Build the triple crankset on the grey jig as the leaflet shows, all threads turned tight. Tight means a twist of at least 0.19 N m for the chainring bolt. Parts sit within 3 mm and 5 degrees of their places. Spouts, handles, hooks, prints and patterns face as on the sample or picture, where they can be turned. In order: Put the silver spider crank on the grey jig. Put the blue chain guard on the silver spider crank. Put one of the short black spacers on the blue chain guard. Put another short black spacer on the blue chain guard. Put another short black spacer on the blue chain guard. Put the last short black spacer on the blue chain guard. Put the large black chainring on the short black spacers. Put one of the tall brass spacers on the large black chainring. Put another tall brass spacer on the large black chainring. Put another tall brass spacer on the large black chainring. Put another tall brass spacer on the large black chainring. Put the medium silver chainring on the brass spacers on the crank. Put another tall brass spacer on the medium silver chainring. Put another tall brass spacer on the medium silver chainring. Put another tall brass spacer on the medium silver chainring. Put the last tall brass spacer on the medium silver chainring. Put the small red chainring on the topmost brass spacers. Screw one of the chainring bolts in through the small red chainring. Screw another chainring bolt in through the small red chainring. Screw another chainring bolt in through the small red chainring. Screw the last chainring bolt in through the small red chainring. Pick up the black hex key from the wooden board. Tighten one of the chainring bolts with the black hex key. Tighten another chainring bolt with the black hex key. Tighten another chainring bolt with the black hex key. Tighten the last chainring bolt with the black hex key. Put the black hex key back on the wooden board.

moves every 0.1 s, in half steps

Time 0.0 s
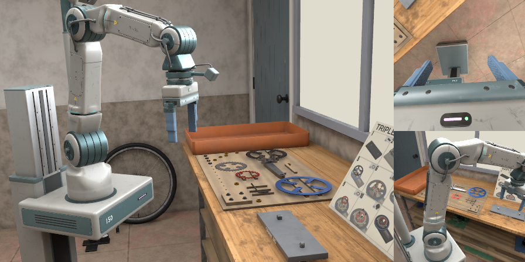C512 R490557510500600500462500408110e422483564

hold
B500500502
B500500509
B500500519
B500500530
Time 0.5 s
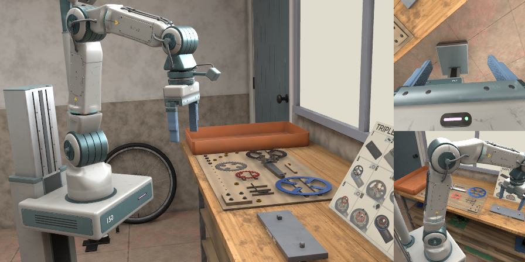C512 R491557512500600500464500407110e423483565

R501500502 B500500538
B500500546
R501500502 B500500554
B500500561
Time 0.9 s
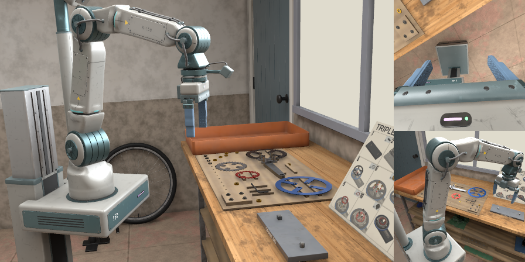C512 R499557525500600500476500403110e425483568

B500500567
B500500572
B500500577
B500500581
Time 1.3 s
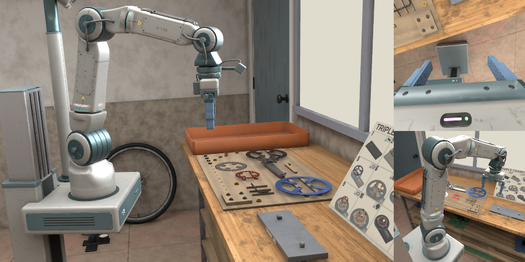C512 R509557548500600500496500400110e427483575

R501500502 B500500584
B500500586
B500500587
B500500586
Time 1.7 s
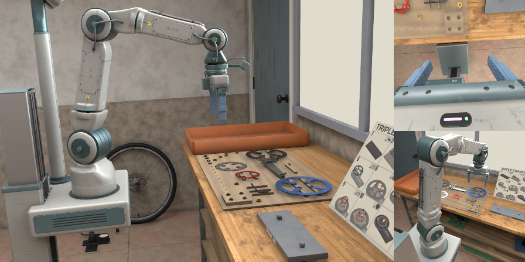C512 R514557577500600500521500402110e428483583

B500500584
B500500582
B500500578
B500500574
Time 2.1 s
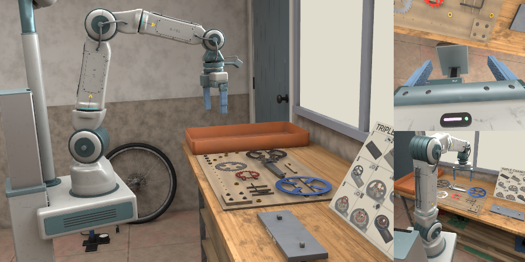C512 R513557602500600500541500409110e427483591

R499500498 B500500567
B500500561
B500500553
B500500546
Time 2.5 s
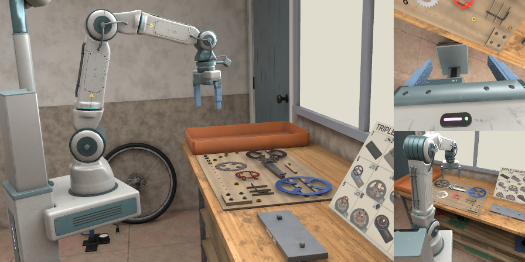C512 R506557626500600500559500419110e425483596

B500500537
B500500528
R501500497 B500500519
B500500510
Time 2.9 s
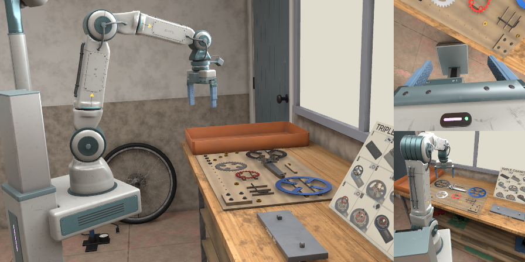C512 R502557635500600500566500424110e424483599

B505500503
R502498499 B518500499
B533500498
B542500498
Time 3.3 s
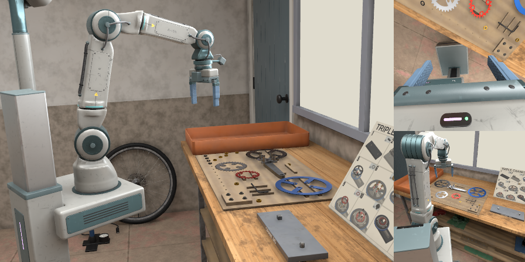C512 R507556640501600500566500425110e429483603

B540500499
B527500499
B511500498
R495498496 B503500489
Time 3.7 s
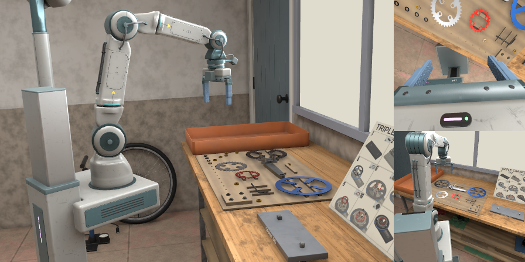C512 R517557648500600500566500425110e438483611

B504500476
B509500459
R504502500 B513499446
B517499436
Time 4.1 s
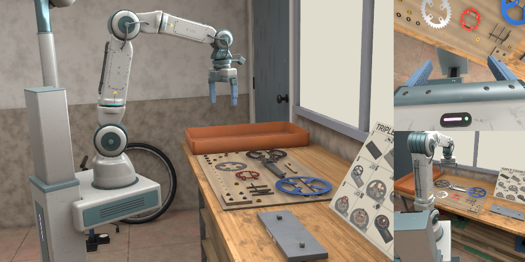C512 R524557639500600500558500419110e442483610

R501500497 B519499429
B520499425
B520498422
B520498423
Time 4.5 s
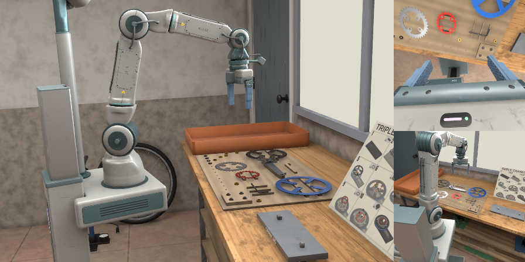C512 R537557618500600500540500408110e451483608

B519498428
B517499436
B514499446
B511499458
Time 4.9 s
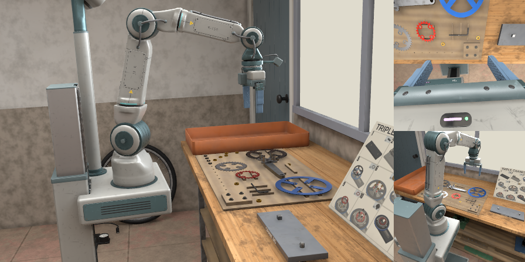C512 R545557597500600500521500402110e459483603

B507499471
B504499486
R499500503
hold
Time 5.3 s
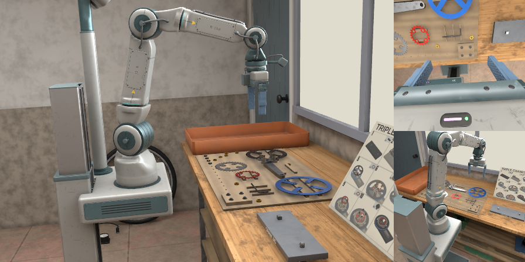C512 R546557591500600500516500401110e461483602

hold
hold
R503506510500506500460 B500500500
R507514524500516500460
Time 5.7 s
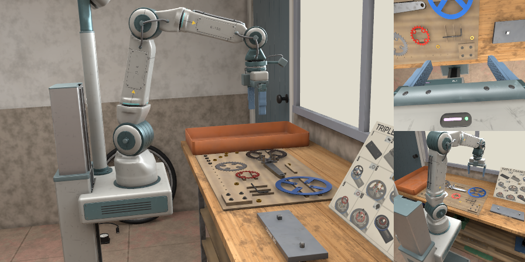C512 R547557592500600500514500401108e461483602

R516526546500530500460
R523538566500544500471
R527548580500554500500
R529552588500558500500
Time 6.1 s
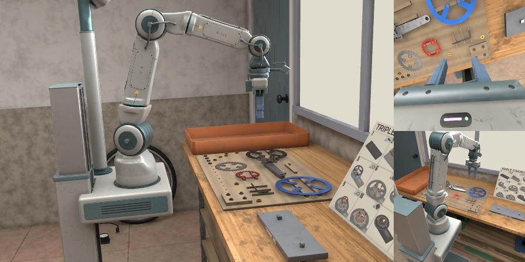C512 R551564604500600500486500401048e466484603

R529554592500562500500
R530554594500562500500
R531554591500562500500
R531552591500562500500
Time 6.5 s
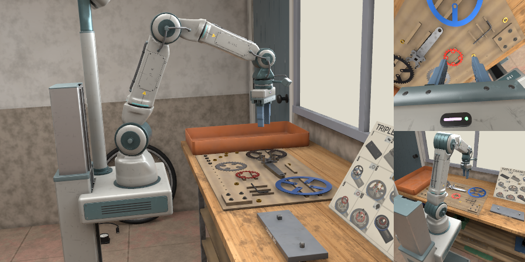C512 R557576623500600499445499417048e477487607

R531554591502562499500
R531554591501562497500
R529556588499562498500
R528556586500558500500
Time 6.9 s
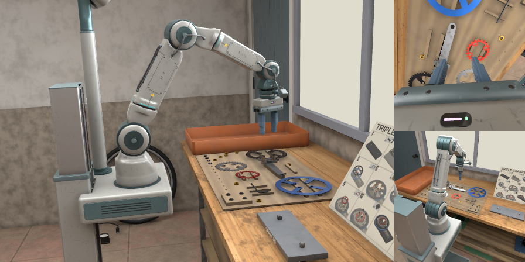C512 R564587642500600499414499449048e489493615

R523560574500550500500
R520564560502542499500
R514568543502530499500
R510568529501520497500
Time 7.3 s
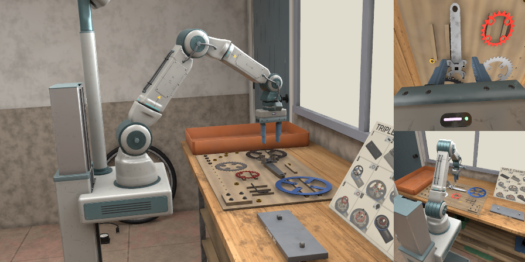C512 R568600655499600500403499478048e498501624

R506566518499512498500
R503560510500508500500
R502548503
R500534500
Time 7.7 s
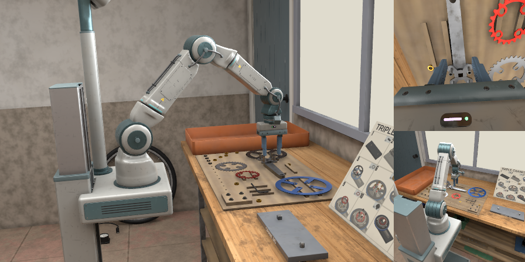C512 R570613658499600500401499484048e503506628

R500516500
hold
hold
hold
hold
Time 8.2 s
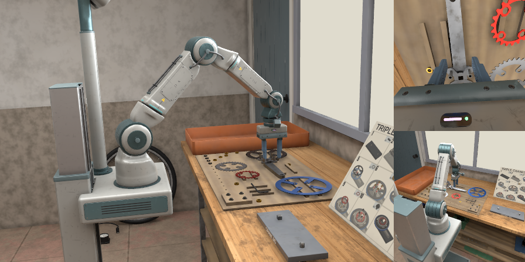C512 R570615658500600500401500484048e504507628

R499510498
R499520498
R502532499e515514498
R502538499
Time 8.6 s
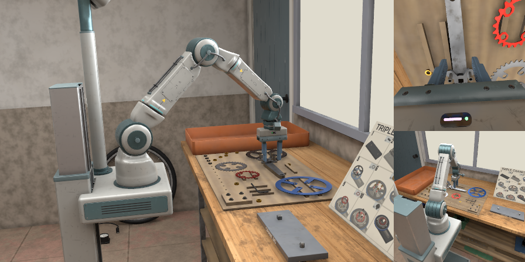C512 R570619658500600500401500484048e506508628

R502536499
R500526500
R500514500
R500508500
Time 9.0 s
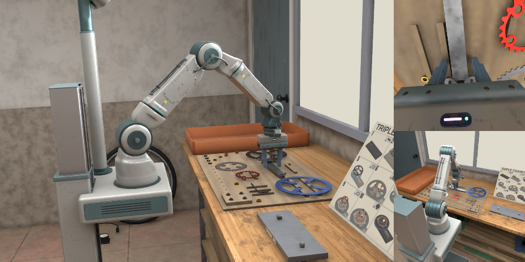C512 R570625658499600500401499484048e508511629

hold
hold
R500500500499500498460
R499500498499500498460
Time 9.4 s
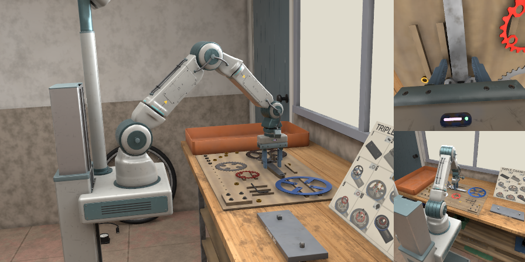C512 R570625658500600500401500484036e508511629

R500500500500500500464
hold
R500500500
hold
hold
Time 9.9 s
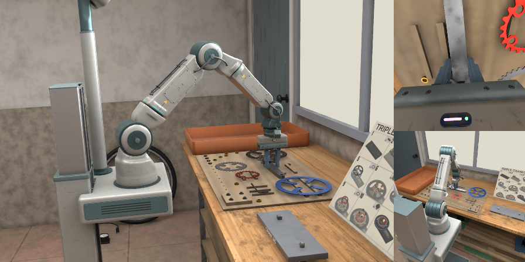C512 R570625658500600500401500484031e508511629

R500488500
R499472498
R498446489
R498430473
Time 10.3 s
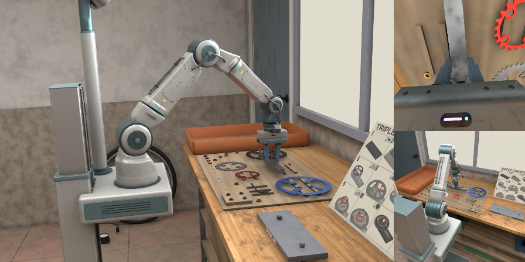C512 R570618656500600500401500484031e506509628

R496442442
R492466412
R489486395
R487492392
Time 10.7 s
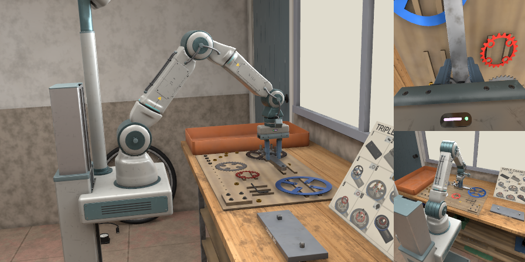C512 R568612638500600500401500484031e500502620

R487498392
R488498391
R488498391e489488446
R488498391
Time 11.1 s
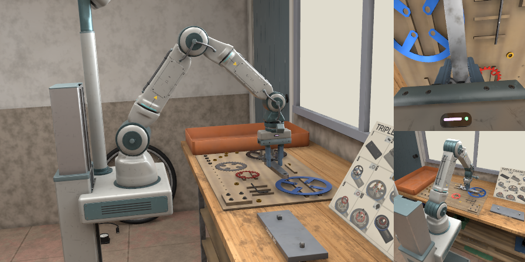C512 R565612615500600500401500484031e497498609

R487498392
R488498393500502500500
R488498393
R488498391
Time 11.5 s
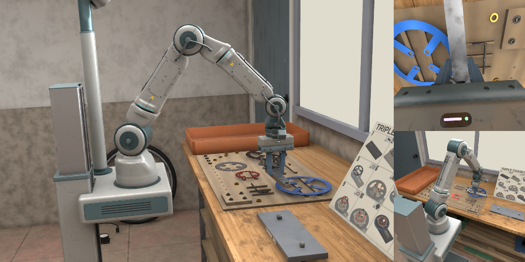C512 R562612593500600500401500485031e495497600

R488498391
R488498391
R487498392
R488498393
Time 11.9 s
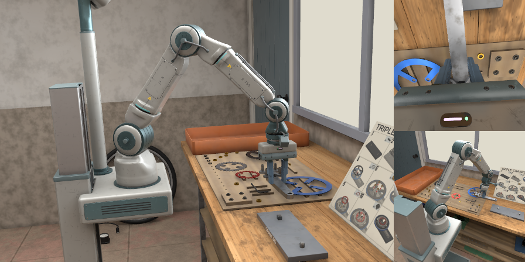C512 R559612570500600500401500485031e494498591

R488498393
R489498392
R488498391500502500500e499514444
R488500393
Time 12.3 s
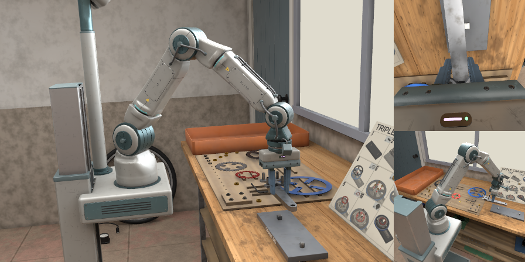C512 R557612547500600500401500486031e494500580

R488506405
R491514422
R495520452
R497522479
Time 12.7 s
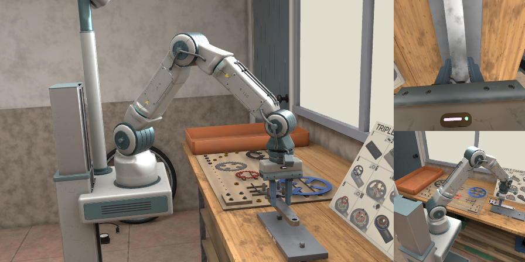C512 R555615533500600500401500486031e495504572

R501514497
R501504502
hold
hold
R500498493
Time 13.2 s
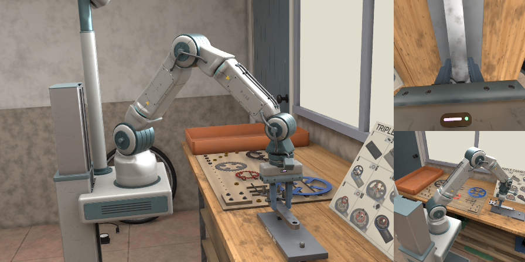C512 R555617533500600500401500486031e496505571

R501500483
R504504467
R506506455500498500500
R507508445
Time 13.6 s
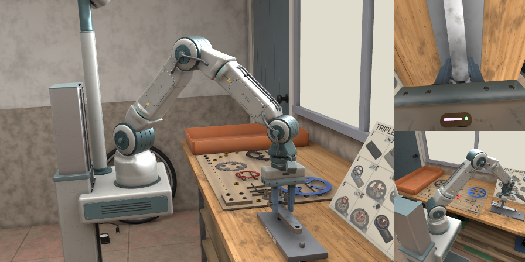C512 R556618527500600500401500485031e497508568

R506506448
R505508465
R501508483
R501508495
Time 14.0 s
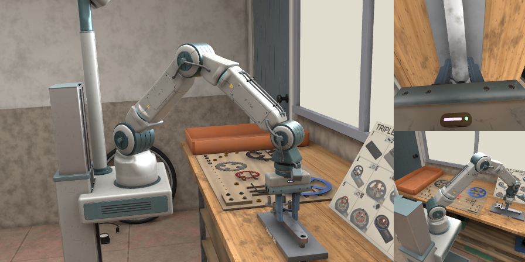C512 R557620519500600500401500485031e499512563

R499506498
R500506500
R500508500502498499500
hold
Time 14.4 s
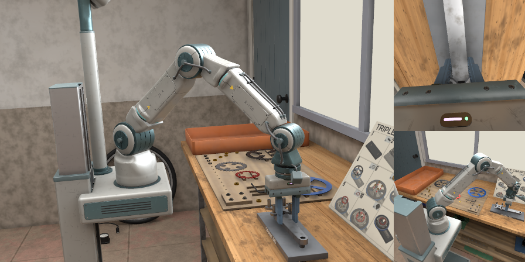C512 R556621519500600500401500485031e499513563

hold
hold
R502502499
R502506499
R502508499
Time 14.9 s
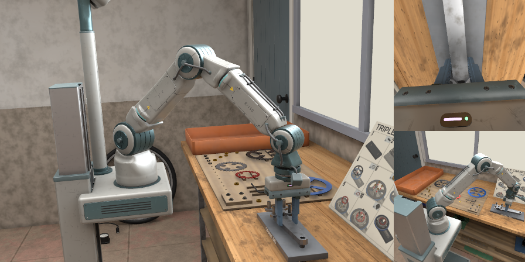C512 R556622519500600500401500485031e499513562

R502510499500498500510
R502510499500498500509
hold
hold
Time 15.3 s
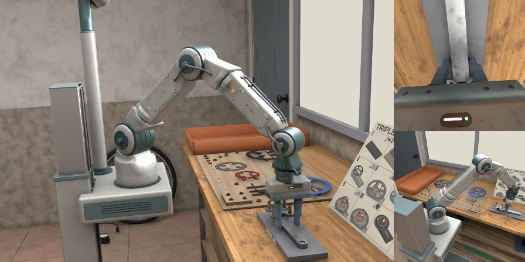C512 R557623519500600501401500484040e500514562

hold
hold
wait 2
R500488500
R500470500
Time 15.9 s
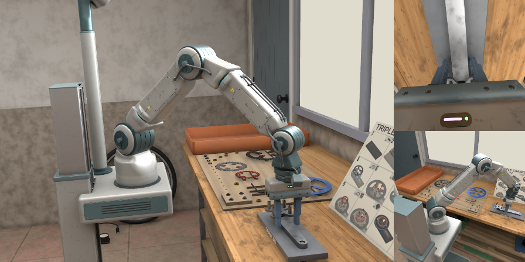C512 R557622519500600501401500484040e499514562

R502442503
R506422510500498500492
R521426539500488500500
R535446570500480500500
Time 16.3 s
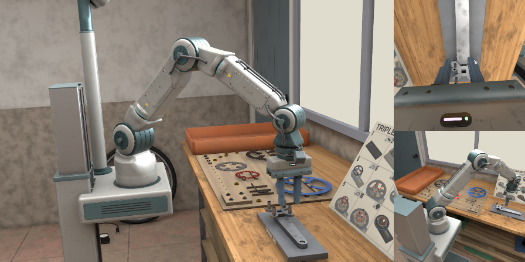C512 R559608524500600500402501479032e496508567

R548472592498474501500
R551490600498472501500e512494535
R552500602500470500500
R552500599502472499500
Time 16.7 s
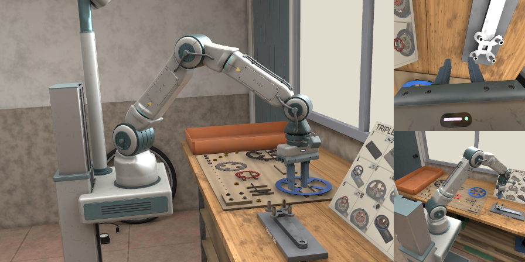C512 R569605542500600500408500462032e498506574

R554500603500472500500
R553502604500470500500
R552500602500470500500
R552500599500472500500
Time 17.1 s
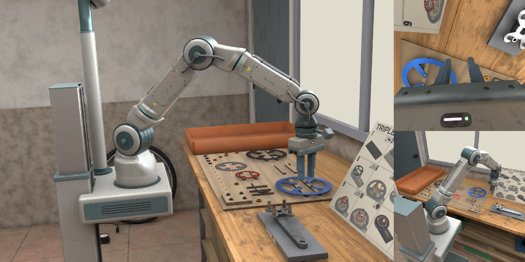C512 R581605566500600500419500441032e504507582

R553500601500472500500
R552502602500470500500
R551502600500470500500
R547508595502474499500
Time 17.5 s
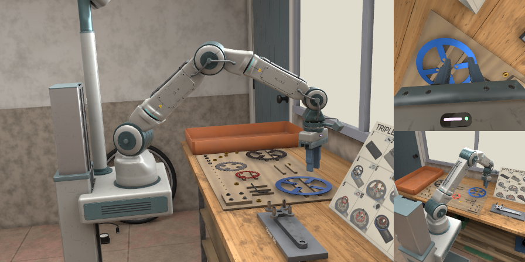C512 R592606587500600499433500425032e511512590

R540528574502480499500
R526546547500486500500
R512548523500492500500
R503536510
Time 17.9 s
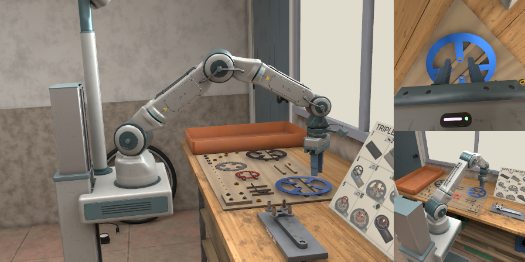C512 R597614596500600500440500420032e517519594

R500518500
hold
hold
hold
R499508498
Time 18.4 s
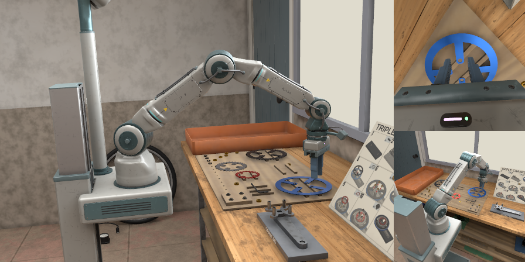C512 R597616596500600500440500420032e518519594

R499520498
R497534499
R498540501
R500534500
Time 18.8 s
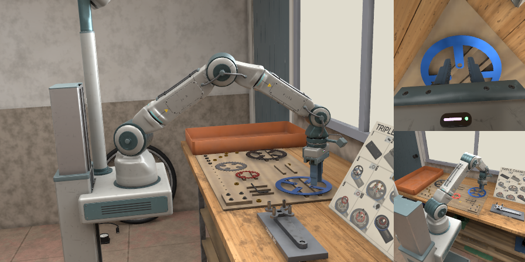C512 R597623596500600500440500420032e520522594

R500526500
R500516500
R500508500
R500502500
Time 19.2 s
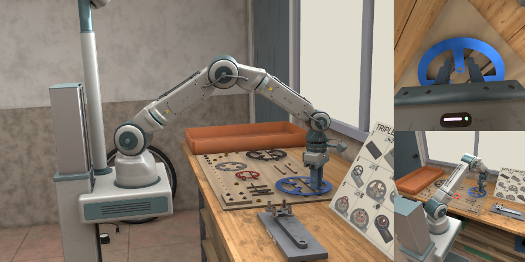C512 R597626596500600500440500420032e521523594

hold
R500500500500500500468
hold
hold
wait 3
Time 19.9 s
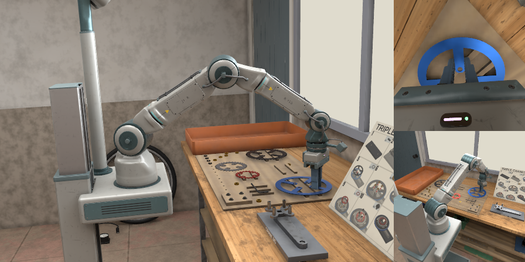C512 R597626596500600500440500420018e521523594

R500488500e496494493
R500470500
R499442498
R495420496
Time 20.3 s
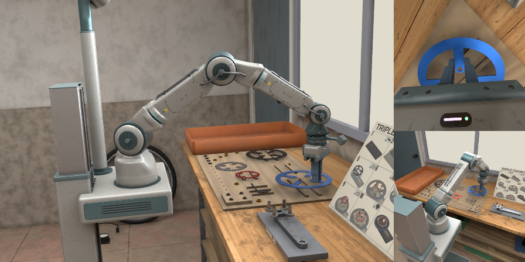C512 R597617595500600500440500420018e519521593

R485416471
R473428444
R460458417
R453484405
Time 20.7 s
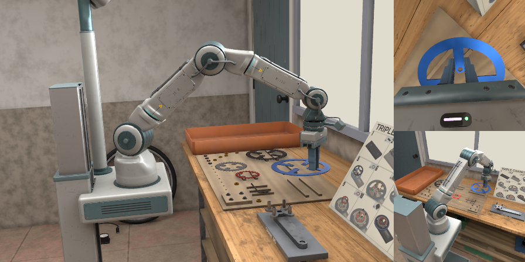C512 R590605583500600500440500420018e511512589

R451498399
R451500399
R450500397
R450500397500498500500
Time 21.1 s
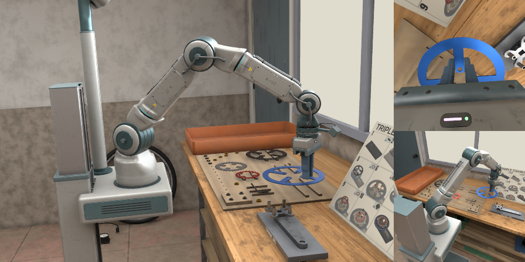C512 R580605561501600500440500420018e504508580

R451500399e469494451
R451500399
R453498398
R452500400
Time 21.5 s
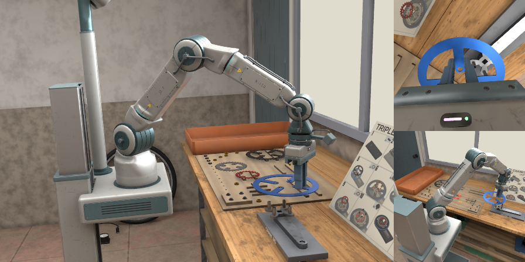C512 R570605540501600500441500419018e498507571

R457512412
R465524425
R481532456
R491530482
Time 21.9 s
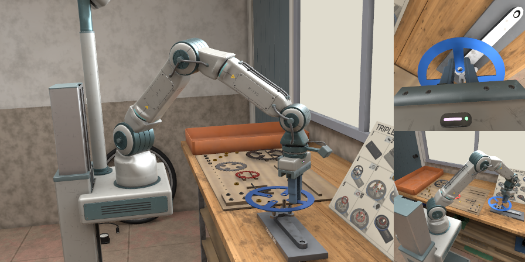C512 R564611527500600500441500419018e495509564

R497518499
hold
hold
hold
R502502499
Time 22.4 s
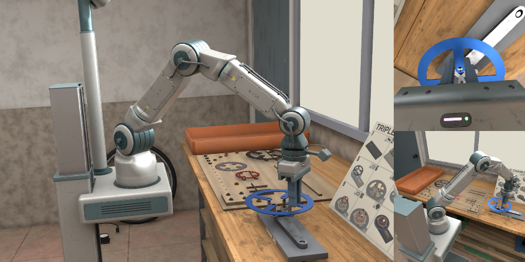C512 R563612527500600500441500419018e496510563

R502506499
R502508499
R500506500
R500506500
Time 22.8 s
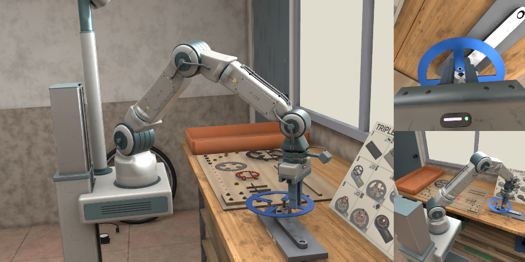C512 R564614527500600500441500419018e496511563

R498508501
hold
hold
hold
R500506500
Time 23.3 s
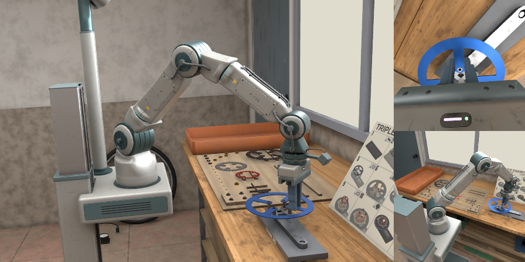C512 R563615527500600500441500419018e497511563

R500514500
R500520500
R500518500
R500514500
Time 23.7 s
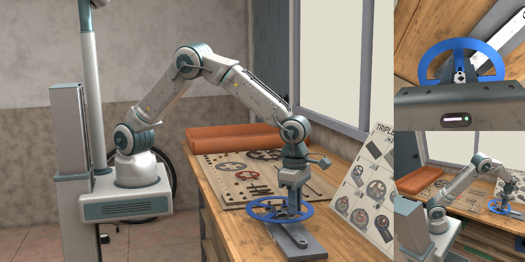C512 R564618527500600500441500419018e498512562

R500508500500500500510
R500504500500500500509
hold
hold
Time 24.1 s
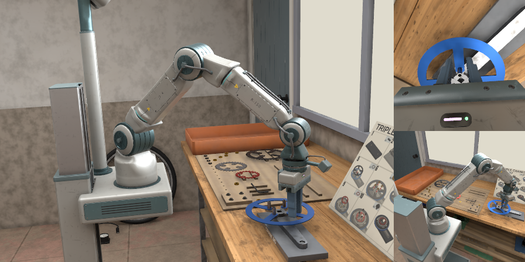C512 R564619527500600500441500419027e498513562

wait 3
R500486500
R499470503
R497444511
R492428526500500500503
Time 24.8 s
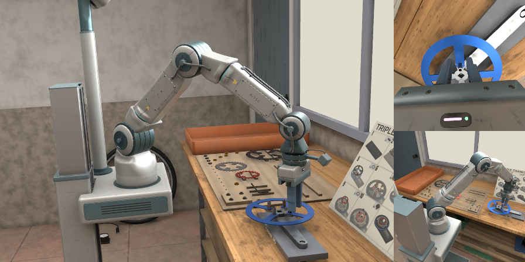C512 R563613528500600500441500419027e496510563

R478442557
R467472589
R461492607e464454549
R461498610
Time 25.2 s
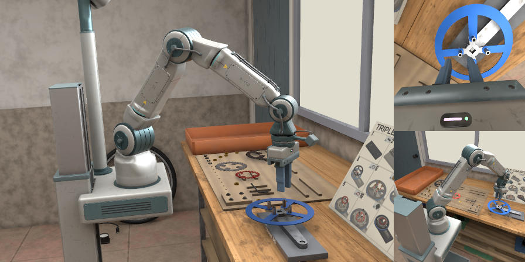C512 R558605544501600500441500419030e489500573

R460500608
R462500609
R462500609
R460500608
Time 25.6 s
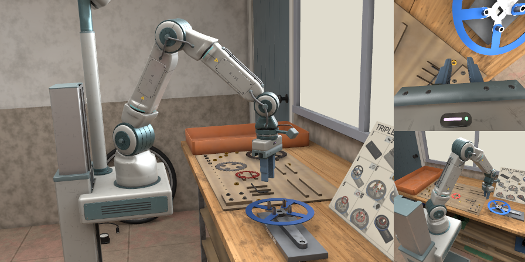C512 R550606567501600499441500419030e483493584

R461498610
R461498610
R462500609
R461500607
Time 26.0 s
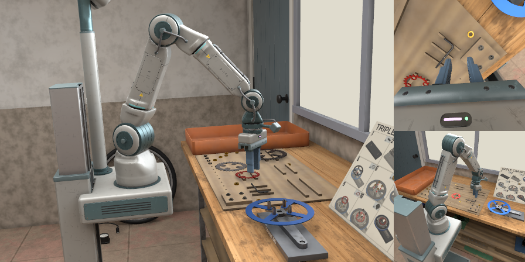C512 R542606590501600499441500419030e476488595

R462500609
R461500610
R461500610
R461500610
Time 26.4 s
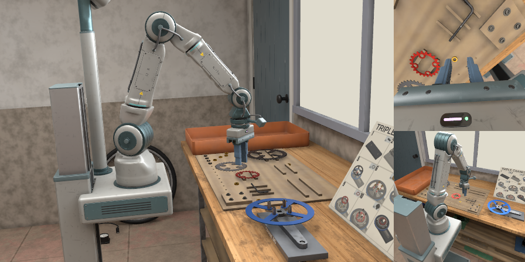C512 R534606613501600499441500419030e472486603

R461500607
R461500607
R462500609e499500522
R461500610
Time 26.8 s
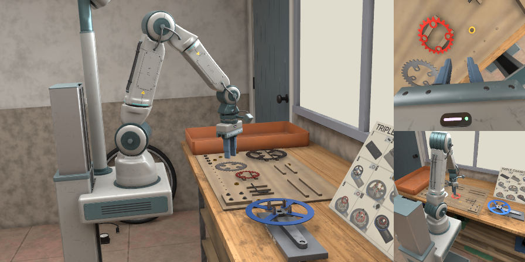C512 R526606636501600499441500419030e470485609

R461500610
R461500610
R461500610
R461500607
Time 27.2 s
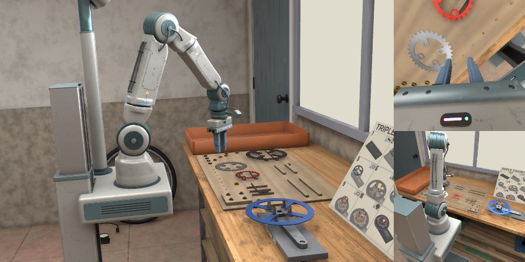C512 R519606656501600499441500419030e472486615

R462500609
R461502607
R464516596
R469530581
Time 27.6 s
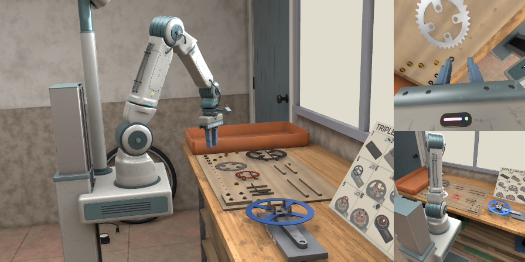C512 R510607681501600500441500419030e476489625

R482548552
R492556526
R498550508
R498536501e524516513
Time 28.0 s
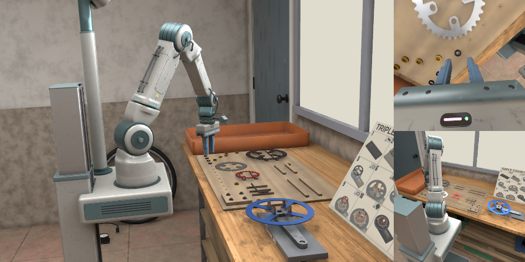C512 R508617688500600500441500419030e483494634

R499518498e515508505
R501506497500502500500
hold
hold
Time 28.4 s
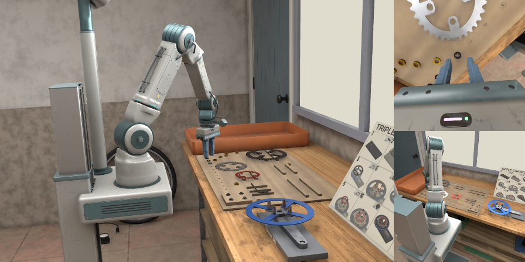C512 R507620688500600500440500420030e484495634

R503508501
R503516501
R504528502
R504532502
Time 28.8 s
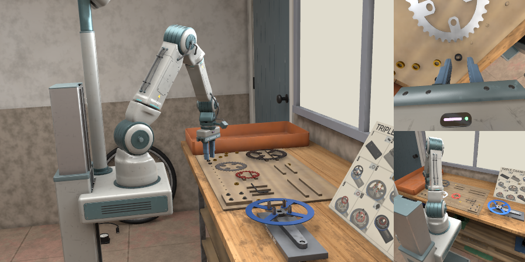C512 R508623688500600500440500420030e486497636

R501530502
R500522500
R500512500
R500506500
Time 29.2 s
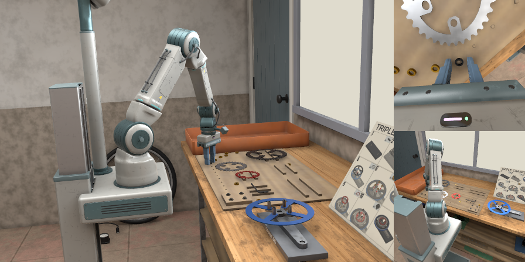C512 R508628689500600500440500420030e488499639

hold
R499502498
hold
R499502498500500500481
hold
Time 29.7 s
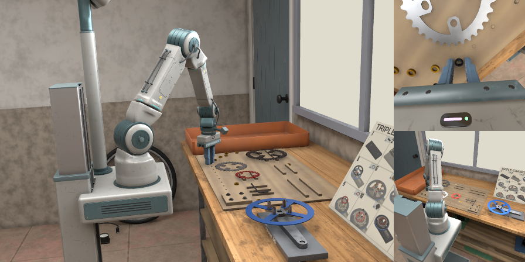C512 R508628689501600500440500420016e488499639

R500502500
hold
hold
R500502500500500500494
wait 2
R500490500
R500474500
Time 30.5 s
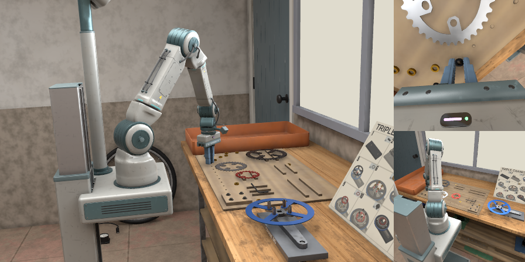C512 R508627689500600500440500420016e488499639

R500444500
R502420496
R508410479
R514416457
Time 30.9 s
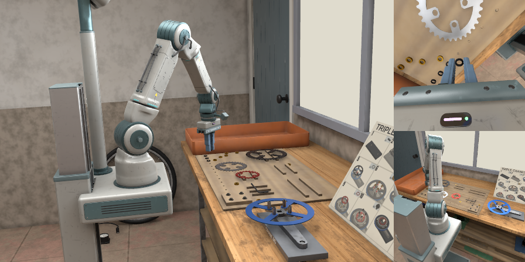C512 R509613687501600500440501420016e481492631

R524444427
R531476407
R535496395
R537500394
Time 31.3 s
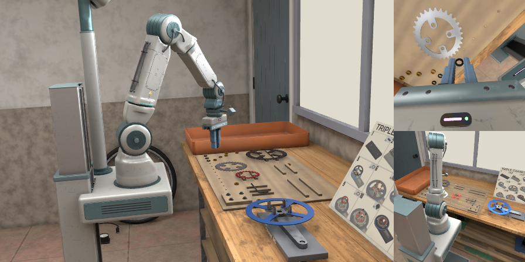C512 R515605666501600500440500420016e473487620

R536500392
R537500394500500500500
R536500392
R537500394
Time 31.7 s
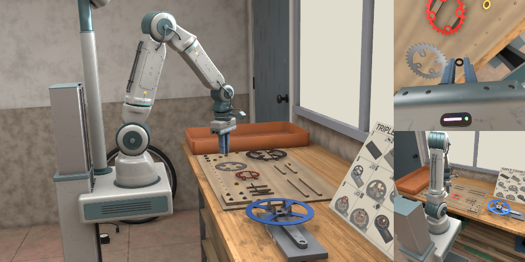C512 R523605644500600500440501420016e470485612

R534500393e500498465
R537500394e503500466
R536500392
R535500395
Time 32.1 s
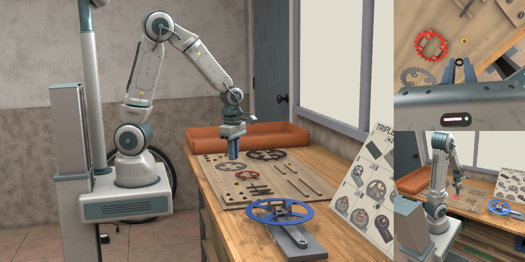C512 R530605622500600500440500420016e470485605

R537498394
R537500394
R534500393
R534500393
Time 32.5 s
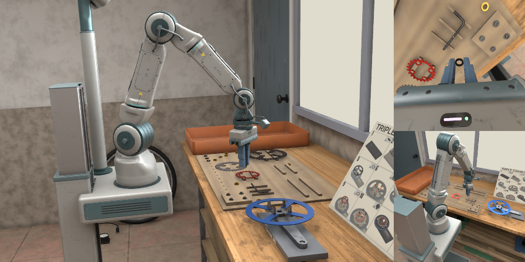C512 R537605599500600500440500420016e473486599

R536500392
R537500394
R535500395
R535500395
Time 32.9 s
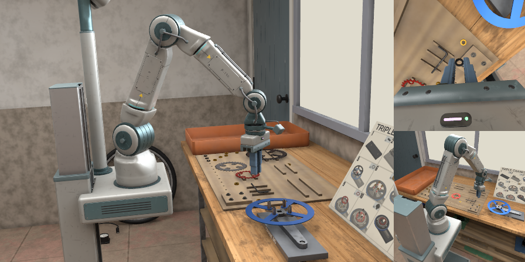C512 R544605577500600500440500420016e478489591

R536500392e527524447
R537500394
R534500393
R535500395
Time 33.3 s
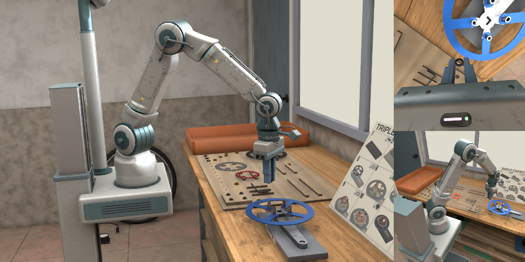C512 R552605555500600500440500420016e484495580

R535502395
R535504395
R531512407
R526524426
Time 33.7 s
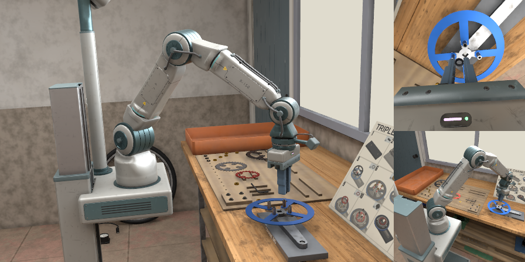C512 R558607534500600500440500420016e490503569

R516530456
R506528483
R501516497
hold
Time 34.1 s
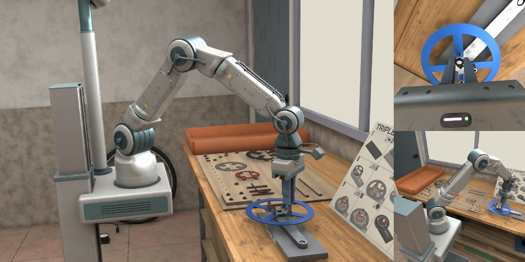C512 R560612530500600500440500420016e493507565

hold
hold
R501504502
R502508499
R502508499
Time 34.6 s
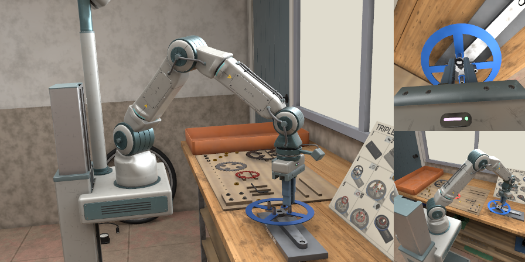C512 R560612530500600500440500420016e494507565

R503506498
R502504499
R502506499
R500506500
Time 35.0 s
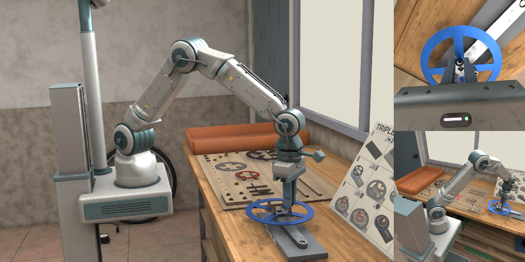C512 R560613530500600500440500420016e495508564

R500508500
hold
hold
hold
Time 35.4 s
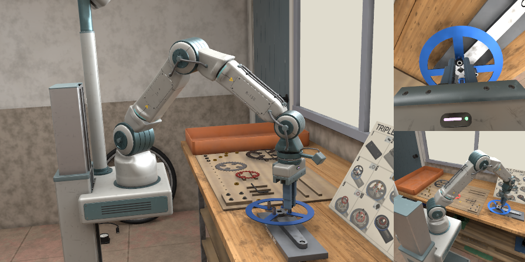C512 R560615530500600500440500420016e495509564

R500506500
R500512500
R500516500
R500516500
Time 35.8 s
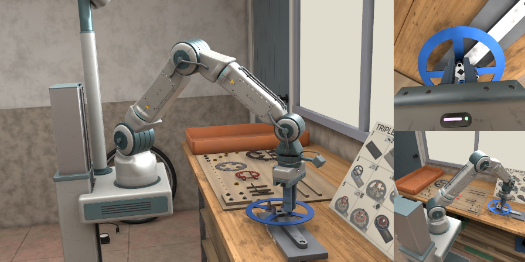C512 R560617530500600500440500420016e496509564

R500512500
R500508500500500500510
R500504500500500500509
hold
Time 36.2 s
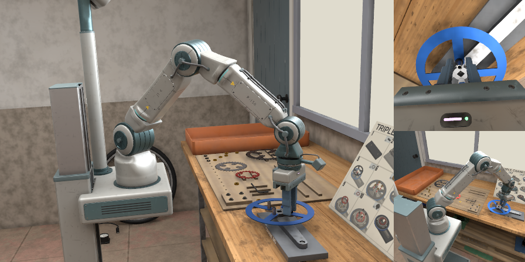C512 R560619530500600500440500420025e496510563

hold
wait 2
R500486500
R499470503
R496446509
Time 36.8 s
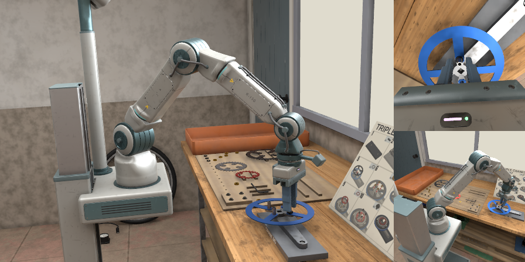C512 R560615530500600500440500420025e495509564

R493432523500500500504
R483446557e465456535
R472472589
R466490604
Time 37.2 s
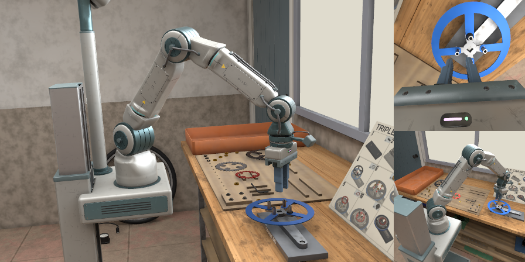C512 R557606541501600500440500420025e489500571

R466496607
R466500607
R466500607
R466500607
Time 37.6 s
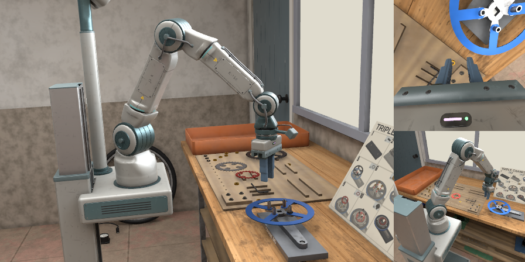C512 R549605566501600500440500420029e483493583

R466500607
R466500607
R467500608
R467500608
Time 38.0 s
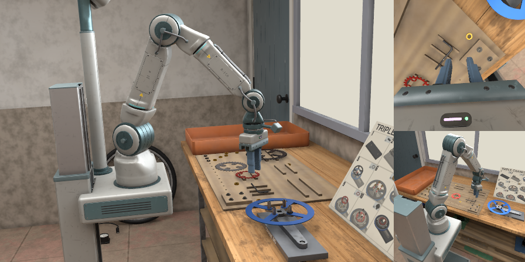C512 R542605589501600500440500420029e478489593

R466498607
R466500607
R466500607
R466500607
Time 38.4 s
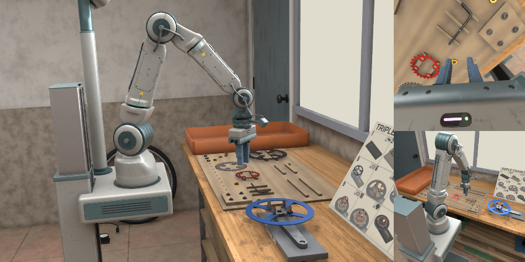C512 R535605611501600500440500420029e473486601

R466500607
R466500607e493498523
R466500607
R466500607
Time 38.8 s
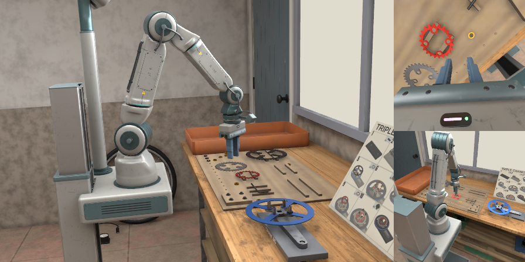C512 R528605633501600500440500420029e471485607

R466500607
R466500607
R466500607
R466500607
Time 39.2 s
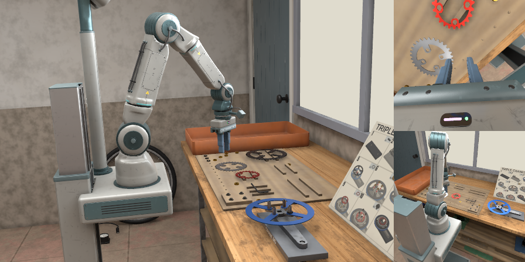C512 R521605656501600500440500420029e472486614

R466500607
R466500607
R466500607
R466500607
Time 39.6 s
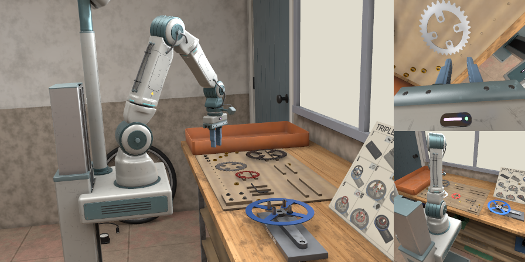C512 R514605678501600500440500420029e476489623

R466500607e527522549
R466502607
R468504603
R469518593
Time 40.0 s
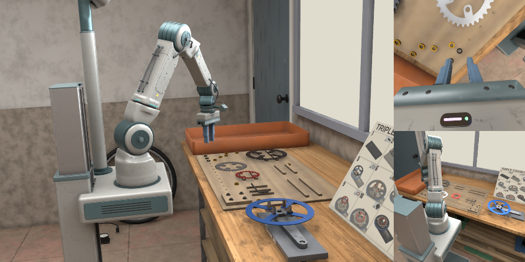C512 R508606700500600500440500420029e481493634

R475534575
R486548548
R494554522
R499548505
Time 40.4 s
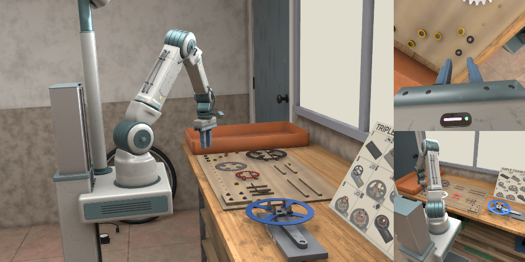C512 R505616709500600500440500420029e485500644

R500534500
R500518500
hold
hold
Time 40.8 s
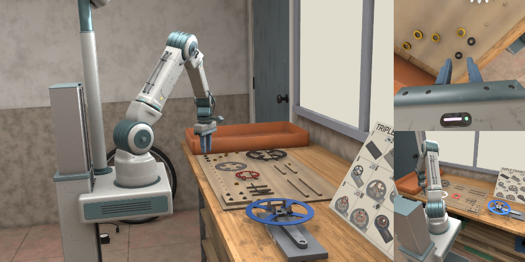C512 R505620709500600500440500420029e487502647

hold
hold
R500508500
R502518499
R502528499
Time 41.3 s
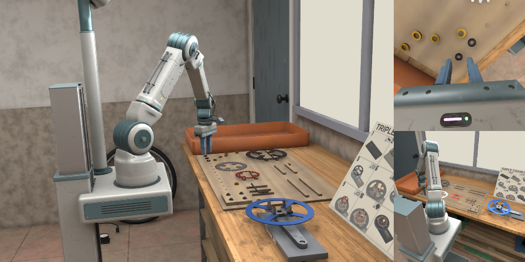C512 R505621709500600500440500420029e487503647

R502532499
R500530500
R500522500
R502512499
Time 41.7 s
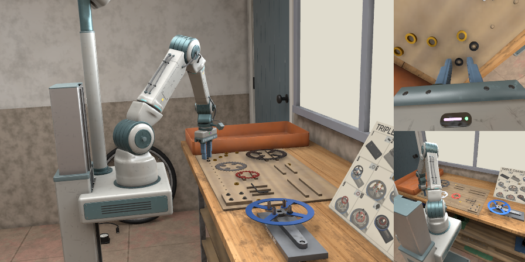C512 R505627709500600500440500420029e489505650

R502508499
hold
R500504500498500501482
hold
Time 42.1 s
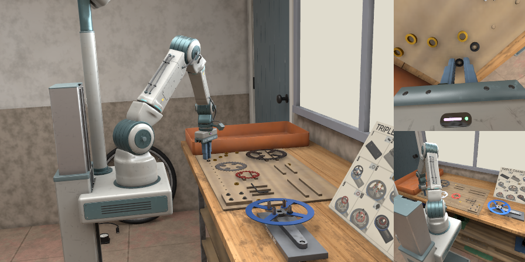C512 R505628710500600500440500420016e489506651

hold
hold
R499504498500500500494
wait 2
R499492498e502498492
R499476498e498490485
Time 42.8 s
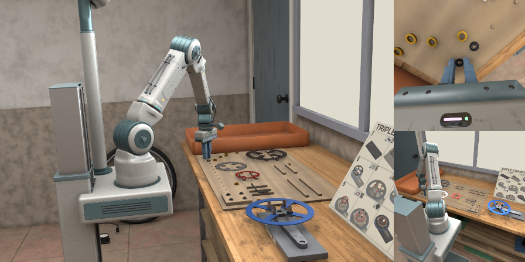C512 R505627709500600500440500420016e489506650

R500444500e486476473
R500420496e477464462
R507410480
R513414460
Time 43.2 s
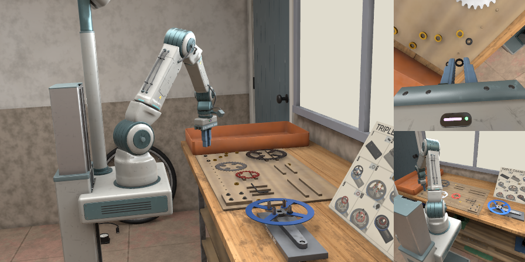C512 R506611707500600500440500420016e485499643

R522442431
R531474407
R535494395
R534498393
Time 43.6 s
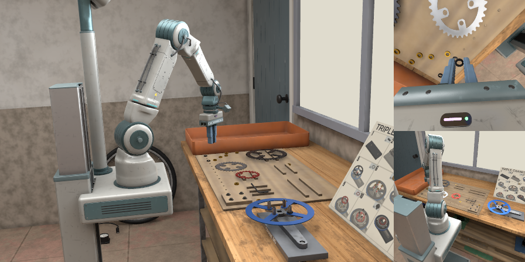C512 R512605688500600500440500420016e480492630

R534500393
R534500393
R535500395
R535500395
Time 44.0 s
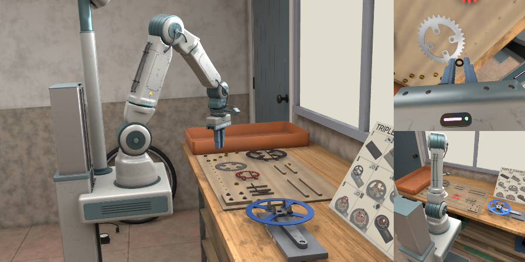C512 R519605665500600500440500420016e475488619

R535500395
R534498393
R533498394
R534500393
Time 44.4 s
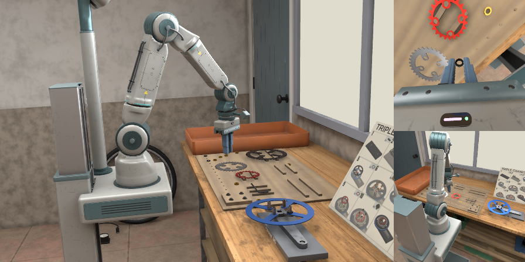C512 R526605643500600500440500420016e472486612

R535500395e499498463
R535500395
R534500393
R535500395
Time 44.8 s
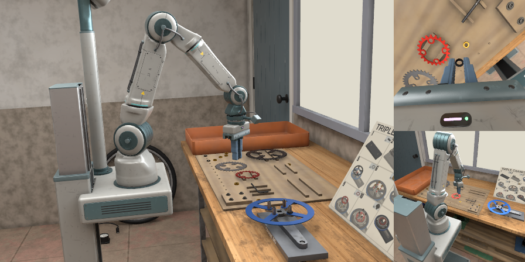C512 R533605621500600500440500420016e472486605

R535498395
R534500393
R534500393
R534500393
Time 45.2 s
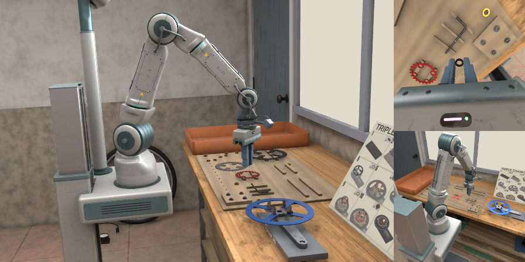C512 R540605599500600500440500420016e475487598

R534500396
R534500396
R534500393
R534500393
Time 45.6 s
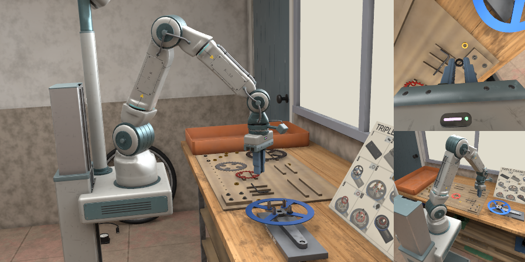C512 R547605576500600500440500420016e480490590

R534500393
R534500396e524526446
R535500395
R534502396
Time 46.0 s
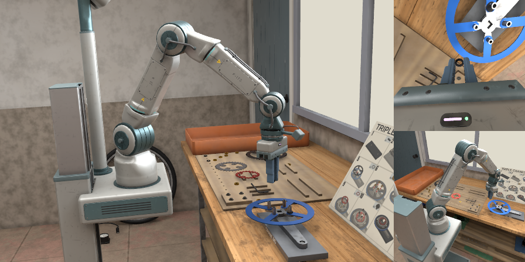C512 R554605554500600500440500420016e485495579

R529514408
R524526427
R514532457
R506528483
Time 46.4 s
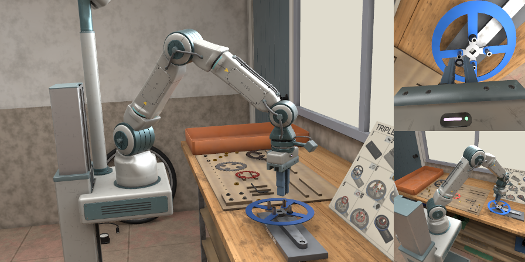C512 R558610541500600500440500420016e491502570

R502516499
R501506502
hold
hold
R500504500
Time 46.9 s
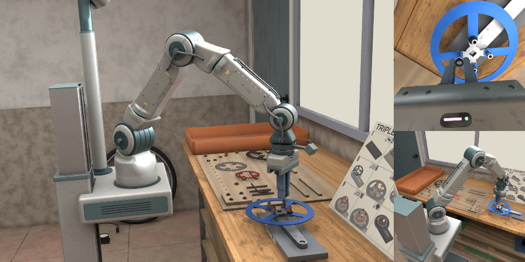C512 R558611541500600500440500420016e492503570

R502506499
R502508499
R502506499
R502506499
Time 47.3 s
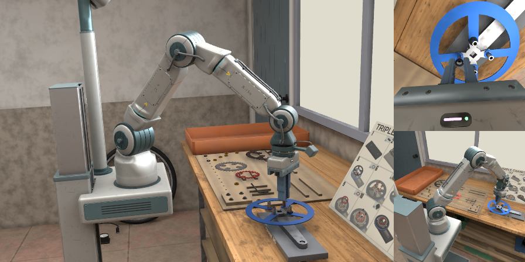C512 R559613541500600500440500420016e492504569

R503506498
R502506499
R500506500
hold
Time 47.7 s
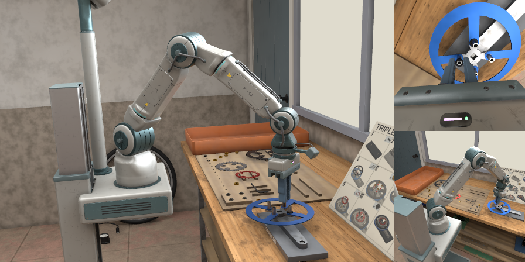C512 R559614541500600500440500420016e493505569

hold
hold
R500506500
R500512500
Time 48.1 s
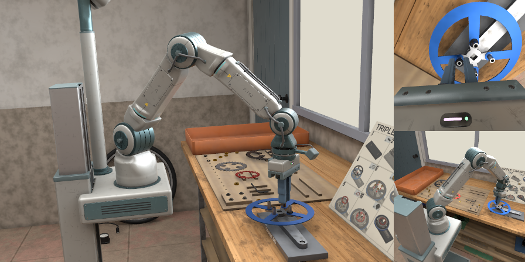C512 R559615541500600500440500420016e493505569

R500518500
R500516500
R500512500
R498508501502500499510
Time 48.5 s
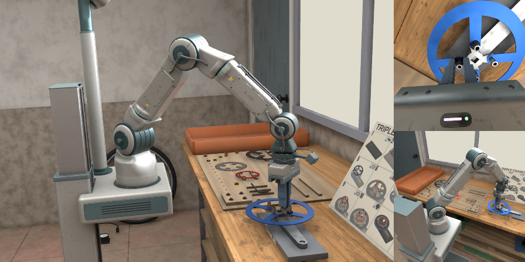C512 R559618541500600500440500420016e495506568

R498504501500500500509
hold
hold
hold
hold
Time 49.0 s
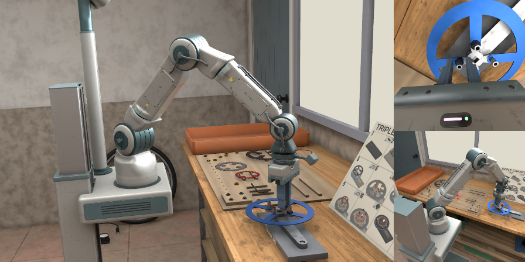C512 R559618541500600500440500420025e495506568

R500488500
R500472500
R498446508
R493430523502500499504
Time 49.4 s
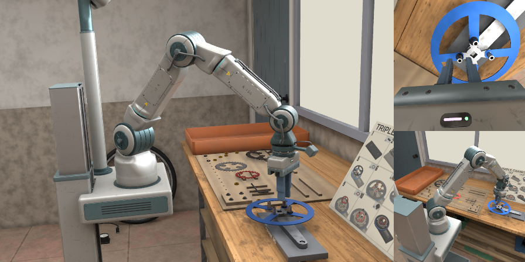C512 R559611542500600500440500420025e493504570

R483444557
R471470587
R467490606
R466496607
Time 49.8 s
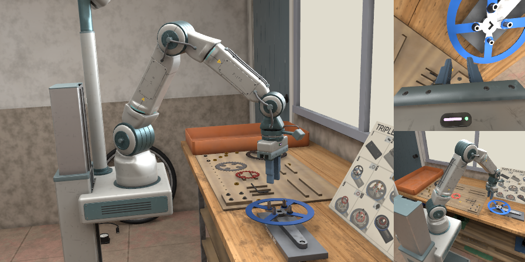C512 R553605560501600500440500420029e485495580

R466500607
R466500607
R467500608e472478540
R466500607e473482537
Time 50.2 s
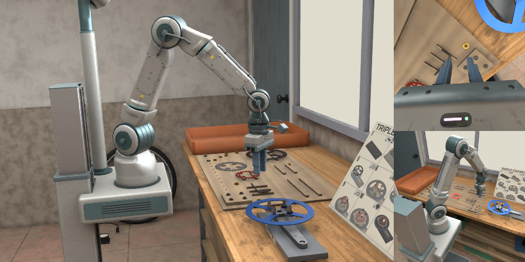C512 R546605583501600500440500420029e480490590

R466500607e476484538
R466500607
R467500608
R466500607
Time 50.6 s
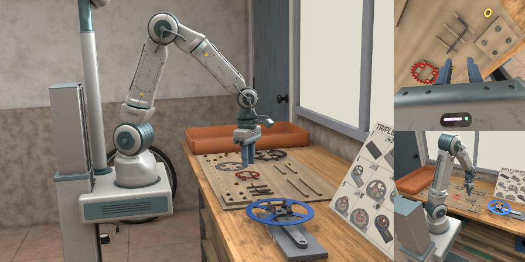C512 R539605605501600500440500420029e475487598

R466500607
R466500607
R466500607
R467500608
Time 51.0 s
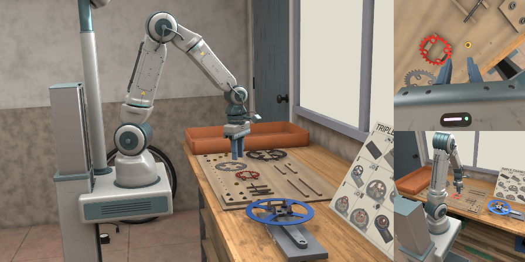C512 R532605627501600500440500420029e472486605

R466500607
R466500607
R466500607
R467500608
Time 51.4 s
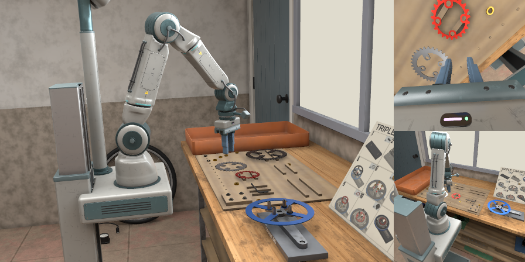C512 R525605650501600500440500420029e472486612

R467500608
R466500607e522512533
R465500605
R467500606500500500500
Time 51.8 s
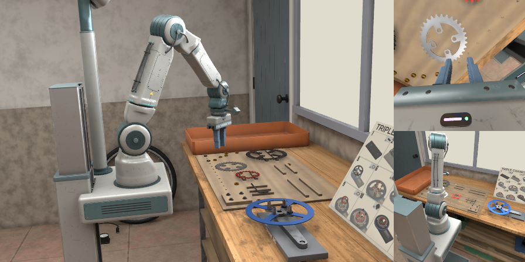C512 R518605672501600500440500420029e476488619

R467500608
R466502607
R466500607
R466500607
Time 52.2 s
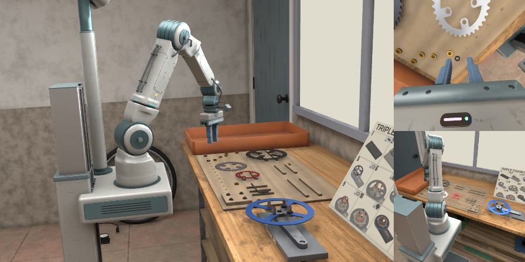C512 R511605695501600500440500420029e480492631

R466500607
R468504603
R470520590
R476536573e520540558
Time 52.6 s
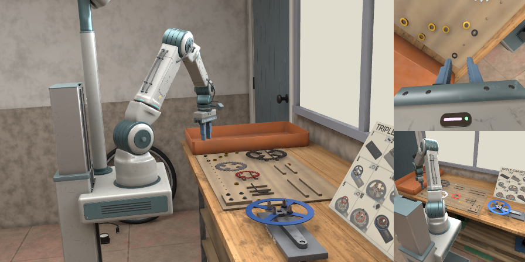C512 R505608715501600500440500420029e483499644

R485550546
R496554521
R499546505
R500534500
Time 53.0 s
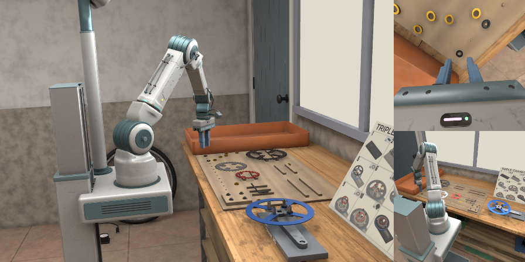C512 R504618720501600500440500420029e487505652

R499518498
R499506498
hold
hold
R502508499
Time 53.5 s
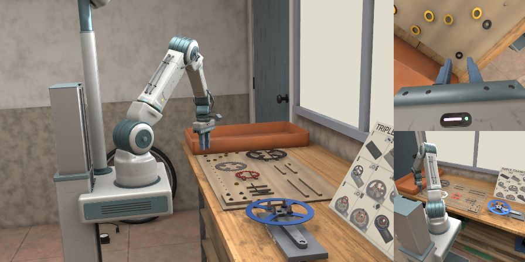C512 R504619720501600500440500420029e487506653

R502518499
R502530499
R501534497
R501530497
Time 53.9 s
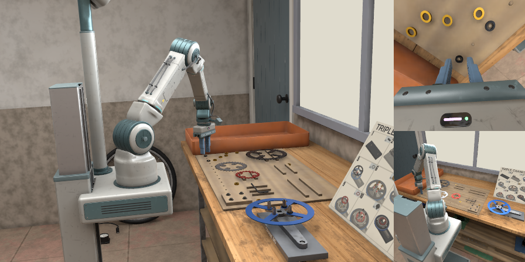C512 R504624720500600500440500420029e489509655

R502522499
R500514500
R500508500
hold
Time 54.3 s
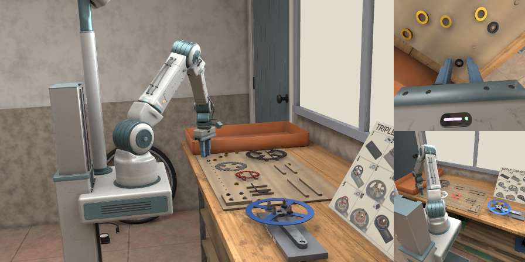C512 R504628720501600500440500420029e489510656

R500504500500500500482
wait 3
R500504500500500500494
hold
hold
R500492500
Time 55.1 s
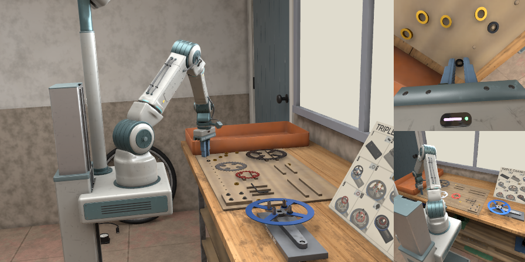C512 R504628720500600500440500420016e489510656

R500474500
R500442500
R500416496
R506406475e482456446
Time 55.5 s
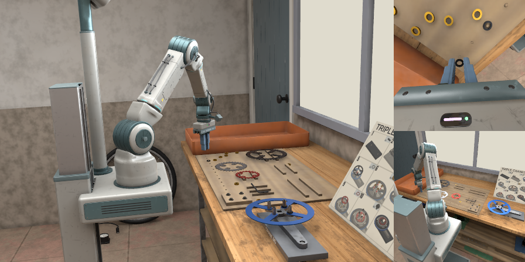C512 R504617719501600500440501420016e486505652

R512416451
R521446418
R524478400
R527496389
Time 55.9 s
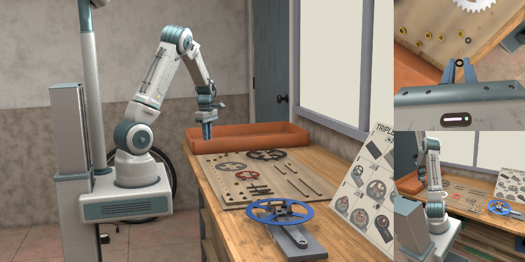C512 R507605704501600501440501420016e482495637

R530500387
R528500388
R528500388
R528498388
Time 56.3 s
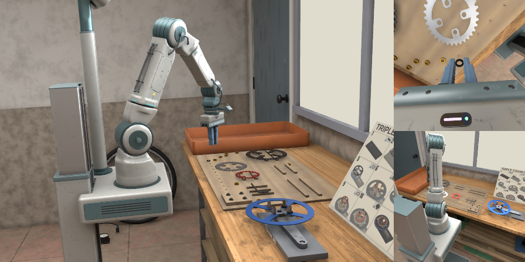C512 R512605684501600500440501420016e477489625

R528498388
R528500388
R528500388
R528500388
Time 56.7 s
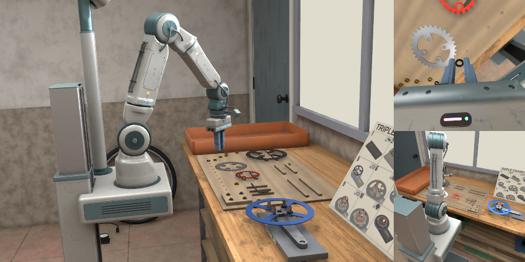C512 R519605657501600500440501420016e471486615

R528500388
R528498388
R529498389
R528500388
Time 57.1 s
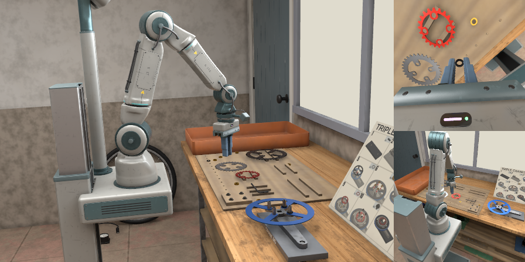C512 R525605634501600500440501420016e467484609

R527500389e503500466
R528500388
R528500388
R528500388
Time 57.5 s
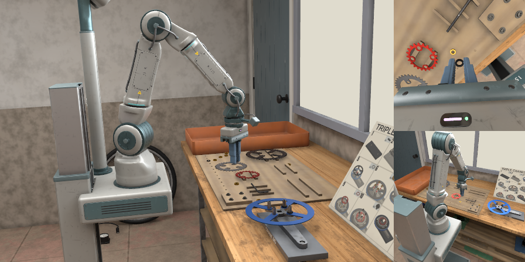C512 R530605610500600500440500420016e468485602

R528500388
R528500388
R527500389
R527500389
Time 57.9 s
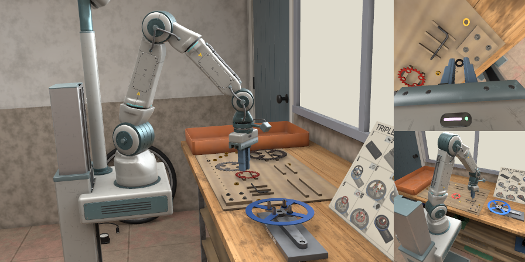C512 R535605589500600500440500420016e472486594

R528500388
R528500388
R528500388
R527500389
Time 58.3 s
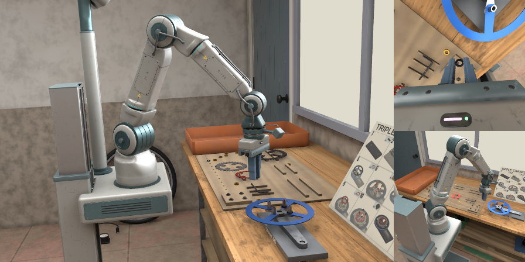C512 R542605563500600500440500420016e478490585

R528502390
R525512401
R521524418
R511530449e520526460
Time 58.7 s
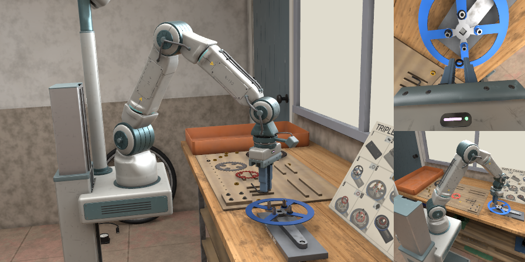C512 R546607542500600500440500420016e484496575

R507528480
R501518497
hold
hold
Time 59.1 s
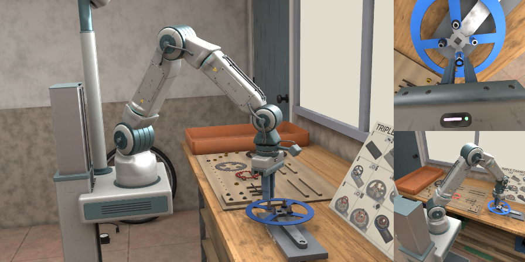C512 R547611539500600500440500420016e486499571

hold
R503504501
R502506499
R502508499
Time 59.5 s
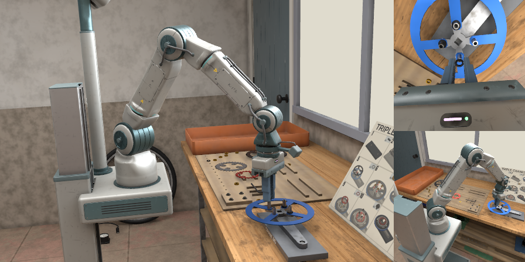C512 R547612539500600500440500420016e486499571

R502506499
R502506499
R502504499
R500506500
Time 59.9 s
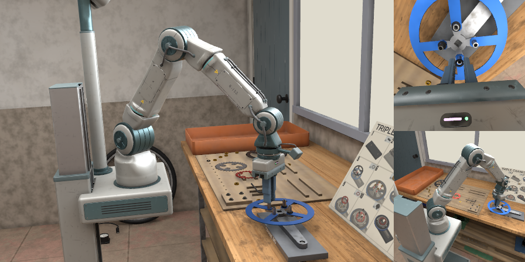C512 R548613539501600500440500420016e487500571

R500506500
hold
R500502500
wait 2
R500506500
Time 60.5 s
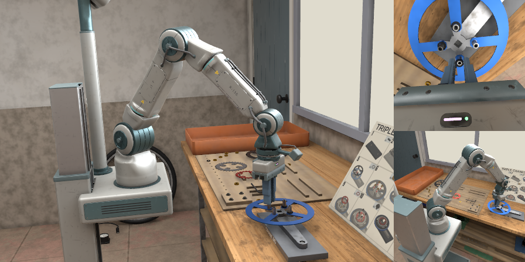C512 R548614539501600500440500420016e487500570

R500512500
R500516500
R500516500
R500512500
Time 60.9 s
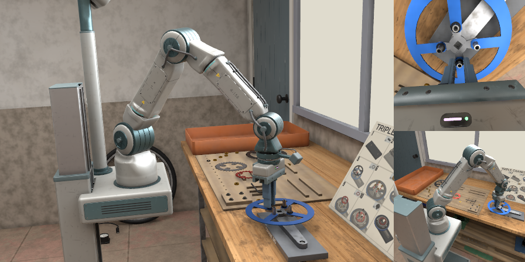C512 R548617539500600500440500420016e489501569

R500508500500500500510
R500504500500500500509
hold
hold
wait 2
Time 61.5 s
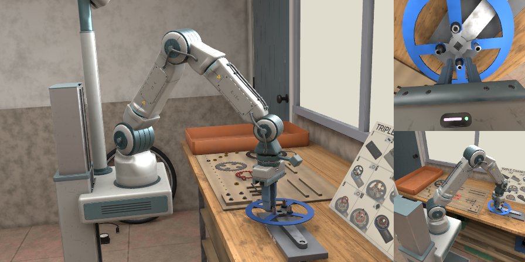C512 R548618539500600500440500420025e489502569

R500486500
R498470501
R496446509
R494432525500498500504
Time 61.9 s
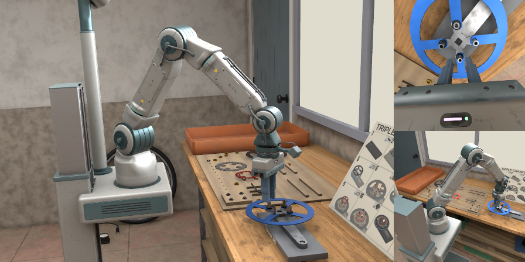C512 R547611540501600500440500420025e486499571

R485444558
R477470590500498500500
R471492608501498502500
R472498610501496502500
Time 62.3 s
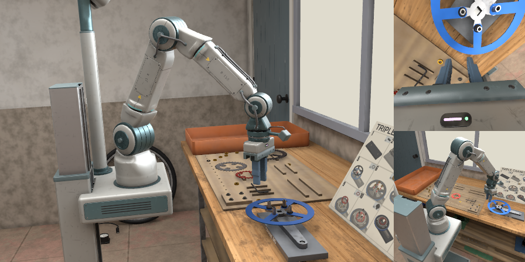C512 R543605559500600500442500419029e480492582

R471500608
R470500609500498500500
R471500611500496500500
R472500610
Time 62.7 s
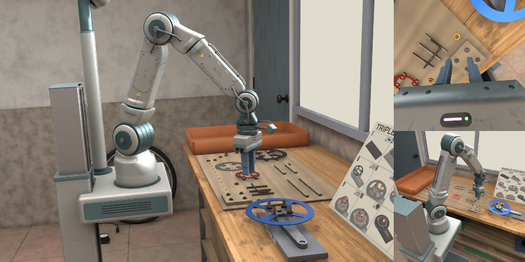C512 R538605579500600499444500417029e474487592

R471500608
R471500608503498501500
R471500608502496499500
R471500608500496500500
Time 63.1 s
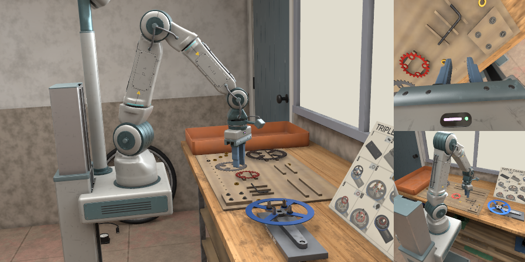C512 R532605602501600500445500416029e469485600

R471500611500496500500
R472500610501496502500
R471500608
R472500610501498502500
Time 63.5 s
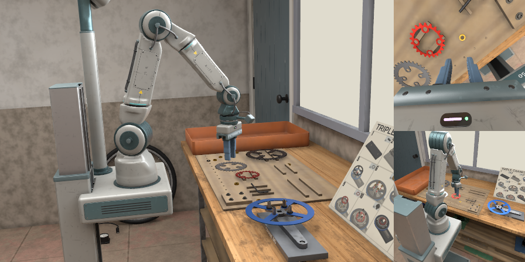C512 R525605628500600499447500415029e467484607

R471500611502496499500e505502520
R471500608e511504519
R471500608500498500500
R472500610501496502500
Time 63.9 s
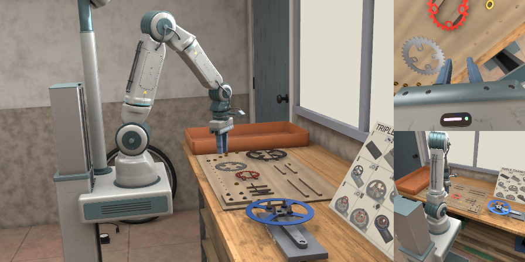C512 R519605651500600499449500414029e469485611

R471500611
R471500608500498500500
R471500608500498500500
R471500608502496499500
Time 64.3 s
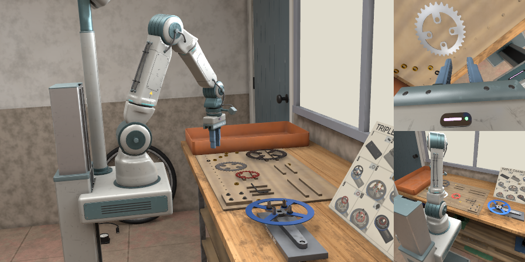C512 R514605674500600499451499413029e475487620

R471500608502496499500
R472504605
R475520594500498500500
R480536575
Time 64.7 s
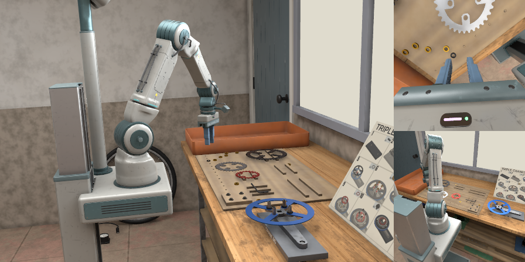C512 R508608694501600499453500412029e480492631

R488550547501498502500
R496554521e532528530
R500548504e525522518
R500534500e514514512
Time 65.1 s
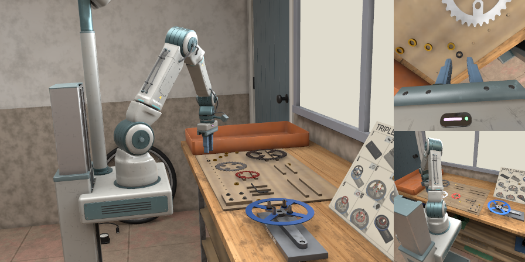C512 R507618699500600500453500412029e486498639

R500518500e507506508
Re501502502
R499500498
hold
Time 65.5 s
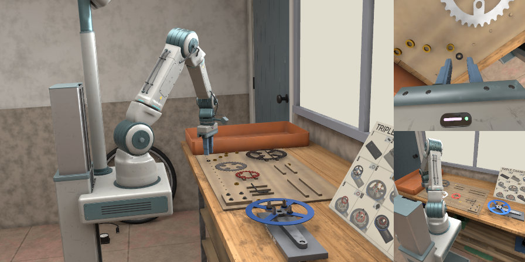C512 R507619699500600500453500412029e487499640

R500500500
R500508500
R500518500
R497528499
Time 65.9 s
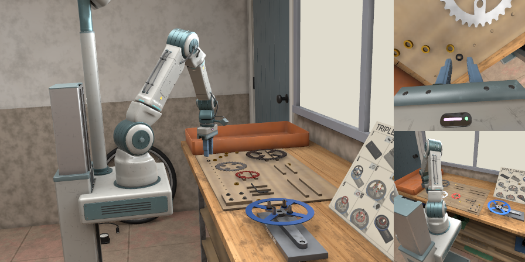C512 R507621699500600500453500412029e488500641

R499534498499500498500
R499530498
R499522498
R499514498
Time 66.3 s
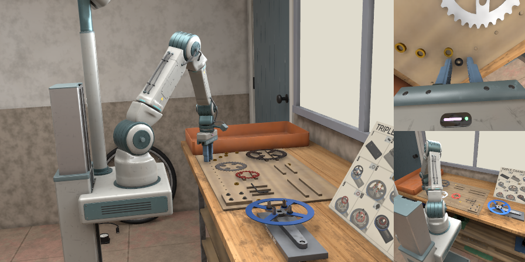C512 R507628699500600499453500412029e489502644

R502508499
R500504500
hold
R500504500500500500482
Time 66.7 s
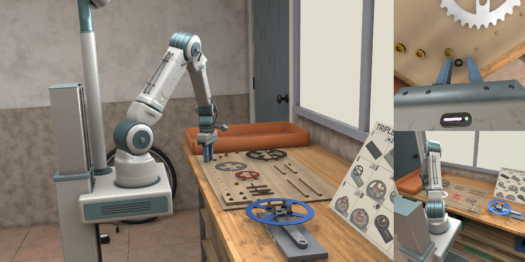C512 R507628699501600500453500412028e490503644

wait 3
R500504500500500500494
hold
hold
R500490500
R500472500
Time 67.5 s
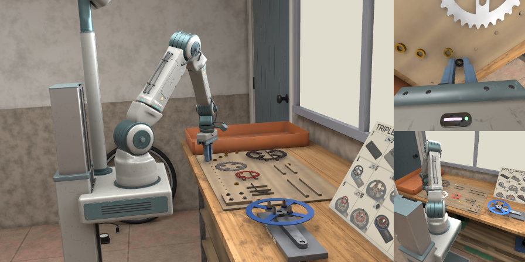C512 R507626699501600500453500412015e489502644

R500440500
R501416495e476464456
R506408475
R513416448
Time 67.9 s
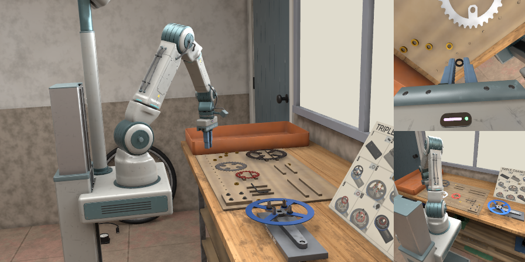C512 R508610696501600500453501412016e484495635

R521448418501502502500
R527478398501504502504
R528498388
R528500388497502499500
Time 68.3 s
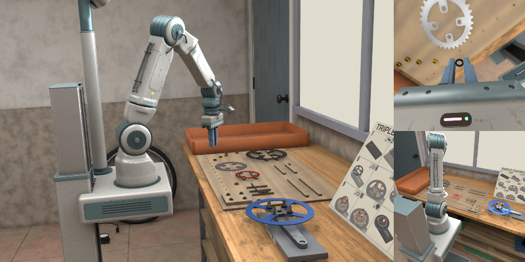C512 R512605677500600501452501412016e476488622

R528500388497502499500
R530498387500504500500
R531500384500504500500
R529500385
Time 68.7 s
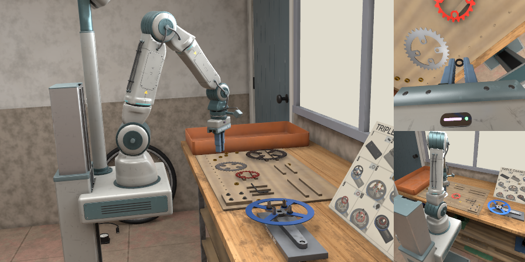C512 R519605650500600500450501414015e469485613

R528500388498502501500
R528500388500504500500
R530500387
R530500387499502498500
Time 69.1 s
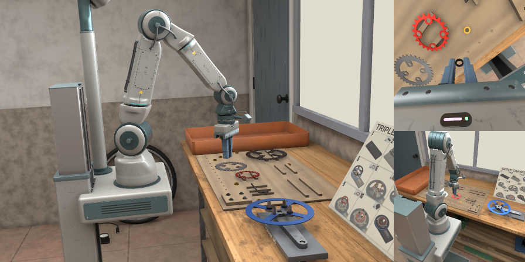C512 R525605627500600501448501415015e466484607

R530498387497502499500
R527498386498504501500
R527500386
R530500387499502498500
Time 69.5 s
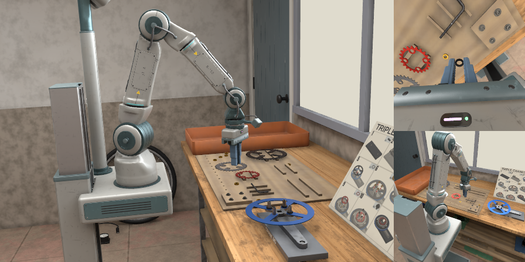C512 R530605603500600501446501416015e468484601

R530500387499504498500e520510460
R530500387e523512456
R528502388e525514457
R528500388498502501500e525516457
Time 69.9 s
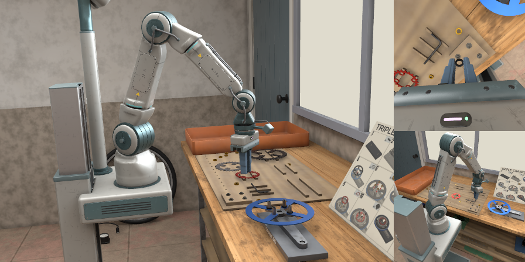C512 R536605579501600500445501417015e472487593

R528500388498504501500
R529500385
R530500387499504498500
R528500388
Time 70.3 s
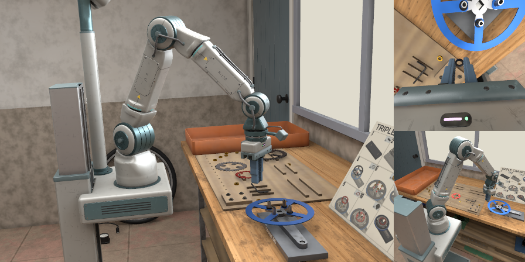C512 R542605555501600500442500418015e478491583

R528500388500502500500
R529502389500502500500
R527512400500504500500
R521524418
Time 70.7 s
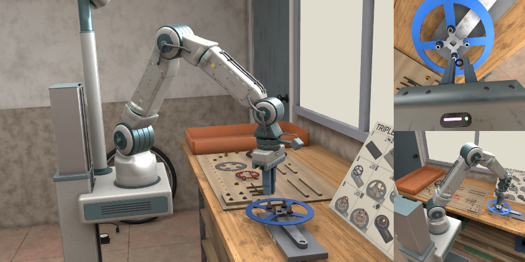C512 R548606533500600501441501419015e484498571

R513532448
R506530478
R501518497
hold
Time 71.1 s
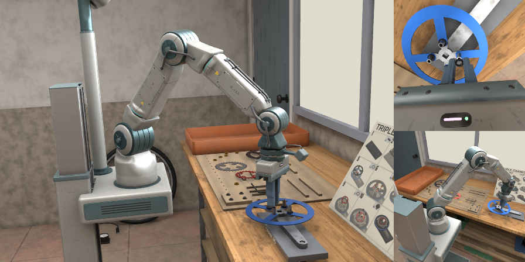C512 R549611528500600500441501419015e488502566

hold
hold
R500502500
R502506499
R503508498
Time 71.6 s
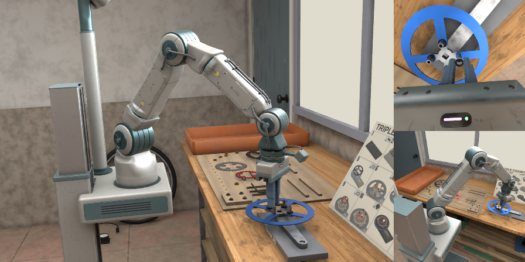C512 R549612528500600500441501419015e488503566

R503506498
R502504499
R502504499
R500506500
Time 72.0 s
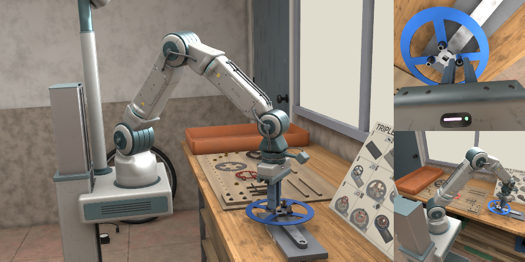C512 R550613528500600500441501419015e489504565

R500508500
hold
hold
hold
R500506500
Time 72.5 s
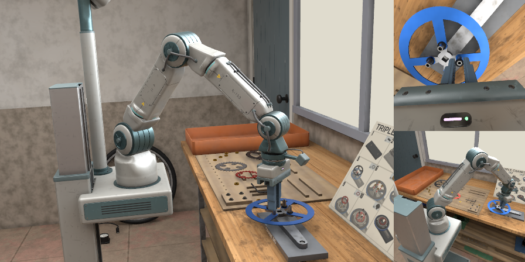C512 R549614528500600500441501419015e489504565

R500514500
R500518500
R500516500
R498512501
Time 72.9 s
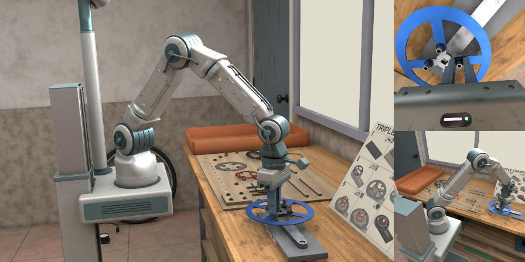C512 R549617528500600500441501419015e490505564

R500508500497500499510
R500502500497500499509
R500500500500500500500
hold
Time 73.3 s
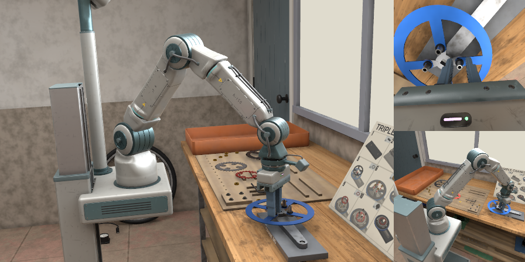C512 R549618528501600500441500419024e491505564

hold
hold
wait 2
R500486500
R501468502
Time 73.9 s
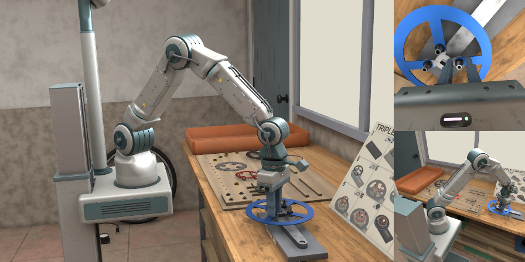C512 R549618528500600500441500419024e490505564

R503444512
R504430530500500500507
R511446566e479468538
R518474596
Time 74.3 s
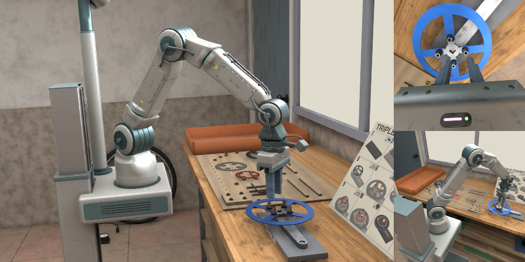C512 R551606534501600500441500419031e486499571

R520494612
R520498616
R519500614
R519500614
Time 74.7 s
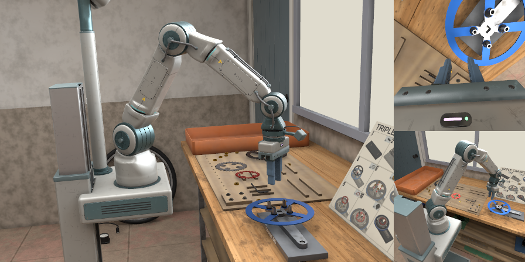C512 R555605558501600499441500419031e487496581

R519500614
R519500614
R521500613
R521500613
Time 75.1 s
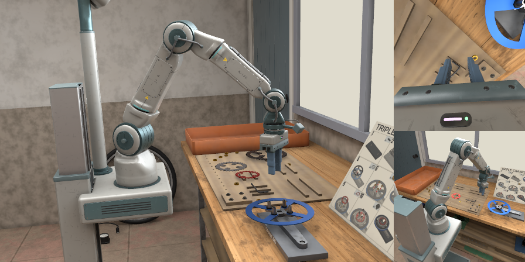C512 R559605582501600499441500419031e489494590

R519500614
R520500616e518506534
R522500615
R521500613
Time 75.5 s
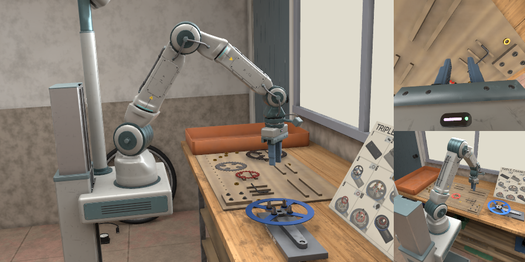C512 R564605606501600500441500419031e493495598

R519502614
R519500614
R519500614
R519500614
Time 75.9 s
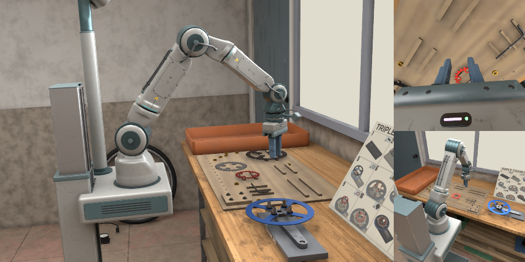C512 R568605630500600500441500419031e498499608

R519502614
R521500613
R521500613
R519500614
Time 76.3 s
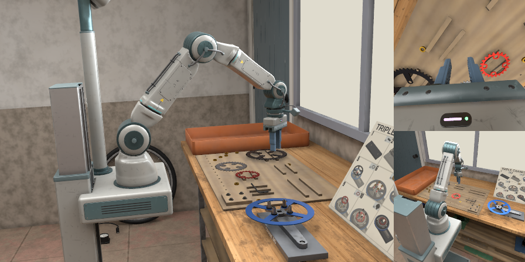C512 R573605654500600500441500419031e504504619

R519502614e530542554
R521500613e529546557
R521500613e527550561
R519500614e524556567
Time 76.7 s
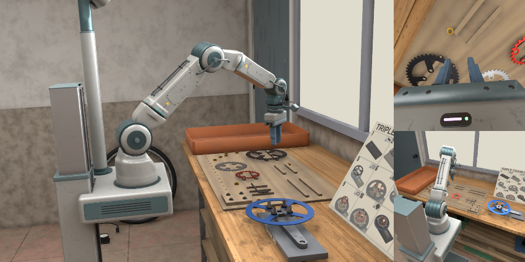C512 R577605675500600500441500420031e510514632

R518506613e523564570
R519512605e522570568
R513530581499500498500e519566556
R508548553
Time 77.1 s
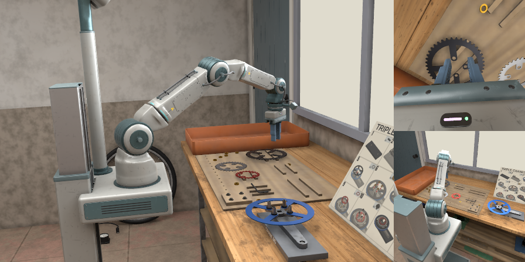C512 R581608699500600499441500419031e515528646

R504550526
R502538508
R503518501
R502504499
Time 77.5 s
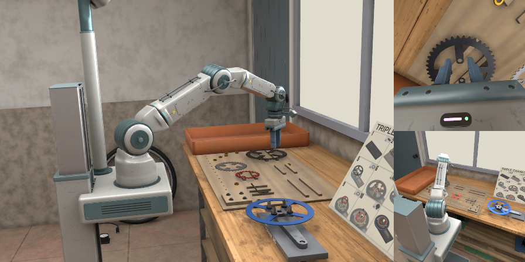C512 R582616703501600499441500420031e516534649

hold
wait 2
R500500500
R500506500
R500514500
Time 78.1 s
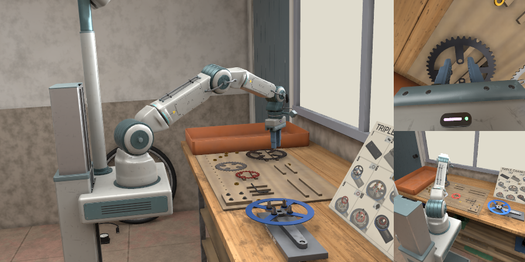C512 R582616702501600499441500420031e517534649

R499524498
R497534499501500502500
R497536499
R499530498
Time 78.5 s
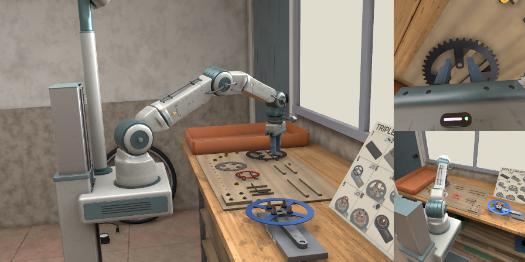C512 R582622702500600500441500420031e518536649

R500520500
R500512500
R500506500
hold
R500500500500502500468
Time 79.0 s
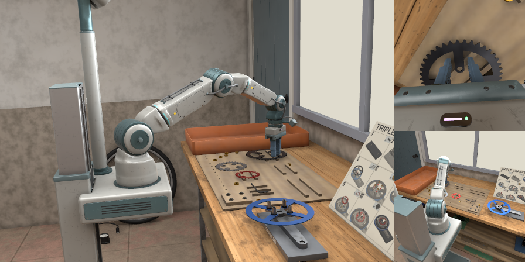C512 R582626702500600500441500420031e518537649

hold
hold
hold
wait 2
R500488500
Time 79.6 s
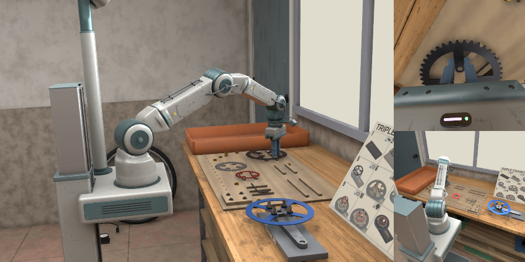C512 R582625702500600500440500420018e518538649

R500470500
R499440498
R499418491
R497414464
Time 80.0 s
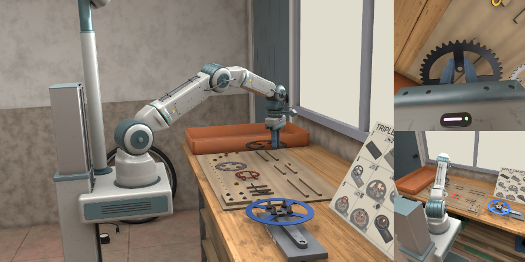C512 R581612701501600500440500420018e516532648

R494430431
R491460403
R490484390
R490498385
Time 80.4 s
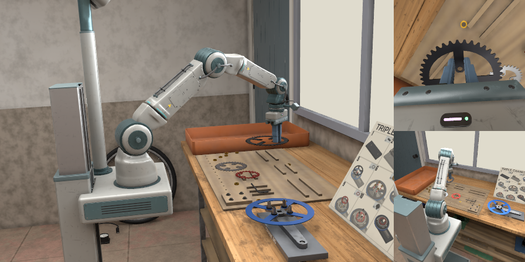C512 R580605684501600500440500420018e512518636

R490500385e485452428
R489500383
R489498383
R490498385
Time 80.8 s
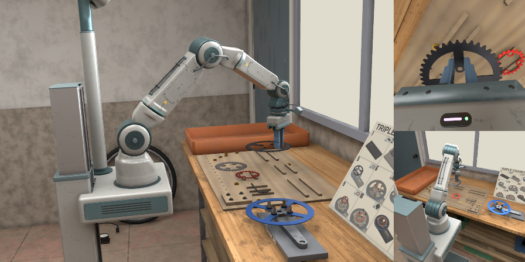C512 R577605657501600500440500420018e508508622

R490498385
R490500385
R490500385
R490498385
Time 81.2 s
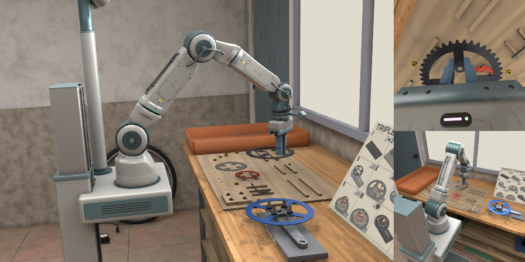C512 R574606633500600500440500420018e503503611

R490498385
R490498385
R490500385
R488500386
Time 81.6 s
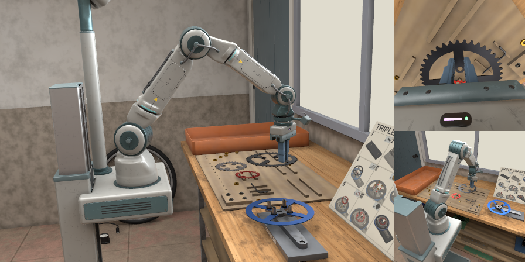C512 R572606609500600500440500420018e499500601

R490500385e486496445
R490498385
R489498383
R490498385
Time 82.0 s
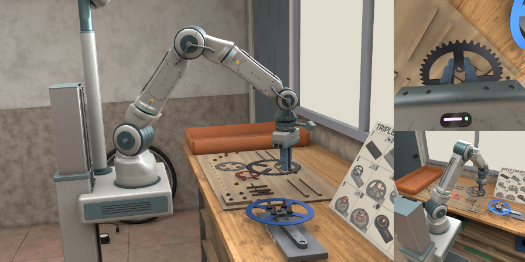C512 R569605584500600500440500420018e496499590

R490500385
R490500385
R488500386
R488500386
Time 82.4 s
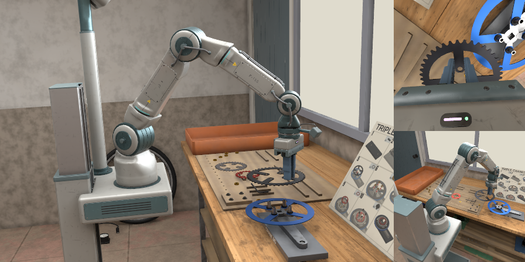C512 R567605561500600500440500420018e494500581

R488500386500498500500
R490500385
R491502387500500500500
R491512398
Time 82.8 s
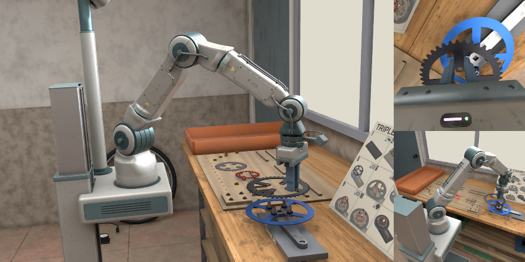C512 R564606537500600500441500420018e494504571

R491522415
R495530449
R499528479e506516478
R499518498
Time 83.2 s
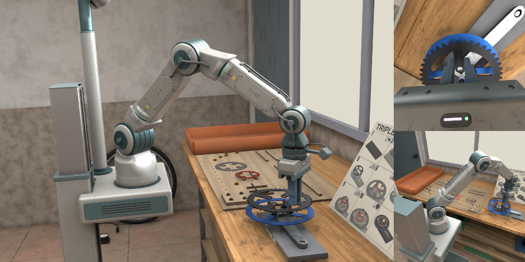C512 R564611527500600500441500420018e496510563

hold
hold
R501500502
hold
hold
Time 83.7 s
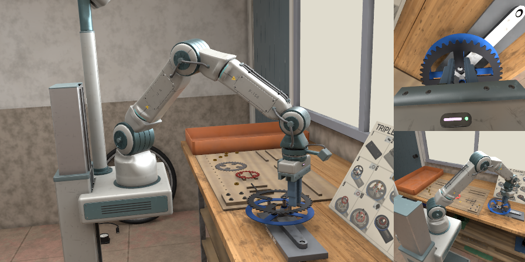C512 R563612528500600500441500420018e496510563

R500504500
R501508497
R501508497
R500506500
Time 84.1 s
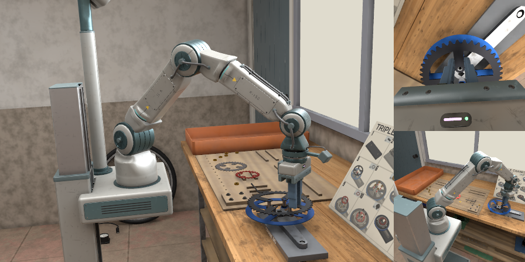C512 R564613527500600500441500420018e496510563

R498506501
R500508500
R500506500
hold
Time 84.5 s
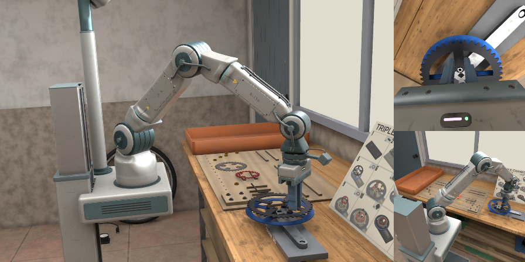C512 R564615527500600500441500420018e497511562

hold
hold
R500508500
R500516500
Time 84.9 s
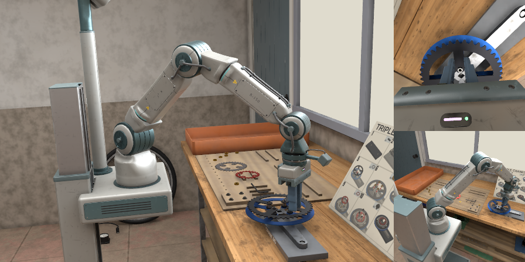C512 R564616527500600500441500420018e497511562

R500518500
R500512500500500500510
R500506500500500500509
hold
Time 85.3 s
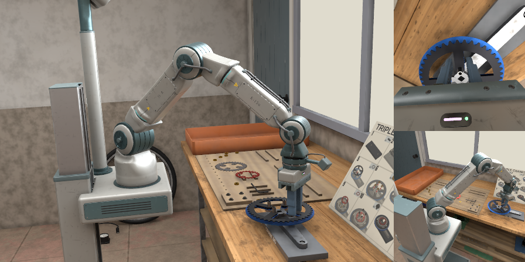C512 R564618527500600500441500420027e498512562

hold
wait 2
R500486500
R499470503
R494446513
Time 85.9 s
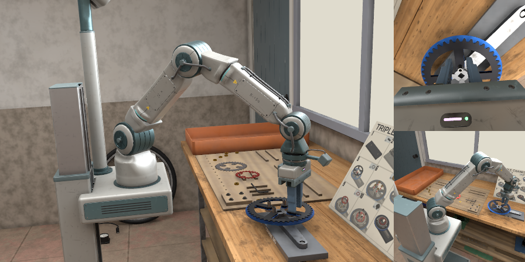C512 R563614528500600500441500420027e497511562

R490434529500500500503
R478450560
R467476589
R462494604
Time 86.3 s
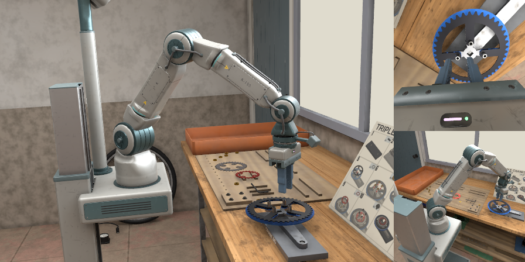C512 R558605542501600499441500420030e491502571

R461498607
R461500607
R461498607
R461498607
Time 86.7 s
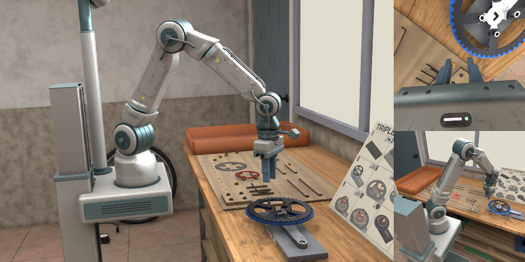C512 R550605564501600499441500420030e484494582

R460500605
R462500604e469478537
R462500604
R460500605
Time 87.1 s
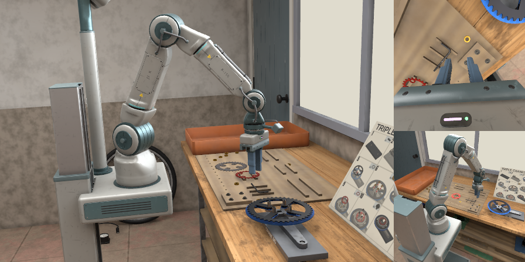C512 R542606586500600499441500420030e478489592

R461500607
R461498607
R464502603
R468516594
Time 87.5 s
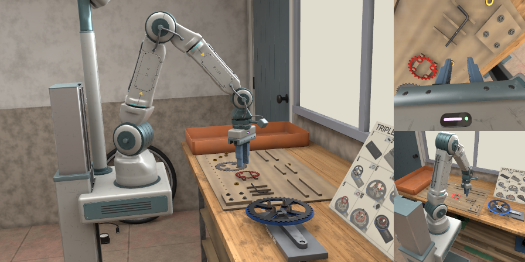C512 R535606608501600499441500420030e473486600

R473532579
R481546551
R491554524
R497548507
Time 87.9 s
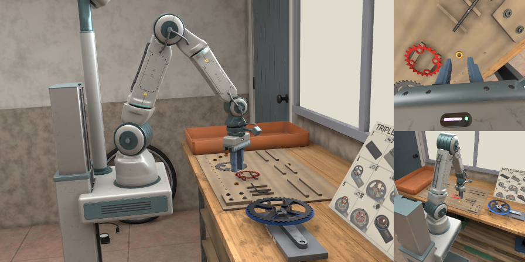C512 R532616618500600500441500420030e478488603

R498536501
R500518500
hold
hold
hold
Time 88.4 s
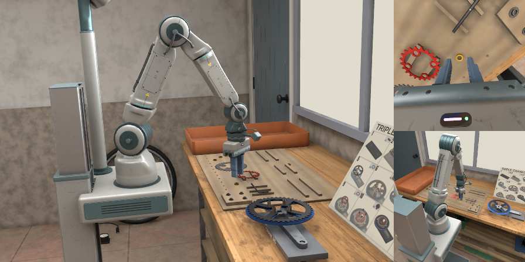C512 R532619618500600500441500420030e482489603

R498508501
R497518502
R495530503
R497534502
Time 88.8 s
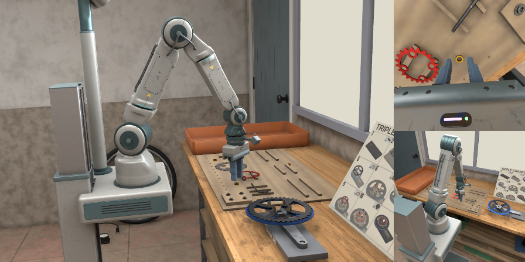C512 R531624618500600500441500419030e485491604

R498530501
R498522501
R497514499
R499508498
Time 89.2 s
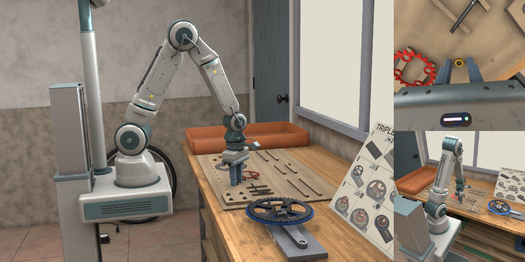C512 R531628618500600500441500420030e489493604

R502504499
hold
R500502500500500500481
hold
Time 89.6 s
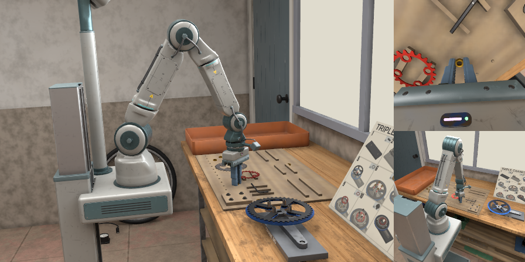C512 R531628618500600500441500419015e489493604

hold
hold
R500502500500500500495
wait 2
R500490500
R500474500
R500446500
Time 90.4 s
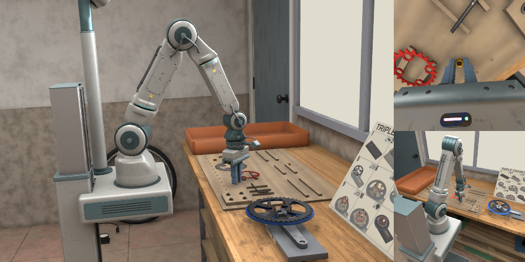C512 R531627619500600500441500419015e487492604

R501424497
R506412483
R514414461
R525442432
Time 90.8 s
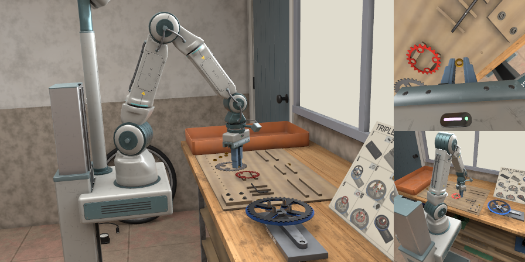C512 R532609615501600500441500419015e473486603

R530474410
R535496398e516510460
R535500395
R535500395
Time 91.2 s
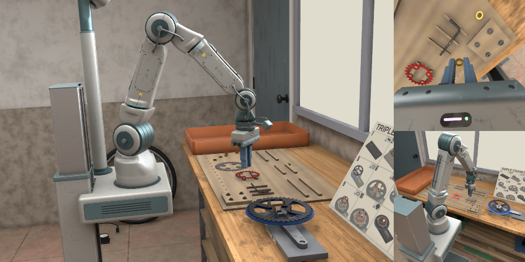C512 R538605598500600500441500419015e474487596

R535500395
R535502395
R535502395
R535500398
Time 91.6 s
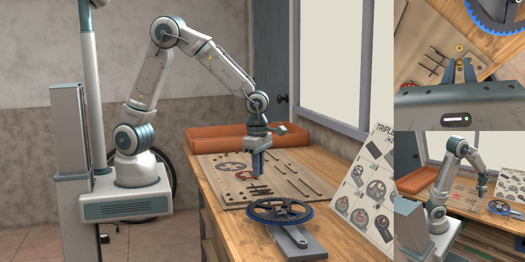C512 R545605575500600500441500419015e480491587

R535500398
R536500397
R535500395
R535500395
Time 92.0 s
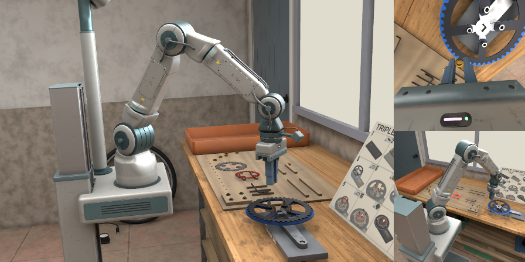C512 R553605551500600500441500419015e486496577

R533502399
R529514413
R524526427e525540452
R515530459
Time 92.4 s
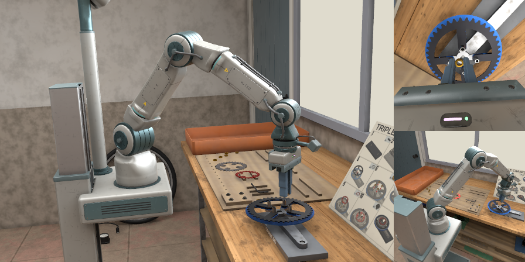C512 R559608532500600500441500419015e492505567

R506528483
R502516499
hold
hold
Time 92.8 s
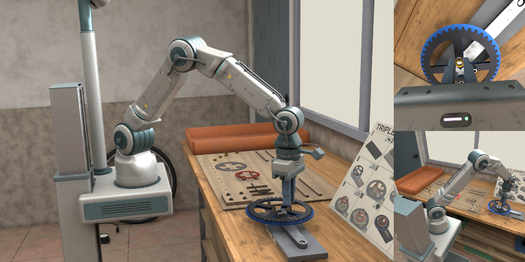C512 R560612530500600500441500420015e493507565

hold
R500502500
R502506499
R502508499
R502506499
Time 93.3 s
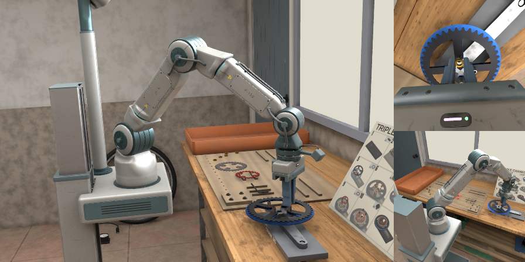C512 R560613530500600500441500420015e494508564

R502506499
R502506499
R502506499
R500506500
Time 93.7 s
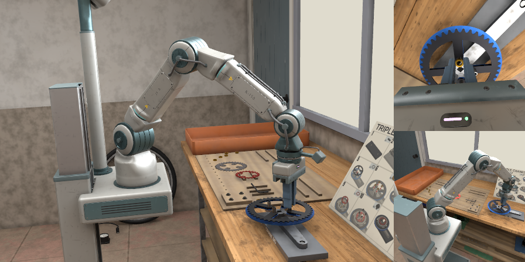C512 R560614530500600500441500420015e494508564

hold
hold
hold
R500508500
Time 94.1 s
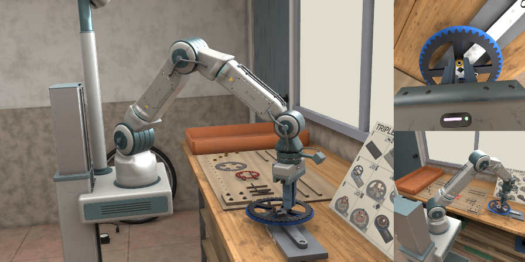C512 R560614530500600500441500420015e495508564

R500514500
R500514500
R500508500500500500510
R500504500500500500509
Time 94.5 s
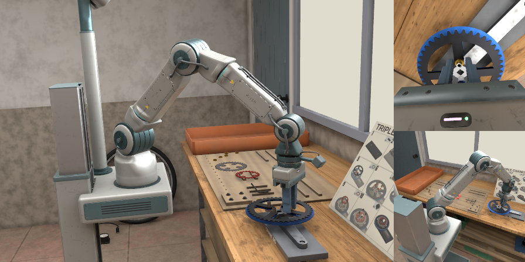C512 R560617530500600500441500420025e495510563

hold
R500500500
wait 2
R500488500
R499472503
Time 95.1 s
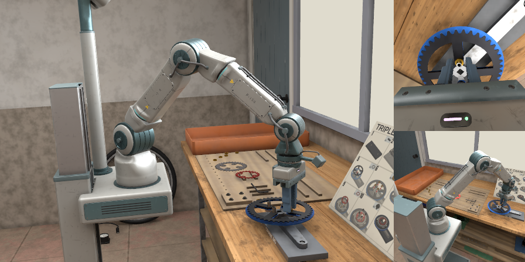C512 R560616529500600500441500420024e495509563

R495448515
R489436532500496500505
R479452562500490500500
R469480588500486500500
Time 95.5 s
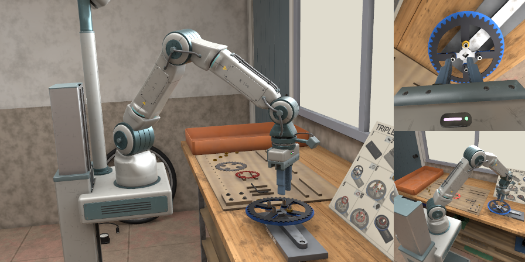C512 R557606539501600500444500417029e490502569

R465496605500486500500
R464498608500486500500
R463498606501486502500
R464502603501484502500
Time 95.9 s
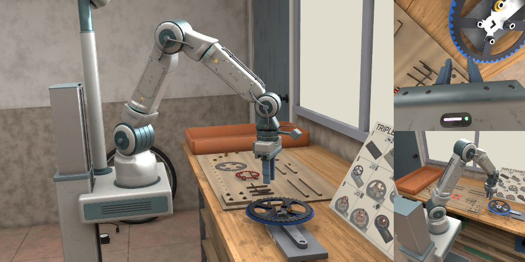C512 R550605561500600500453500412029e484494580

R468518591501486502500
R474534574500490500500e498494515
R485550546502494499500
R494554522
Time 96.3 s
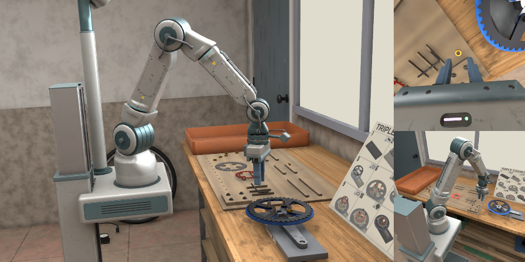C512 R545613574501600500459500409029e483492585

R499548505
R498534501
R498518501
R500506500
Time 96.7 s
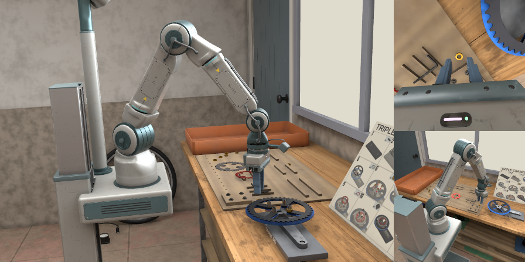C512 R545619575501600500459501409029e487495583

hold
hold
R500508500498496501500
R500518500498492501500
R500530500500490500500
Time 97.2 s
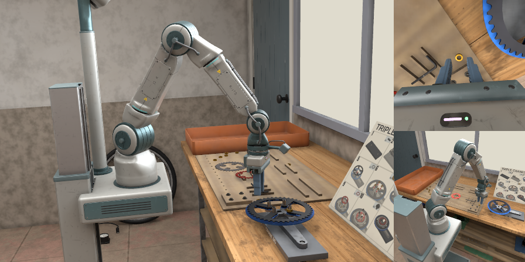C512 R545621575500600500462500408029e488496583

R498534501500490500500
R498530501500492500500
R500522500
R500514500
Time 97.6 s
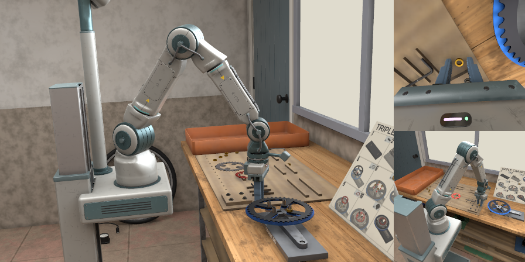C512 R545627575500600500467500406029e492499581

R500508500
hold
R500504500500500500482
hold
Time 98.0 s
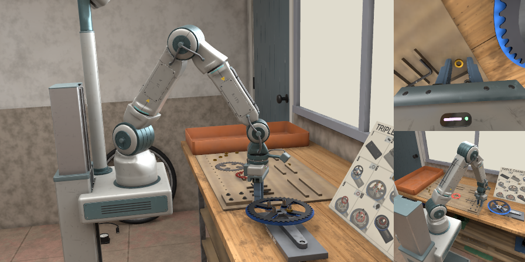C512 R545628575500600500467500406024e493499581

hold
hold
hold
R500504500500502500495
hold
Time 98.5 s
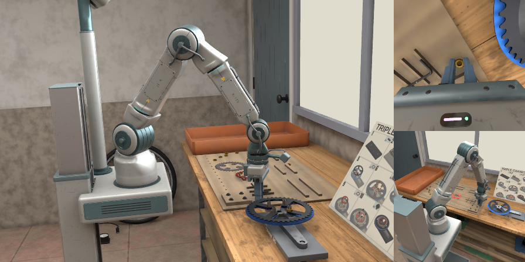C512 R545628575501600500467500406015e493499581

hold
R500492500
R500476500
R500446500
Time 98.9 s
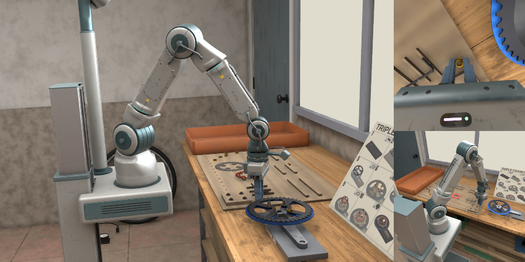C512 R545626575501600500466500406015e491498581

R501422497
R509410483501504502500
R515414463501510502500
R527444435500516500500
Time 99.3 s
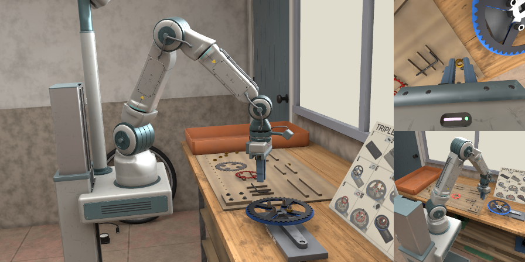C512 R547609571500600500463500407015e482492584

R536474411500522500500
R541496397500526500500
R541502397500526500500
R536514411500522500500e532538453
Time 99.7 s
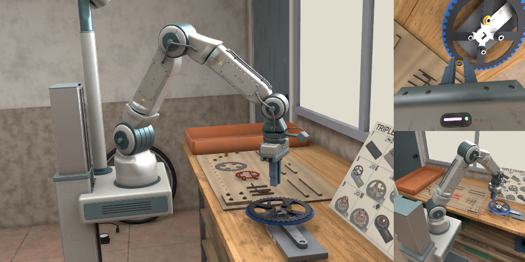C512 R554605551500600500448500415015e487497577

R529524427500518500500e530536457
R517532458499512498500e523528472
R506528483
R500516500
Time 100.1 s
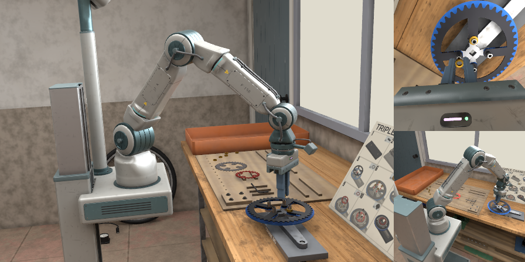C512 R558611541500600500440501420015e491503570

hold
hold
R503504501
R504508500
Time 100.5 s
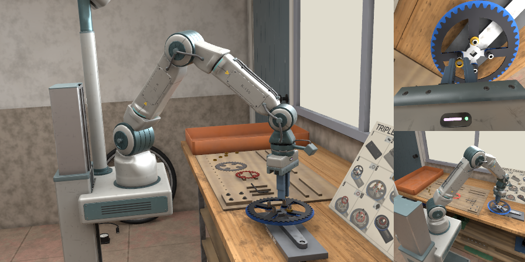C512 R558612541501600500440500420015e492503570

R503508498
R501506497
R501506497
R502506499
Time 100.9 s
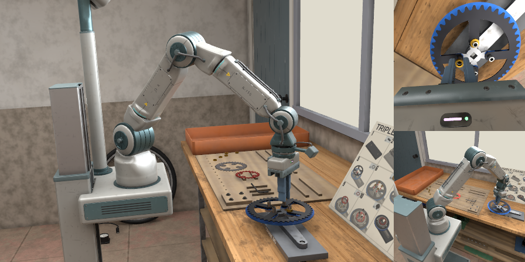C512 R559613541501600500440500420015e493504569

R502506499
R500506500
hold
hold
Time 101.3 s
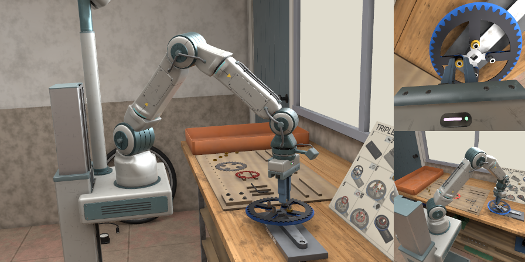C512 R559614541501600500440500420015e493505569

hold
R500508500
R500514500
R500514500
R500508500498500501510
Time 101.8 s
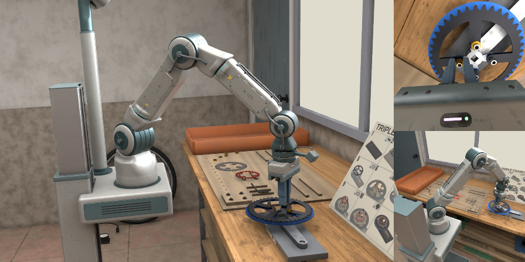C512 R559617541501600500440500420015e494506568

R498504501498500501509
hold
hold
R500500500
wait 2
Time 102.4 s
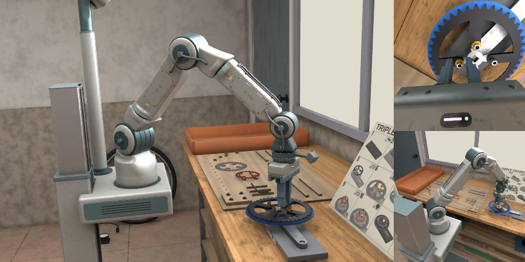C512 R559617541500600499440500420024e494506569

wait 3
R500488500
R499472503
R497448514
R491438531500500500505
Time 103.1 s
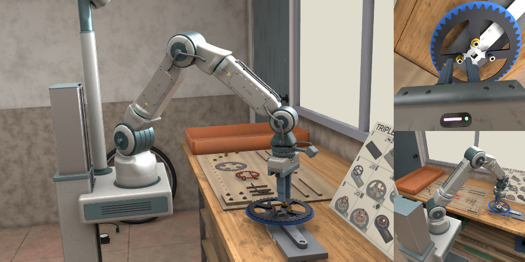C512 R559612542500600499440500420024e492503571

R481454565
R472478594
R469494607
R469498607
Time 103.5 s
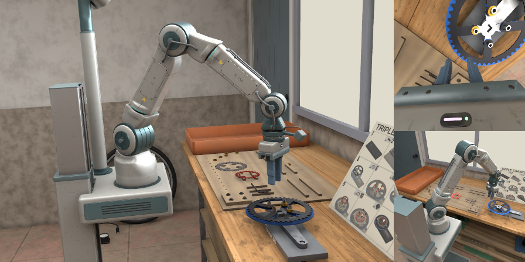C512 R554605559500600499440499420029e486495581

R469500607
R469500607
R469500607e475480536
R467500608
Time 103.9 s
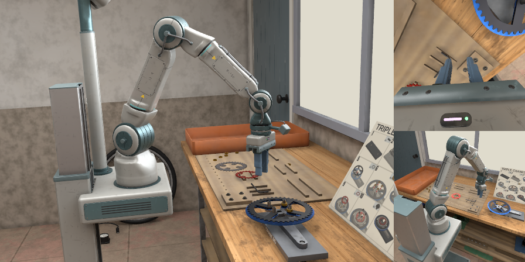C512 R548605579500600499440499420029e481490591

R469500607
R470500609
R469500607
R469500607
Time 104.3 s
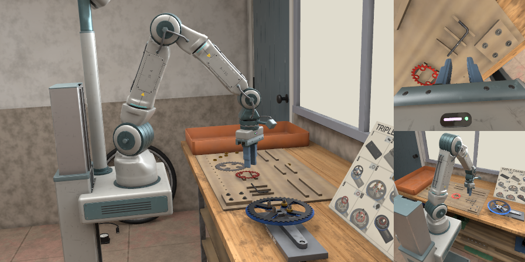C512 R541606604500600499440499420029e476487599

R469498607
R467500608
R467500608
R469500607
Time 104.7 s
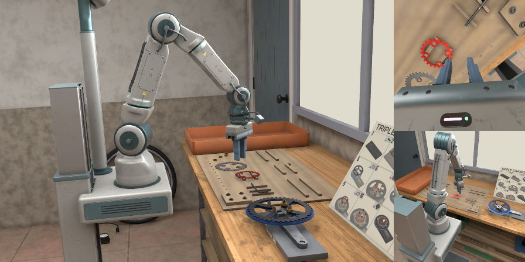C512 R534606627500600499440499420029e474486606

R469500607
R469500607
R469500607
R469500607
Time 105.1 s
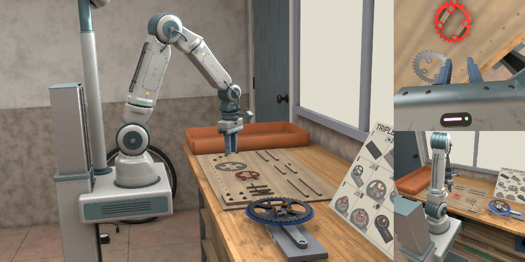C512 R528605649500600499440499420029e475487613

R469500607
R469500607e520512534
R467500608
R467502606
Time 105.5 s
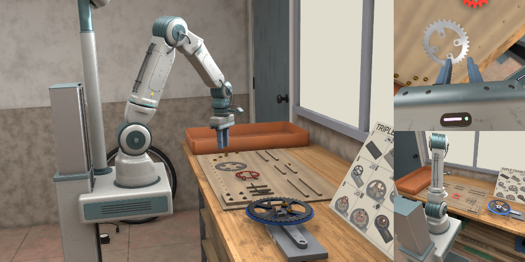C512 R521605672500600499440499420029e479489621

R469502607
R469504605
R473518591
R477534574
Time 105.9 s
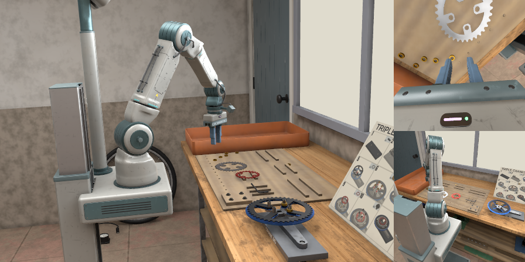C512 R515607693500600499440499420029e483494633

R487550545
R494554522
R499548505
R500534500
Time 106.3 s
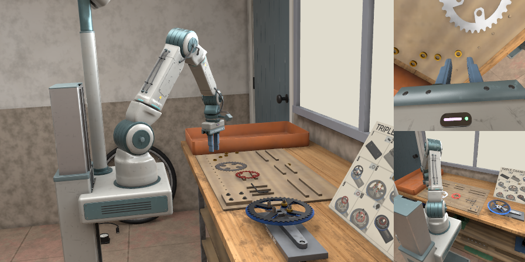C512 R513617700500600499440499420029e487500641

R499518498
hold
hold
hold
hold
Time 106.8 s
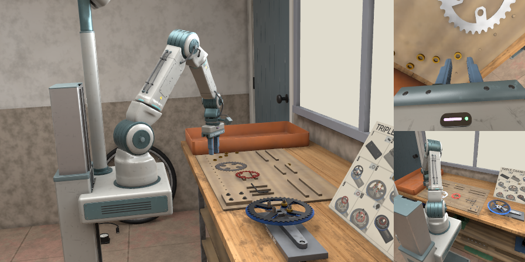C512 R513620700500600500440500420029e488500642

R503508501
R503518501
R504528502
R503532501
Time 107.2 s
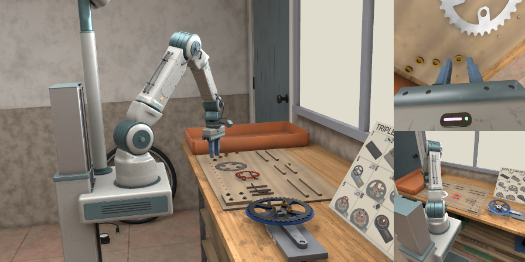C512 R514624700500600500440500420029e490502643

R502528499
R502522499
R500514500e511508503
R500508500
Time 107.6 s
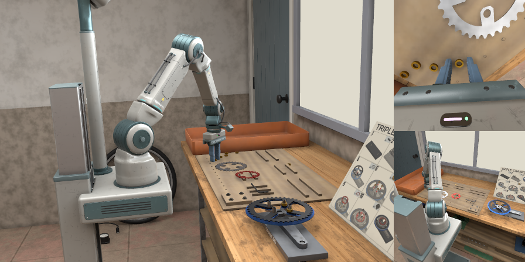C512 R514628700500600500440500420029e492504645

hold
hold
R500506500500500500482
hold
hold
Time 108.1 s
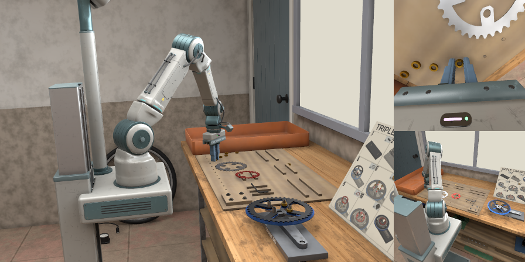C512 R514628700500600500440500420015e492504645

hold
R500506500500500500494
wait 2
R500492500
R500476500
R500446500
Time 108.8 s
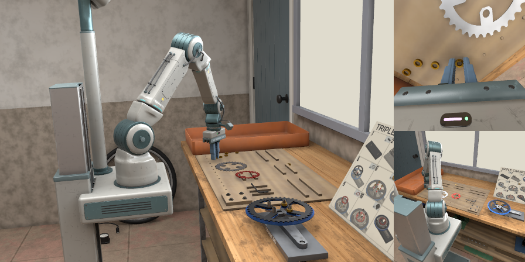C512 R514624700500600500441500420015e491503644

R501422497
R505410481
R509414460
R515442428
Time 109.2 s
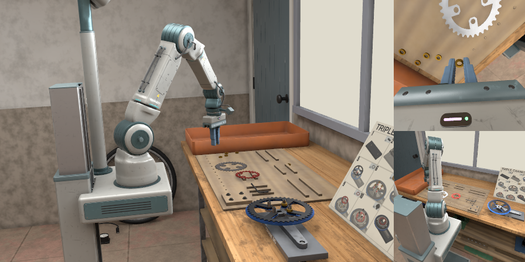C512 R515607694501600500440501420015e484495635

R520474404
R523494393
R524498392
R524500392
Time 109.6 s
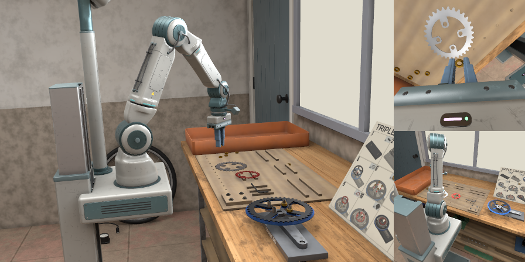C512 R520605672500600500440501420015e478489623

R523500391
R523500391
R523498391
R524500392
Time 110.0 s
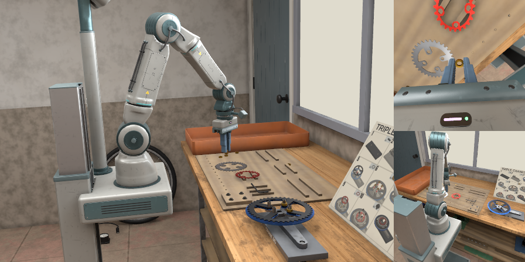C512 R524605649500600500441500420015e473486614

R524500392
R523500391
R523498391
R522500392e497500464
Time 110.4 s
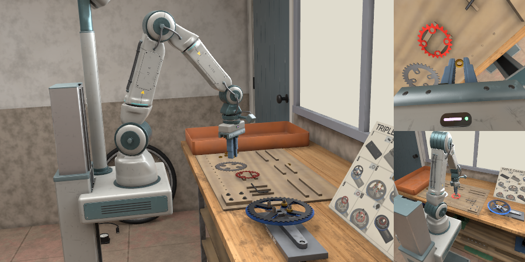C512 R529605627500600500441500420015e470485608

R523500393
R524500392
R524500392
R523500391
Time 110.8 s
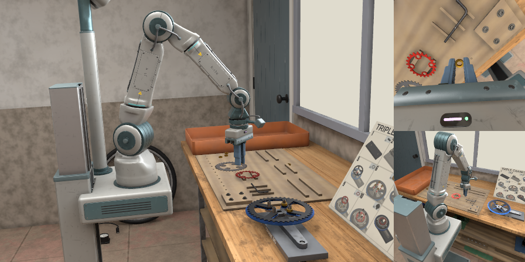C512 R534605604500600500441500420015e471485601

R523500391
R523500391
R524500392
R524500392
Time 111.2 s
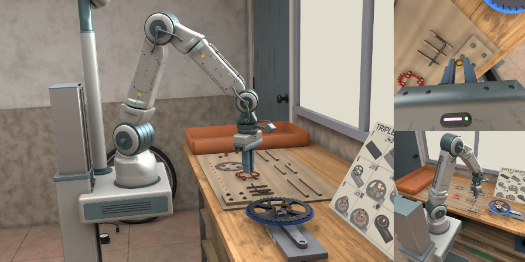C512 R538605581500600500440500420015e474487593

R522500392
R523500391
R523500391
R524500392
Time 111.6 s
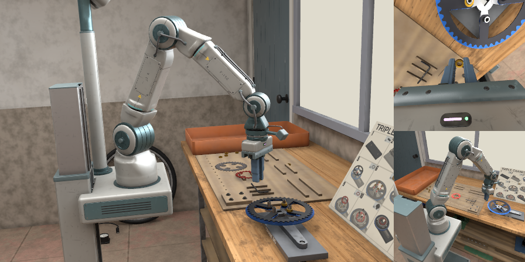C512 R543605558500600500440500420015e479491584

R521502394
R519514407e524530446
R515526424
R510532454
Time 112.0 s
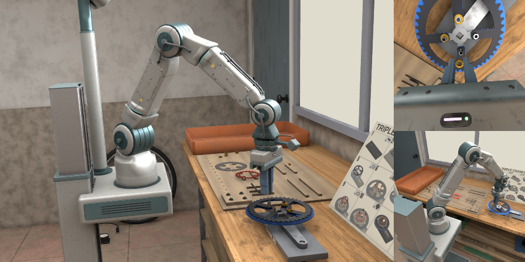C512 R547609540500600500440500420015e484497574

R504528484
R502516499
hold
hold
hold
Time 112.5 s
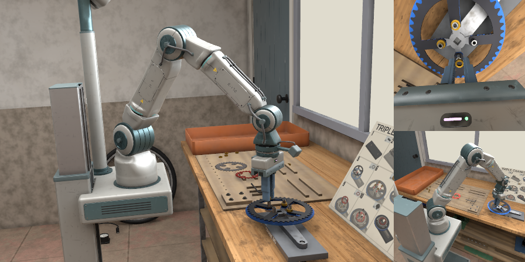C512 R547612539500600500440500420015e486499571

R501504502
R503508501
R502508499
R502504499
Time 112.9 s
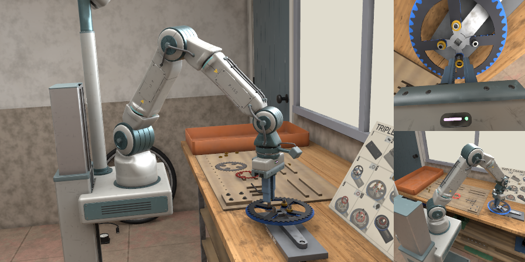C512 R547613539500600500440500420015e487499571

R502504499
R502506499
R502506499
R500506500
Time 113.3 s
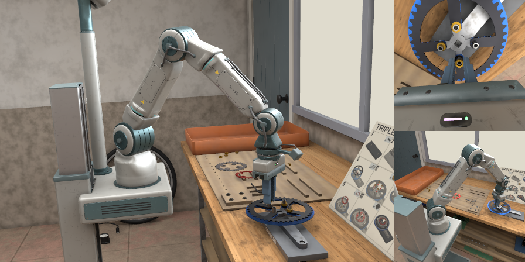C512 R548614539500600500440500420015e487500571

hold
hold
hold
R500508500
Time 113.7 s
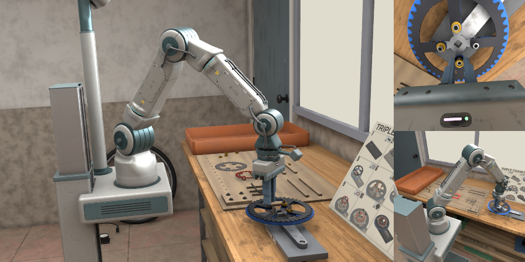C512 R548615539500600500440500420015e488500571

R500514500
R500514500
R500510500500500500510
R500504500500500500509
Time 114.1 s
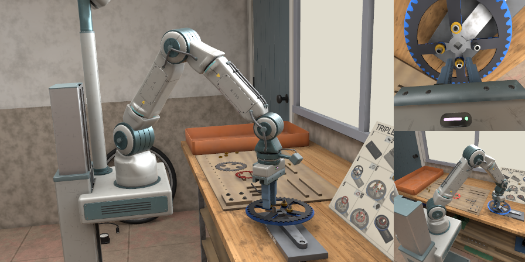C512 R548617539500600500440500420025e489501570

hold
hold
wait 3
R499488498
R498472501
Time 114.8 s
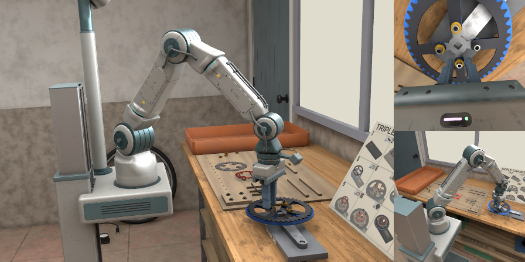C512 R548617539500600500440500420024e488501570

R499450514
R499438533500500500505
R498452567
R495476596
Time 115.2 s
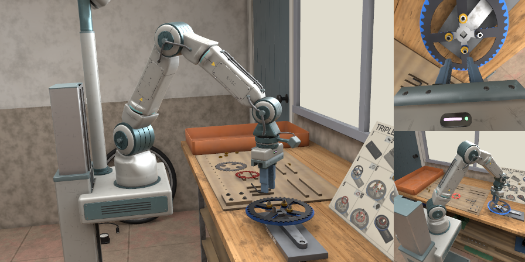C512 R547606546500600500440500420029e483495576

R494494611
R495498612
R495500612
R495500612
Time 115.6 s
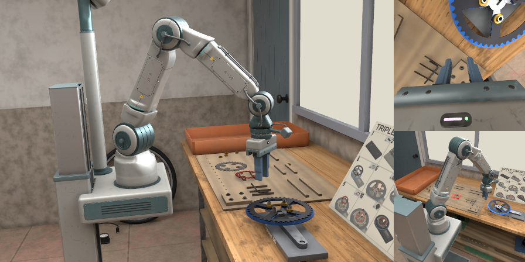C512 R547605569500600500440500420029e481491587

R494500611
R494500611
R495500612
R495500612e497494530
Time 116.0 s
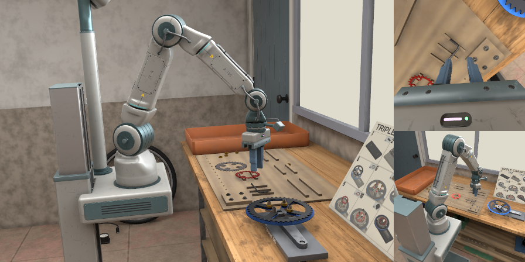C512 R545605593500600500440500420029e479489596

R494500611
R494500611
R493500614
R495500612
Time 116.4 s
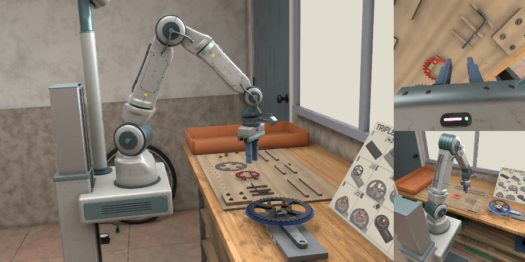C512 R544605616500600499440500420029e480489603

R494500611
R494500611
R495500612
R494500611
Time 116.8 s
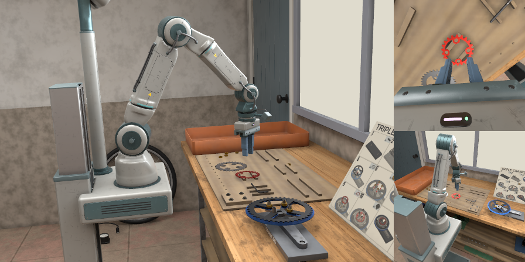C512 R543605640500600500440500420029e483490611

R497500611
R494500611
R494500611e525520541
R494500611e526522543
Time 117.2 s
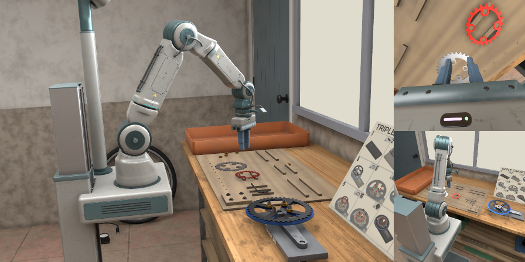C512 R542605663500600500440500420029e488493620

R494500611e525526550
R495500612e523528554
R493502614
R494500611
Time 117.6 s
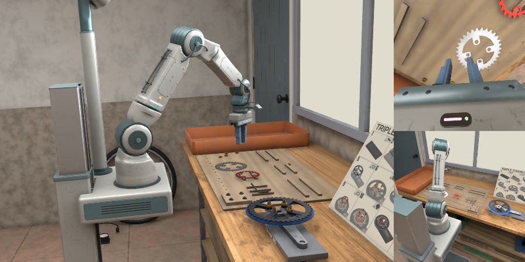C512 R542605687500600500440500420029e493499631

R494500611
R494500611
R494502611
R495504608
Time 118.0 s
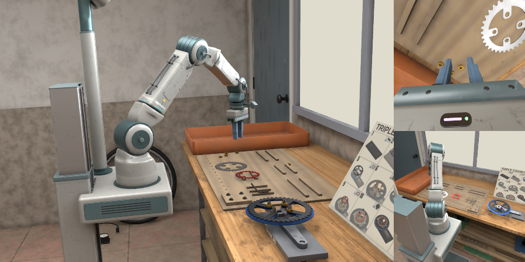C512 R541605707500600500440500420029e496508645

R495520594
R496536575
R499550545
R501554521
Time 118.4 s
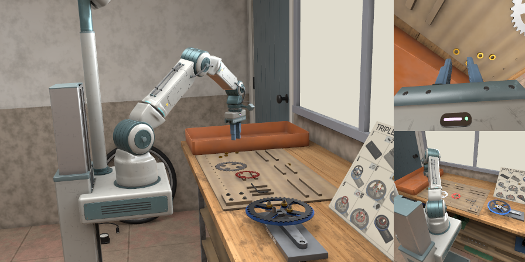C512 R540612726500600500440500420029e499518657

R500546504
R500534500e512516504
R500518500e509508499
R500506500500500500500
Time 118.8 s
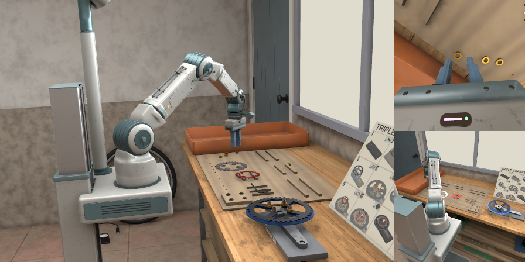C512 R540620727500600500440500420029e501522659

hold
hold
R502508499
R504518500
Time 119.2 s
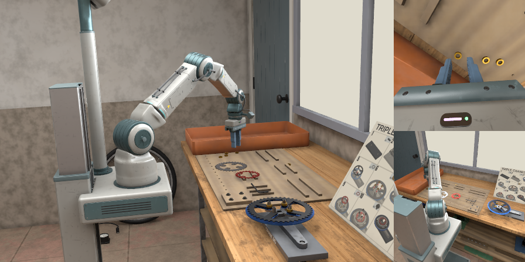C512 R540620727500600500440500420029e501522659

R504528500
R504532500
R502530499
R500522500
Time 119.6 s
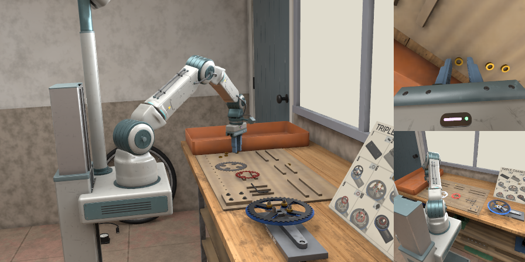C512 R541626727500600500440500420029e502525660

R500512500
R500508500
hold
hold
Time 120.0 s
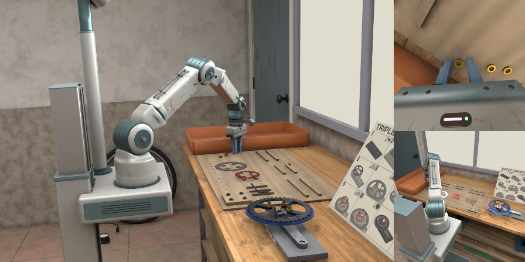C512 R541628727500600500440500420029e503526661

R500506500500500500482
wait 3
R500506500500500500494
hold
hold
R500492500
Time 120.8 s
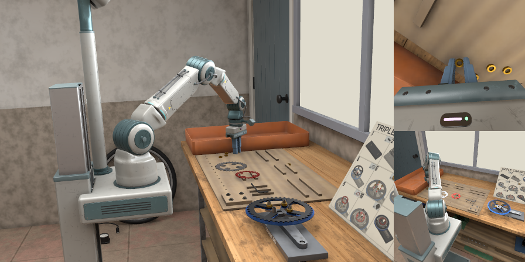C512 R541628727500600500440500420015e502526661

R500474500
R500440500
R501414495
R502408473
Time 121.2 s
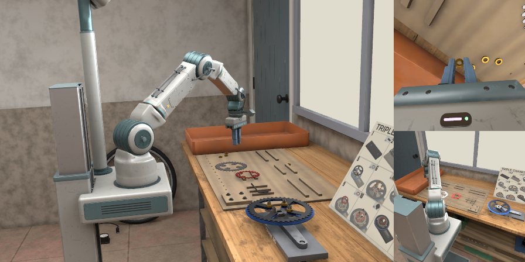C512 R541614726500600500440501420015e500521658

R503418447
R503448415
R505478395e491444426
R506496385e493450425
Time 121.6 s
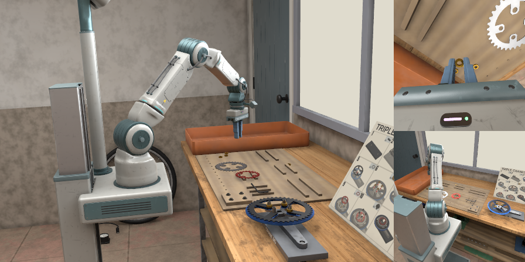C512 R541605708501600501441501420015e497508645

R506498382e489454430
R505498383e483458433
R506500385
R506500385
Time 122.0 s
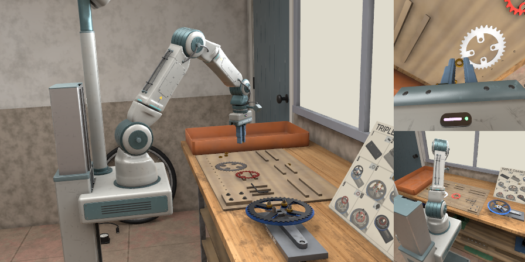C512 R542605683500600500441501420015e493499631

R506500385
R505500383
R508500384
R508498384
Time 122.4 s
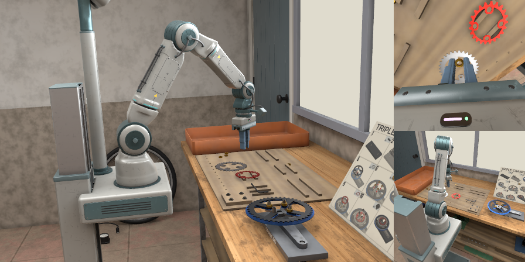C512 R543605659500600500441501420015e488493619

R506498385
R506500385
R505500383
R506500385
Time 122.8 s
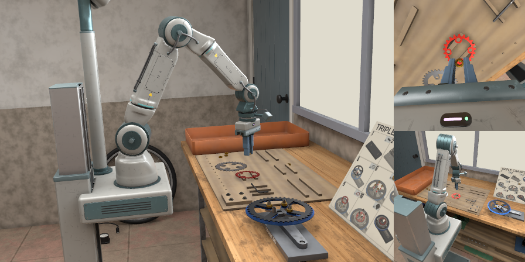C512 R544605635500600500441500420015e483490610

R506500385
R508500384
R505500383e491498457
R505498383
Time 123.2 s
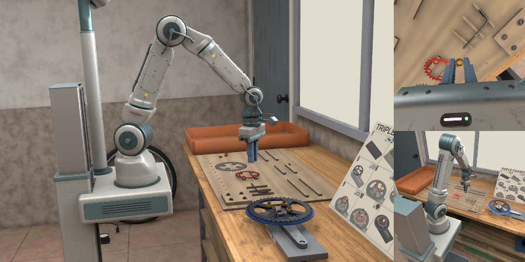C512 R545605610500600500441500420015e480489602

R505498383
R507500386
R508502384
R508500384
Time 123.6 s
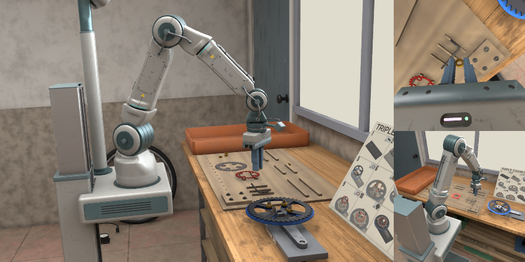C512 R546605586500600500441500420015e480489594

R505500383
R506500385
R506500385
R506500385
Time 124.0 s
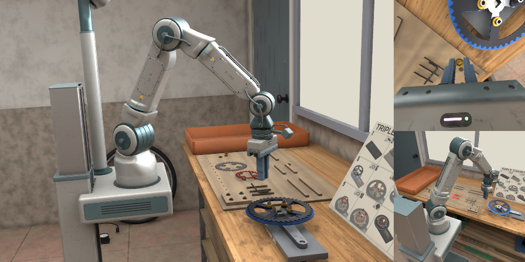C512 R547605562500600500441500420015e482492585

R505500383e509520445
R505500383
R505502388
R505512399
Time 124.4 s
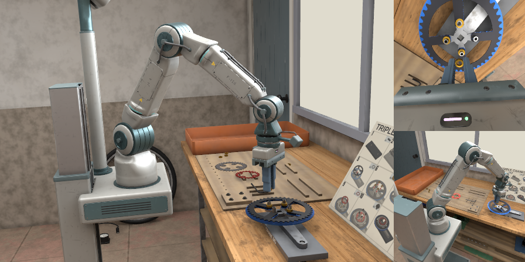C512 R548606538500600500440500420015e484497574

R504524414
R503530447
R501530478
R501518497
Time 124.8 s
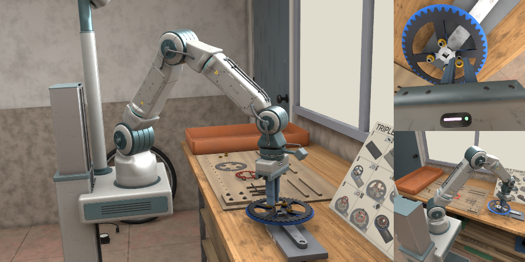C512 R548611528500600500441500420015e487502566

hold
hold
hold
R500504500
R502506499
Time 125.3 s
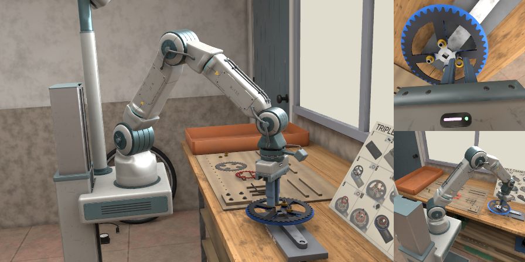C512 R549612528500600500441500420015e488502566

R502508499
R503506498
hold
R503504498
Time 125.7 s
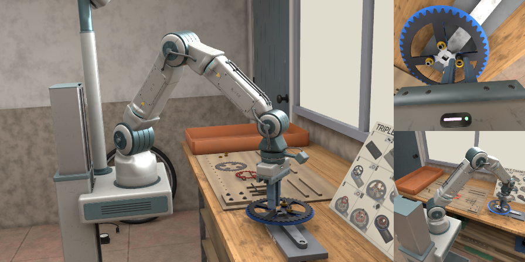C512 R549613528500600500441500420015e489503565

R502506499
R500508500
hold
hold
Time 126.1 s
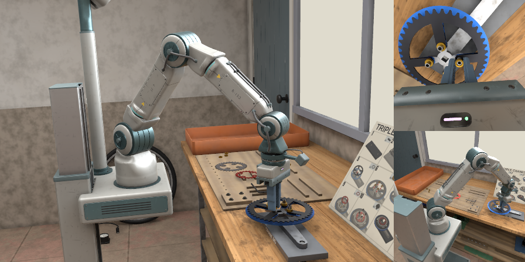C512 R549615528500600500441500420015e489504565

hold
R500506500
R500514500
R500514500
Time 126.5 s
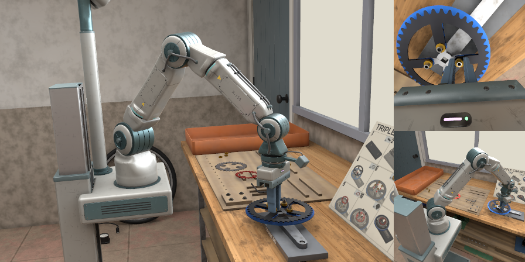C512 R549616528500600500440500420015e490504565

R500510500500500500510
R498504501500500500509
hold
hold
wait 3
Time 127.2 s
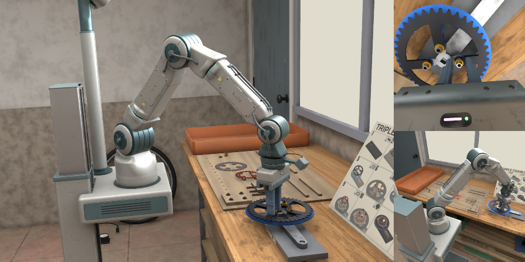C512 R549617528500600500440500420024e490505564

R500488500
R501472502
R499448514
R497438534500498500503
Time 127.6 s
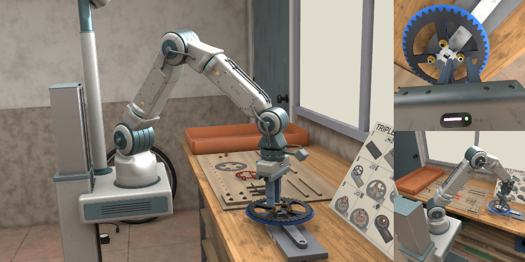C512 R549610530500600500441500420024e488502567

R493452567
R491478594500498500500
R490494608500496500500
R489498611
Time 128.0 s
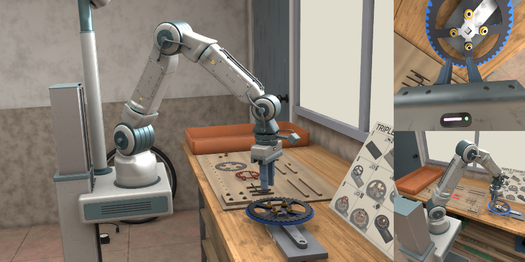C512 R547605549501600499443500418027e483495577

R488500612500496500500e481478542
R489500614501496502500
R489500611501496502500
R489500611502496499500
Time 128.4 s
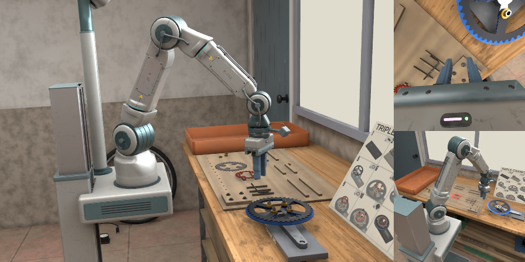C512 R545605573500600499445500417027e480491586

R489500611502496499500
R489498611500496500500
R489500611501496502500
R489500611500496500500
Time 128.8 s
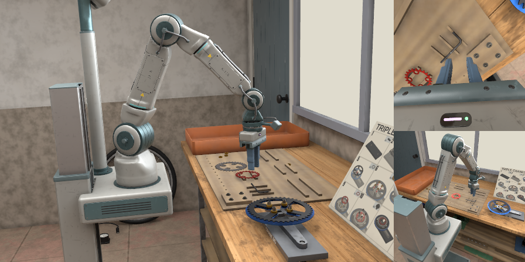C512 R543605593500600500447500415027e478488595

R488500612500496500500
R489500611500496500500
R489500611501496502500
R489500611503496501500
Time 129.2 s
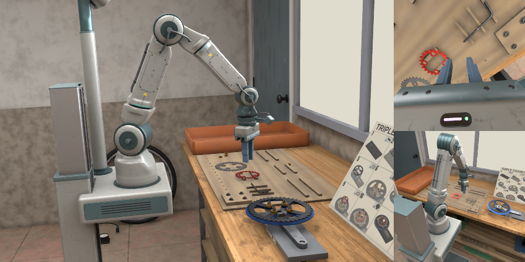C512 R541605620500600499450499414027e478488603

R489500611502496499500
R489500611500496500500
R489500611500496500500
R489500611500496500500e521510532
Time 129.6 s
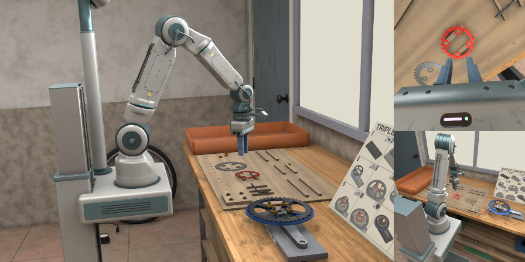C512 R539605643500600499452500412027e480489610

R487500610500496500500
R488502609502496499500
R491514603502496499500
R492526588500496500500
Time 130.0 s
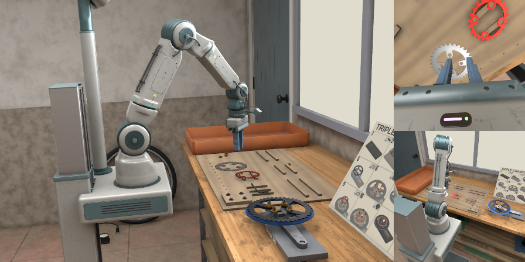C512 R537607665501600499455500411027e486492619

R495542559
R497552530
R499548510
R499536503
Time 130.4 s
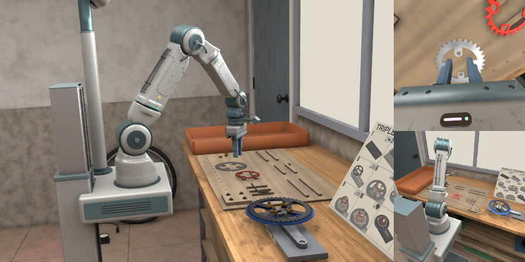C512 R537617671500600499455500411027e492497625

R500518500
R499506498
hold
hold
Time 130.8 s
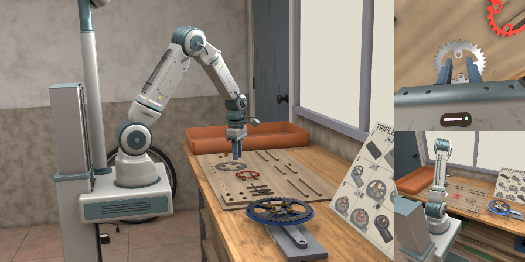C512 R536618671501600500455500411027e493498626

R500508500
R498520501
R498532501
R499536503500498500500
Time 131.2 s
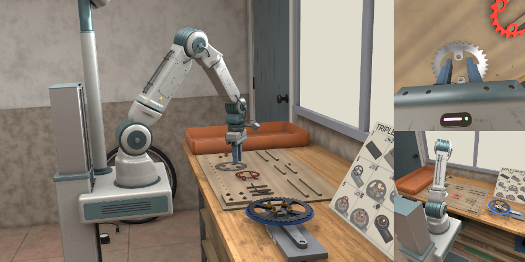C512 R536623672500600500455500410027e495500627

R500532500
R500524500
R500516500
R500510500
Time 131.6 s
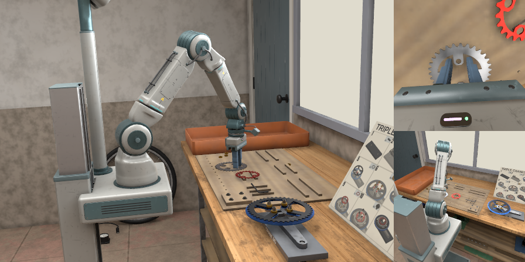C512 R536628672500600499456500410027e498502629

hold
hold
R500502500500500500473
hold
hold
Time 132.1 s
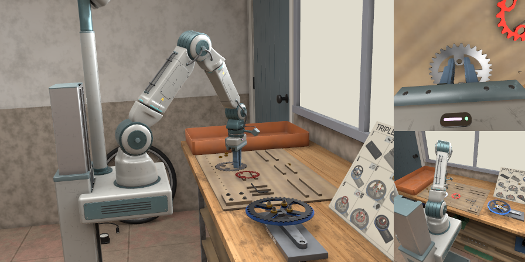C512 R536628672501600500456500410018e498502629

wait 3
R500490500
R500472500
R500444500
R500420496e465466465
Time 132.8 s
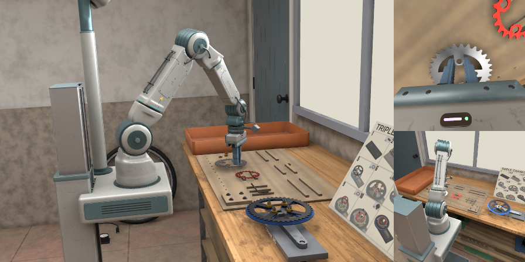C512 R536624672500600500456500410018e495500627

R503410477501502502500e456462454
R509416453
R513444425501502502500
R517476404500504500500
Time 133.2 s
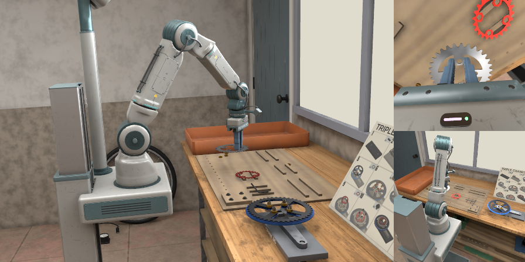C512 R538606663500600500455500411018e486492618

R521496390
R521500387500504500500
R520500388500504500500
R521500390500504500500
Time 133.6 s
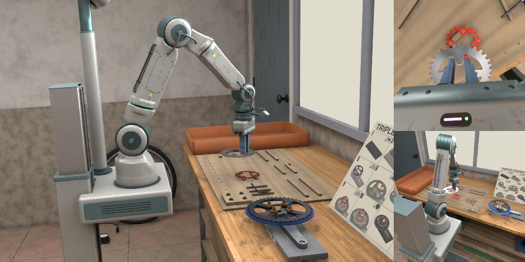C512 R542605640500600501452501412018e482490609

R521500390498504501500
R520500388498504501500
R520500388500504500500
R520500388499504498500
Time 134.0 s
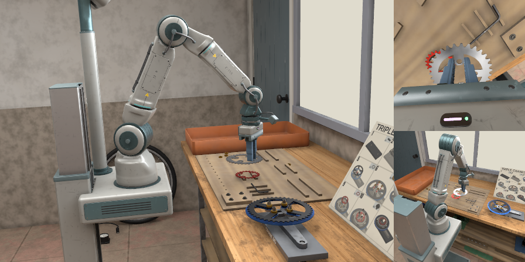C512 R545605616500600501450500413018e481489602

R521500390499504498500e503504459
R519500391500504500500
R518500389500504500500
R521500390
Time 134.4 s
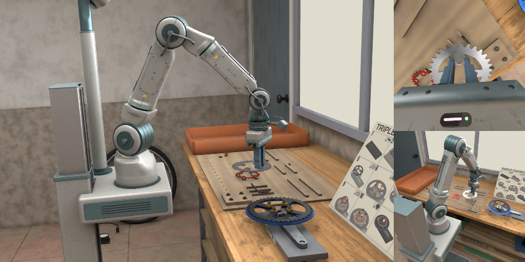C512 R549605593500600501448501415018e482490593

R521500390498504501500
R521500390498504501500
R521500390500504500500
R518500389499504498500
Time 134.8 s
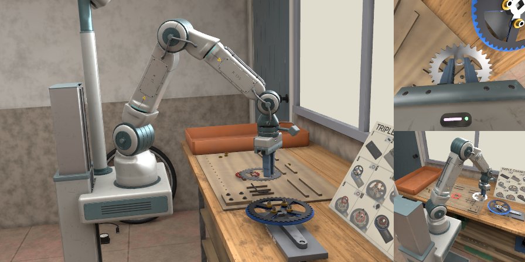C512 R553605570500600500446500416018e485494585

R518500389500504500500
R521498390500504500500
R521500390500504500500e518530445
R520502393499504498500e516532444
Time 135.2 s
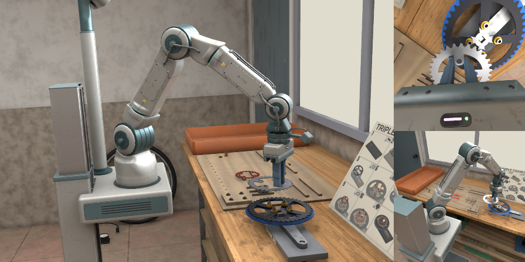C512 R557605547500600501443501418018e489499574

R517514404499504498500
R512528423
R508534455498502501500
R504528484
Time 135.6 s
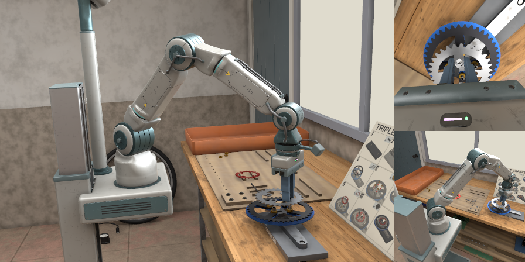C512 R560610531500600501441501419018e493506565

R502516499
hold
hold
hold
R497502499
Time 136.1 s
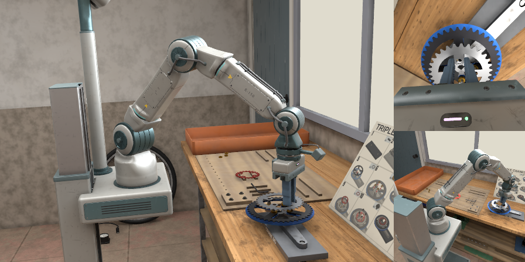C512 R560612530500600500441500419018e494507565

R496506498
R498508497
R500508500
R500508500
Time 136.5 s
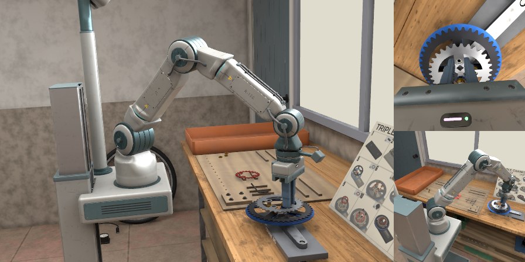C512 R560614530500600500441500419018e494508564

R500508500
R500506500
hold
hold
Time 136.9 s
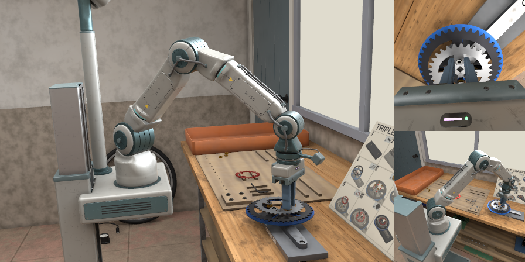C512 R560615530500600500441500419018e495508564

hold
R500502500
R500504500
R500506500
R500506500500500500510
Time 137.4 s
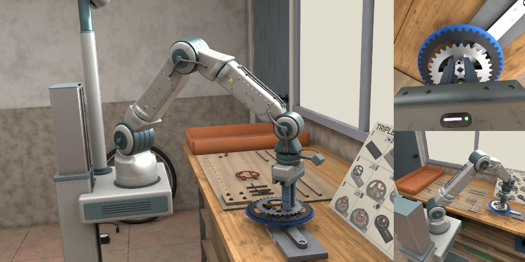C512 R560616530500600500441500419018e495509564

R500502500500500500506
R500502500
hold
hold
hold
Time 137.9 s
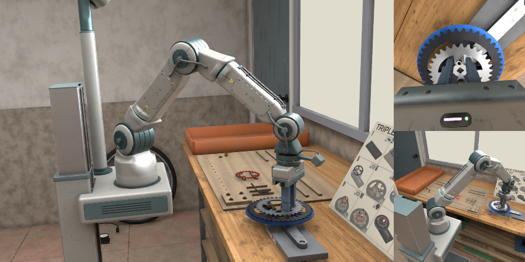C512 R560616530500600500441500419024e495509564

R500486500
R499470505
R495450524
R491444547500502500505
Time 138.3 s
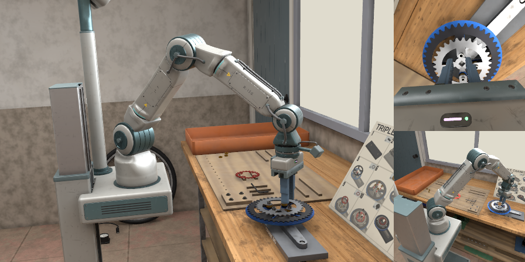C512 R559609533500600500441500419026e493506566

R486460578500504500500
R483484601500504500500
R482498613500504500500
R481500616500506500500
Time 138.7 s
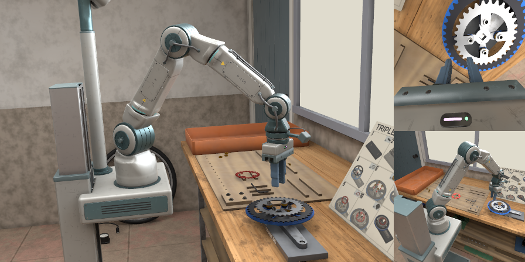C512 R556605554501600499439500421029e488498577

R480500615501506502500
R480500615501506502500e479478543
R480500615
R480498615502504499500
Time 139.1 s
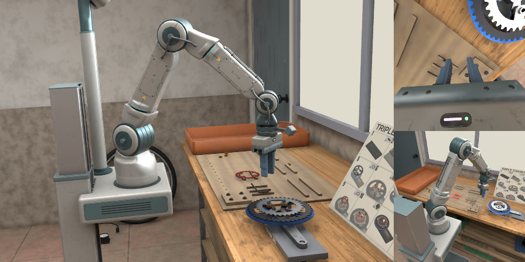C512 R552605578500600500436500423029e484493587

R483498615502506499500
R481500616500506500500
R480500615500506500500
R480500615
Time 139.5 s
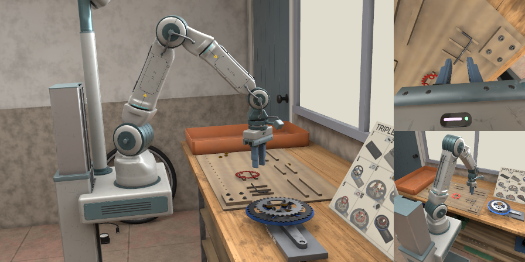C512 R548605602501600499432500426029e481490597

R482500613501504502500
R480500615501506502500
R481500616
R480498615502504499500
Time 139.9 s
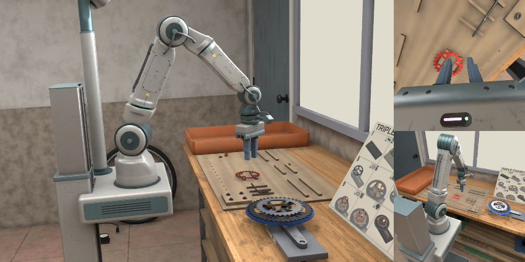C512 R544605627500600500430500428029e481489606

R482500613502506499500
R482500613500506500500
R480500615500506500500e514508536
R480500615
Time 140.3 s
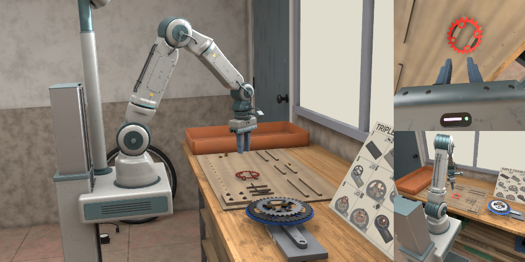C512 R540605651501600500427500432029e483490614

R482500613500504500500
R480500615501506502500
R481500616501506502500
R482500613502506499500
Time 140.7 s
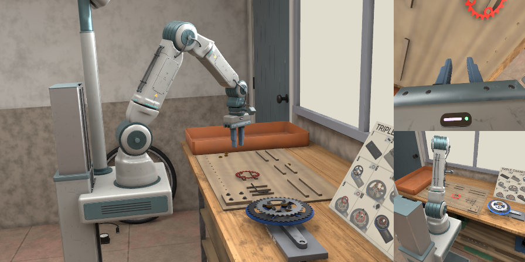C512 R537605675500600500425500434029e486493624

R480502615
R480500615500504500500
R480500615500506500500
R482500613502506499500
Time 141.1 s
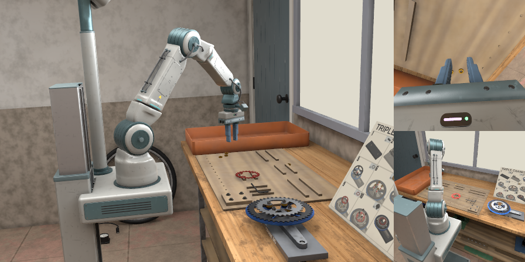C512 R533605699500600500422500438029e489499637

R480500615502504499500e514538562
R480504612500504500500
R483516601500504500500
R486530585500504500500
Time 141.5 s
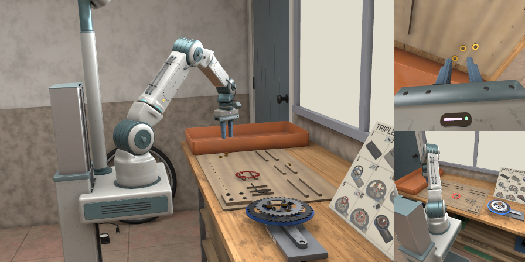C512 R529607721500600499420500440029e492508651

R489546556
R495556526502502499500
R500550507
R501536502
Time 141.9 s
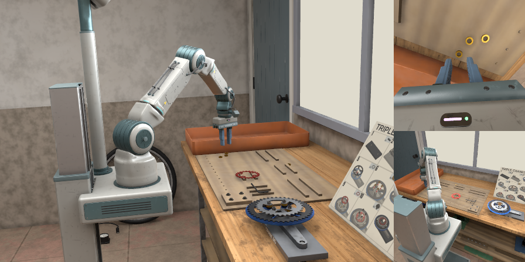C512 R528618727500600500419500441029e493515659

R500520500
hold
hold
hold
R502508499
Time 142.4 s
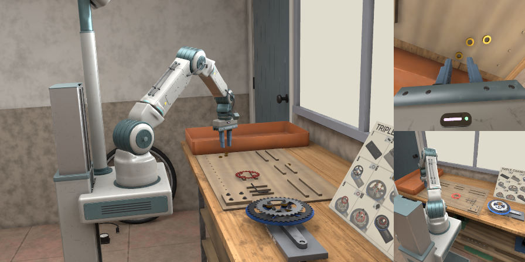C512 R528619727501600500419500441029e494516659

R501518497
R502528496
R502532499
R502530499
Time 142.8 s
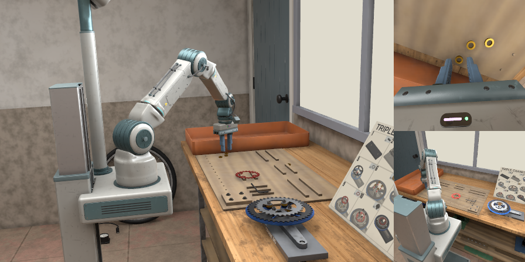C512 R528624726500600500419500441029e495518660

R500522500
R499514498
R499508498
hold
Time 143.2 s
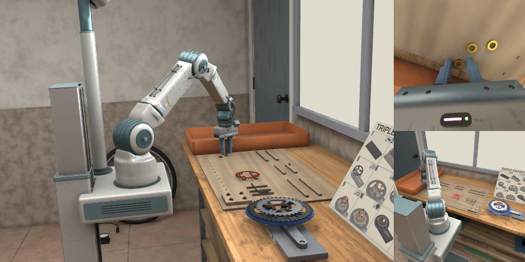C512 R528628726501600500419501441029e496520661

R500504500500500500482
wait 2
R503504501500500500500
hold
R502504499500500500495
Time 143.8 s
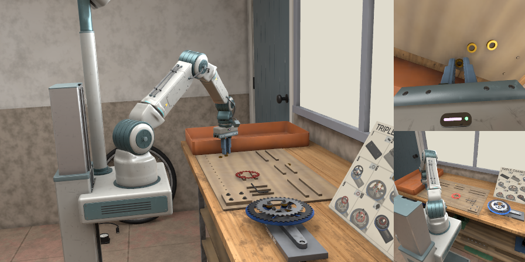C512 R528628726500600500419500441015e496520661

hold
hold
R502490499
R502472499
R500440500e493476481
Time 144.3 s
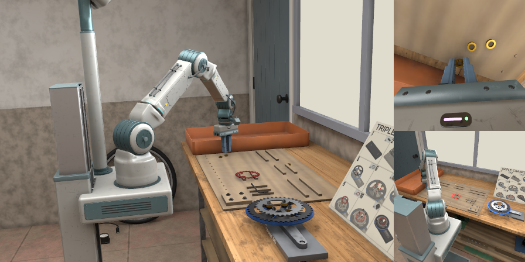C512 R528624726500600500419500441015e495519661

R500416496e490464471
R505408474
R508418447500498500500
R513448416500496500500
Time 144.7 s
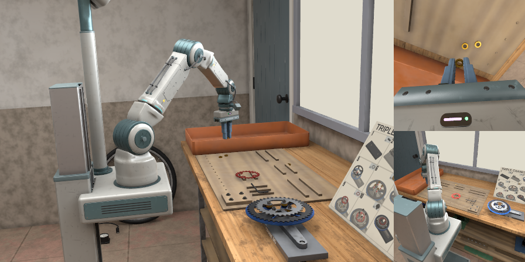C512 R530606719501600500420501440015e492509652

R517478396498494501500
R520496385498494501500
R520500385
R520500385500496500500
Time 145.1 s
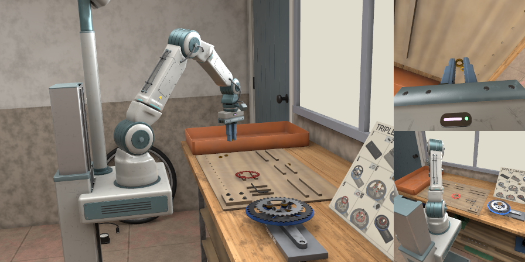C512 R533605695501600500422501437015e489500638

R520500385500494500500
R520500385
R520498385498496501500e491478438
R520498385498494501500
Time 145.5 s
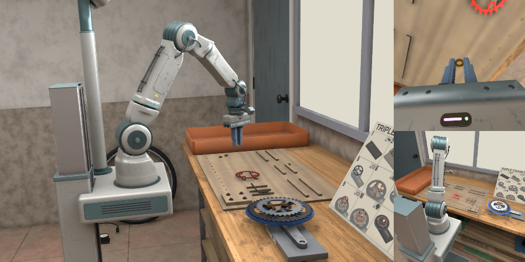C512 R537605671501600500425500434015e487494625

R520500385
R518500387500496500500
R518500387500494500500
R519500384500494500500
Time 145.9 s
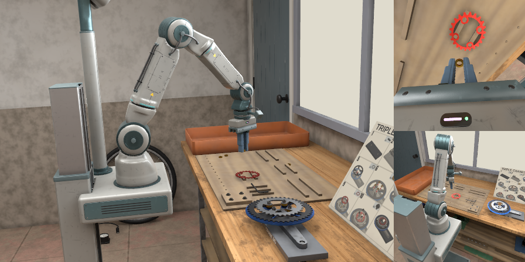C512 R541605647501600500427501431015e483490615

R520500385500496500500
R520498385500496500500
R520500385498494501500
R519500384
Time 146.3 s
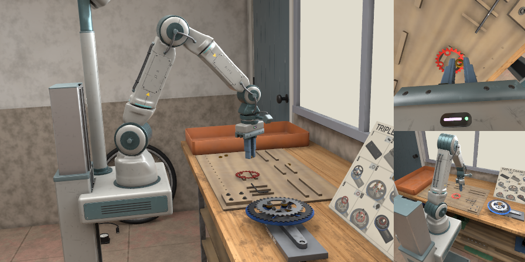C512 R545605623500600500430500429015e481489606

R520500385500496500500
R520500385500494500500
R520500385
R518500387500496500500
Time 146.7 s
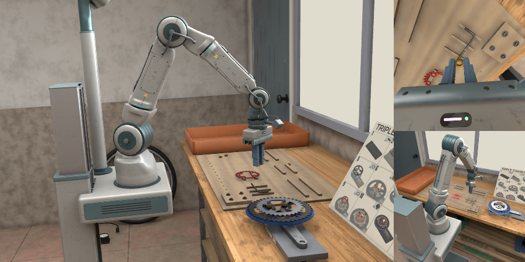C512 R548605602500600500432500427015e482490598

R518500387499494498500e509510453
R518500387499494498500
R520500385500496500500
R520500385498496501500
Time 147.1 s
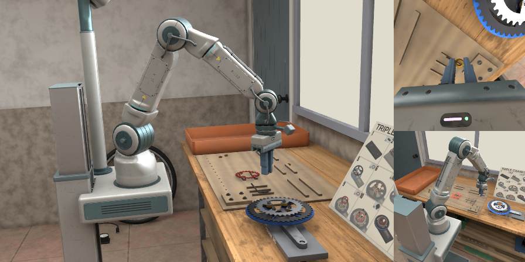C512 R553605575500600501435501424015e484492588

R519500384498494501500
R518500387
R518500387499496498500
R518500387499494498500
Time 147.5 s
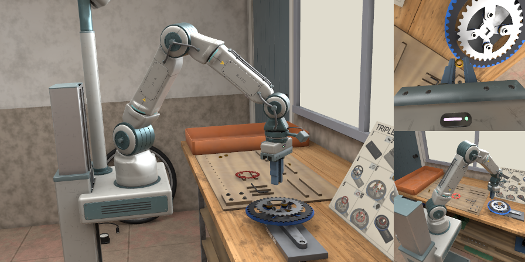C512 R556605551500600500438500422015e488497578

R520502388500494500500
R518512398500496500500e519540442
R516524414
R509530448499498498500
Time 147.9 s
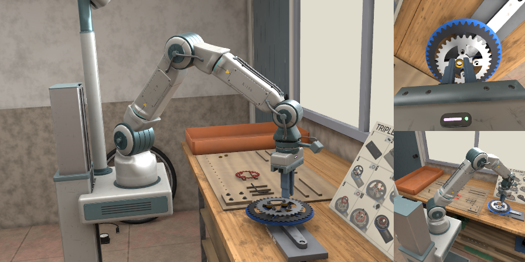C512 R560608531500600501440500420015e492505566

R502528480
R501518497
hold
hold
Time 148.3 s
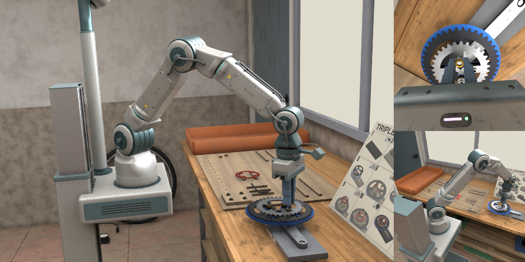C512 R560612530501600500440500420015e493507564

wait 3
R500502500
R500506500
R502508499
R502506499
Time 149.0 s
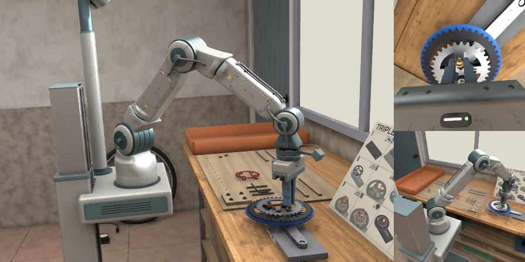C512 R560613530501600500440500420015e494508564

R503504498
R502506499
R500508500
R500508500
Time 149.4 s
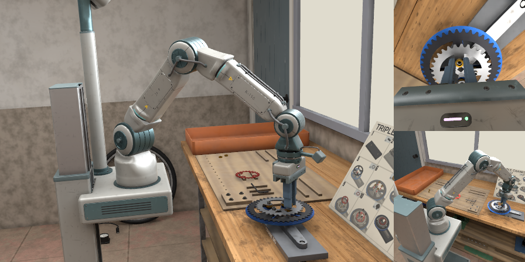C512 R561614530501600500440500420015e494508564

R500506500
R500506500
hold
R500502500
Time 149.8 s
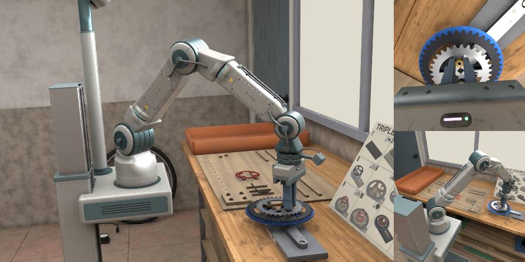C512 R560615530501600500440500420015e495509563

hold
hold
R500500500500500500510
R500500500500500500509
R500498500
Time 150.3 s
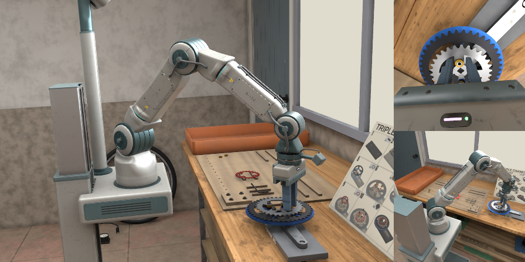C512 R561615530501600500440500420025e495509563

R500486500
R499472505500500500505
R494456525500498500500
R489448551501496502500
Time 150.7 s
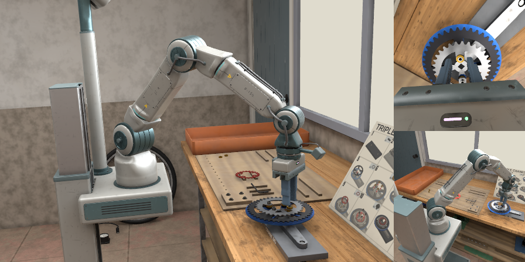C512 R560610531501600500441500419029e493506566

R483462580500492500500
R477486602500492500500
R473498611500490500500
R474500613500490500500
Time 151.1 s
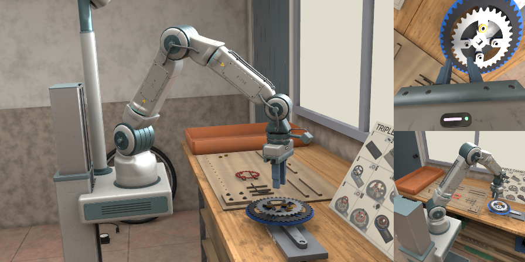C512 R556605551501600500446500416029e487498576

R474500613501490502500
R474500613501492502500
R476500612500492500500e478478541
R474500613500490500500e479480538
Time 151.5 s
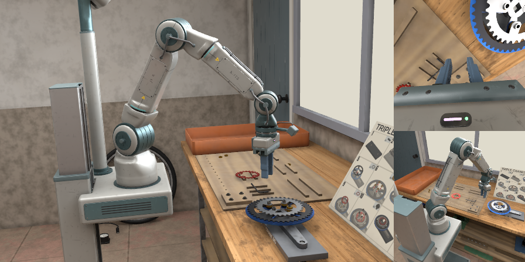C512 R551605575500600500451500413029e483492586

R474500613500490500500
R474500613501490502500
R474498613501490502500
R475498610500492500500
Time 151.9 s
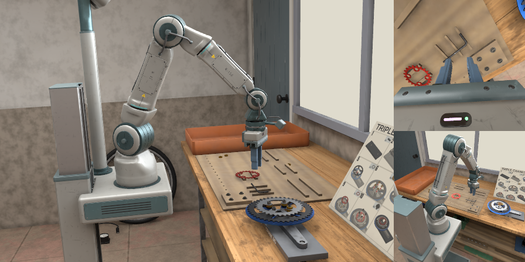C512 R546605598500600499458500409029e479489595

R476500612502492499500
R474500613503490501500
R474500613501490502500
R473500611500490500500
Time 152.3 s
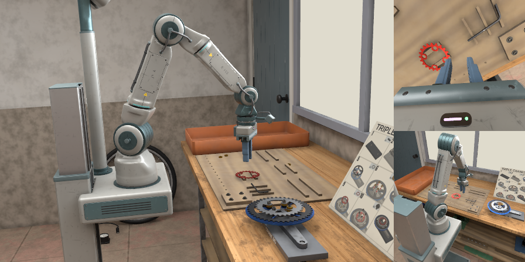C512 R540605622500600500464500407029e478488603

R473500611500490500500
R475500610500490500500
R476500612500492500500e516508530
R474500613503492501500
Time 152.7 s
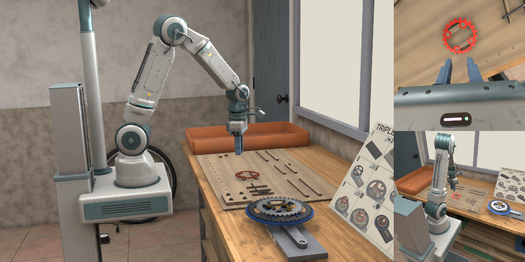C512 R535605646500600499470499405029e480489610

R475500610503490501500
R474500613500490500500
R474500613500490500500
R474500613500490500500
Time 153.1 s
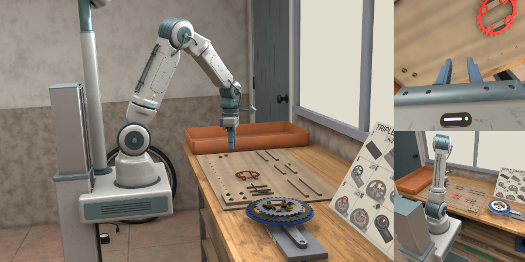C512 R530605669500600500477500403029e484491619

R475500610500492500500
R474502613500492500500
R473502611502490499500
R474504609502490499500
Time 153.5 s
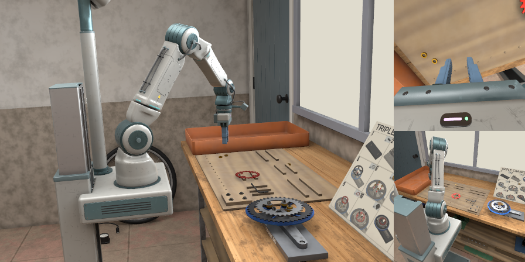C512 R525606693500600499483499401029e488496631

R478516597500492500500e525536557
R482532583500492500500
R490548553
R494554525
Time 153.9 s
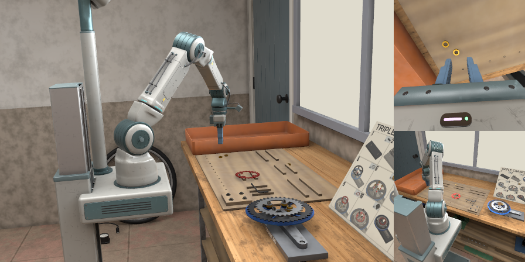C512 R521611710500600499489499401029e493504643

R499548505
R500536500
R500518500
hold
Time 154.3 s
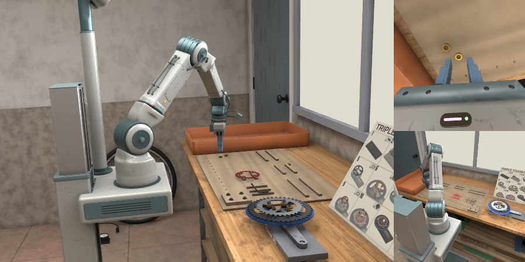C512 R521619711500600500489500401029e495508646

hold
R499500498
hold
R500504500
R500512500
R500524500
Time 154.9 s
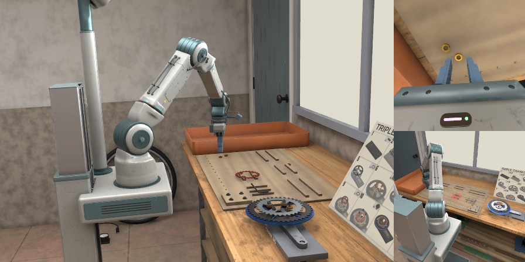C512 R521620711500600500489500401029e496508646

R498532501
R499532503
R498526501
R500516500
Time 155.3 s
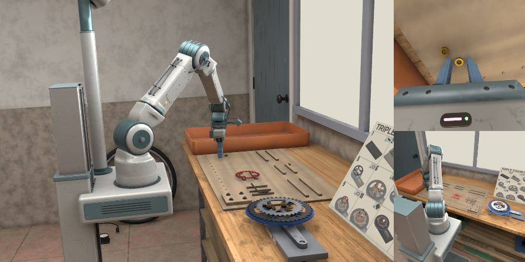C512 R521627711500600500489500401029e497511649

R502510499
hold
hold
hold
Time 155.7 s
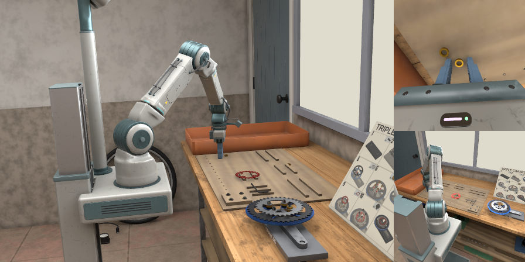C512 R521628711500600500489500401029e498511649

R502504499500500500482
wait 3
R500504500500500500495
R500504500500500500504
hold
hold
R500492500
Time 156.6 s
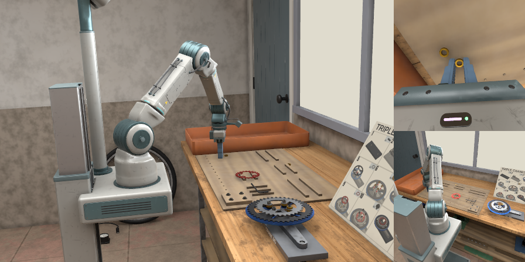C512 R521628711500600500489500401015e498511649

R500474500
R502440499
R501416495
R505408474500502500500e477456451
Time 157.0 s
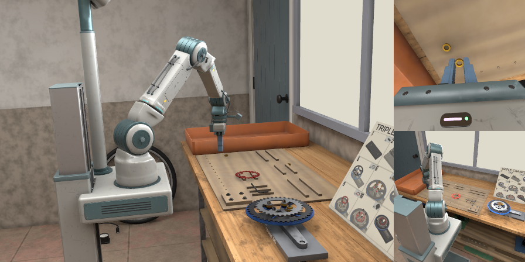C512 R521617711500600500489500401015e494506645

R511418449498504501500
R519448419498508501500
R523478398501510502500
R526496387501510502500
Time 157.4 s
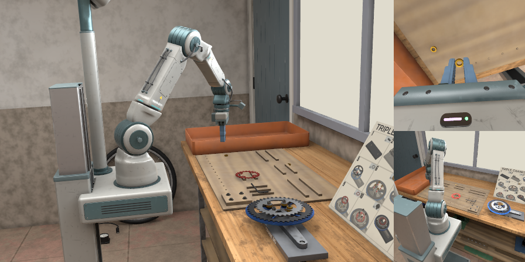C512 R524605696500600500484500401015e489497632

R527500386500510500500
R526500387497510499500
R526500387498510501500
R526500387500510500500
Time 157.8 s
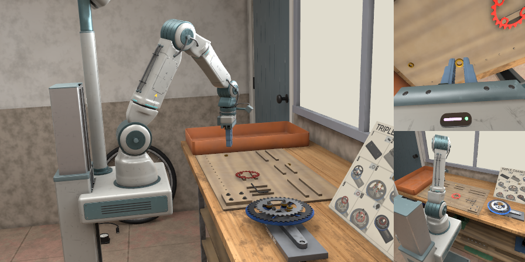C512 R529605672500600500477500403015e484492620

R526500387500510500500
R526500387500510500500
R526500387500510500500
R527500386498510501500
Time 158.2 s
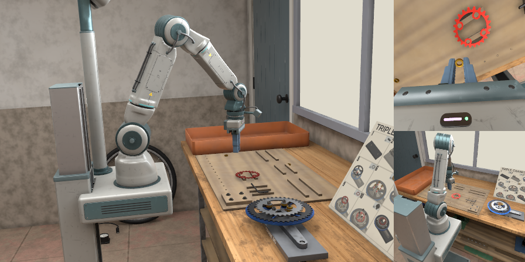C512 R535606648500600501470501405015e480489611

R527500389498510501500e492496458
R527500389500510500500e494498459
R526500387499510498500e495498461
R526500387499510498500e498500466
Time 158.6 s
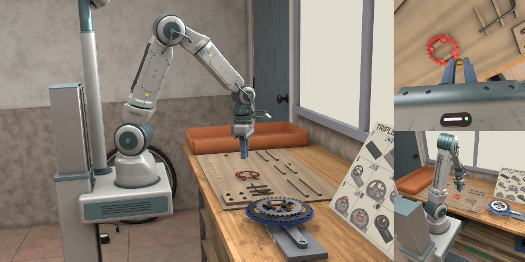C512 R540606624500600501463501407015e478488603

R526500387500510500500
R526500387500510500500
R526500387498510501500
R527500389498510501500
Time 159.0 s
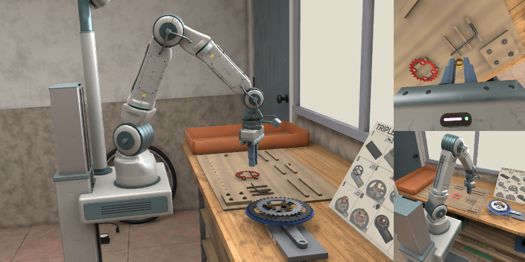C512 R545606601500600501456501410015e479489596

R526500387500510500500
R526500387499510498500
R526500387499510498500
R527500389498510501500
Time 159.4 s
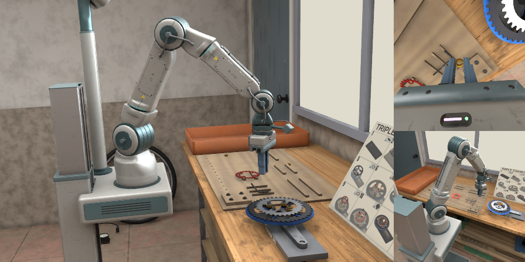C512 R550606577500600500450501414015e483492587

R526500387498510501500e520522448
R526500387500510500500
R525502390499510498500
R522512401499508498500
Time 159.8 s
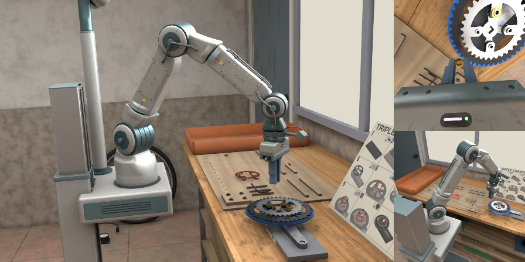C512 R555606553500600501443500418015e487497576

R520522416499508498500
R511528449
R506528478
R501518497498500501500
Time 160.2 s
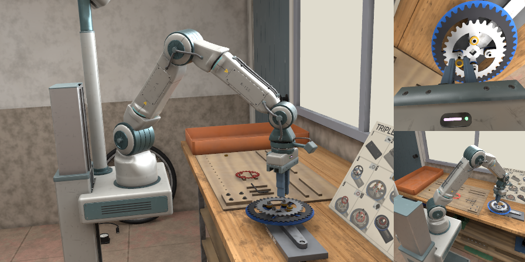C512 R558611541500600500441501420015e491503570

hold
hold
hold
hold
R501504502
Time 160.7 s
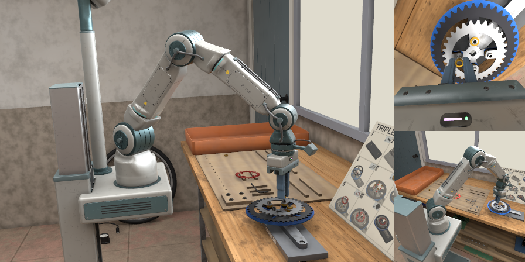C512 R558612541500600500441500420015e492503570

R503508501
R503508498
R502506496
R501504497
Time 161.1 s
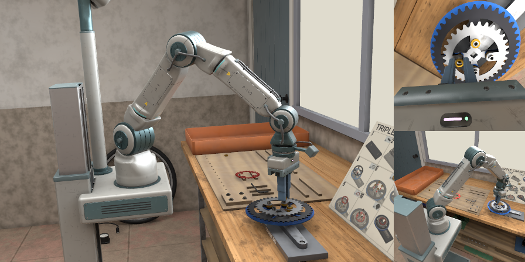C512 R559613541500600500441500420015e493504569

R502504499
R502506499
R500508500
R498508501
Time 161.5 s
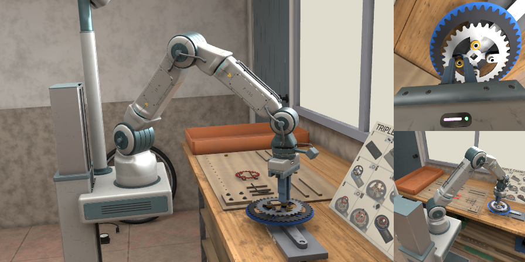C512 R559614541500600500441500420015e493505569

R498506501
R500504500
hold
hold
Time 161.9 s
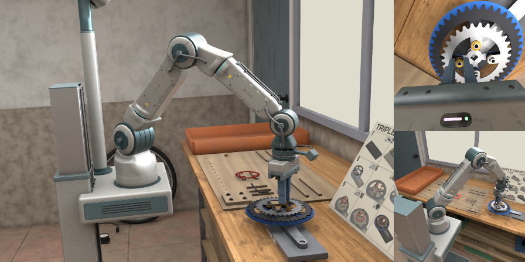C512 R559615541500600500441500420015e494505569

hold
R500500500500500500510
R500500500500500500509
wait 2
R500494500
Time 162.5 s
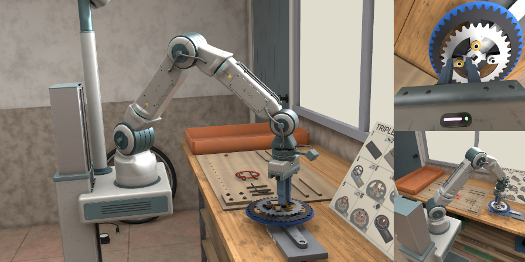C512 R559615541500600500441500420024e494505569

R500482500
R498464513
R494448534
R489454563500500500505
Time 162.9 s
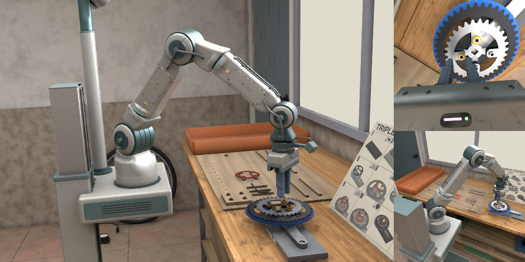C512 R558609544500600500440500420024e491501572

R482476587
R481494605
R479500610
R479498610
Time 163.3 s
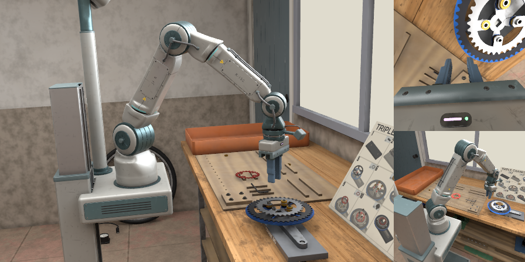C512 R555606564500600500440500420029e487495582

R479498610e480480540
R479500610
R479500610
R479500610
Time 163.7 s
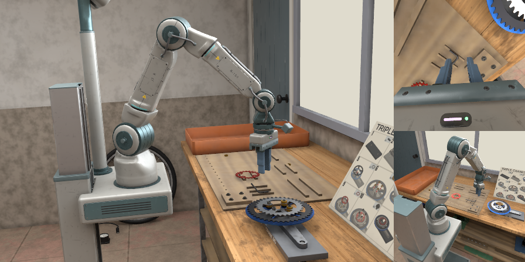C512 R551606587500600500440500420029e483491591

R479500610
R481500609
R481500609
R479500610
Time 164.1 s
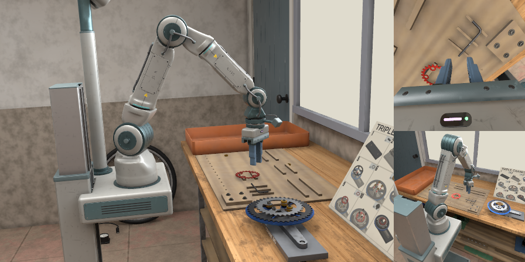C512 R547606607500600500440500420029e481489600

R479500610
R479498610
R479500610
R479500610
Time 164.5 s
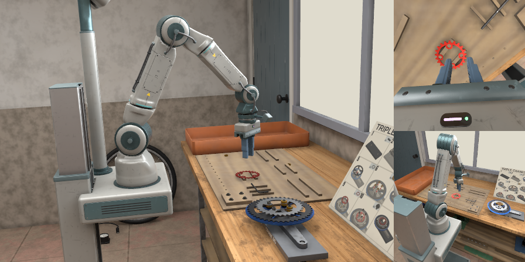C512 R542605633500600500440500420029e481489608

R479500610e511506531
R478500608
R480500607
R479500610
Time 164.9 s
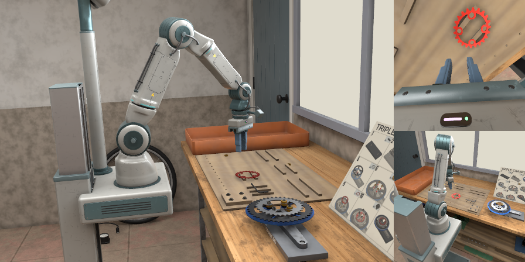C512 R539605653500600500440500420029e484491616

R479500610
R479500610
R479500610
R479500610
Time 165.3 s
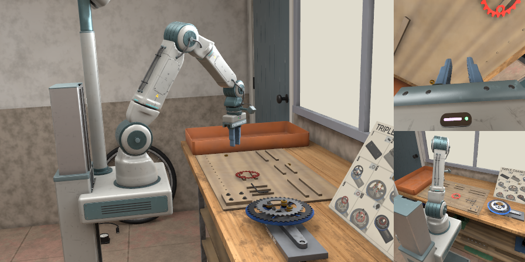C512 R534605679500600500440500420029e488495627

R479500610
R480500607e517530555
R480502607e516534558
R481510600e514536559
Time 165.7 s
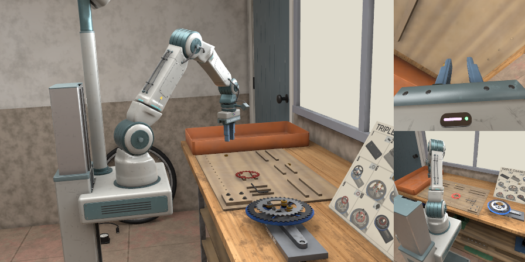C512 R530605702500600500440500420029e491501639

R484526586e514540559
R487542561e515538549
R494554534e516532535
R498552513e513524522
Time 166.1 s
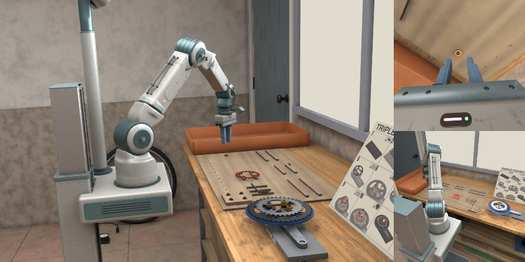C512 R528612716500600500440500420029e494509649

R501542502e510518513
R499526498e506510506
Re504504502
hold
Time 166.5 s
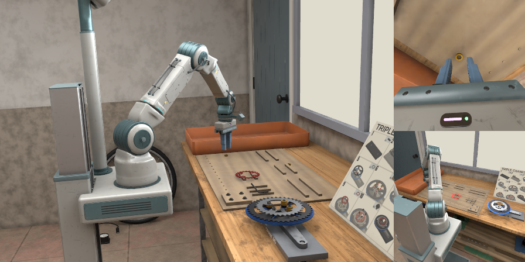C512 R528619717500600500440500420029e496511651

R500500500
hold
R500504500
R500512500499500498500
R500522500
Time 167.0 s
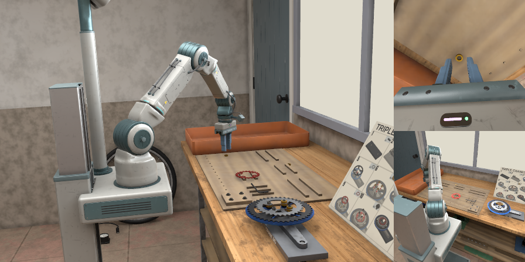C512 R528621717500600500440500420029e496512652

R498532501
R500532500
R500526500
R500518500
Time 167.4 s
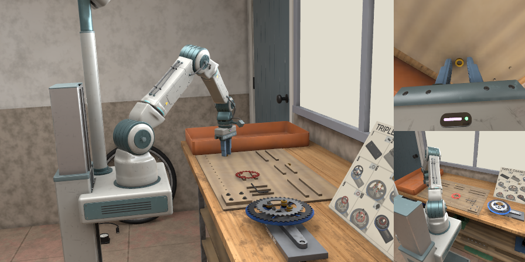C512 R528627717501600500440500420029e497515654

R499510498
R499504498
hold
R500504500500500500482
hold
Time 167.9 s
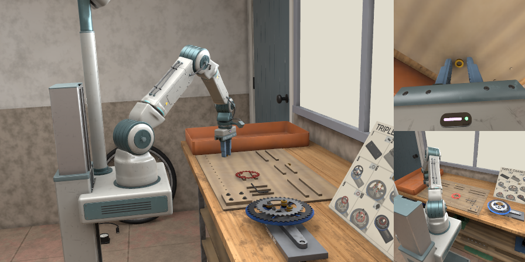C512 R528628717501600500440500420018e498515654

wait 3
R500504500500500500494
hold
hold
R500492500
R500476500
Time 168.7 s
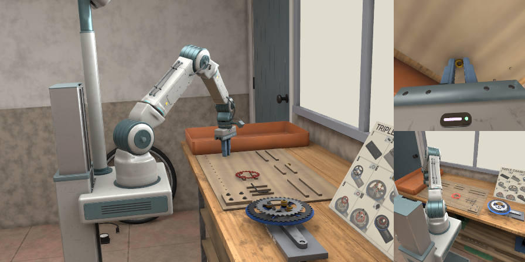C512 R528627717500600500441500420016e497515654

R500446500
R500420496
R503408477
R506414455
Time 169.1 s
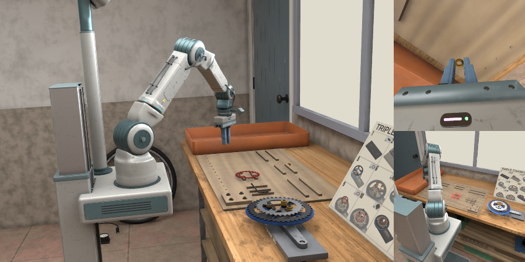C512 R528611714501600500441501420016e493508649

R509444425e484454435
R512476402
R513494390
R514498387
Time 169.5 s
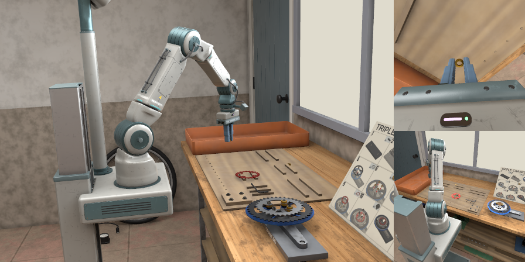C512 R530605694501600500441501420016e489498635

R513500390
R513500390
R513498390
R514498387
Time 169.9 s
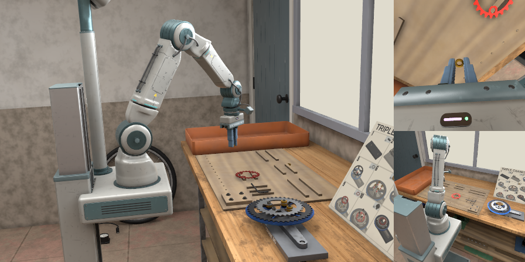C512 R532605673501600500441501420016e484492623

R515500389
R513500390
R512500391
R512500388
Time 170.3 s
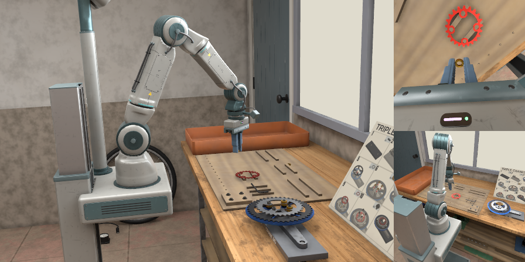C512 R535605647501600500441500420016e479489614

R515500389
R513500390
R513500390
R512498388e493496460
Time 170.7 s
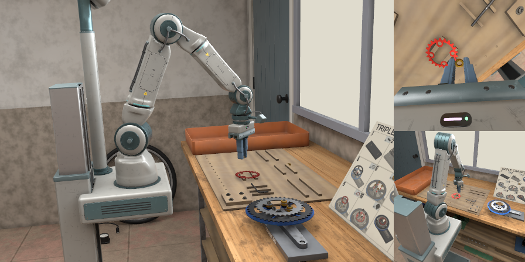C512 R538605624501600500441500420016e476487607

R512500388
R513500390
R514500391
R515500389
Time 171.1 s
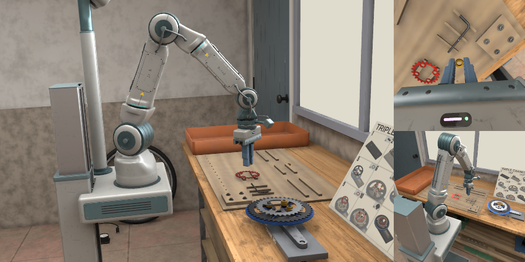C512 R540605601501600500441500420016e475487599

R512500388
R512500388
R513500390
R513500390
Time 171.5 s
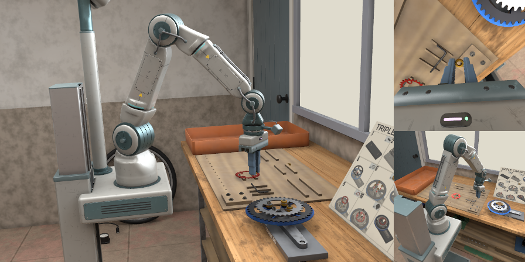C512 R543606577500600500441500419016e477489591

R513500390
R513500390
R513500390
R512502391
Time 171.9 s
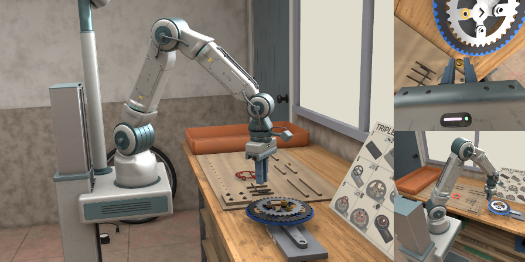C512 R545605554500600500441500420016e481492582

R512512402e517526446
R510522419
R506530452
R503528482
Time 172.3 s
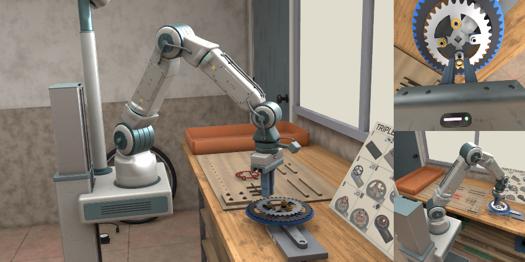C512 R547610540500600500440500420016e485498572

R499516498
R500506500
hold
R501500502
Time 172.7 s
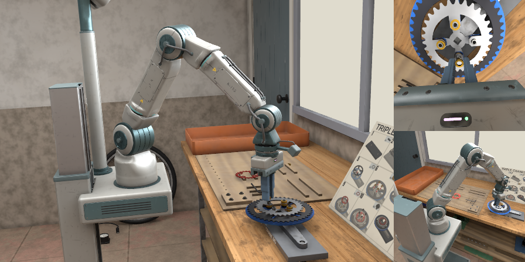C512 R547612539501600500441500420016e486499571

hold
hold
R501504502
R503506501
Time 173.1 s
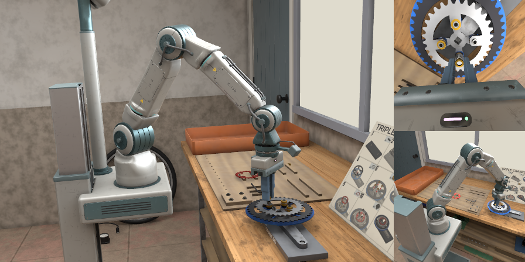C512 R547612540501600500441500420016e486499572

R503508501
R503506498
hold
R501504497
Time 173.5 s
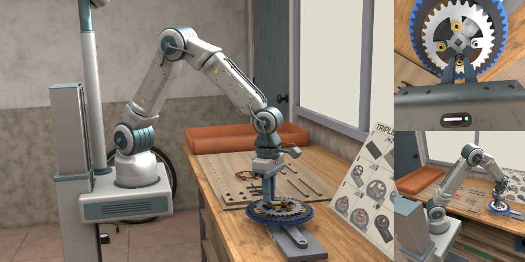C512 R548613539501600500441500420016e487499571

R500506500
R500508500
R500508500
R500508500
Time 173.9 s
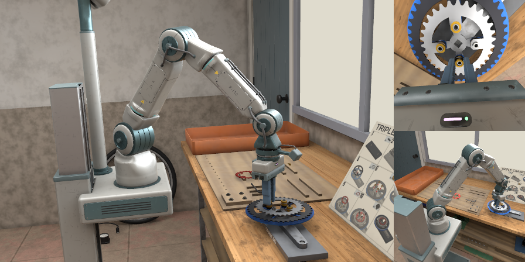C512 R548615539501600500441500420016e487500571

hold
hold
hold
R500500500500500500510
R500500500500500500509
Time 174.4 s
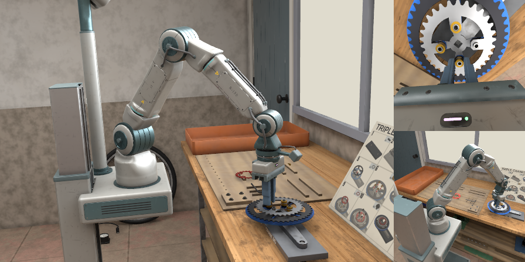C512 R548615539501600500441500420026e488500570

hold
hold
R500492500
R500480500
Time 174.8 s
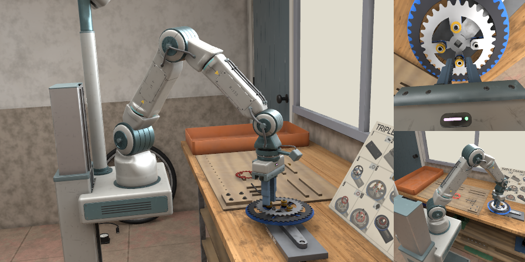C512 R548614539501600500441500420025e487500570

R504464514500496500504
R511450538500490500500
R521454567500482500500
R528476593501476502500
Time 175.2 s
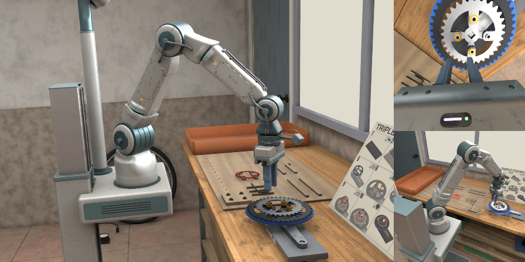C512 R551605549501600500448500415029e484496576

R534494608501470502500
R536500611500468500500
R534500612500470500500
R534500612500470500500
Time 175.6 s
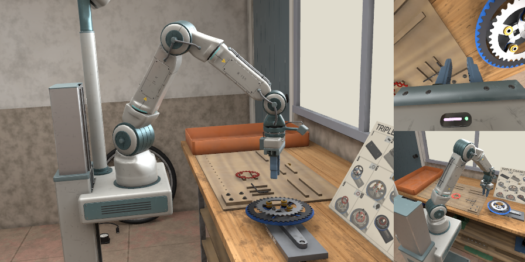C512 R558605572500600500468500405029e487495583

R536500611500470500500
R534500612502470499500
R533500611502470499500
R535500610500468500500e529514525
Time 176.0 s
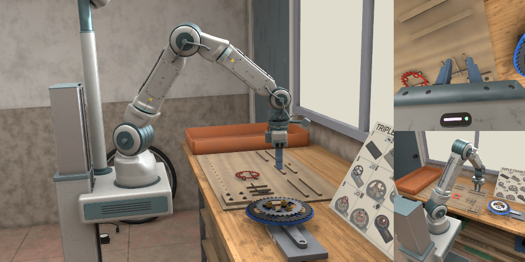C512 R566605595500600500490500401029e492497590

R536500611500468500500
R536500611500470500500
R534500612500470500500
R534500612500470500500
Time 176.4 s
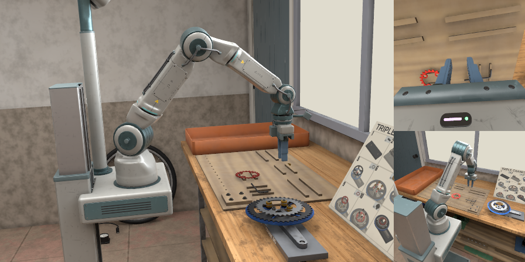C512 R572605616500600500510500400029e500501597

R535500610502470499500
R535500610502470499500
R533500611500470500500
R534500612500468500500
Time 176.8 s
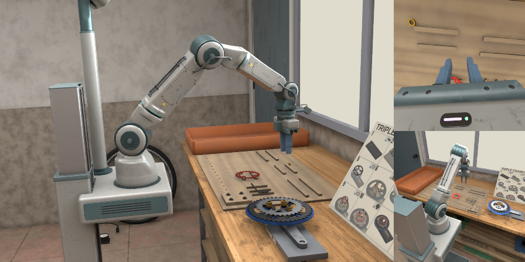C512 R580605639500600500531500405029e509508606

R534500612500468500500
R535500610500470500500
R532510604502472499500
R529524592502474499500
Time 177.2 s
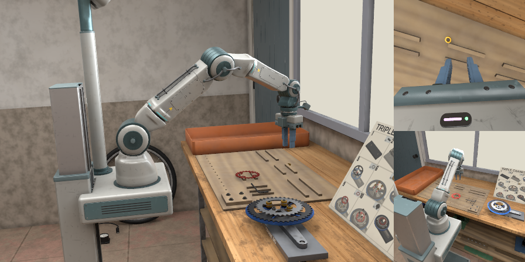C512 R588606664500600500554500416029e517518618

R522540568499480498500e532556539
R512554539499490498500
R505554516502496499500
R501544502
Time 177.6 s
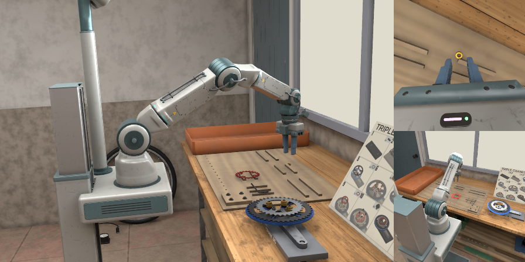C512 R591616672500600500560500420029e523528624

R502526499
R499512498
R500502500
hold
hold
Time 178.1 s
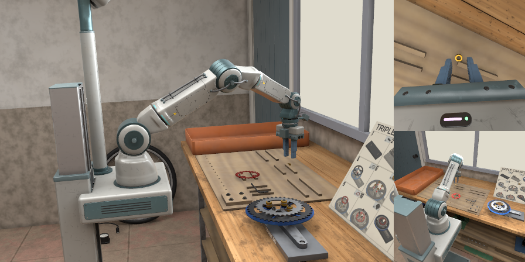C512 R591619672500600500559500420029e524529624

R500508500
R498518501
R498530501
R498534501
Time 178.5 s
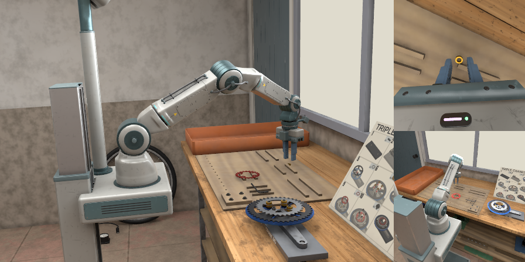C512 R591623672500600500559500420029e524531624

R500530500
R499522498
R499514498
R500508500
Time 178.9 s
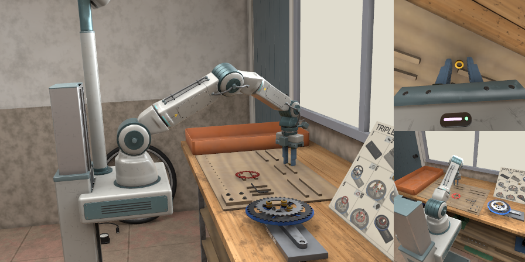C512 R590627672500600500559500420029e525533624

hold
hold
R500504500500500500482
hold
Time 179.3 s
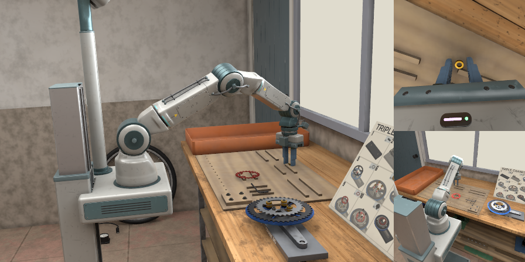C512 R590627672500600500559500420016e525533625

hold
hold
R500504500500500500494
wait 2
R500492500
R500474500
R500440500
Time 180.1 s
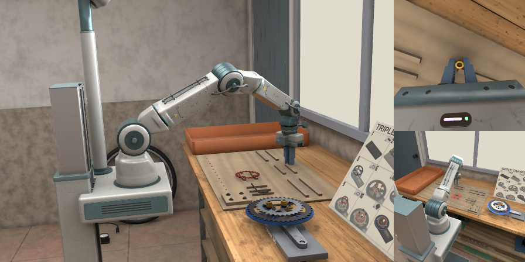C512 R590626672500600500559500420016e525532624

R500416496
R495408475500506500500
R485418448498514501500
R477446418498522501500
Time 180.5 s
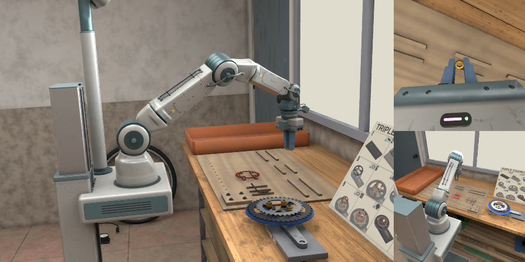C512 R589608667501600500556499417015e519521621

R472478398501526502500
R471498389501528502500
R470500387500528500500e465456437
R468500388500528500500
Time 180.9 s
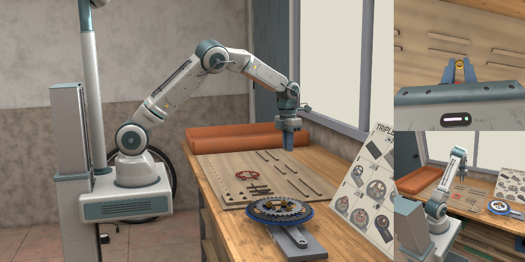C512 R583605645501600500539500408015e511510608

R468498388500528500500
R468500388500528500500
R469500390498528501500
R468500388499528503500
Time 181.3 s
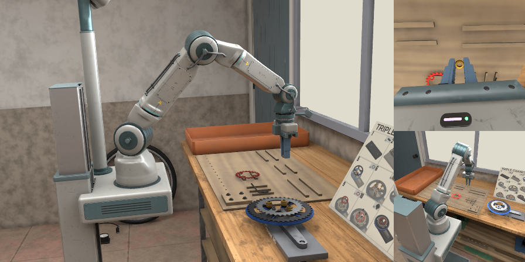C512 R576605622501600500519500402015e503503598

R470498387501528502500
R470498387500528500500
R468500388500528500500
R469500390500528500500
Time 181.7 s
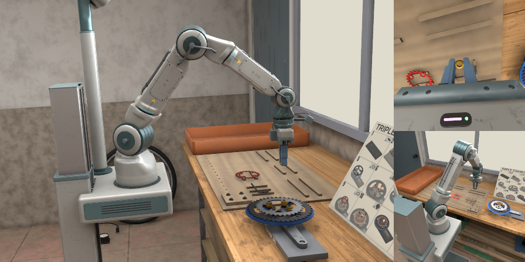C512 R569605598500600500499500400015e496499591

R468500388498528501500
R468500388498528501500
R469500390500528500500e476496460
R470498387500528500500
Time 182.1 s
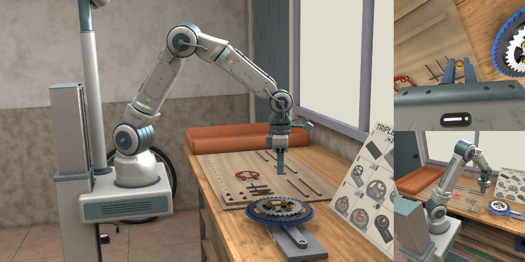C512 R562605575500600500478500402015e491497583

R470500387500528500500
R471500389500528500500
R469500390498530501500
R468500388498528501500
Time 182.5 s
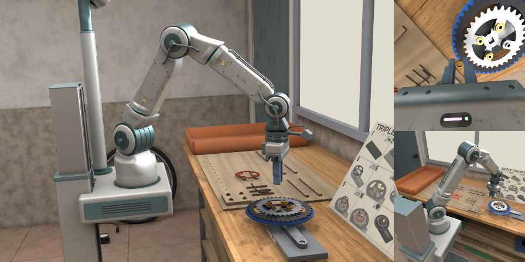C512 R556605552500600500458500409015e487498576

R469502390500528500500
R473510400500526500500
R476520417499522498500
R485528448497512499500
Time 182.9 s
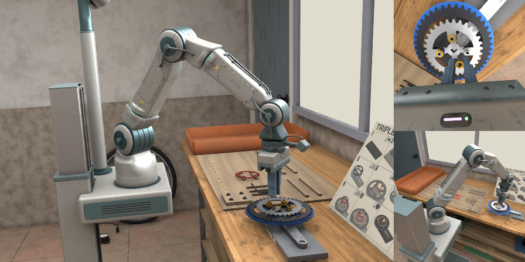C512 R550607531500600500442500418015e486501568

R495528480
R500518496
R500508500500500500500
hold
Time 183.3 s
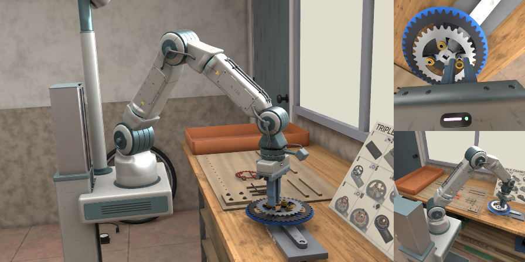C512 R549611528500600499441500419015e488502566

hold
R503504501
R502506499
R502508499
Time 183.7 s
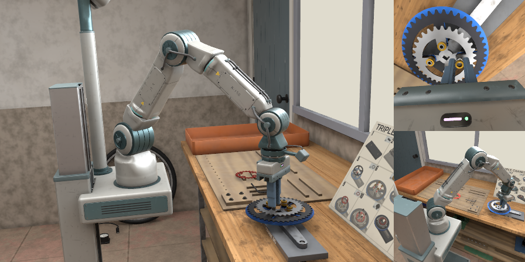C512 R549612528500600500441500419015e488503566

R501506497
R502504499
R503504498
R502506499
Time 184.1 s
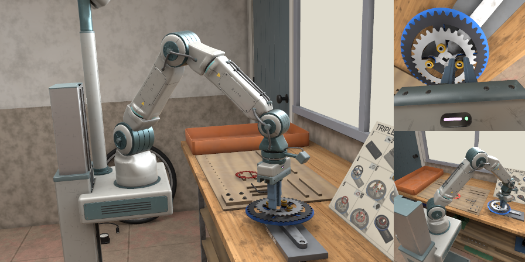C512 R550613528500600500441500419015e489504565

R500508500
R498508501
R498508501
hold
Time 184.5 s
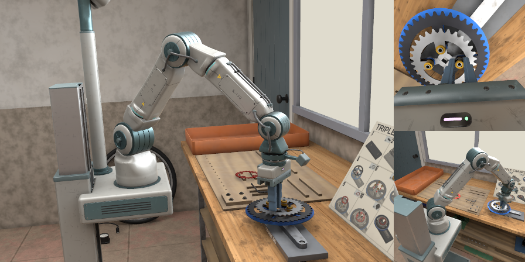C512 R550615528501600500441500419015e489504565

hold
hold
R500500500500500500510
R500500500500500500509
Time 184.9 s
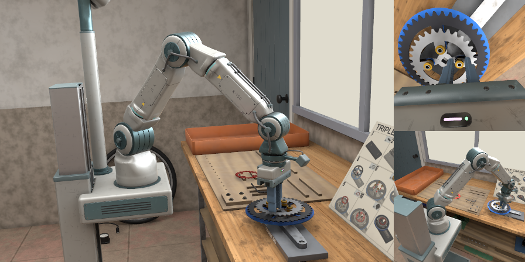C512 R550615528500600500441500419025e490504565

hold
hold
R500494500
R500482500
R500466512500502500500
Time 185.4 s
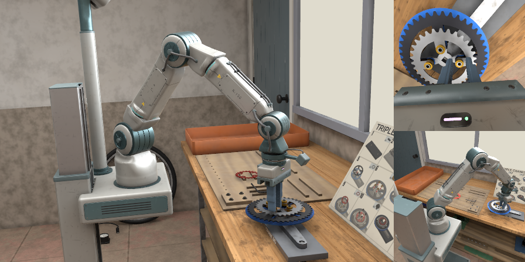C512 R550614528500600500441500419024e489504565

R498450532500504500500
R495452559500506500540e474468534
R495472585500508500540
R493492602501510502540
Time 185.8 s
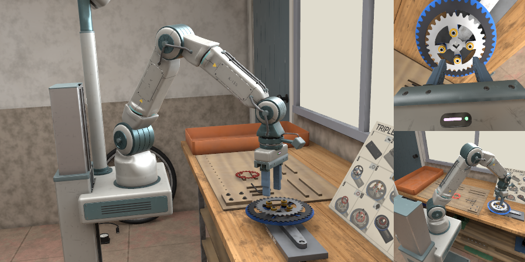C512 R549606536501600499438500422051e484497572

R494500611501510502539
R491500610500510500500
R492500607502510499500
R493500609502510499500
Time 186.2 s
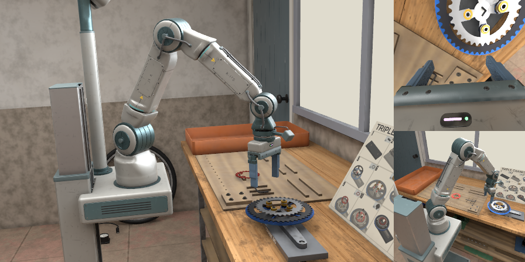C512 R548605559500600499432500426103e482492584

R495500608500510500500
R493500609501510502500
R493498609501510502500
R493500609500510500500
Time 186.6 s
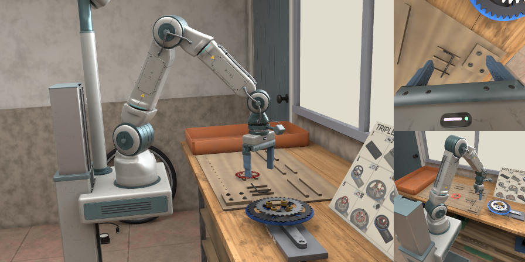C512 R547605584500600500427500432103e480490593

R493500609500510500500
R493500609502510499500
R495500608502510499500
R493500609500510500500
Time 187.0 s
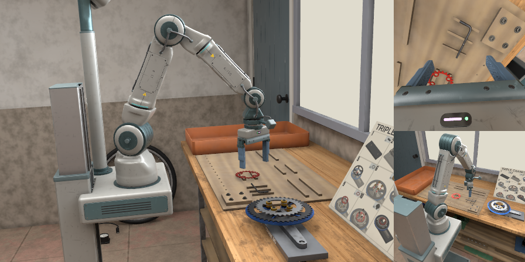C512 R545605604501600500422500437103e480489602

R493500609501510502500e506502529
R494502606501510502500e509504527
R493506602500508500500e514506531
R494522587500506500500
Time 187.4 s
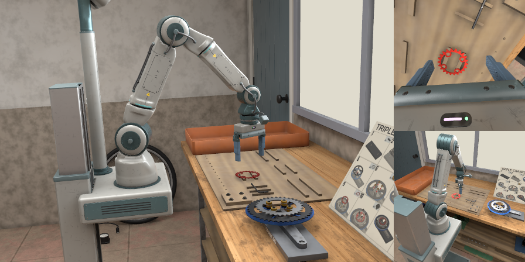C512 R544606629500600499418500443103e482489608

R495542561500506500500
R498550532
R498540513
R499524503502500499500
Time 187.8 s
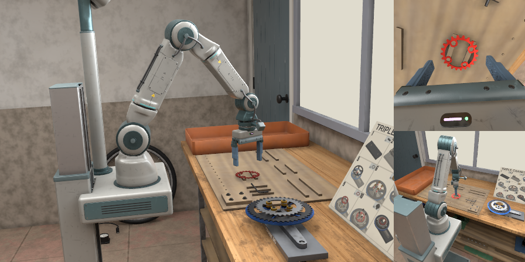C512 R543615639500600499416499446103e488493613

R502510499
hold
R500500500
hold
R500504500
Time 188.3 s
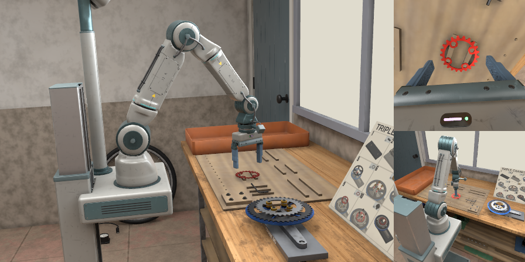C512 R543616639500600500416500446103e489493613

R498514501
R498526501
R497536502
R497536502
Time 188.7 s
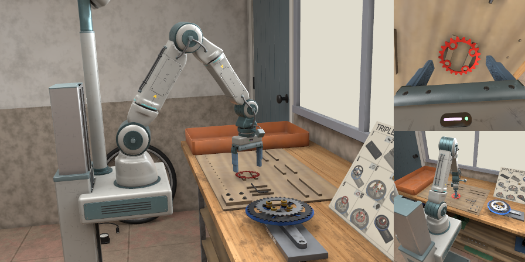C512 R543621639500600500416500446103e492495614

R497530502
R500520500
R499512498
R500506500
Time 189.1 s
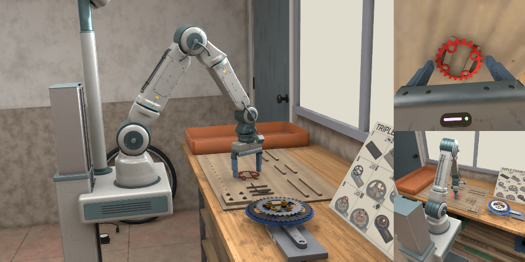C512 R543626639500600500416500446103e495497615

R500502500
hold
R502500499500500500460
R500500500500500500460
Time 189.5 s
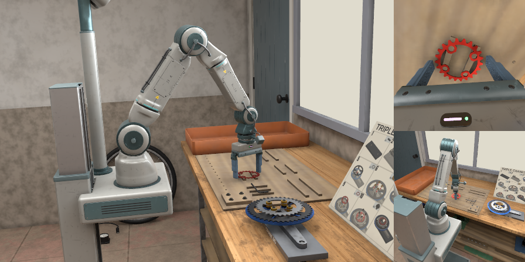C512 R543626639500600500416500446090e495497615

R500500500500500500460
R500500500500500500490
R500500500500500500490
R500500500498500501490
hold
R500500500500500500500
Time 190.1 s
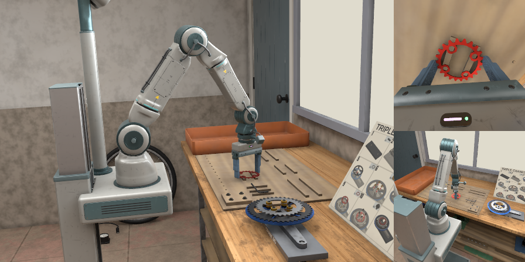C512 R543626639500600499416500446090e495498615

hold
hold
hold
R500488500
R500472500
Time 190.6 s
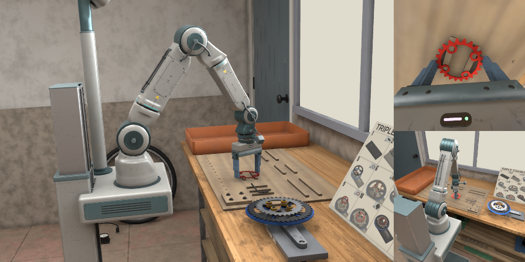C512 R543625639500600500416500446090e495497615

R500446500
R500426496
R503418475
R505424450
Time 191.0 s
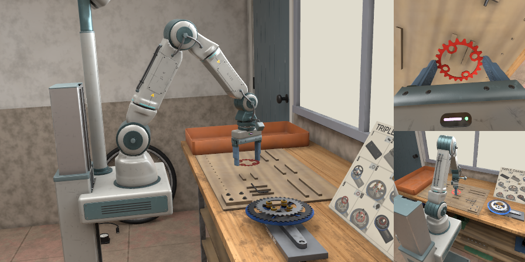C512 R543614638500600500416500446090e486491612

R510452419
R511480401
R513498392
R513500392
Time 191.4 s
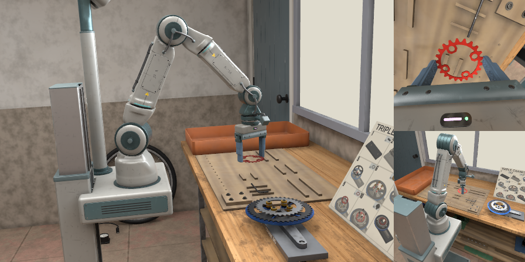C512 R545605618500600500416500446090e480489605

R513500392e503502459
R513500392
R514500391
R513500392500500500500
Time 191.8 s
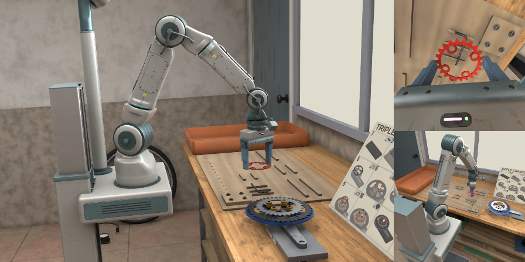C512 R548605595500600500416500446090e481489597

R511500393
R512500391
R513500392
R513500392
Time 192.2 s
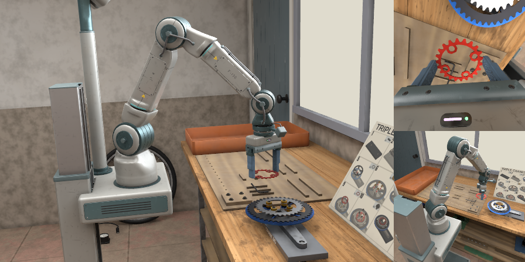C512 R550605573500600500416500446090e483492589

R513500392
R513500392
R511500393
R512502395
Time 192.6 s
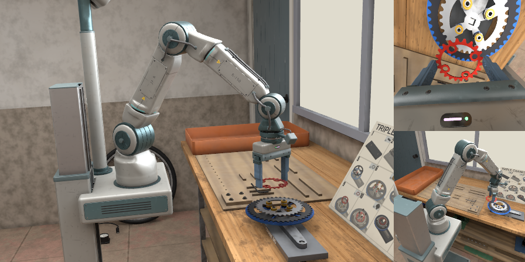C512 R552605550500600500416500446090e487496579

R511514409e516530449
R508528428
R505532457
R502526485
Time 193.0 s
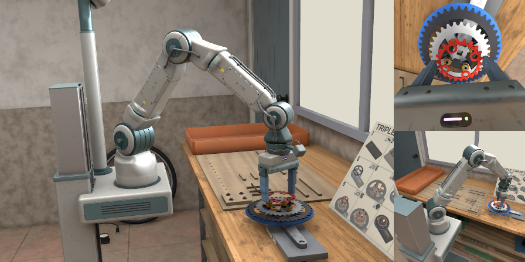C512 R554609535500600500416500446090e490502570

R500516500
hold
R500500500
hold
hold
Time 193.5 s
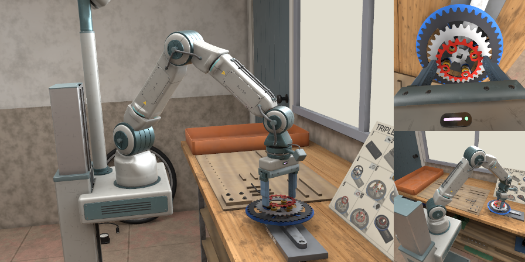C512 R554612535500600500416500446090e491503570

R500502500
R500506500
R500508500
R500508500
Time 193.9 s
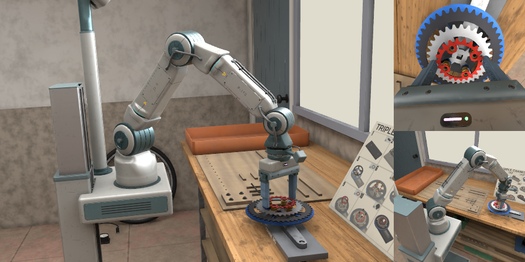C512 R554613535500600500416500446090e492503569

R500506500
R500506500
hold
hold
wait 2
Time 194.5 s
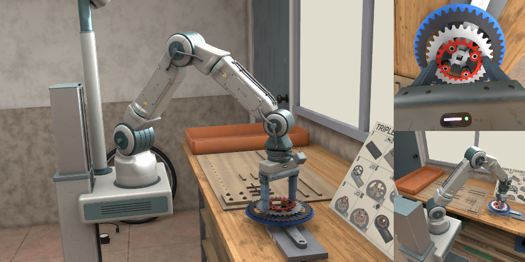C512 R554614535500600500416500446090e492504569

R500500500500500500510
R500500500500500500509
hold
hold
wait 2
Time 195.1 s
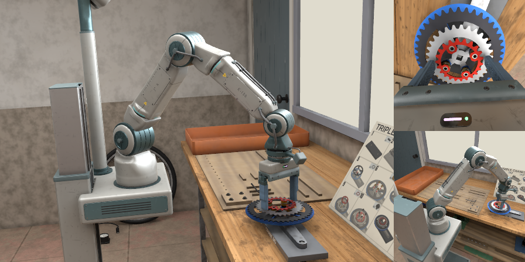C512 R554614535500600500416500446099e492504569

R500486500
R498472504500500500460
R488458523500498500460
R475454548500496500460
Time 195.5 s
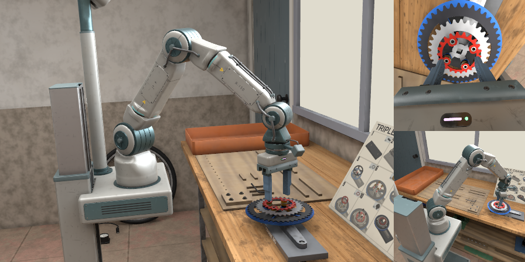C512 R553608538500600500417500445059e490501571

R462468574500494500460
R455488592500494500460
R450498600500494500460
R450500600500494500460
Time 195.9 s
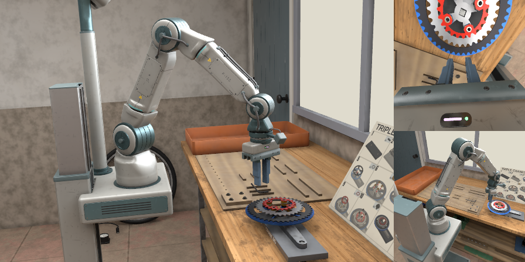C512 R543605557501600499419500441017e481492582

R451504597500492500500
R454514590501492502500
R464532568
R477548544
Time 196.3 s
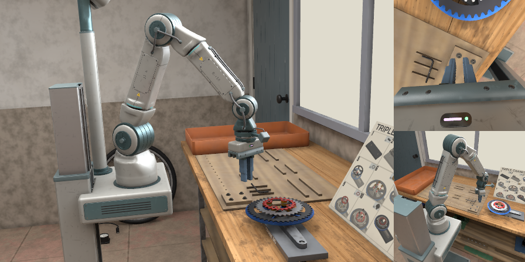C512 R535610573500600499421500438013e475488590

R491548520
R497536507502498499500
R498518501
R500506500500500500500
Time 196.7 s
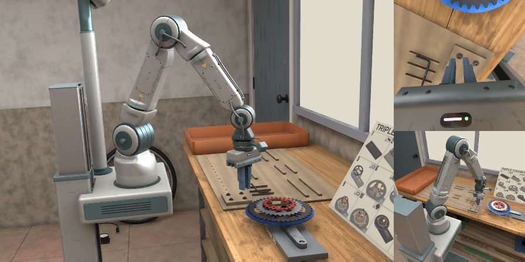C512 R534616575500600500422500437013e479490589

R502500499
hold
R499502498
R500508500
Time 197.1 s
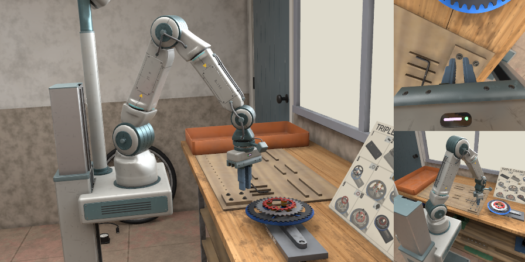C512 R534617575500600500422500438013e480490589

R498516501
R498524501
R498530501
R500528500
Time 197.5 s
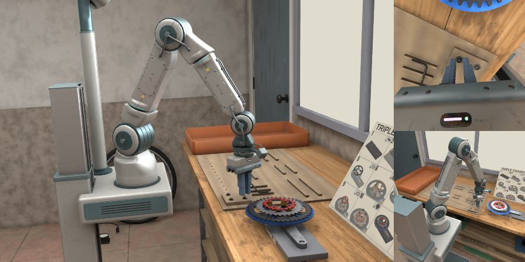C512 R534622575500600500422500438013e483492588

R500520500
R498512501
R498508501
R500504500
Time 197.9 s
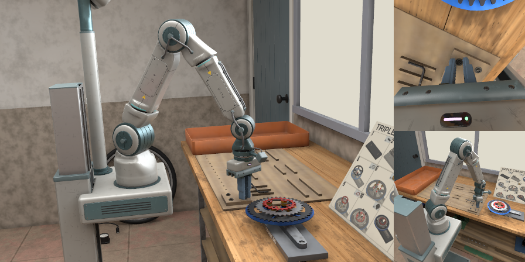C512 R534624575500600500422500438013e485493587

hold
R500500500500500500487
hold
hold
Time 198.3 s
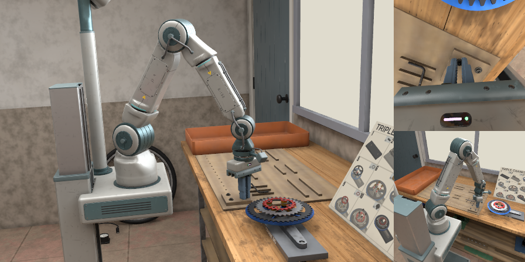C512 R534624575500600500422500438008e485493587

hold
hold
hold
R500490500
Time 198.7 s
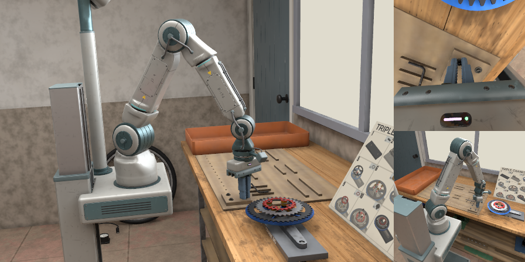C512 R534624575500600500422500438008e485493587

R500474500e478488499
R500446500500498500500
R502426496500494500500
R509424488500474500500
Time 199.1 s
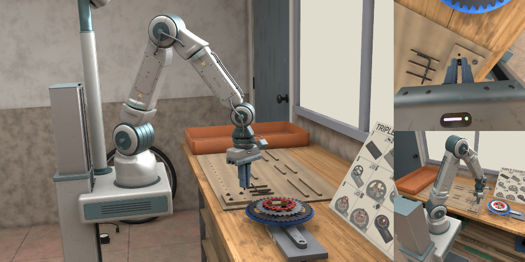C512 R534612575500600500424500435007e478489589

R517436474500450500500
R521462464500434500500
R523482461500426500500
R523494461500422500500
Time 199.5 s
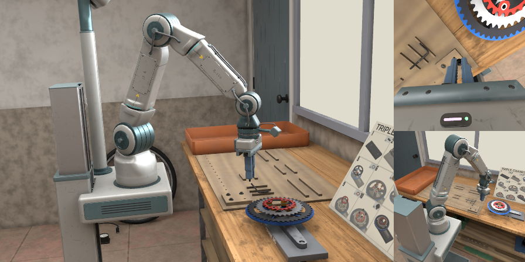C512 R538605567501600500464500407007e474488587

R525498460500422500500
R523500461500424500500
R524502462500424500500
R524500462500422500500
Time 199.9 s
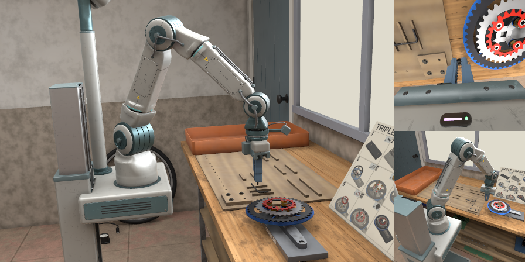C512 R543605559500600500518500402007e477491579

R523500461499422498500
R523500461499424498500
R523500461500424500500e506522455
R523500461500422500500e506524452
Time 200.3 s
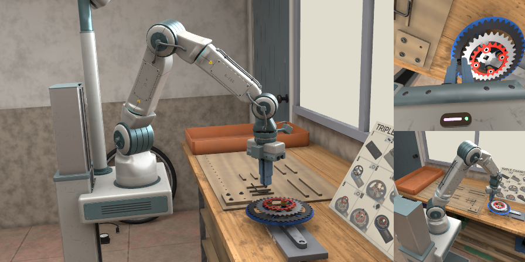C512 R548605551500600500568500427007e479495571

R523502461500422500500e506524455
R524500462499424498500e505524457
R524500462499424498500
R523500461499422498500
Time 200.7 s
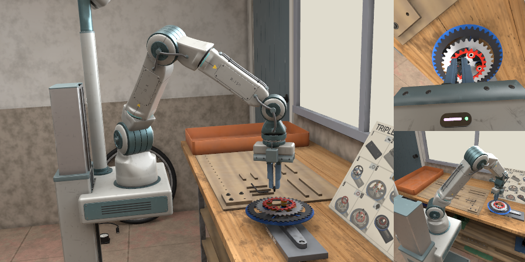C512 R553605543500600500597500474007e479500562

R523500461500422500500
R524500462500424500500
R523502461500424500500
R523504461499422498500
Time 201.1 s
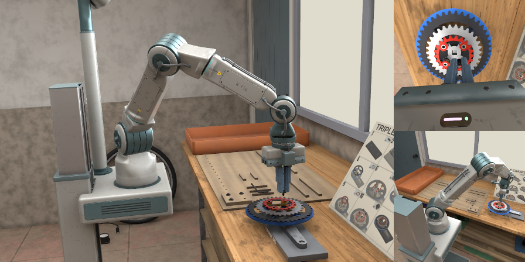C512 R558605534500600500596500529007e480507553

R522508463499428498500
R515516475500450500500
R507522489500474500500
R503516498
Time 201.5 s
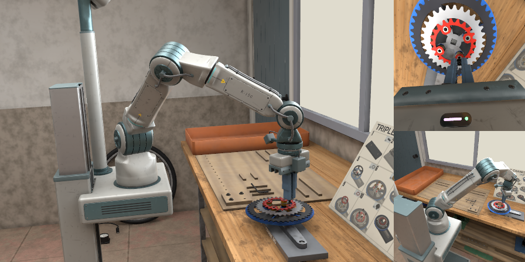C512 R560608530500600500582500557007e482513547

hold
R500500500500500500500
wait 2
R502502499
R502504496
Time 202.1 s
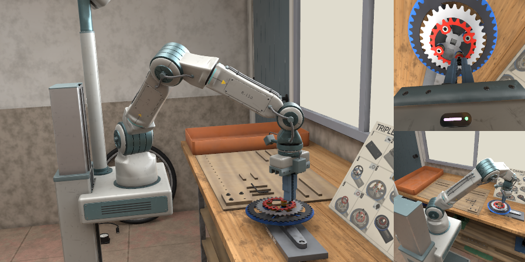C512 R561609530500600500582500557007e482513546

R502506499
R498506501
hold
R498504501
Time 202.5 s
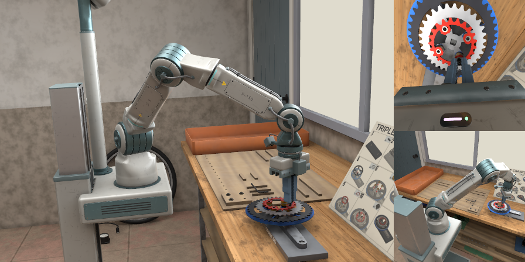C512 R561610530500600500582500557007e483514546

R500506500
R500508500
R500508500
R500508500
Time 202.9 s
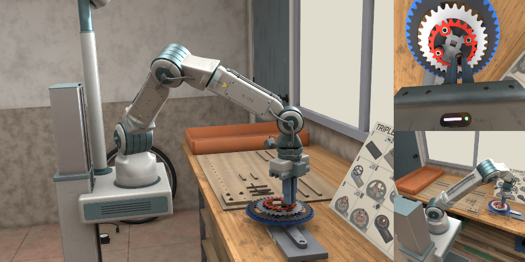C512 R560612530500600500582500557008e483514546

hold
hold
R500502500500546500500
R500504500500592500500
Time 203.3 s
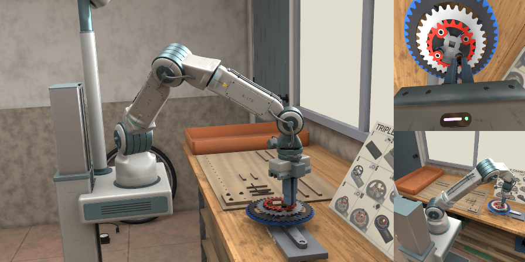C512 R561612530501600500592499539007e484514547

R498504501498614501500
R498504501500616500500e516486527
R498504501501618502500
R498504501501618502500
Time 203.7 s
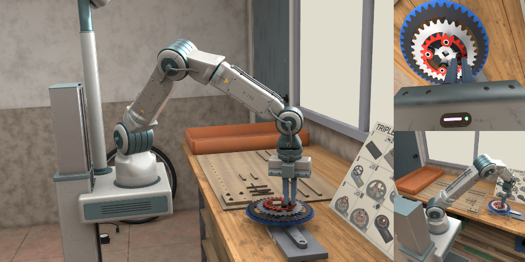C512 R561612530501600500591499458007e487511553

R498504501501618502500
R498504501501616502500
R498504501501616502500
R498504501501618502500
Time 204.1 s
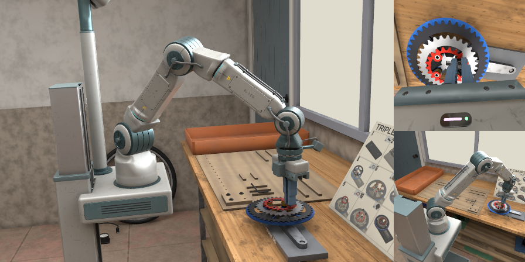C512 R561612530501600500529500404007e491508560

R498504501501618502500
R498504501501616502500
R498506501501616502500e517498525
R498506501501618502500
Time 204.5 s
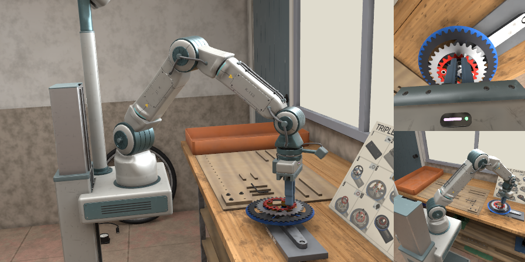C512 R561612530501600500448500414007e495507566

R498506501501618502500
R498506501501618502500
R498506501500616500500
R498506501500616500500
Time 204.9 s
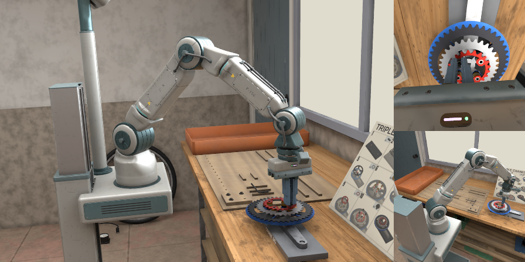C512 R561612530501600500402501481007e499507572

R498506501501618502500
R498506501501618502500
R498504501500616500500e517506525
R498504501500616500500
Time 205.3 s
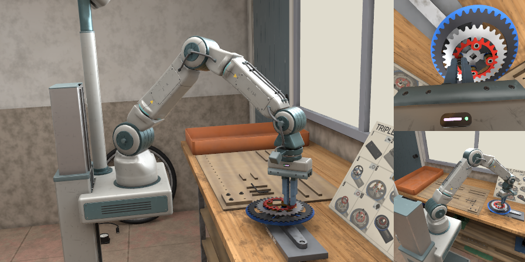C512 R560612530501600500421501561007e503508578

R498504501500618500500
R498504501500618500500
R498504501500618500500
R498504501500616500500
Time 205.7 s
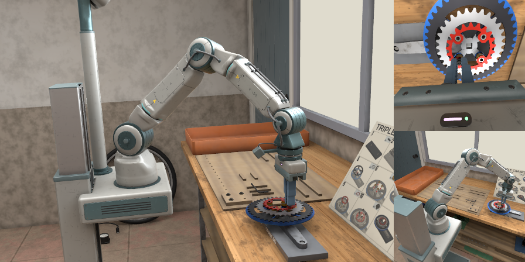C512 R560612530501600500493500600007e507510584

R498504501500616500500
R498504501500610500500
R500504500500572500500
hold
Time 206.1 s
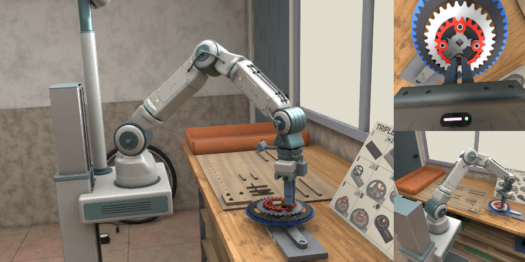C512 R560612530501600500553500585007e511512590

hold
hold
R500504500500500500510
R500504500500500500506
hold
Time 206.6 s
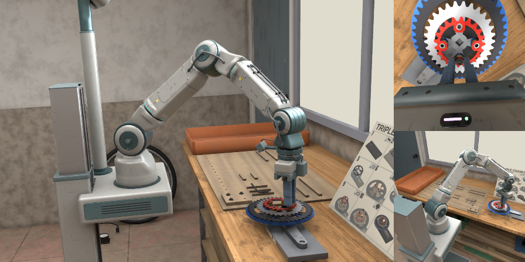C512 R560613530501600500553500585015e512513590

hold
R498500501
R498498501
R501496502501472502500
R503492501501426502500
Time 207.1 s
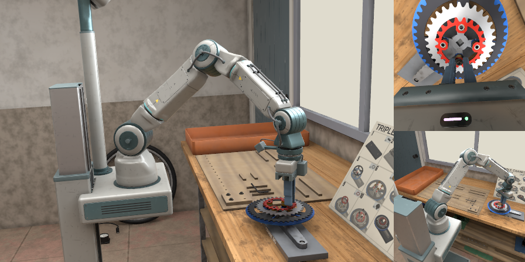C512 R560612530500600500541500591013e511512590

R502492499500390500500e473482467
R499496498500378500500
R498498501500376500500
R501500502500376500500
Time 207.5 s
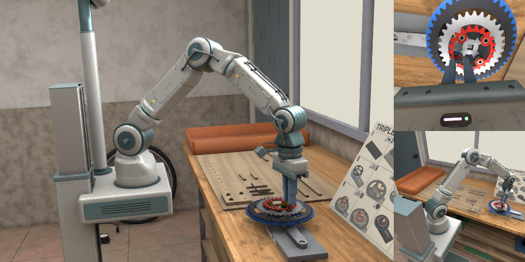C512 R560611530500600500466500594013e506509583

R500500500500376500500
R497500499500376500500
R498500501501376502500
R500500500501376502500
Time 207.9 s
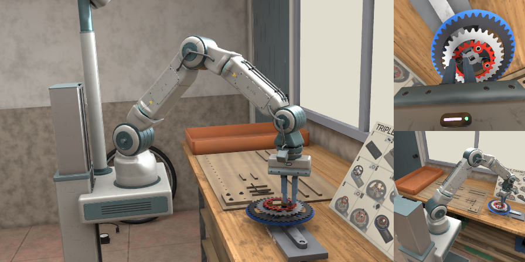C512 R560611530500600500402500521013e502507577

R500500500500376500500
R499500498502376499500
R498500501500376500500
R500500500500376500500e478500464
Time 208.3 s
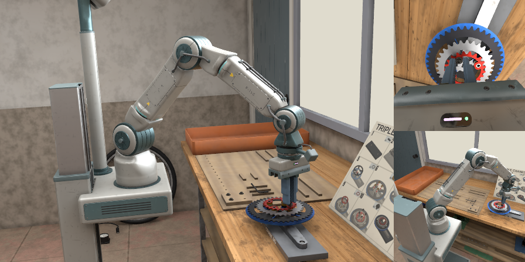C512 R560611530500600499422500437013e497507571

R500500500500376500500
R499500498501376502500
R500500500501376502500
R501500502500376500500
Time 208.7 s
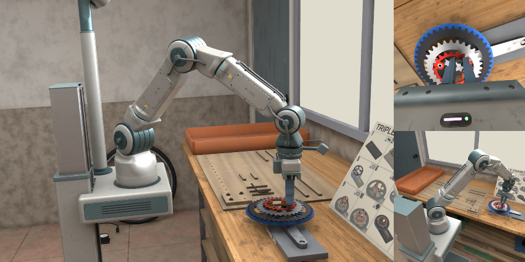C512 R560611530500600500501500400013e493507564

R500500500500376500500
R500500500500376500500
R500500500500376500500
R500500500502378499500e477512462
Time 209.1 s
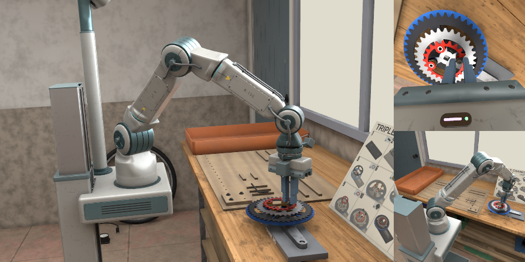C512 R560611530500600500579500438013e489509558

R500500500502378499500
R500502500500376500500
R500502500500376500500
R501502502500376500500
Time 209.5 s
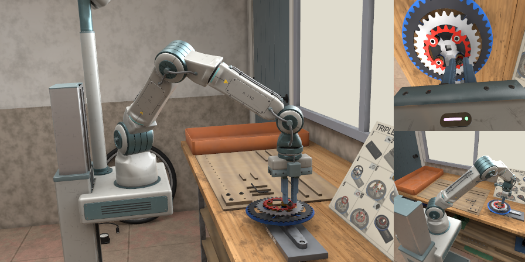C512 R560611530500600500599500512013e485512550

R500504500500376500500
R500504500500376500500e481524460
R500504500502402499500
R499502498502450499500
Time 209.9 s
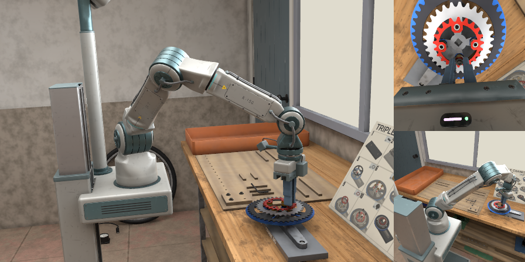C512 R560612529500600500554500584013e482516543

R500500500500486500486
hold
hold
hold
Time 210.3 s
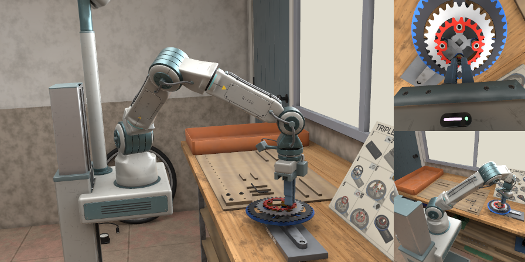C512 R560612530500600500553500585007e482517542

R500500500500528500500
R500500500500576500500
R500500500500610500500
R500500500500622500500
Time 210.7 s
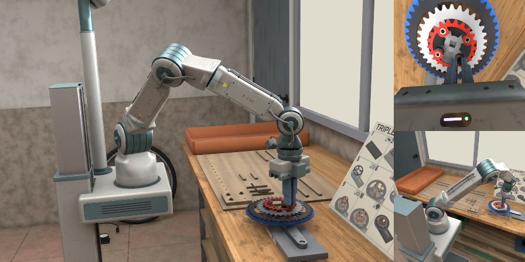C512 R560612530500600500590499543007e483514546

R500500500498624501500
R500500500498624501500
R498500501500624500500
R498500501500624500500
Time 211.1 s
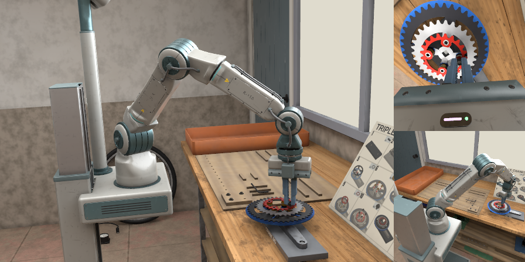C512 R561612530501600500594499467007e488510554

R498500501501624502500e517492529
R498502501501624502500
R500500500500624500500
R498500501498624501500
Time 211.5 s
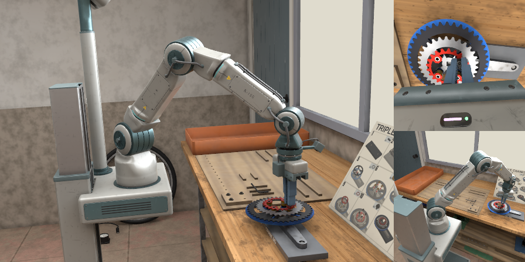C512 R561612530501600500522500402007e491508561

R498502501501624502500
R498502501500624500500
R498502501500624500500
R498502501501624502500e518498526
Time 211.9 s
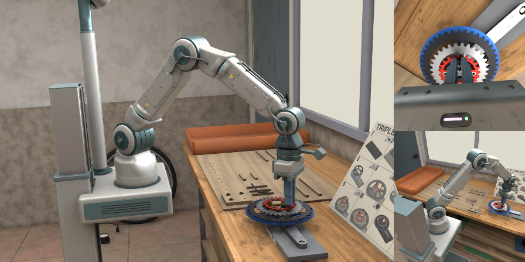C512 R560612530501600500437500422007e496507568

R498500501501624502500
R498500501500624500500
R498500501500624500500
R501500502500624500500
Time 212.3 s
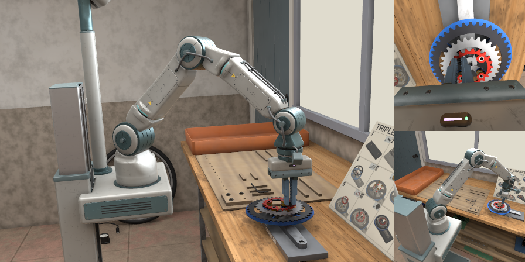C512 R560612530500600500400500500007e500507574

R501500502500624500500
R501500502500624500500
R501500502500624500500
R501500502500624500500e518508526
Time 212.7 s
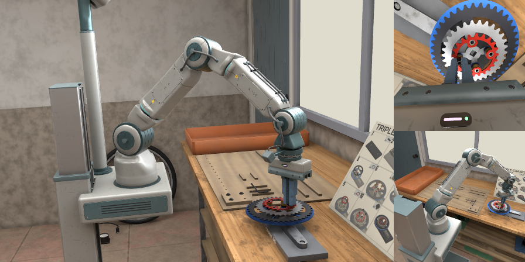C512 R560612530500600500438500578007e505509581

R503500501500624500500
R503500501499624498500
R502500499499624498500
R502500499500624500500
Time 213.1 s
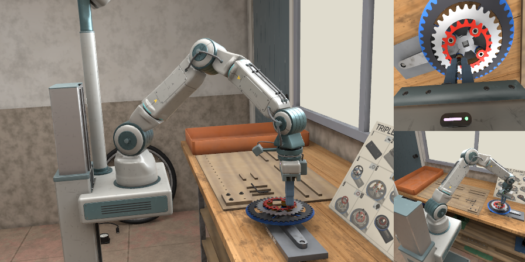C512 R560612530500600500523500597007e509511587

R502500499500596500500
R503500501500548500500
R502500499499514498500
hold
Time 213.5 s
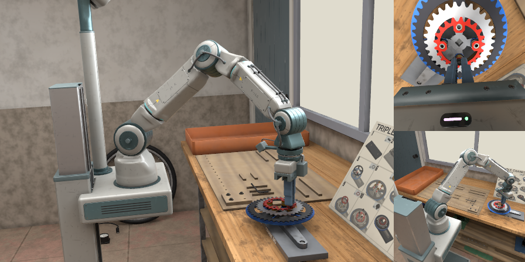C512 R560613530500600500554500584007e512513590

hold
R502500499500498500510
R502500499500498500506
hold
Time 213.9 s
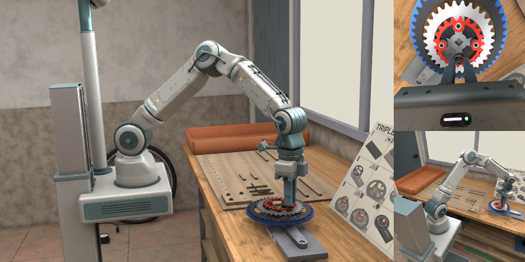C512 R561612530500600500553500585013e512513590

hold
R500498500
R500496500
R500494500500472500500
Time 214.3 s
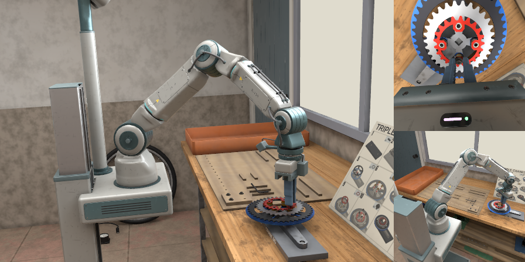C512 R561612530500600500552500586013e512513590

R498496501500426500500
R498496501500390500500
R500498500500378500500
R500500500500376500500
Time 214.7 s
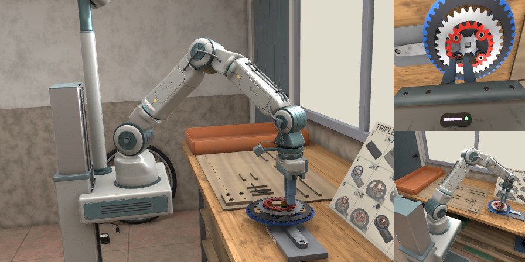C512 R561611530500600500488500599013e508510585

R500500500500376500500
R497500499500376500500e474490464
R498500501500376500500
R499500498500376500500
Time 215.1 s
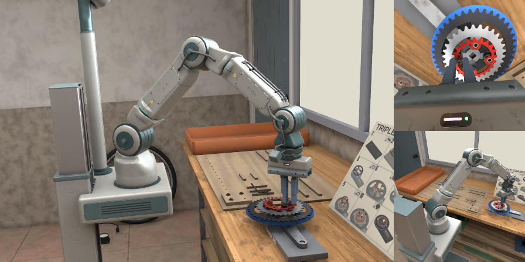C512 R560611530500600500410500543013e503508579

R500500500500376500500
R500500500500376500500
R498500501501376502500
R500500500501376502500
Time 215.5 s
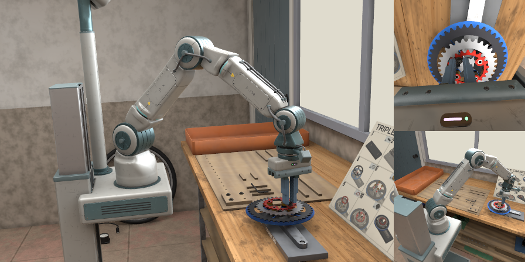C512 R560611530500600500410500456013e499507573

R500500500500376500500
R500500500500376500500
R500500500500376500500e477502462
R500500500500376500500
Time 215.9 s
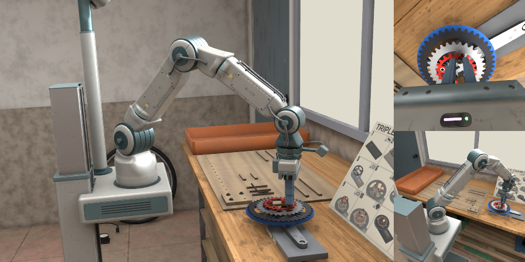C512 R561611530500600500479500402013e495507566

R499500498500376500500
R499500503500376500500
R501500502500376500500
R500500500501376502500
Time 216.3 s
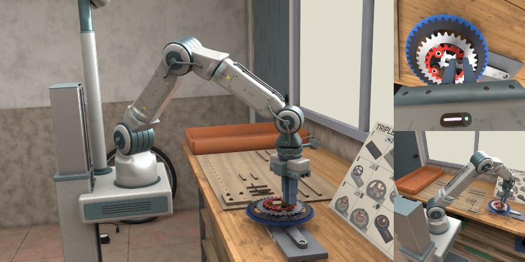C512 R560611530500600500563499422013e490508559

R499500498501376502500
R500500500500376500500
R500502500502376499500
R500502500502376499500e479518461
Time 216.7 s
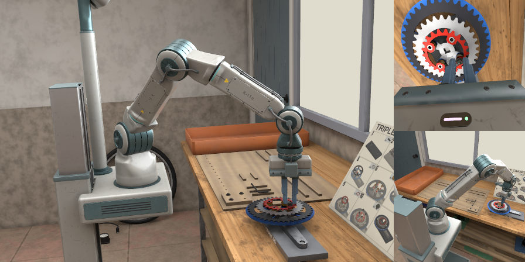C512 R560611530500600500600500501013e487511552

R500502500500378500500
R500504500500378500500
R500504500500376500500
R500504500502402499500
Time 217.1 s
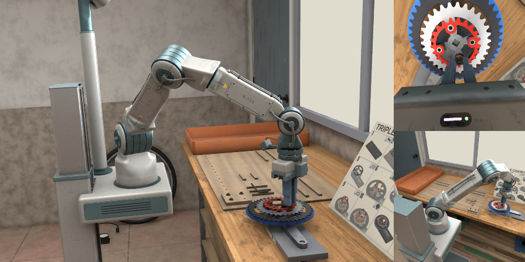C512 R561612529500600500563500578013e483515545

R500502500502450499500
R500500500500486500487
R500500500
hold
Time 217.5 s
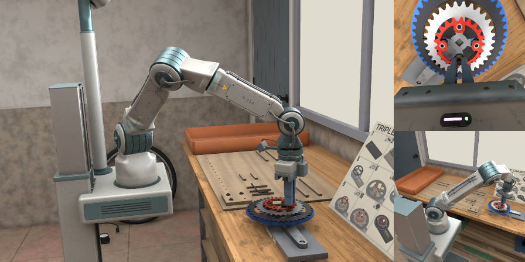C512 R561612530500600500553500585007e482516543

hold
R500500500500528500500
R500500500500576500500e508488516
R500500500500610500500
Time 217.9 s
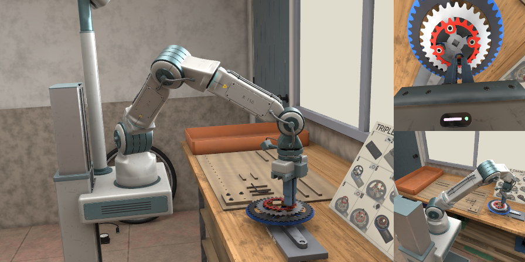C512 R561612530500600500579500562007e483515545

R500500500500622500500
R500500500498624501500
R500500500498624501500
R498500501498624501500
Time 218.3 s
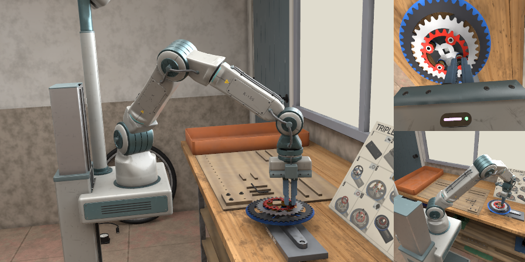C512 R561612530500600500597500478007e487511552

R498500501500624500500
R498500501500624500500
R498500501500624500500e516494527
R500502500501624502500
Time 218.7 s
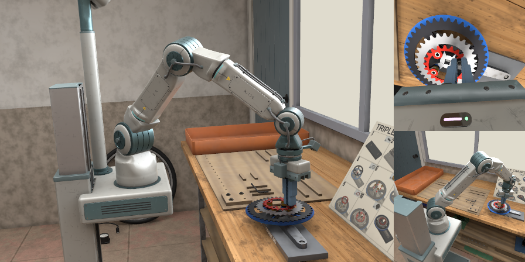C512 R561612530501600500543500410007e491509559

R498502501501624502500
R498502501500624500500
R498502501498624501500
R498502501501624502500
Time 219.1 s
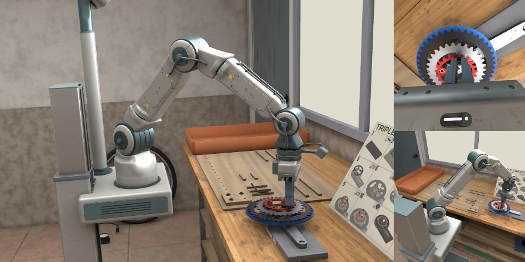C512 R560612530501600500456500410007e495508566

R498502501501624502500
R498502501500624500500
R498500501500624500500
R500500500500624500500
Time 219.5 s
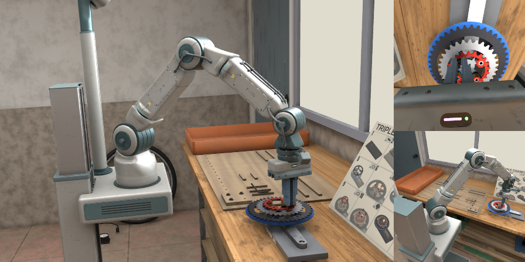C512 R560613530501600500402501478007e499507573

R500500500501624502500e520504525
R501500502500624500500
R501500502500624500500
R501500502500624500500
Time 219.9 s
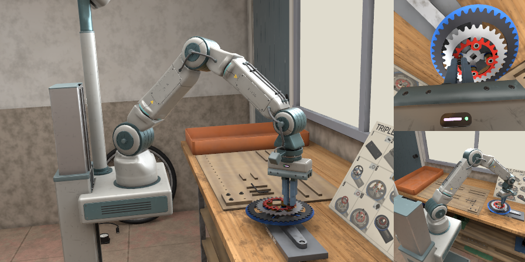C512 R560613530500600500416500554007e504508579

R501500502500624500500
R501500502500622500500
R503500501500622500500
R503500501500624500500
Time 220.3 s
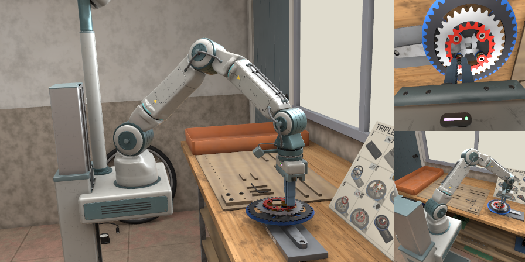C512 R560613530500600500489500599007e509511585

R503500501500624500500
R503500501499598498500e515510521
R502500499497550499500
hold
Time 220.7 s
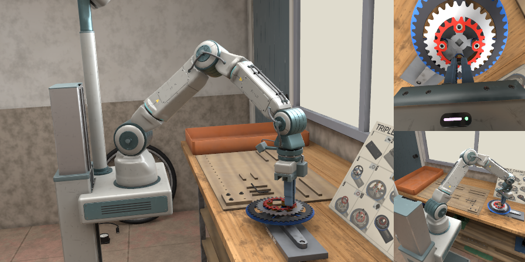C512 R560613530500600500553500585007e512513590

R502500499500500500500
hold
hold
R503500501500498500510
R503500501500498500506
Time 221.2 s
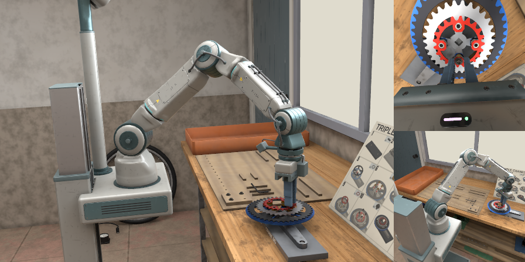C512 R561613530500600500553500585017e512513590

R500500500
hold
R497498499
R498496501
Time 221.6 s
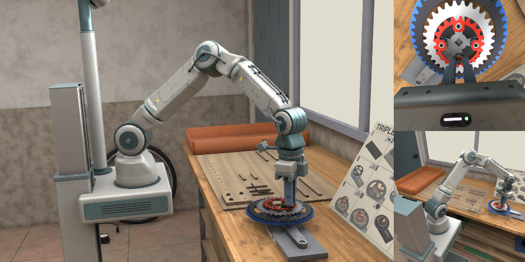C512 R561613530500600500553500585013e512513590

R500496500500474500500
R500496500500426500500
R499496498500390500500
R497498499500378500500
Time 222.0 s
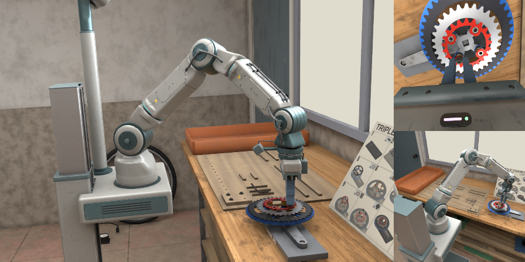C512 R561612530500600500499500600013e509511587

R498500501500376500500
R500500500500376500500
R500500500501376502500
R500500500501376502500
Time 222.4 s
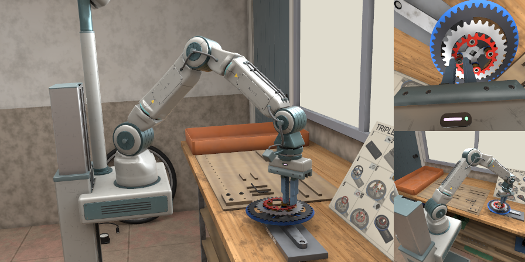C512 R561612530500600500421500562013e505509581

R500500500500376500500
R497500499500376500500
R498500501500376500500e475496462
R500500500501376502500
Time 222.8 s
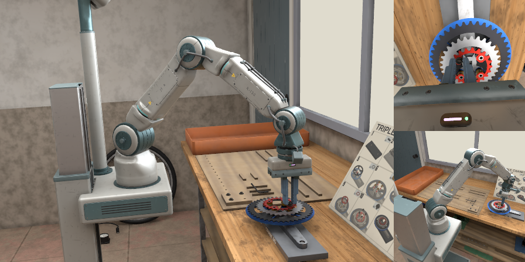C512 R560612530500600499403500477013e500507574

R499498498501376502500
R500500500500376500500
R500500500502376499500
R500500500500376500500
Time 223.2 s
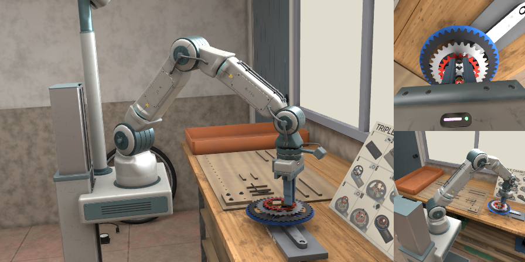C512 R560612530500600500457500410013e496507567

R500500500500376500500
R501500502500376500500
R500500500500376500500
R500500500500376500500
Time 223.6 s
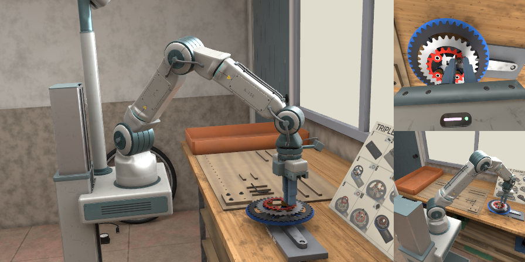C512 R560612530501600500544500410013e492508561

R500500500500376500500
R500500500500376500500
R500500500500376500500e479514461
R500502500500376500500
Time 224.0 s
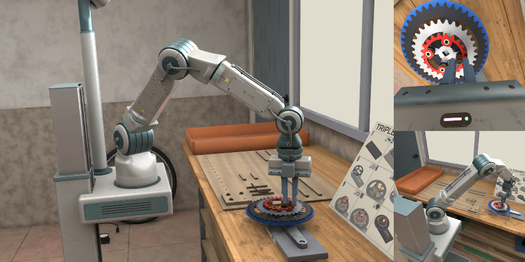C512 R561612530500600500598500479013e488510554

R500502500500376500500
R500502500500376500500
R500504500500376500500
R500504500500378500500
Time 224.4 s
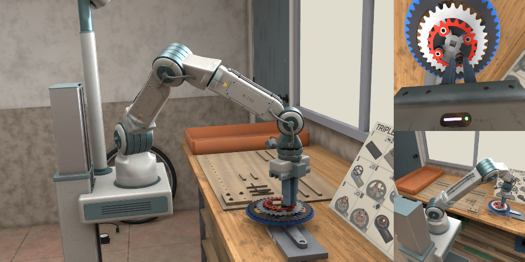C512 R560612530500600500578500563013e484514547

R500504500500404500500
R500502500500450500500
R498502501500486500487
hold
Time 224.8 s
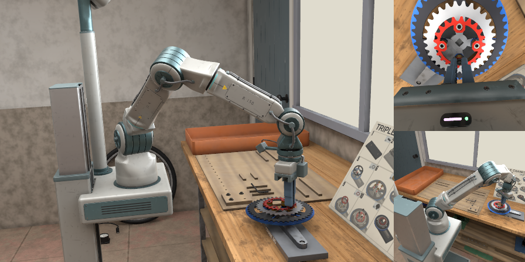C512 R561613530500600499553500585008e482516544

hold
hold
R500500500500526500500
R500500500500574500500
R500500500500608500500e514484524
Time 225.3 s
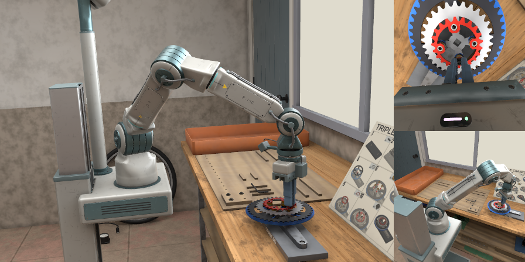C512 R561613530500600500571500570007e483515546

R500500500500620500500
R500500500500622500500
R500500500500622500500
R498500501501622502500
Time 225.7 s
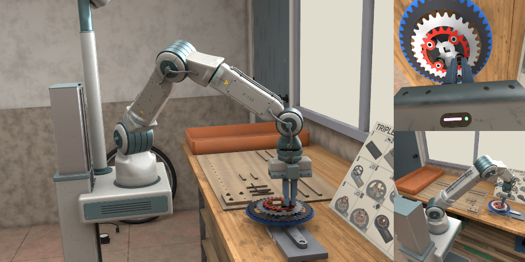C512 R561613530501600500600499491007e487511552

R498500501501620502500
R498500501500620500500
R500500500498622501500
R500500500499622503500
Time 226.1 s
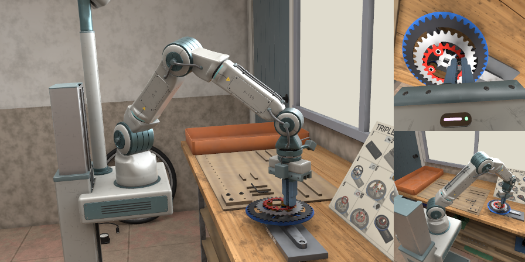C512 R560613530501600500556500417007e491509559

R500500500501622502500
R500500500500622500500e515496526
R500500500500622500500
R500500500500620500500
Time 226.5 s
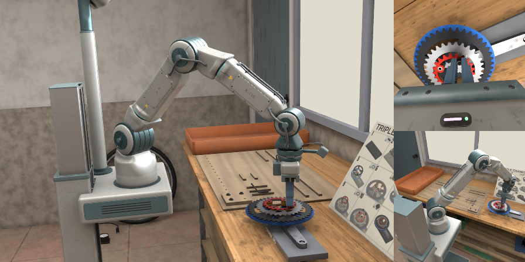C512 R560613530500600500472500404007e495508565

R500500500500620500500
R500500500498622501500
R500500500498622501500
R500500500500622500500
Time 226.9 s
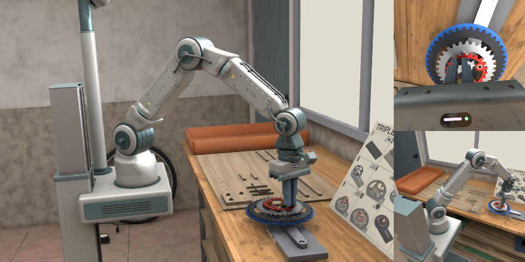C512 R560613530500600500408500460007e499508572

R500500500500622500500
R500500500500622500500
R500500500500620500500
R500500500500620500500e518506526
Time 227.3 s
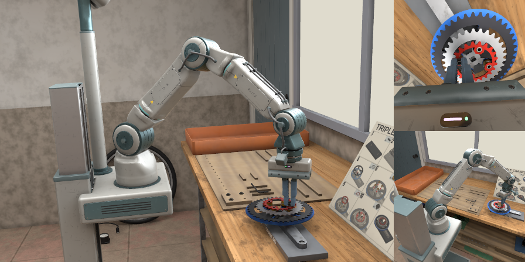C512 R560613530500600500411500545007e504509578

R501500502498622501500
R501500502498622501500
R501500502500620500500
R500500500499620498500
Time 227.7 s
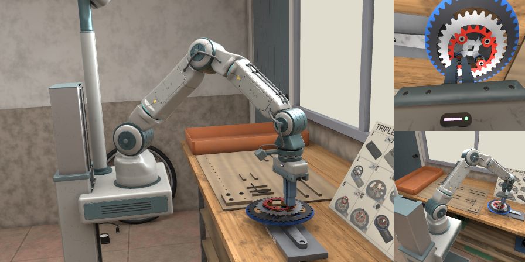C512 R560613530500600500478500597007e508511585

R502500499499622498500
R503500501500596500500
R503500501500550500500
hold
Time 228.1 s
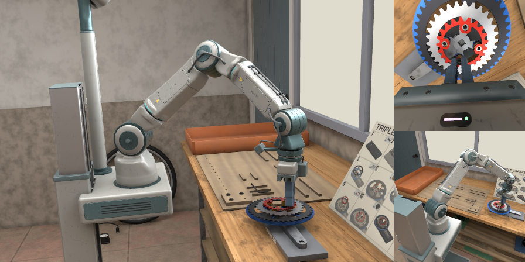C512 R560613530500600500540500592007e512513590

hold
R500500500500500500510
R500500500500500500506
hold
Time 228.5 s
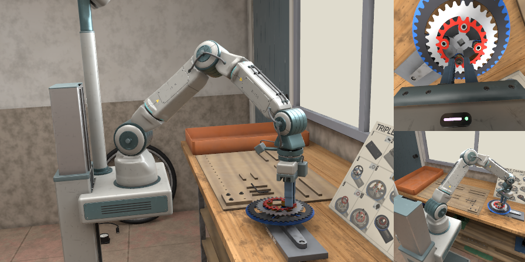C512 R561613530500600500542500591016e512513590

R500500500
R500498500
R500488500
R499474503500494500500
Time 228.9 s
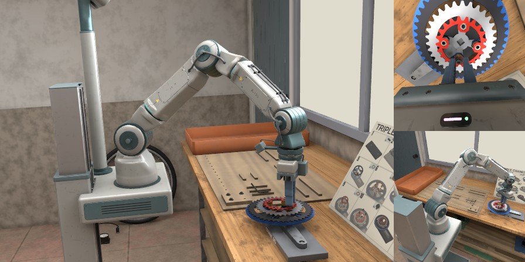C512 R561612530500600500542500591013e512513590

R491464517500476500500
R481462535500454500500e458458511
R473476549500436500500
R470490555500424500500
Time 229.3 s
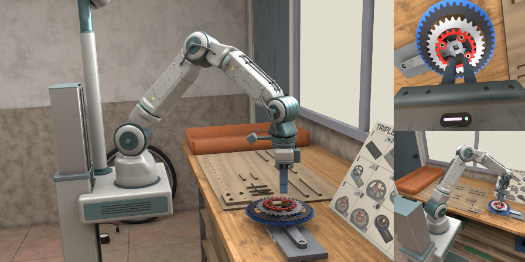C512 R557605537500600500507500600013e505505592

R471500557500420500500
R471500557500420500500
R468500556500422500500
R469500558501422502500
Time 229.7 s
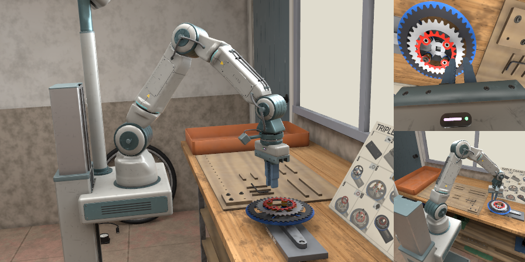C512 R550606550501600500451500587013e495498595

R469500558501422502500
R471500557500422500500
R471500557500422500500
R469498558500420500500
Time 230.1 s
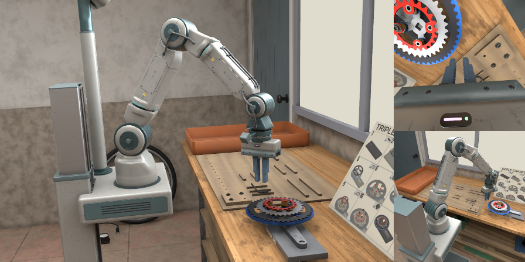C512 R545606560501600500415501553013e487492597

R469500558501420502500
R469500558501422502500
R471500557500422500500
R471500557500422500500
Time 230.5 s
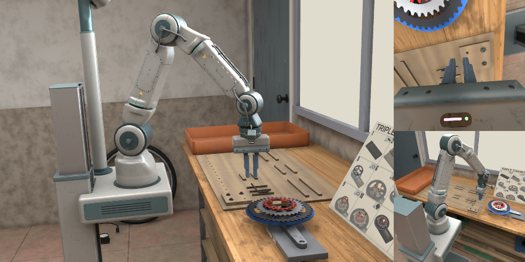C512 R538606574501600499400501491013e479489599

R469504558500422500500
R470514555501424502500
R476534545501436502500
R483548534501452502500
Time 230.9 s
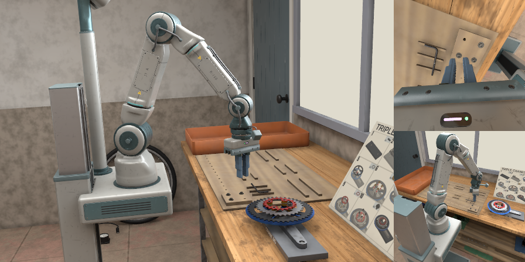C512 R533610584500600500417500444013e475487600

R491548520500472500500
R495536508
R498518501
hold
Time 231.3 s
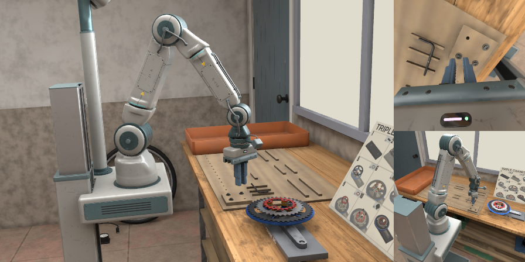C512 R532617586500600500422500437013e479489600

hold
hold
R500514500
R500526500
R501534502
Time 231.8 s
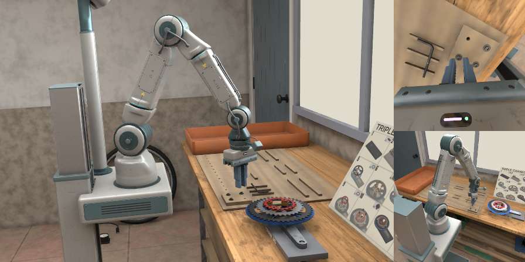C512 R532619586500600500422500437013e482490600

R500532500
R500524500
R500512500
R498504501
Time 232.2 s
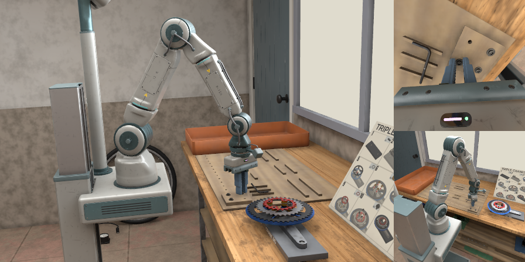C512 R532624586500600500422500438013e486492599

hold
R500500500500500500486
hold
hold
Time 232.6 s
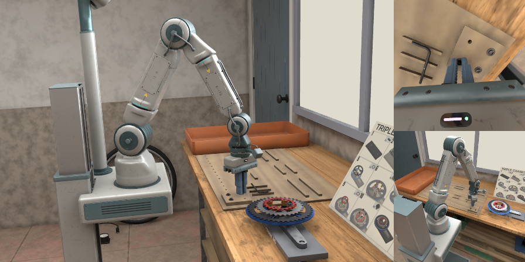C512 R532624586500600500422500438008e486492599

hold
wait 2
R500488500
R500472500
R500446500500498500500
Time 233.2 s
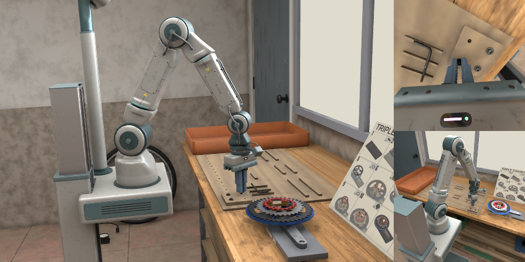C512 R532622586500600500422500438007e484491599

R501428497500494500500
R505426485500474500500
R510438473501450502500
R513460464501434502500
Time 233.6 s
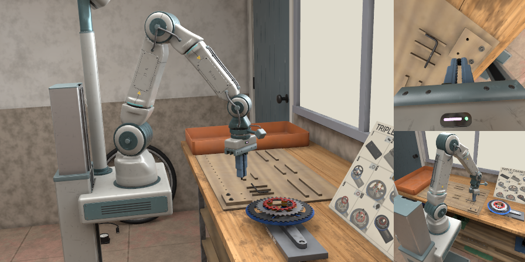C512 R533608583500600500435500424007e473486600

R514480461500426500500
R513494460500424500500
R513500460500422500500
R515502459500422500500
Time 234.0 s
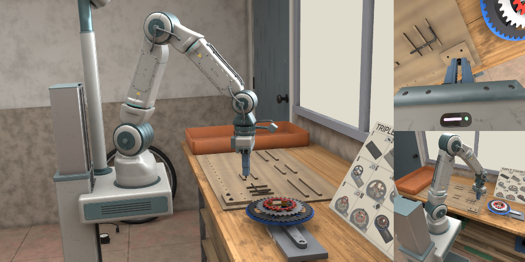C512 R536605575500600500484500401007e474487595

R515500459499422498500
R513500460499424498500
R513500460500424500500
R513500460500422500500
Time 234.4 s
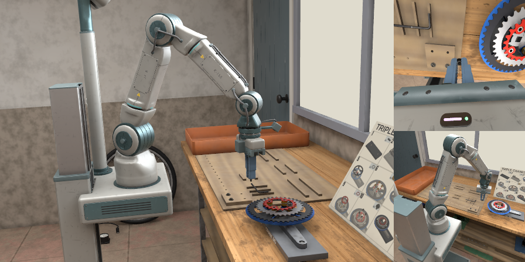C512 R538605568501600500532500405007e476489590

R515500459500422500500e508510463
R515500459499422498500
R515500459499424498500
R513500460500424500500
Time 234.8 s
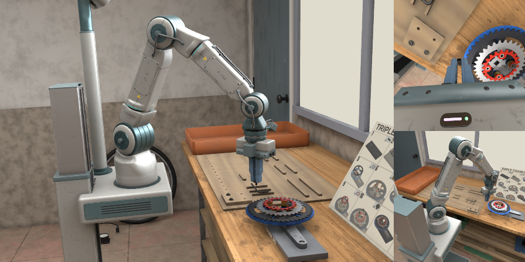C512 R542605558501600500582499442007e478491582

R513500460500422500500
R515500459500422500500
R513500460499424498500
R513500460499424498500
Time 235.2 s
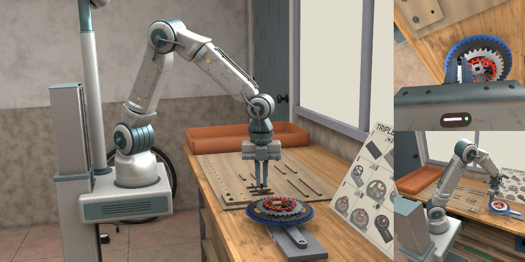C512 R544605549500600500600500494007e479494575

R513502460500422500500
R516504460500422500500
R512508462500428500500
R508514474499450498500
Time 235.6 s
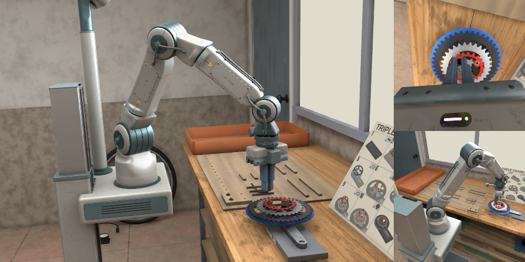C512 R547606541500600500588500547007e479498567

R504522488499474498500
R502516496500490500500
hold
hold
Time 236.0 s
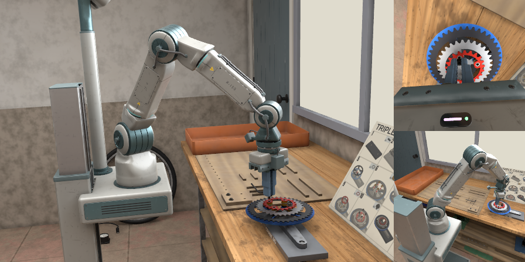C512 R548609539500600500582500558007e480499564

hold
R500504500
R502508499
R503508501
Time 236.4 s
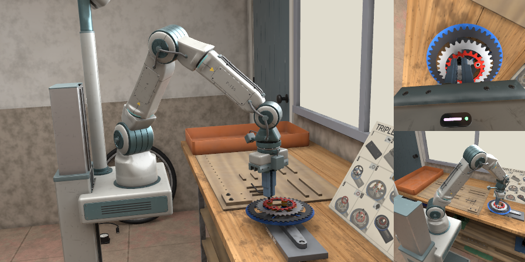C512 R548609539500600500582500558007e481500564

R501506502
R498504501
R497504502
R498506501
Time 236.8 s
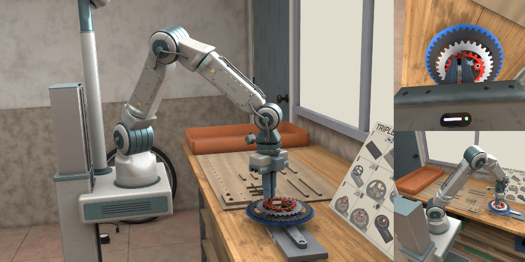C512 R548610539500600500582500558007e481500564

R500506500
R502508499
R500508500
hold
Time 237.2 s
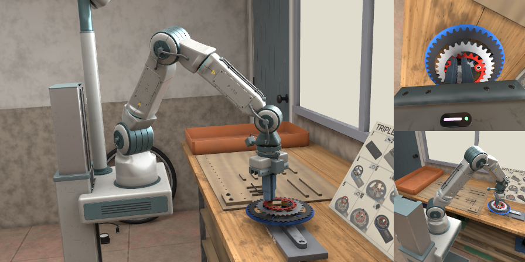C512 R548612539500600500582500558007e482501563

R500502500
hold
hold
R500504500498546501500
R500504500498594501500
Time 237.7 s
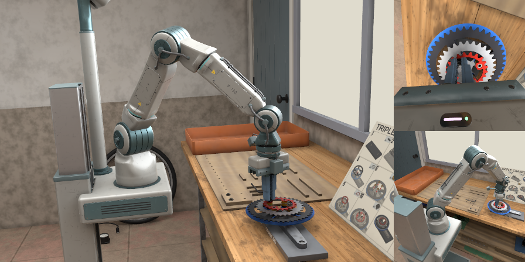C512 R548612539500600500592500539007e482500564

R500504500500616500500
R500506500500616500500
R500506500500618500500
R500506500500618500500
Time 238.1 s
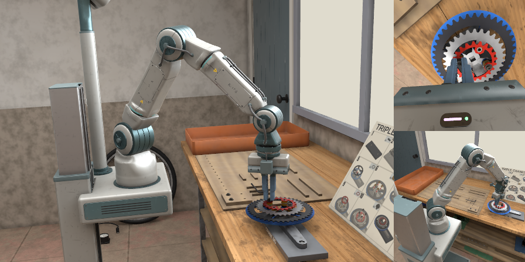C512 R548612539501600500591499458007e486499570

R500506500500618500500
R500506500501618502500
R500506500501618502500
R500506500500618500500
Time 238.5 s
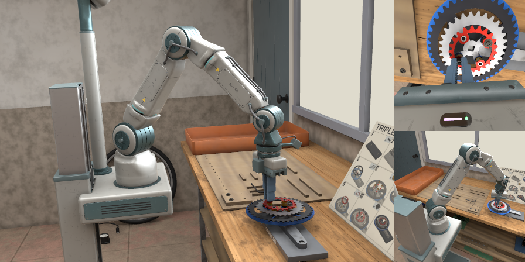C512 R548612539500600500539500408007e490499576

R498506501500618500500
R498506501500618500500
R498506501500618500500
R500506500501618502500
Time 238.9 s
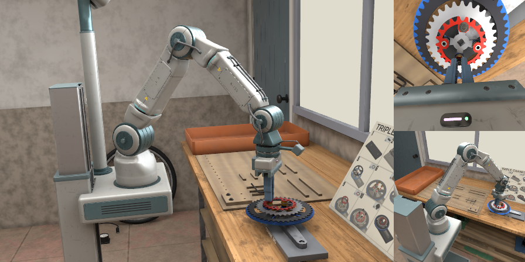C512 R548612539501600500448500415007e493499582

R500506500501618502500
R500506500500618500500
R498506501500618500500
R500506500500618500500
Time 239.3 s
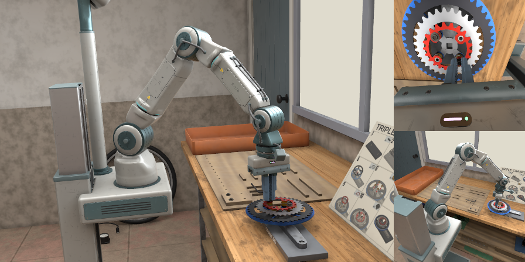C512 R548612539501600500402501482007e497500588

R500506500500618500500
R500506500500618500500
R500506500500618500500
R501506502500618500500
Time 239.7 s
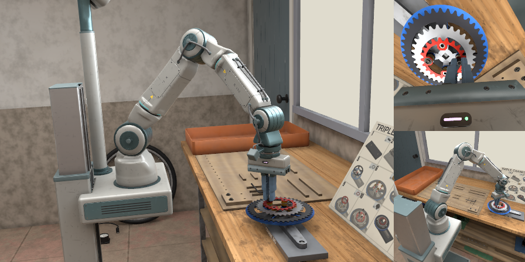C512 R548612539500600500421500561007e502503594

R501506502500618500500
R501506502500616500500
R501506502500616500500
R503506501500618500500
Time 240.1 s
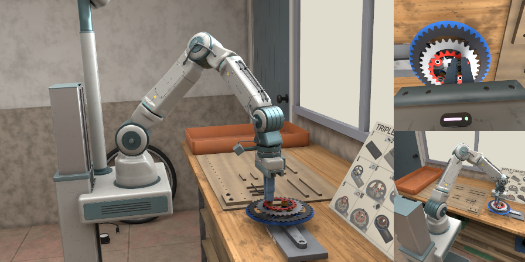C512 R548613539500600500492500600007e507506601

R503506501500618500500
R503504501499610498500
R503504501499572498500
hold
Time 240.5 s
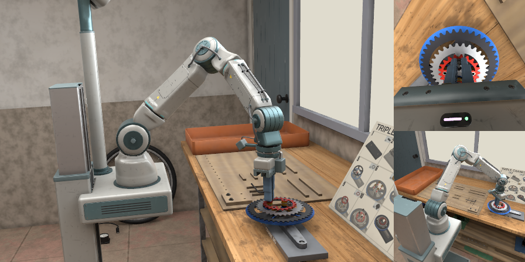C512 R548613539500600500552500585007e512511607

R503504501500506500500
hold
hold
R503504501500500500510
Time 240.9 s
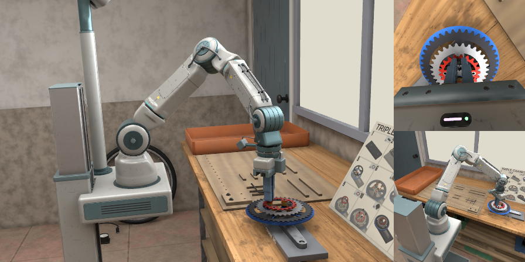C512 R548613539500600500553500585007e512511607

R503504501500500500506
hold
hold
hold
R501498502
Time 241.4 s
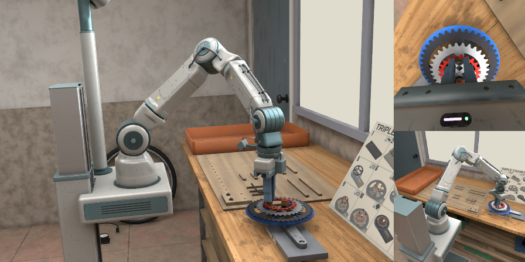C512 R548613539500600500553500585015e512511607

R499496503500492500500
R499492503500450500500
R498492501500404500500
R498496497500382500500
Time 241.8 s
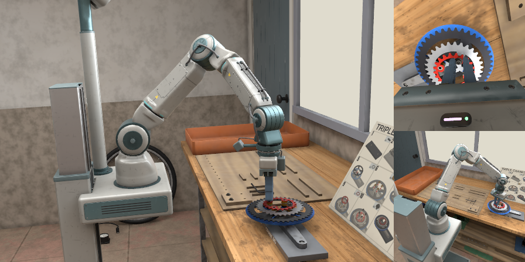C512 R548612540500600500510500599013e509508604

R499498498500378500500
R500500500501376502500
R500500500501376502500
R499500498500376500500
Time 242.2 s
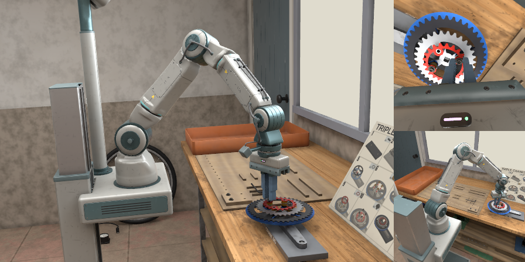C512 R548612539500600500429500570013e504504597

R500498500500376500500
R500498500500376500500
R500500500500376500500
R497500499501376502500
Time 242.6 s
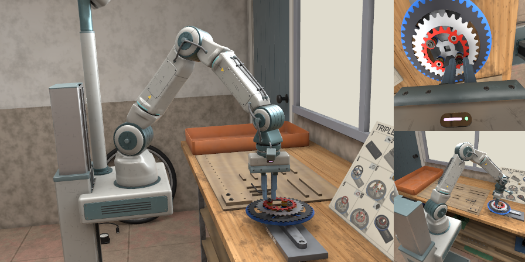C512 R548612539500600500401500488013e498501590

R500500500501376502500
R500500500500376500500
R500500500500376500500
R500500500500376500500
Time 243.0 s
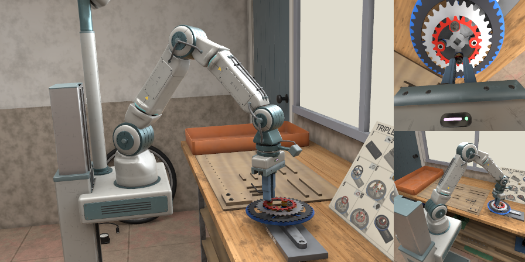C512 R548611539500600500447500415013e494499584

R500500500500376500500
R500500500501376502500
R500500500501376502500
R500500500500376500500
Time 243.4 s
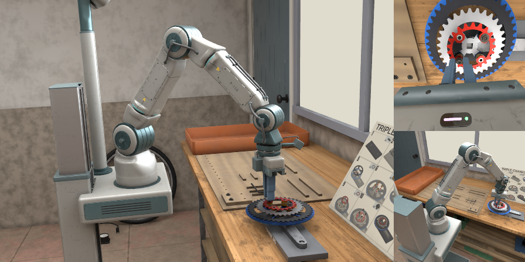C512 R548612539500600500534500406013e490499577

R500500500500376500500
R500500500500376500500
R500500500500376500500
R500500500502376499500
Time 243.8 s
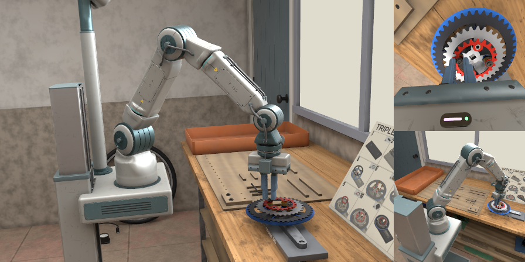C512 R548611539500600499595500468013e486499571

R500502500500378500500
R500504500500378500500
R501504502500376500500
R498502501500376500500
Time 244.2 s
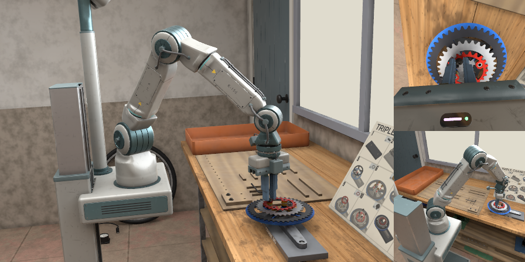C512 R548612539500600500584500554013e482500565

R500502500500384500500
R500502500500426500500
R500502500500472500486
hold
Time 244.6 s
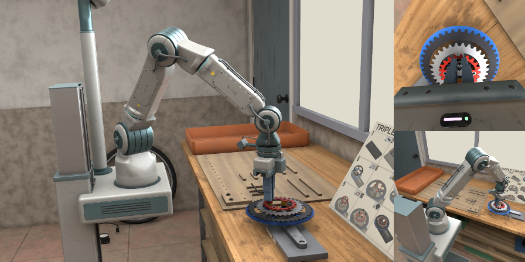C512 R548612539500600499553501585008e480501560

hold
hold
R501500502500508500500
R501502502500550500500
R500502500502594499500
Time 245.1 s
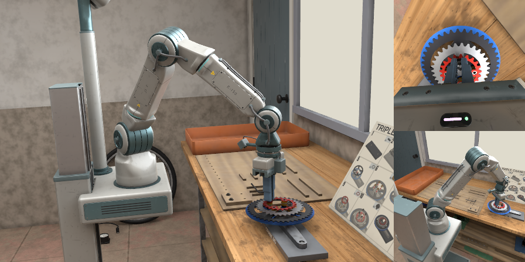C512 R548612539500600499565500576007e481501561

R500502500500618500500
R500502500500624500500
R500502500500626500500
R500502500500626500500
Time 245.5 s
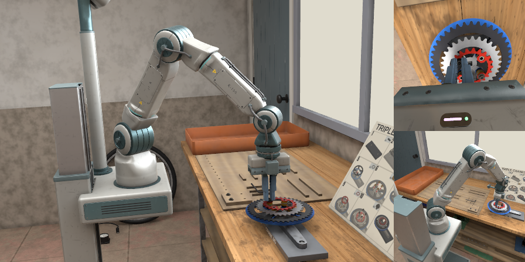C512 R548612539501600500600499500007e484500568

R500502500500624500500
R500502500500624500500
R500502500500624500500
R500502500500624500500
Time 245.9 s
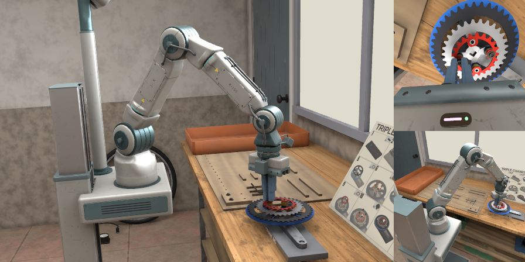C512 R548612539500600500562499422007e488499574

R500502500500624500500
R500502500500626500500
R500502500500626500500
R500502500500624500500
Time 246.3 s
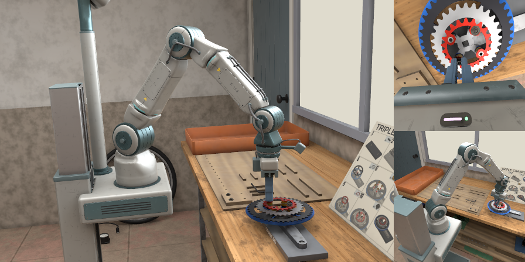C512 R548612539500600500477500403007e493499580

R500502500500624500500
R500502500500624500500
R500502500500624500500
R500502500500624500500
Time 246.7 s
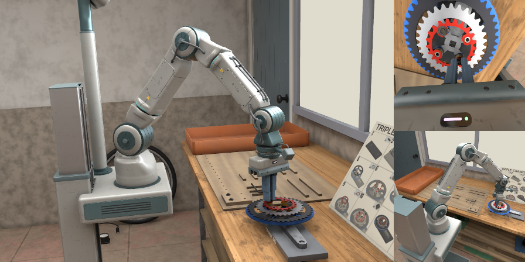C512 R548613539500600500410500457007e497500587

R500502500500624500500
R500502500499624498500
R500502500499624498500
R500502500500624500500
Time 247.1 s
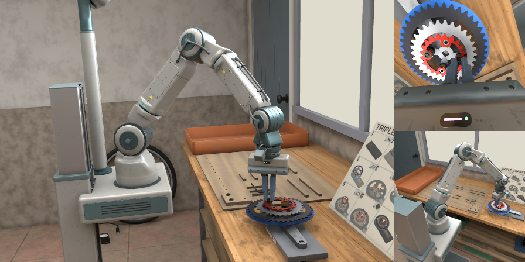C512 R548613539501600500410501544007e501502593

R500502500500624500500
R500502500500624500500
R500502500500624500500
R500502500500624500500
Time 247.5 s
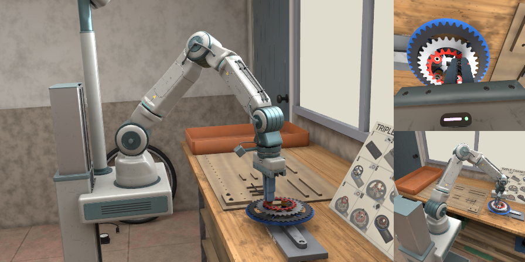C512 R548613539500600500478500598007e507506600

R500502500500624500500
R500502500498616501500
R500502500498574501500
R500502500500530500500
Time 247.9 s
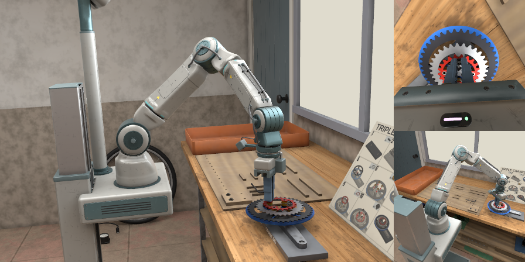C512 R548613539500600500551500586007e512511607

hold
hold
R500502500500498500510
R501502502500498500506
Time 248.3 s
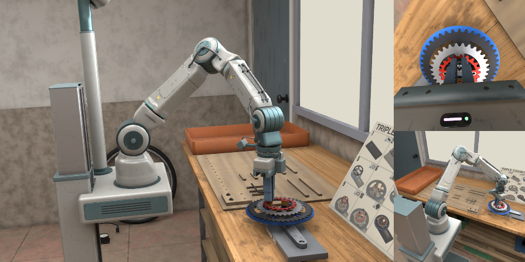C512 R548613539500600500553500585018e512511607

hold
R500500500
hold
R500498500
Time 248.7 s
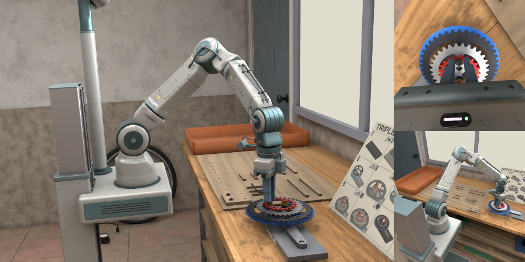C512 R548613539500600500553500585015e512511607

R500496500500492500500
R500494500500450500500
R499496498500406500500
R499496498500382500500
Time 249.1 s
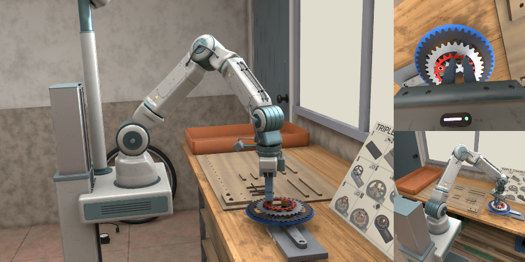C512 R548612539500600500511500599013e509508604

R500498500500376500500
R500500500500376500500
R500500500501376502500
R500500500499376503500
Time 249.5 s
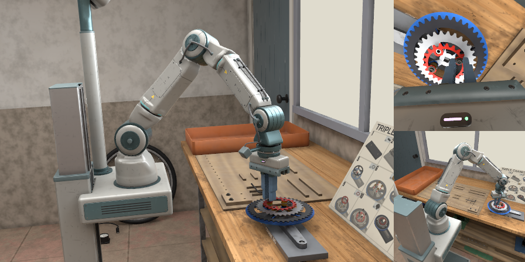C512 R548612539500600500429500570013e504504597

R500500500500376500500
R498500501500376500500
R497498499500376500500
R500500500500376500500
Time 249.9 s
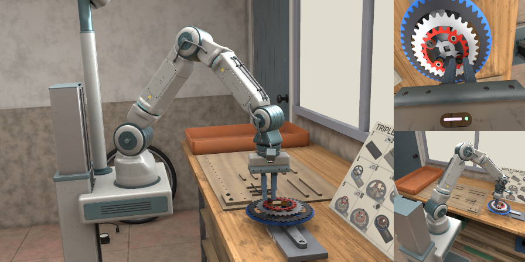C512 R548612539500600499400500499013e498501590

R500500500501376502500
R500500500501376502500
R500500500500376500500
R500500500500376500500
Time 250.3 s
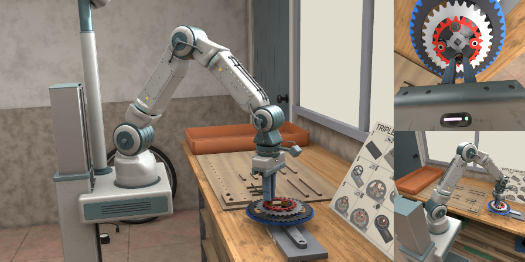C512 R548612539500600500448500415013e494499583

R500500500500376500500
R500500500500376500500
R500500500501376502500
R500500500501376502500
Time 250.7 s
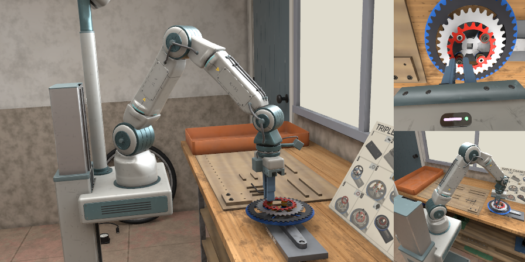C512 R548612539500600500523500403013e490499577

R500500500500378500500
R500500500500378500500
R500498500500376500500
R500500500500376500500
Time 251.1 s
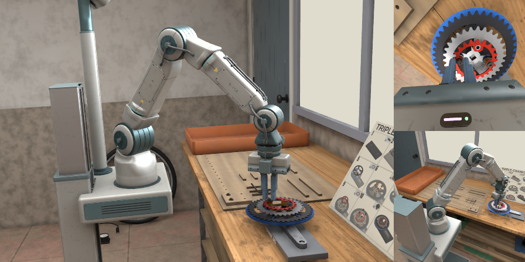C512 R548612539500600499595500468013e486499571

R500502500502376499500
R500502500502376499500
R500504500500376500500
R500504500500376500500
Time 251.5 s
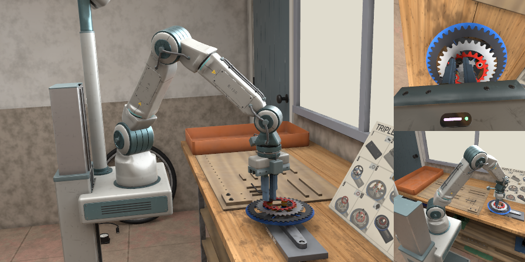C512 R548612539500600500584500554013e482500564

R501504502500384500500
R500502500500426500500
R498502501500472500486
hold
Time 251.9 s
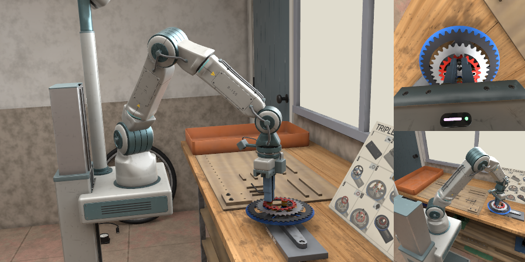C512 R548613539500600500553500585008e480502560

hold
hold
R500500500500508500500
R500500500500550500500
R500500500500596500500
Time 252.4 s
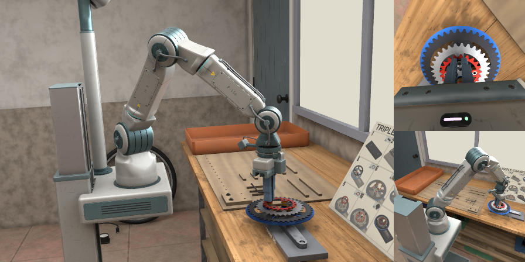C512 R548613539500600500558500582008e481501561

R500502500500618500500
R500502500500622500500
R500502500500624500500
R500502500500624500500
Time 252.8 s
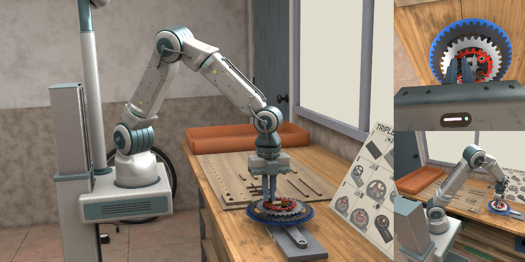C512 R548613539501600500600499500007e484500568

R500502500500624500500
R500502500501624502500
R500502500501624502500
R500502500498624501500
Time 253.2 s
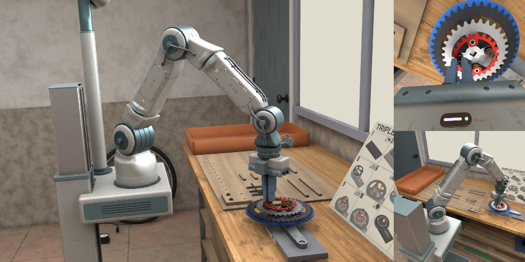C512 R548613539500600500562500422007e488499574

R500502500498624501500
R500502500500624500500
R500502500500624500500
R500502500500624500500
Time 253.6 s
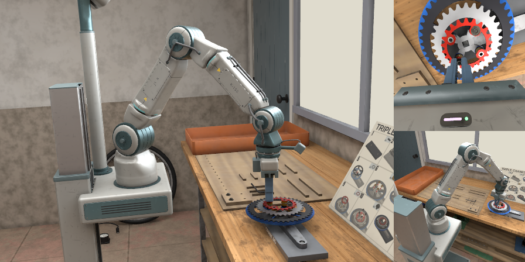C512 R548613539500600500478500403007e493499580

R500502500500624500500
R500502500500624500500
R500502500500624500500
R500502500500624500500
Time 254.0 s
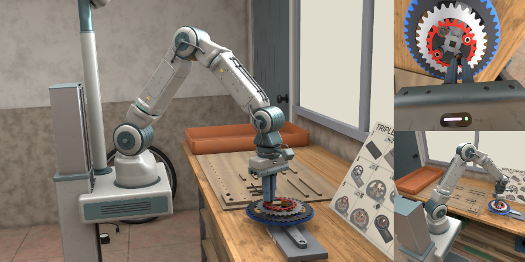C512 R548613539500600500410500457007e497500587

R500502500500624500500
R500502500500624500500
R500502500500624500500
R500502500500624500500
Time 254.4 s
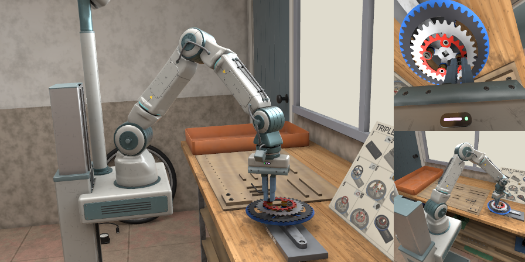C512 R548613539500600500410500543007e502503593

R500504500498624501500e530520543
R500504500498624501500
R500504500500624500500
R500504500500624500500
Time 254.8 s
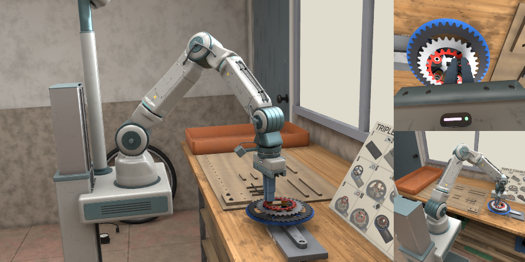C512 R548613539500600500478500598007e507507601

R500504500500624500500
R501504502500616500500
R501504502498574501500
R501502502498528501500
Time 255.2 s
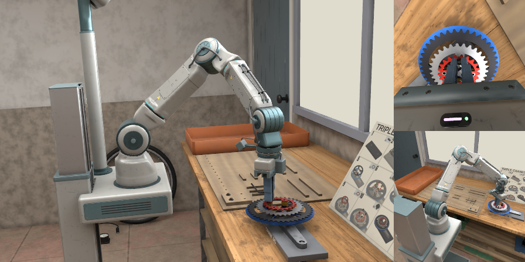C512 R548613539500600500551500586007e512511607

hold
R500504500500500500500
R500504500500500500510
R500502500500500500506
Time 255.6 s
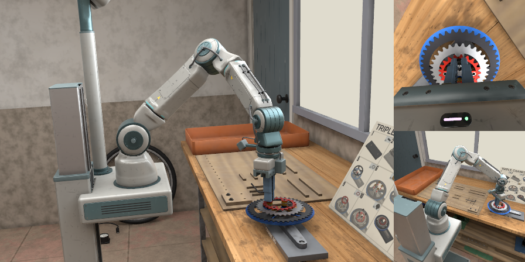C512 R548613539500600500554500584017e513512608

hold
R500500500
hold
R500500500
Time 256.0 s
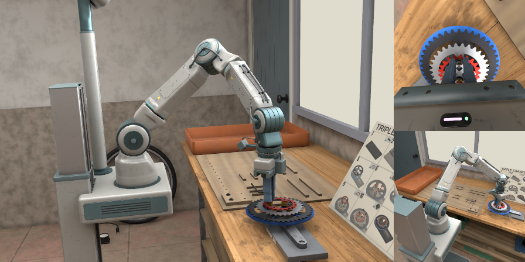C512 R548613540500600500553500585013e513512608

R500498500500490500500
R500496500500450500500
R500494500500406500500
R499496498500382500500
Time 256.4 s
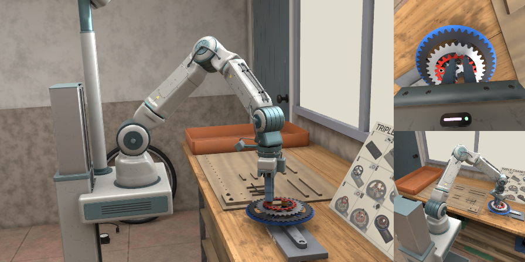C512 R548613540500600500522500598013e510509605

R499498498501376502500
R500500500501376502500
R500500500500376500500
R498500501500376500500
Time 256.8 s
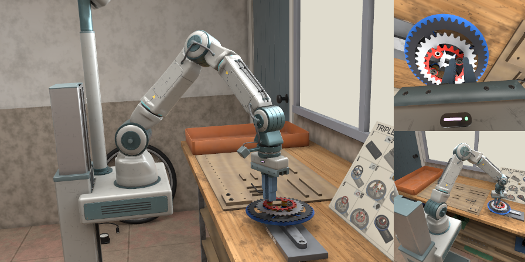C512 R548612539500600500437500578013e504504597

R498500501501376502500
R500500500501376502500
R499500498500376500500
R499498498500376500500
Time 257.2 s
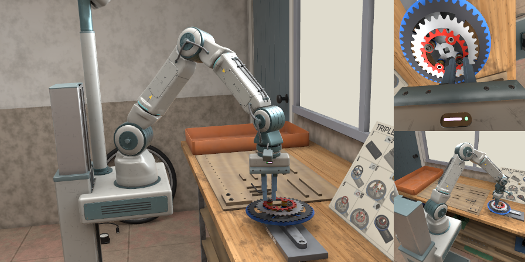C512 R548612539500600499400500499013e499501590

R500498500500376500500
R501500502501376502500
R500500500501376502500
R500500500501376502500
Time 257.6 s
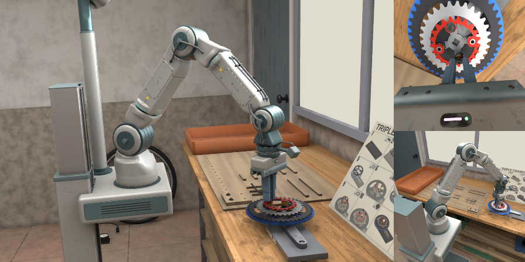C512 R548612539500600500438500421013e495500584

R500500500500376500500
R500500500502376499500
R500500500502376499500
R500500500500376500500
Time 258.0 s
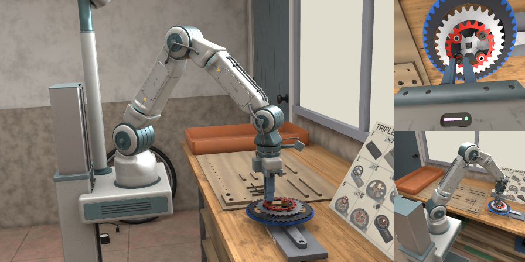C512 R548612539500600500523500403013e490499577

R500500500500376500500
R500500500500376500500
R500500500500376500500
R500500500500376500500
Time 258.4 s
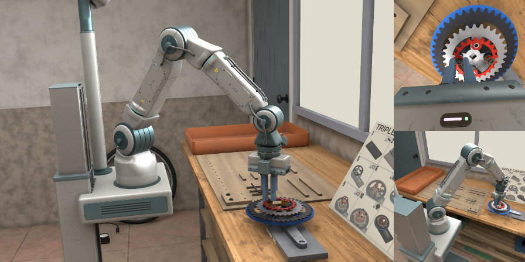C512 R548612539500600500591500458013e486499571

R500502500500376500500
R500502500500378500500
R500504500500378500500
R498504501500376500500
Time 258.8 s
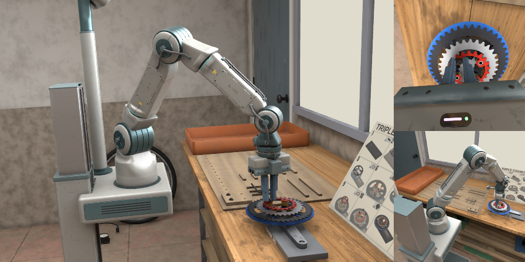C512 R548612539500600500590500544013e483500565

R500504500500384500500
R500502500502426499500
R500502500502472499486
R500502500500496500500
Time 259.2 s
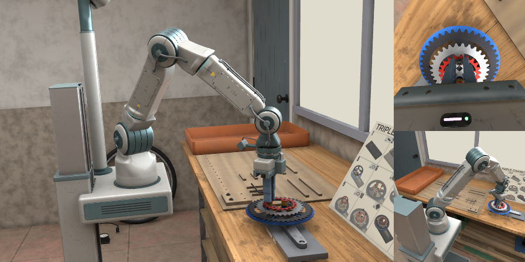C512 R548613539500600500553500585013e480502560

hold
hold
R500502500500508500500
R500502500500550500500
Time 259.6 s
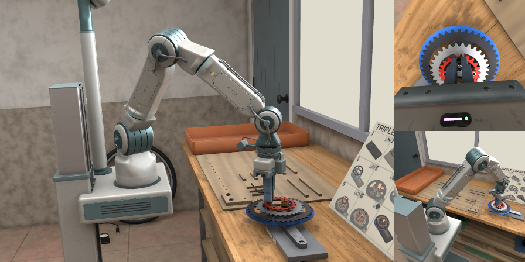C512 R548613539500600500553500585008e480502560

R500502500500594500500
R500502500500618500500
R500502500500622500500
R500502500500624500500
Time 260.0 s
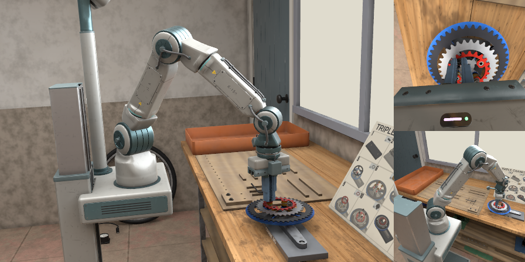C512 R548613539501600500594499535007e484500566

R500504500501624502500
R500504500501622502500
R500504500500622500500
R500504500498622501500
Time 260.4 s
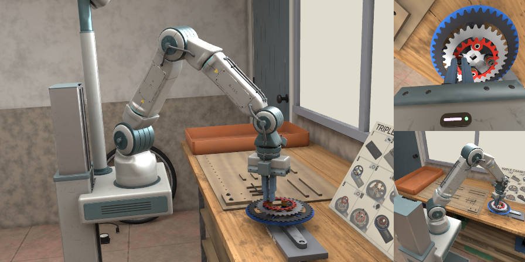C512 R548613539501600500580500440007e488499572

R500504500498622501500
R500504500500622500500
R500504500500622500500
R500504500500624500500
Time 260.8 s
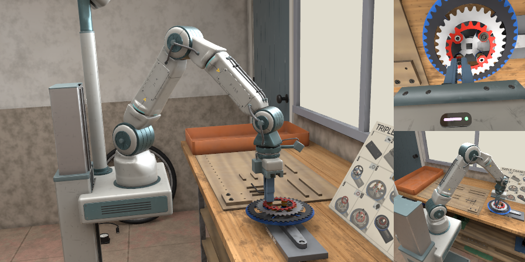C512 R548613539500600500506500400007e492499578

R500504500500624500500
R500504500500622500500
R500504500500622500500
R500504500500622500500
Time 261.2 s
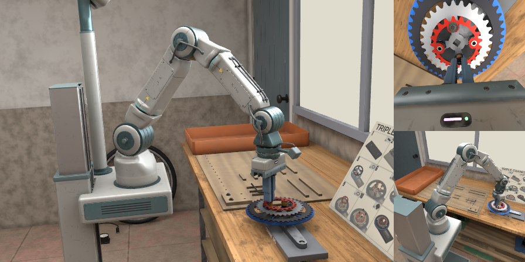C512 R548613539500600500426500432007e496500585

R500504500500622500500
R500504500500622500500
R500504500500622500500e528514539
R500504500500622500500
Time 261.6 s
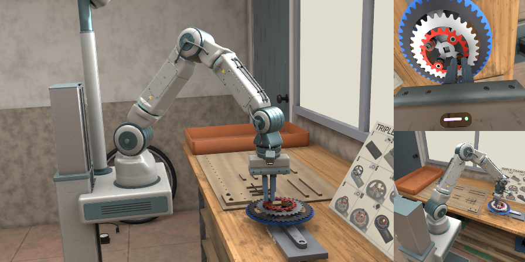C512 R548613539500600500400500502007e500502591

R500504500498624501500
R500504500500624500500
R500504500500622500500
R500504500500622500500
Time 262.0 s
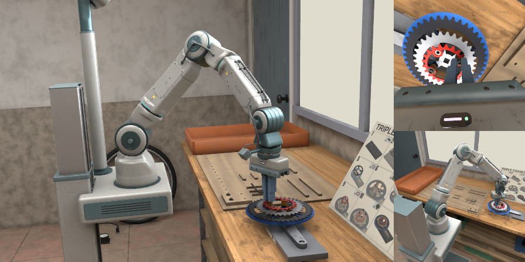C512 R548613539500600500447500585007e506505599

R500504500500622500500
R500504500498622501500
R500504500498614501500
R500504500500574500500
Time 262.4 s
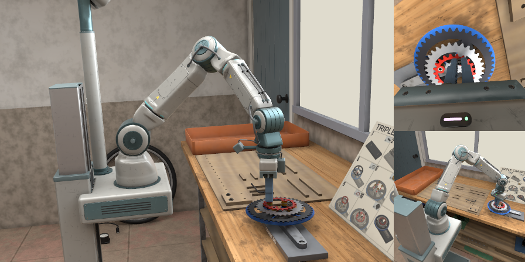C512 R548613539500600500529500596007e511510606

R501504502500530500500
hold
hold
R501504502500500500510
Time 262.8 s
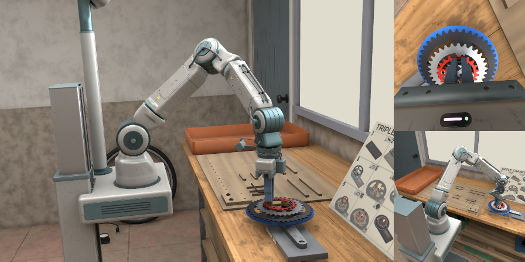C512 R548613539500600500542500591007e512511607

R500504500500500500506
hold
hold
R500500500
R500490500
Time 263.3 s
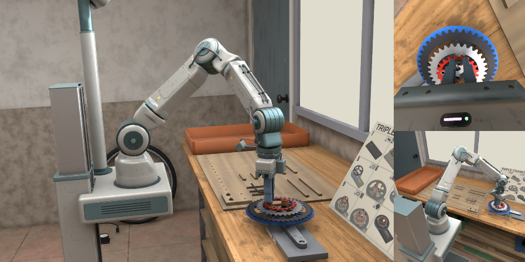C512 R548613539500600500542500591013e512511607

R499478503500496500500
R493464511500478500500
R483460519500456500500
R477472528500436500500
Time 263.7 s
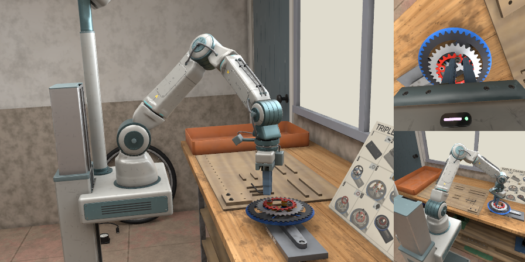C512 R547608541500600500532500595013e507506608

R477488532500426500500
R476498533500422500500
R474500534500422500500
R472500535501422502500
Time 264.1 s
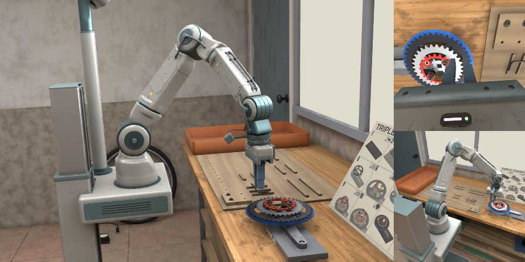C512 R541606548501600500472500596013e498499608

R474500534501422502500
R476500533500420500500
R474500534500420500500
R474500534500422500500
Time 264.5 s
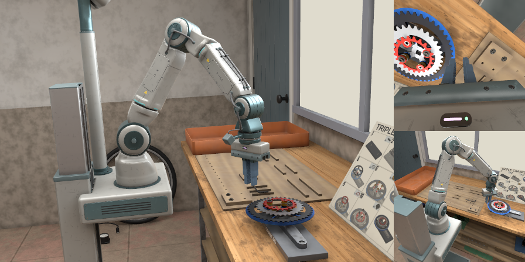C512 R536606556500600500424500565013e488493606

R474500534500422500500
R474500534501422502500
R474500534501422502500
R474500534500422500500
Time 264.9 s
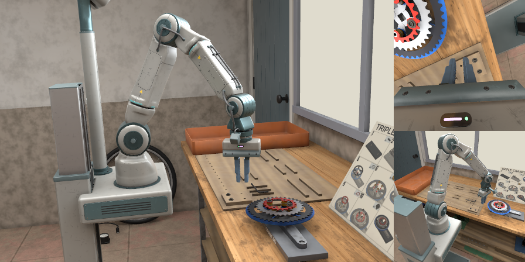C512 R530606563500600500401500514013e480489605

R474500534500422500500
R474506534500422500500
R476516533500424500500
R477534528501434502500
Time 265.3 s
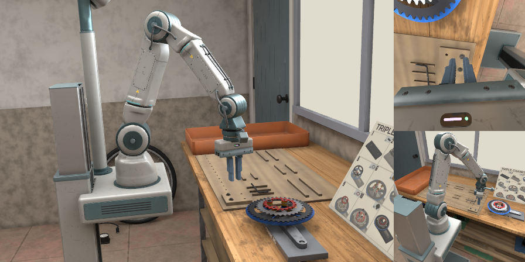C512 R525607570501600500409501459013e473486604

R483548522499448503500
R491548512500470500500
R498534504500488500500
R497518499
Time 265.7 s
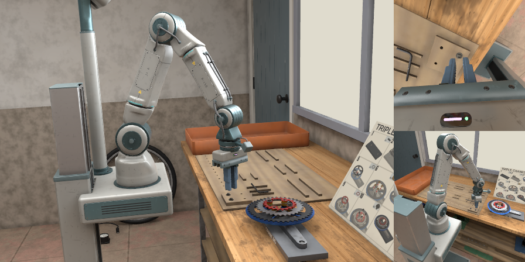C512 R522616573500600500422500437013e478488603

hold
hold
hold
R501512502
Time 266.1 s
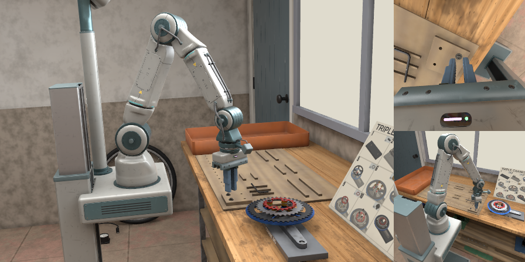C512 R522617573500600500422500437013e479488603

R499526503
R499534503
R500530500
R498522501
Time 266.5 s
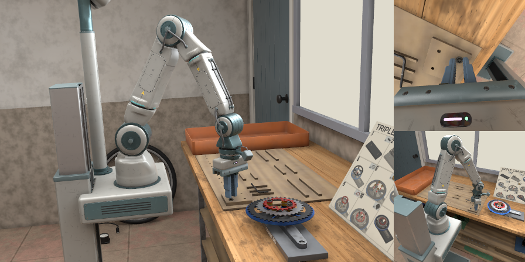C512 R523623574500600500422500437013e484491602

R500512500
R500506500
hold
hold
R500500500500500500486
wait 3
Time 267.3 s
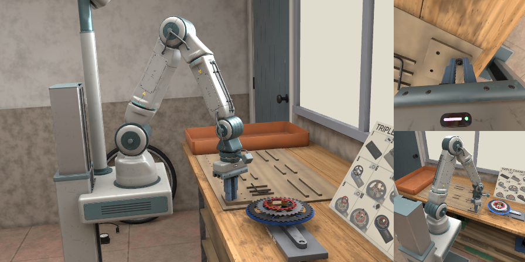C512 R522625574500600500422500437013e485491601

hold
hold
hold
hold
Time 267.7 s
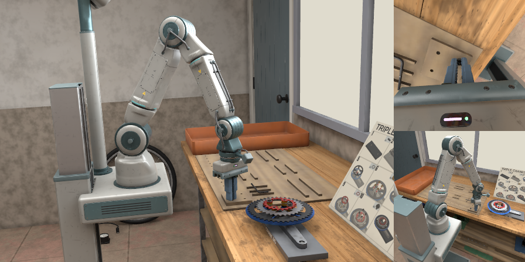C512 R523624574500600500422500437008e485491601

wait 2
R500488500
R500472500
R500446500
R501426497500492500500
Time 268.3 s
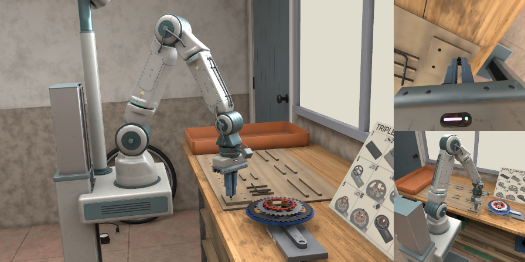C512 R523619574500600500422500437007e480489602

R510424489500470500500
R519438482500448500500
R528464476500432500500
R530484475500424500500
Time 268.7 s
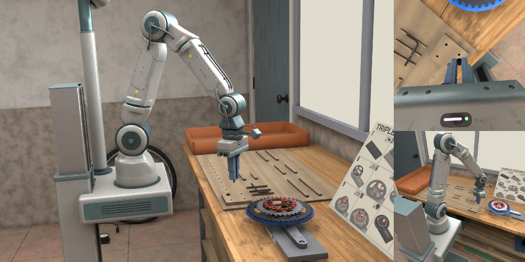C512 R525606571500600500441500419008e472486602

R530496475500422500500
R529500474500422500500
R529500474500422500500
R530500475500422500500
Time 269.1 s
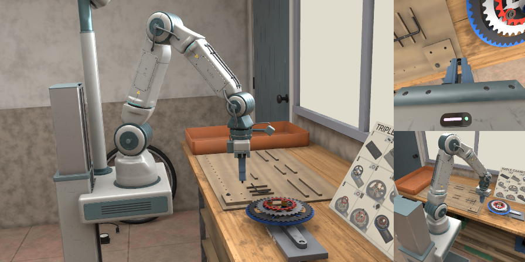C512 R532605565500600500500500400007e476487598

R530500475500422500500
R530500475499420498500
R529500474499420498500
R529500474500422500500
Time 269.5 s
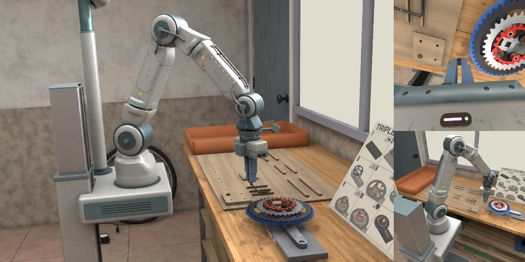C512 R538605560501600500555499416007e480490593

R529502474500422500500
R530500475500422500500
R529500474500420500500
R529500474499420498500e517514478
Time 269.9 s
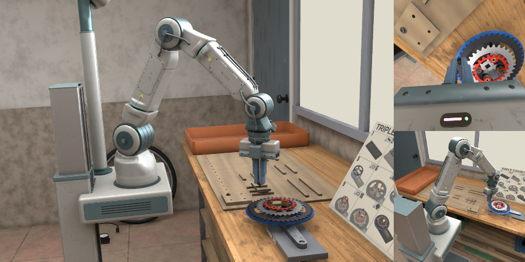C512 R544605554500600500591500459007e484492587

R529500474499422498500
R530500475500422500500
R529500474500422500500
R529500474500422500500
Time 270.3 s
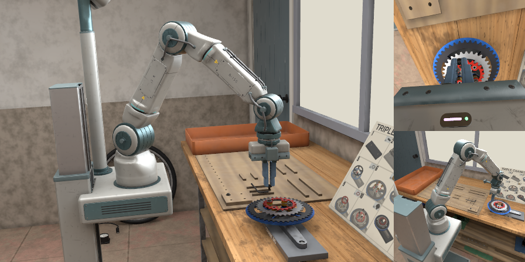C512 R550605549500600500599500515007e487496582

R528500476499422498500
R530500475499420498500
R529504474500420500500
R527508475500426500500
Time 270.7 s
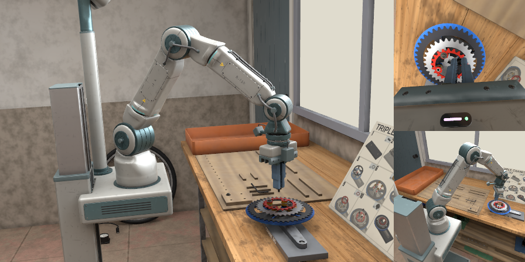C512 R556605543500600500575500566007e489499575

R519518484500448500500e509520464
R509522492500474500500e506516471
R503516498499490498500
hold
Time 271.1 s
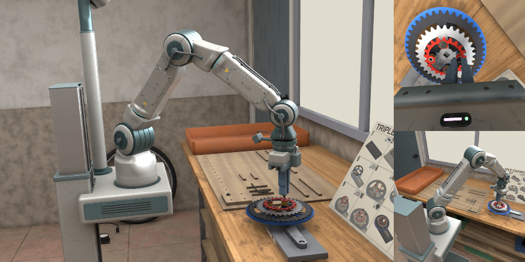C512 R559609541500600500556500583007e490503569

R500500500500500500500
hold
hold
R502500499
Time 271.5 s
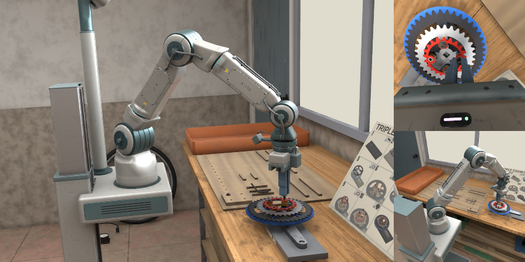C512 R559609541500600500556500583007e491503569

R502502499e498504489
R502504499e496506486
R500506500e497504488
R498506501e499502494
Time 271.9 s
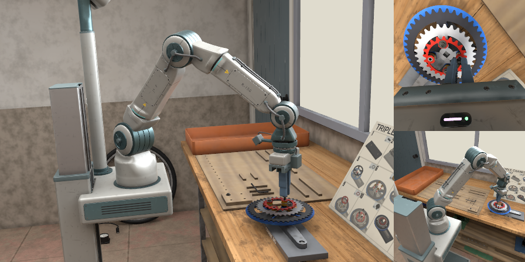C512 R559610541500600500556500583007e490504567

R499506503
R498506501
R500506500
R500506500
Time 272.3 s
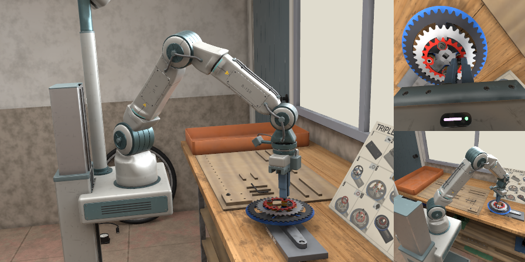C512 R559611541500600500556500583007e490504566

R500506500
R500504500
hold
hold
R500504500500550500500
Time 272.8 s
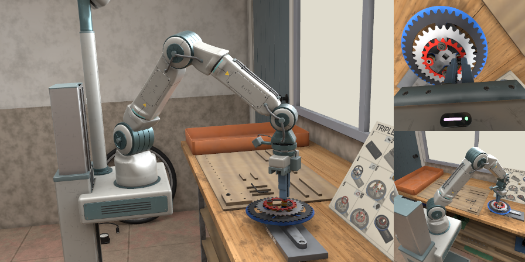C512 R559612541500600500556500583007e491504566

R500504500500598500500
R500504500500622500500
R500504500500624500500
R500504500500626500500
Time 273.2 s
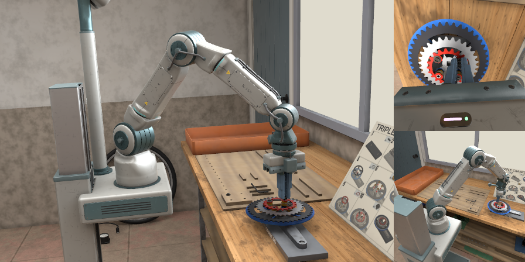C512 R559612541501600500595499531007e494503572

R500504500500626500500
R500504500500626500500
R500504500500624500500
R500504500500624500500
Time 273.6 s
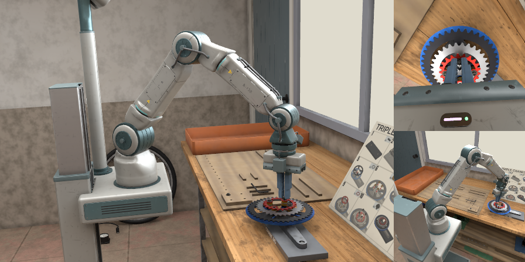C512 R559612541501600500577499436007e497503578

R500504500500626500500
R500504500500626500500
R500504500500624500500
R500504500500624500500
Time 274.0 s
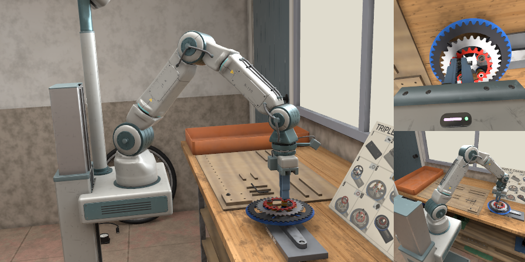C512 R559612541500600500499500400007e501504585

R500504500500626500500
R500504500500626500500e525512538
R500502500500626500500
R500504500500624500500
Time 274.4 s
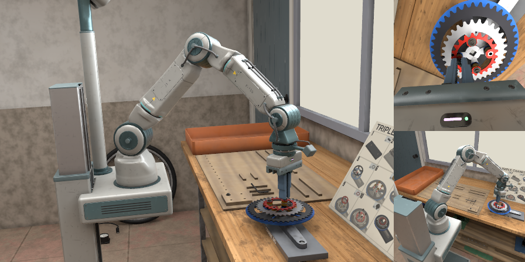C512 R559612541500600500421500439007e506506592

R500504500500624500500
R500504500500626500500
R500504500499626498500
R500504500499626498500
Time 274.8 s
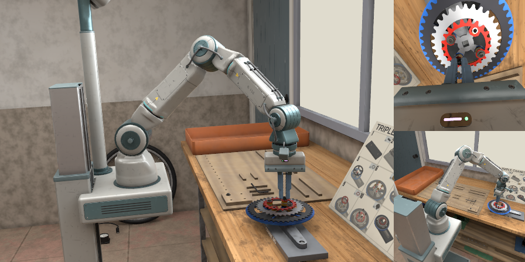C512 R559612541500600500403500523007e510509599

R500504500500624500500e526526540
R500504500500624500500
R500504500500626500500
R500504500500626500500
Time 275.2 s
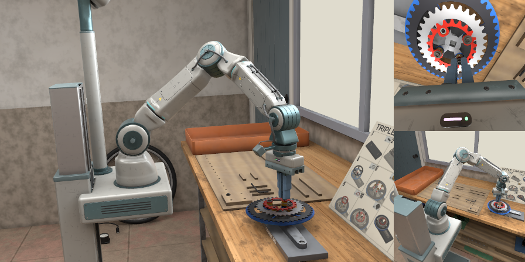C512 R559612541500600500457500590007e515515606

R501504502500624500500
R501504502499624498500
R501504502499618498500
R501504502500576500500
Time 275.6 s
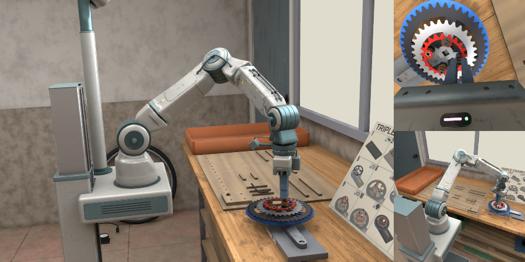C512 R559612541501600500541500591007e520520612

R501504502500530500500e510516513
R501504502500506500500
hold
R501504502500500500510
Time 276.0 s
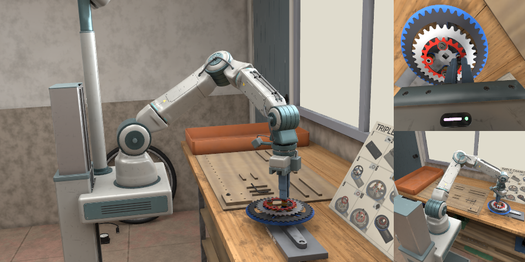C512 R559612541500600500553500585007e521522614

R501504502500500500506
hold
R500500500
hold
R500498500
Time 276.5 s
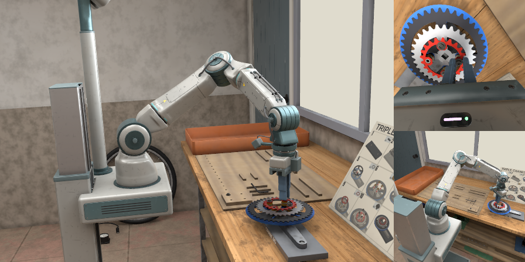C512 R559613541500600500553500585013e521522614

R500496500500492500500
R500494500500450500500
R499494498500406500500
R500494496500382500500
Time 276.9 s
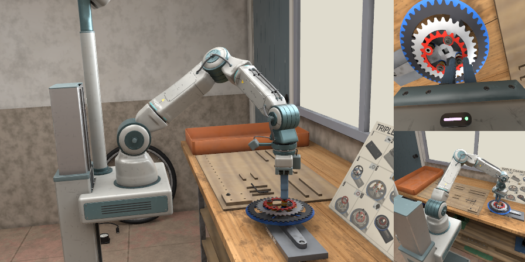C512 R559612541500600500522500598013e519519611

R499498498500376500500
R500500500500376500500
R500500500498376501500
R500498500498376501500
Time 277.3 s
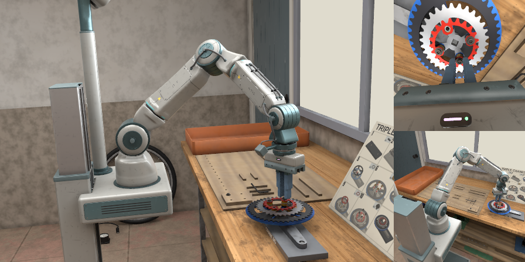C512 R559612541500600499429501570013e513512604

R500498500501376502500e480480470
R500500500501376502500
R500500500501376502500
R500498500500376500500
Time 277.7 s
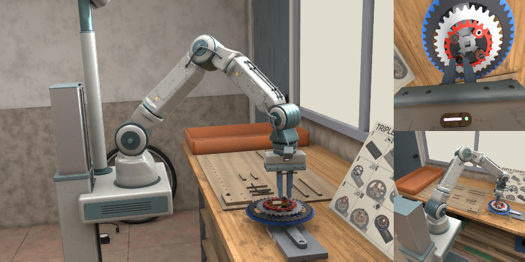C512 R559611541500600500401500488013e509508597

R497498499500376500500
R500500500500376500500
R500502500500376500500
R500500500500376500500
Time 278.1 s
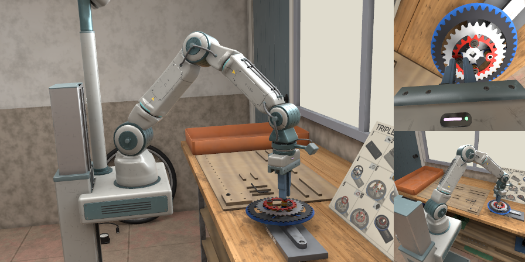C512 R559611541501600500447500415013e504505590

R500500500501376502500
R500500500501376502500
R500500500500376500500
R500500500500376500500e485496474
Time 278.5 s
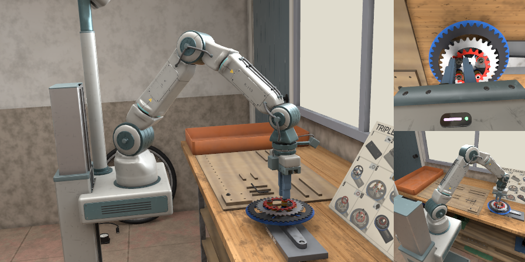C512 R559611541500600500534500406013e500504583

R500500500500376500500
R500500500500376500500
R500500500500376500500
R500500500500378500500
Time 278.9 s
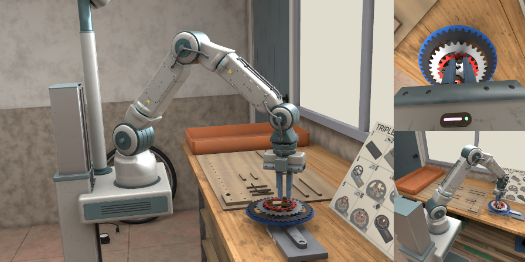C512 R559611541500600500595500468013e496503577

R500502500500378500500
R500504500500376500500
R500504500500376500500
R500504500502376499500
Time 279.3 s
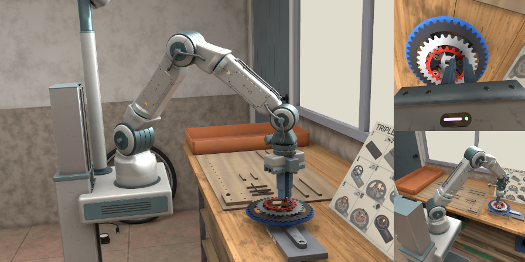C512 R559612541500600499584500554013e493504570

R500504500502384499500
R500502500500426500500
R501500502500472500487e492504484
R501500502500496500500
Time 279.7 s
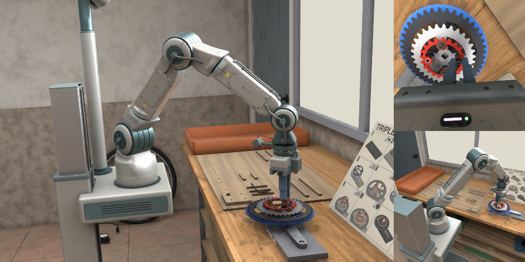C512 R559612541500600500553500585008e490505565

hold
hold
R500502500500508500500
R500502500500550500500
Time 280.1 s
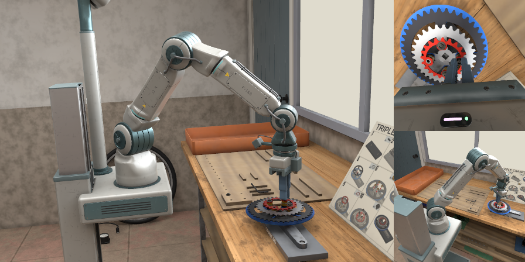C512 R559612541501600500558500582007e490505564

R500502500500596500500
R500502500500620500500
R500502500500624500500
R500502500501624502500
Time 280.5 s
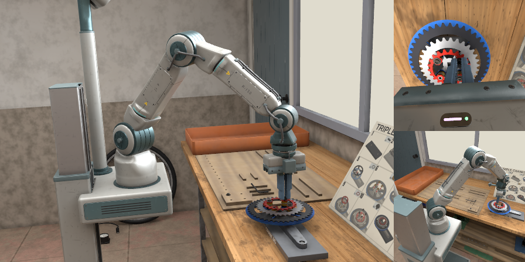C512 R559612541501600500599499511007e493504570

R500502500501624502500
R500500500500624500500
R500500500500624500500
R501500502500624500500
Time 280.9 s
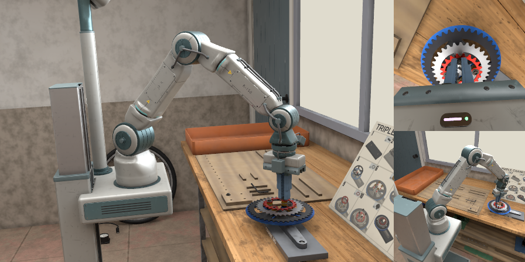C512 R559612541500600500570500429007e496503577

R500500500500624500500
R500500500500624500500
R502500499500624500500
R502500499500624500500
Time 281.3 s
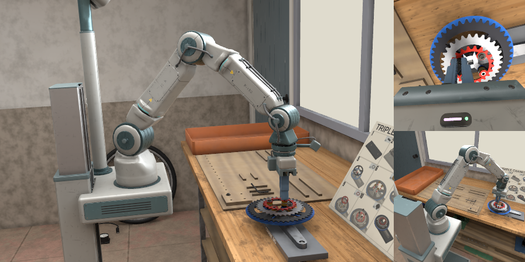C512 R559612541500600500488500401007e500504583

R502500499500624500500
R502500499500624500500
R502500499500624500500
R502500499500624500500
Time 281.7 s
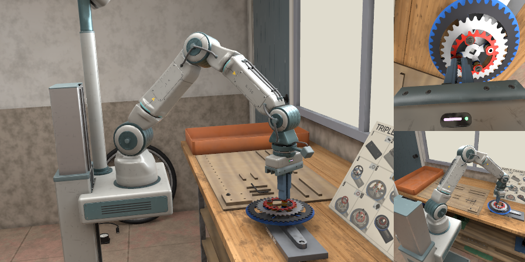C512 R559612541500600500415500447007e504506590

R502500499499624498500e524514540
R502500499499624498500
R500500500500624500500
R500500500500624500500
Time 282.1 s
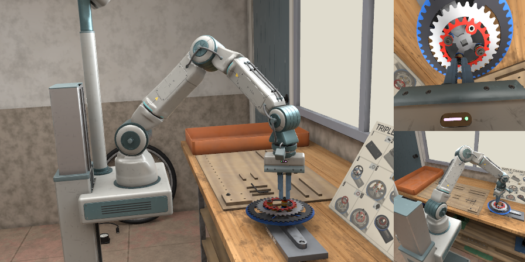C512 R559613541500600500406500533007e509509597

R500500500500624500500
R500500500500624500500
R500500500500624500500
R500500500500624500500
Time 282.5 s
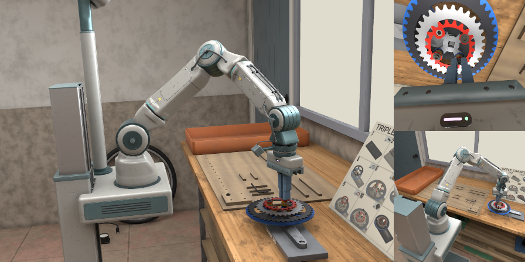C512 R559613541500600500468500595007e514513604

R500500500500624500500
R500500500500624500500e527536537
R500500500498616501500
R500500500498574501500
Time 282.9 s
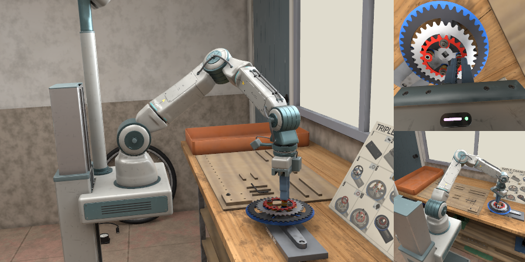C512 R559613541500600500549500587007e519520611

hold
R500500500500504500500
hold
R500500500500500500510
R500500500500500500506
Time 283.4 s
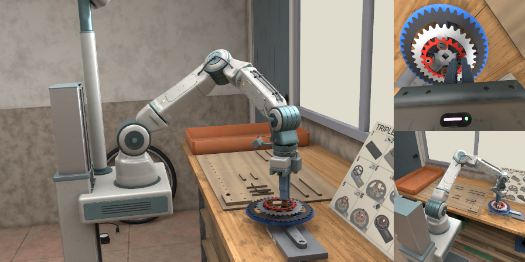C512 R559613541500600500553500585007e520521612

hold
hold
hold
R500498500
R500496500500492500500
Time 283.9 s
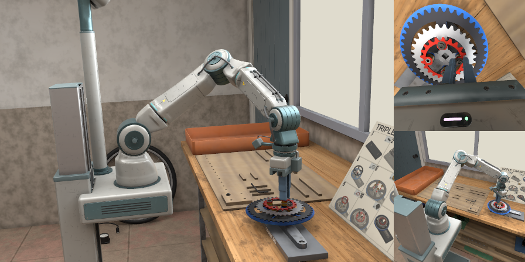C512 R559613541500600500553500585013e520521612

R500494500500450500500
R498496501500404500500
R497496499500380500500
R499498498500376500500
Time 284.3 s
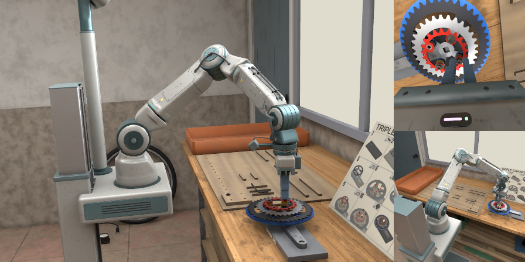C512 R559612541500600500499500600013e516516608

R500500500500376500500
R500500500500376500500
R500498500500376500500
R500498500500376500500
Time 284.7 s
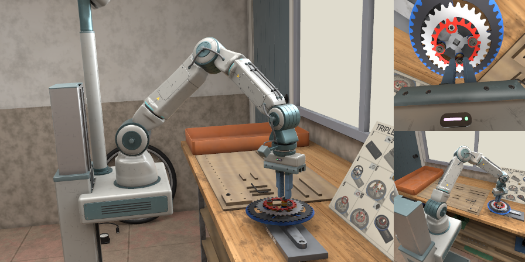C512 R559612541501600500421501562013e511510601

R500500500501376502500
R499500498500378500500
R500500500500376500500e481486472
R498500501500376500500
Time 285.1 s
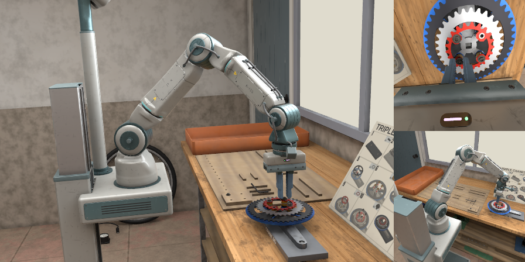C512 R559612541501600500403501477013e506506594

R499500503500376500500
R500500500500376500500
R499500498500376500500
R500500500500376500500
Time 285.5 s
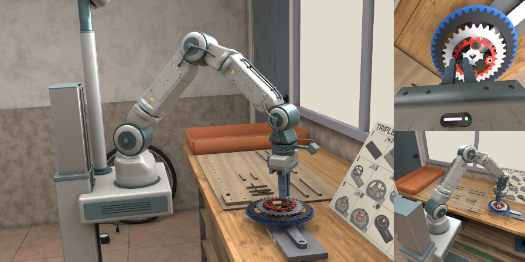C512 R559612541501600500457500410013e502504587

R500500500500376500500
R500500500498376501500
R500500500500378500500
R500500500500376500500
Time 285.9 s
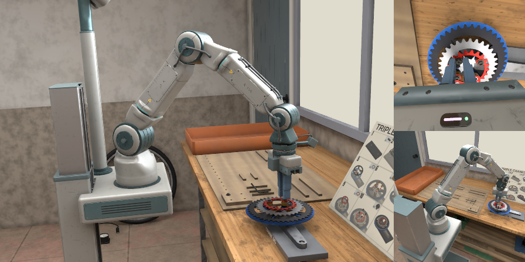C512 R559612541500600500544500410013e498503580

R500500500500376500500
R500500500500376500500
R500500500500376500500
R500502500500376500500
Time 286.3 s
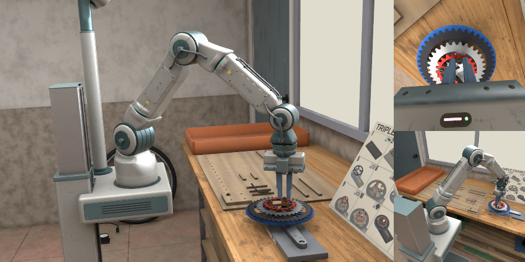C512 R559612541500600500598500479013e494503573

R500502500500376500500e488504472
R500504500500376500500
R500504500500376500500
R500504500500386500500
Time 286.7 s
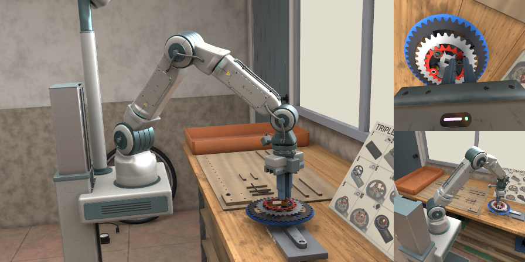C512 R559612541500600500578500563013e491504567

R500502500500426500500
R500500500500472500486
R501500502
hold
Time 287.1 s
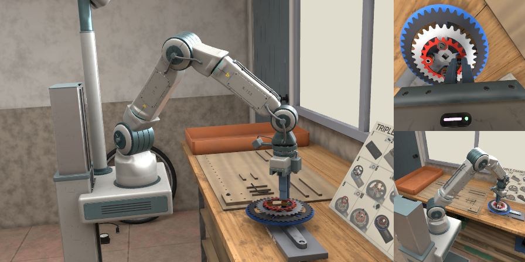C512 R559612541500600499553500585008e490505564

R500500500502500499500
R500502500502508499500
R500502500500550500500
R500502500500596500500
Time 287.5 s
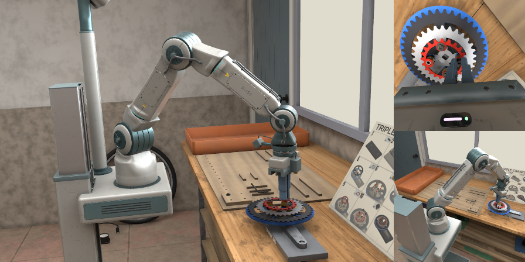C512 R559612541501600500558499582007e490505565

R500502500500620500500
R500502500500624500500
R500502500499624503500
R500502500501624502500
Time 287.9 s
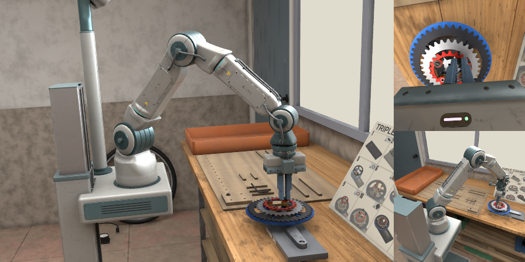C512 R559612541500600500600500499007e494504571

R500502500500624500500
R500500500500624500500
R500500500498624501500
R500500500498624501500
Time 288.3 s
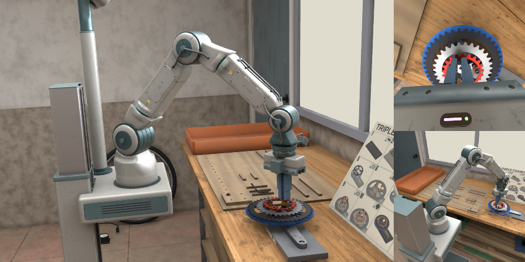C512 R559613541500600500562500422007e497503578

R500500500500624500500
R500500500500624500500
R500500500500624500500e523508538
R500500500500624500500
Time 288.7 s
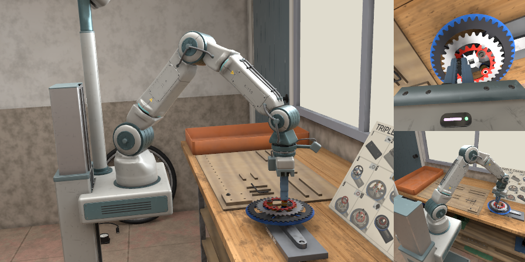C512 R559613541500600500488500401007e502504585

R500500500500624500500
R500500500500624500500
R500500500500624500500
R500500500500624500500
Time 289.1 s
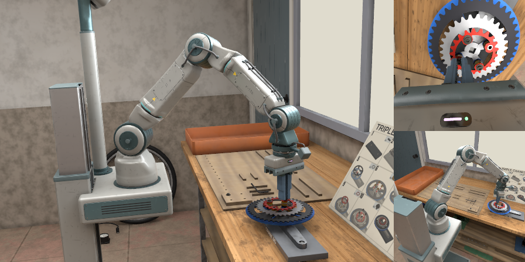C512 R559613541500600500410500457007e506507592

R500500500500624500500
R500500500500624500500
R500500500498624501500
R500500500498624501500
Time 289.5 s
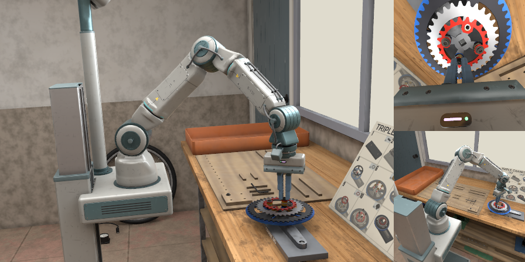C512 R559613541500600500410500544007e511510599

R500500500499624498500e526526540
R500500500499624498500
R500502500500624500500
R500502500500622500500
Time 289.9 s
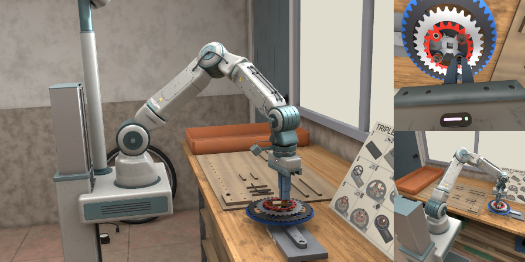C512 R559613541500600500479500598007e516515607

R500502500500622500500
R500502500500616500500
R500500500500576500500
hold
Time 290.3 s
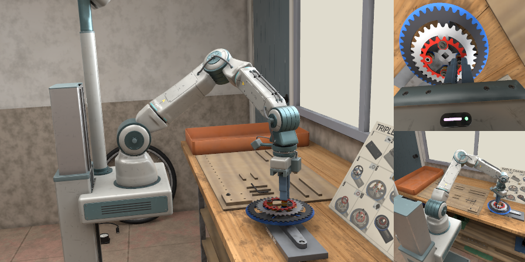C512 R559613541500600500552500586007e520521612

hold
hold
R500500500498500501510
R500500500500500500506
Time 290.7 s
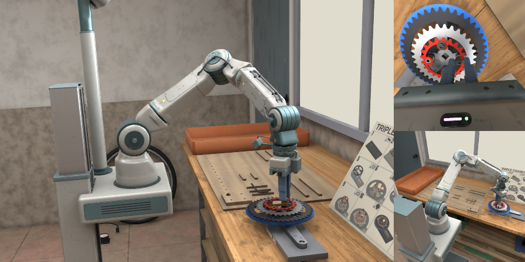C512 R559613541500600500553500585016e520521612

R500502500500500500500
hold
R500498500
R500496500
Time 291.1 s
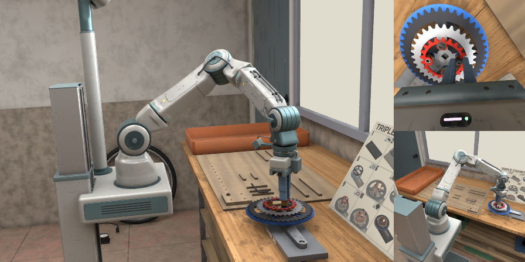C512 R559613541500600500553500585013e520521612

R500494500500474500500
R500496500500426500500
R500496500500390500500
R499498498500378500500e479472473
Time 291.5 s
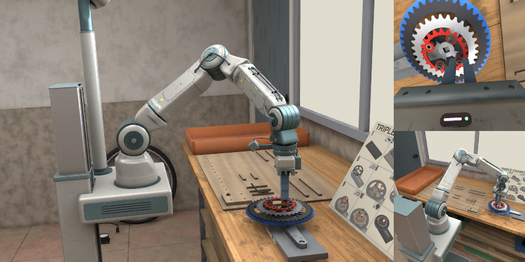C512 R559612541501600500500500600013e517517609

R500498500500376500500
R500500500498376501500
R499500498498376501500
R498500501501376502500
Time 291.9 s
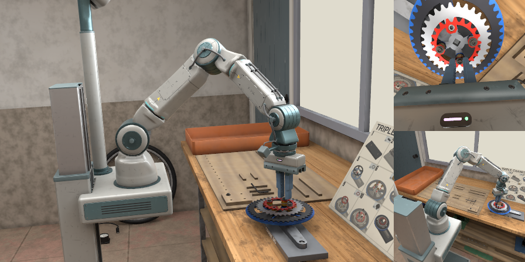C512 R559612541500600499422501562013e512511602

R498500501501376502500
R500498500500376500500
R500498500500376500500
R500500500501376502500
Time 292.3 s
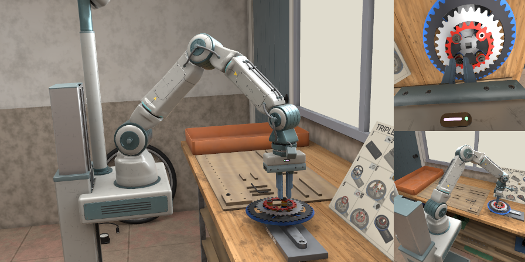C512 R559612541500600500403500477013e507507595

R500500500501376502500
R500500500500376500500
R500500500500376500500
R499500498500376500500
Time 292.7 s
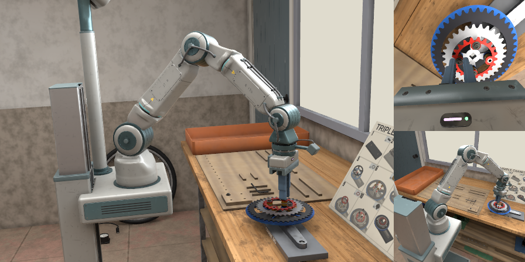C512 R559612541500600500457500410013e503505588

R500500500500376500500e484494473
R500500500500376500500
R501500502500376500500
R500500500500376500500
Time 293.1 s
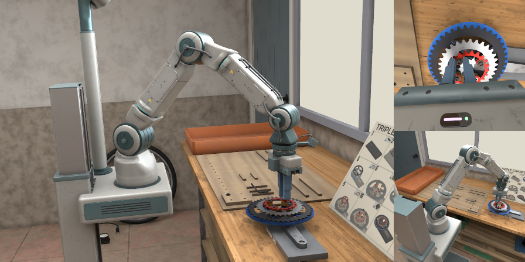C512 R559612541500600500544500410013e499504581

R499500498500376500500
R500500500500376500500
R500500500500376500500
R500502500500376500500
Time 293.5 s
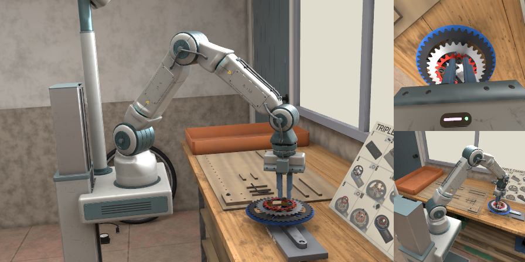C512 R559612541501600500595499468013e495503574

R500502500500376500500
R500502500500376500500
R500504500500376500500
R500504500500376500500
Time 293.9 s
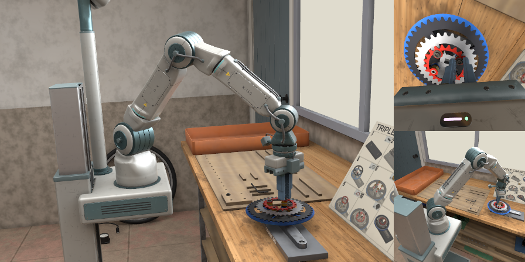C512 R559613541500600500578500563013e491504567

R500504500500404500500
R500502500500452500500e489506478
R499500503500486500486
hold
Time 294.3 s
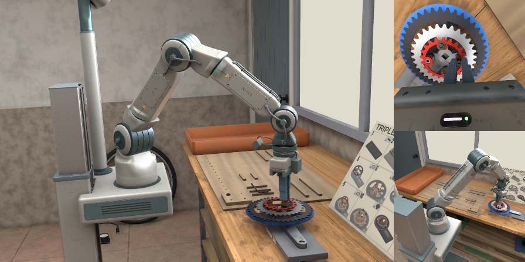C512 R559613541500600500553500585009e489505563

hold
R500500500
R500502500500526500500
R500502500500572500500
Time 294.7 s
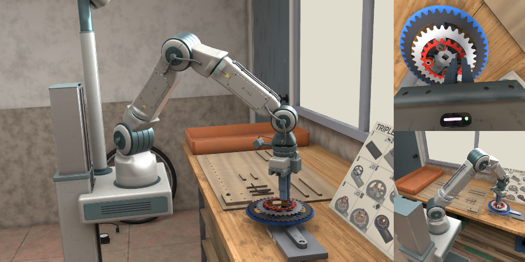C512 R559613541500600500563500577008e489505563

R500502500500606500500
R500502500500618500500
R500502500500620500500
R500502500500620500500
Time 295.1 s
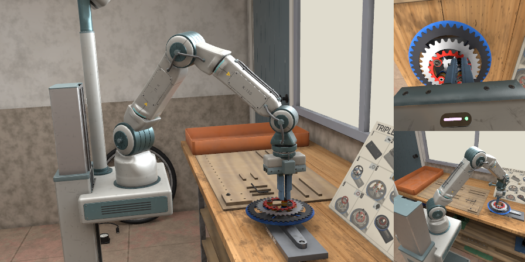C512 R559613541500600500600500505007e493504569

R500502500500618500500
R500502500500618500500
R500502500500618500500
R500502500500618500500
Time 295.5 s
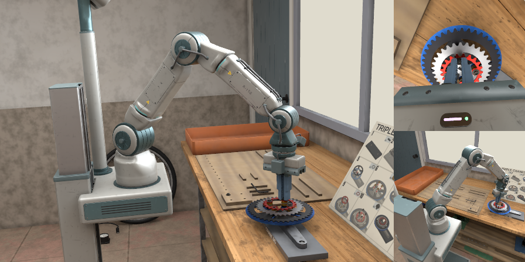C512 R559613541501600500569500428007e496504575

R502502499500618500500
R502502499500618500500
R502502499500618500500
R502502499500618500500
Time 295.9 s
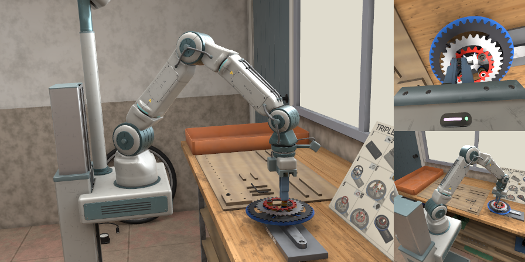C512 R559613541500600500491500400007e500504582

R502502499500618500500
R502502499500618500500
R502502499500618500500
R501502497500618500500
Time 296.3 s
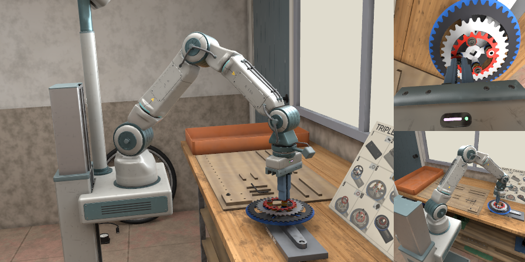C512 R559613541500600500419501441007e503505588

R501502497498618501500
R501502497498618501500
R501502497500618500500
R501502497499618498500
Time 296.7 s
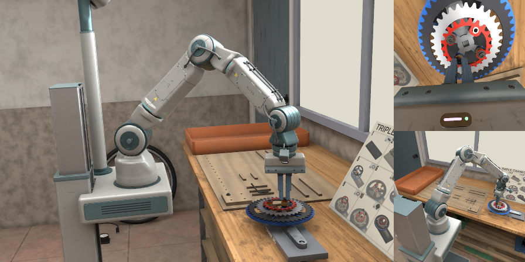C512 R559613541500600501401500511007e508508594

R501502497497618499500
R499502498498618501500
R500502500500618500500e526524540
R500502500500618500500
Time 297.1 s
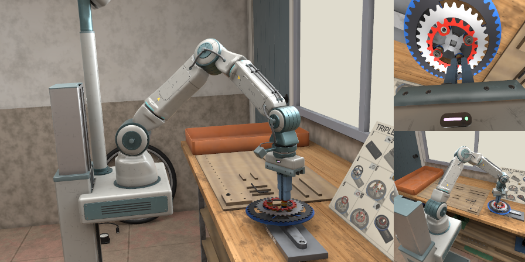C512 R559613541500600500443500582007e513512602

R500502500500618500500
R500502500500618500500
R500502500498592501500
R500502500498548501500
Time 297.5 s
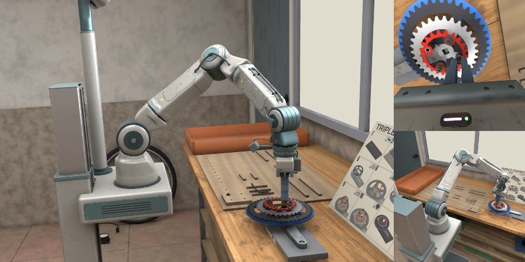C512 R559613541500600500522500598007e517517608

hold
hold
R500502500500500500510
R500502500500500500506
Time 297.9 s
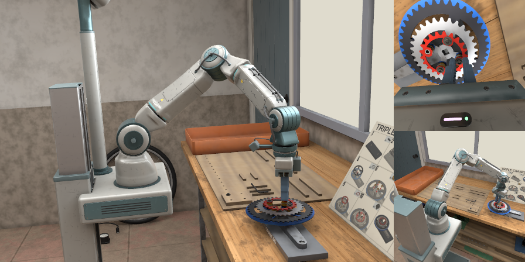C512 R559613541500600500524500597018e517517608

hold
hold
R500498500
R500488500
R497474502500496500500
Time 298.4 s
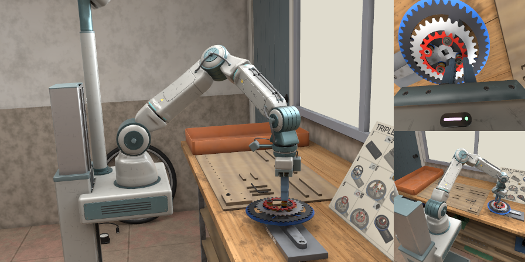C512 R559613541500600500524500597013e517517609

R486462515500474500500
R474460530500450500500
R463472543500432500500
R458488546500424500500
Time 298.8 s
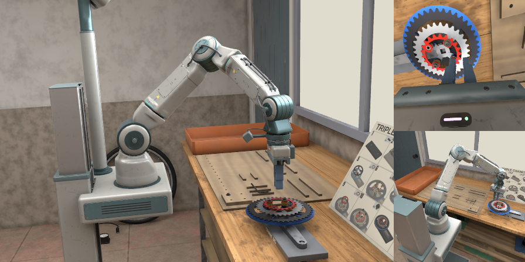C512 R555606545500600500501500600013e509508611

R455500550501420502500
R455500550501418502500
R455500550500418500500
R455500550500418500500
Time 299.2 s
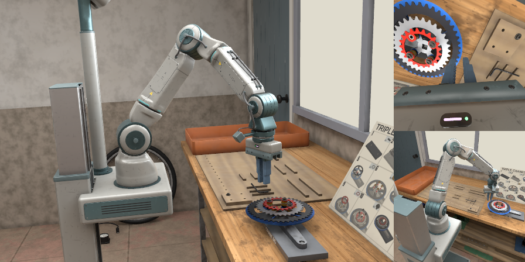C512 R545605557501600500439501579013e497498612

R455500550501418502500
R458500551501418502500
R457500549500418500500
R455500550500418500500
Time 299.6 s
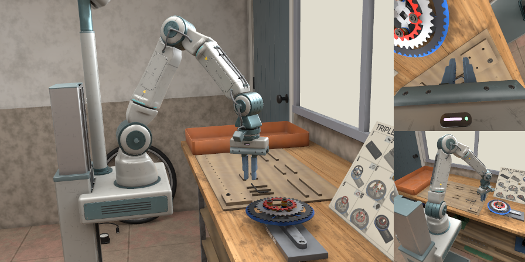C512 R536605567501600500405501531013e484490611

R455500550501418502500
R457500549501418502500
R457504549500420500500
R457512549500422500500
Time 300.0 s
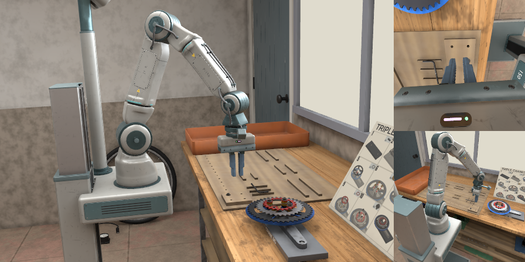C512 R527606578501600500404501472013e472486608

R464532540498432501500
R474550530499448503500
R485550518501472502500
R494538506
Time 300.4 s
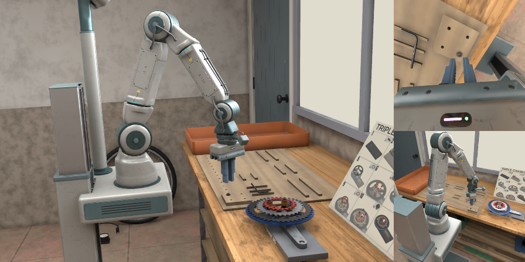C512 R521614585500600500421500438013e473486609

R497520499500498500500
hold
hold
hold
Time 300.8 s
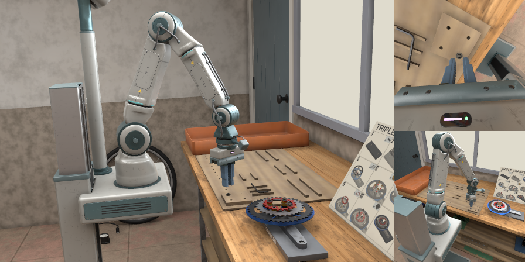C512 R521617585500600500422500437013e475487609

R500508500
R500516500
R500526500
R500530500
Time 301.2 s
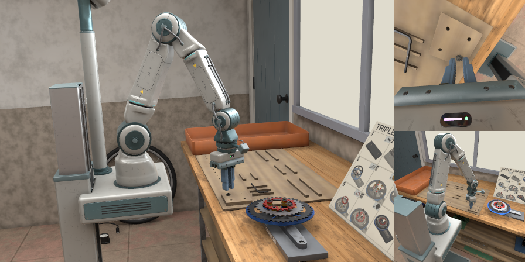C512 R521620585500600500422500437013e478488609

R500526500
R499520498
R498512501
R500508500
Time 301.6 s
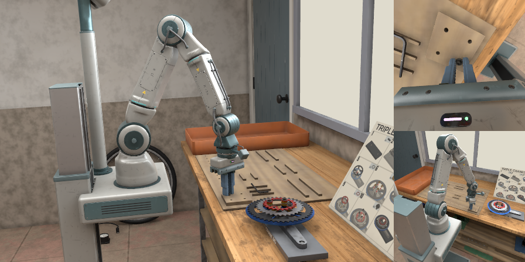C512 R521624585500600500422500438013e483490608

R500502500
hold
hold
R500500500500500500486
hold
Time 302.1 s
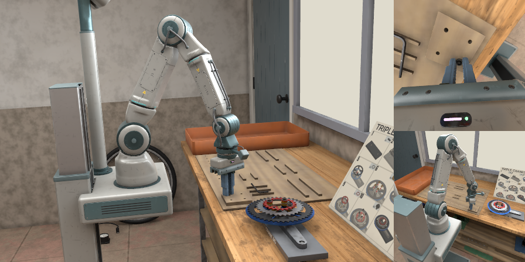C512 R521625585500600500422500437008e483490608

hold
hold
hold
hold
R500488500
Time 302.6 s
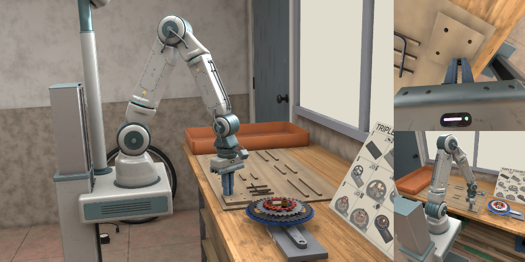C512 R521624585500600500422500437008e483490608

R500472500
R500446500
R502426496500494500500
R509424483500470500500
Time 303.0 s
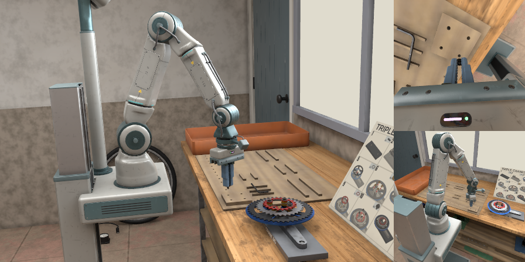C512 R521614585500600500423500436007e473486608

R516440467500446500500
R521464457500430500500
R523484456500424500500
R523496456500422500500
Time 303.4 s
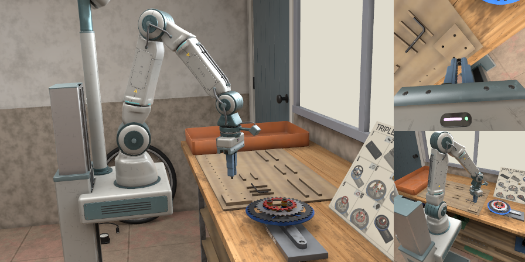C512 R525605577501600500459500409007e469485605

R523500456500422500500
R523500456498422501500
R523500456498420501500e529510485
R523500456500420500500e529512483
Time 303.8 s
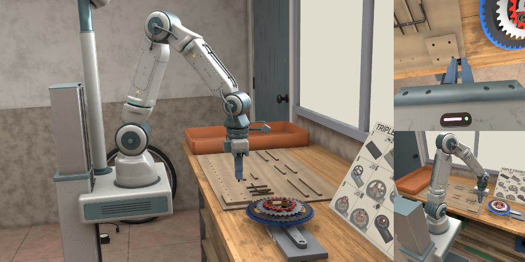C512 R529605568500600500515500401007e475487601

R523500453500422500500
R523500453499422498500
R523500456499420498500
R523500456500420500500
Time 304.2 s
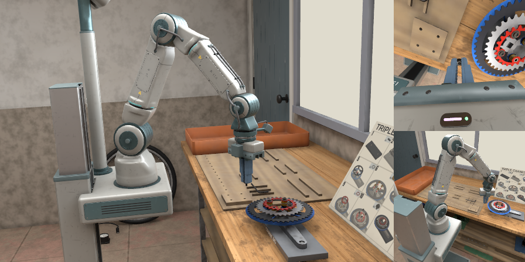C512 R534605558501600500566500425007e480489596

R523500456500422500500
R523502456500422500500
R523500456499422498500
R522500454500422500500
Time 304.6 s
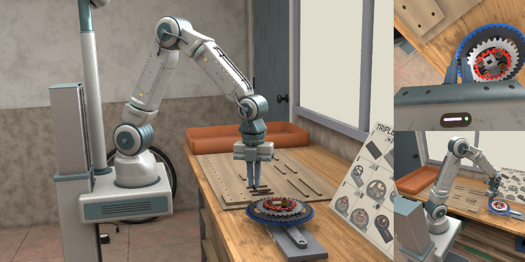C512 R539605549500600500596500472007e483492588

R522500454500420500500
R523500456500420500500
R523500456499422498500
R523500456499422498500
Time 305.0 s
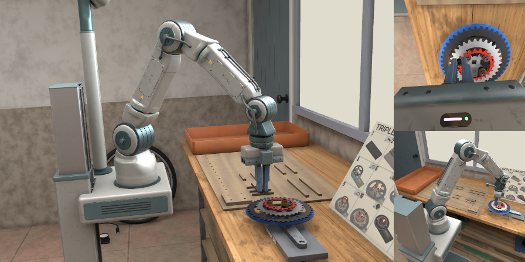C512 R544605539500600500596500529007e486495580

R523502456500424500500
R520502463500434500500
R517504469499444498500e501516462
R512506474500450500500e486516445
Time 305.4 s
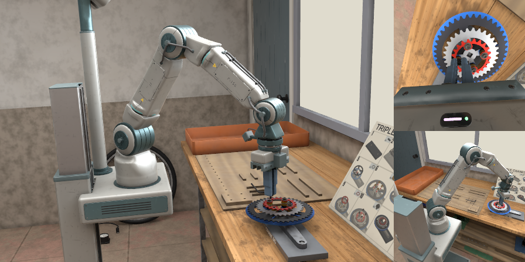C512 R548606531501600500571500570007e487499572

R508514479500464500500e482520439
R505520485500478500500e486518450
R502516496e494512474
R503506501e499504491
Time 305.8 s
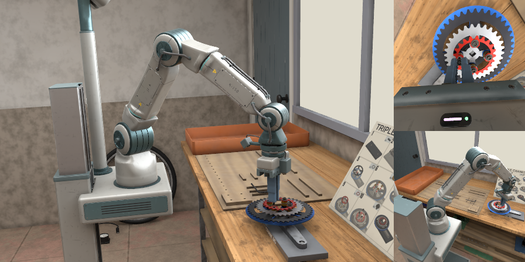C512 R549609528500600500556500583007e484502562

hold
R500500500500500500500
hold
R500502500
R502504499
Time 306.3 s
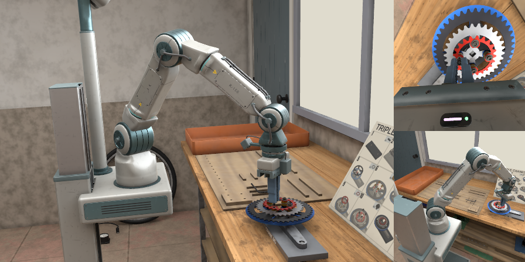C512 R549609528500600500556500583007e484502562

R503506501500498500500e496506489
R501506502e491506485
R497504499e492504486
R498504501e494502490
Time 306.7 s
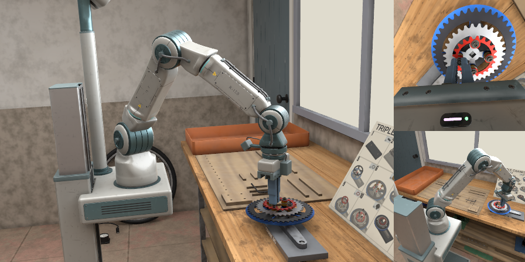C512 R549610528500600500555500583007e483504560

R498506501e496504489
R500508500e496504489
R500508500e496506489
R500506500e496506489
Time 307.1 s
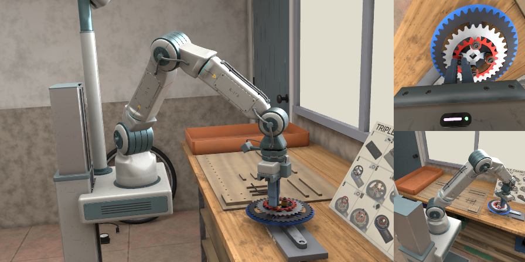C512 R549612528500600500556500583007e482505557

R500504500
hold
hold
R501504502500550500500
R501504502500600500500
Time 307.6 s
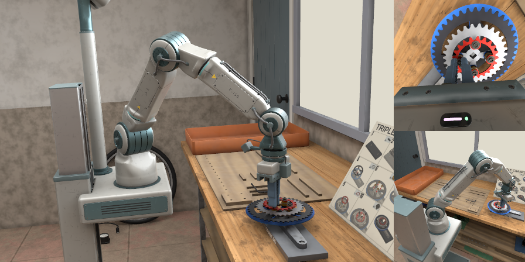C512 R549612528500600500565500576007e482505557

R501506502500622500500
R501506502500624500500
R501506502500626500500
R500504500500626500500
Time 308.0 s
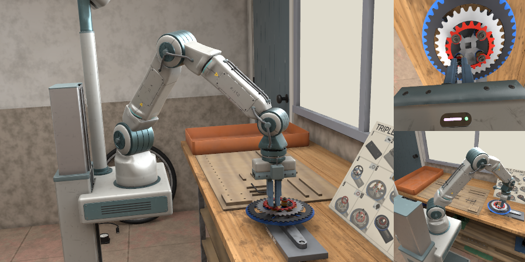C512 R549612528501600500600499498007e487503564

R500504500500624500500
R500504500500624500500
R500504500501626502500
R500504500501626502500
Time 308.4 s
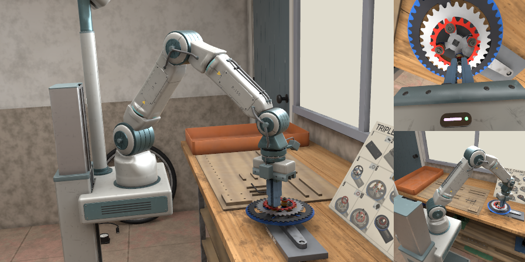C512 R549612528501600500570499428007e491503570

R500504500500626500500
R500504500500626500500
R498504501500624500500
R498504501500624500500
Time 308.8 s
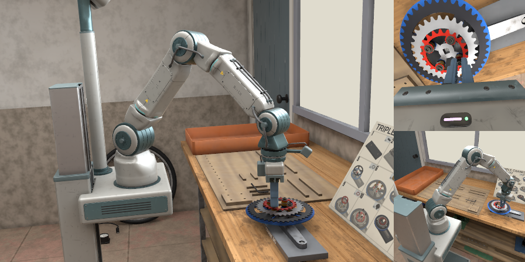C512 R549612528501600500477500403007e496503576

R498504501500626500500
R498504501501626502500
R498504501501624502500
R498504501500624500500
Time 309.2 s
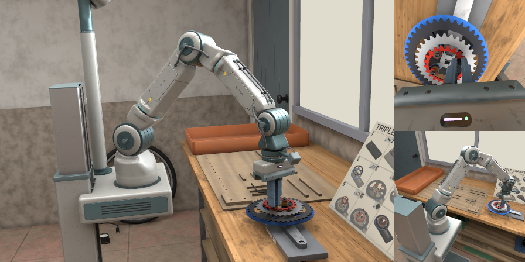C512 R549612528500600500410500457007e501505582

R498504501500626500500
R498504501500626500500
R498504501500626500500
R498504501500624500500
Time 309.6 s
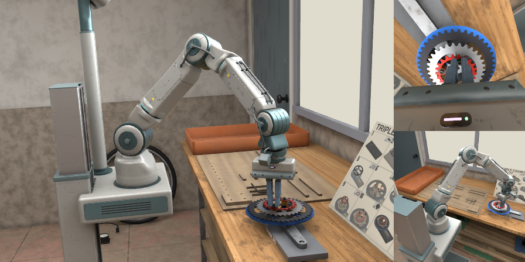C512 R549612528500600500410500544007e506507588

R498504501500624500500
R499504503500626500500
R499504503500626500500
R501504502500624500500
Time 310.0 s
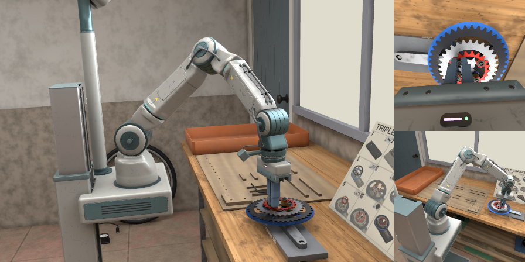C512 R549613528501600500478500598007e511511595

R501504502500624500500
R501504502500618500500e533534536
R501504502500576500500
R501504502500530500500
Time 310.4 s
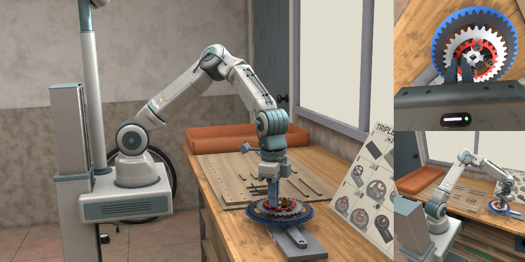C512 R549613528500600500551500586007e517517601

hold
hold
R500504500500500500510
R500504500500500500506
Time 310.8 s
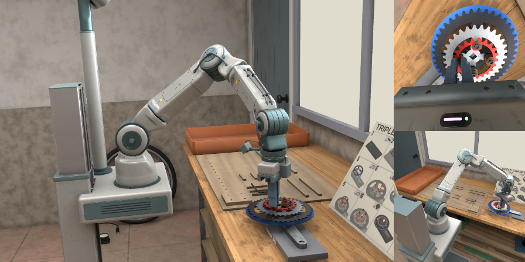C512 R549613528501600500553500585007e517517601

hold
hold
hold
R500498500
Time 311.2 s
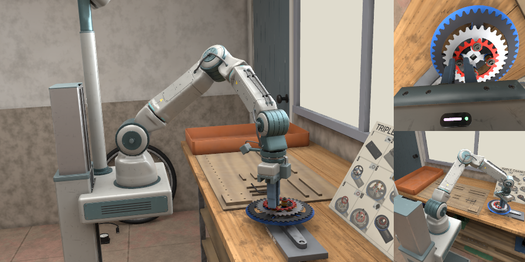C512 R549613528500600500553500585015e517517601

R500494500500492500500
R500492500500450500500
R500490500500406500500
R500492500500382500500
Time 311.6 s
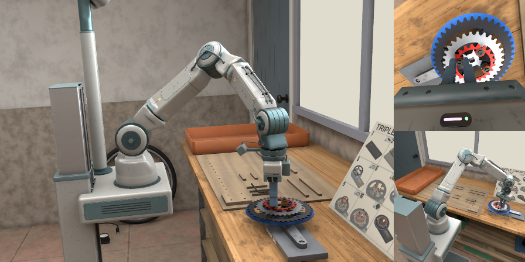C512 R549612528500600500511500599013e515514599

R500498500500376500500
R500500500500374500500
R500500500500376500500
R500500500500376500500
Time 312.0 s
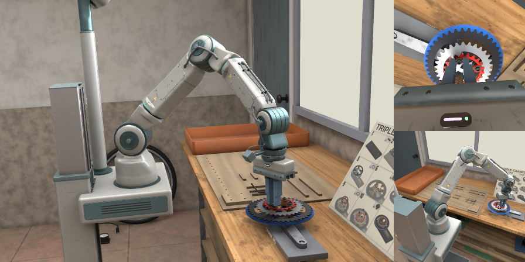C512 R549612528500600500429500570013e508509592

R500500500500376500500
R500500500500376500500
R500500500500376500500
R500498500500376500500
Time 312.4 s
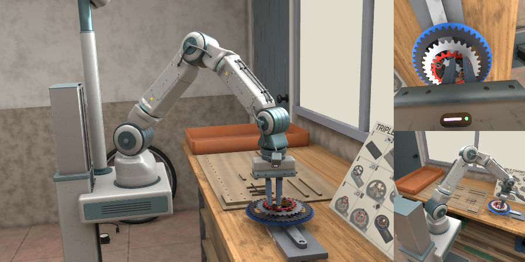C512 R549612528500600500401500488013e503505585

R500500500500376500500
R500500500500376500500
R498500501500376500500
R500500500500378500500
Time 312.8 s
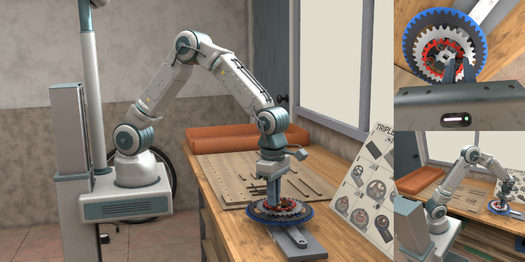C512 R549611528501600500448500415013e497503579

R500500500500378500500
R500500500500376500500
R500500500500376500500
R500500500500376500500
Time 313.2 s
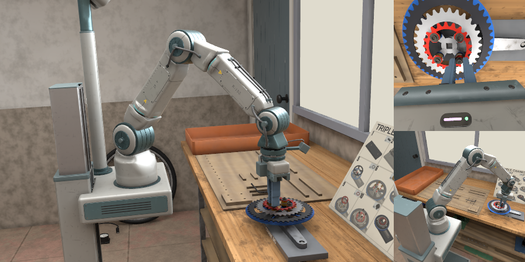C512 R549611528500600500533500406013e493502573

R500500500500376500500
R500500500500376500500
R500500500500376500500
R500502500500376500500
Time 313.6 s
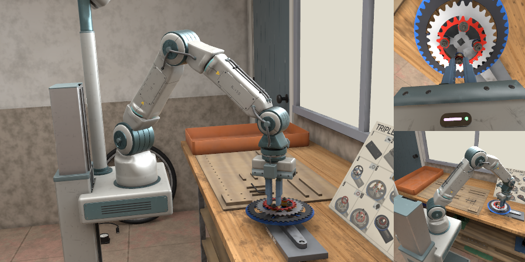C512 R549611528500600500595500468013e488503566

R500502500500376500500
R501502502500376500500
R500504500502376499500e483506475
R500504500502376499500
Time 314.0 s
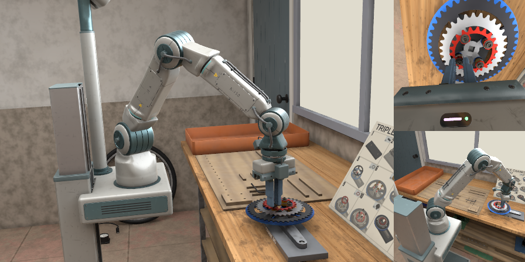C512 R549612528500600500584500554013e485504561

R500504500500384500500e474512457
R500502500499426498500
R499502498499472498486e483508475
hold
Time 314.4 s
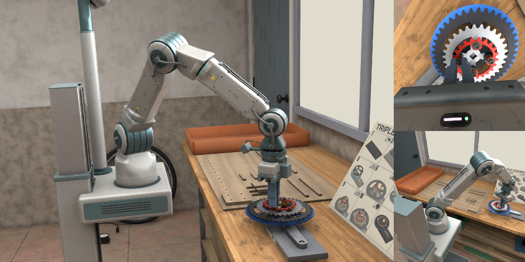C512 R549612528500600499553500585008e480506554

hold
hold
R501502502502510499500
R501502502503550501500
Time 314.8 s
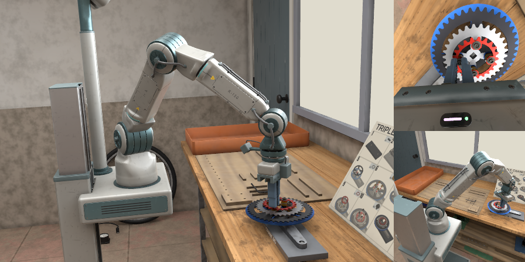C512 R549612528501600500558500582008e480506554

R501502502501596502500
R501502502500620500500
R501502502500626500500
R498502501500626500500
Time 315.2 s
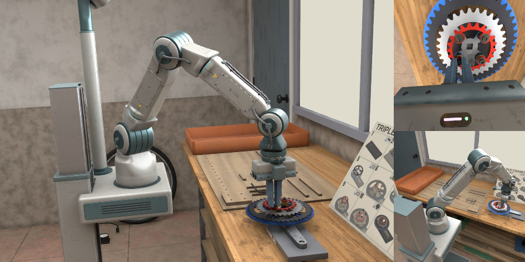C512 R549612528501600500599499511008e484504559

R498502501500624500500
R498502501501624502500
R501500502501624502500
R499500503501624502500
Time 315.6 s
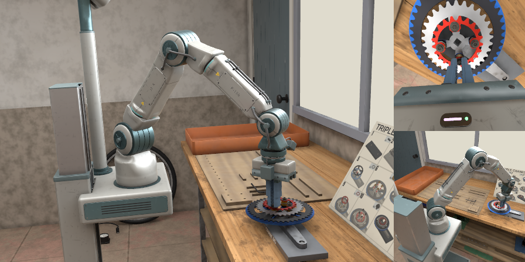C512 R549612528501600500571500429008e488503566

R499500503500624500500
R498500501500624500500
R498500501501624502500
R498500501501624502500
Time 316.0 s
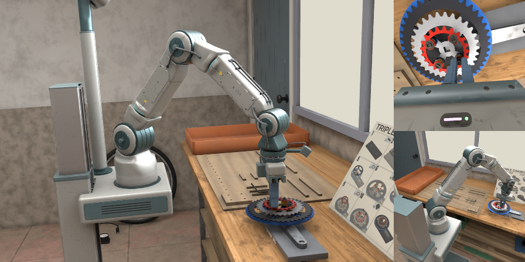C512 R549613528500600500489500401008e493503572

R498500501500624500500
R498500501500624500500
R498500501500624500500
R500500500500624500500
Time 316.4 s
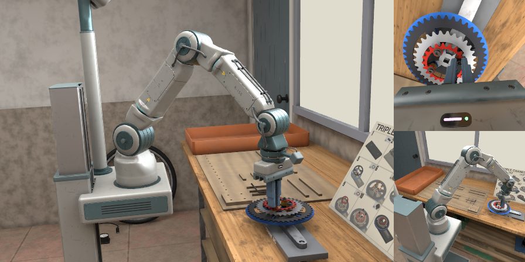C512 R549613528501600500415500447008e498503579

R500500500500624500500
R500500500500624500500
R500500500500624500500
R500500500500624500500
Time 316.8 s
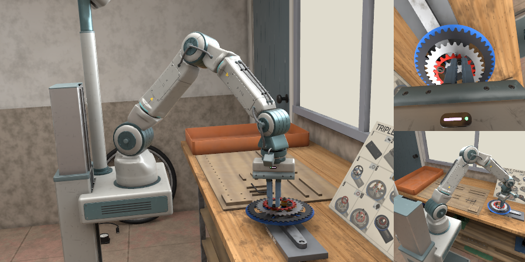C512 R549613528500600500406500533008e503506585

R500500500500624500500
R500500500500624500500
R500500500499624498500
R500500500500624500500
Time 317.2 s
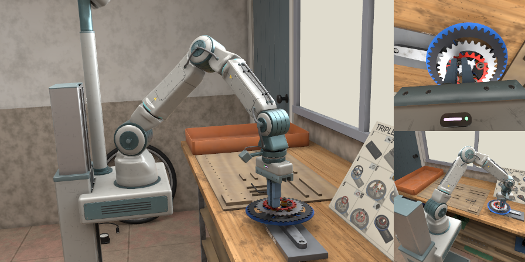C512 R549613528501600500467500594008e508509591

R500502500500624500500
R498502501500624500500
R500502500500616500500
R500500500498574501500
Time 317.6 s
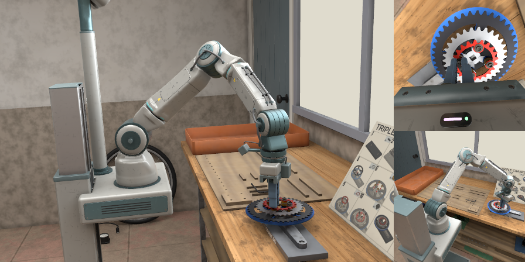C512 R549613528501600500549499587008e514514597

R501500502498528501500
R501502502500504500500
hold
R501502502500500500510
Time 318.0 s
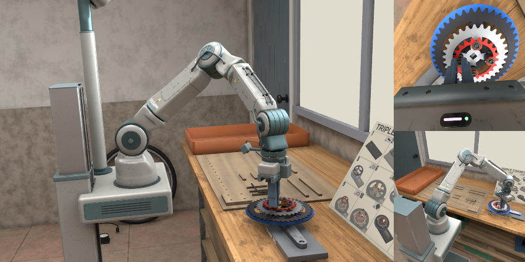C512 R549613528500600500553500585008e515515599

R500502500500500500506
hold
hold
R500500500
R500498500
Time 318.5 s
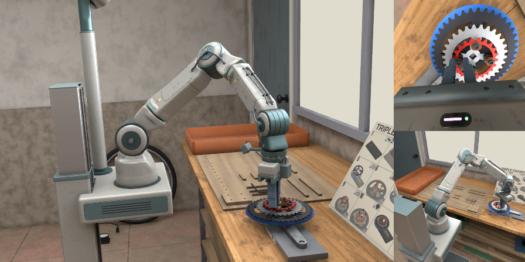C512 R549613528500600500553500585014e515515599

R500496500500492500500
R500494500500450500500
R500496500500404500500
R499496498500380500500
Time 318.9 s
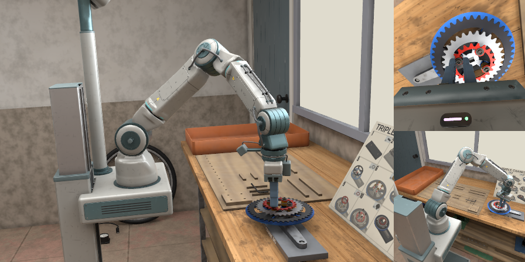C512 R549612528501600500510500599014e512512596

R499498498500376500500
R500498500500376500500
R500500500500376500500
R498500501501376502500
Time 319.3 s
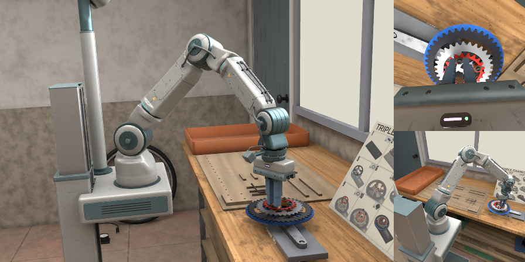C512 R549612528501600500429500570014e506507590

R500500500500376500500
R500500500500376500500
R498500501500376500500
R500500500500376500500
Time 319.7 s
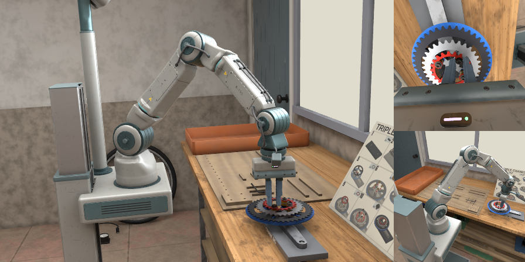C512 R549612528500600500401501488014e501504583

R500498500500378500500
R499498498500376500500
R500500500500376500500
R500500500500376500500
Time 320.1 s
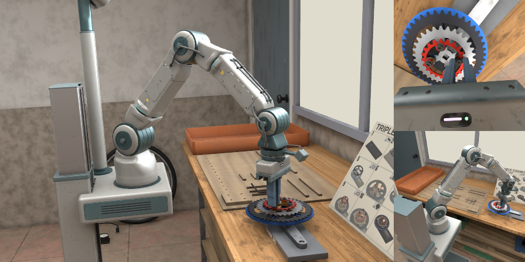C512 R549612528500600500447500415014e496503577

R500500500500376500500
R500500500500376500500
R500500500500376500500
R500500500500376500500
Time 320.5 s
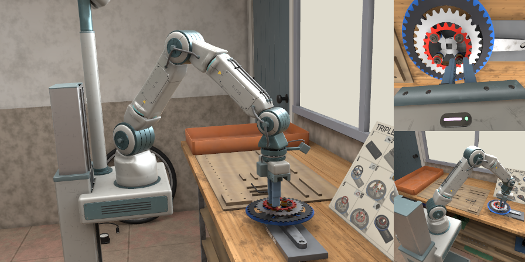C512 R549612528500600500534500406014e491502571

R500502500500376500500
R500502500500376500500
R500500500500376500500
R500500500500378500500
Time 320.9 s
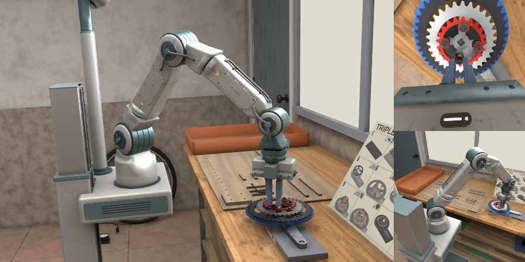C512 R549612528500600500591500458014e487503564

R500502500500378500500
R500504500502376499500
R500504500502376499500
R500502500499376498500
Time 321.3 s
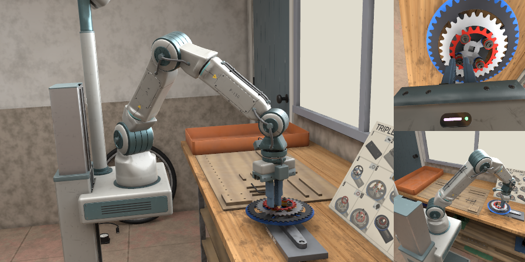C512 R549612528500600500584500554014e483505557

R501502502499384498500
R499502503500426500500e483512471
R500502500500472500486
hold
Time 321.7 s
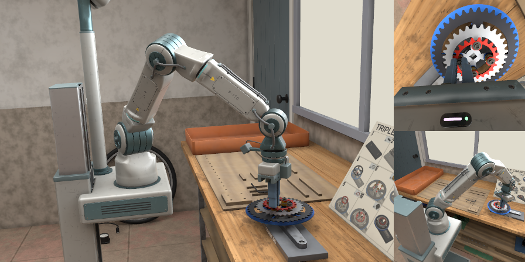C512 R549613528500600500553500585008e479507552

hold
hold
R500502500500508500500
R500502500500550500500
R500502500500596500500
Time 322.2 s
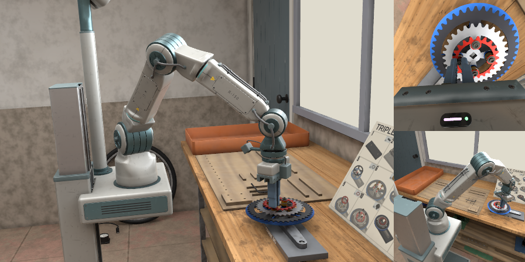C512 R549613528501600500564500577008e480506553

R500502500500620500500
R500502500500624500500
R500502500500624500500
R500502500500624500500
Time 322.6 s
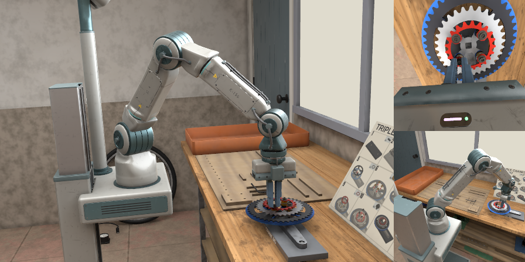C512 R549613528501600500600499499008e484504560

R500502500500624500500
R500502500500624500500
R500502500500624500500
R500502500500624500500
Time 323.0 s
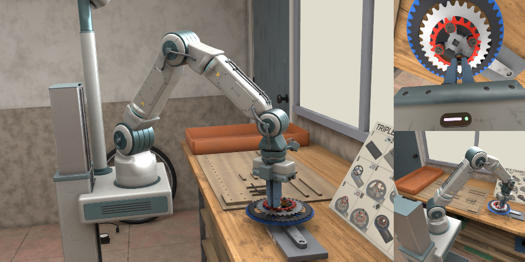C512 R549613528501600500562499421008e489503567

R500502500500624500500
R500502500500624500500
R500502500500624500500
R500500500500624500500
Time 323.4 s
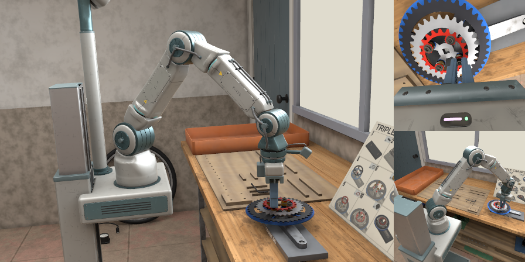C512 R549613528500600500477500403008e494503573

R500500500500624500500
R500500500500624500500
R500500500502624499500
R500500500500624500500
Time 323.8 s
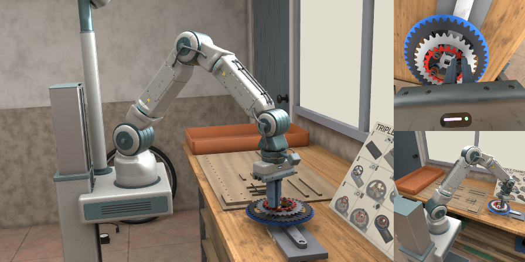C512 R549613528500600500410500457008e498504579

R500502500500624500500
R500502500500624500500e520508525
R500502500500624500500
R500502500500624500500
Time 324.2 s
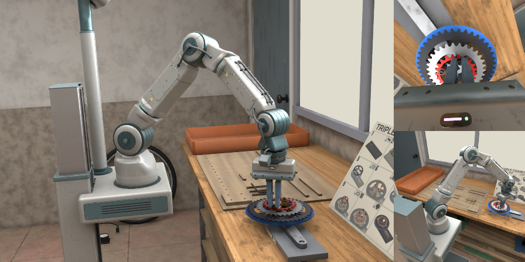C512 R549613528500600500410500544008e503506585

R500502500500624500500
R500502500500624500500
R500502500500624500500
R501502502500622500500
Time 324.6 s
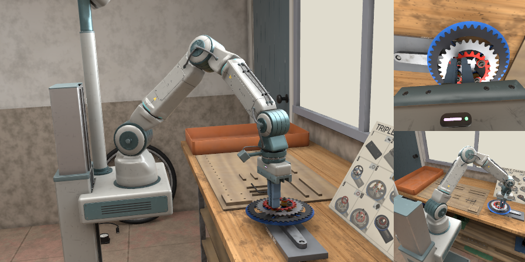C512 R549613528501600500478500598008e509509591

R501502502500622500500
R501502502500616500500
R501502502500576500500
hold
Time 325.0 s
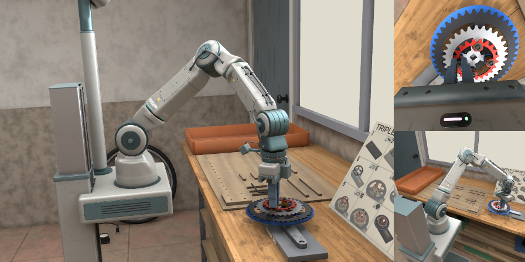C512 R549613528501600500552500586008e514513597

hold
hold
R501502502500500500510
R501502502500500500506
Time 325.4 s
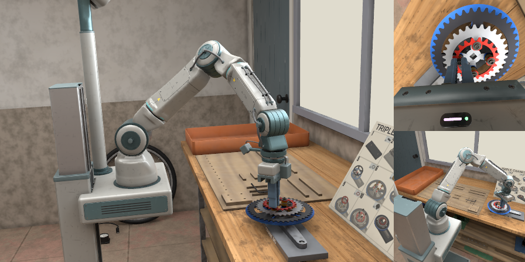C512 R549613528501600500553500585016e514513597

hold
hold
R500500500
R500498500
R500496500500472500500
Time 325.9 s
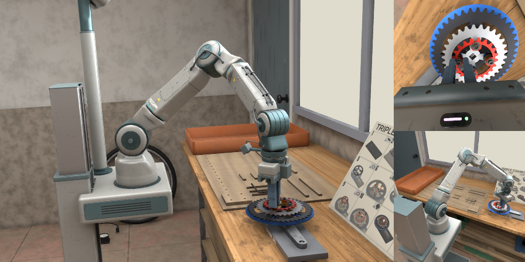C512 R549613529501600500552500585014e514513597

R498494501500426500500
R499494498500390500500
R499498498501378502500
R499500498500376500500
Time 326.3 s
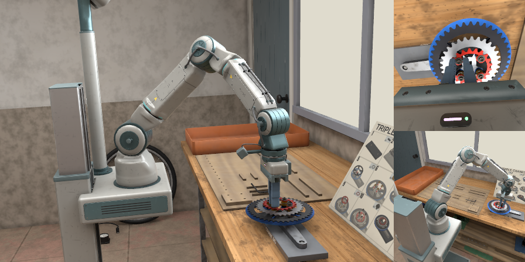C512 R549612528500600500477500597014e509509592

R500500500500376500500
R498498501500376500500
R500498500500376500500
R500500500500376500500
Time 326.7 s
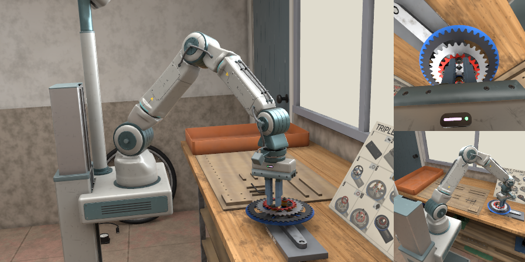C512 R549612528500600500410500543014e503506586

R499500498500376500500
R500500500500376500500
R500500500500376500500
R498500501500376500500
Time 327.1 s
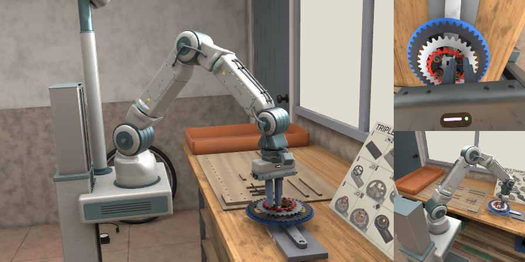C512 R549612528501600500406500466014e498504579

R500500500500376500500
R500500500500376500500
R500500500500376500500
R500500500500376500500
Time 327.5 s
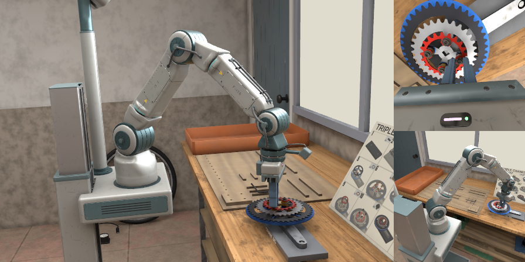C512 R549612528500600500468500405014e493503573

R500500500500376500500
R500500500500376500500
R500500500500376500500
R500500500500376500500
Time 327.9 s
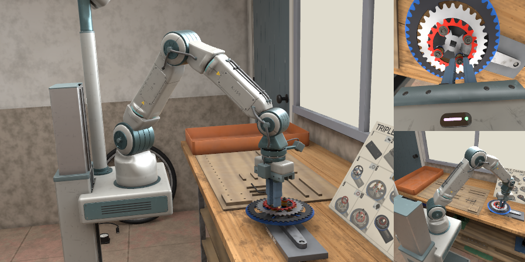C512 R549612528500600500554500416014e489503567

R500500500500376500500
R500500500500376500500
R500502500500376500500
R500502500500378500500
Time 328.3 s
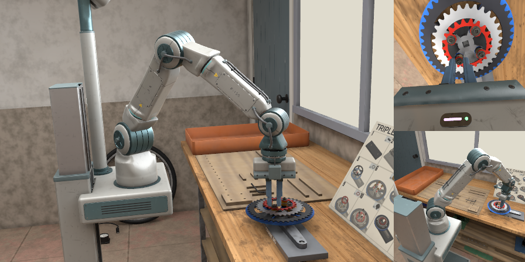C512 R549612528500600500600500501014e485504561

R500504500502378499500
R500504500502376499500
R500504500499376498500
R501502502499402498500
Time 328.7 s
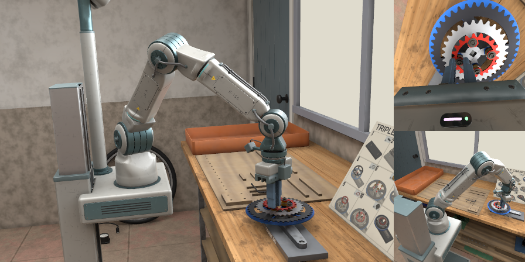C512 R549613528500600500563500578014e480506554

R501502502500450500500
R500502500500486500486
hold
R501502502
hold
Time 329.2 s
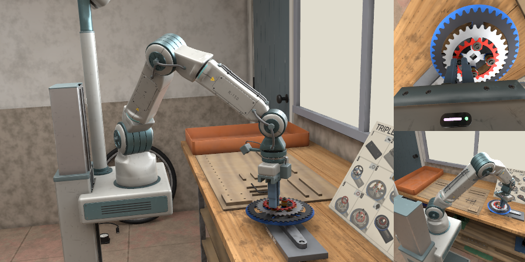C512 R549613528500600500552500585008e479507552

R501502502500528500500
R501502502500572500500
R501502502502606499500
R501502502502618499500
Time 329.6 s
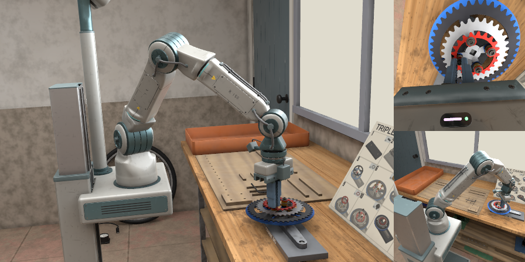C512 R549613528501600500583500555008e481505556

R500502500501618502500
R500502500501618502500
R500502500500618500500
R498502501500618500500
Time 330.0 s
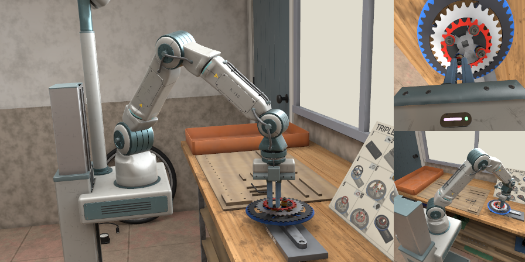C512 R549613528501600500596499473008e486504562

R498502501500618500500
R499502503501618502500
R499502503501618502500
R498502501501618502500
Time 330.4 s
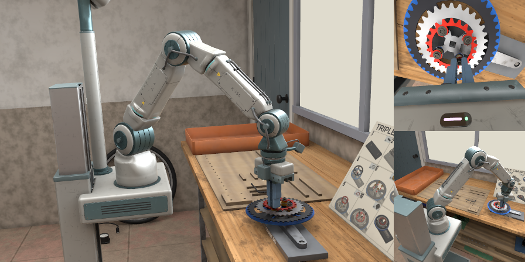C512 R549613528501600500543500410008e490503568

R498502501501618502500
R498502501501618502500
R498502501500618500500
R498500501500618500500
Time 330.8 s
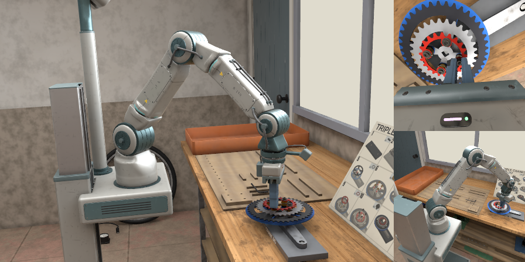C512 R549613528501600500471500404008e495503574

R498500501501618502500
R498500501501618502500
R498500501500618500500
R498502501500618500500
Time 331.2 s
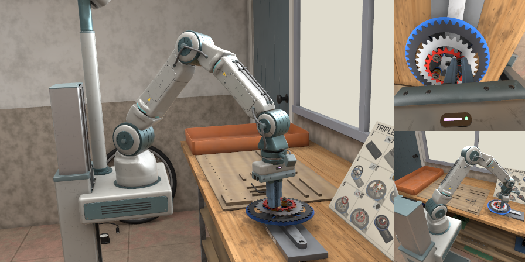C512 R549613528501600500405501469008e499504580

R499502503500618500500
R499502503500618500500
R499502503500618500500
R499502503500618500500
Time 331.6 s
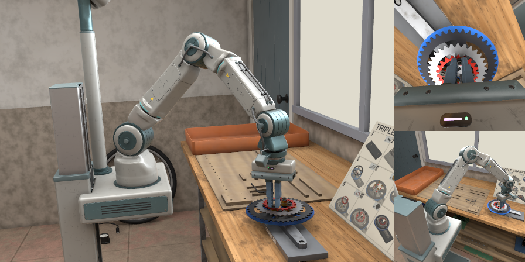C512 R549613528501600500414501552008e504506586

R499502503500618500500
R499502503500618500500
R499502503500616500500
R499502503500616500500
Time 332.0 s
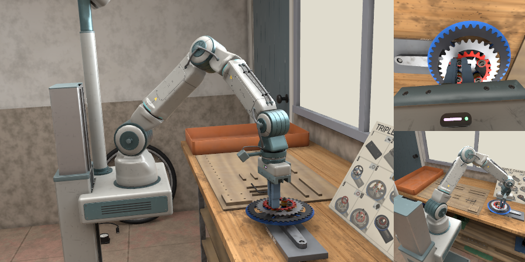C512 R549613528500600500482500598008e510510593

R499502503500592500500
R499502503500548500500
hold
hold
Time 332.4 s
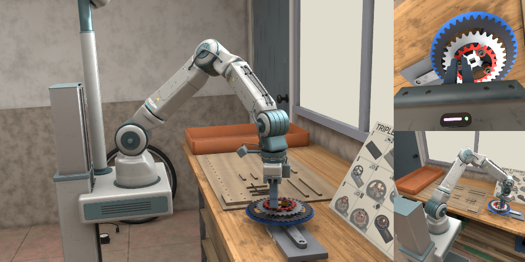C512 R549613528500600499524501597008e512512596

R501502502503500501510
R501502502503500501506
hold
R499500503
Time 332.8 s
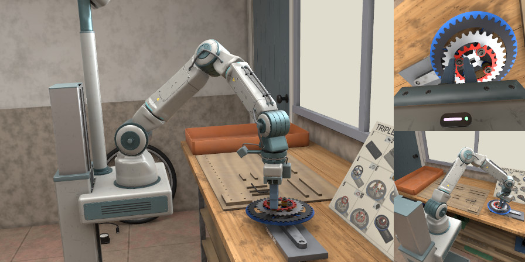C512 R549614528500600500525500597015e513512596

R499498503500496500500
R499486503499486498500
R500474504499468498503
R498464513498440497500
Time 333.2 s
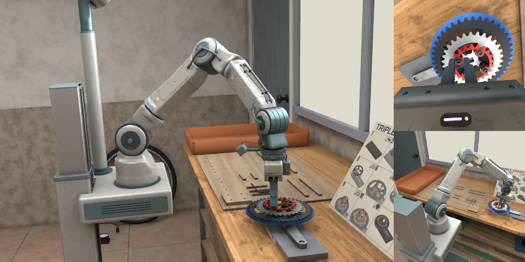C512 R549611529501600500514500599017e511510596

R497464525498416497500
R495474538495406496500
R496488544495402496500
R496498549493402497500
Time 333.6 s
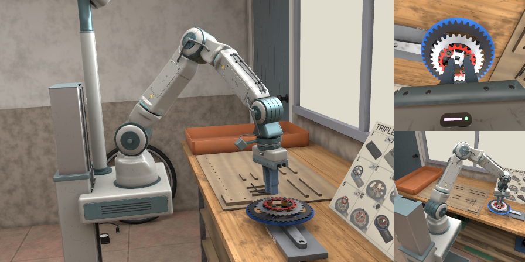C512 R549606536505600498451504587017e501501597

R495500550493402497500
R494500552492402498500
R495500550492402498500
R495500550490402499500
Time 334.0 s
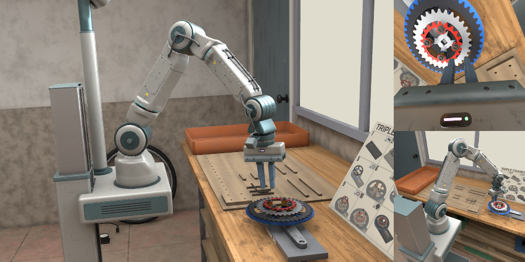C512 R548606546509600497406509534017e492495597

R495500550489402497500
R494500552489404497500
R493500551487404498500
R495500550486402499500
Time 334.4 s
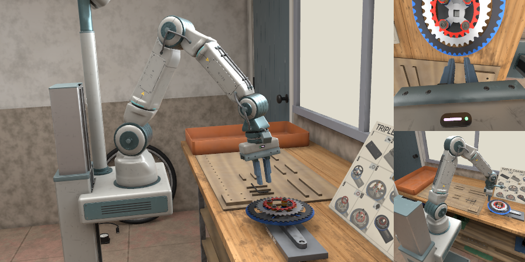C512 R547606557513599496407510464017e484491597

R495498550484402500500
R495498550484404500500
R496500551484404500500
R495500550482404501500
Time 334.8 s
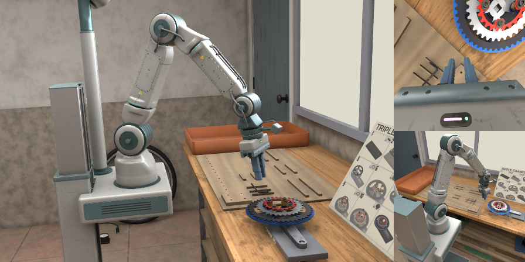C512 R546605568517598494453503412017e478488598

R495500550482404501500
R496498551482404501500
R495500550479404501500
R495500550478404502500
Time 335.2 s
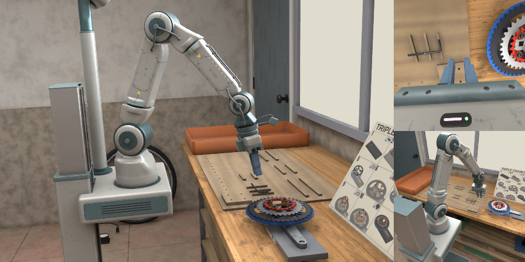C512 R545605578521598493521489403017e473486599

R496500551478404502500
R496500551476406503500
R495500550476406503500
R496500551476406503500
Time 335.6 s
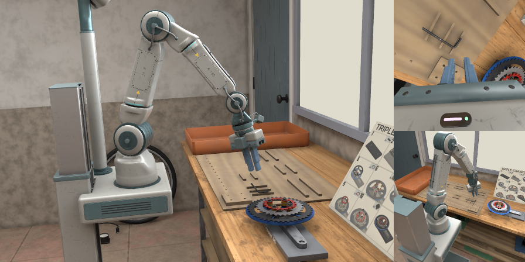C512 R544605589524597491578475442017e470485601

R495502550474406504500
R495516550473408502500
R494532545476416503500
R497550530483444503500
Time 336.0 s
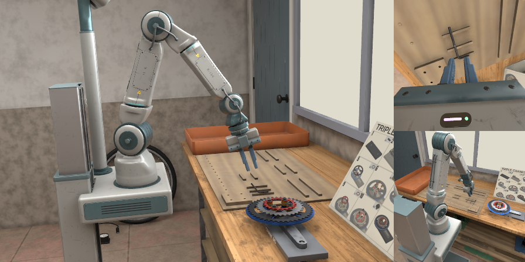C512 R543609599528596490596473506017e470485603

R500556516491472501500
R500550507496490500500
R498536501
R499520498500500500500
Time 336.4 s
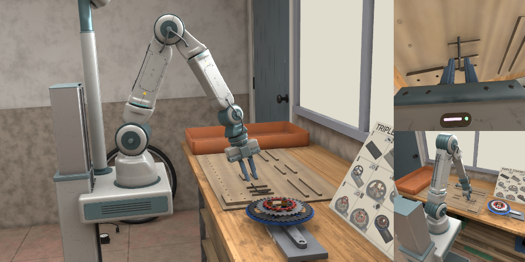C512 R543619601529595490594474521017e479488606

hold
hold
hold
R502506503500504500496
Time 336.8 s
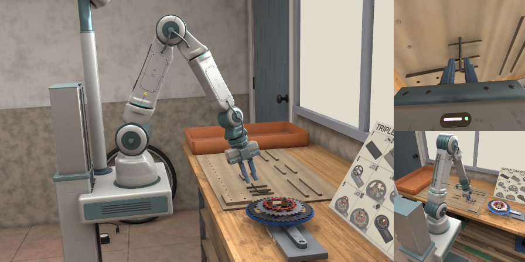C512 R543620601529595490594474520017e480489606

R507514508500508500500
R510522508500510500500
R510526506500508500500
R508524502
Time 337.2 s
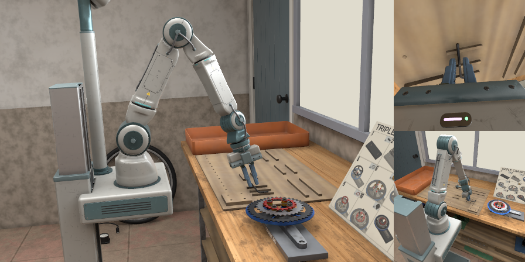C512 R545624603528595488595474515013e485491610

R506520499500502500500
R503514498
R502510499
R502506499
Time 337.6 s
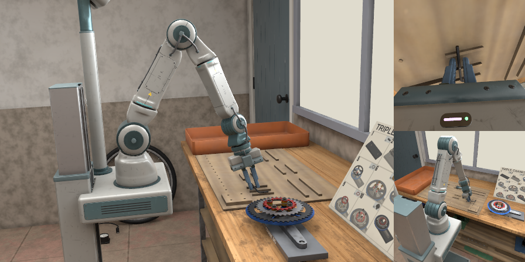C512 R545626602528595488596474514013e488493612

R502506499500500500487
hold
hold
hold
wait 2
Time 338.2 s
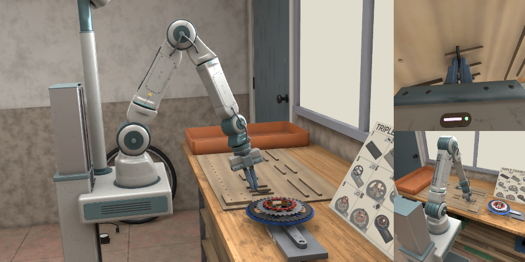C512 R545627602528595488595474514004e489493612

R500494500502502499500
R501478502506506499500
R499450503512510500500
R500424500516516500500
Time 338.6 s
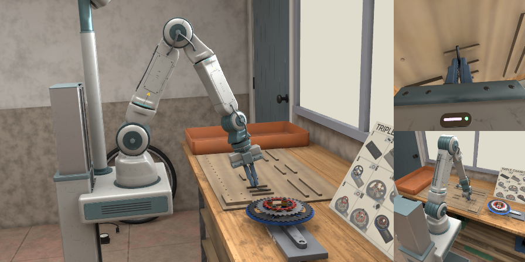C512 R545622603528596491596473509004e484490607

R501406495524524497500e415466444
R504404484531530498500e415472460
R510424462539538500500
R516446441546544503500
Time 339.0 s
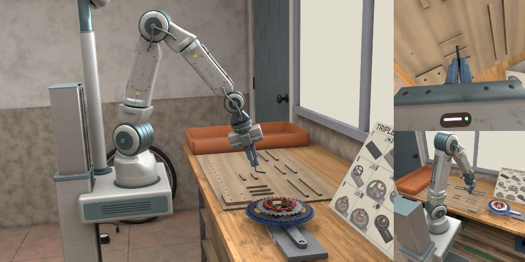C512 R546603599529596505595472483004e468485597

R522464424552548506500
R523472414555552509500
R521476411555552514500
R521476411555550518500
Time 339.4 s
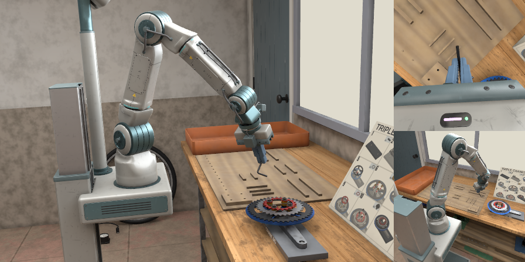C512 R550597582529591530582493443004e469487584

R521476411554548524500e528536414
R521478411554548528500
R520478409553546531500
R519476412553542534500
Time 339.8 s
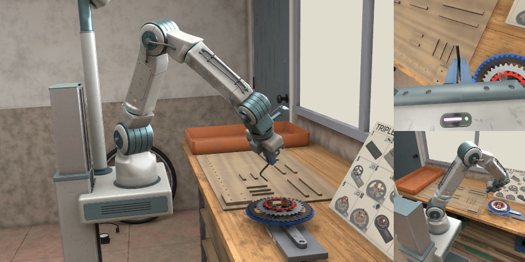C512 R555591563528579554555533424004e475496566

R519474412551538539500
R519474412552536544500
R520482413551534546500
R519492419549530547500
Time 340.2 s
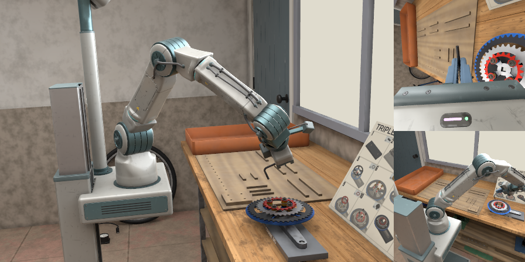C512 R558586544524563574519572433004e483511550

R514514438542524543500
R509538464532518534500
R504552488524512525500
R502554499516508519500
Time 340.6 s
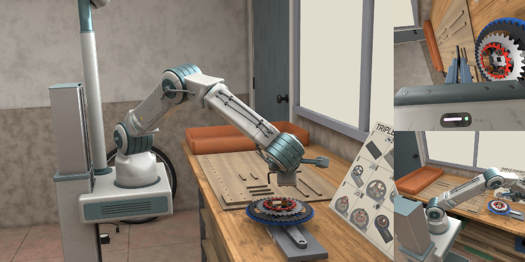C512 R560592535521548585490588453004e490528539

R501546502509504511500
R499532503507502508500
R498518501
R500508500
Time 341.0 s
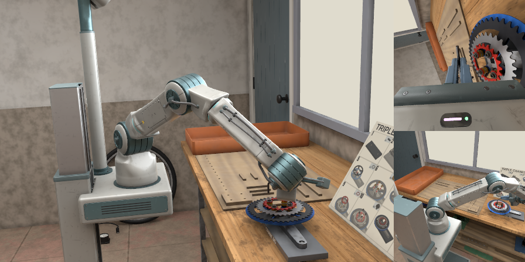C512 R560599535519544588484590459004e492534537

hold
hold
R500512496499506498500
R499524494498510497500
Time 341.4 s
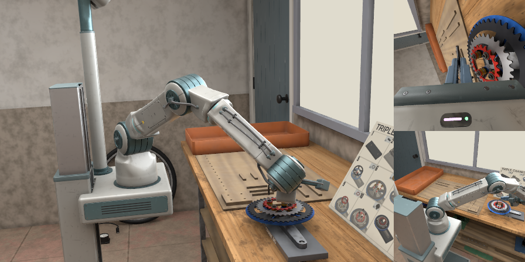C512 R560601534522544587483590459004e492534536

R499522498
R503514505
R504508507
R500506504
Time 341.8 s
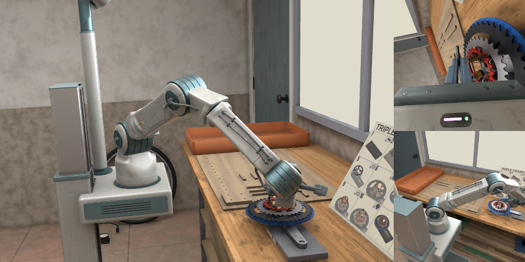C512 R561604535524544586483589459004e491534536

hold
R500504500
hold
R500504500
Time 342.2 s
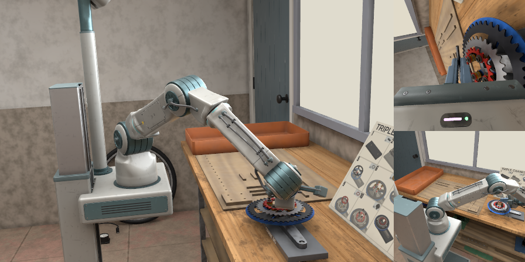C512 R561605535524544586483589459004e492534536

hold
hold
R497500495500512500500
R496500489500524500500
R492500486500532500500
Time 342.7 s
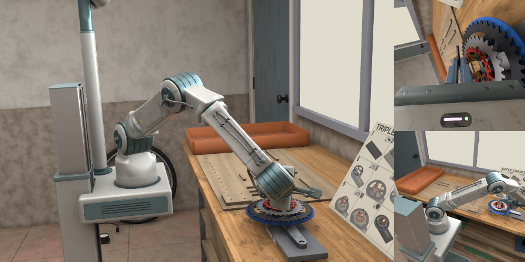C512 R560605533533544583479590461004e489532536

R491500485500536500500
R489500486500540500500
R486500485500542500500
R484500484500544500500
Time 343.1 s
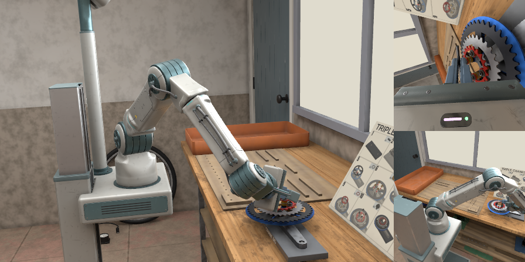C512 R558605530556544570469590469004e481523537

R484500484501546502500
R482500485501546502500
R481500488501544502500
R480500491501542502500
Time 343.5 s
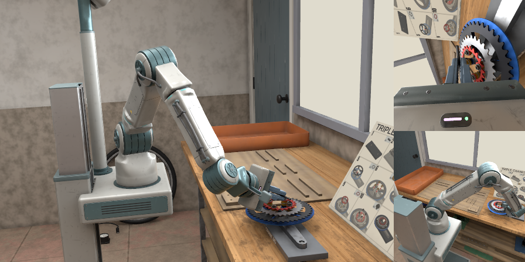C512 R555605528576544548461590480004e472514540

R481500492501538502500
R483500494501534502500
R486500497503528501500
R490500499503516501500
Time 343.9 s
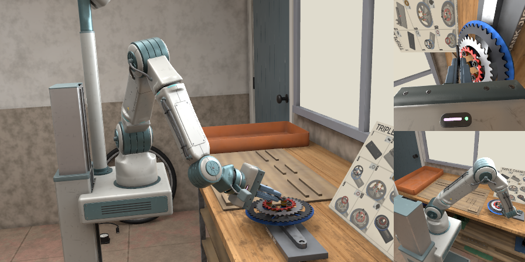C512 R552605526585544530457590489004e467508544

R496500500
hold
hold
R509498504500488500500
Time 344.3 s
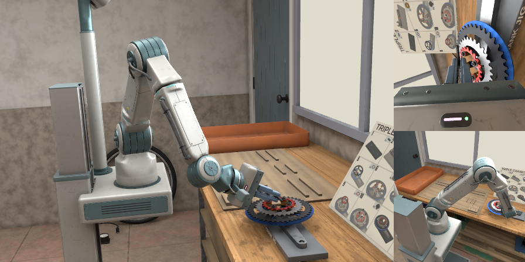C512 R551605526585544530457590489004e467508544

R516498507497478499500
R513498506497480499500
R505496504
R501494502
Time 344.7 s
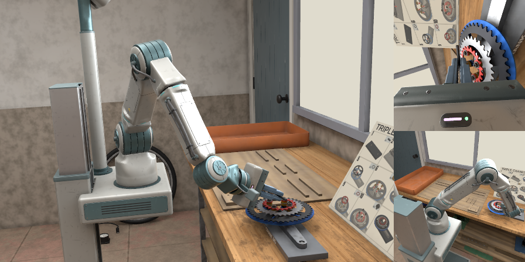C512 R553605527581545538459590483004e469510543

R501490502
R501488502
R501488502
hold
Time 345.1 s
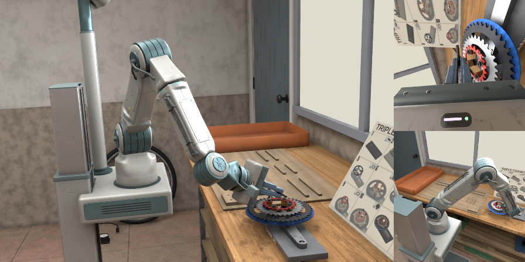C512 R554603527581544539459590483004e468508544

hold
hold
R504490500498488501500
R510484501499476503500
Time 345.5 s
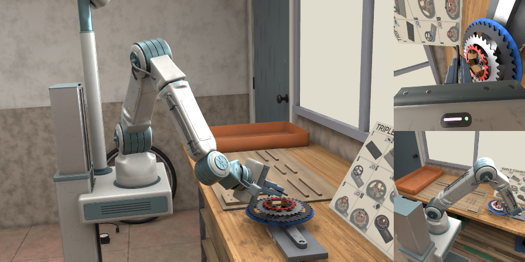C512 R554602527580544541459590482004e469508544

R528488500498462504500
R545494497498450504500
R555498495498444501500
R555498495500444500500
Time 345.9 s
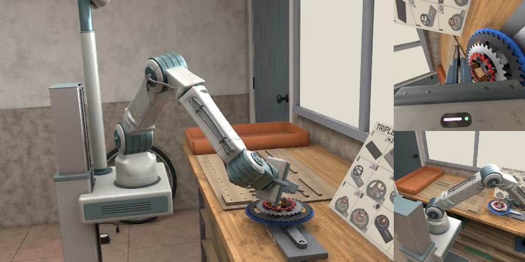C512 R563600526558547567467588466004e479518539

R554496496502444499500
R551496495503446498500
R541498494505458497500
R527498495503472498500
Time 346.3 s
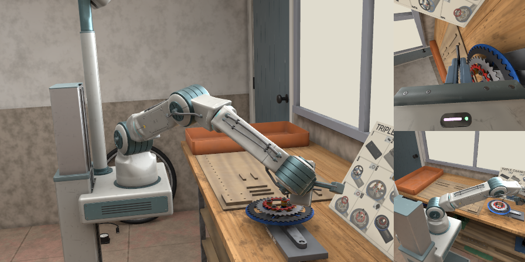C512 R572600525532545584481589459004e494541534

R513496499501486497500
hold
R500498500
hold
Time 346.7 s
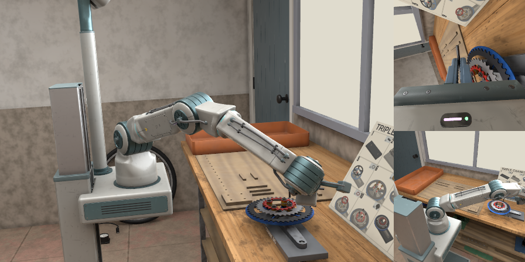C512 R573599525529544585483590459004e497546534

hold
R498512497498500501500
R494522494494500501500
R497522499
R500512504
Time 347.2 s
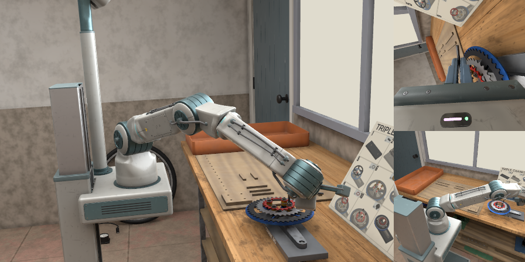C512 R573603524529547584483588457004e497547533

R503508505
R502506503
R501504502
hold
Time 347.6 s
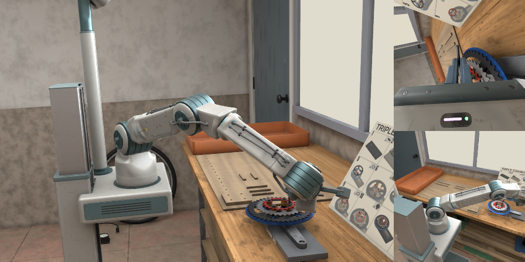C512 R573604525529547584483588456004e497547534

R500502500
R500504500
hold
hold
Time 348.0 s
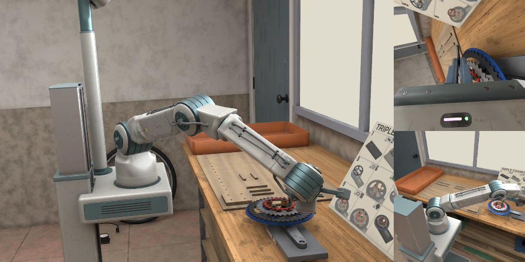C512 R573605525529547584483588456004e497547533

hold
R497498495500510500500
R494498490500522500500
R492498486500532500500
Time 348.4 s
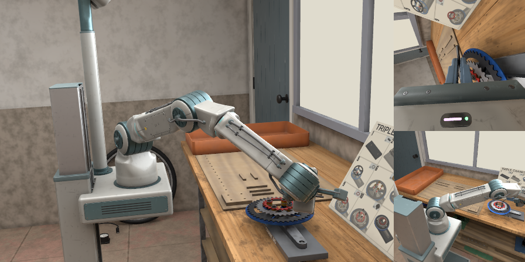C512 R573605524535547581480588458004e495543533

R491500485500536500500
R487500482501540502500
R484500481501542502500
R484500481499544503500
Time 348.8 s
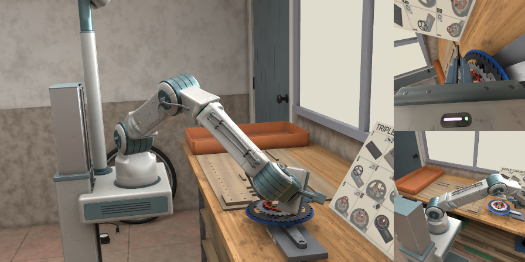C512 R571605521556546569469589466004e486531534

R483500482499546503500
R481498483500546500500
R480498486500544500500
R479500489501542502500
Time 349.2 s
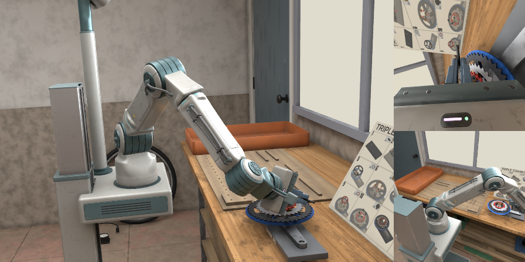C512 R568605518575546547460589477004e477520537

R480500491501540502500
R481500492501534502500
R485500495501528502500
R489502497502518503500
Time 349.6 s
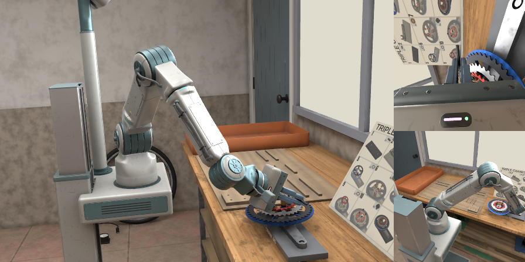C512 R565605516584546527456589488004e471513540

hold
hold
hold
R508500505497486499500
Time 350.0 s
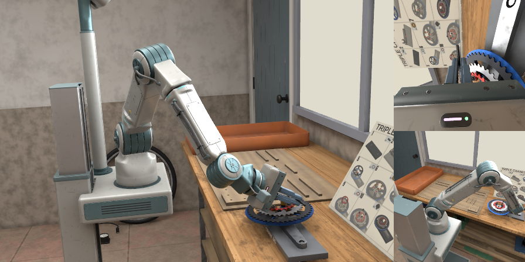C512 R564605516585547525455588489004e471512541

R513500506497476499500
R512500504497480499500
hold
R498494501
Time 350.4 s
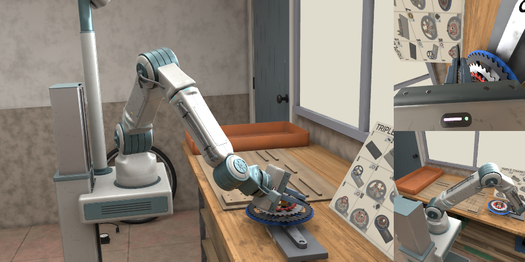C512 R566605517582547534457588482004e473515540

R500490500
R500488500
R500490500
R500494500
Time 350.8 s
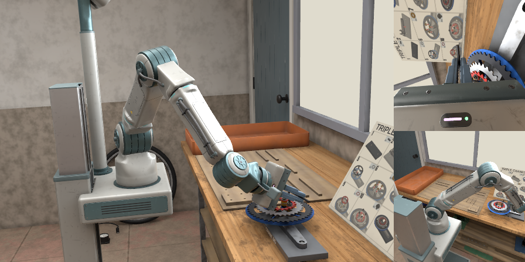C512 R566603517582547534457588482004e473514541

hold
hold
R502490508499486503500
R503484517498468504500
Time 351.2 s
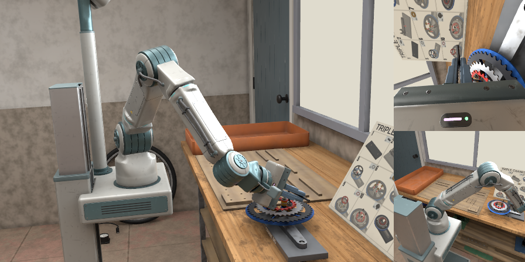C512 R566602518580547537457588481004e473514541

R509488534496452505500
R514496547497440507500
R518498554499434505500
R517500555499432503500
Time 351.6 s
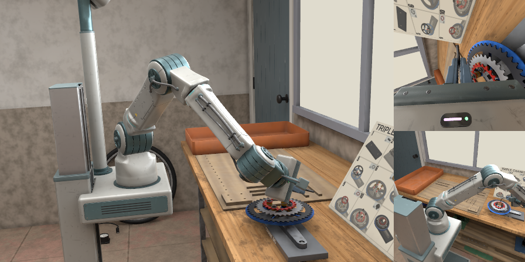C512 R569600526557551564465586463004e482521539

R514498555502432499500
R515496552506436499500
R514496543508446498500
R511498533508458498500
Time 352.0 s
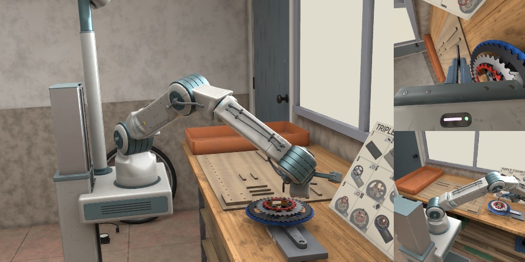C512 R572599536524549584485587453004e495536538

R504498519505476497500
hold
hold
hold
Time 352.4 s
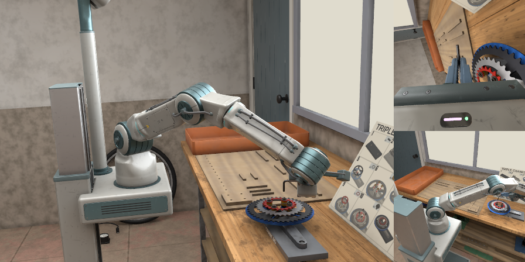C512 R572599539515547587491588454004e499540538

hold
R499514498495504499500
R497526495489506497500
R497522499
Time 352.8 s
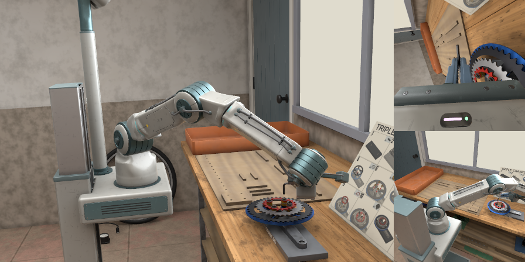C512 R572602538518550585491587451004e498539538

R500512504
R501508506498500501500
R500506504
R501504502
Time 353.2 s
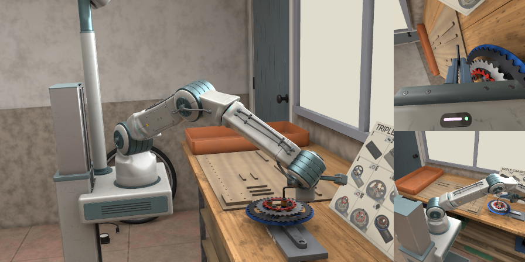C512 R572604539518551584491586450004e498538538

R500504500
R500504500
R500504500
hold
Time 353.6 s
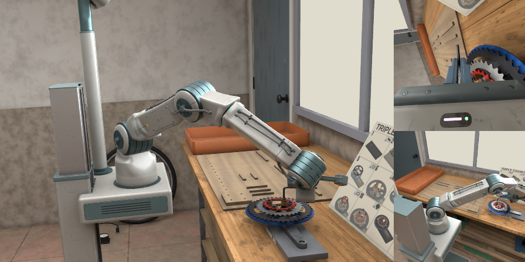C512 R572604539518551584490586450004e498539538

hold
hold
hold
R497500495500510500500
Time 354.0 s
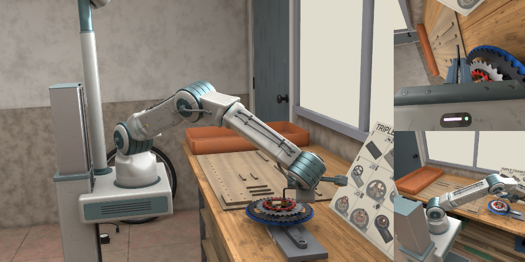C512 R572605539518551584491586450004e498539538

R496500489500522500500
R494500482500532500500
R493500481500536500500
R491500482500540500500
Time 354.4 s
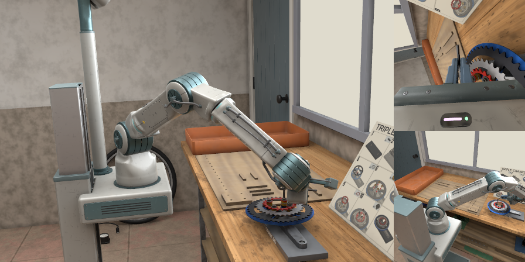C512 R572605536535551579481586453004e492531538

R489500481498542501500
R486500480499546503500
R486500480501546502500
R484500481500548500500
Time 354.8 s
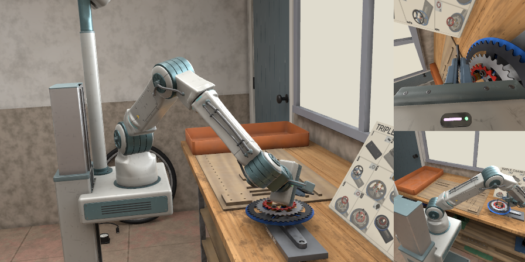C512 R569605532559550563467586462004e482521539

R483500482498548501500
R479500485499546503500
R480500486501544502500
R479500489501542502500
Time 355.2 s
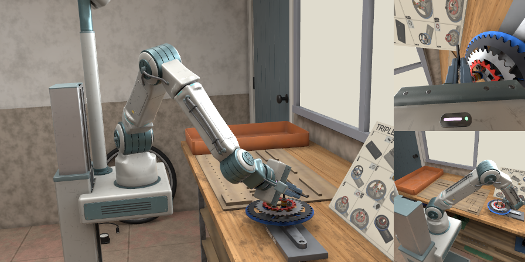C512 R566605529576550541456586475004e474512543

R480500491501540502500
R481500492501534502500
R484500496501528502500
R489500497501518502500
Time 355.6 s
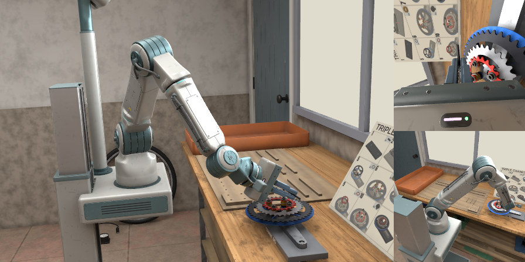C512 R563605528584550521451586487004e469507546

hold
hold
hold
R507500503498488501500
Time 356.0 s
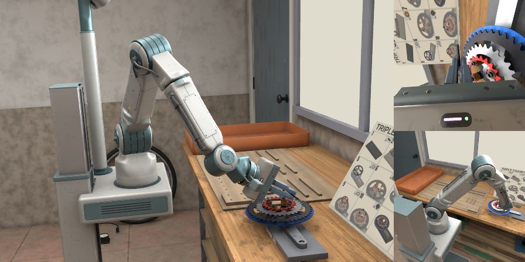C512 R562605528584551518451586488004e468506547

R512500504498476501500
R509500504500480500500
hold
R498494501
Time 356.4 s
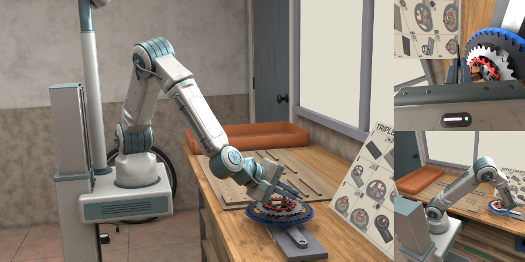C512 R564605528582551527452586482004e470508545

R498490501
R500488500
R500488500
hold
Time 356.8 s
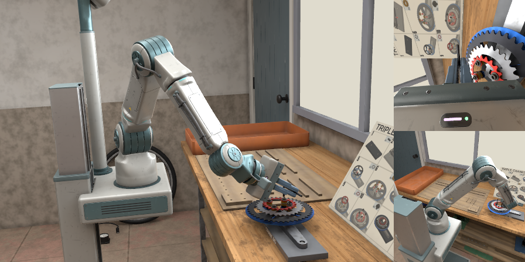C512 R564603528582551527452586482004e470507546

hold
hold
R501492502497486502500
R499484503496472505500
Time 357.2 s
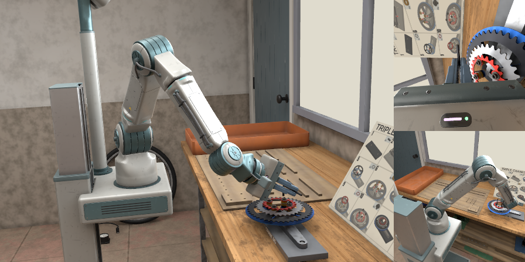C512 R564602528580551530453586480004e470507547

R499486503497456507500
R499494503497446507500
R500502500497440507500
R500500500499440505500
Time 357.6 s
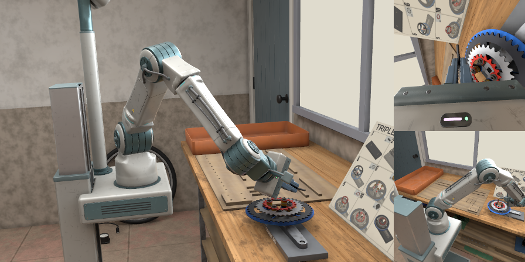C512 R564600529563556554460583461004e477513543

R498500497499440503500
R496498498503438501500
R496498498506438499500
R498496497510442497500
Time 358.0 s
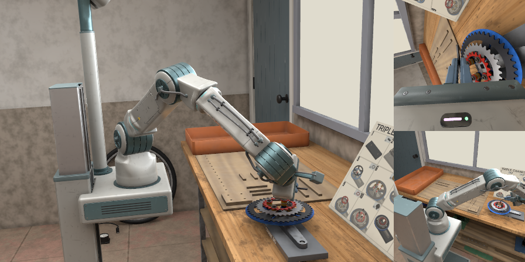C512 R563600528532556577479583448004e487528537

R499496498510452497500
R499496498508462498500
R499496498505478497500
hold
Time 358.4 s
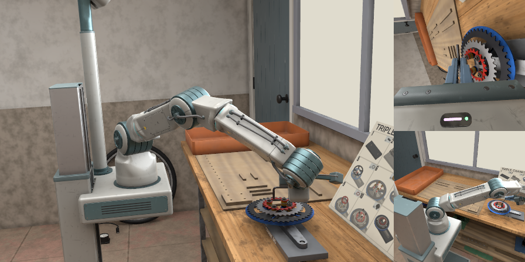C512 R563599527511551585495586449004e495543534

hold
hold
R500508500498502501500
R499514498497502499500
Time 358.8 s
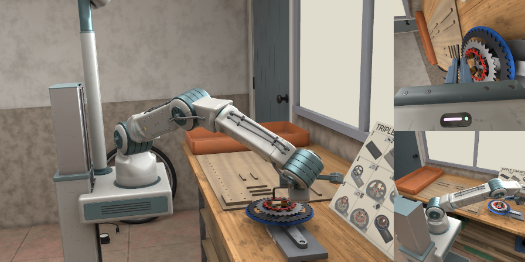C512 R563600527511551585495586449004e495543534

R498516497496504500500
R498516497496504500500
R501514502
R503512505
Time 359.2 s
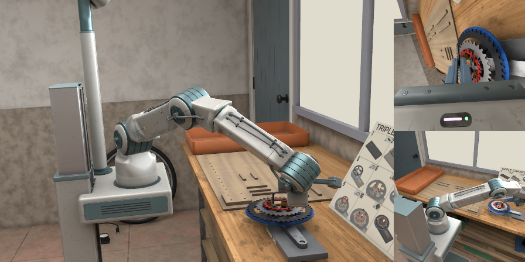C512 R563603527513553584494585447004e494543533

R501508506
R500506504
hold
R500504500
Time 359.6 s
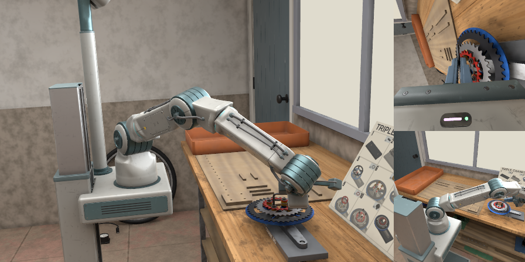C512 R563604527513553584494585447004e495543534

R499506498
hold
hold
R498502501
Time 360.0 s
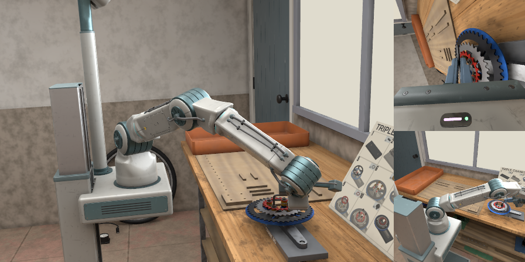C512 R563605527513553584494585448004e495543533

hold
hold
R499500494500510500500
R498500489500522500500
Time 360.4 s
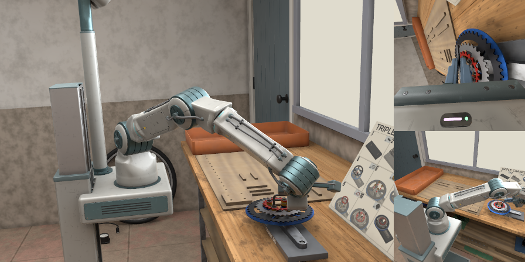C512 R563605527517553583492585448004e494542533

R495500484500530500500
R494500482498534501500
R493500481498536501500
R490500480498540501500
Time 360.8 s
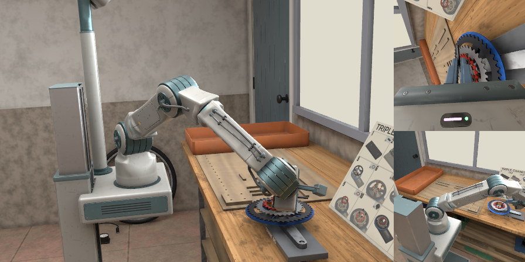C512 R562605523537553577480585451004e487534533

R489500481501542502500
R488500479499544503500
R485500479499546503500
R482500481499548503500
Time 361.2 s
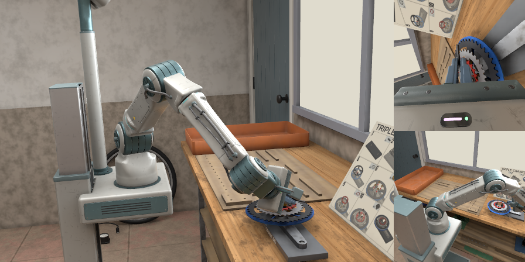C512 R560605519560553561465585460004e477524535

R480500482501548502500
R481500483501546502500
R480500486501544502500
R478500487501542502500
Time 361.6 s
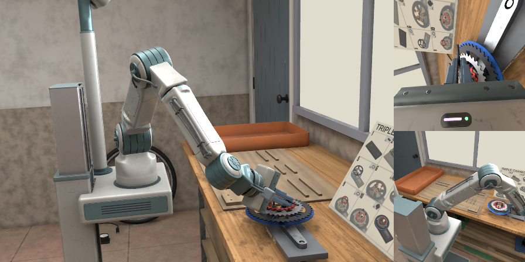C512 R557605517576552538455585473004e469514538

R479500489501540502500
R480500491502538503500
R483500494502532503500
R484500496502528503500
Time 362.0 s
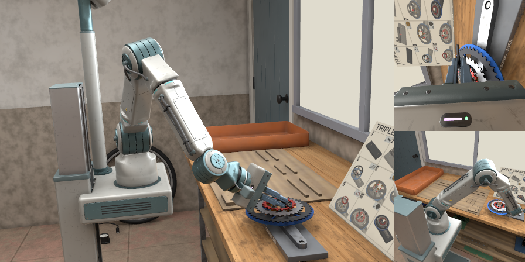C512 R554605515583552519450585485004e463508542

hold
R493500500503508501500
hold
hold
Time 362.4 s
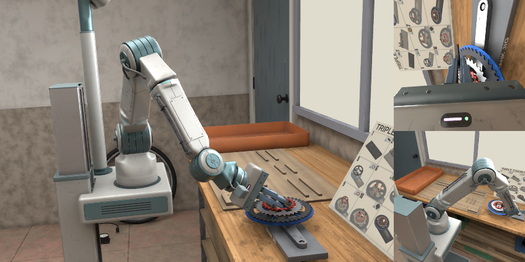C512 R553605515584552514449585488004e462507543

hold
R507498503498488501500
R515498505496476500500
R513498506496480500500
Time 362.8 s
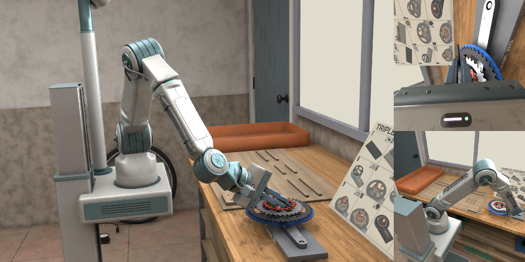C512 R555605515582553522451585481004e464508543

R504498502
R500494500
R500490500
R500488500
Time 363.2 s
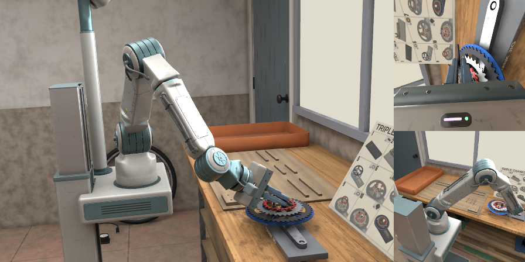C512 R555604515582553523451585480004e464508543

R500488500
hold
R500498500
hold
hold
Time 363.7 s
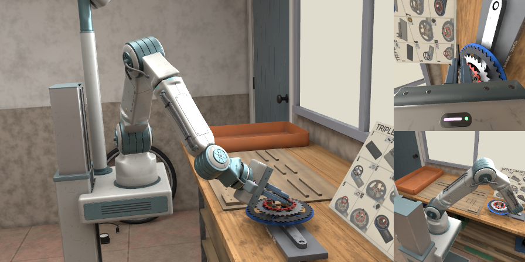C512 R555603515582553523451585480004e464507544

R501492509499484503500
R504484519497466507500
R511486533495448508500
R515494549497436507500
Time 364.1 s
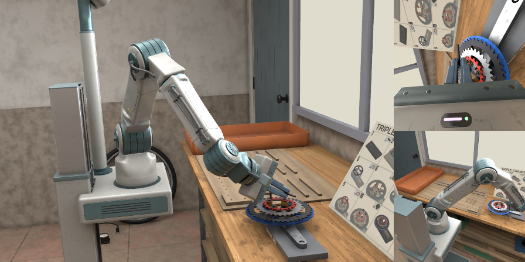C512 R556600521571557542455582465004e468509544

R517500555499432505500
R517500555501430502500
R515496556503430498500
R513496553507432496500
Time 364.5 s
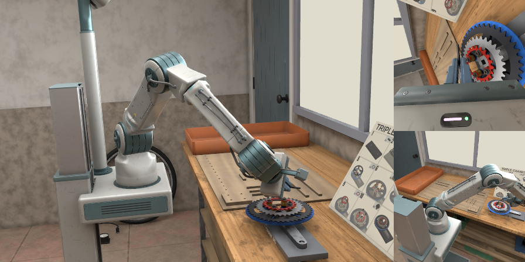C512 R559600530545557569474582449004e479518540

R512496544507444496500
R509496534507456496500
R505496520505476497500
hold
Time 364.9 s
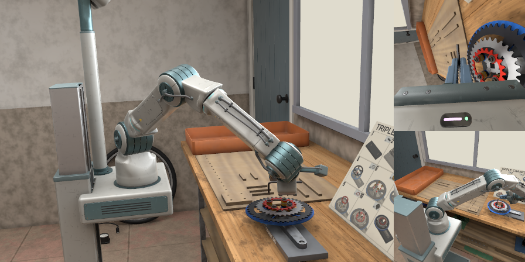C512 R561599538522553582493585447004e487527538

hold
R499500498500500500500
R500500500
hold
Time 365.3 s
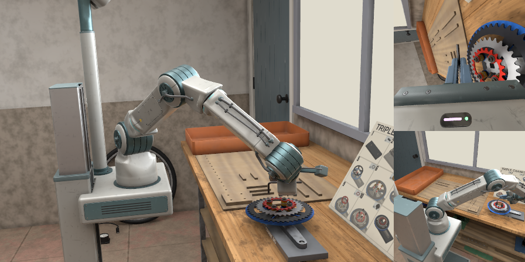C512 R561599538521553582493585447004e488528537

R500506500498500501500
R499514498
R498518497496498500500
R498518497
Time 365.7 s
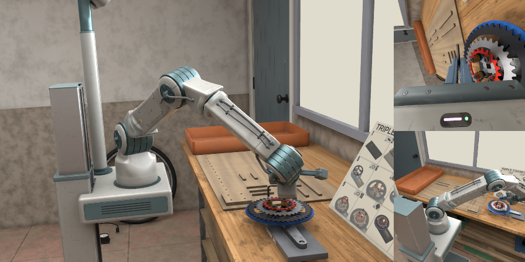C512 R561602537521554581493584446004e488528537

R501514502
R503510505
R502508508
R501506506
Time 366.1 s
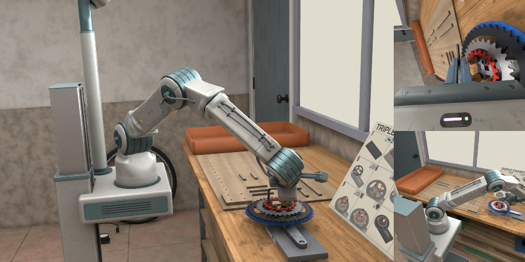C512 R561604538521555581493584445004e489529537

R501504502
R499504498
R499504498
R499502498
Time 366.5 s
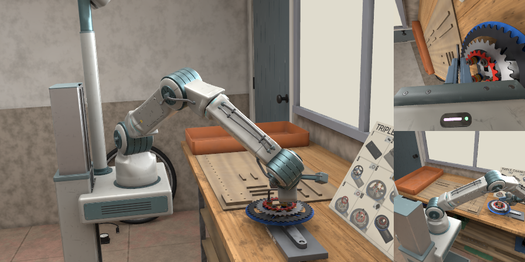C512 R561605538521554581493584446004e489530537

hold
hold
R499502494498510501500
R497502488498522501500
R495500484497530499500
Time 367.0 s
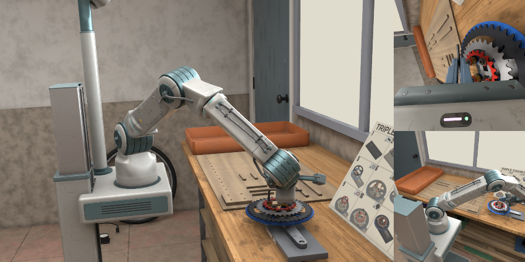C512 R561605537527555579489584446004e487528537

R494500482500536500500
R492502479500540500500
R489502478498542501500
R488502479499544503500
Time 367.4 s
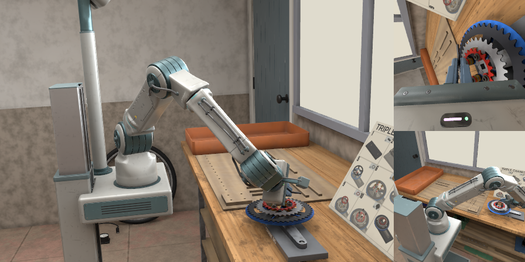C512 R560605534548554569476584451004e479520538

R487502478499546503500
R483500480499546503500
R482500481499544503500
R483500482501542502500
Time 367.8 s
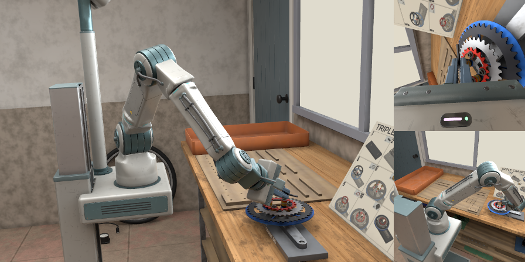C512 R558605530567554551462584461004e471512541

R484500484501540502500
R483500487501534502500
R485500490502528503500
R489500493502518503500
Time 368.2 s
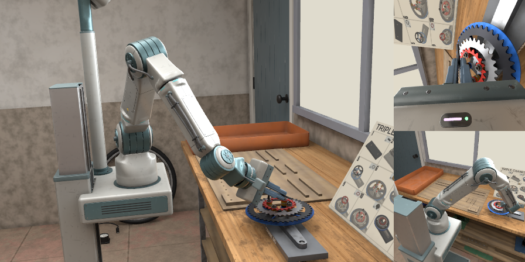C512 R556605528577554535455584471004e465507544

hold
hold
R504500502501488502500
R509498507498476501500
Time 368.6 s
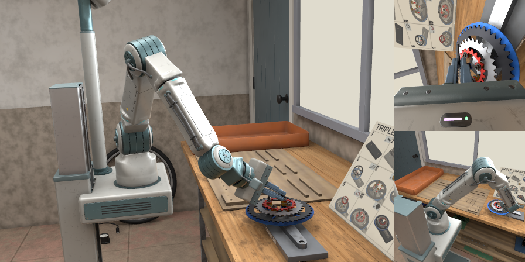C512 R555605528577554534453584472004e465507544

R506498506498478501500
R501498502
R498494501500498500500
R497490499
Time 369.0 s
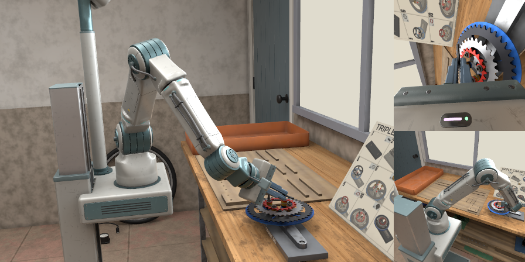C512 R556605528574555540456584467004e467509543

R497486499
R500488500
hold
hold
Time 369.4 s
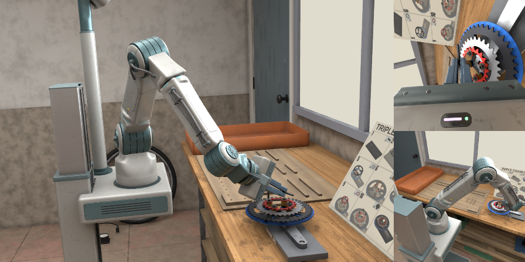C512 R556603528573555541456583467004e467508544

hold
R501492502498490501500
R507484503499478503500
R525486503498462504500
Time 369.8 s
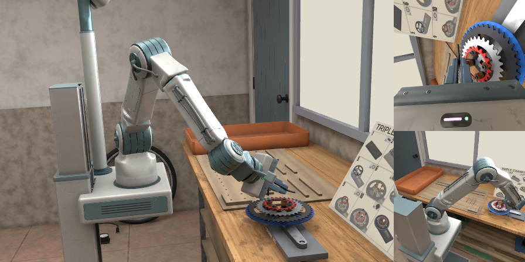C512 R557601529568556548459583462004e468508544

R542494500498452504500
R551498500498444501500
R551498500500444500500
R549496501502444499500
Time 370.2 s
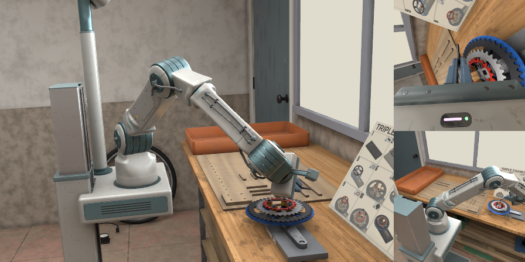C512 R567600528544557570476582448004e482521539

R547496500503446498500
R537498499505458497500
R522498498505472497500
R511496498
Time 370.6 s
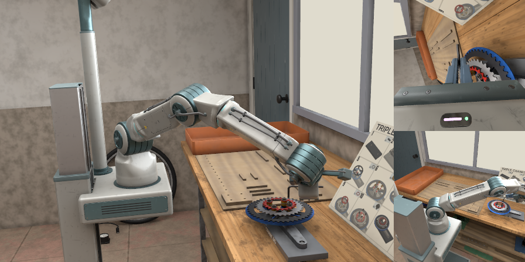C512 R574600528524554581492584446004e495541535

hold
R501498502499500498500
hold
hold
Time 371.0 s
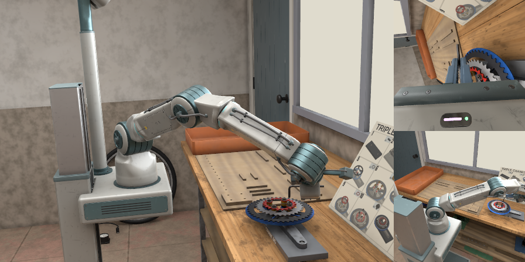C512 R574599528524555580493584446004e496542535

R498512497497502499500
R497522495492502498500
R499522498
R502514503
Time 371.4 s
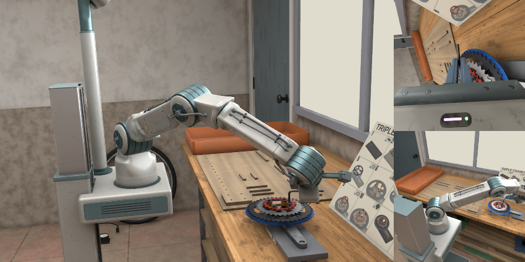C512 R574603528525557578493582443004e496541535

R503510505
R502506503
hold
R500502500
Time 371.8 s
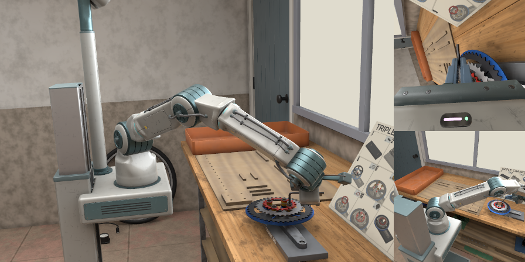C512 R574604528525557578493582443004e496541535

R499504498
hold
hold
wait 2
R499500494500512500500
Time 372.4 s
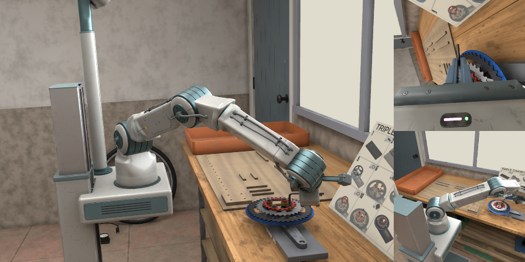C512 R574605528525557578493582443004e496542535

R497500488500522500500
R495500484499530498500
R494500482498534501500
R491500482498540501500
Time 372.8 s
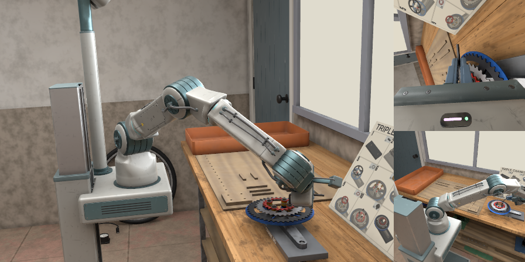C512 R574605526538556573484582445004e490534535

R490500480498542501500
R488500479499544503500
R486500480499546503500
R484500481501546502500
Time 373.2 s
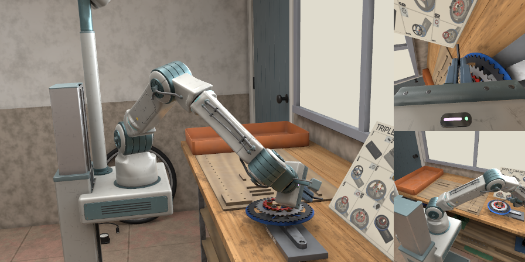C512 R572605522560557556466582453004e481523537

R483500482501544502500
R484500484501542502500
R482500485499538503500
R484500489499534503500
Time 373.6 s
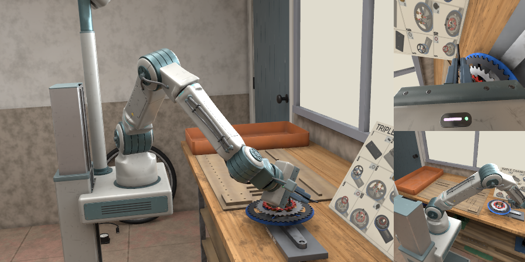C512 R569605519574556536455582465004e473515539

R485500490501530502500
R489500493501518502500
hold
R496502498
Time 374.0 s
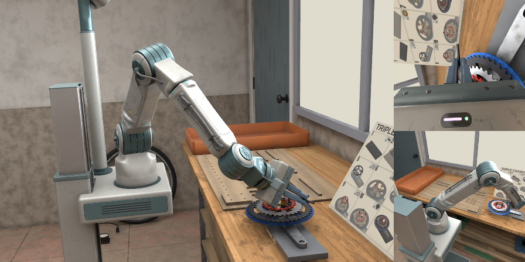C512 R568605518578556527451582471004e470512541

hold
R497502499
R505500504498488501500
R510500508495476499500
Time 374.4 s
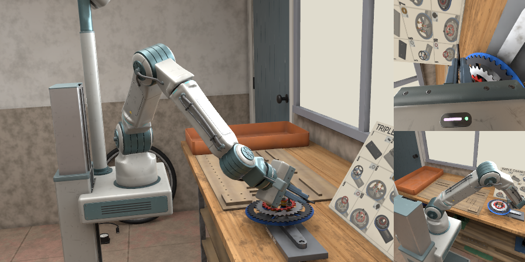C512 R568605518577557531453582468004e471513541

R510500508496480498500
hold
R500494500
R500490500
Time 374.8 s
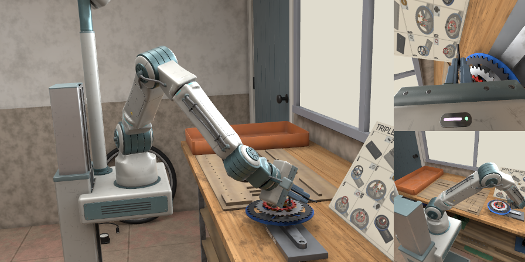C512 R569604519575556534455582464004e473515540

R500486500
R498488501
hold
R500498500
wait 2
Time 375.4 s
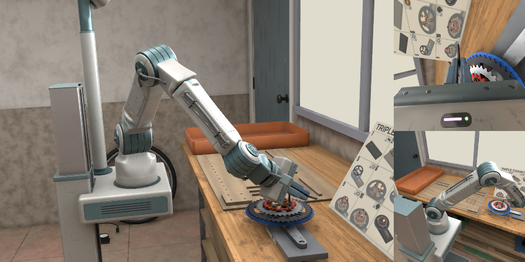C512 R569602519575556535455582464004e472513541

R501490509498486501500
R502484520498470504500
R507486540499452505500
R510494559499440505500
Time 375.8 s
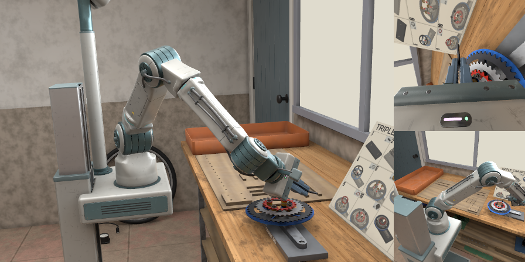C512 R570600523566558548462581455004e476515541

R510498568501432502500
R509498567504434500500
R508498553506446499500
R506498538503460498500
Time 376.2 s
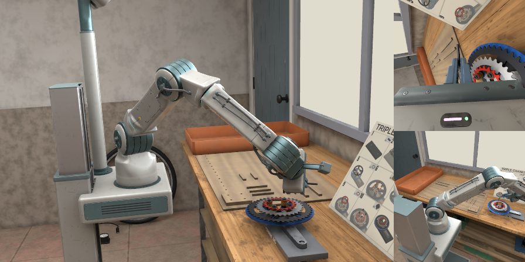C512 R572600536538557573485581444004e487525539

R503498521503478498500
R501498509502492499500
hold
hold
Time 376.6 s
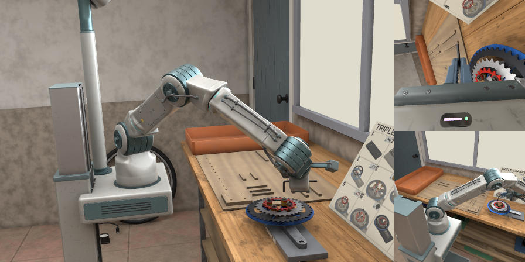C512 R572599539531556577491582444004e490528539

R499508498
R498514497
R498516497499500498500
R499516498
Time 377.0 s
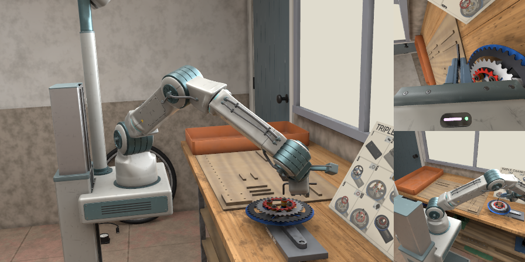C512 R572601538531556577491582443004e490528538

R499514503
R502512503
R503508505
R502506503
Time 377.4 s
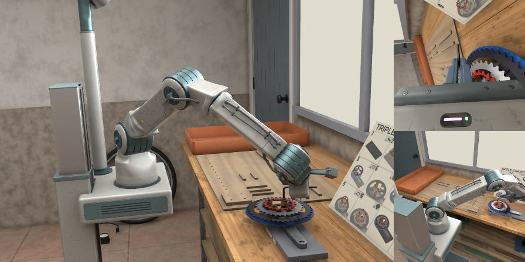C512 R572604539531556576492582443004e490530538

hold
R499504498
hold
R497506499
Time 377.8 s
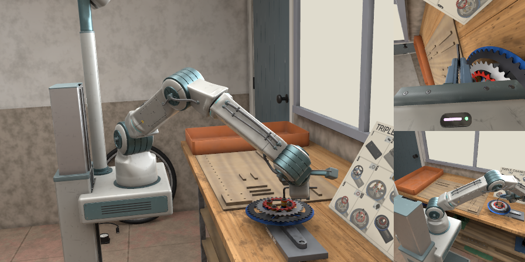C512 R573604539532556577491582444004e491530538

hold
hold
R496500493498512501500
R496500486498526501500
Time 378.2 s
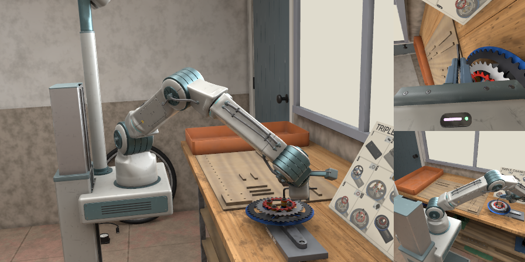C512 R573605539534556576490582444004e490529538

R493500481500538500500
R492500479500542500500
R489500478498544501500
R488500479498544501500
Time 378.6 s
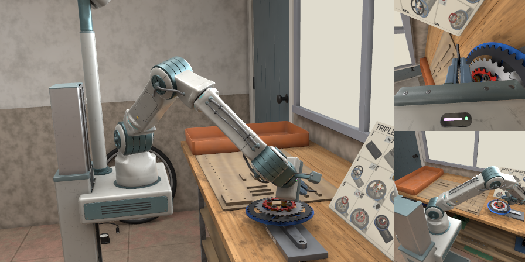C512 R571605535554556563475582449004e482521539

R487500482498540501500
R488500484499534503500
R492500491499520503500
hold
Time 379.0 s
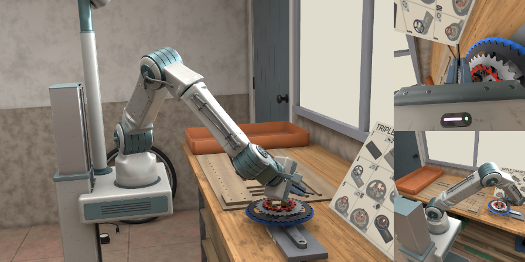C512 R570605532567556550464582455004e476515541

R496500498
hold
R497500499
R502500503500488500500
R505500509500476500500
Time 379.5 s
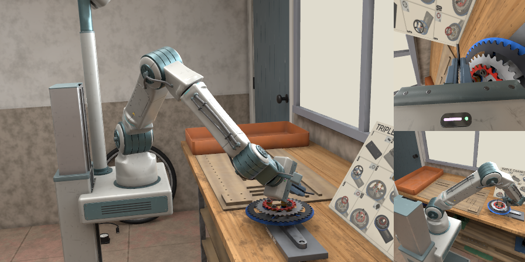C512 R570605533565556551466582455004e476516540

R504500507499480503500
R501498502
R497492499
R497490499
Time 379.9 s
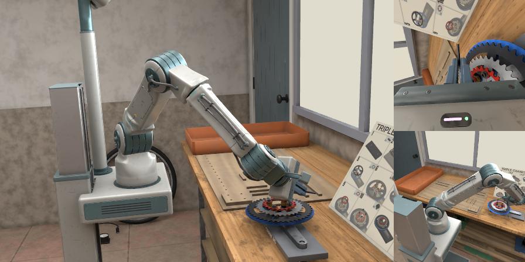C512 R571605534560556557469582452004e479518540

R497488499
R500488500
hold
hold
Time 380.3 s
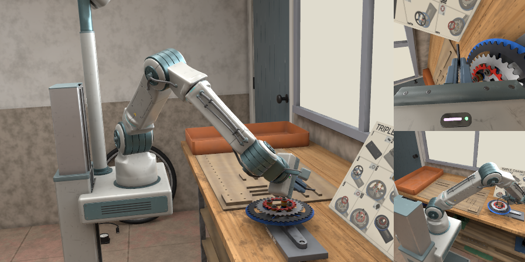C512 R570602533560557557469582451004e478516541

R500500500
hold
R500498500500498500500
R495490496500490500500
R490484492500478500500
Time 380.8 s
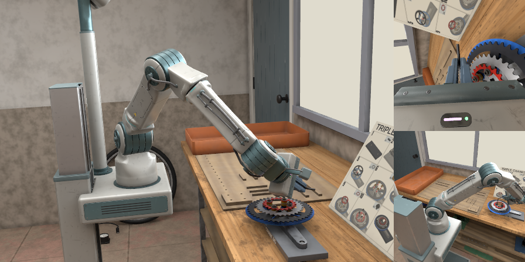C512 R570602533558557558470582450004e479517541

R480486482500458500500
R469492472501444502500
R469496467501448502500
R476496475503460501500
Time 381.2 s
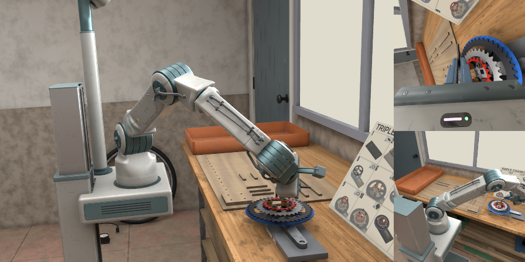C512 R565600528536557574487581443004e484527536

R487498489503478501500
hold
R498500501
hold
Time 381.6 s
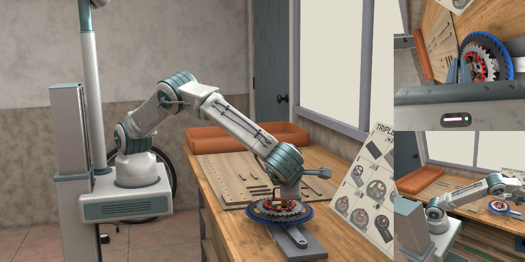C512 R563599526528556578493582443004e486532534

hold
R499506498497500499500
R499512498
R499516498497502499500
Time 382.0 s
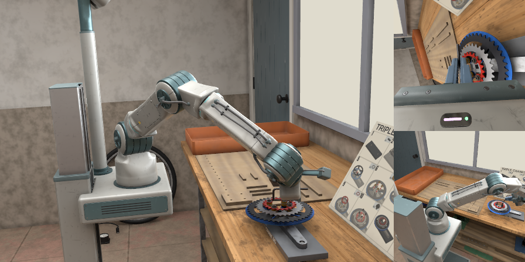C512 R563600526528557577493582443004e486532534

R499518498
R498514501
R500510504
R503508505
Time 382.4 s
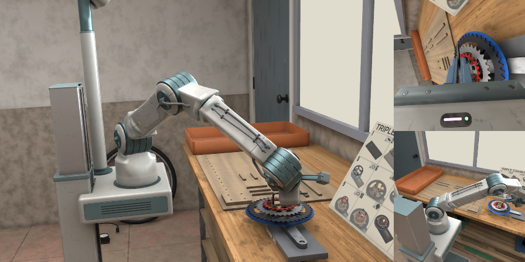C512 R563604526529557577493581442004e486532534

R502506503
R501504502
R499502498
R499504498
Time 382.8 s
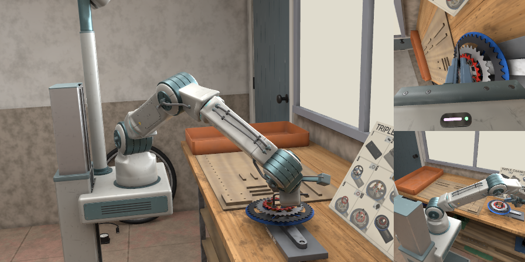C512 R563604527529557577492581442004e487533534

hold
hold
R497502499
hold
hold
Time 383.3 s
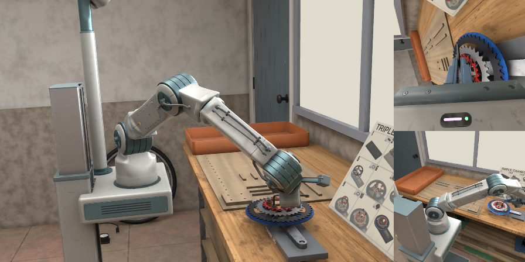C512 R563605527529557577493581442004e486533533

R498500492500514500500
R496500486500528500500
R493500481500538500500
R492500479498542501500
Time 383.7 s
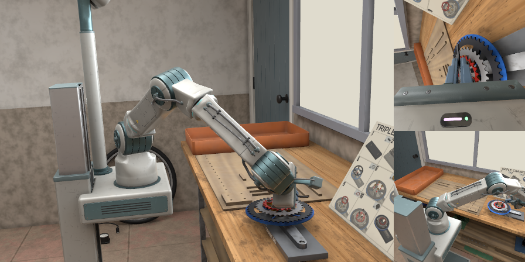C512 R563605524542557571483582445004e481528534

R489500478498546501500
R487500478499548503500
R488500479501544502500
R488500484501536502500
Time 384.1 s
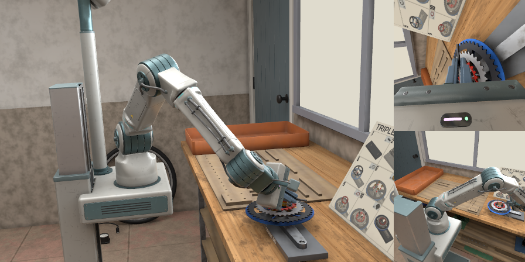C512 R561605520563556554467582452004e473519536

R491500489499522503500
hold
hold
R499500503501488502500
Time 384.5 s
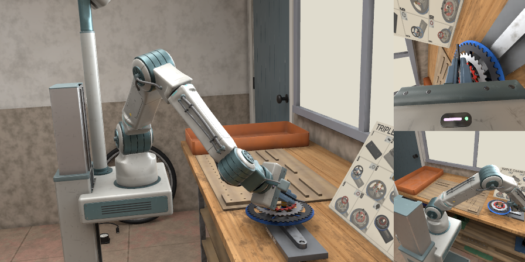C512 R560605519567557548463581455004e471516537

R502498508500476500500
R502498508500480500500
R502496503
R500494500
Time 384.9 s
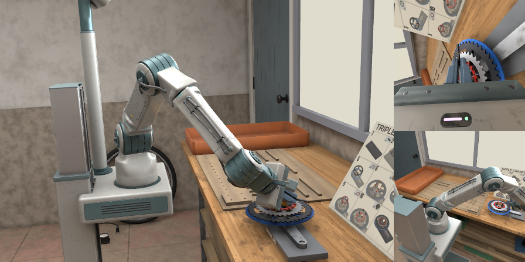C512 R561605520561557555468581451004e473519536

R500490500
R498488501
R498488501
hold
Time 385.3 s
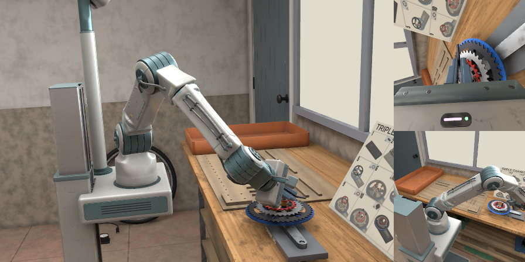C512 R561603520561557555468581451004e473518537

hold
hold
R500486500497496499500
R501470502491492496500
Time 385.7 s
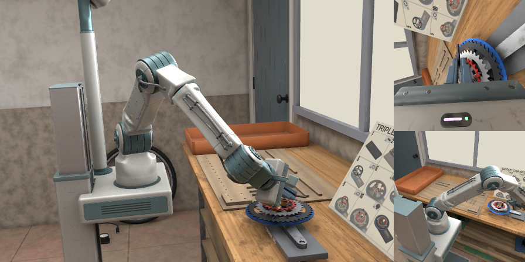C512 R561602520561557555469581451004e473518537

R500444507480484491500
R495430519470476485500
R489446548459464478500
R484476582450454474500
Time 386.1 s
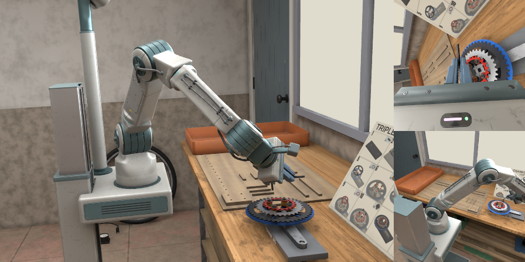C512 R560590525558562553487571431004e470509545

R482500602447448473500
R479510610446446476500
R478514611448444475500
R478514611449442477500
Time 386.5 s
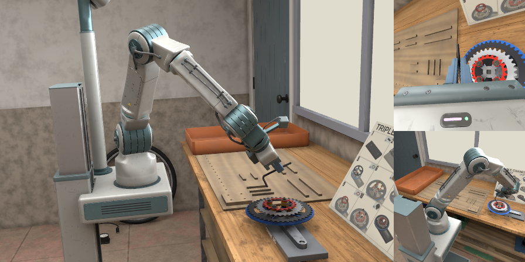C512 R556591547551572547528538412004e466498557

R478514611452440478500
R479512610453440479500
R479512610454438481500
R478512611456436482500
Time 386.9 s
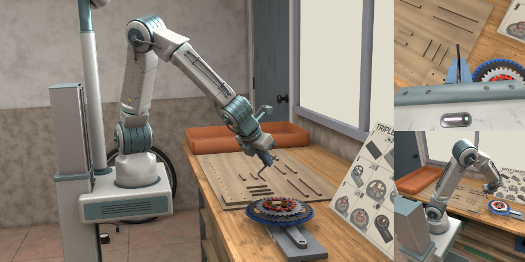C512 R552594568544580542564505423004e464491570

R477514609458434483500
R478516608460432484500
R480522603461434486500
R481532593465436488500
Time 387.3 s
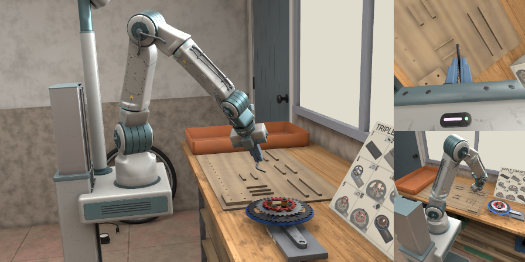C512 R547598593534588534592476470004e464487581

R486550567474448492500
R492568537483462494500
R498576513488474496500
R498574504492482498500
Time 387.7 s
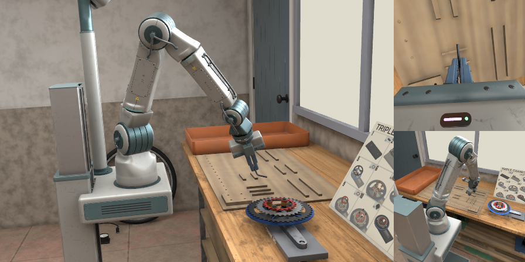C512 R545611603528591530595469504004e473490577

R498566501493486500500
R499556498495490499500
R499540498496494498500
R499526498497498499500
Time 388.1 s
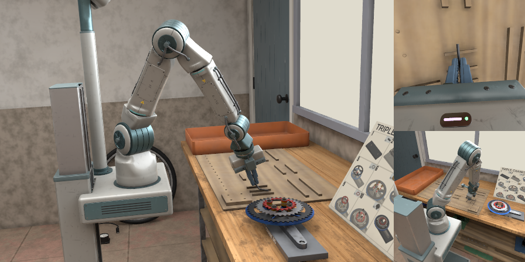C512 R545623603527592529594468513004e482496572

R497518499
R497516499501500502511
R497512499501500502500
hold
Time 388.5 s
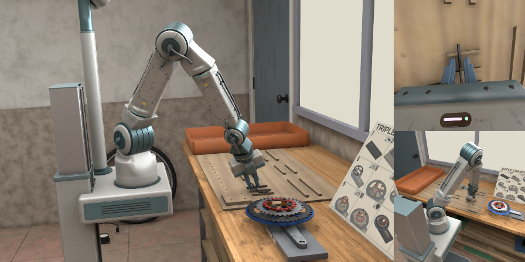C512 R545626603527592528594469513015e484498571

hold
hold
hold
R496492498
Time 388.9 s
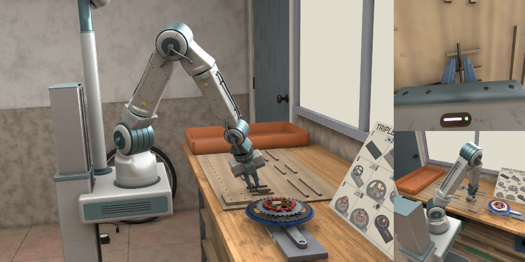C512 R545626603527592528594469513015e484498571

R494478494
R489458490
R487440487500500500535
R491420489
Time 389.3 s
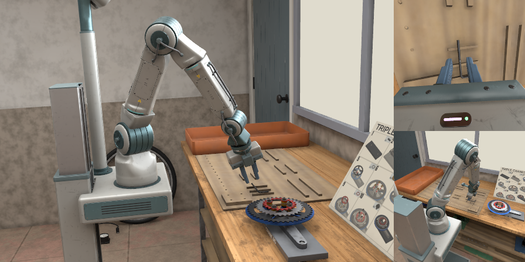C512 R543616600527592528594469513042e476493574

R496406493502500499500
R499406498
R498416501
R501438502
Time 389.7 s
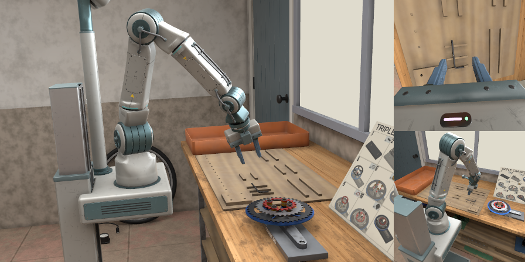C512 R542598600527592528594468513050e462485584

R501462502
R502484499
R500496500
R500500500
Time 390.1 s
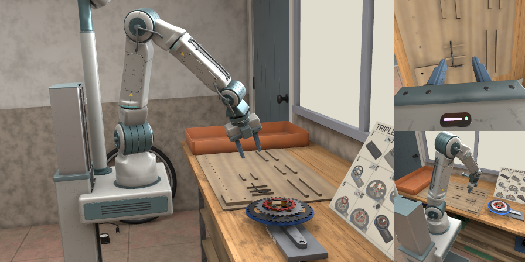C512 R542594600527592528594469513050e459484588

hold
hold
hold
hold
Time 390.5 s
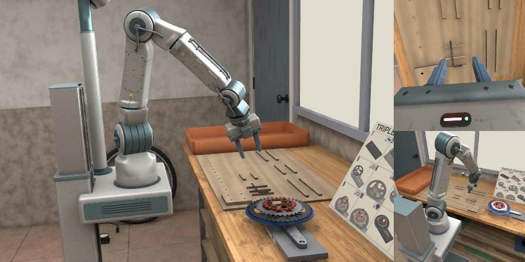C512 R542594600527592528594469513050e459484588

hold
hold
hold
hold
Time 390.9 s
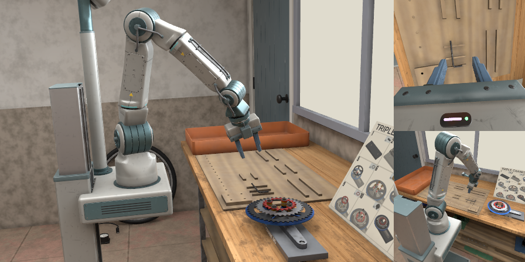C512 R542594600527592528594469513050e459484588

done
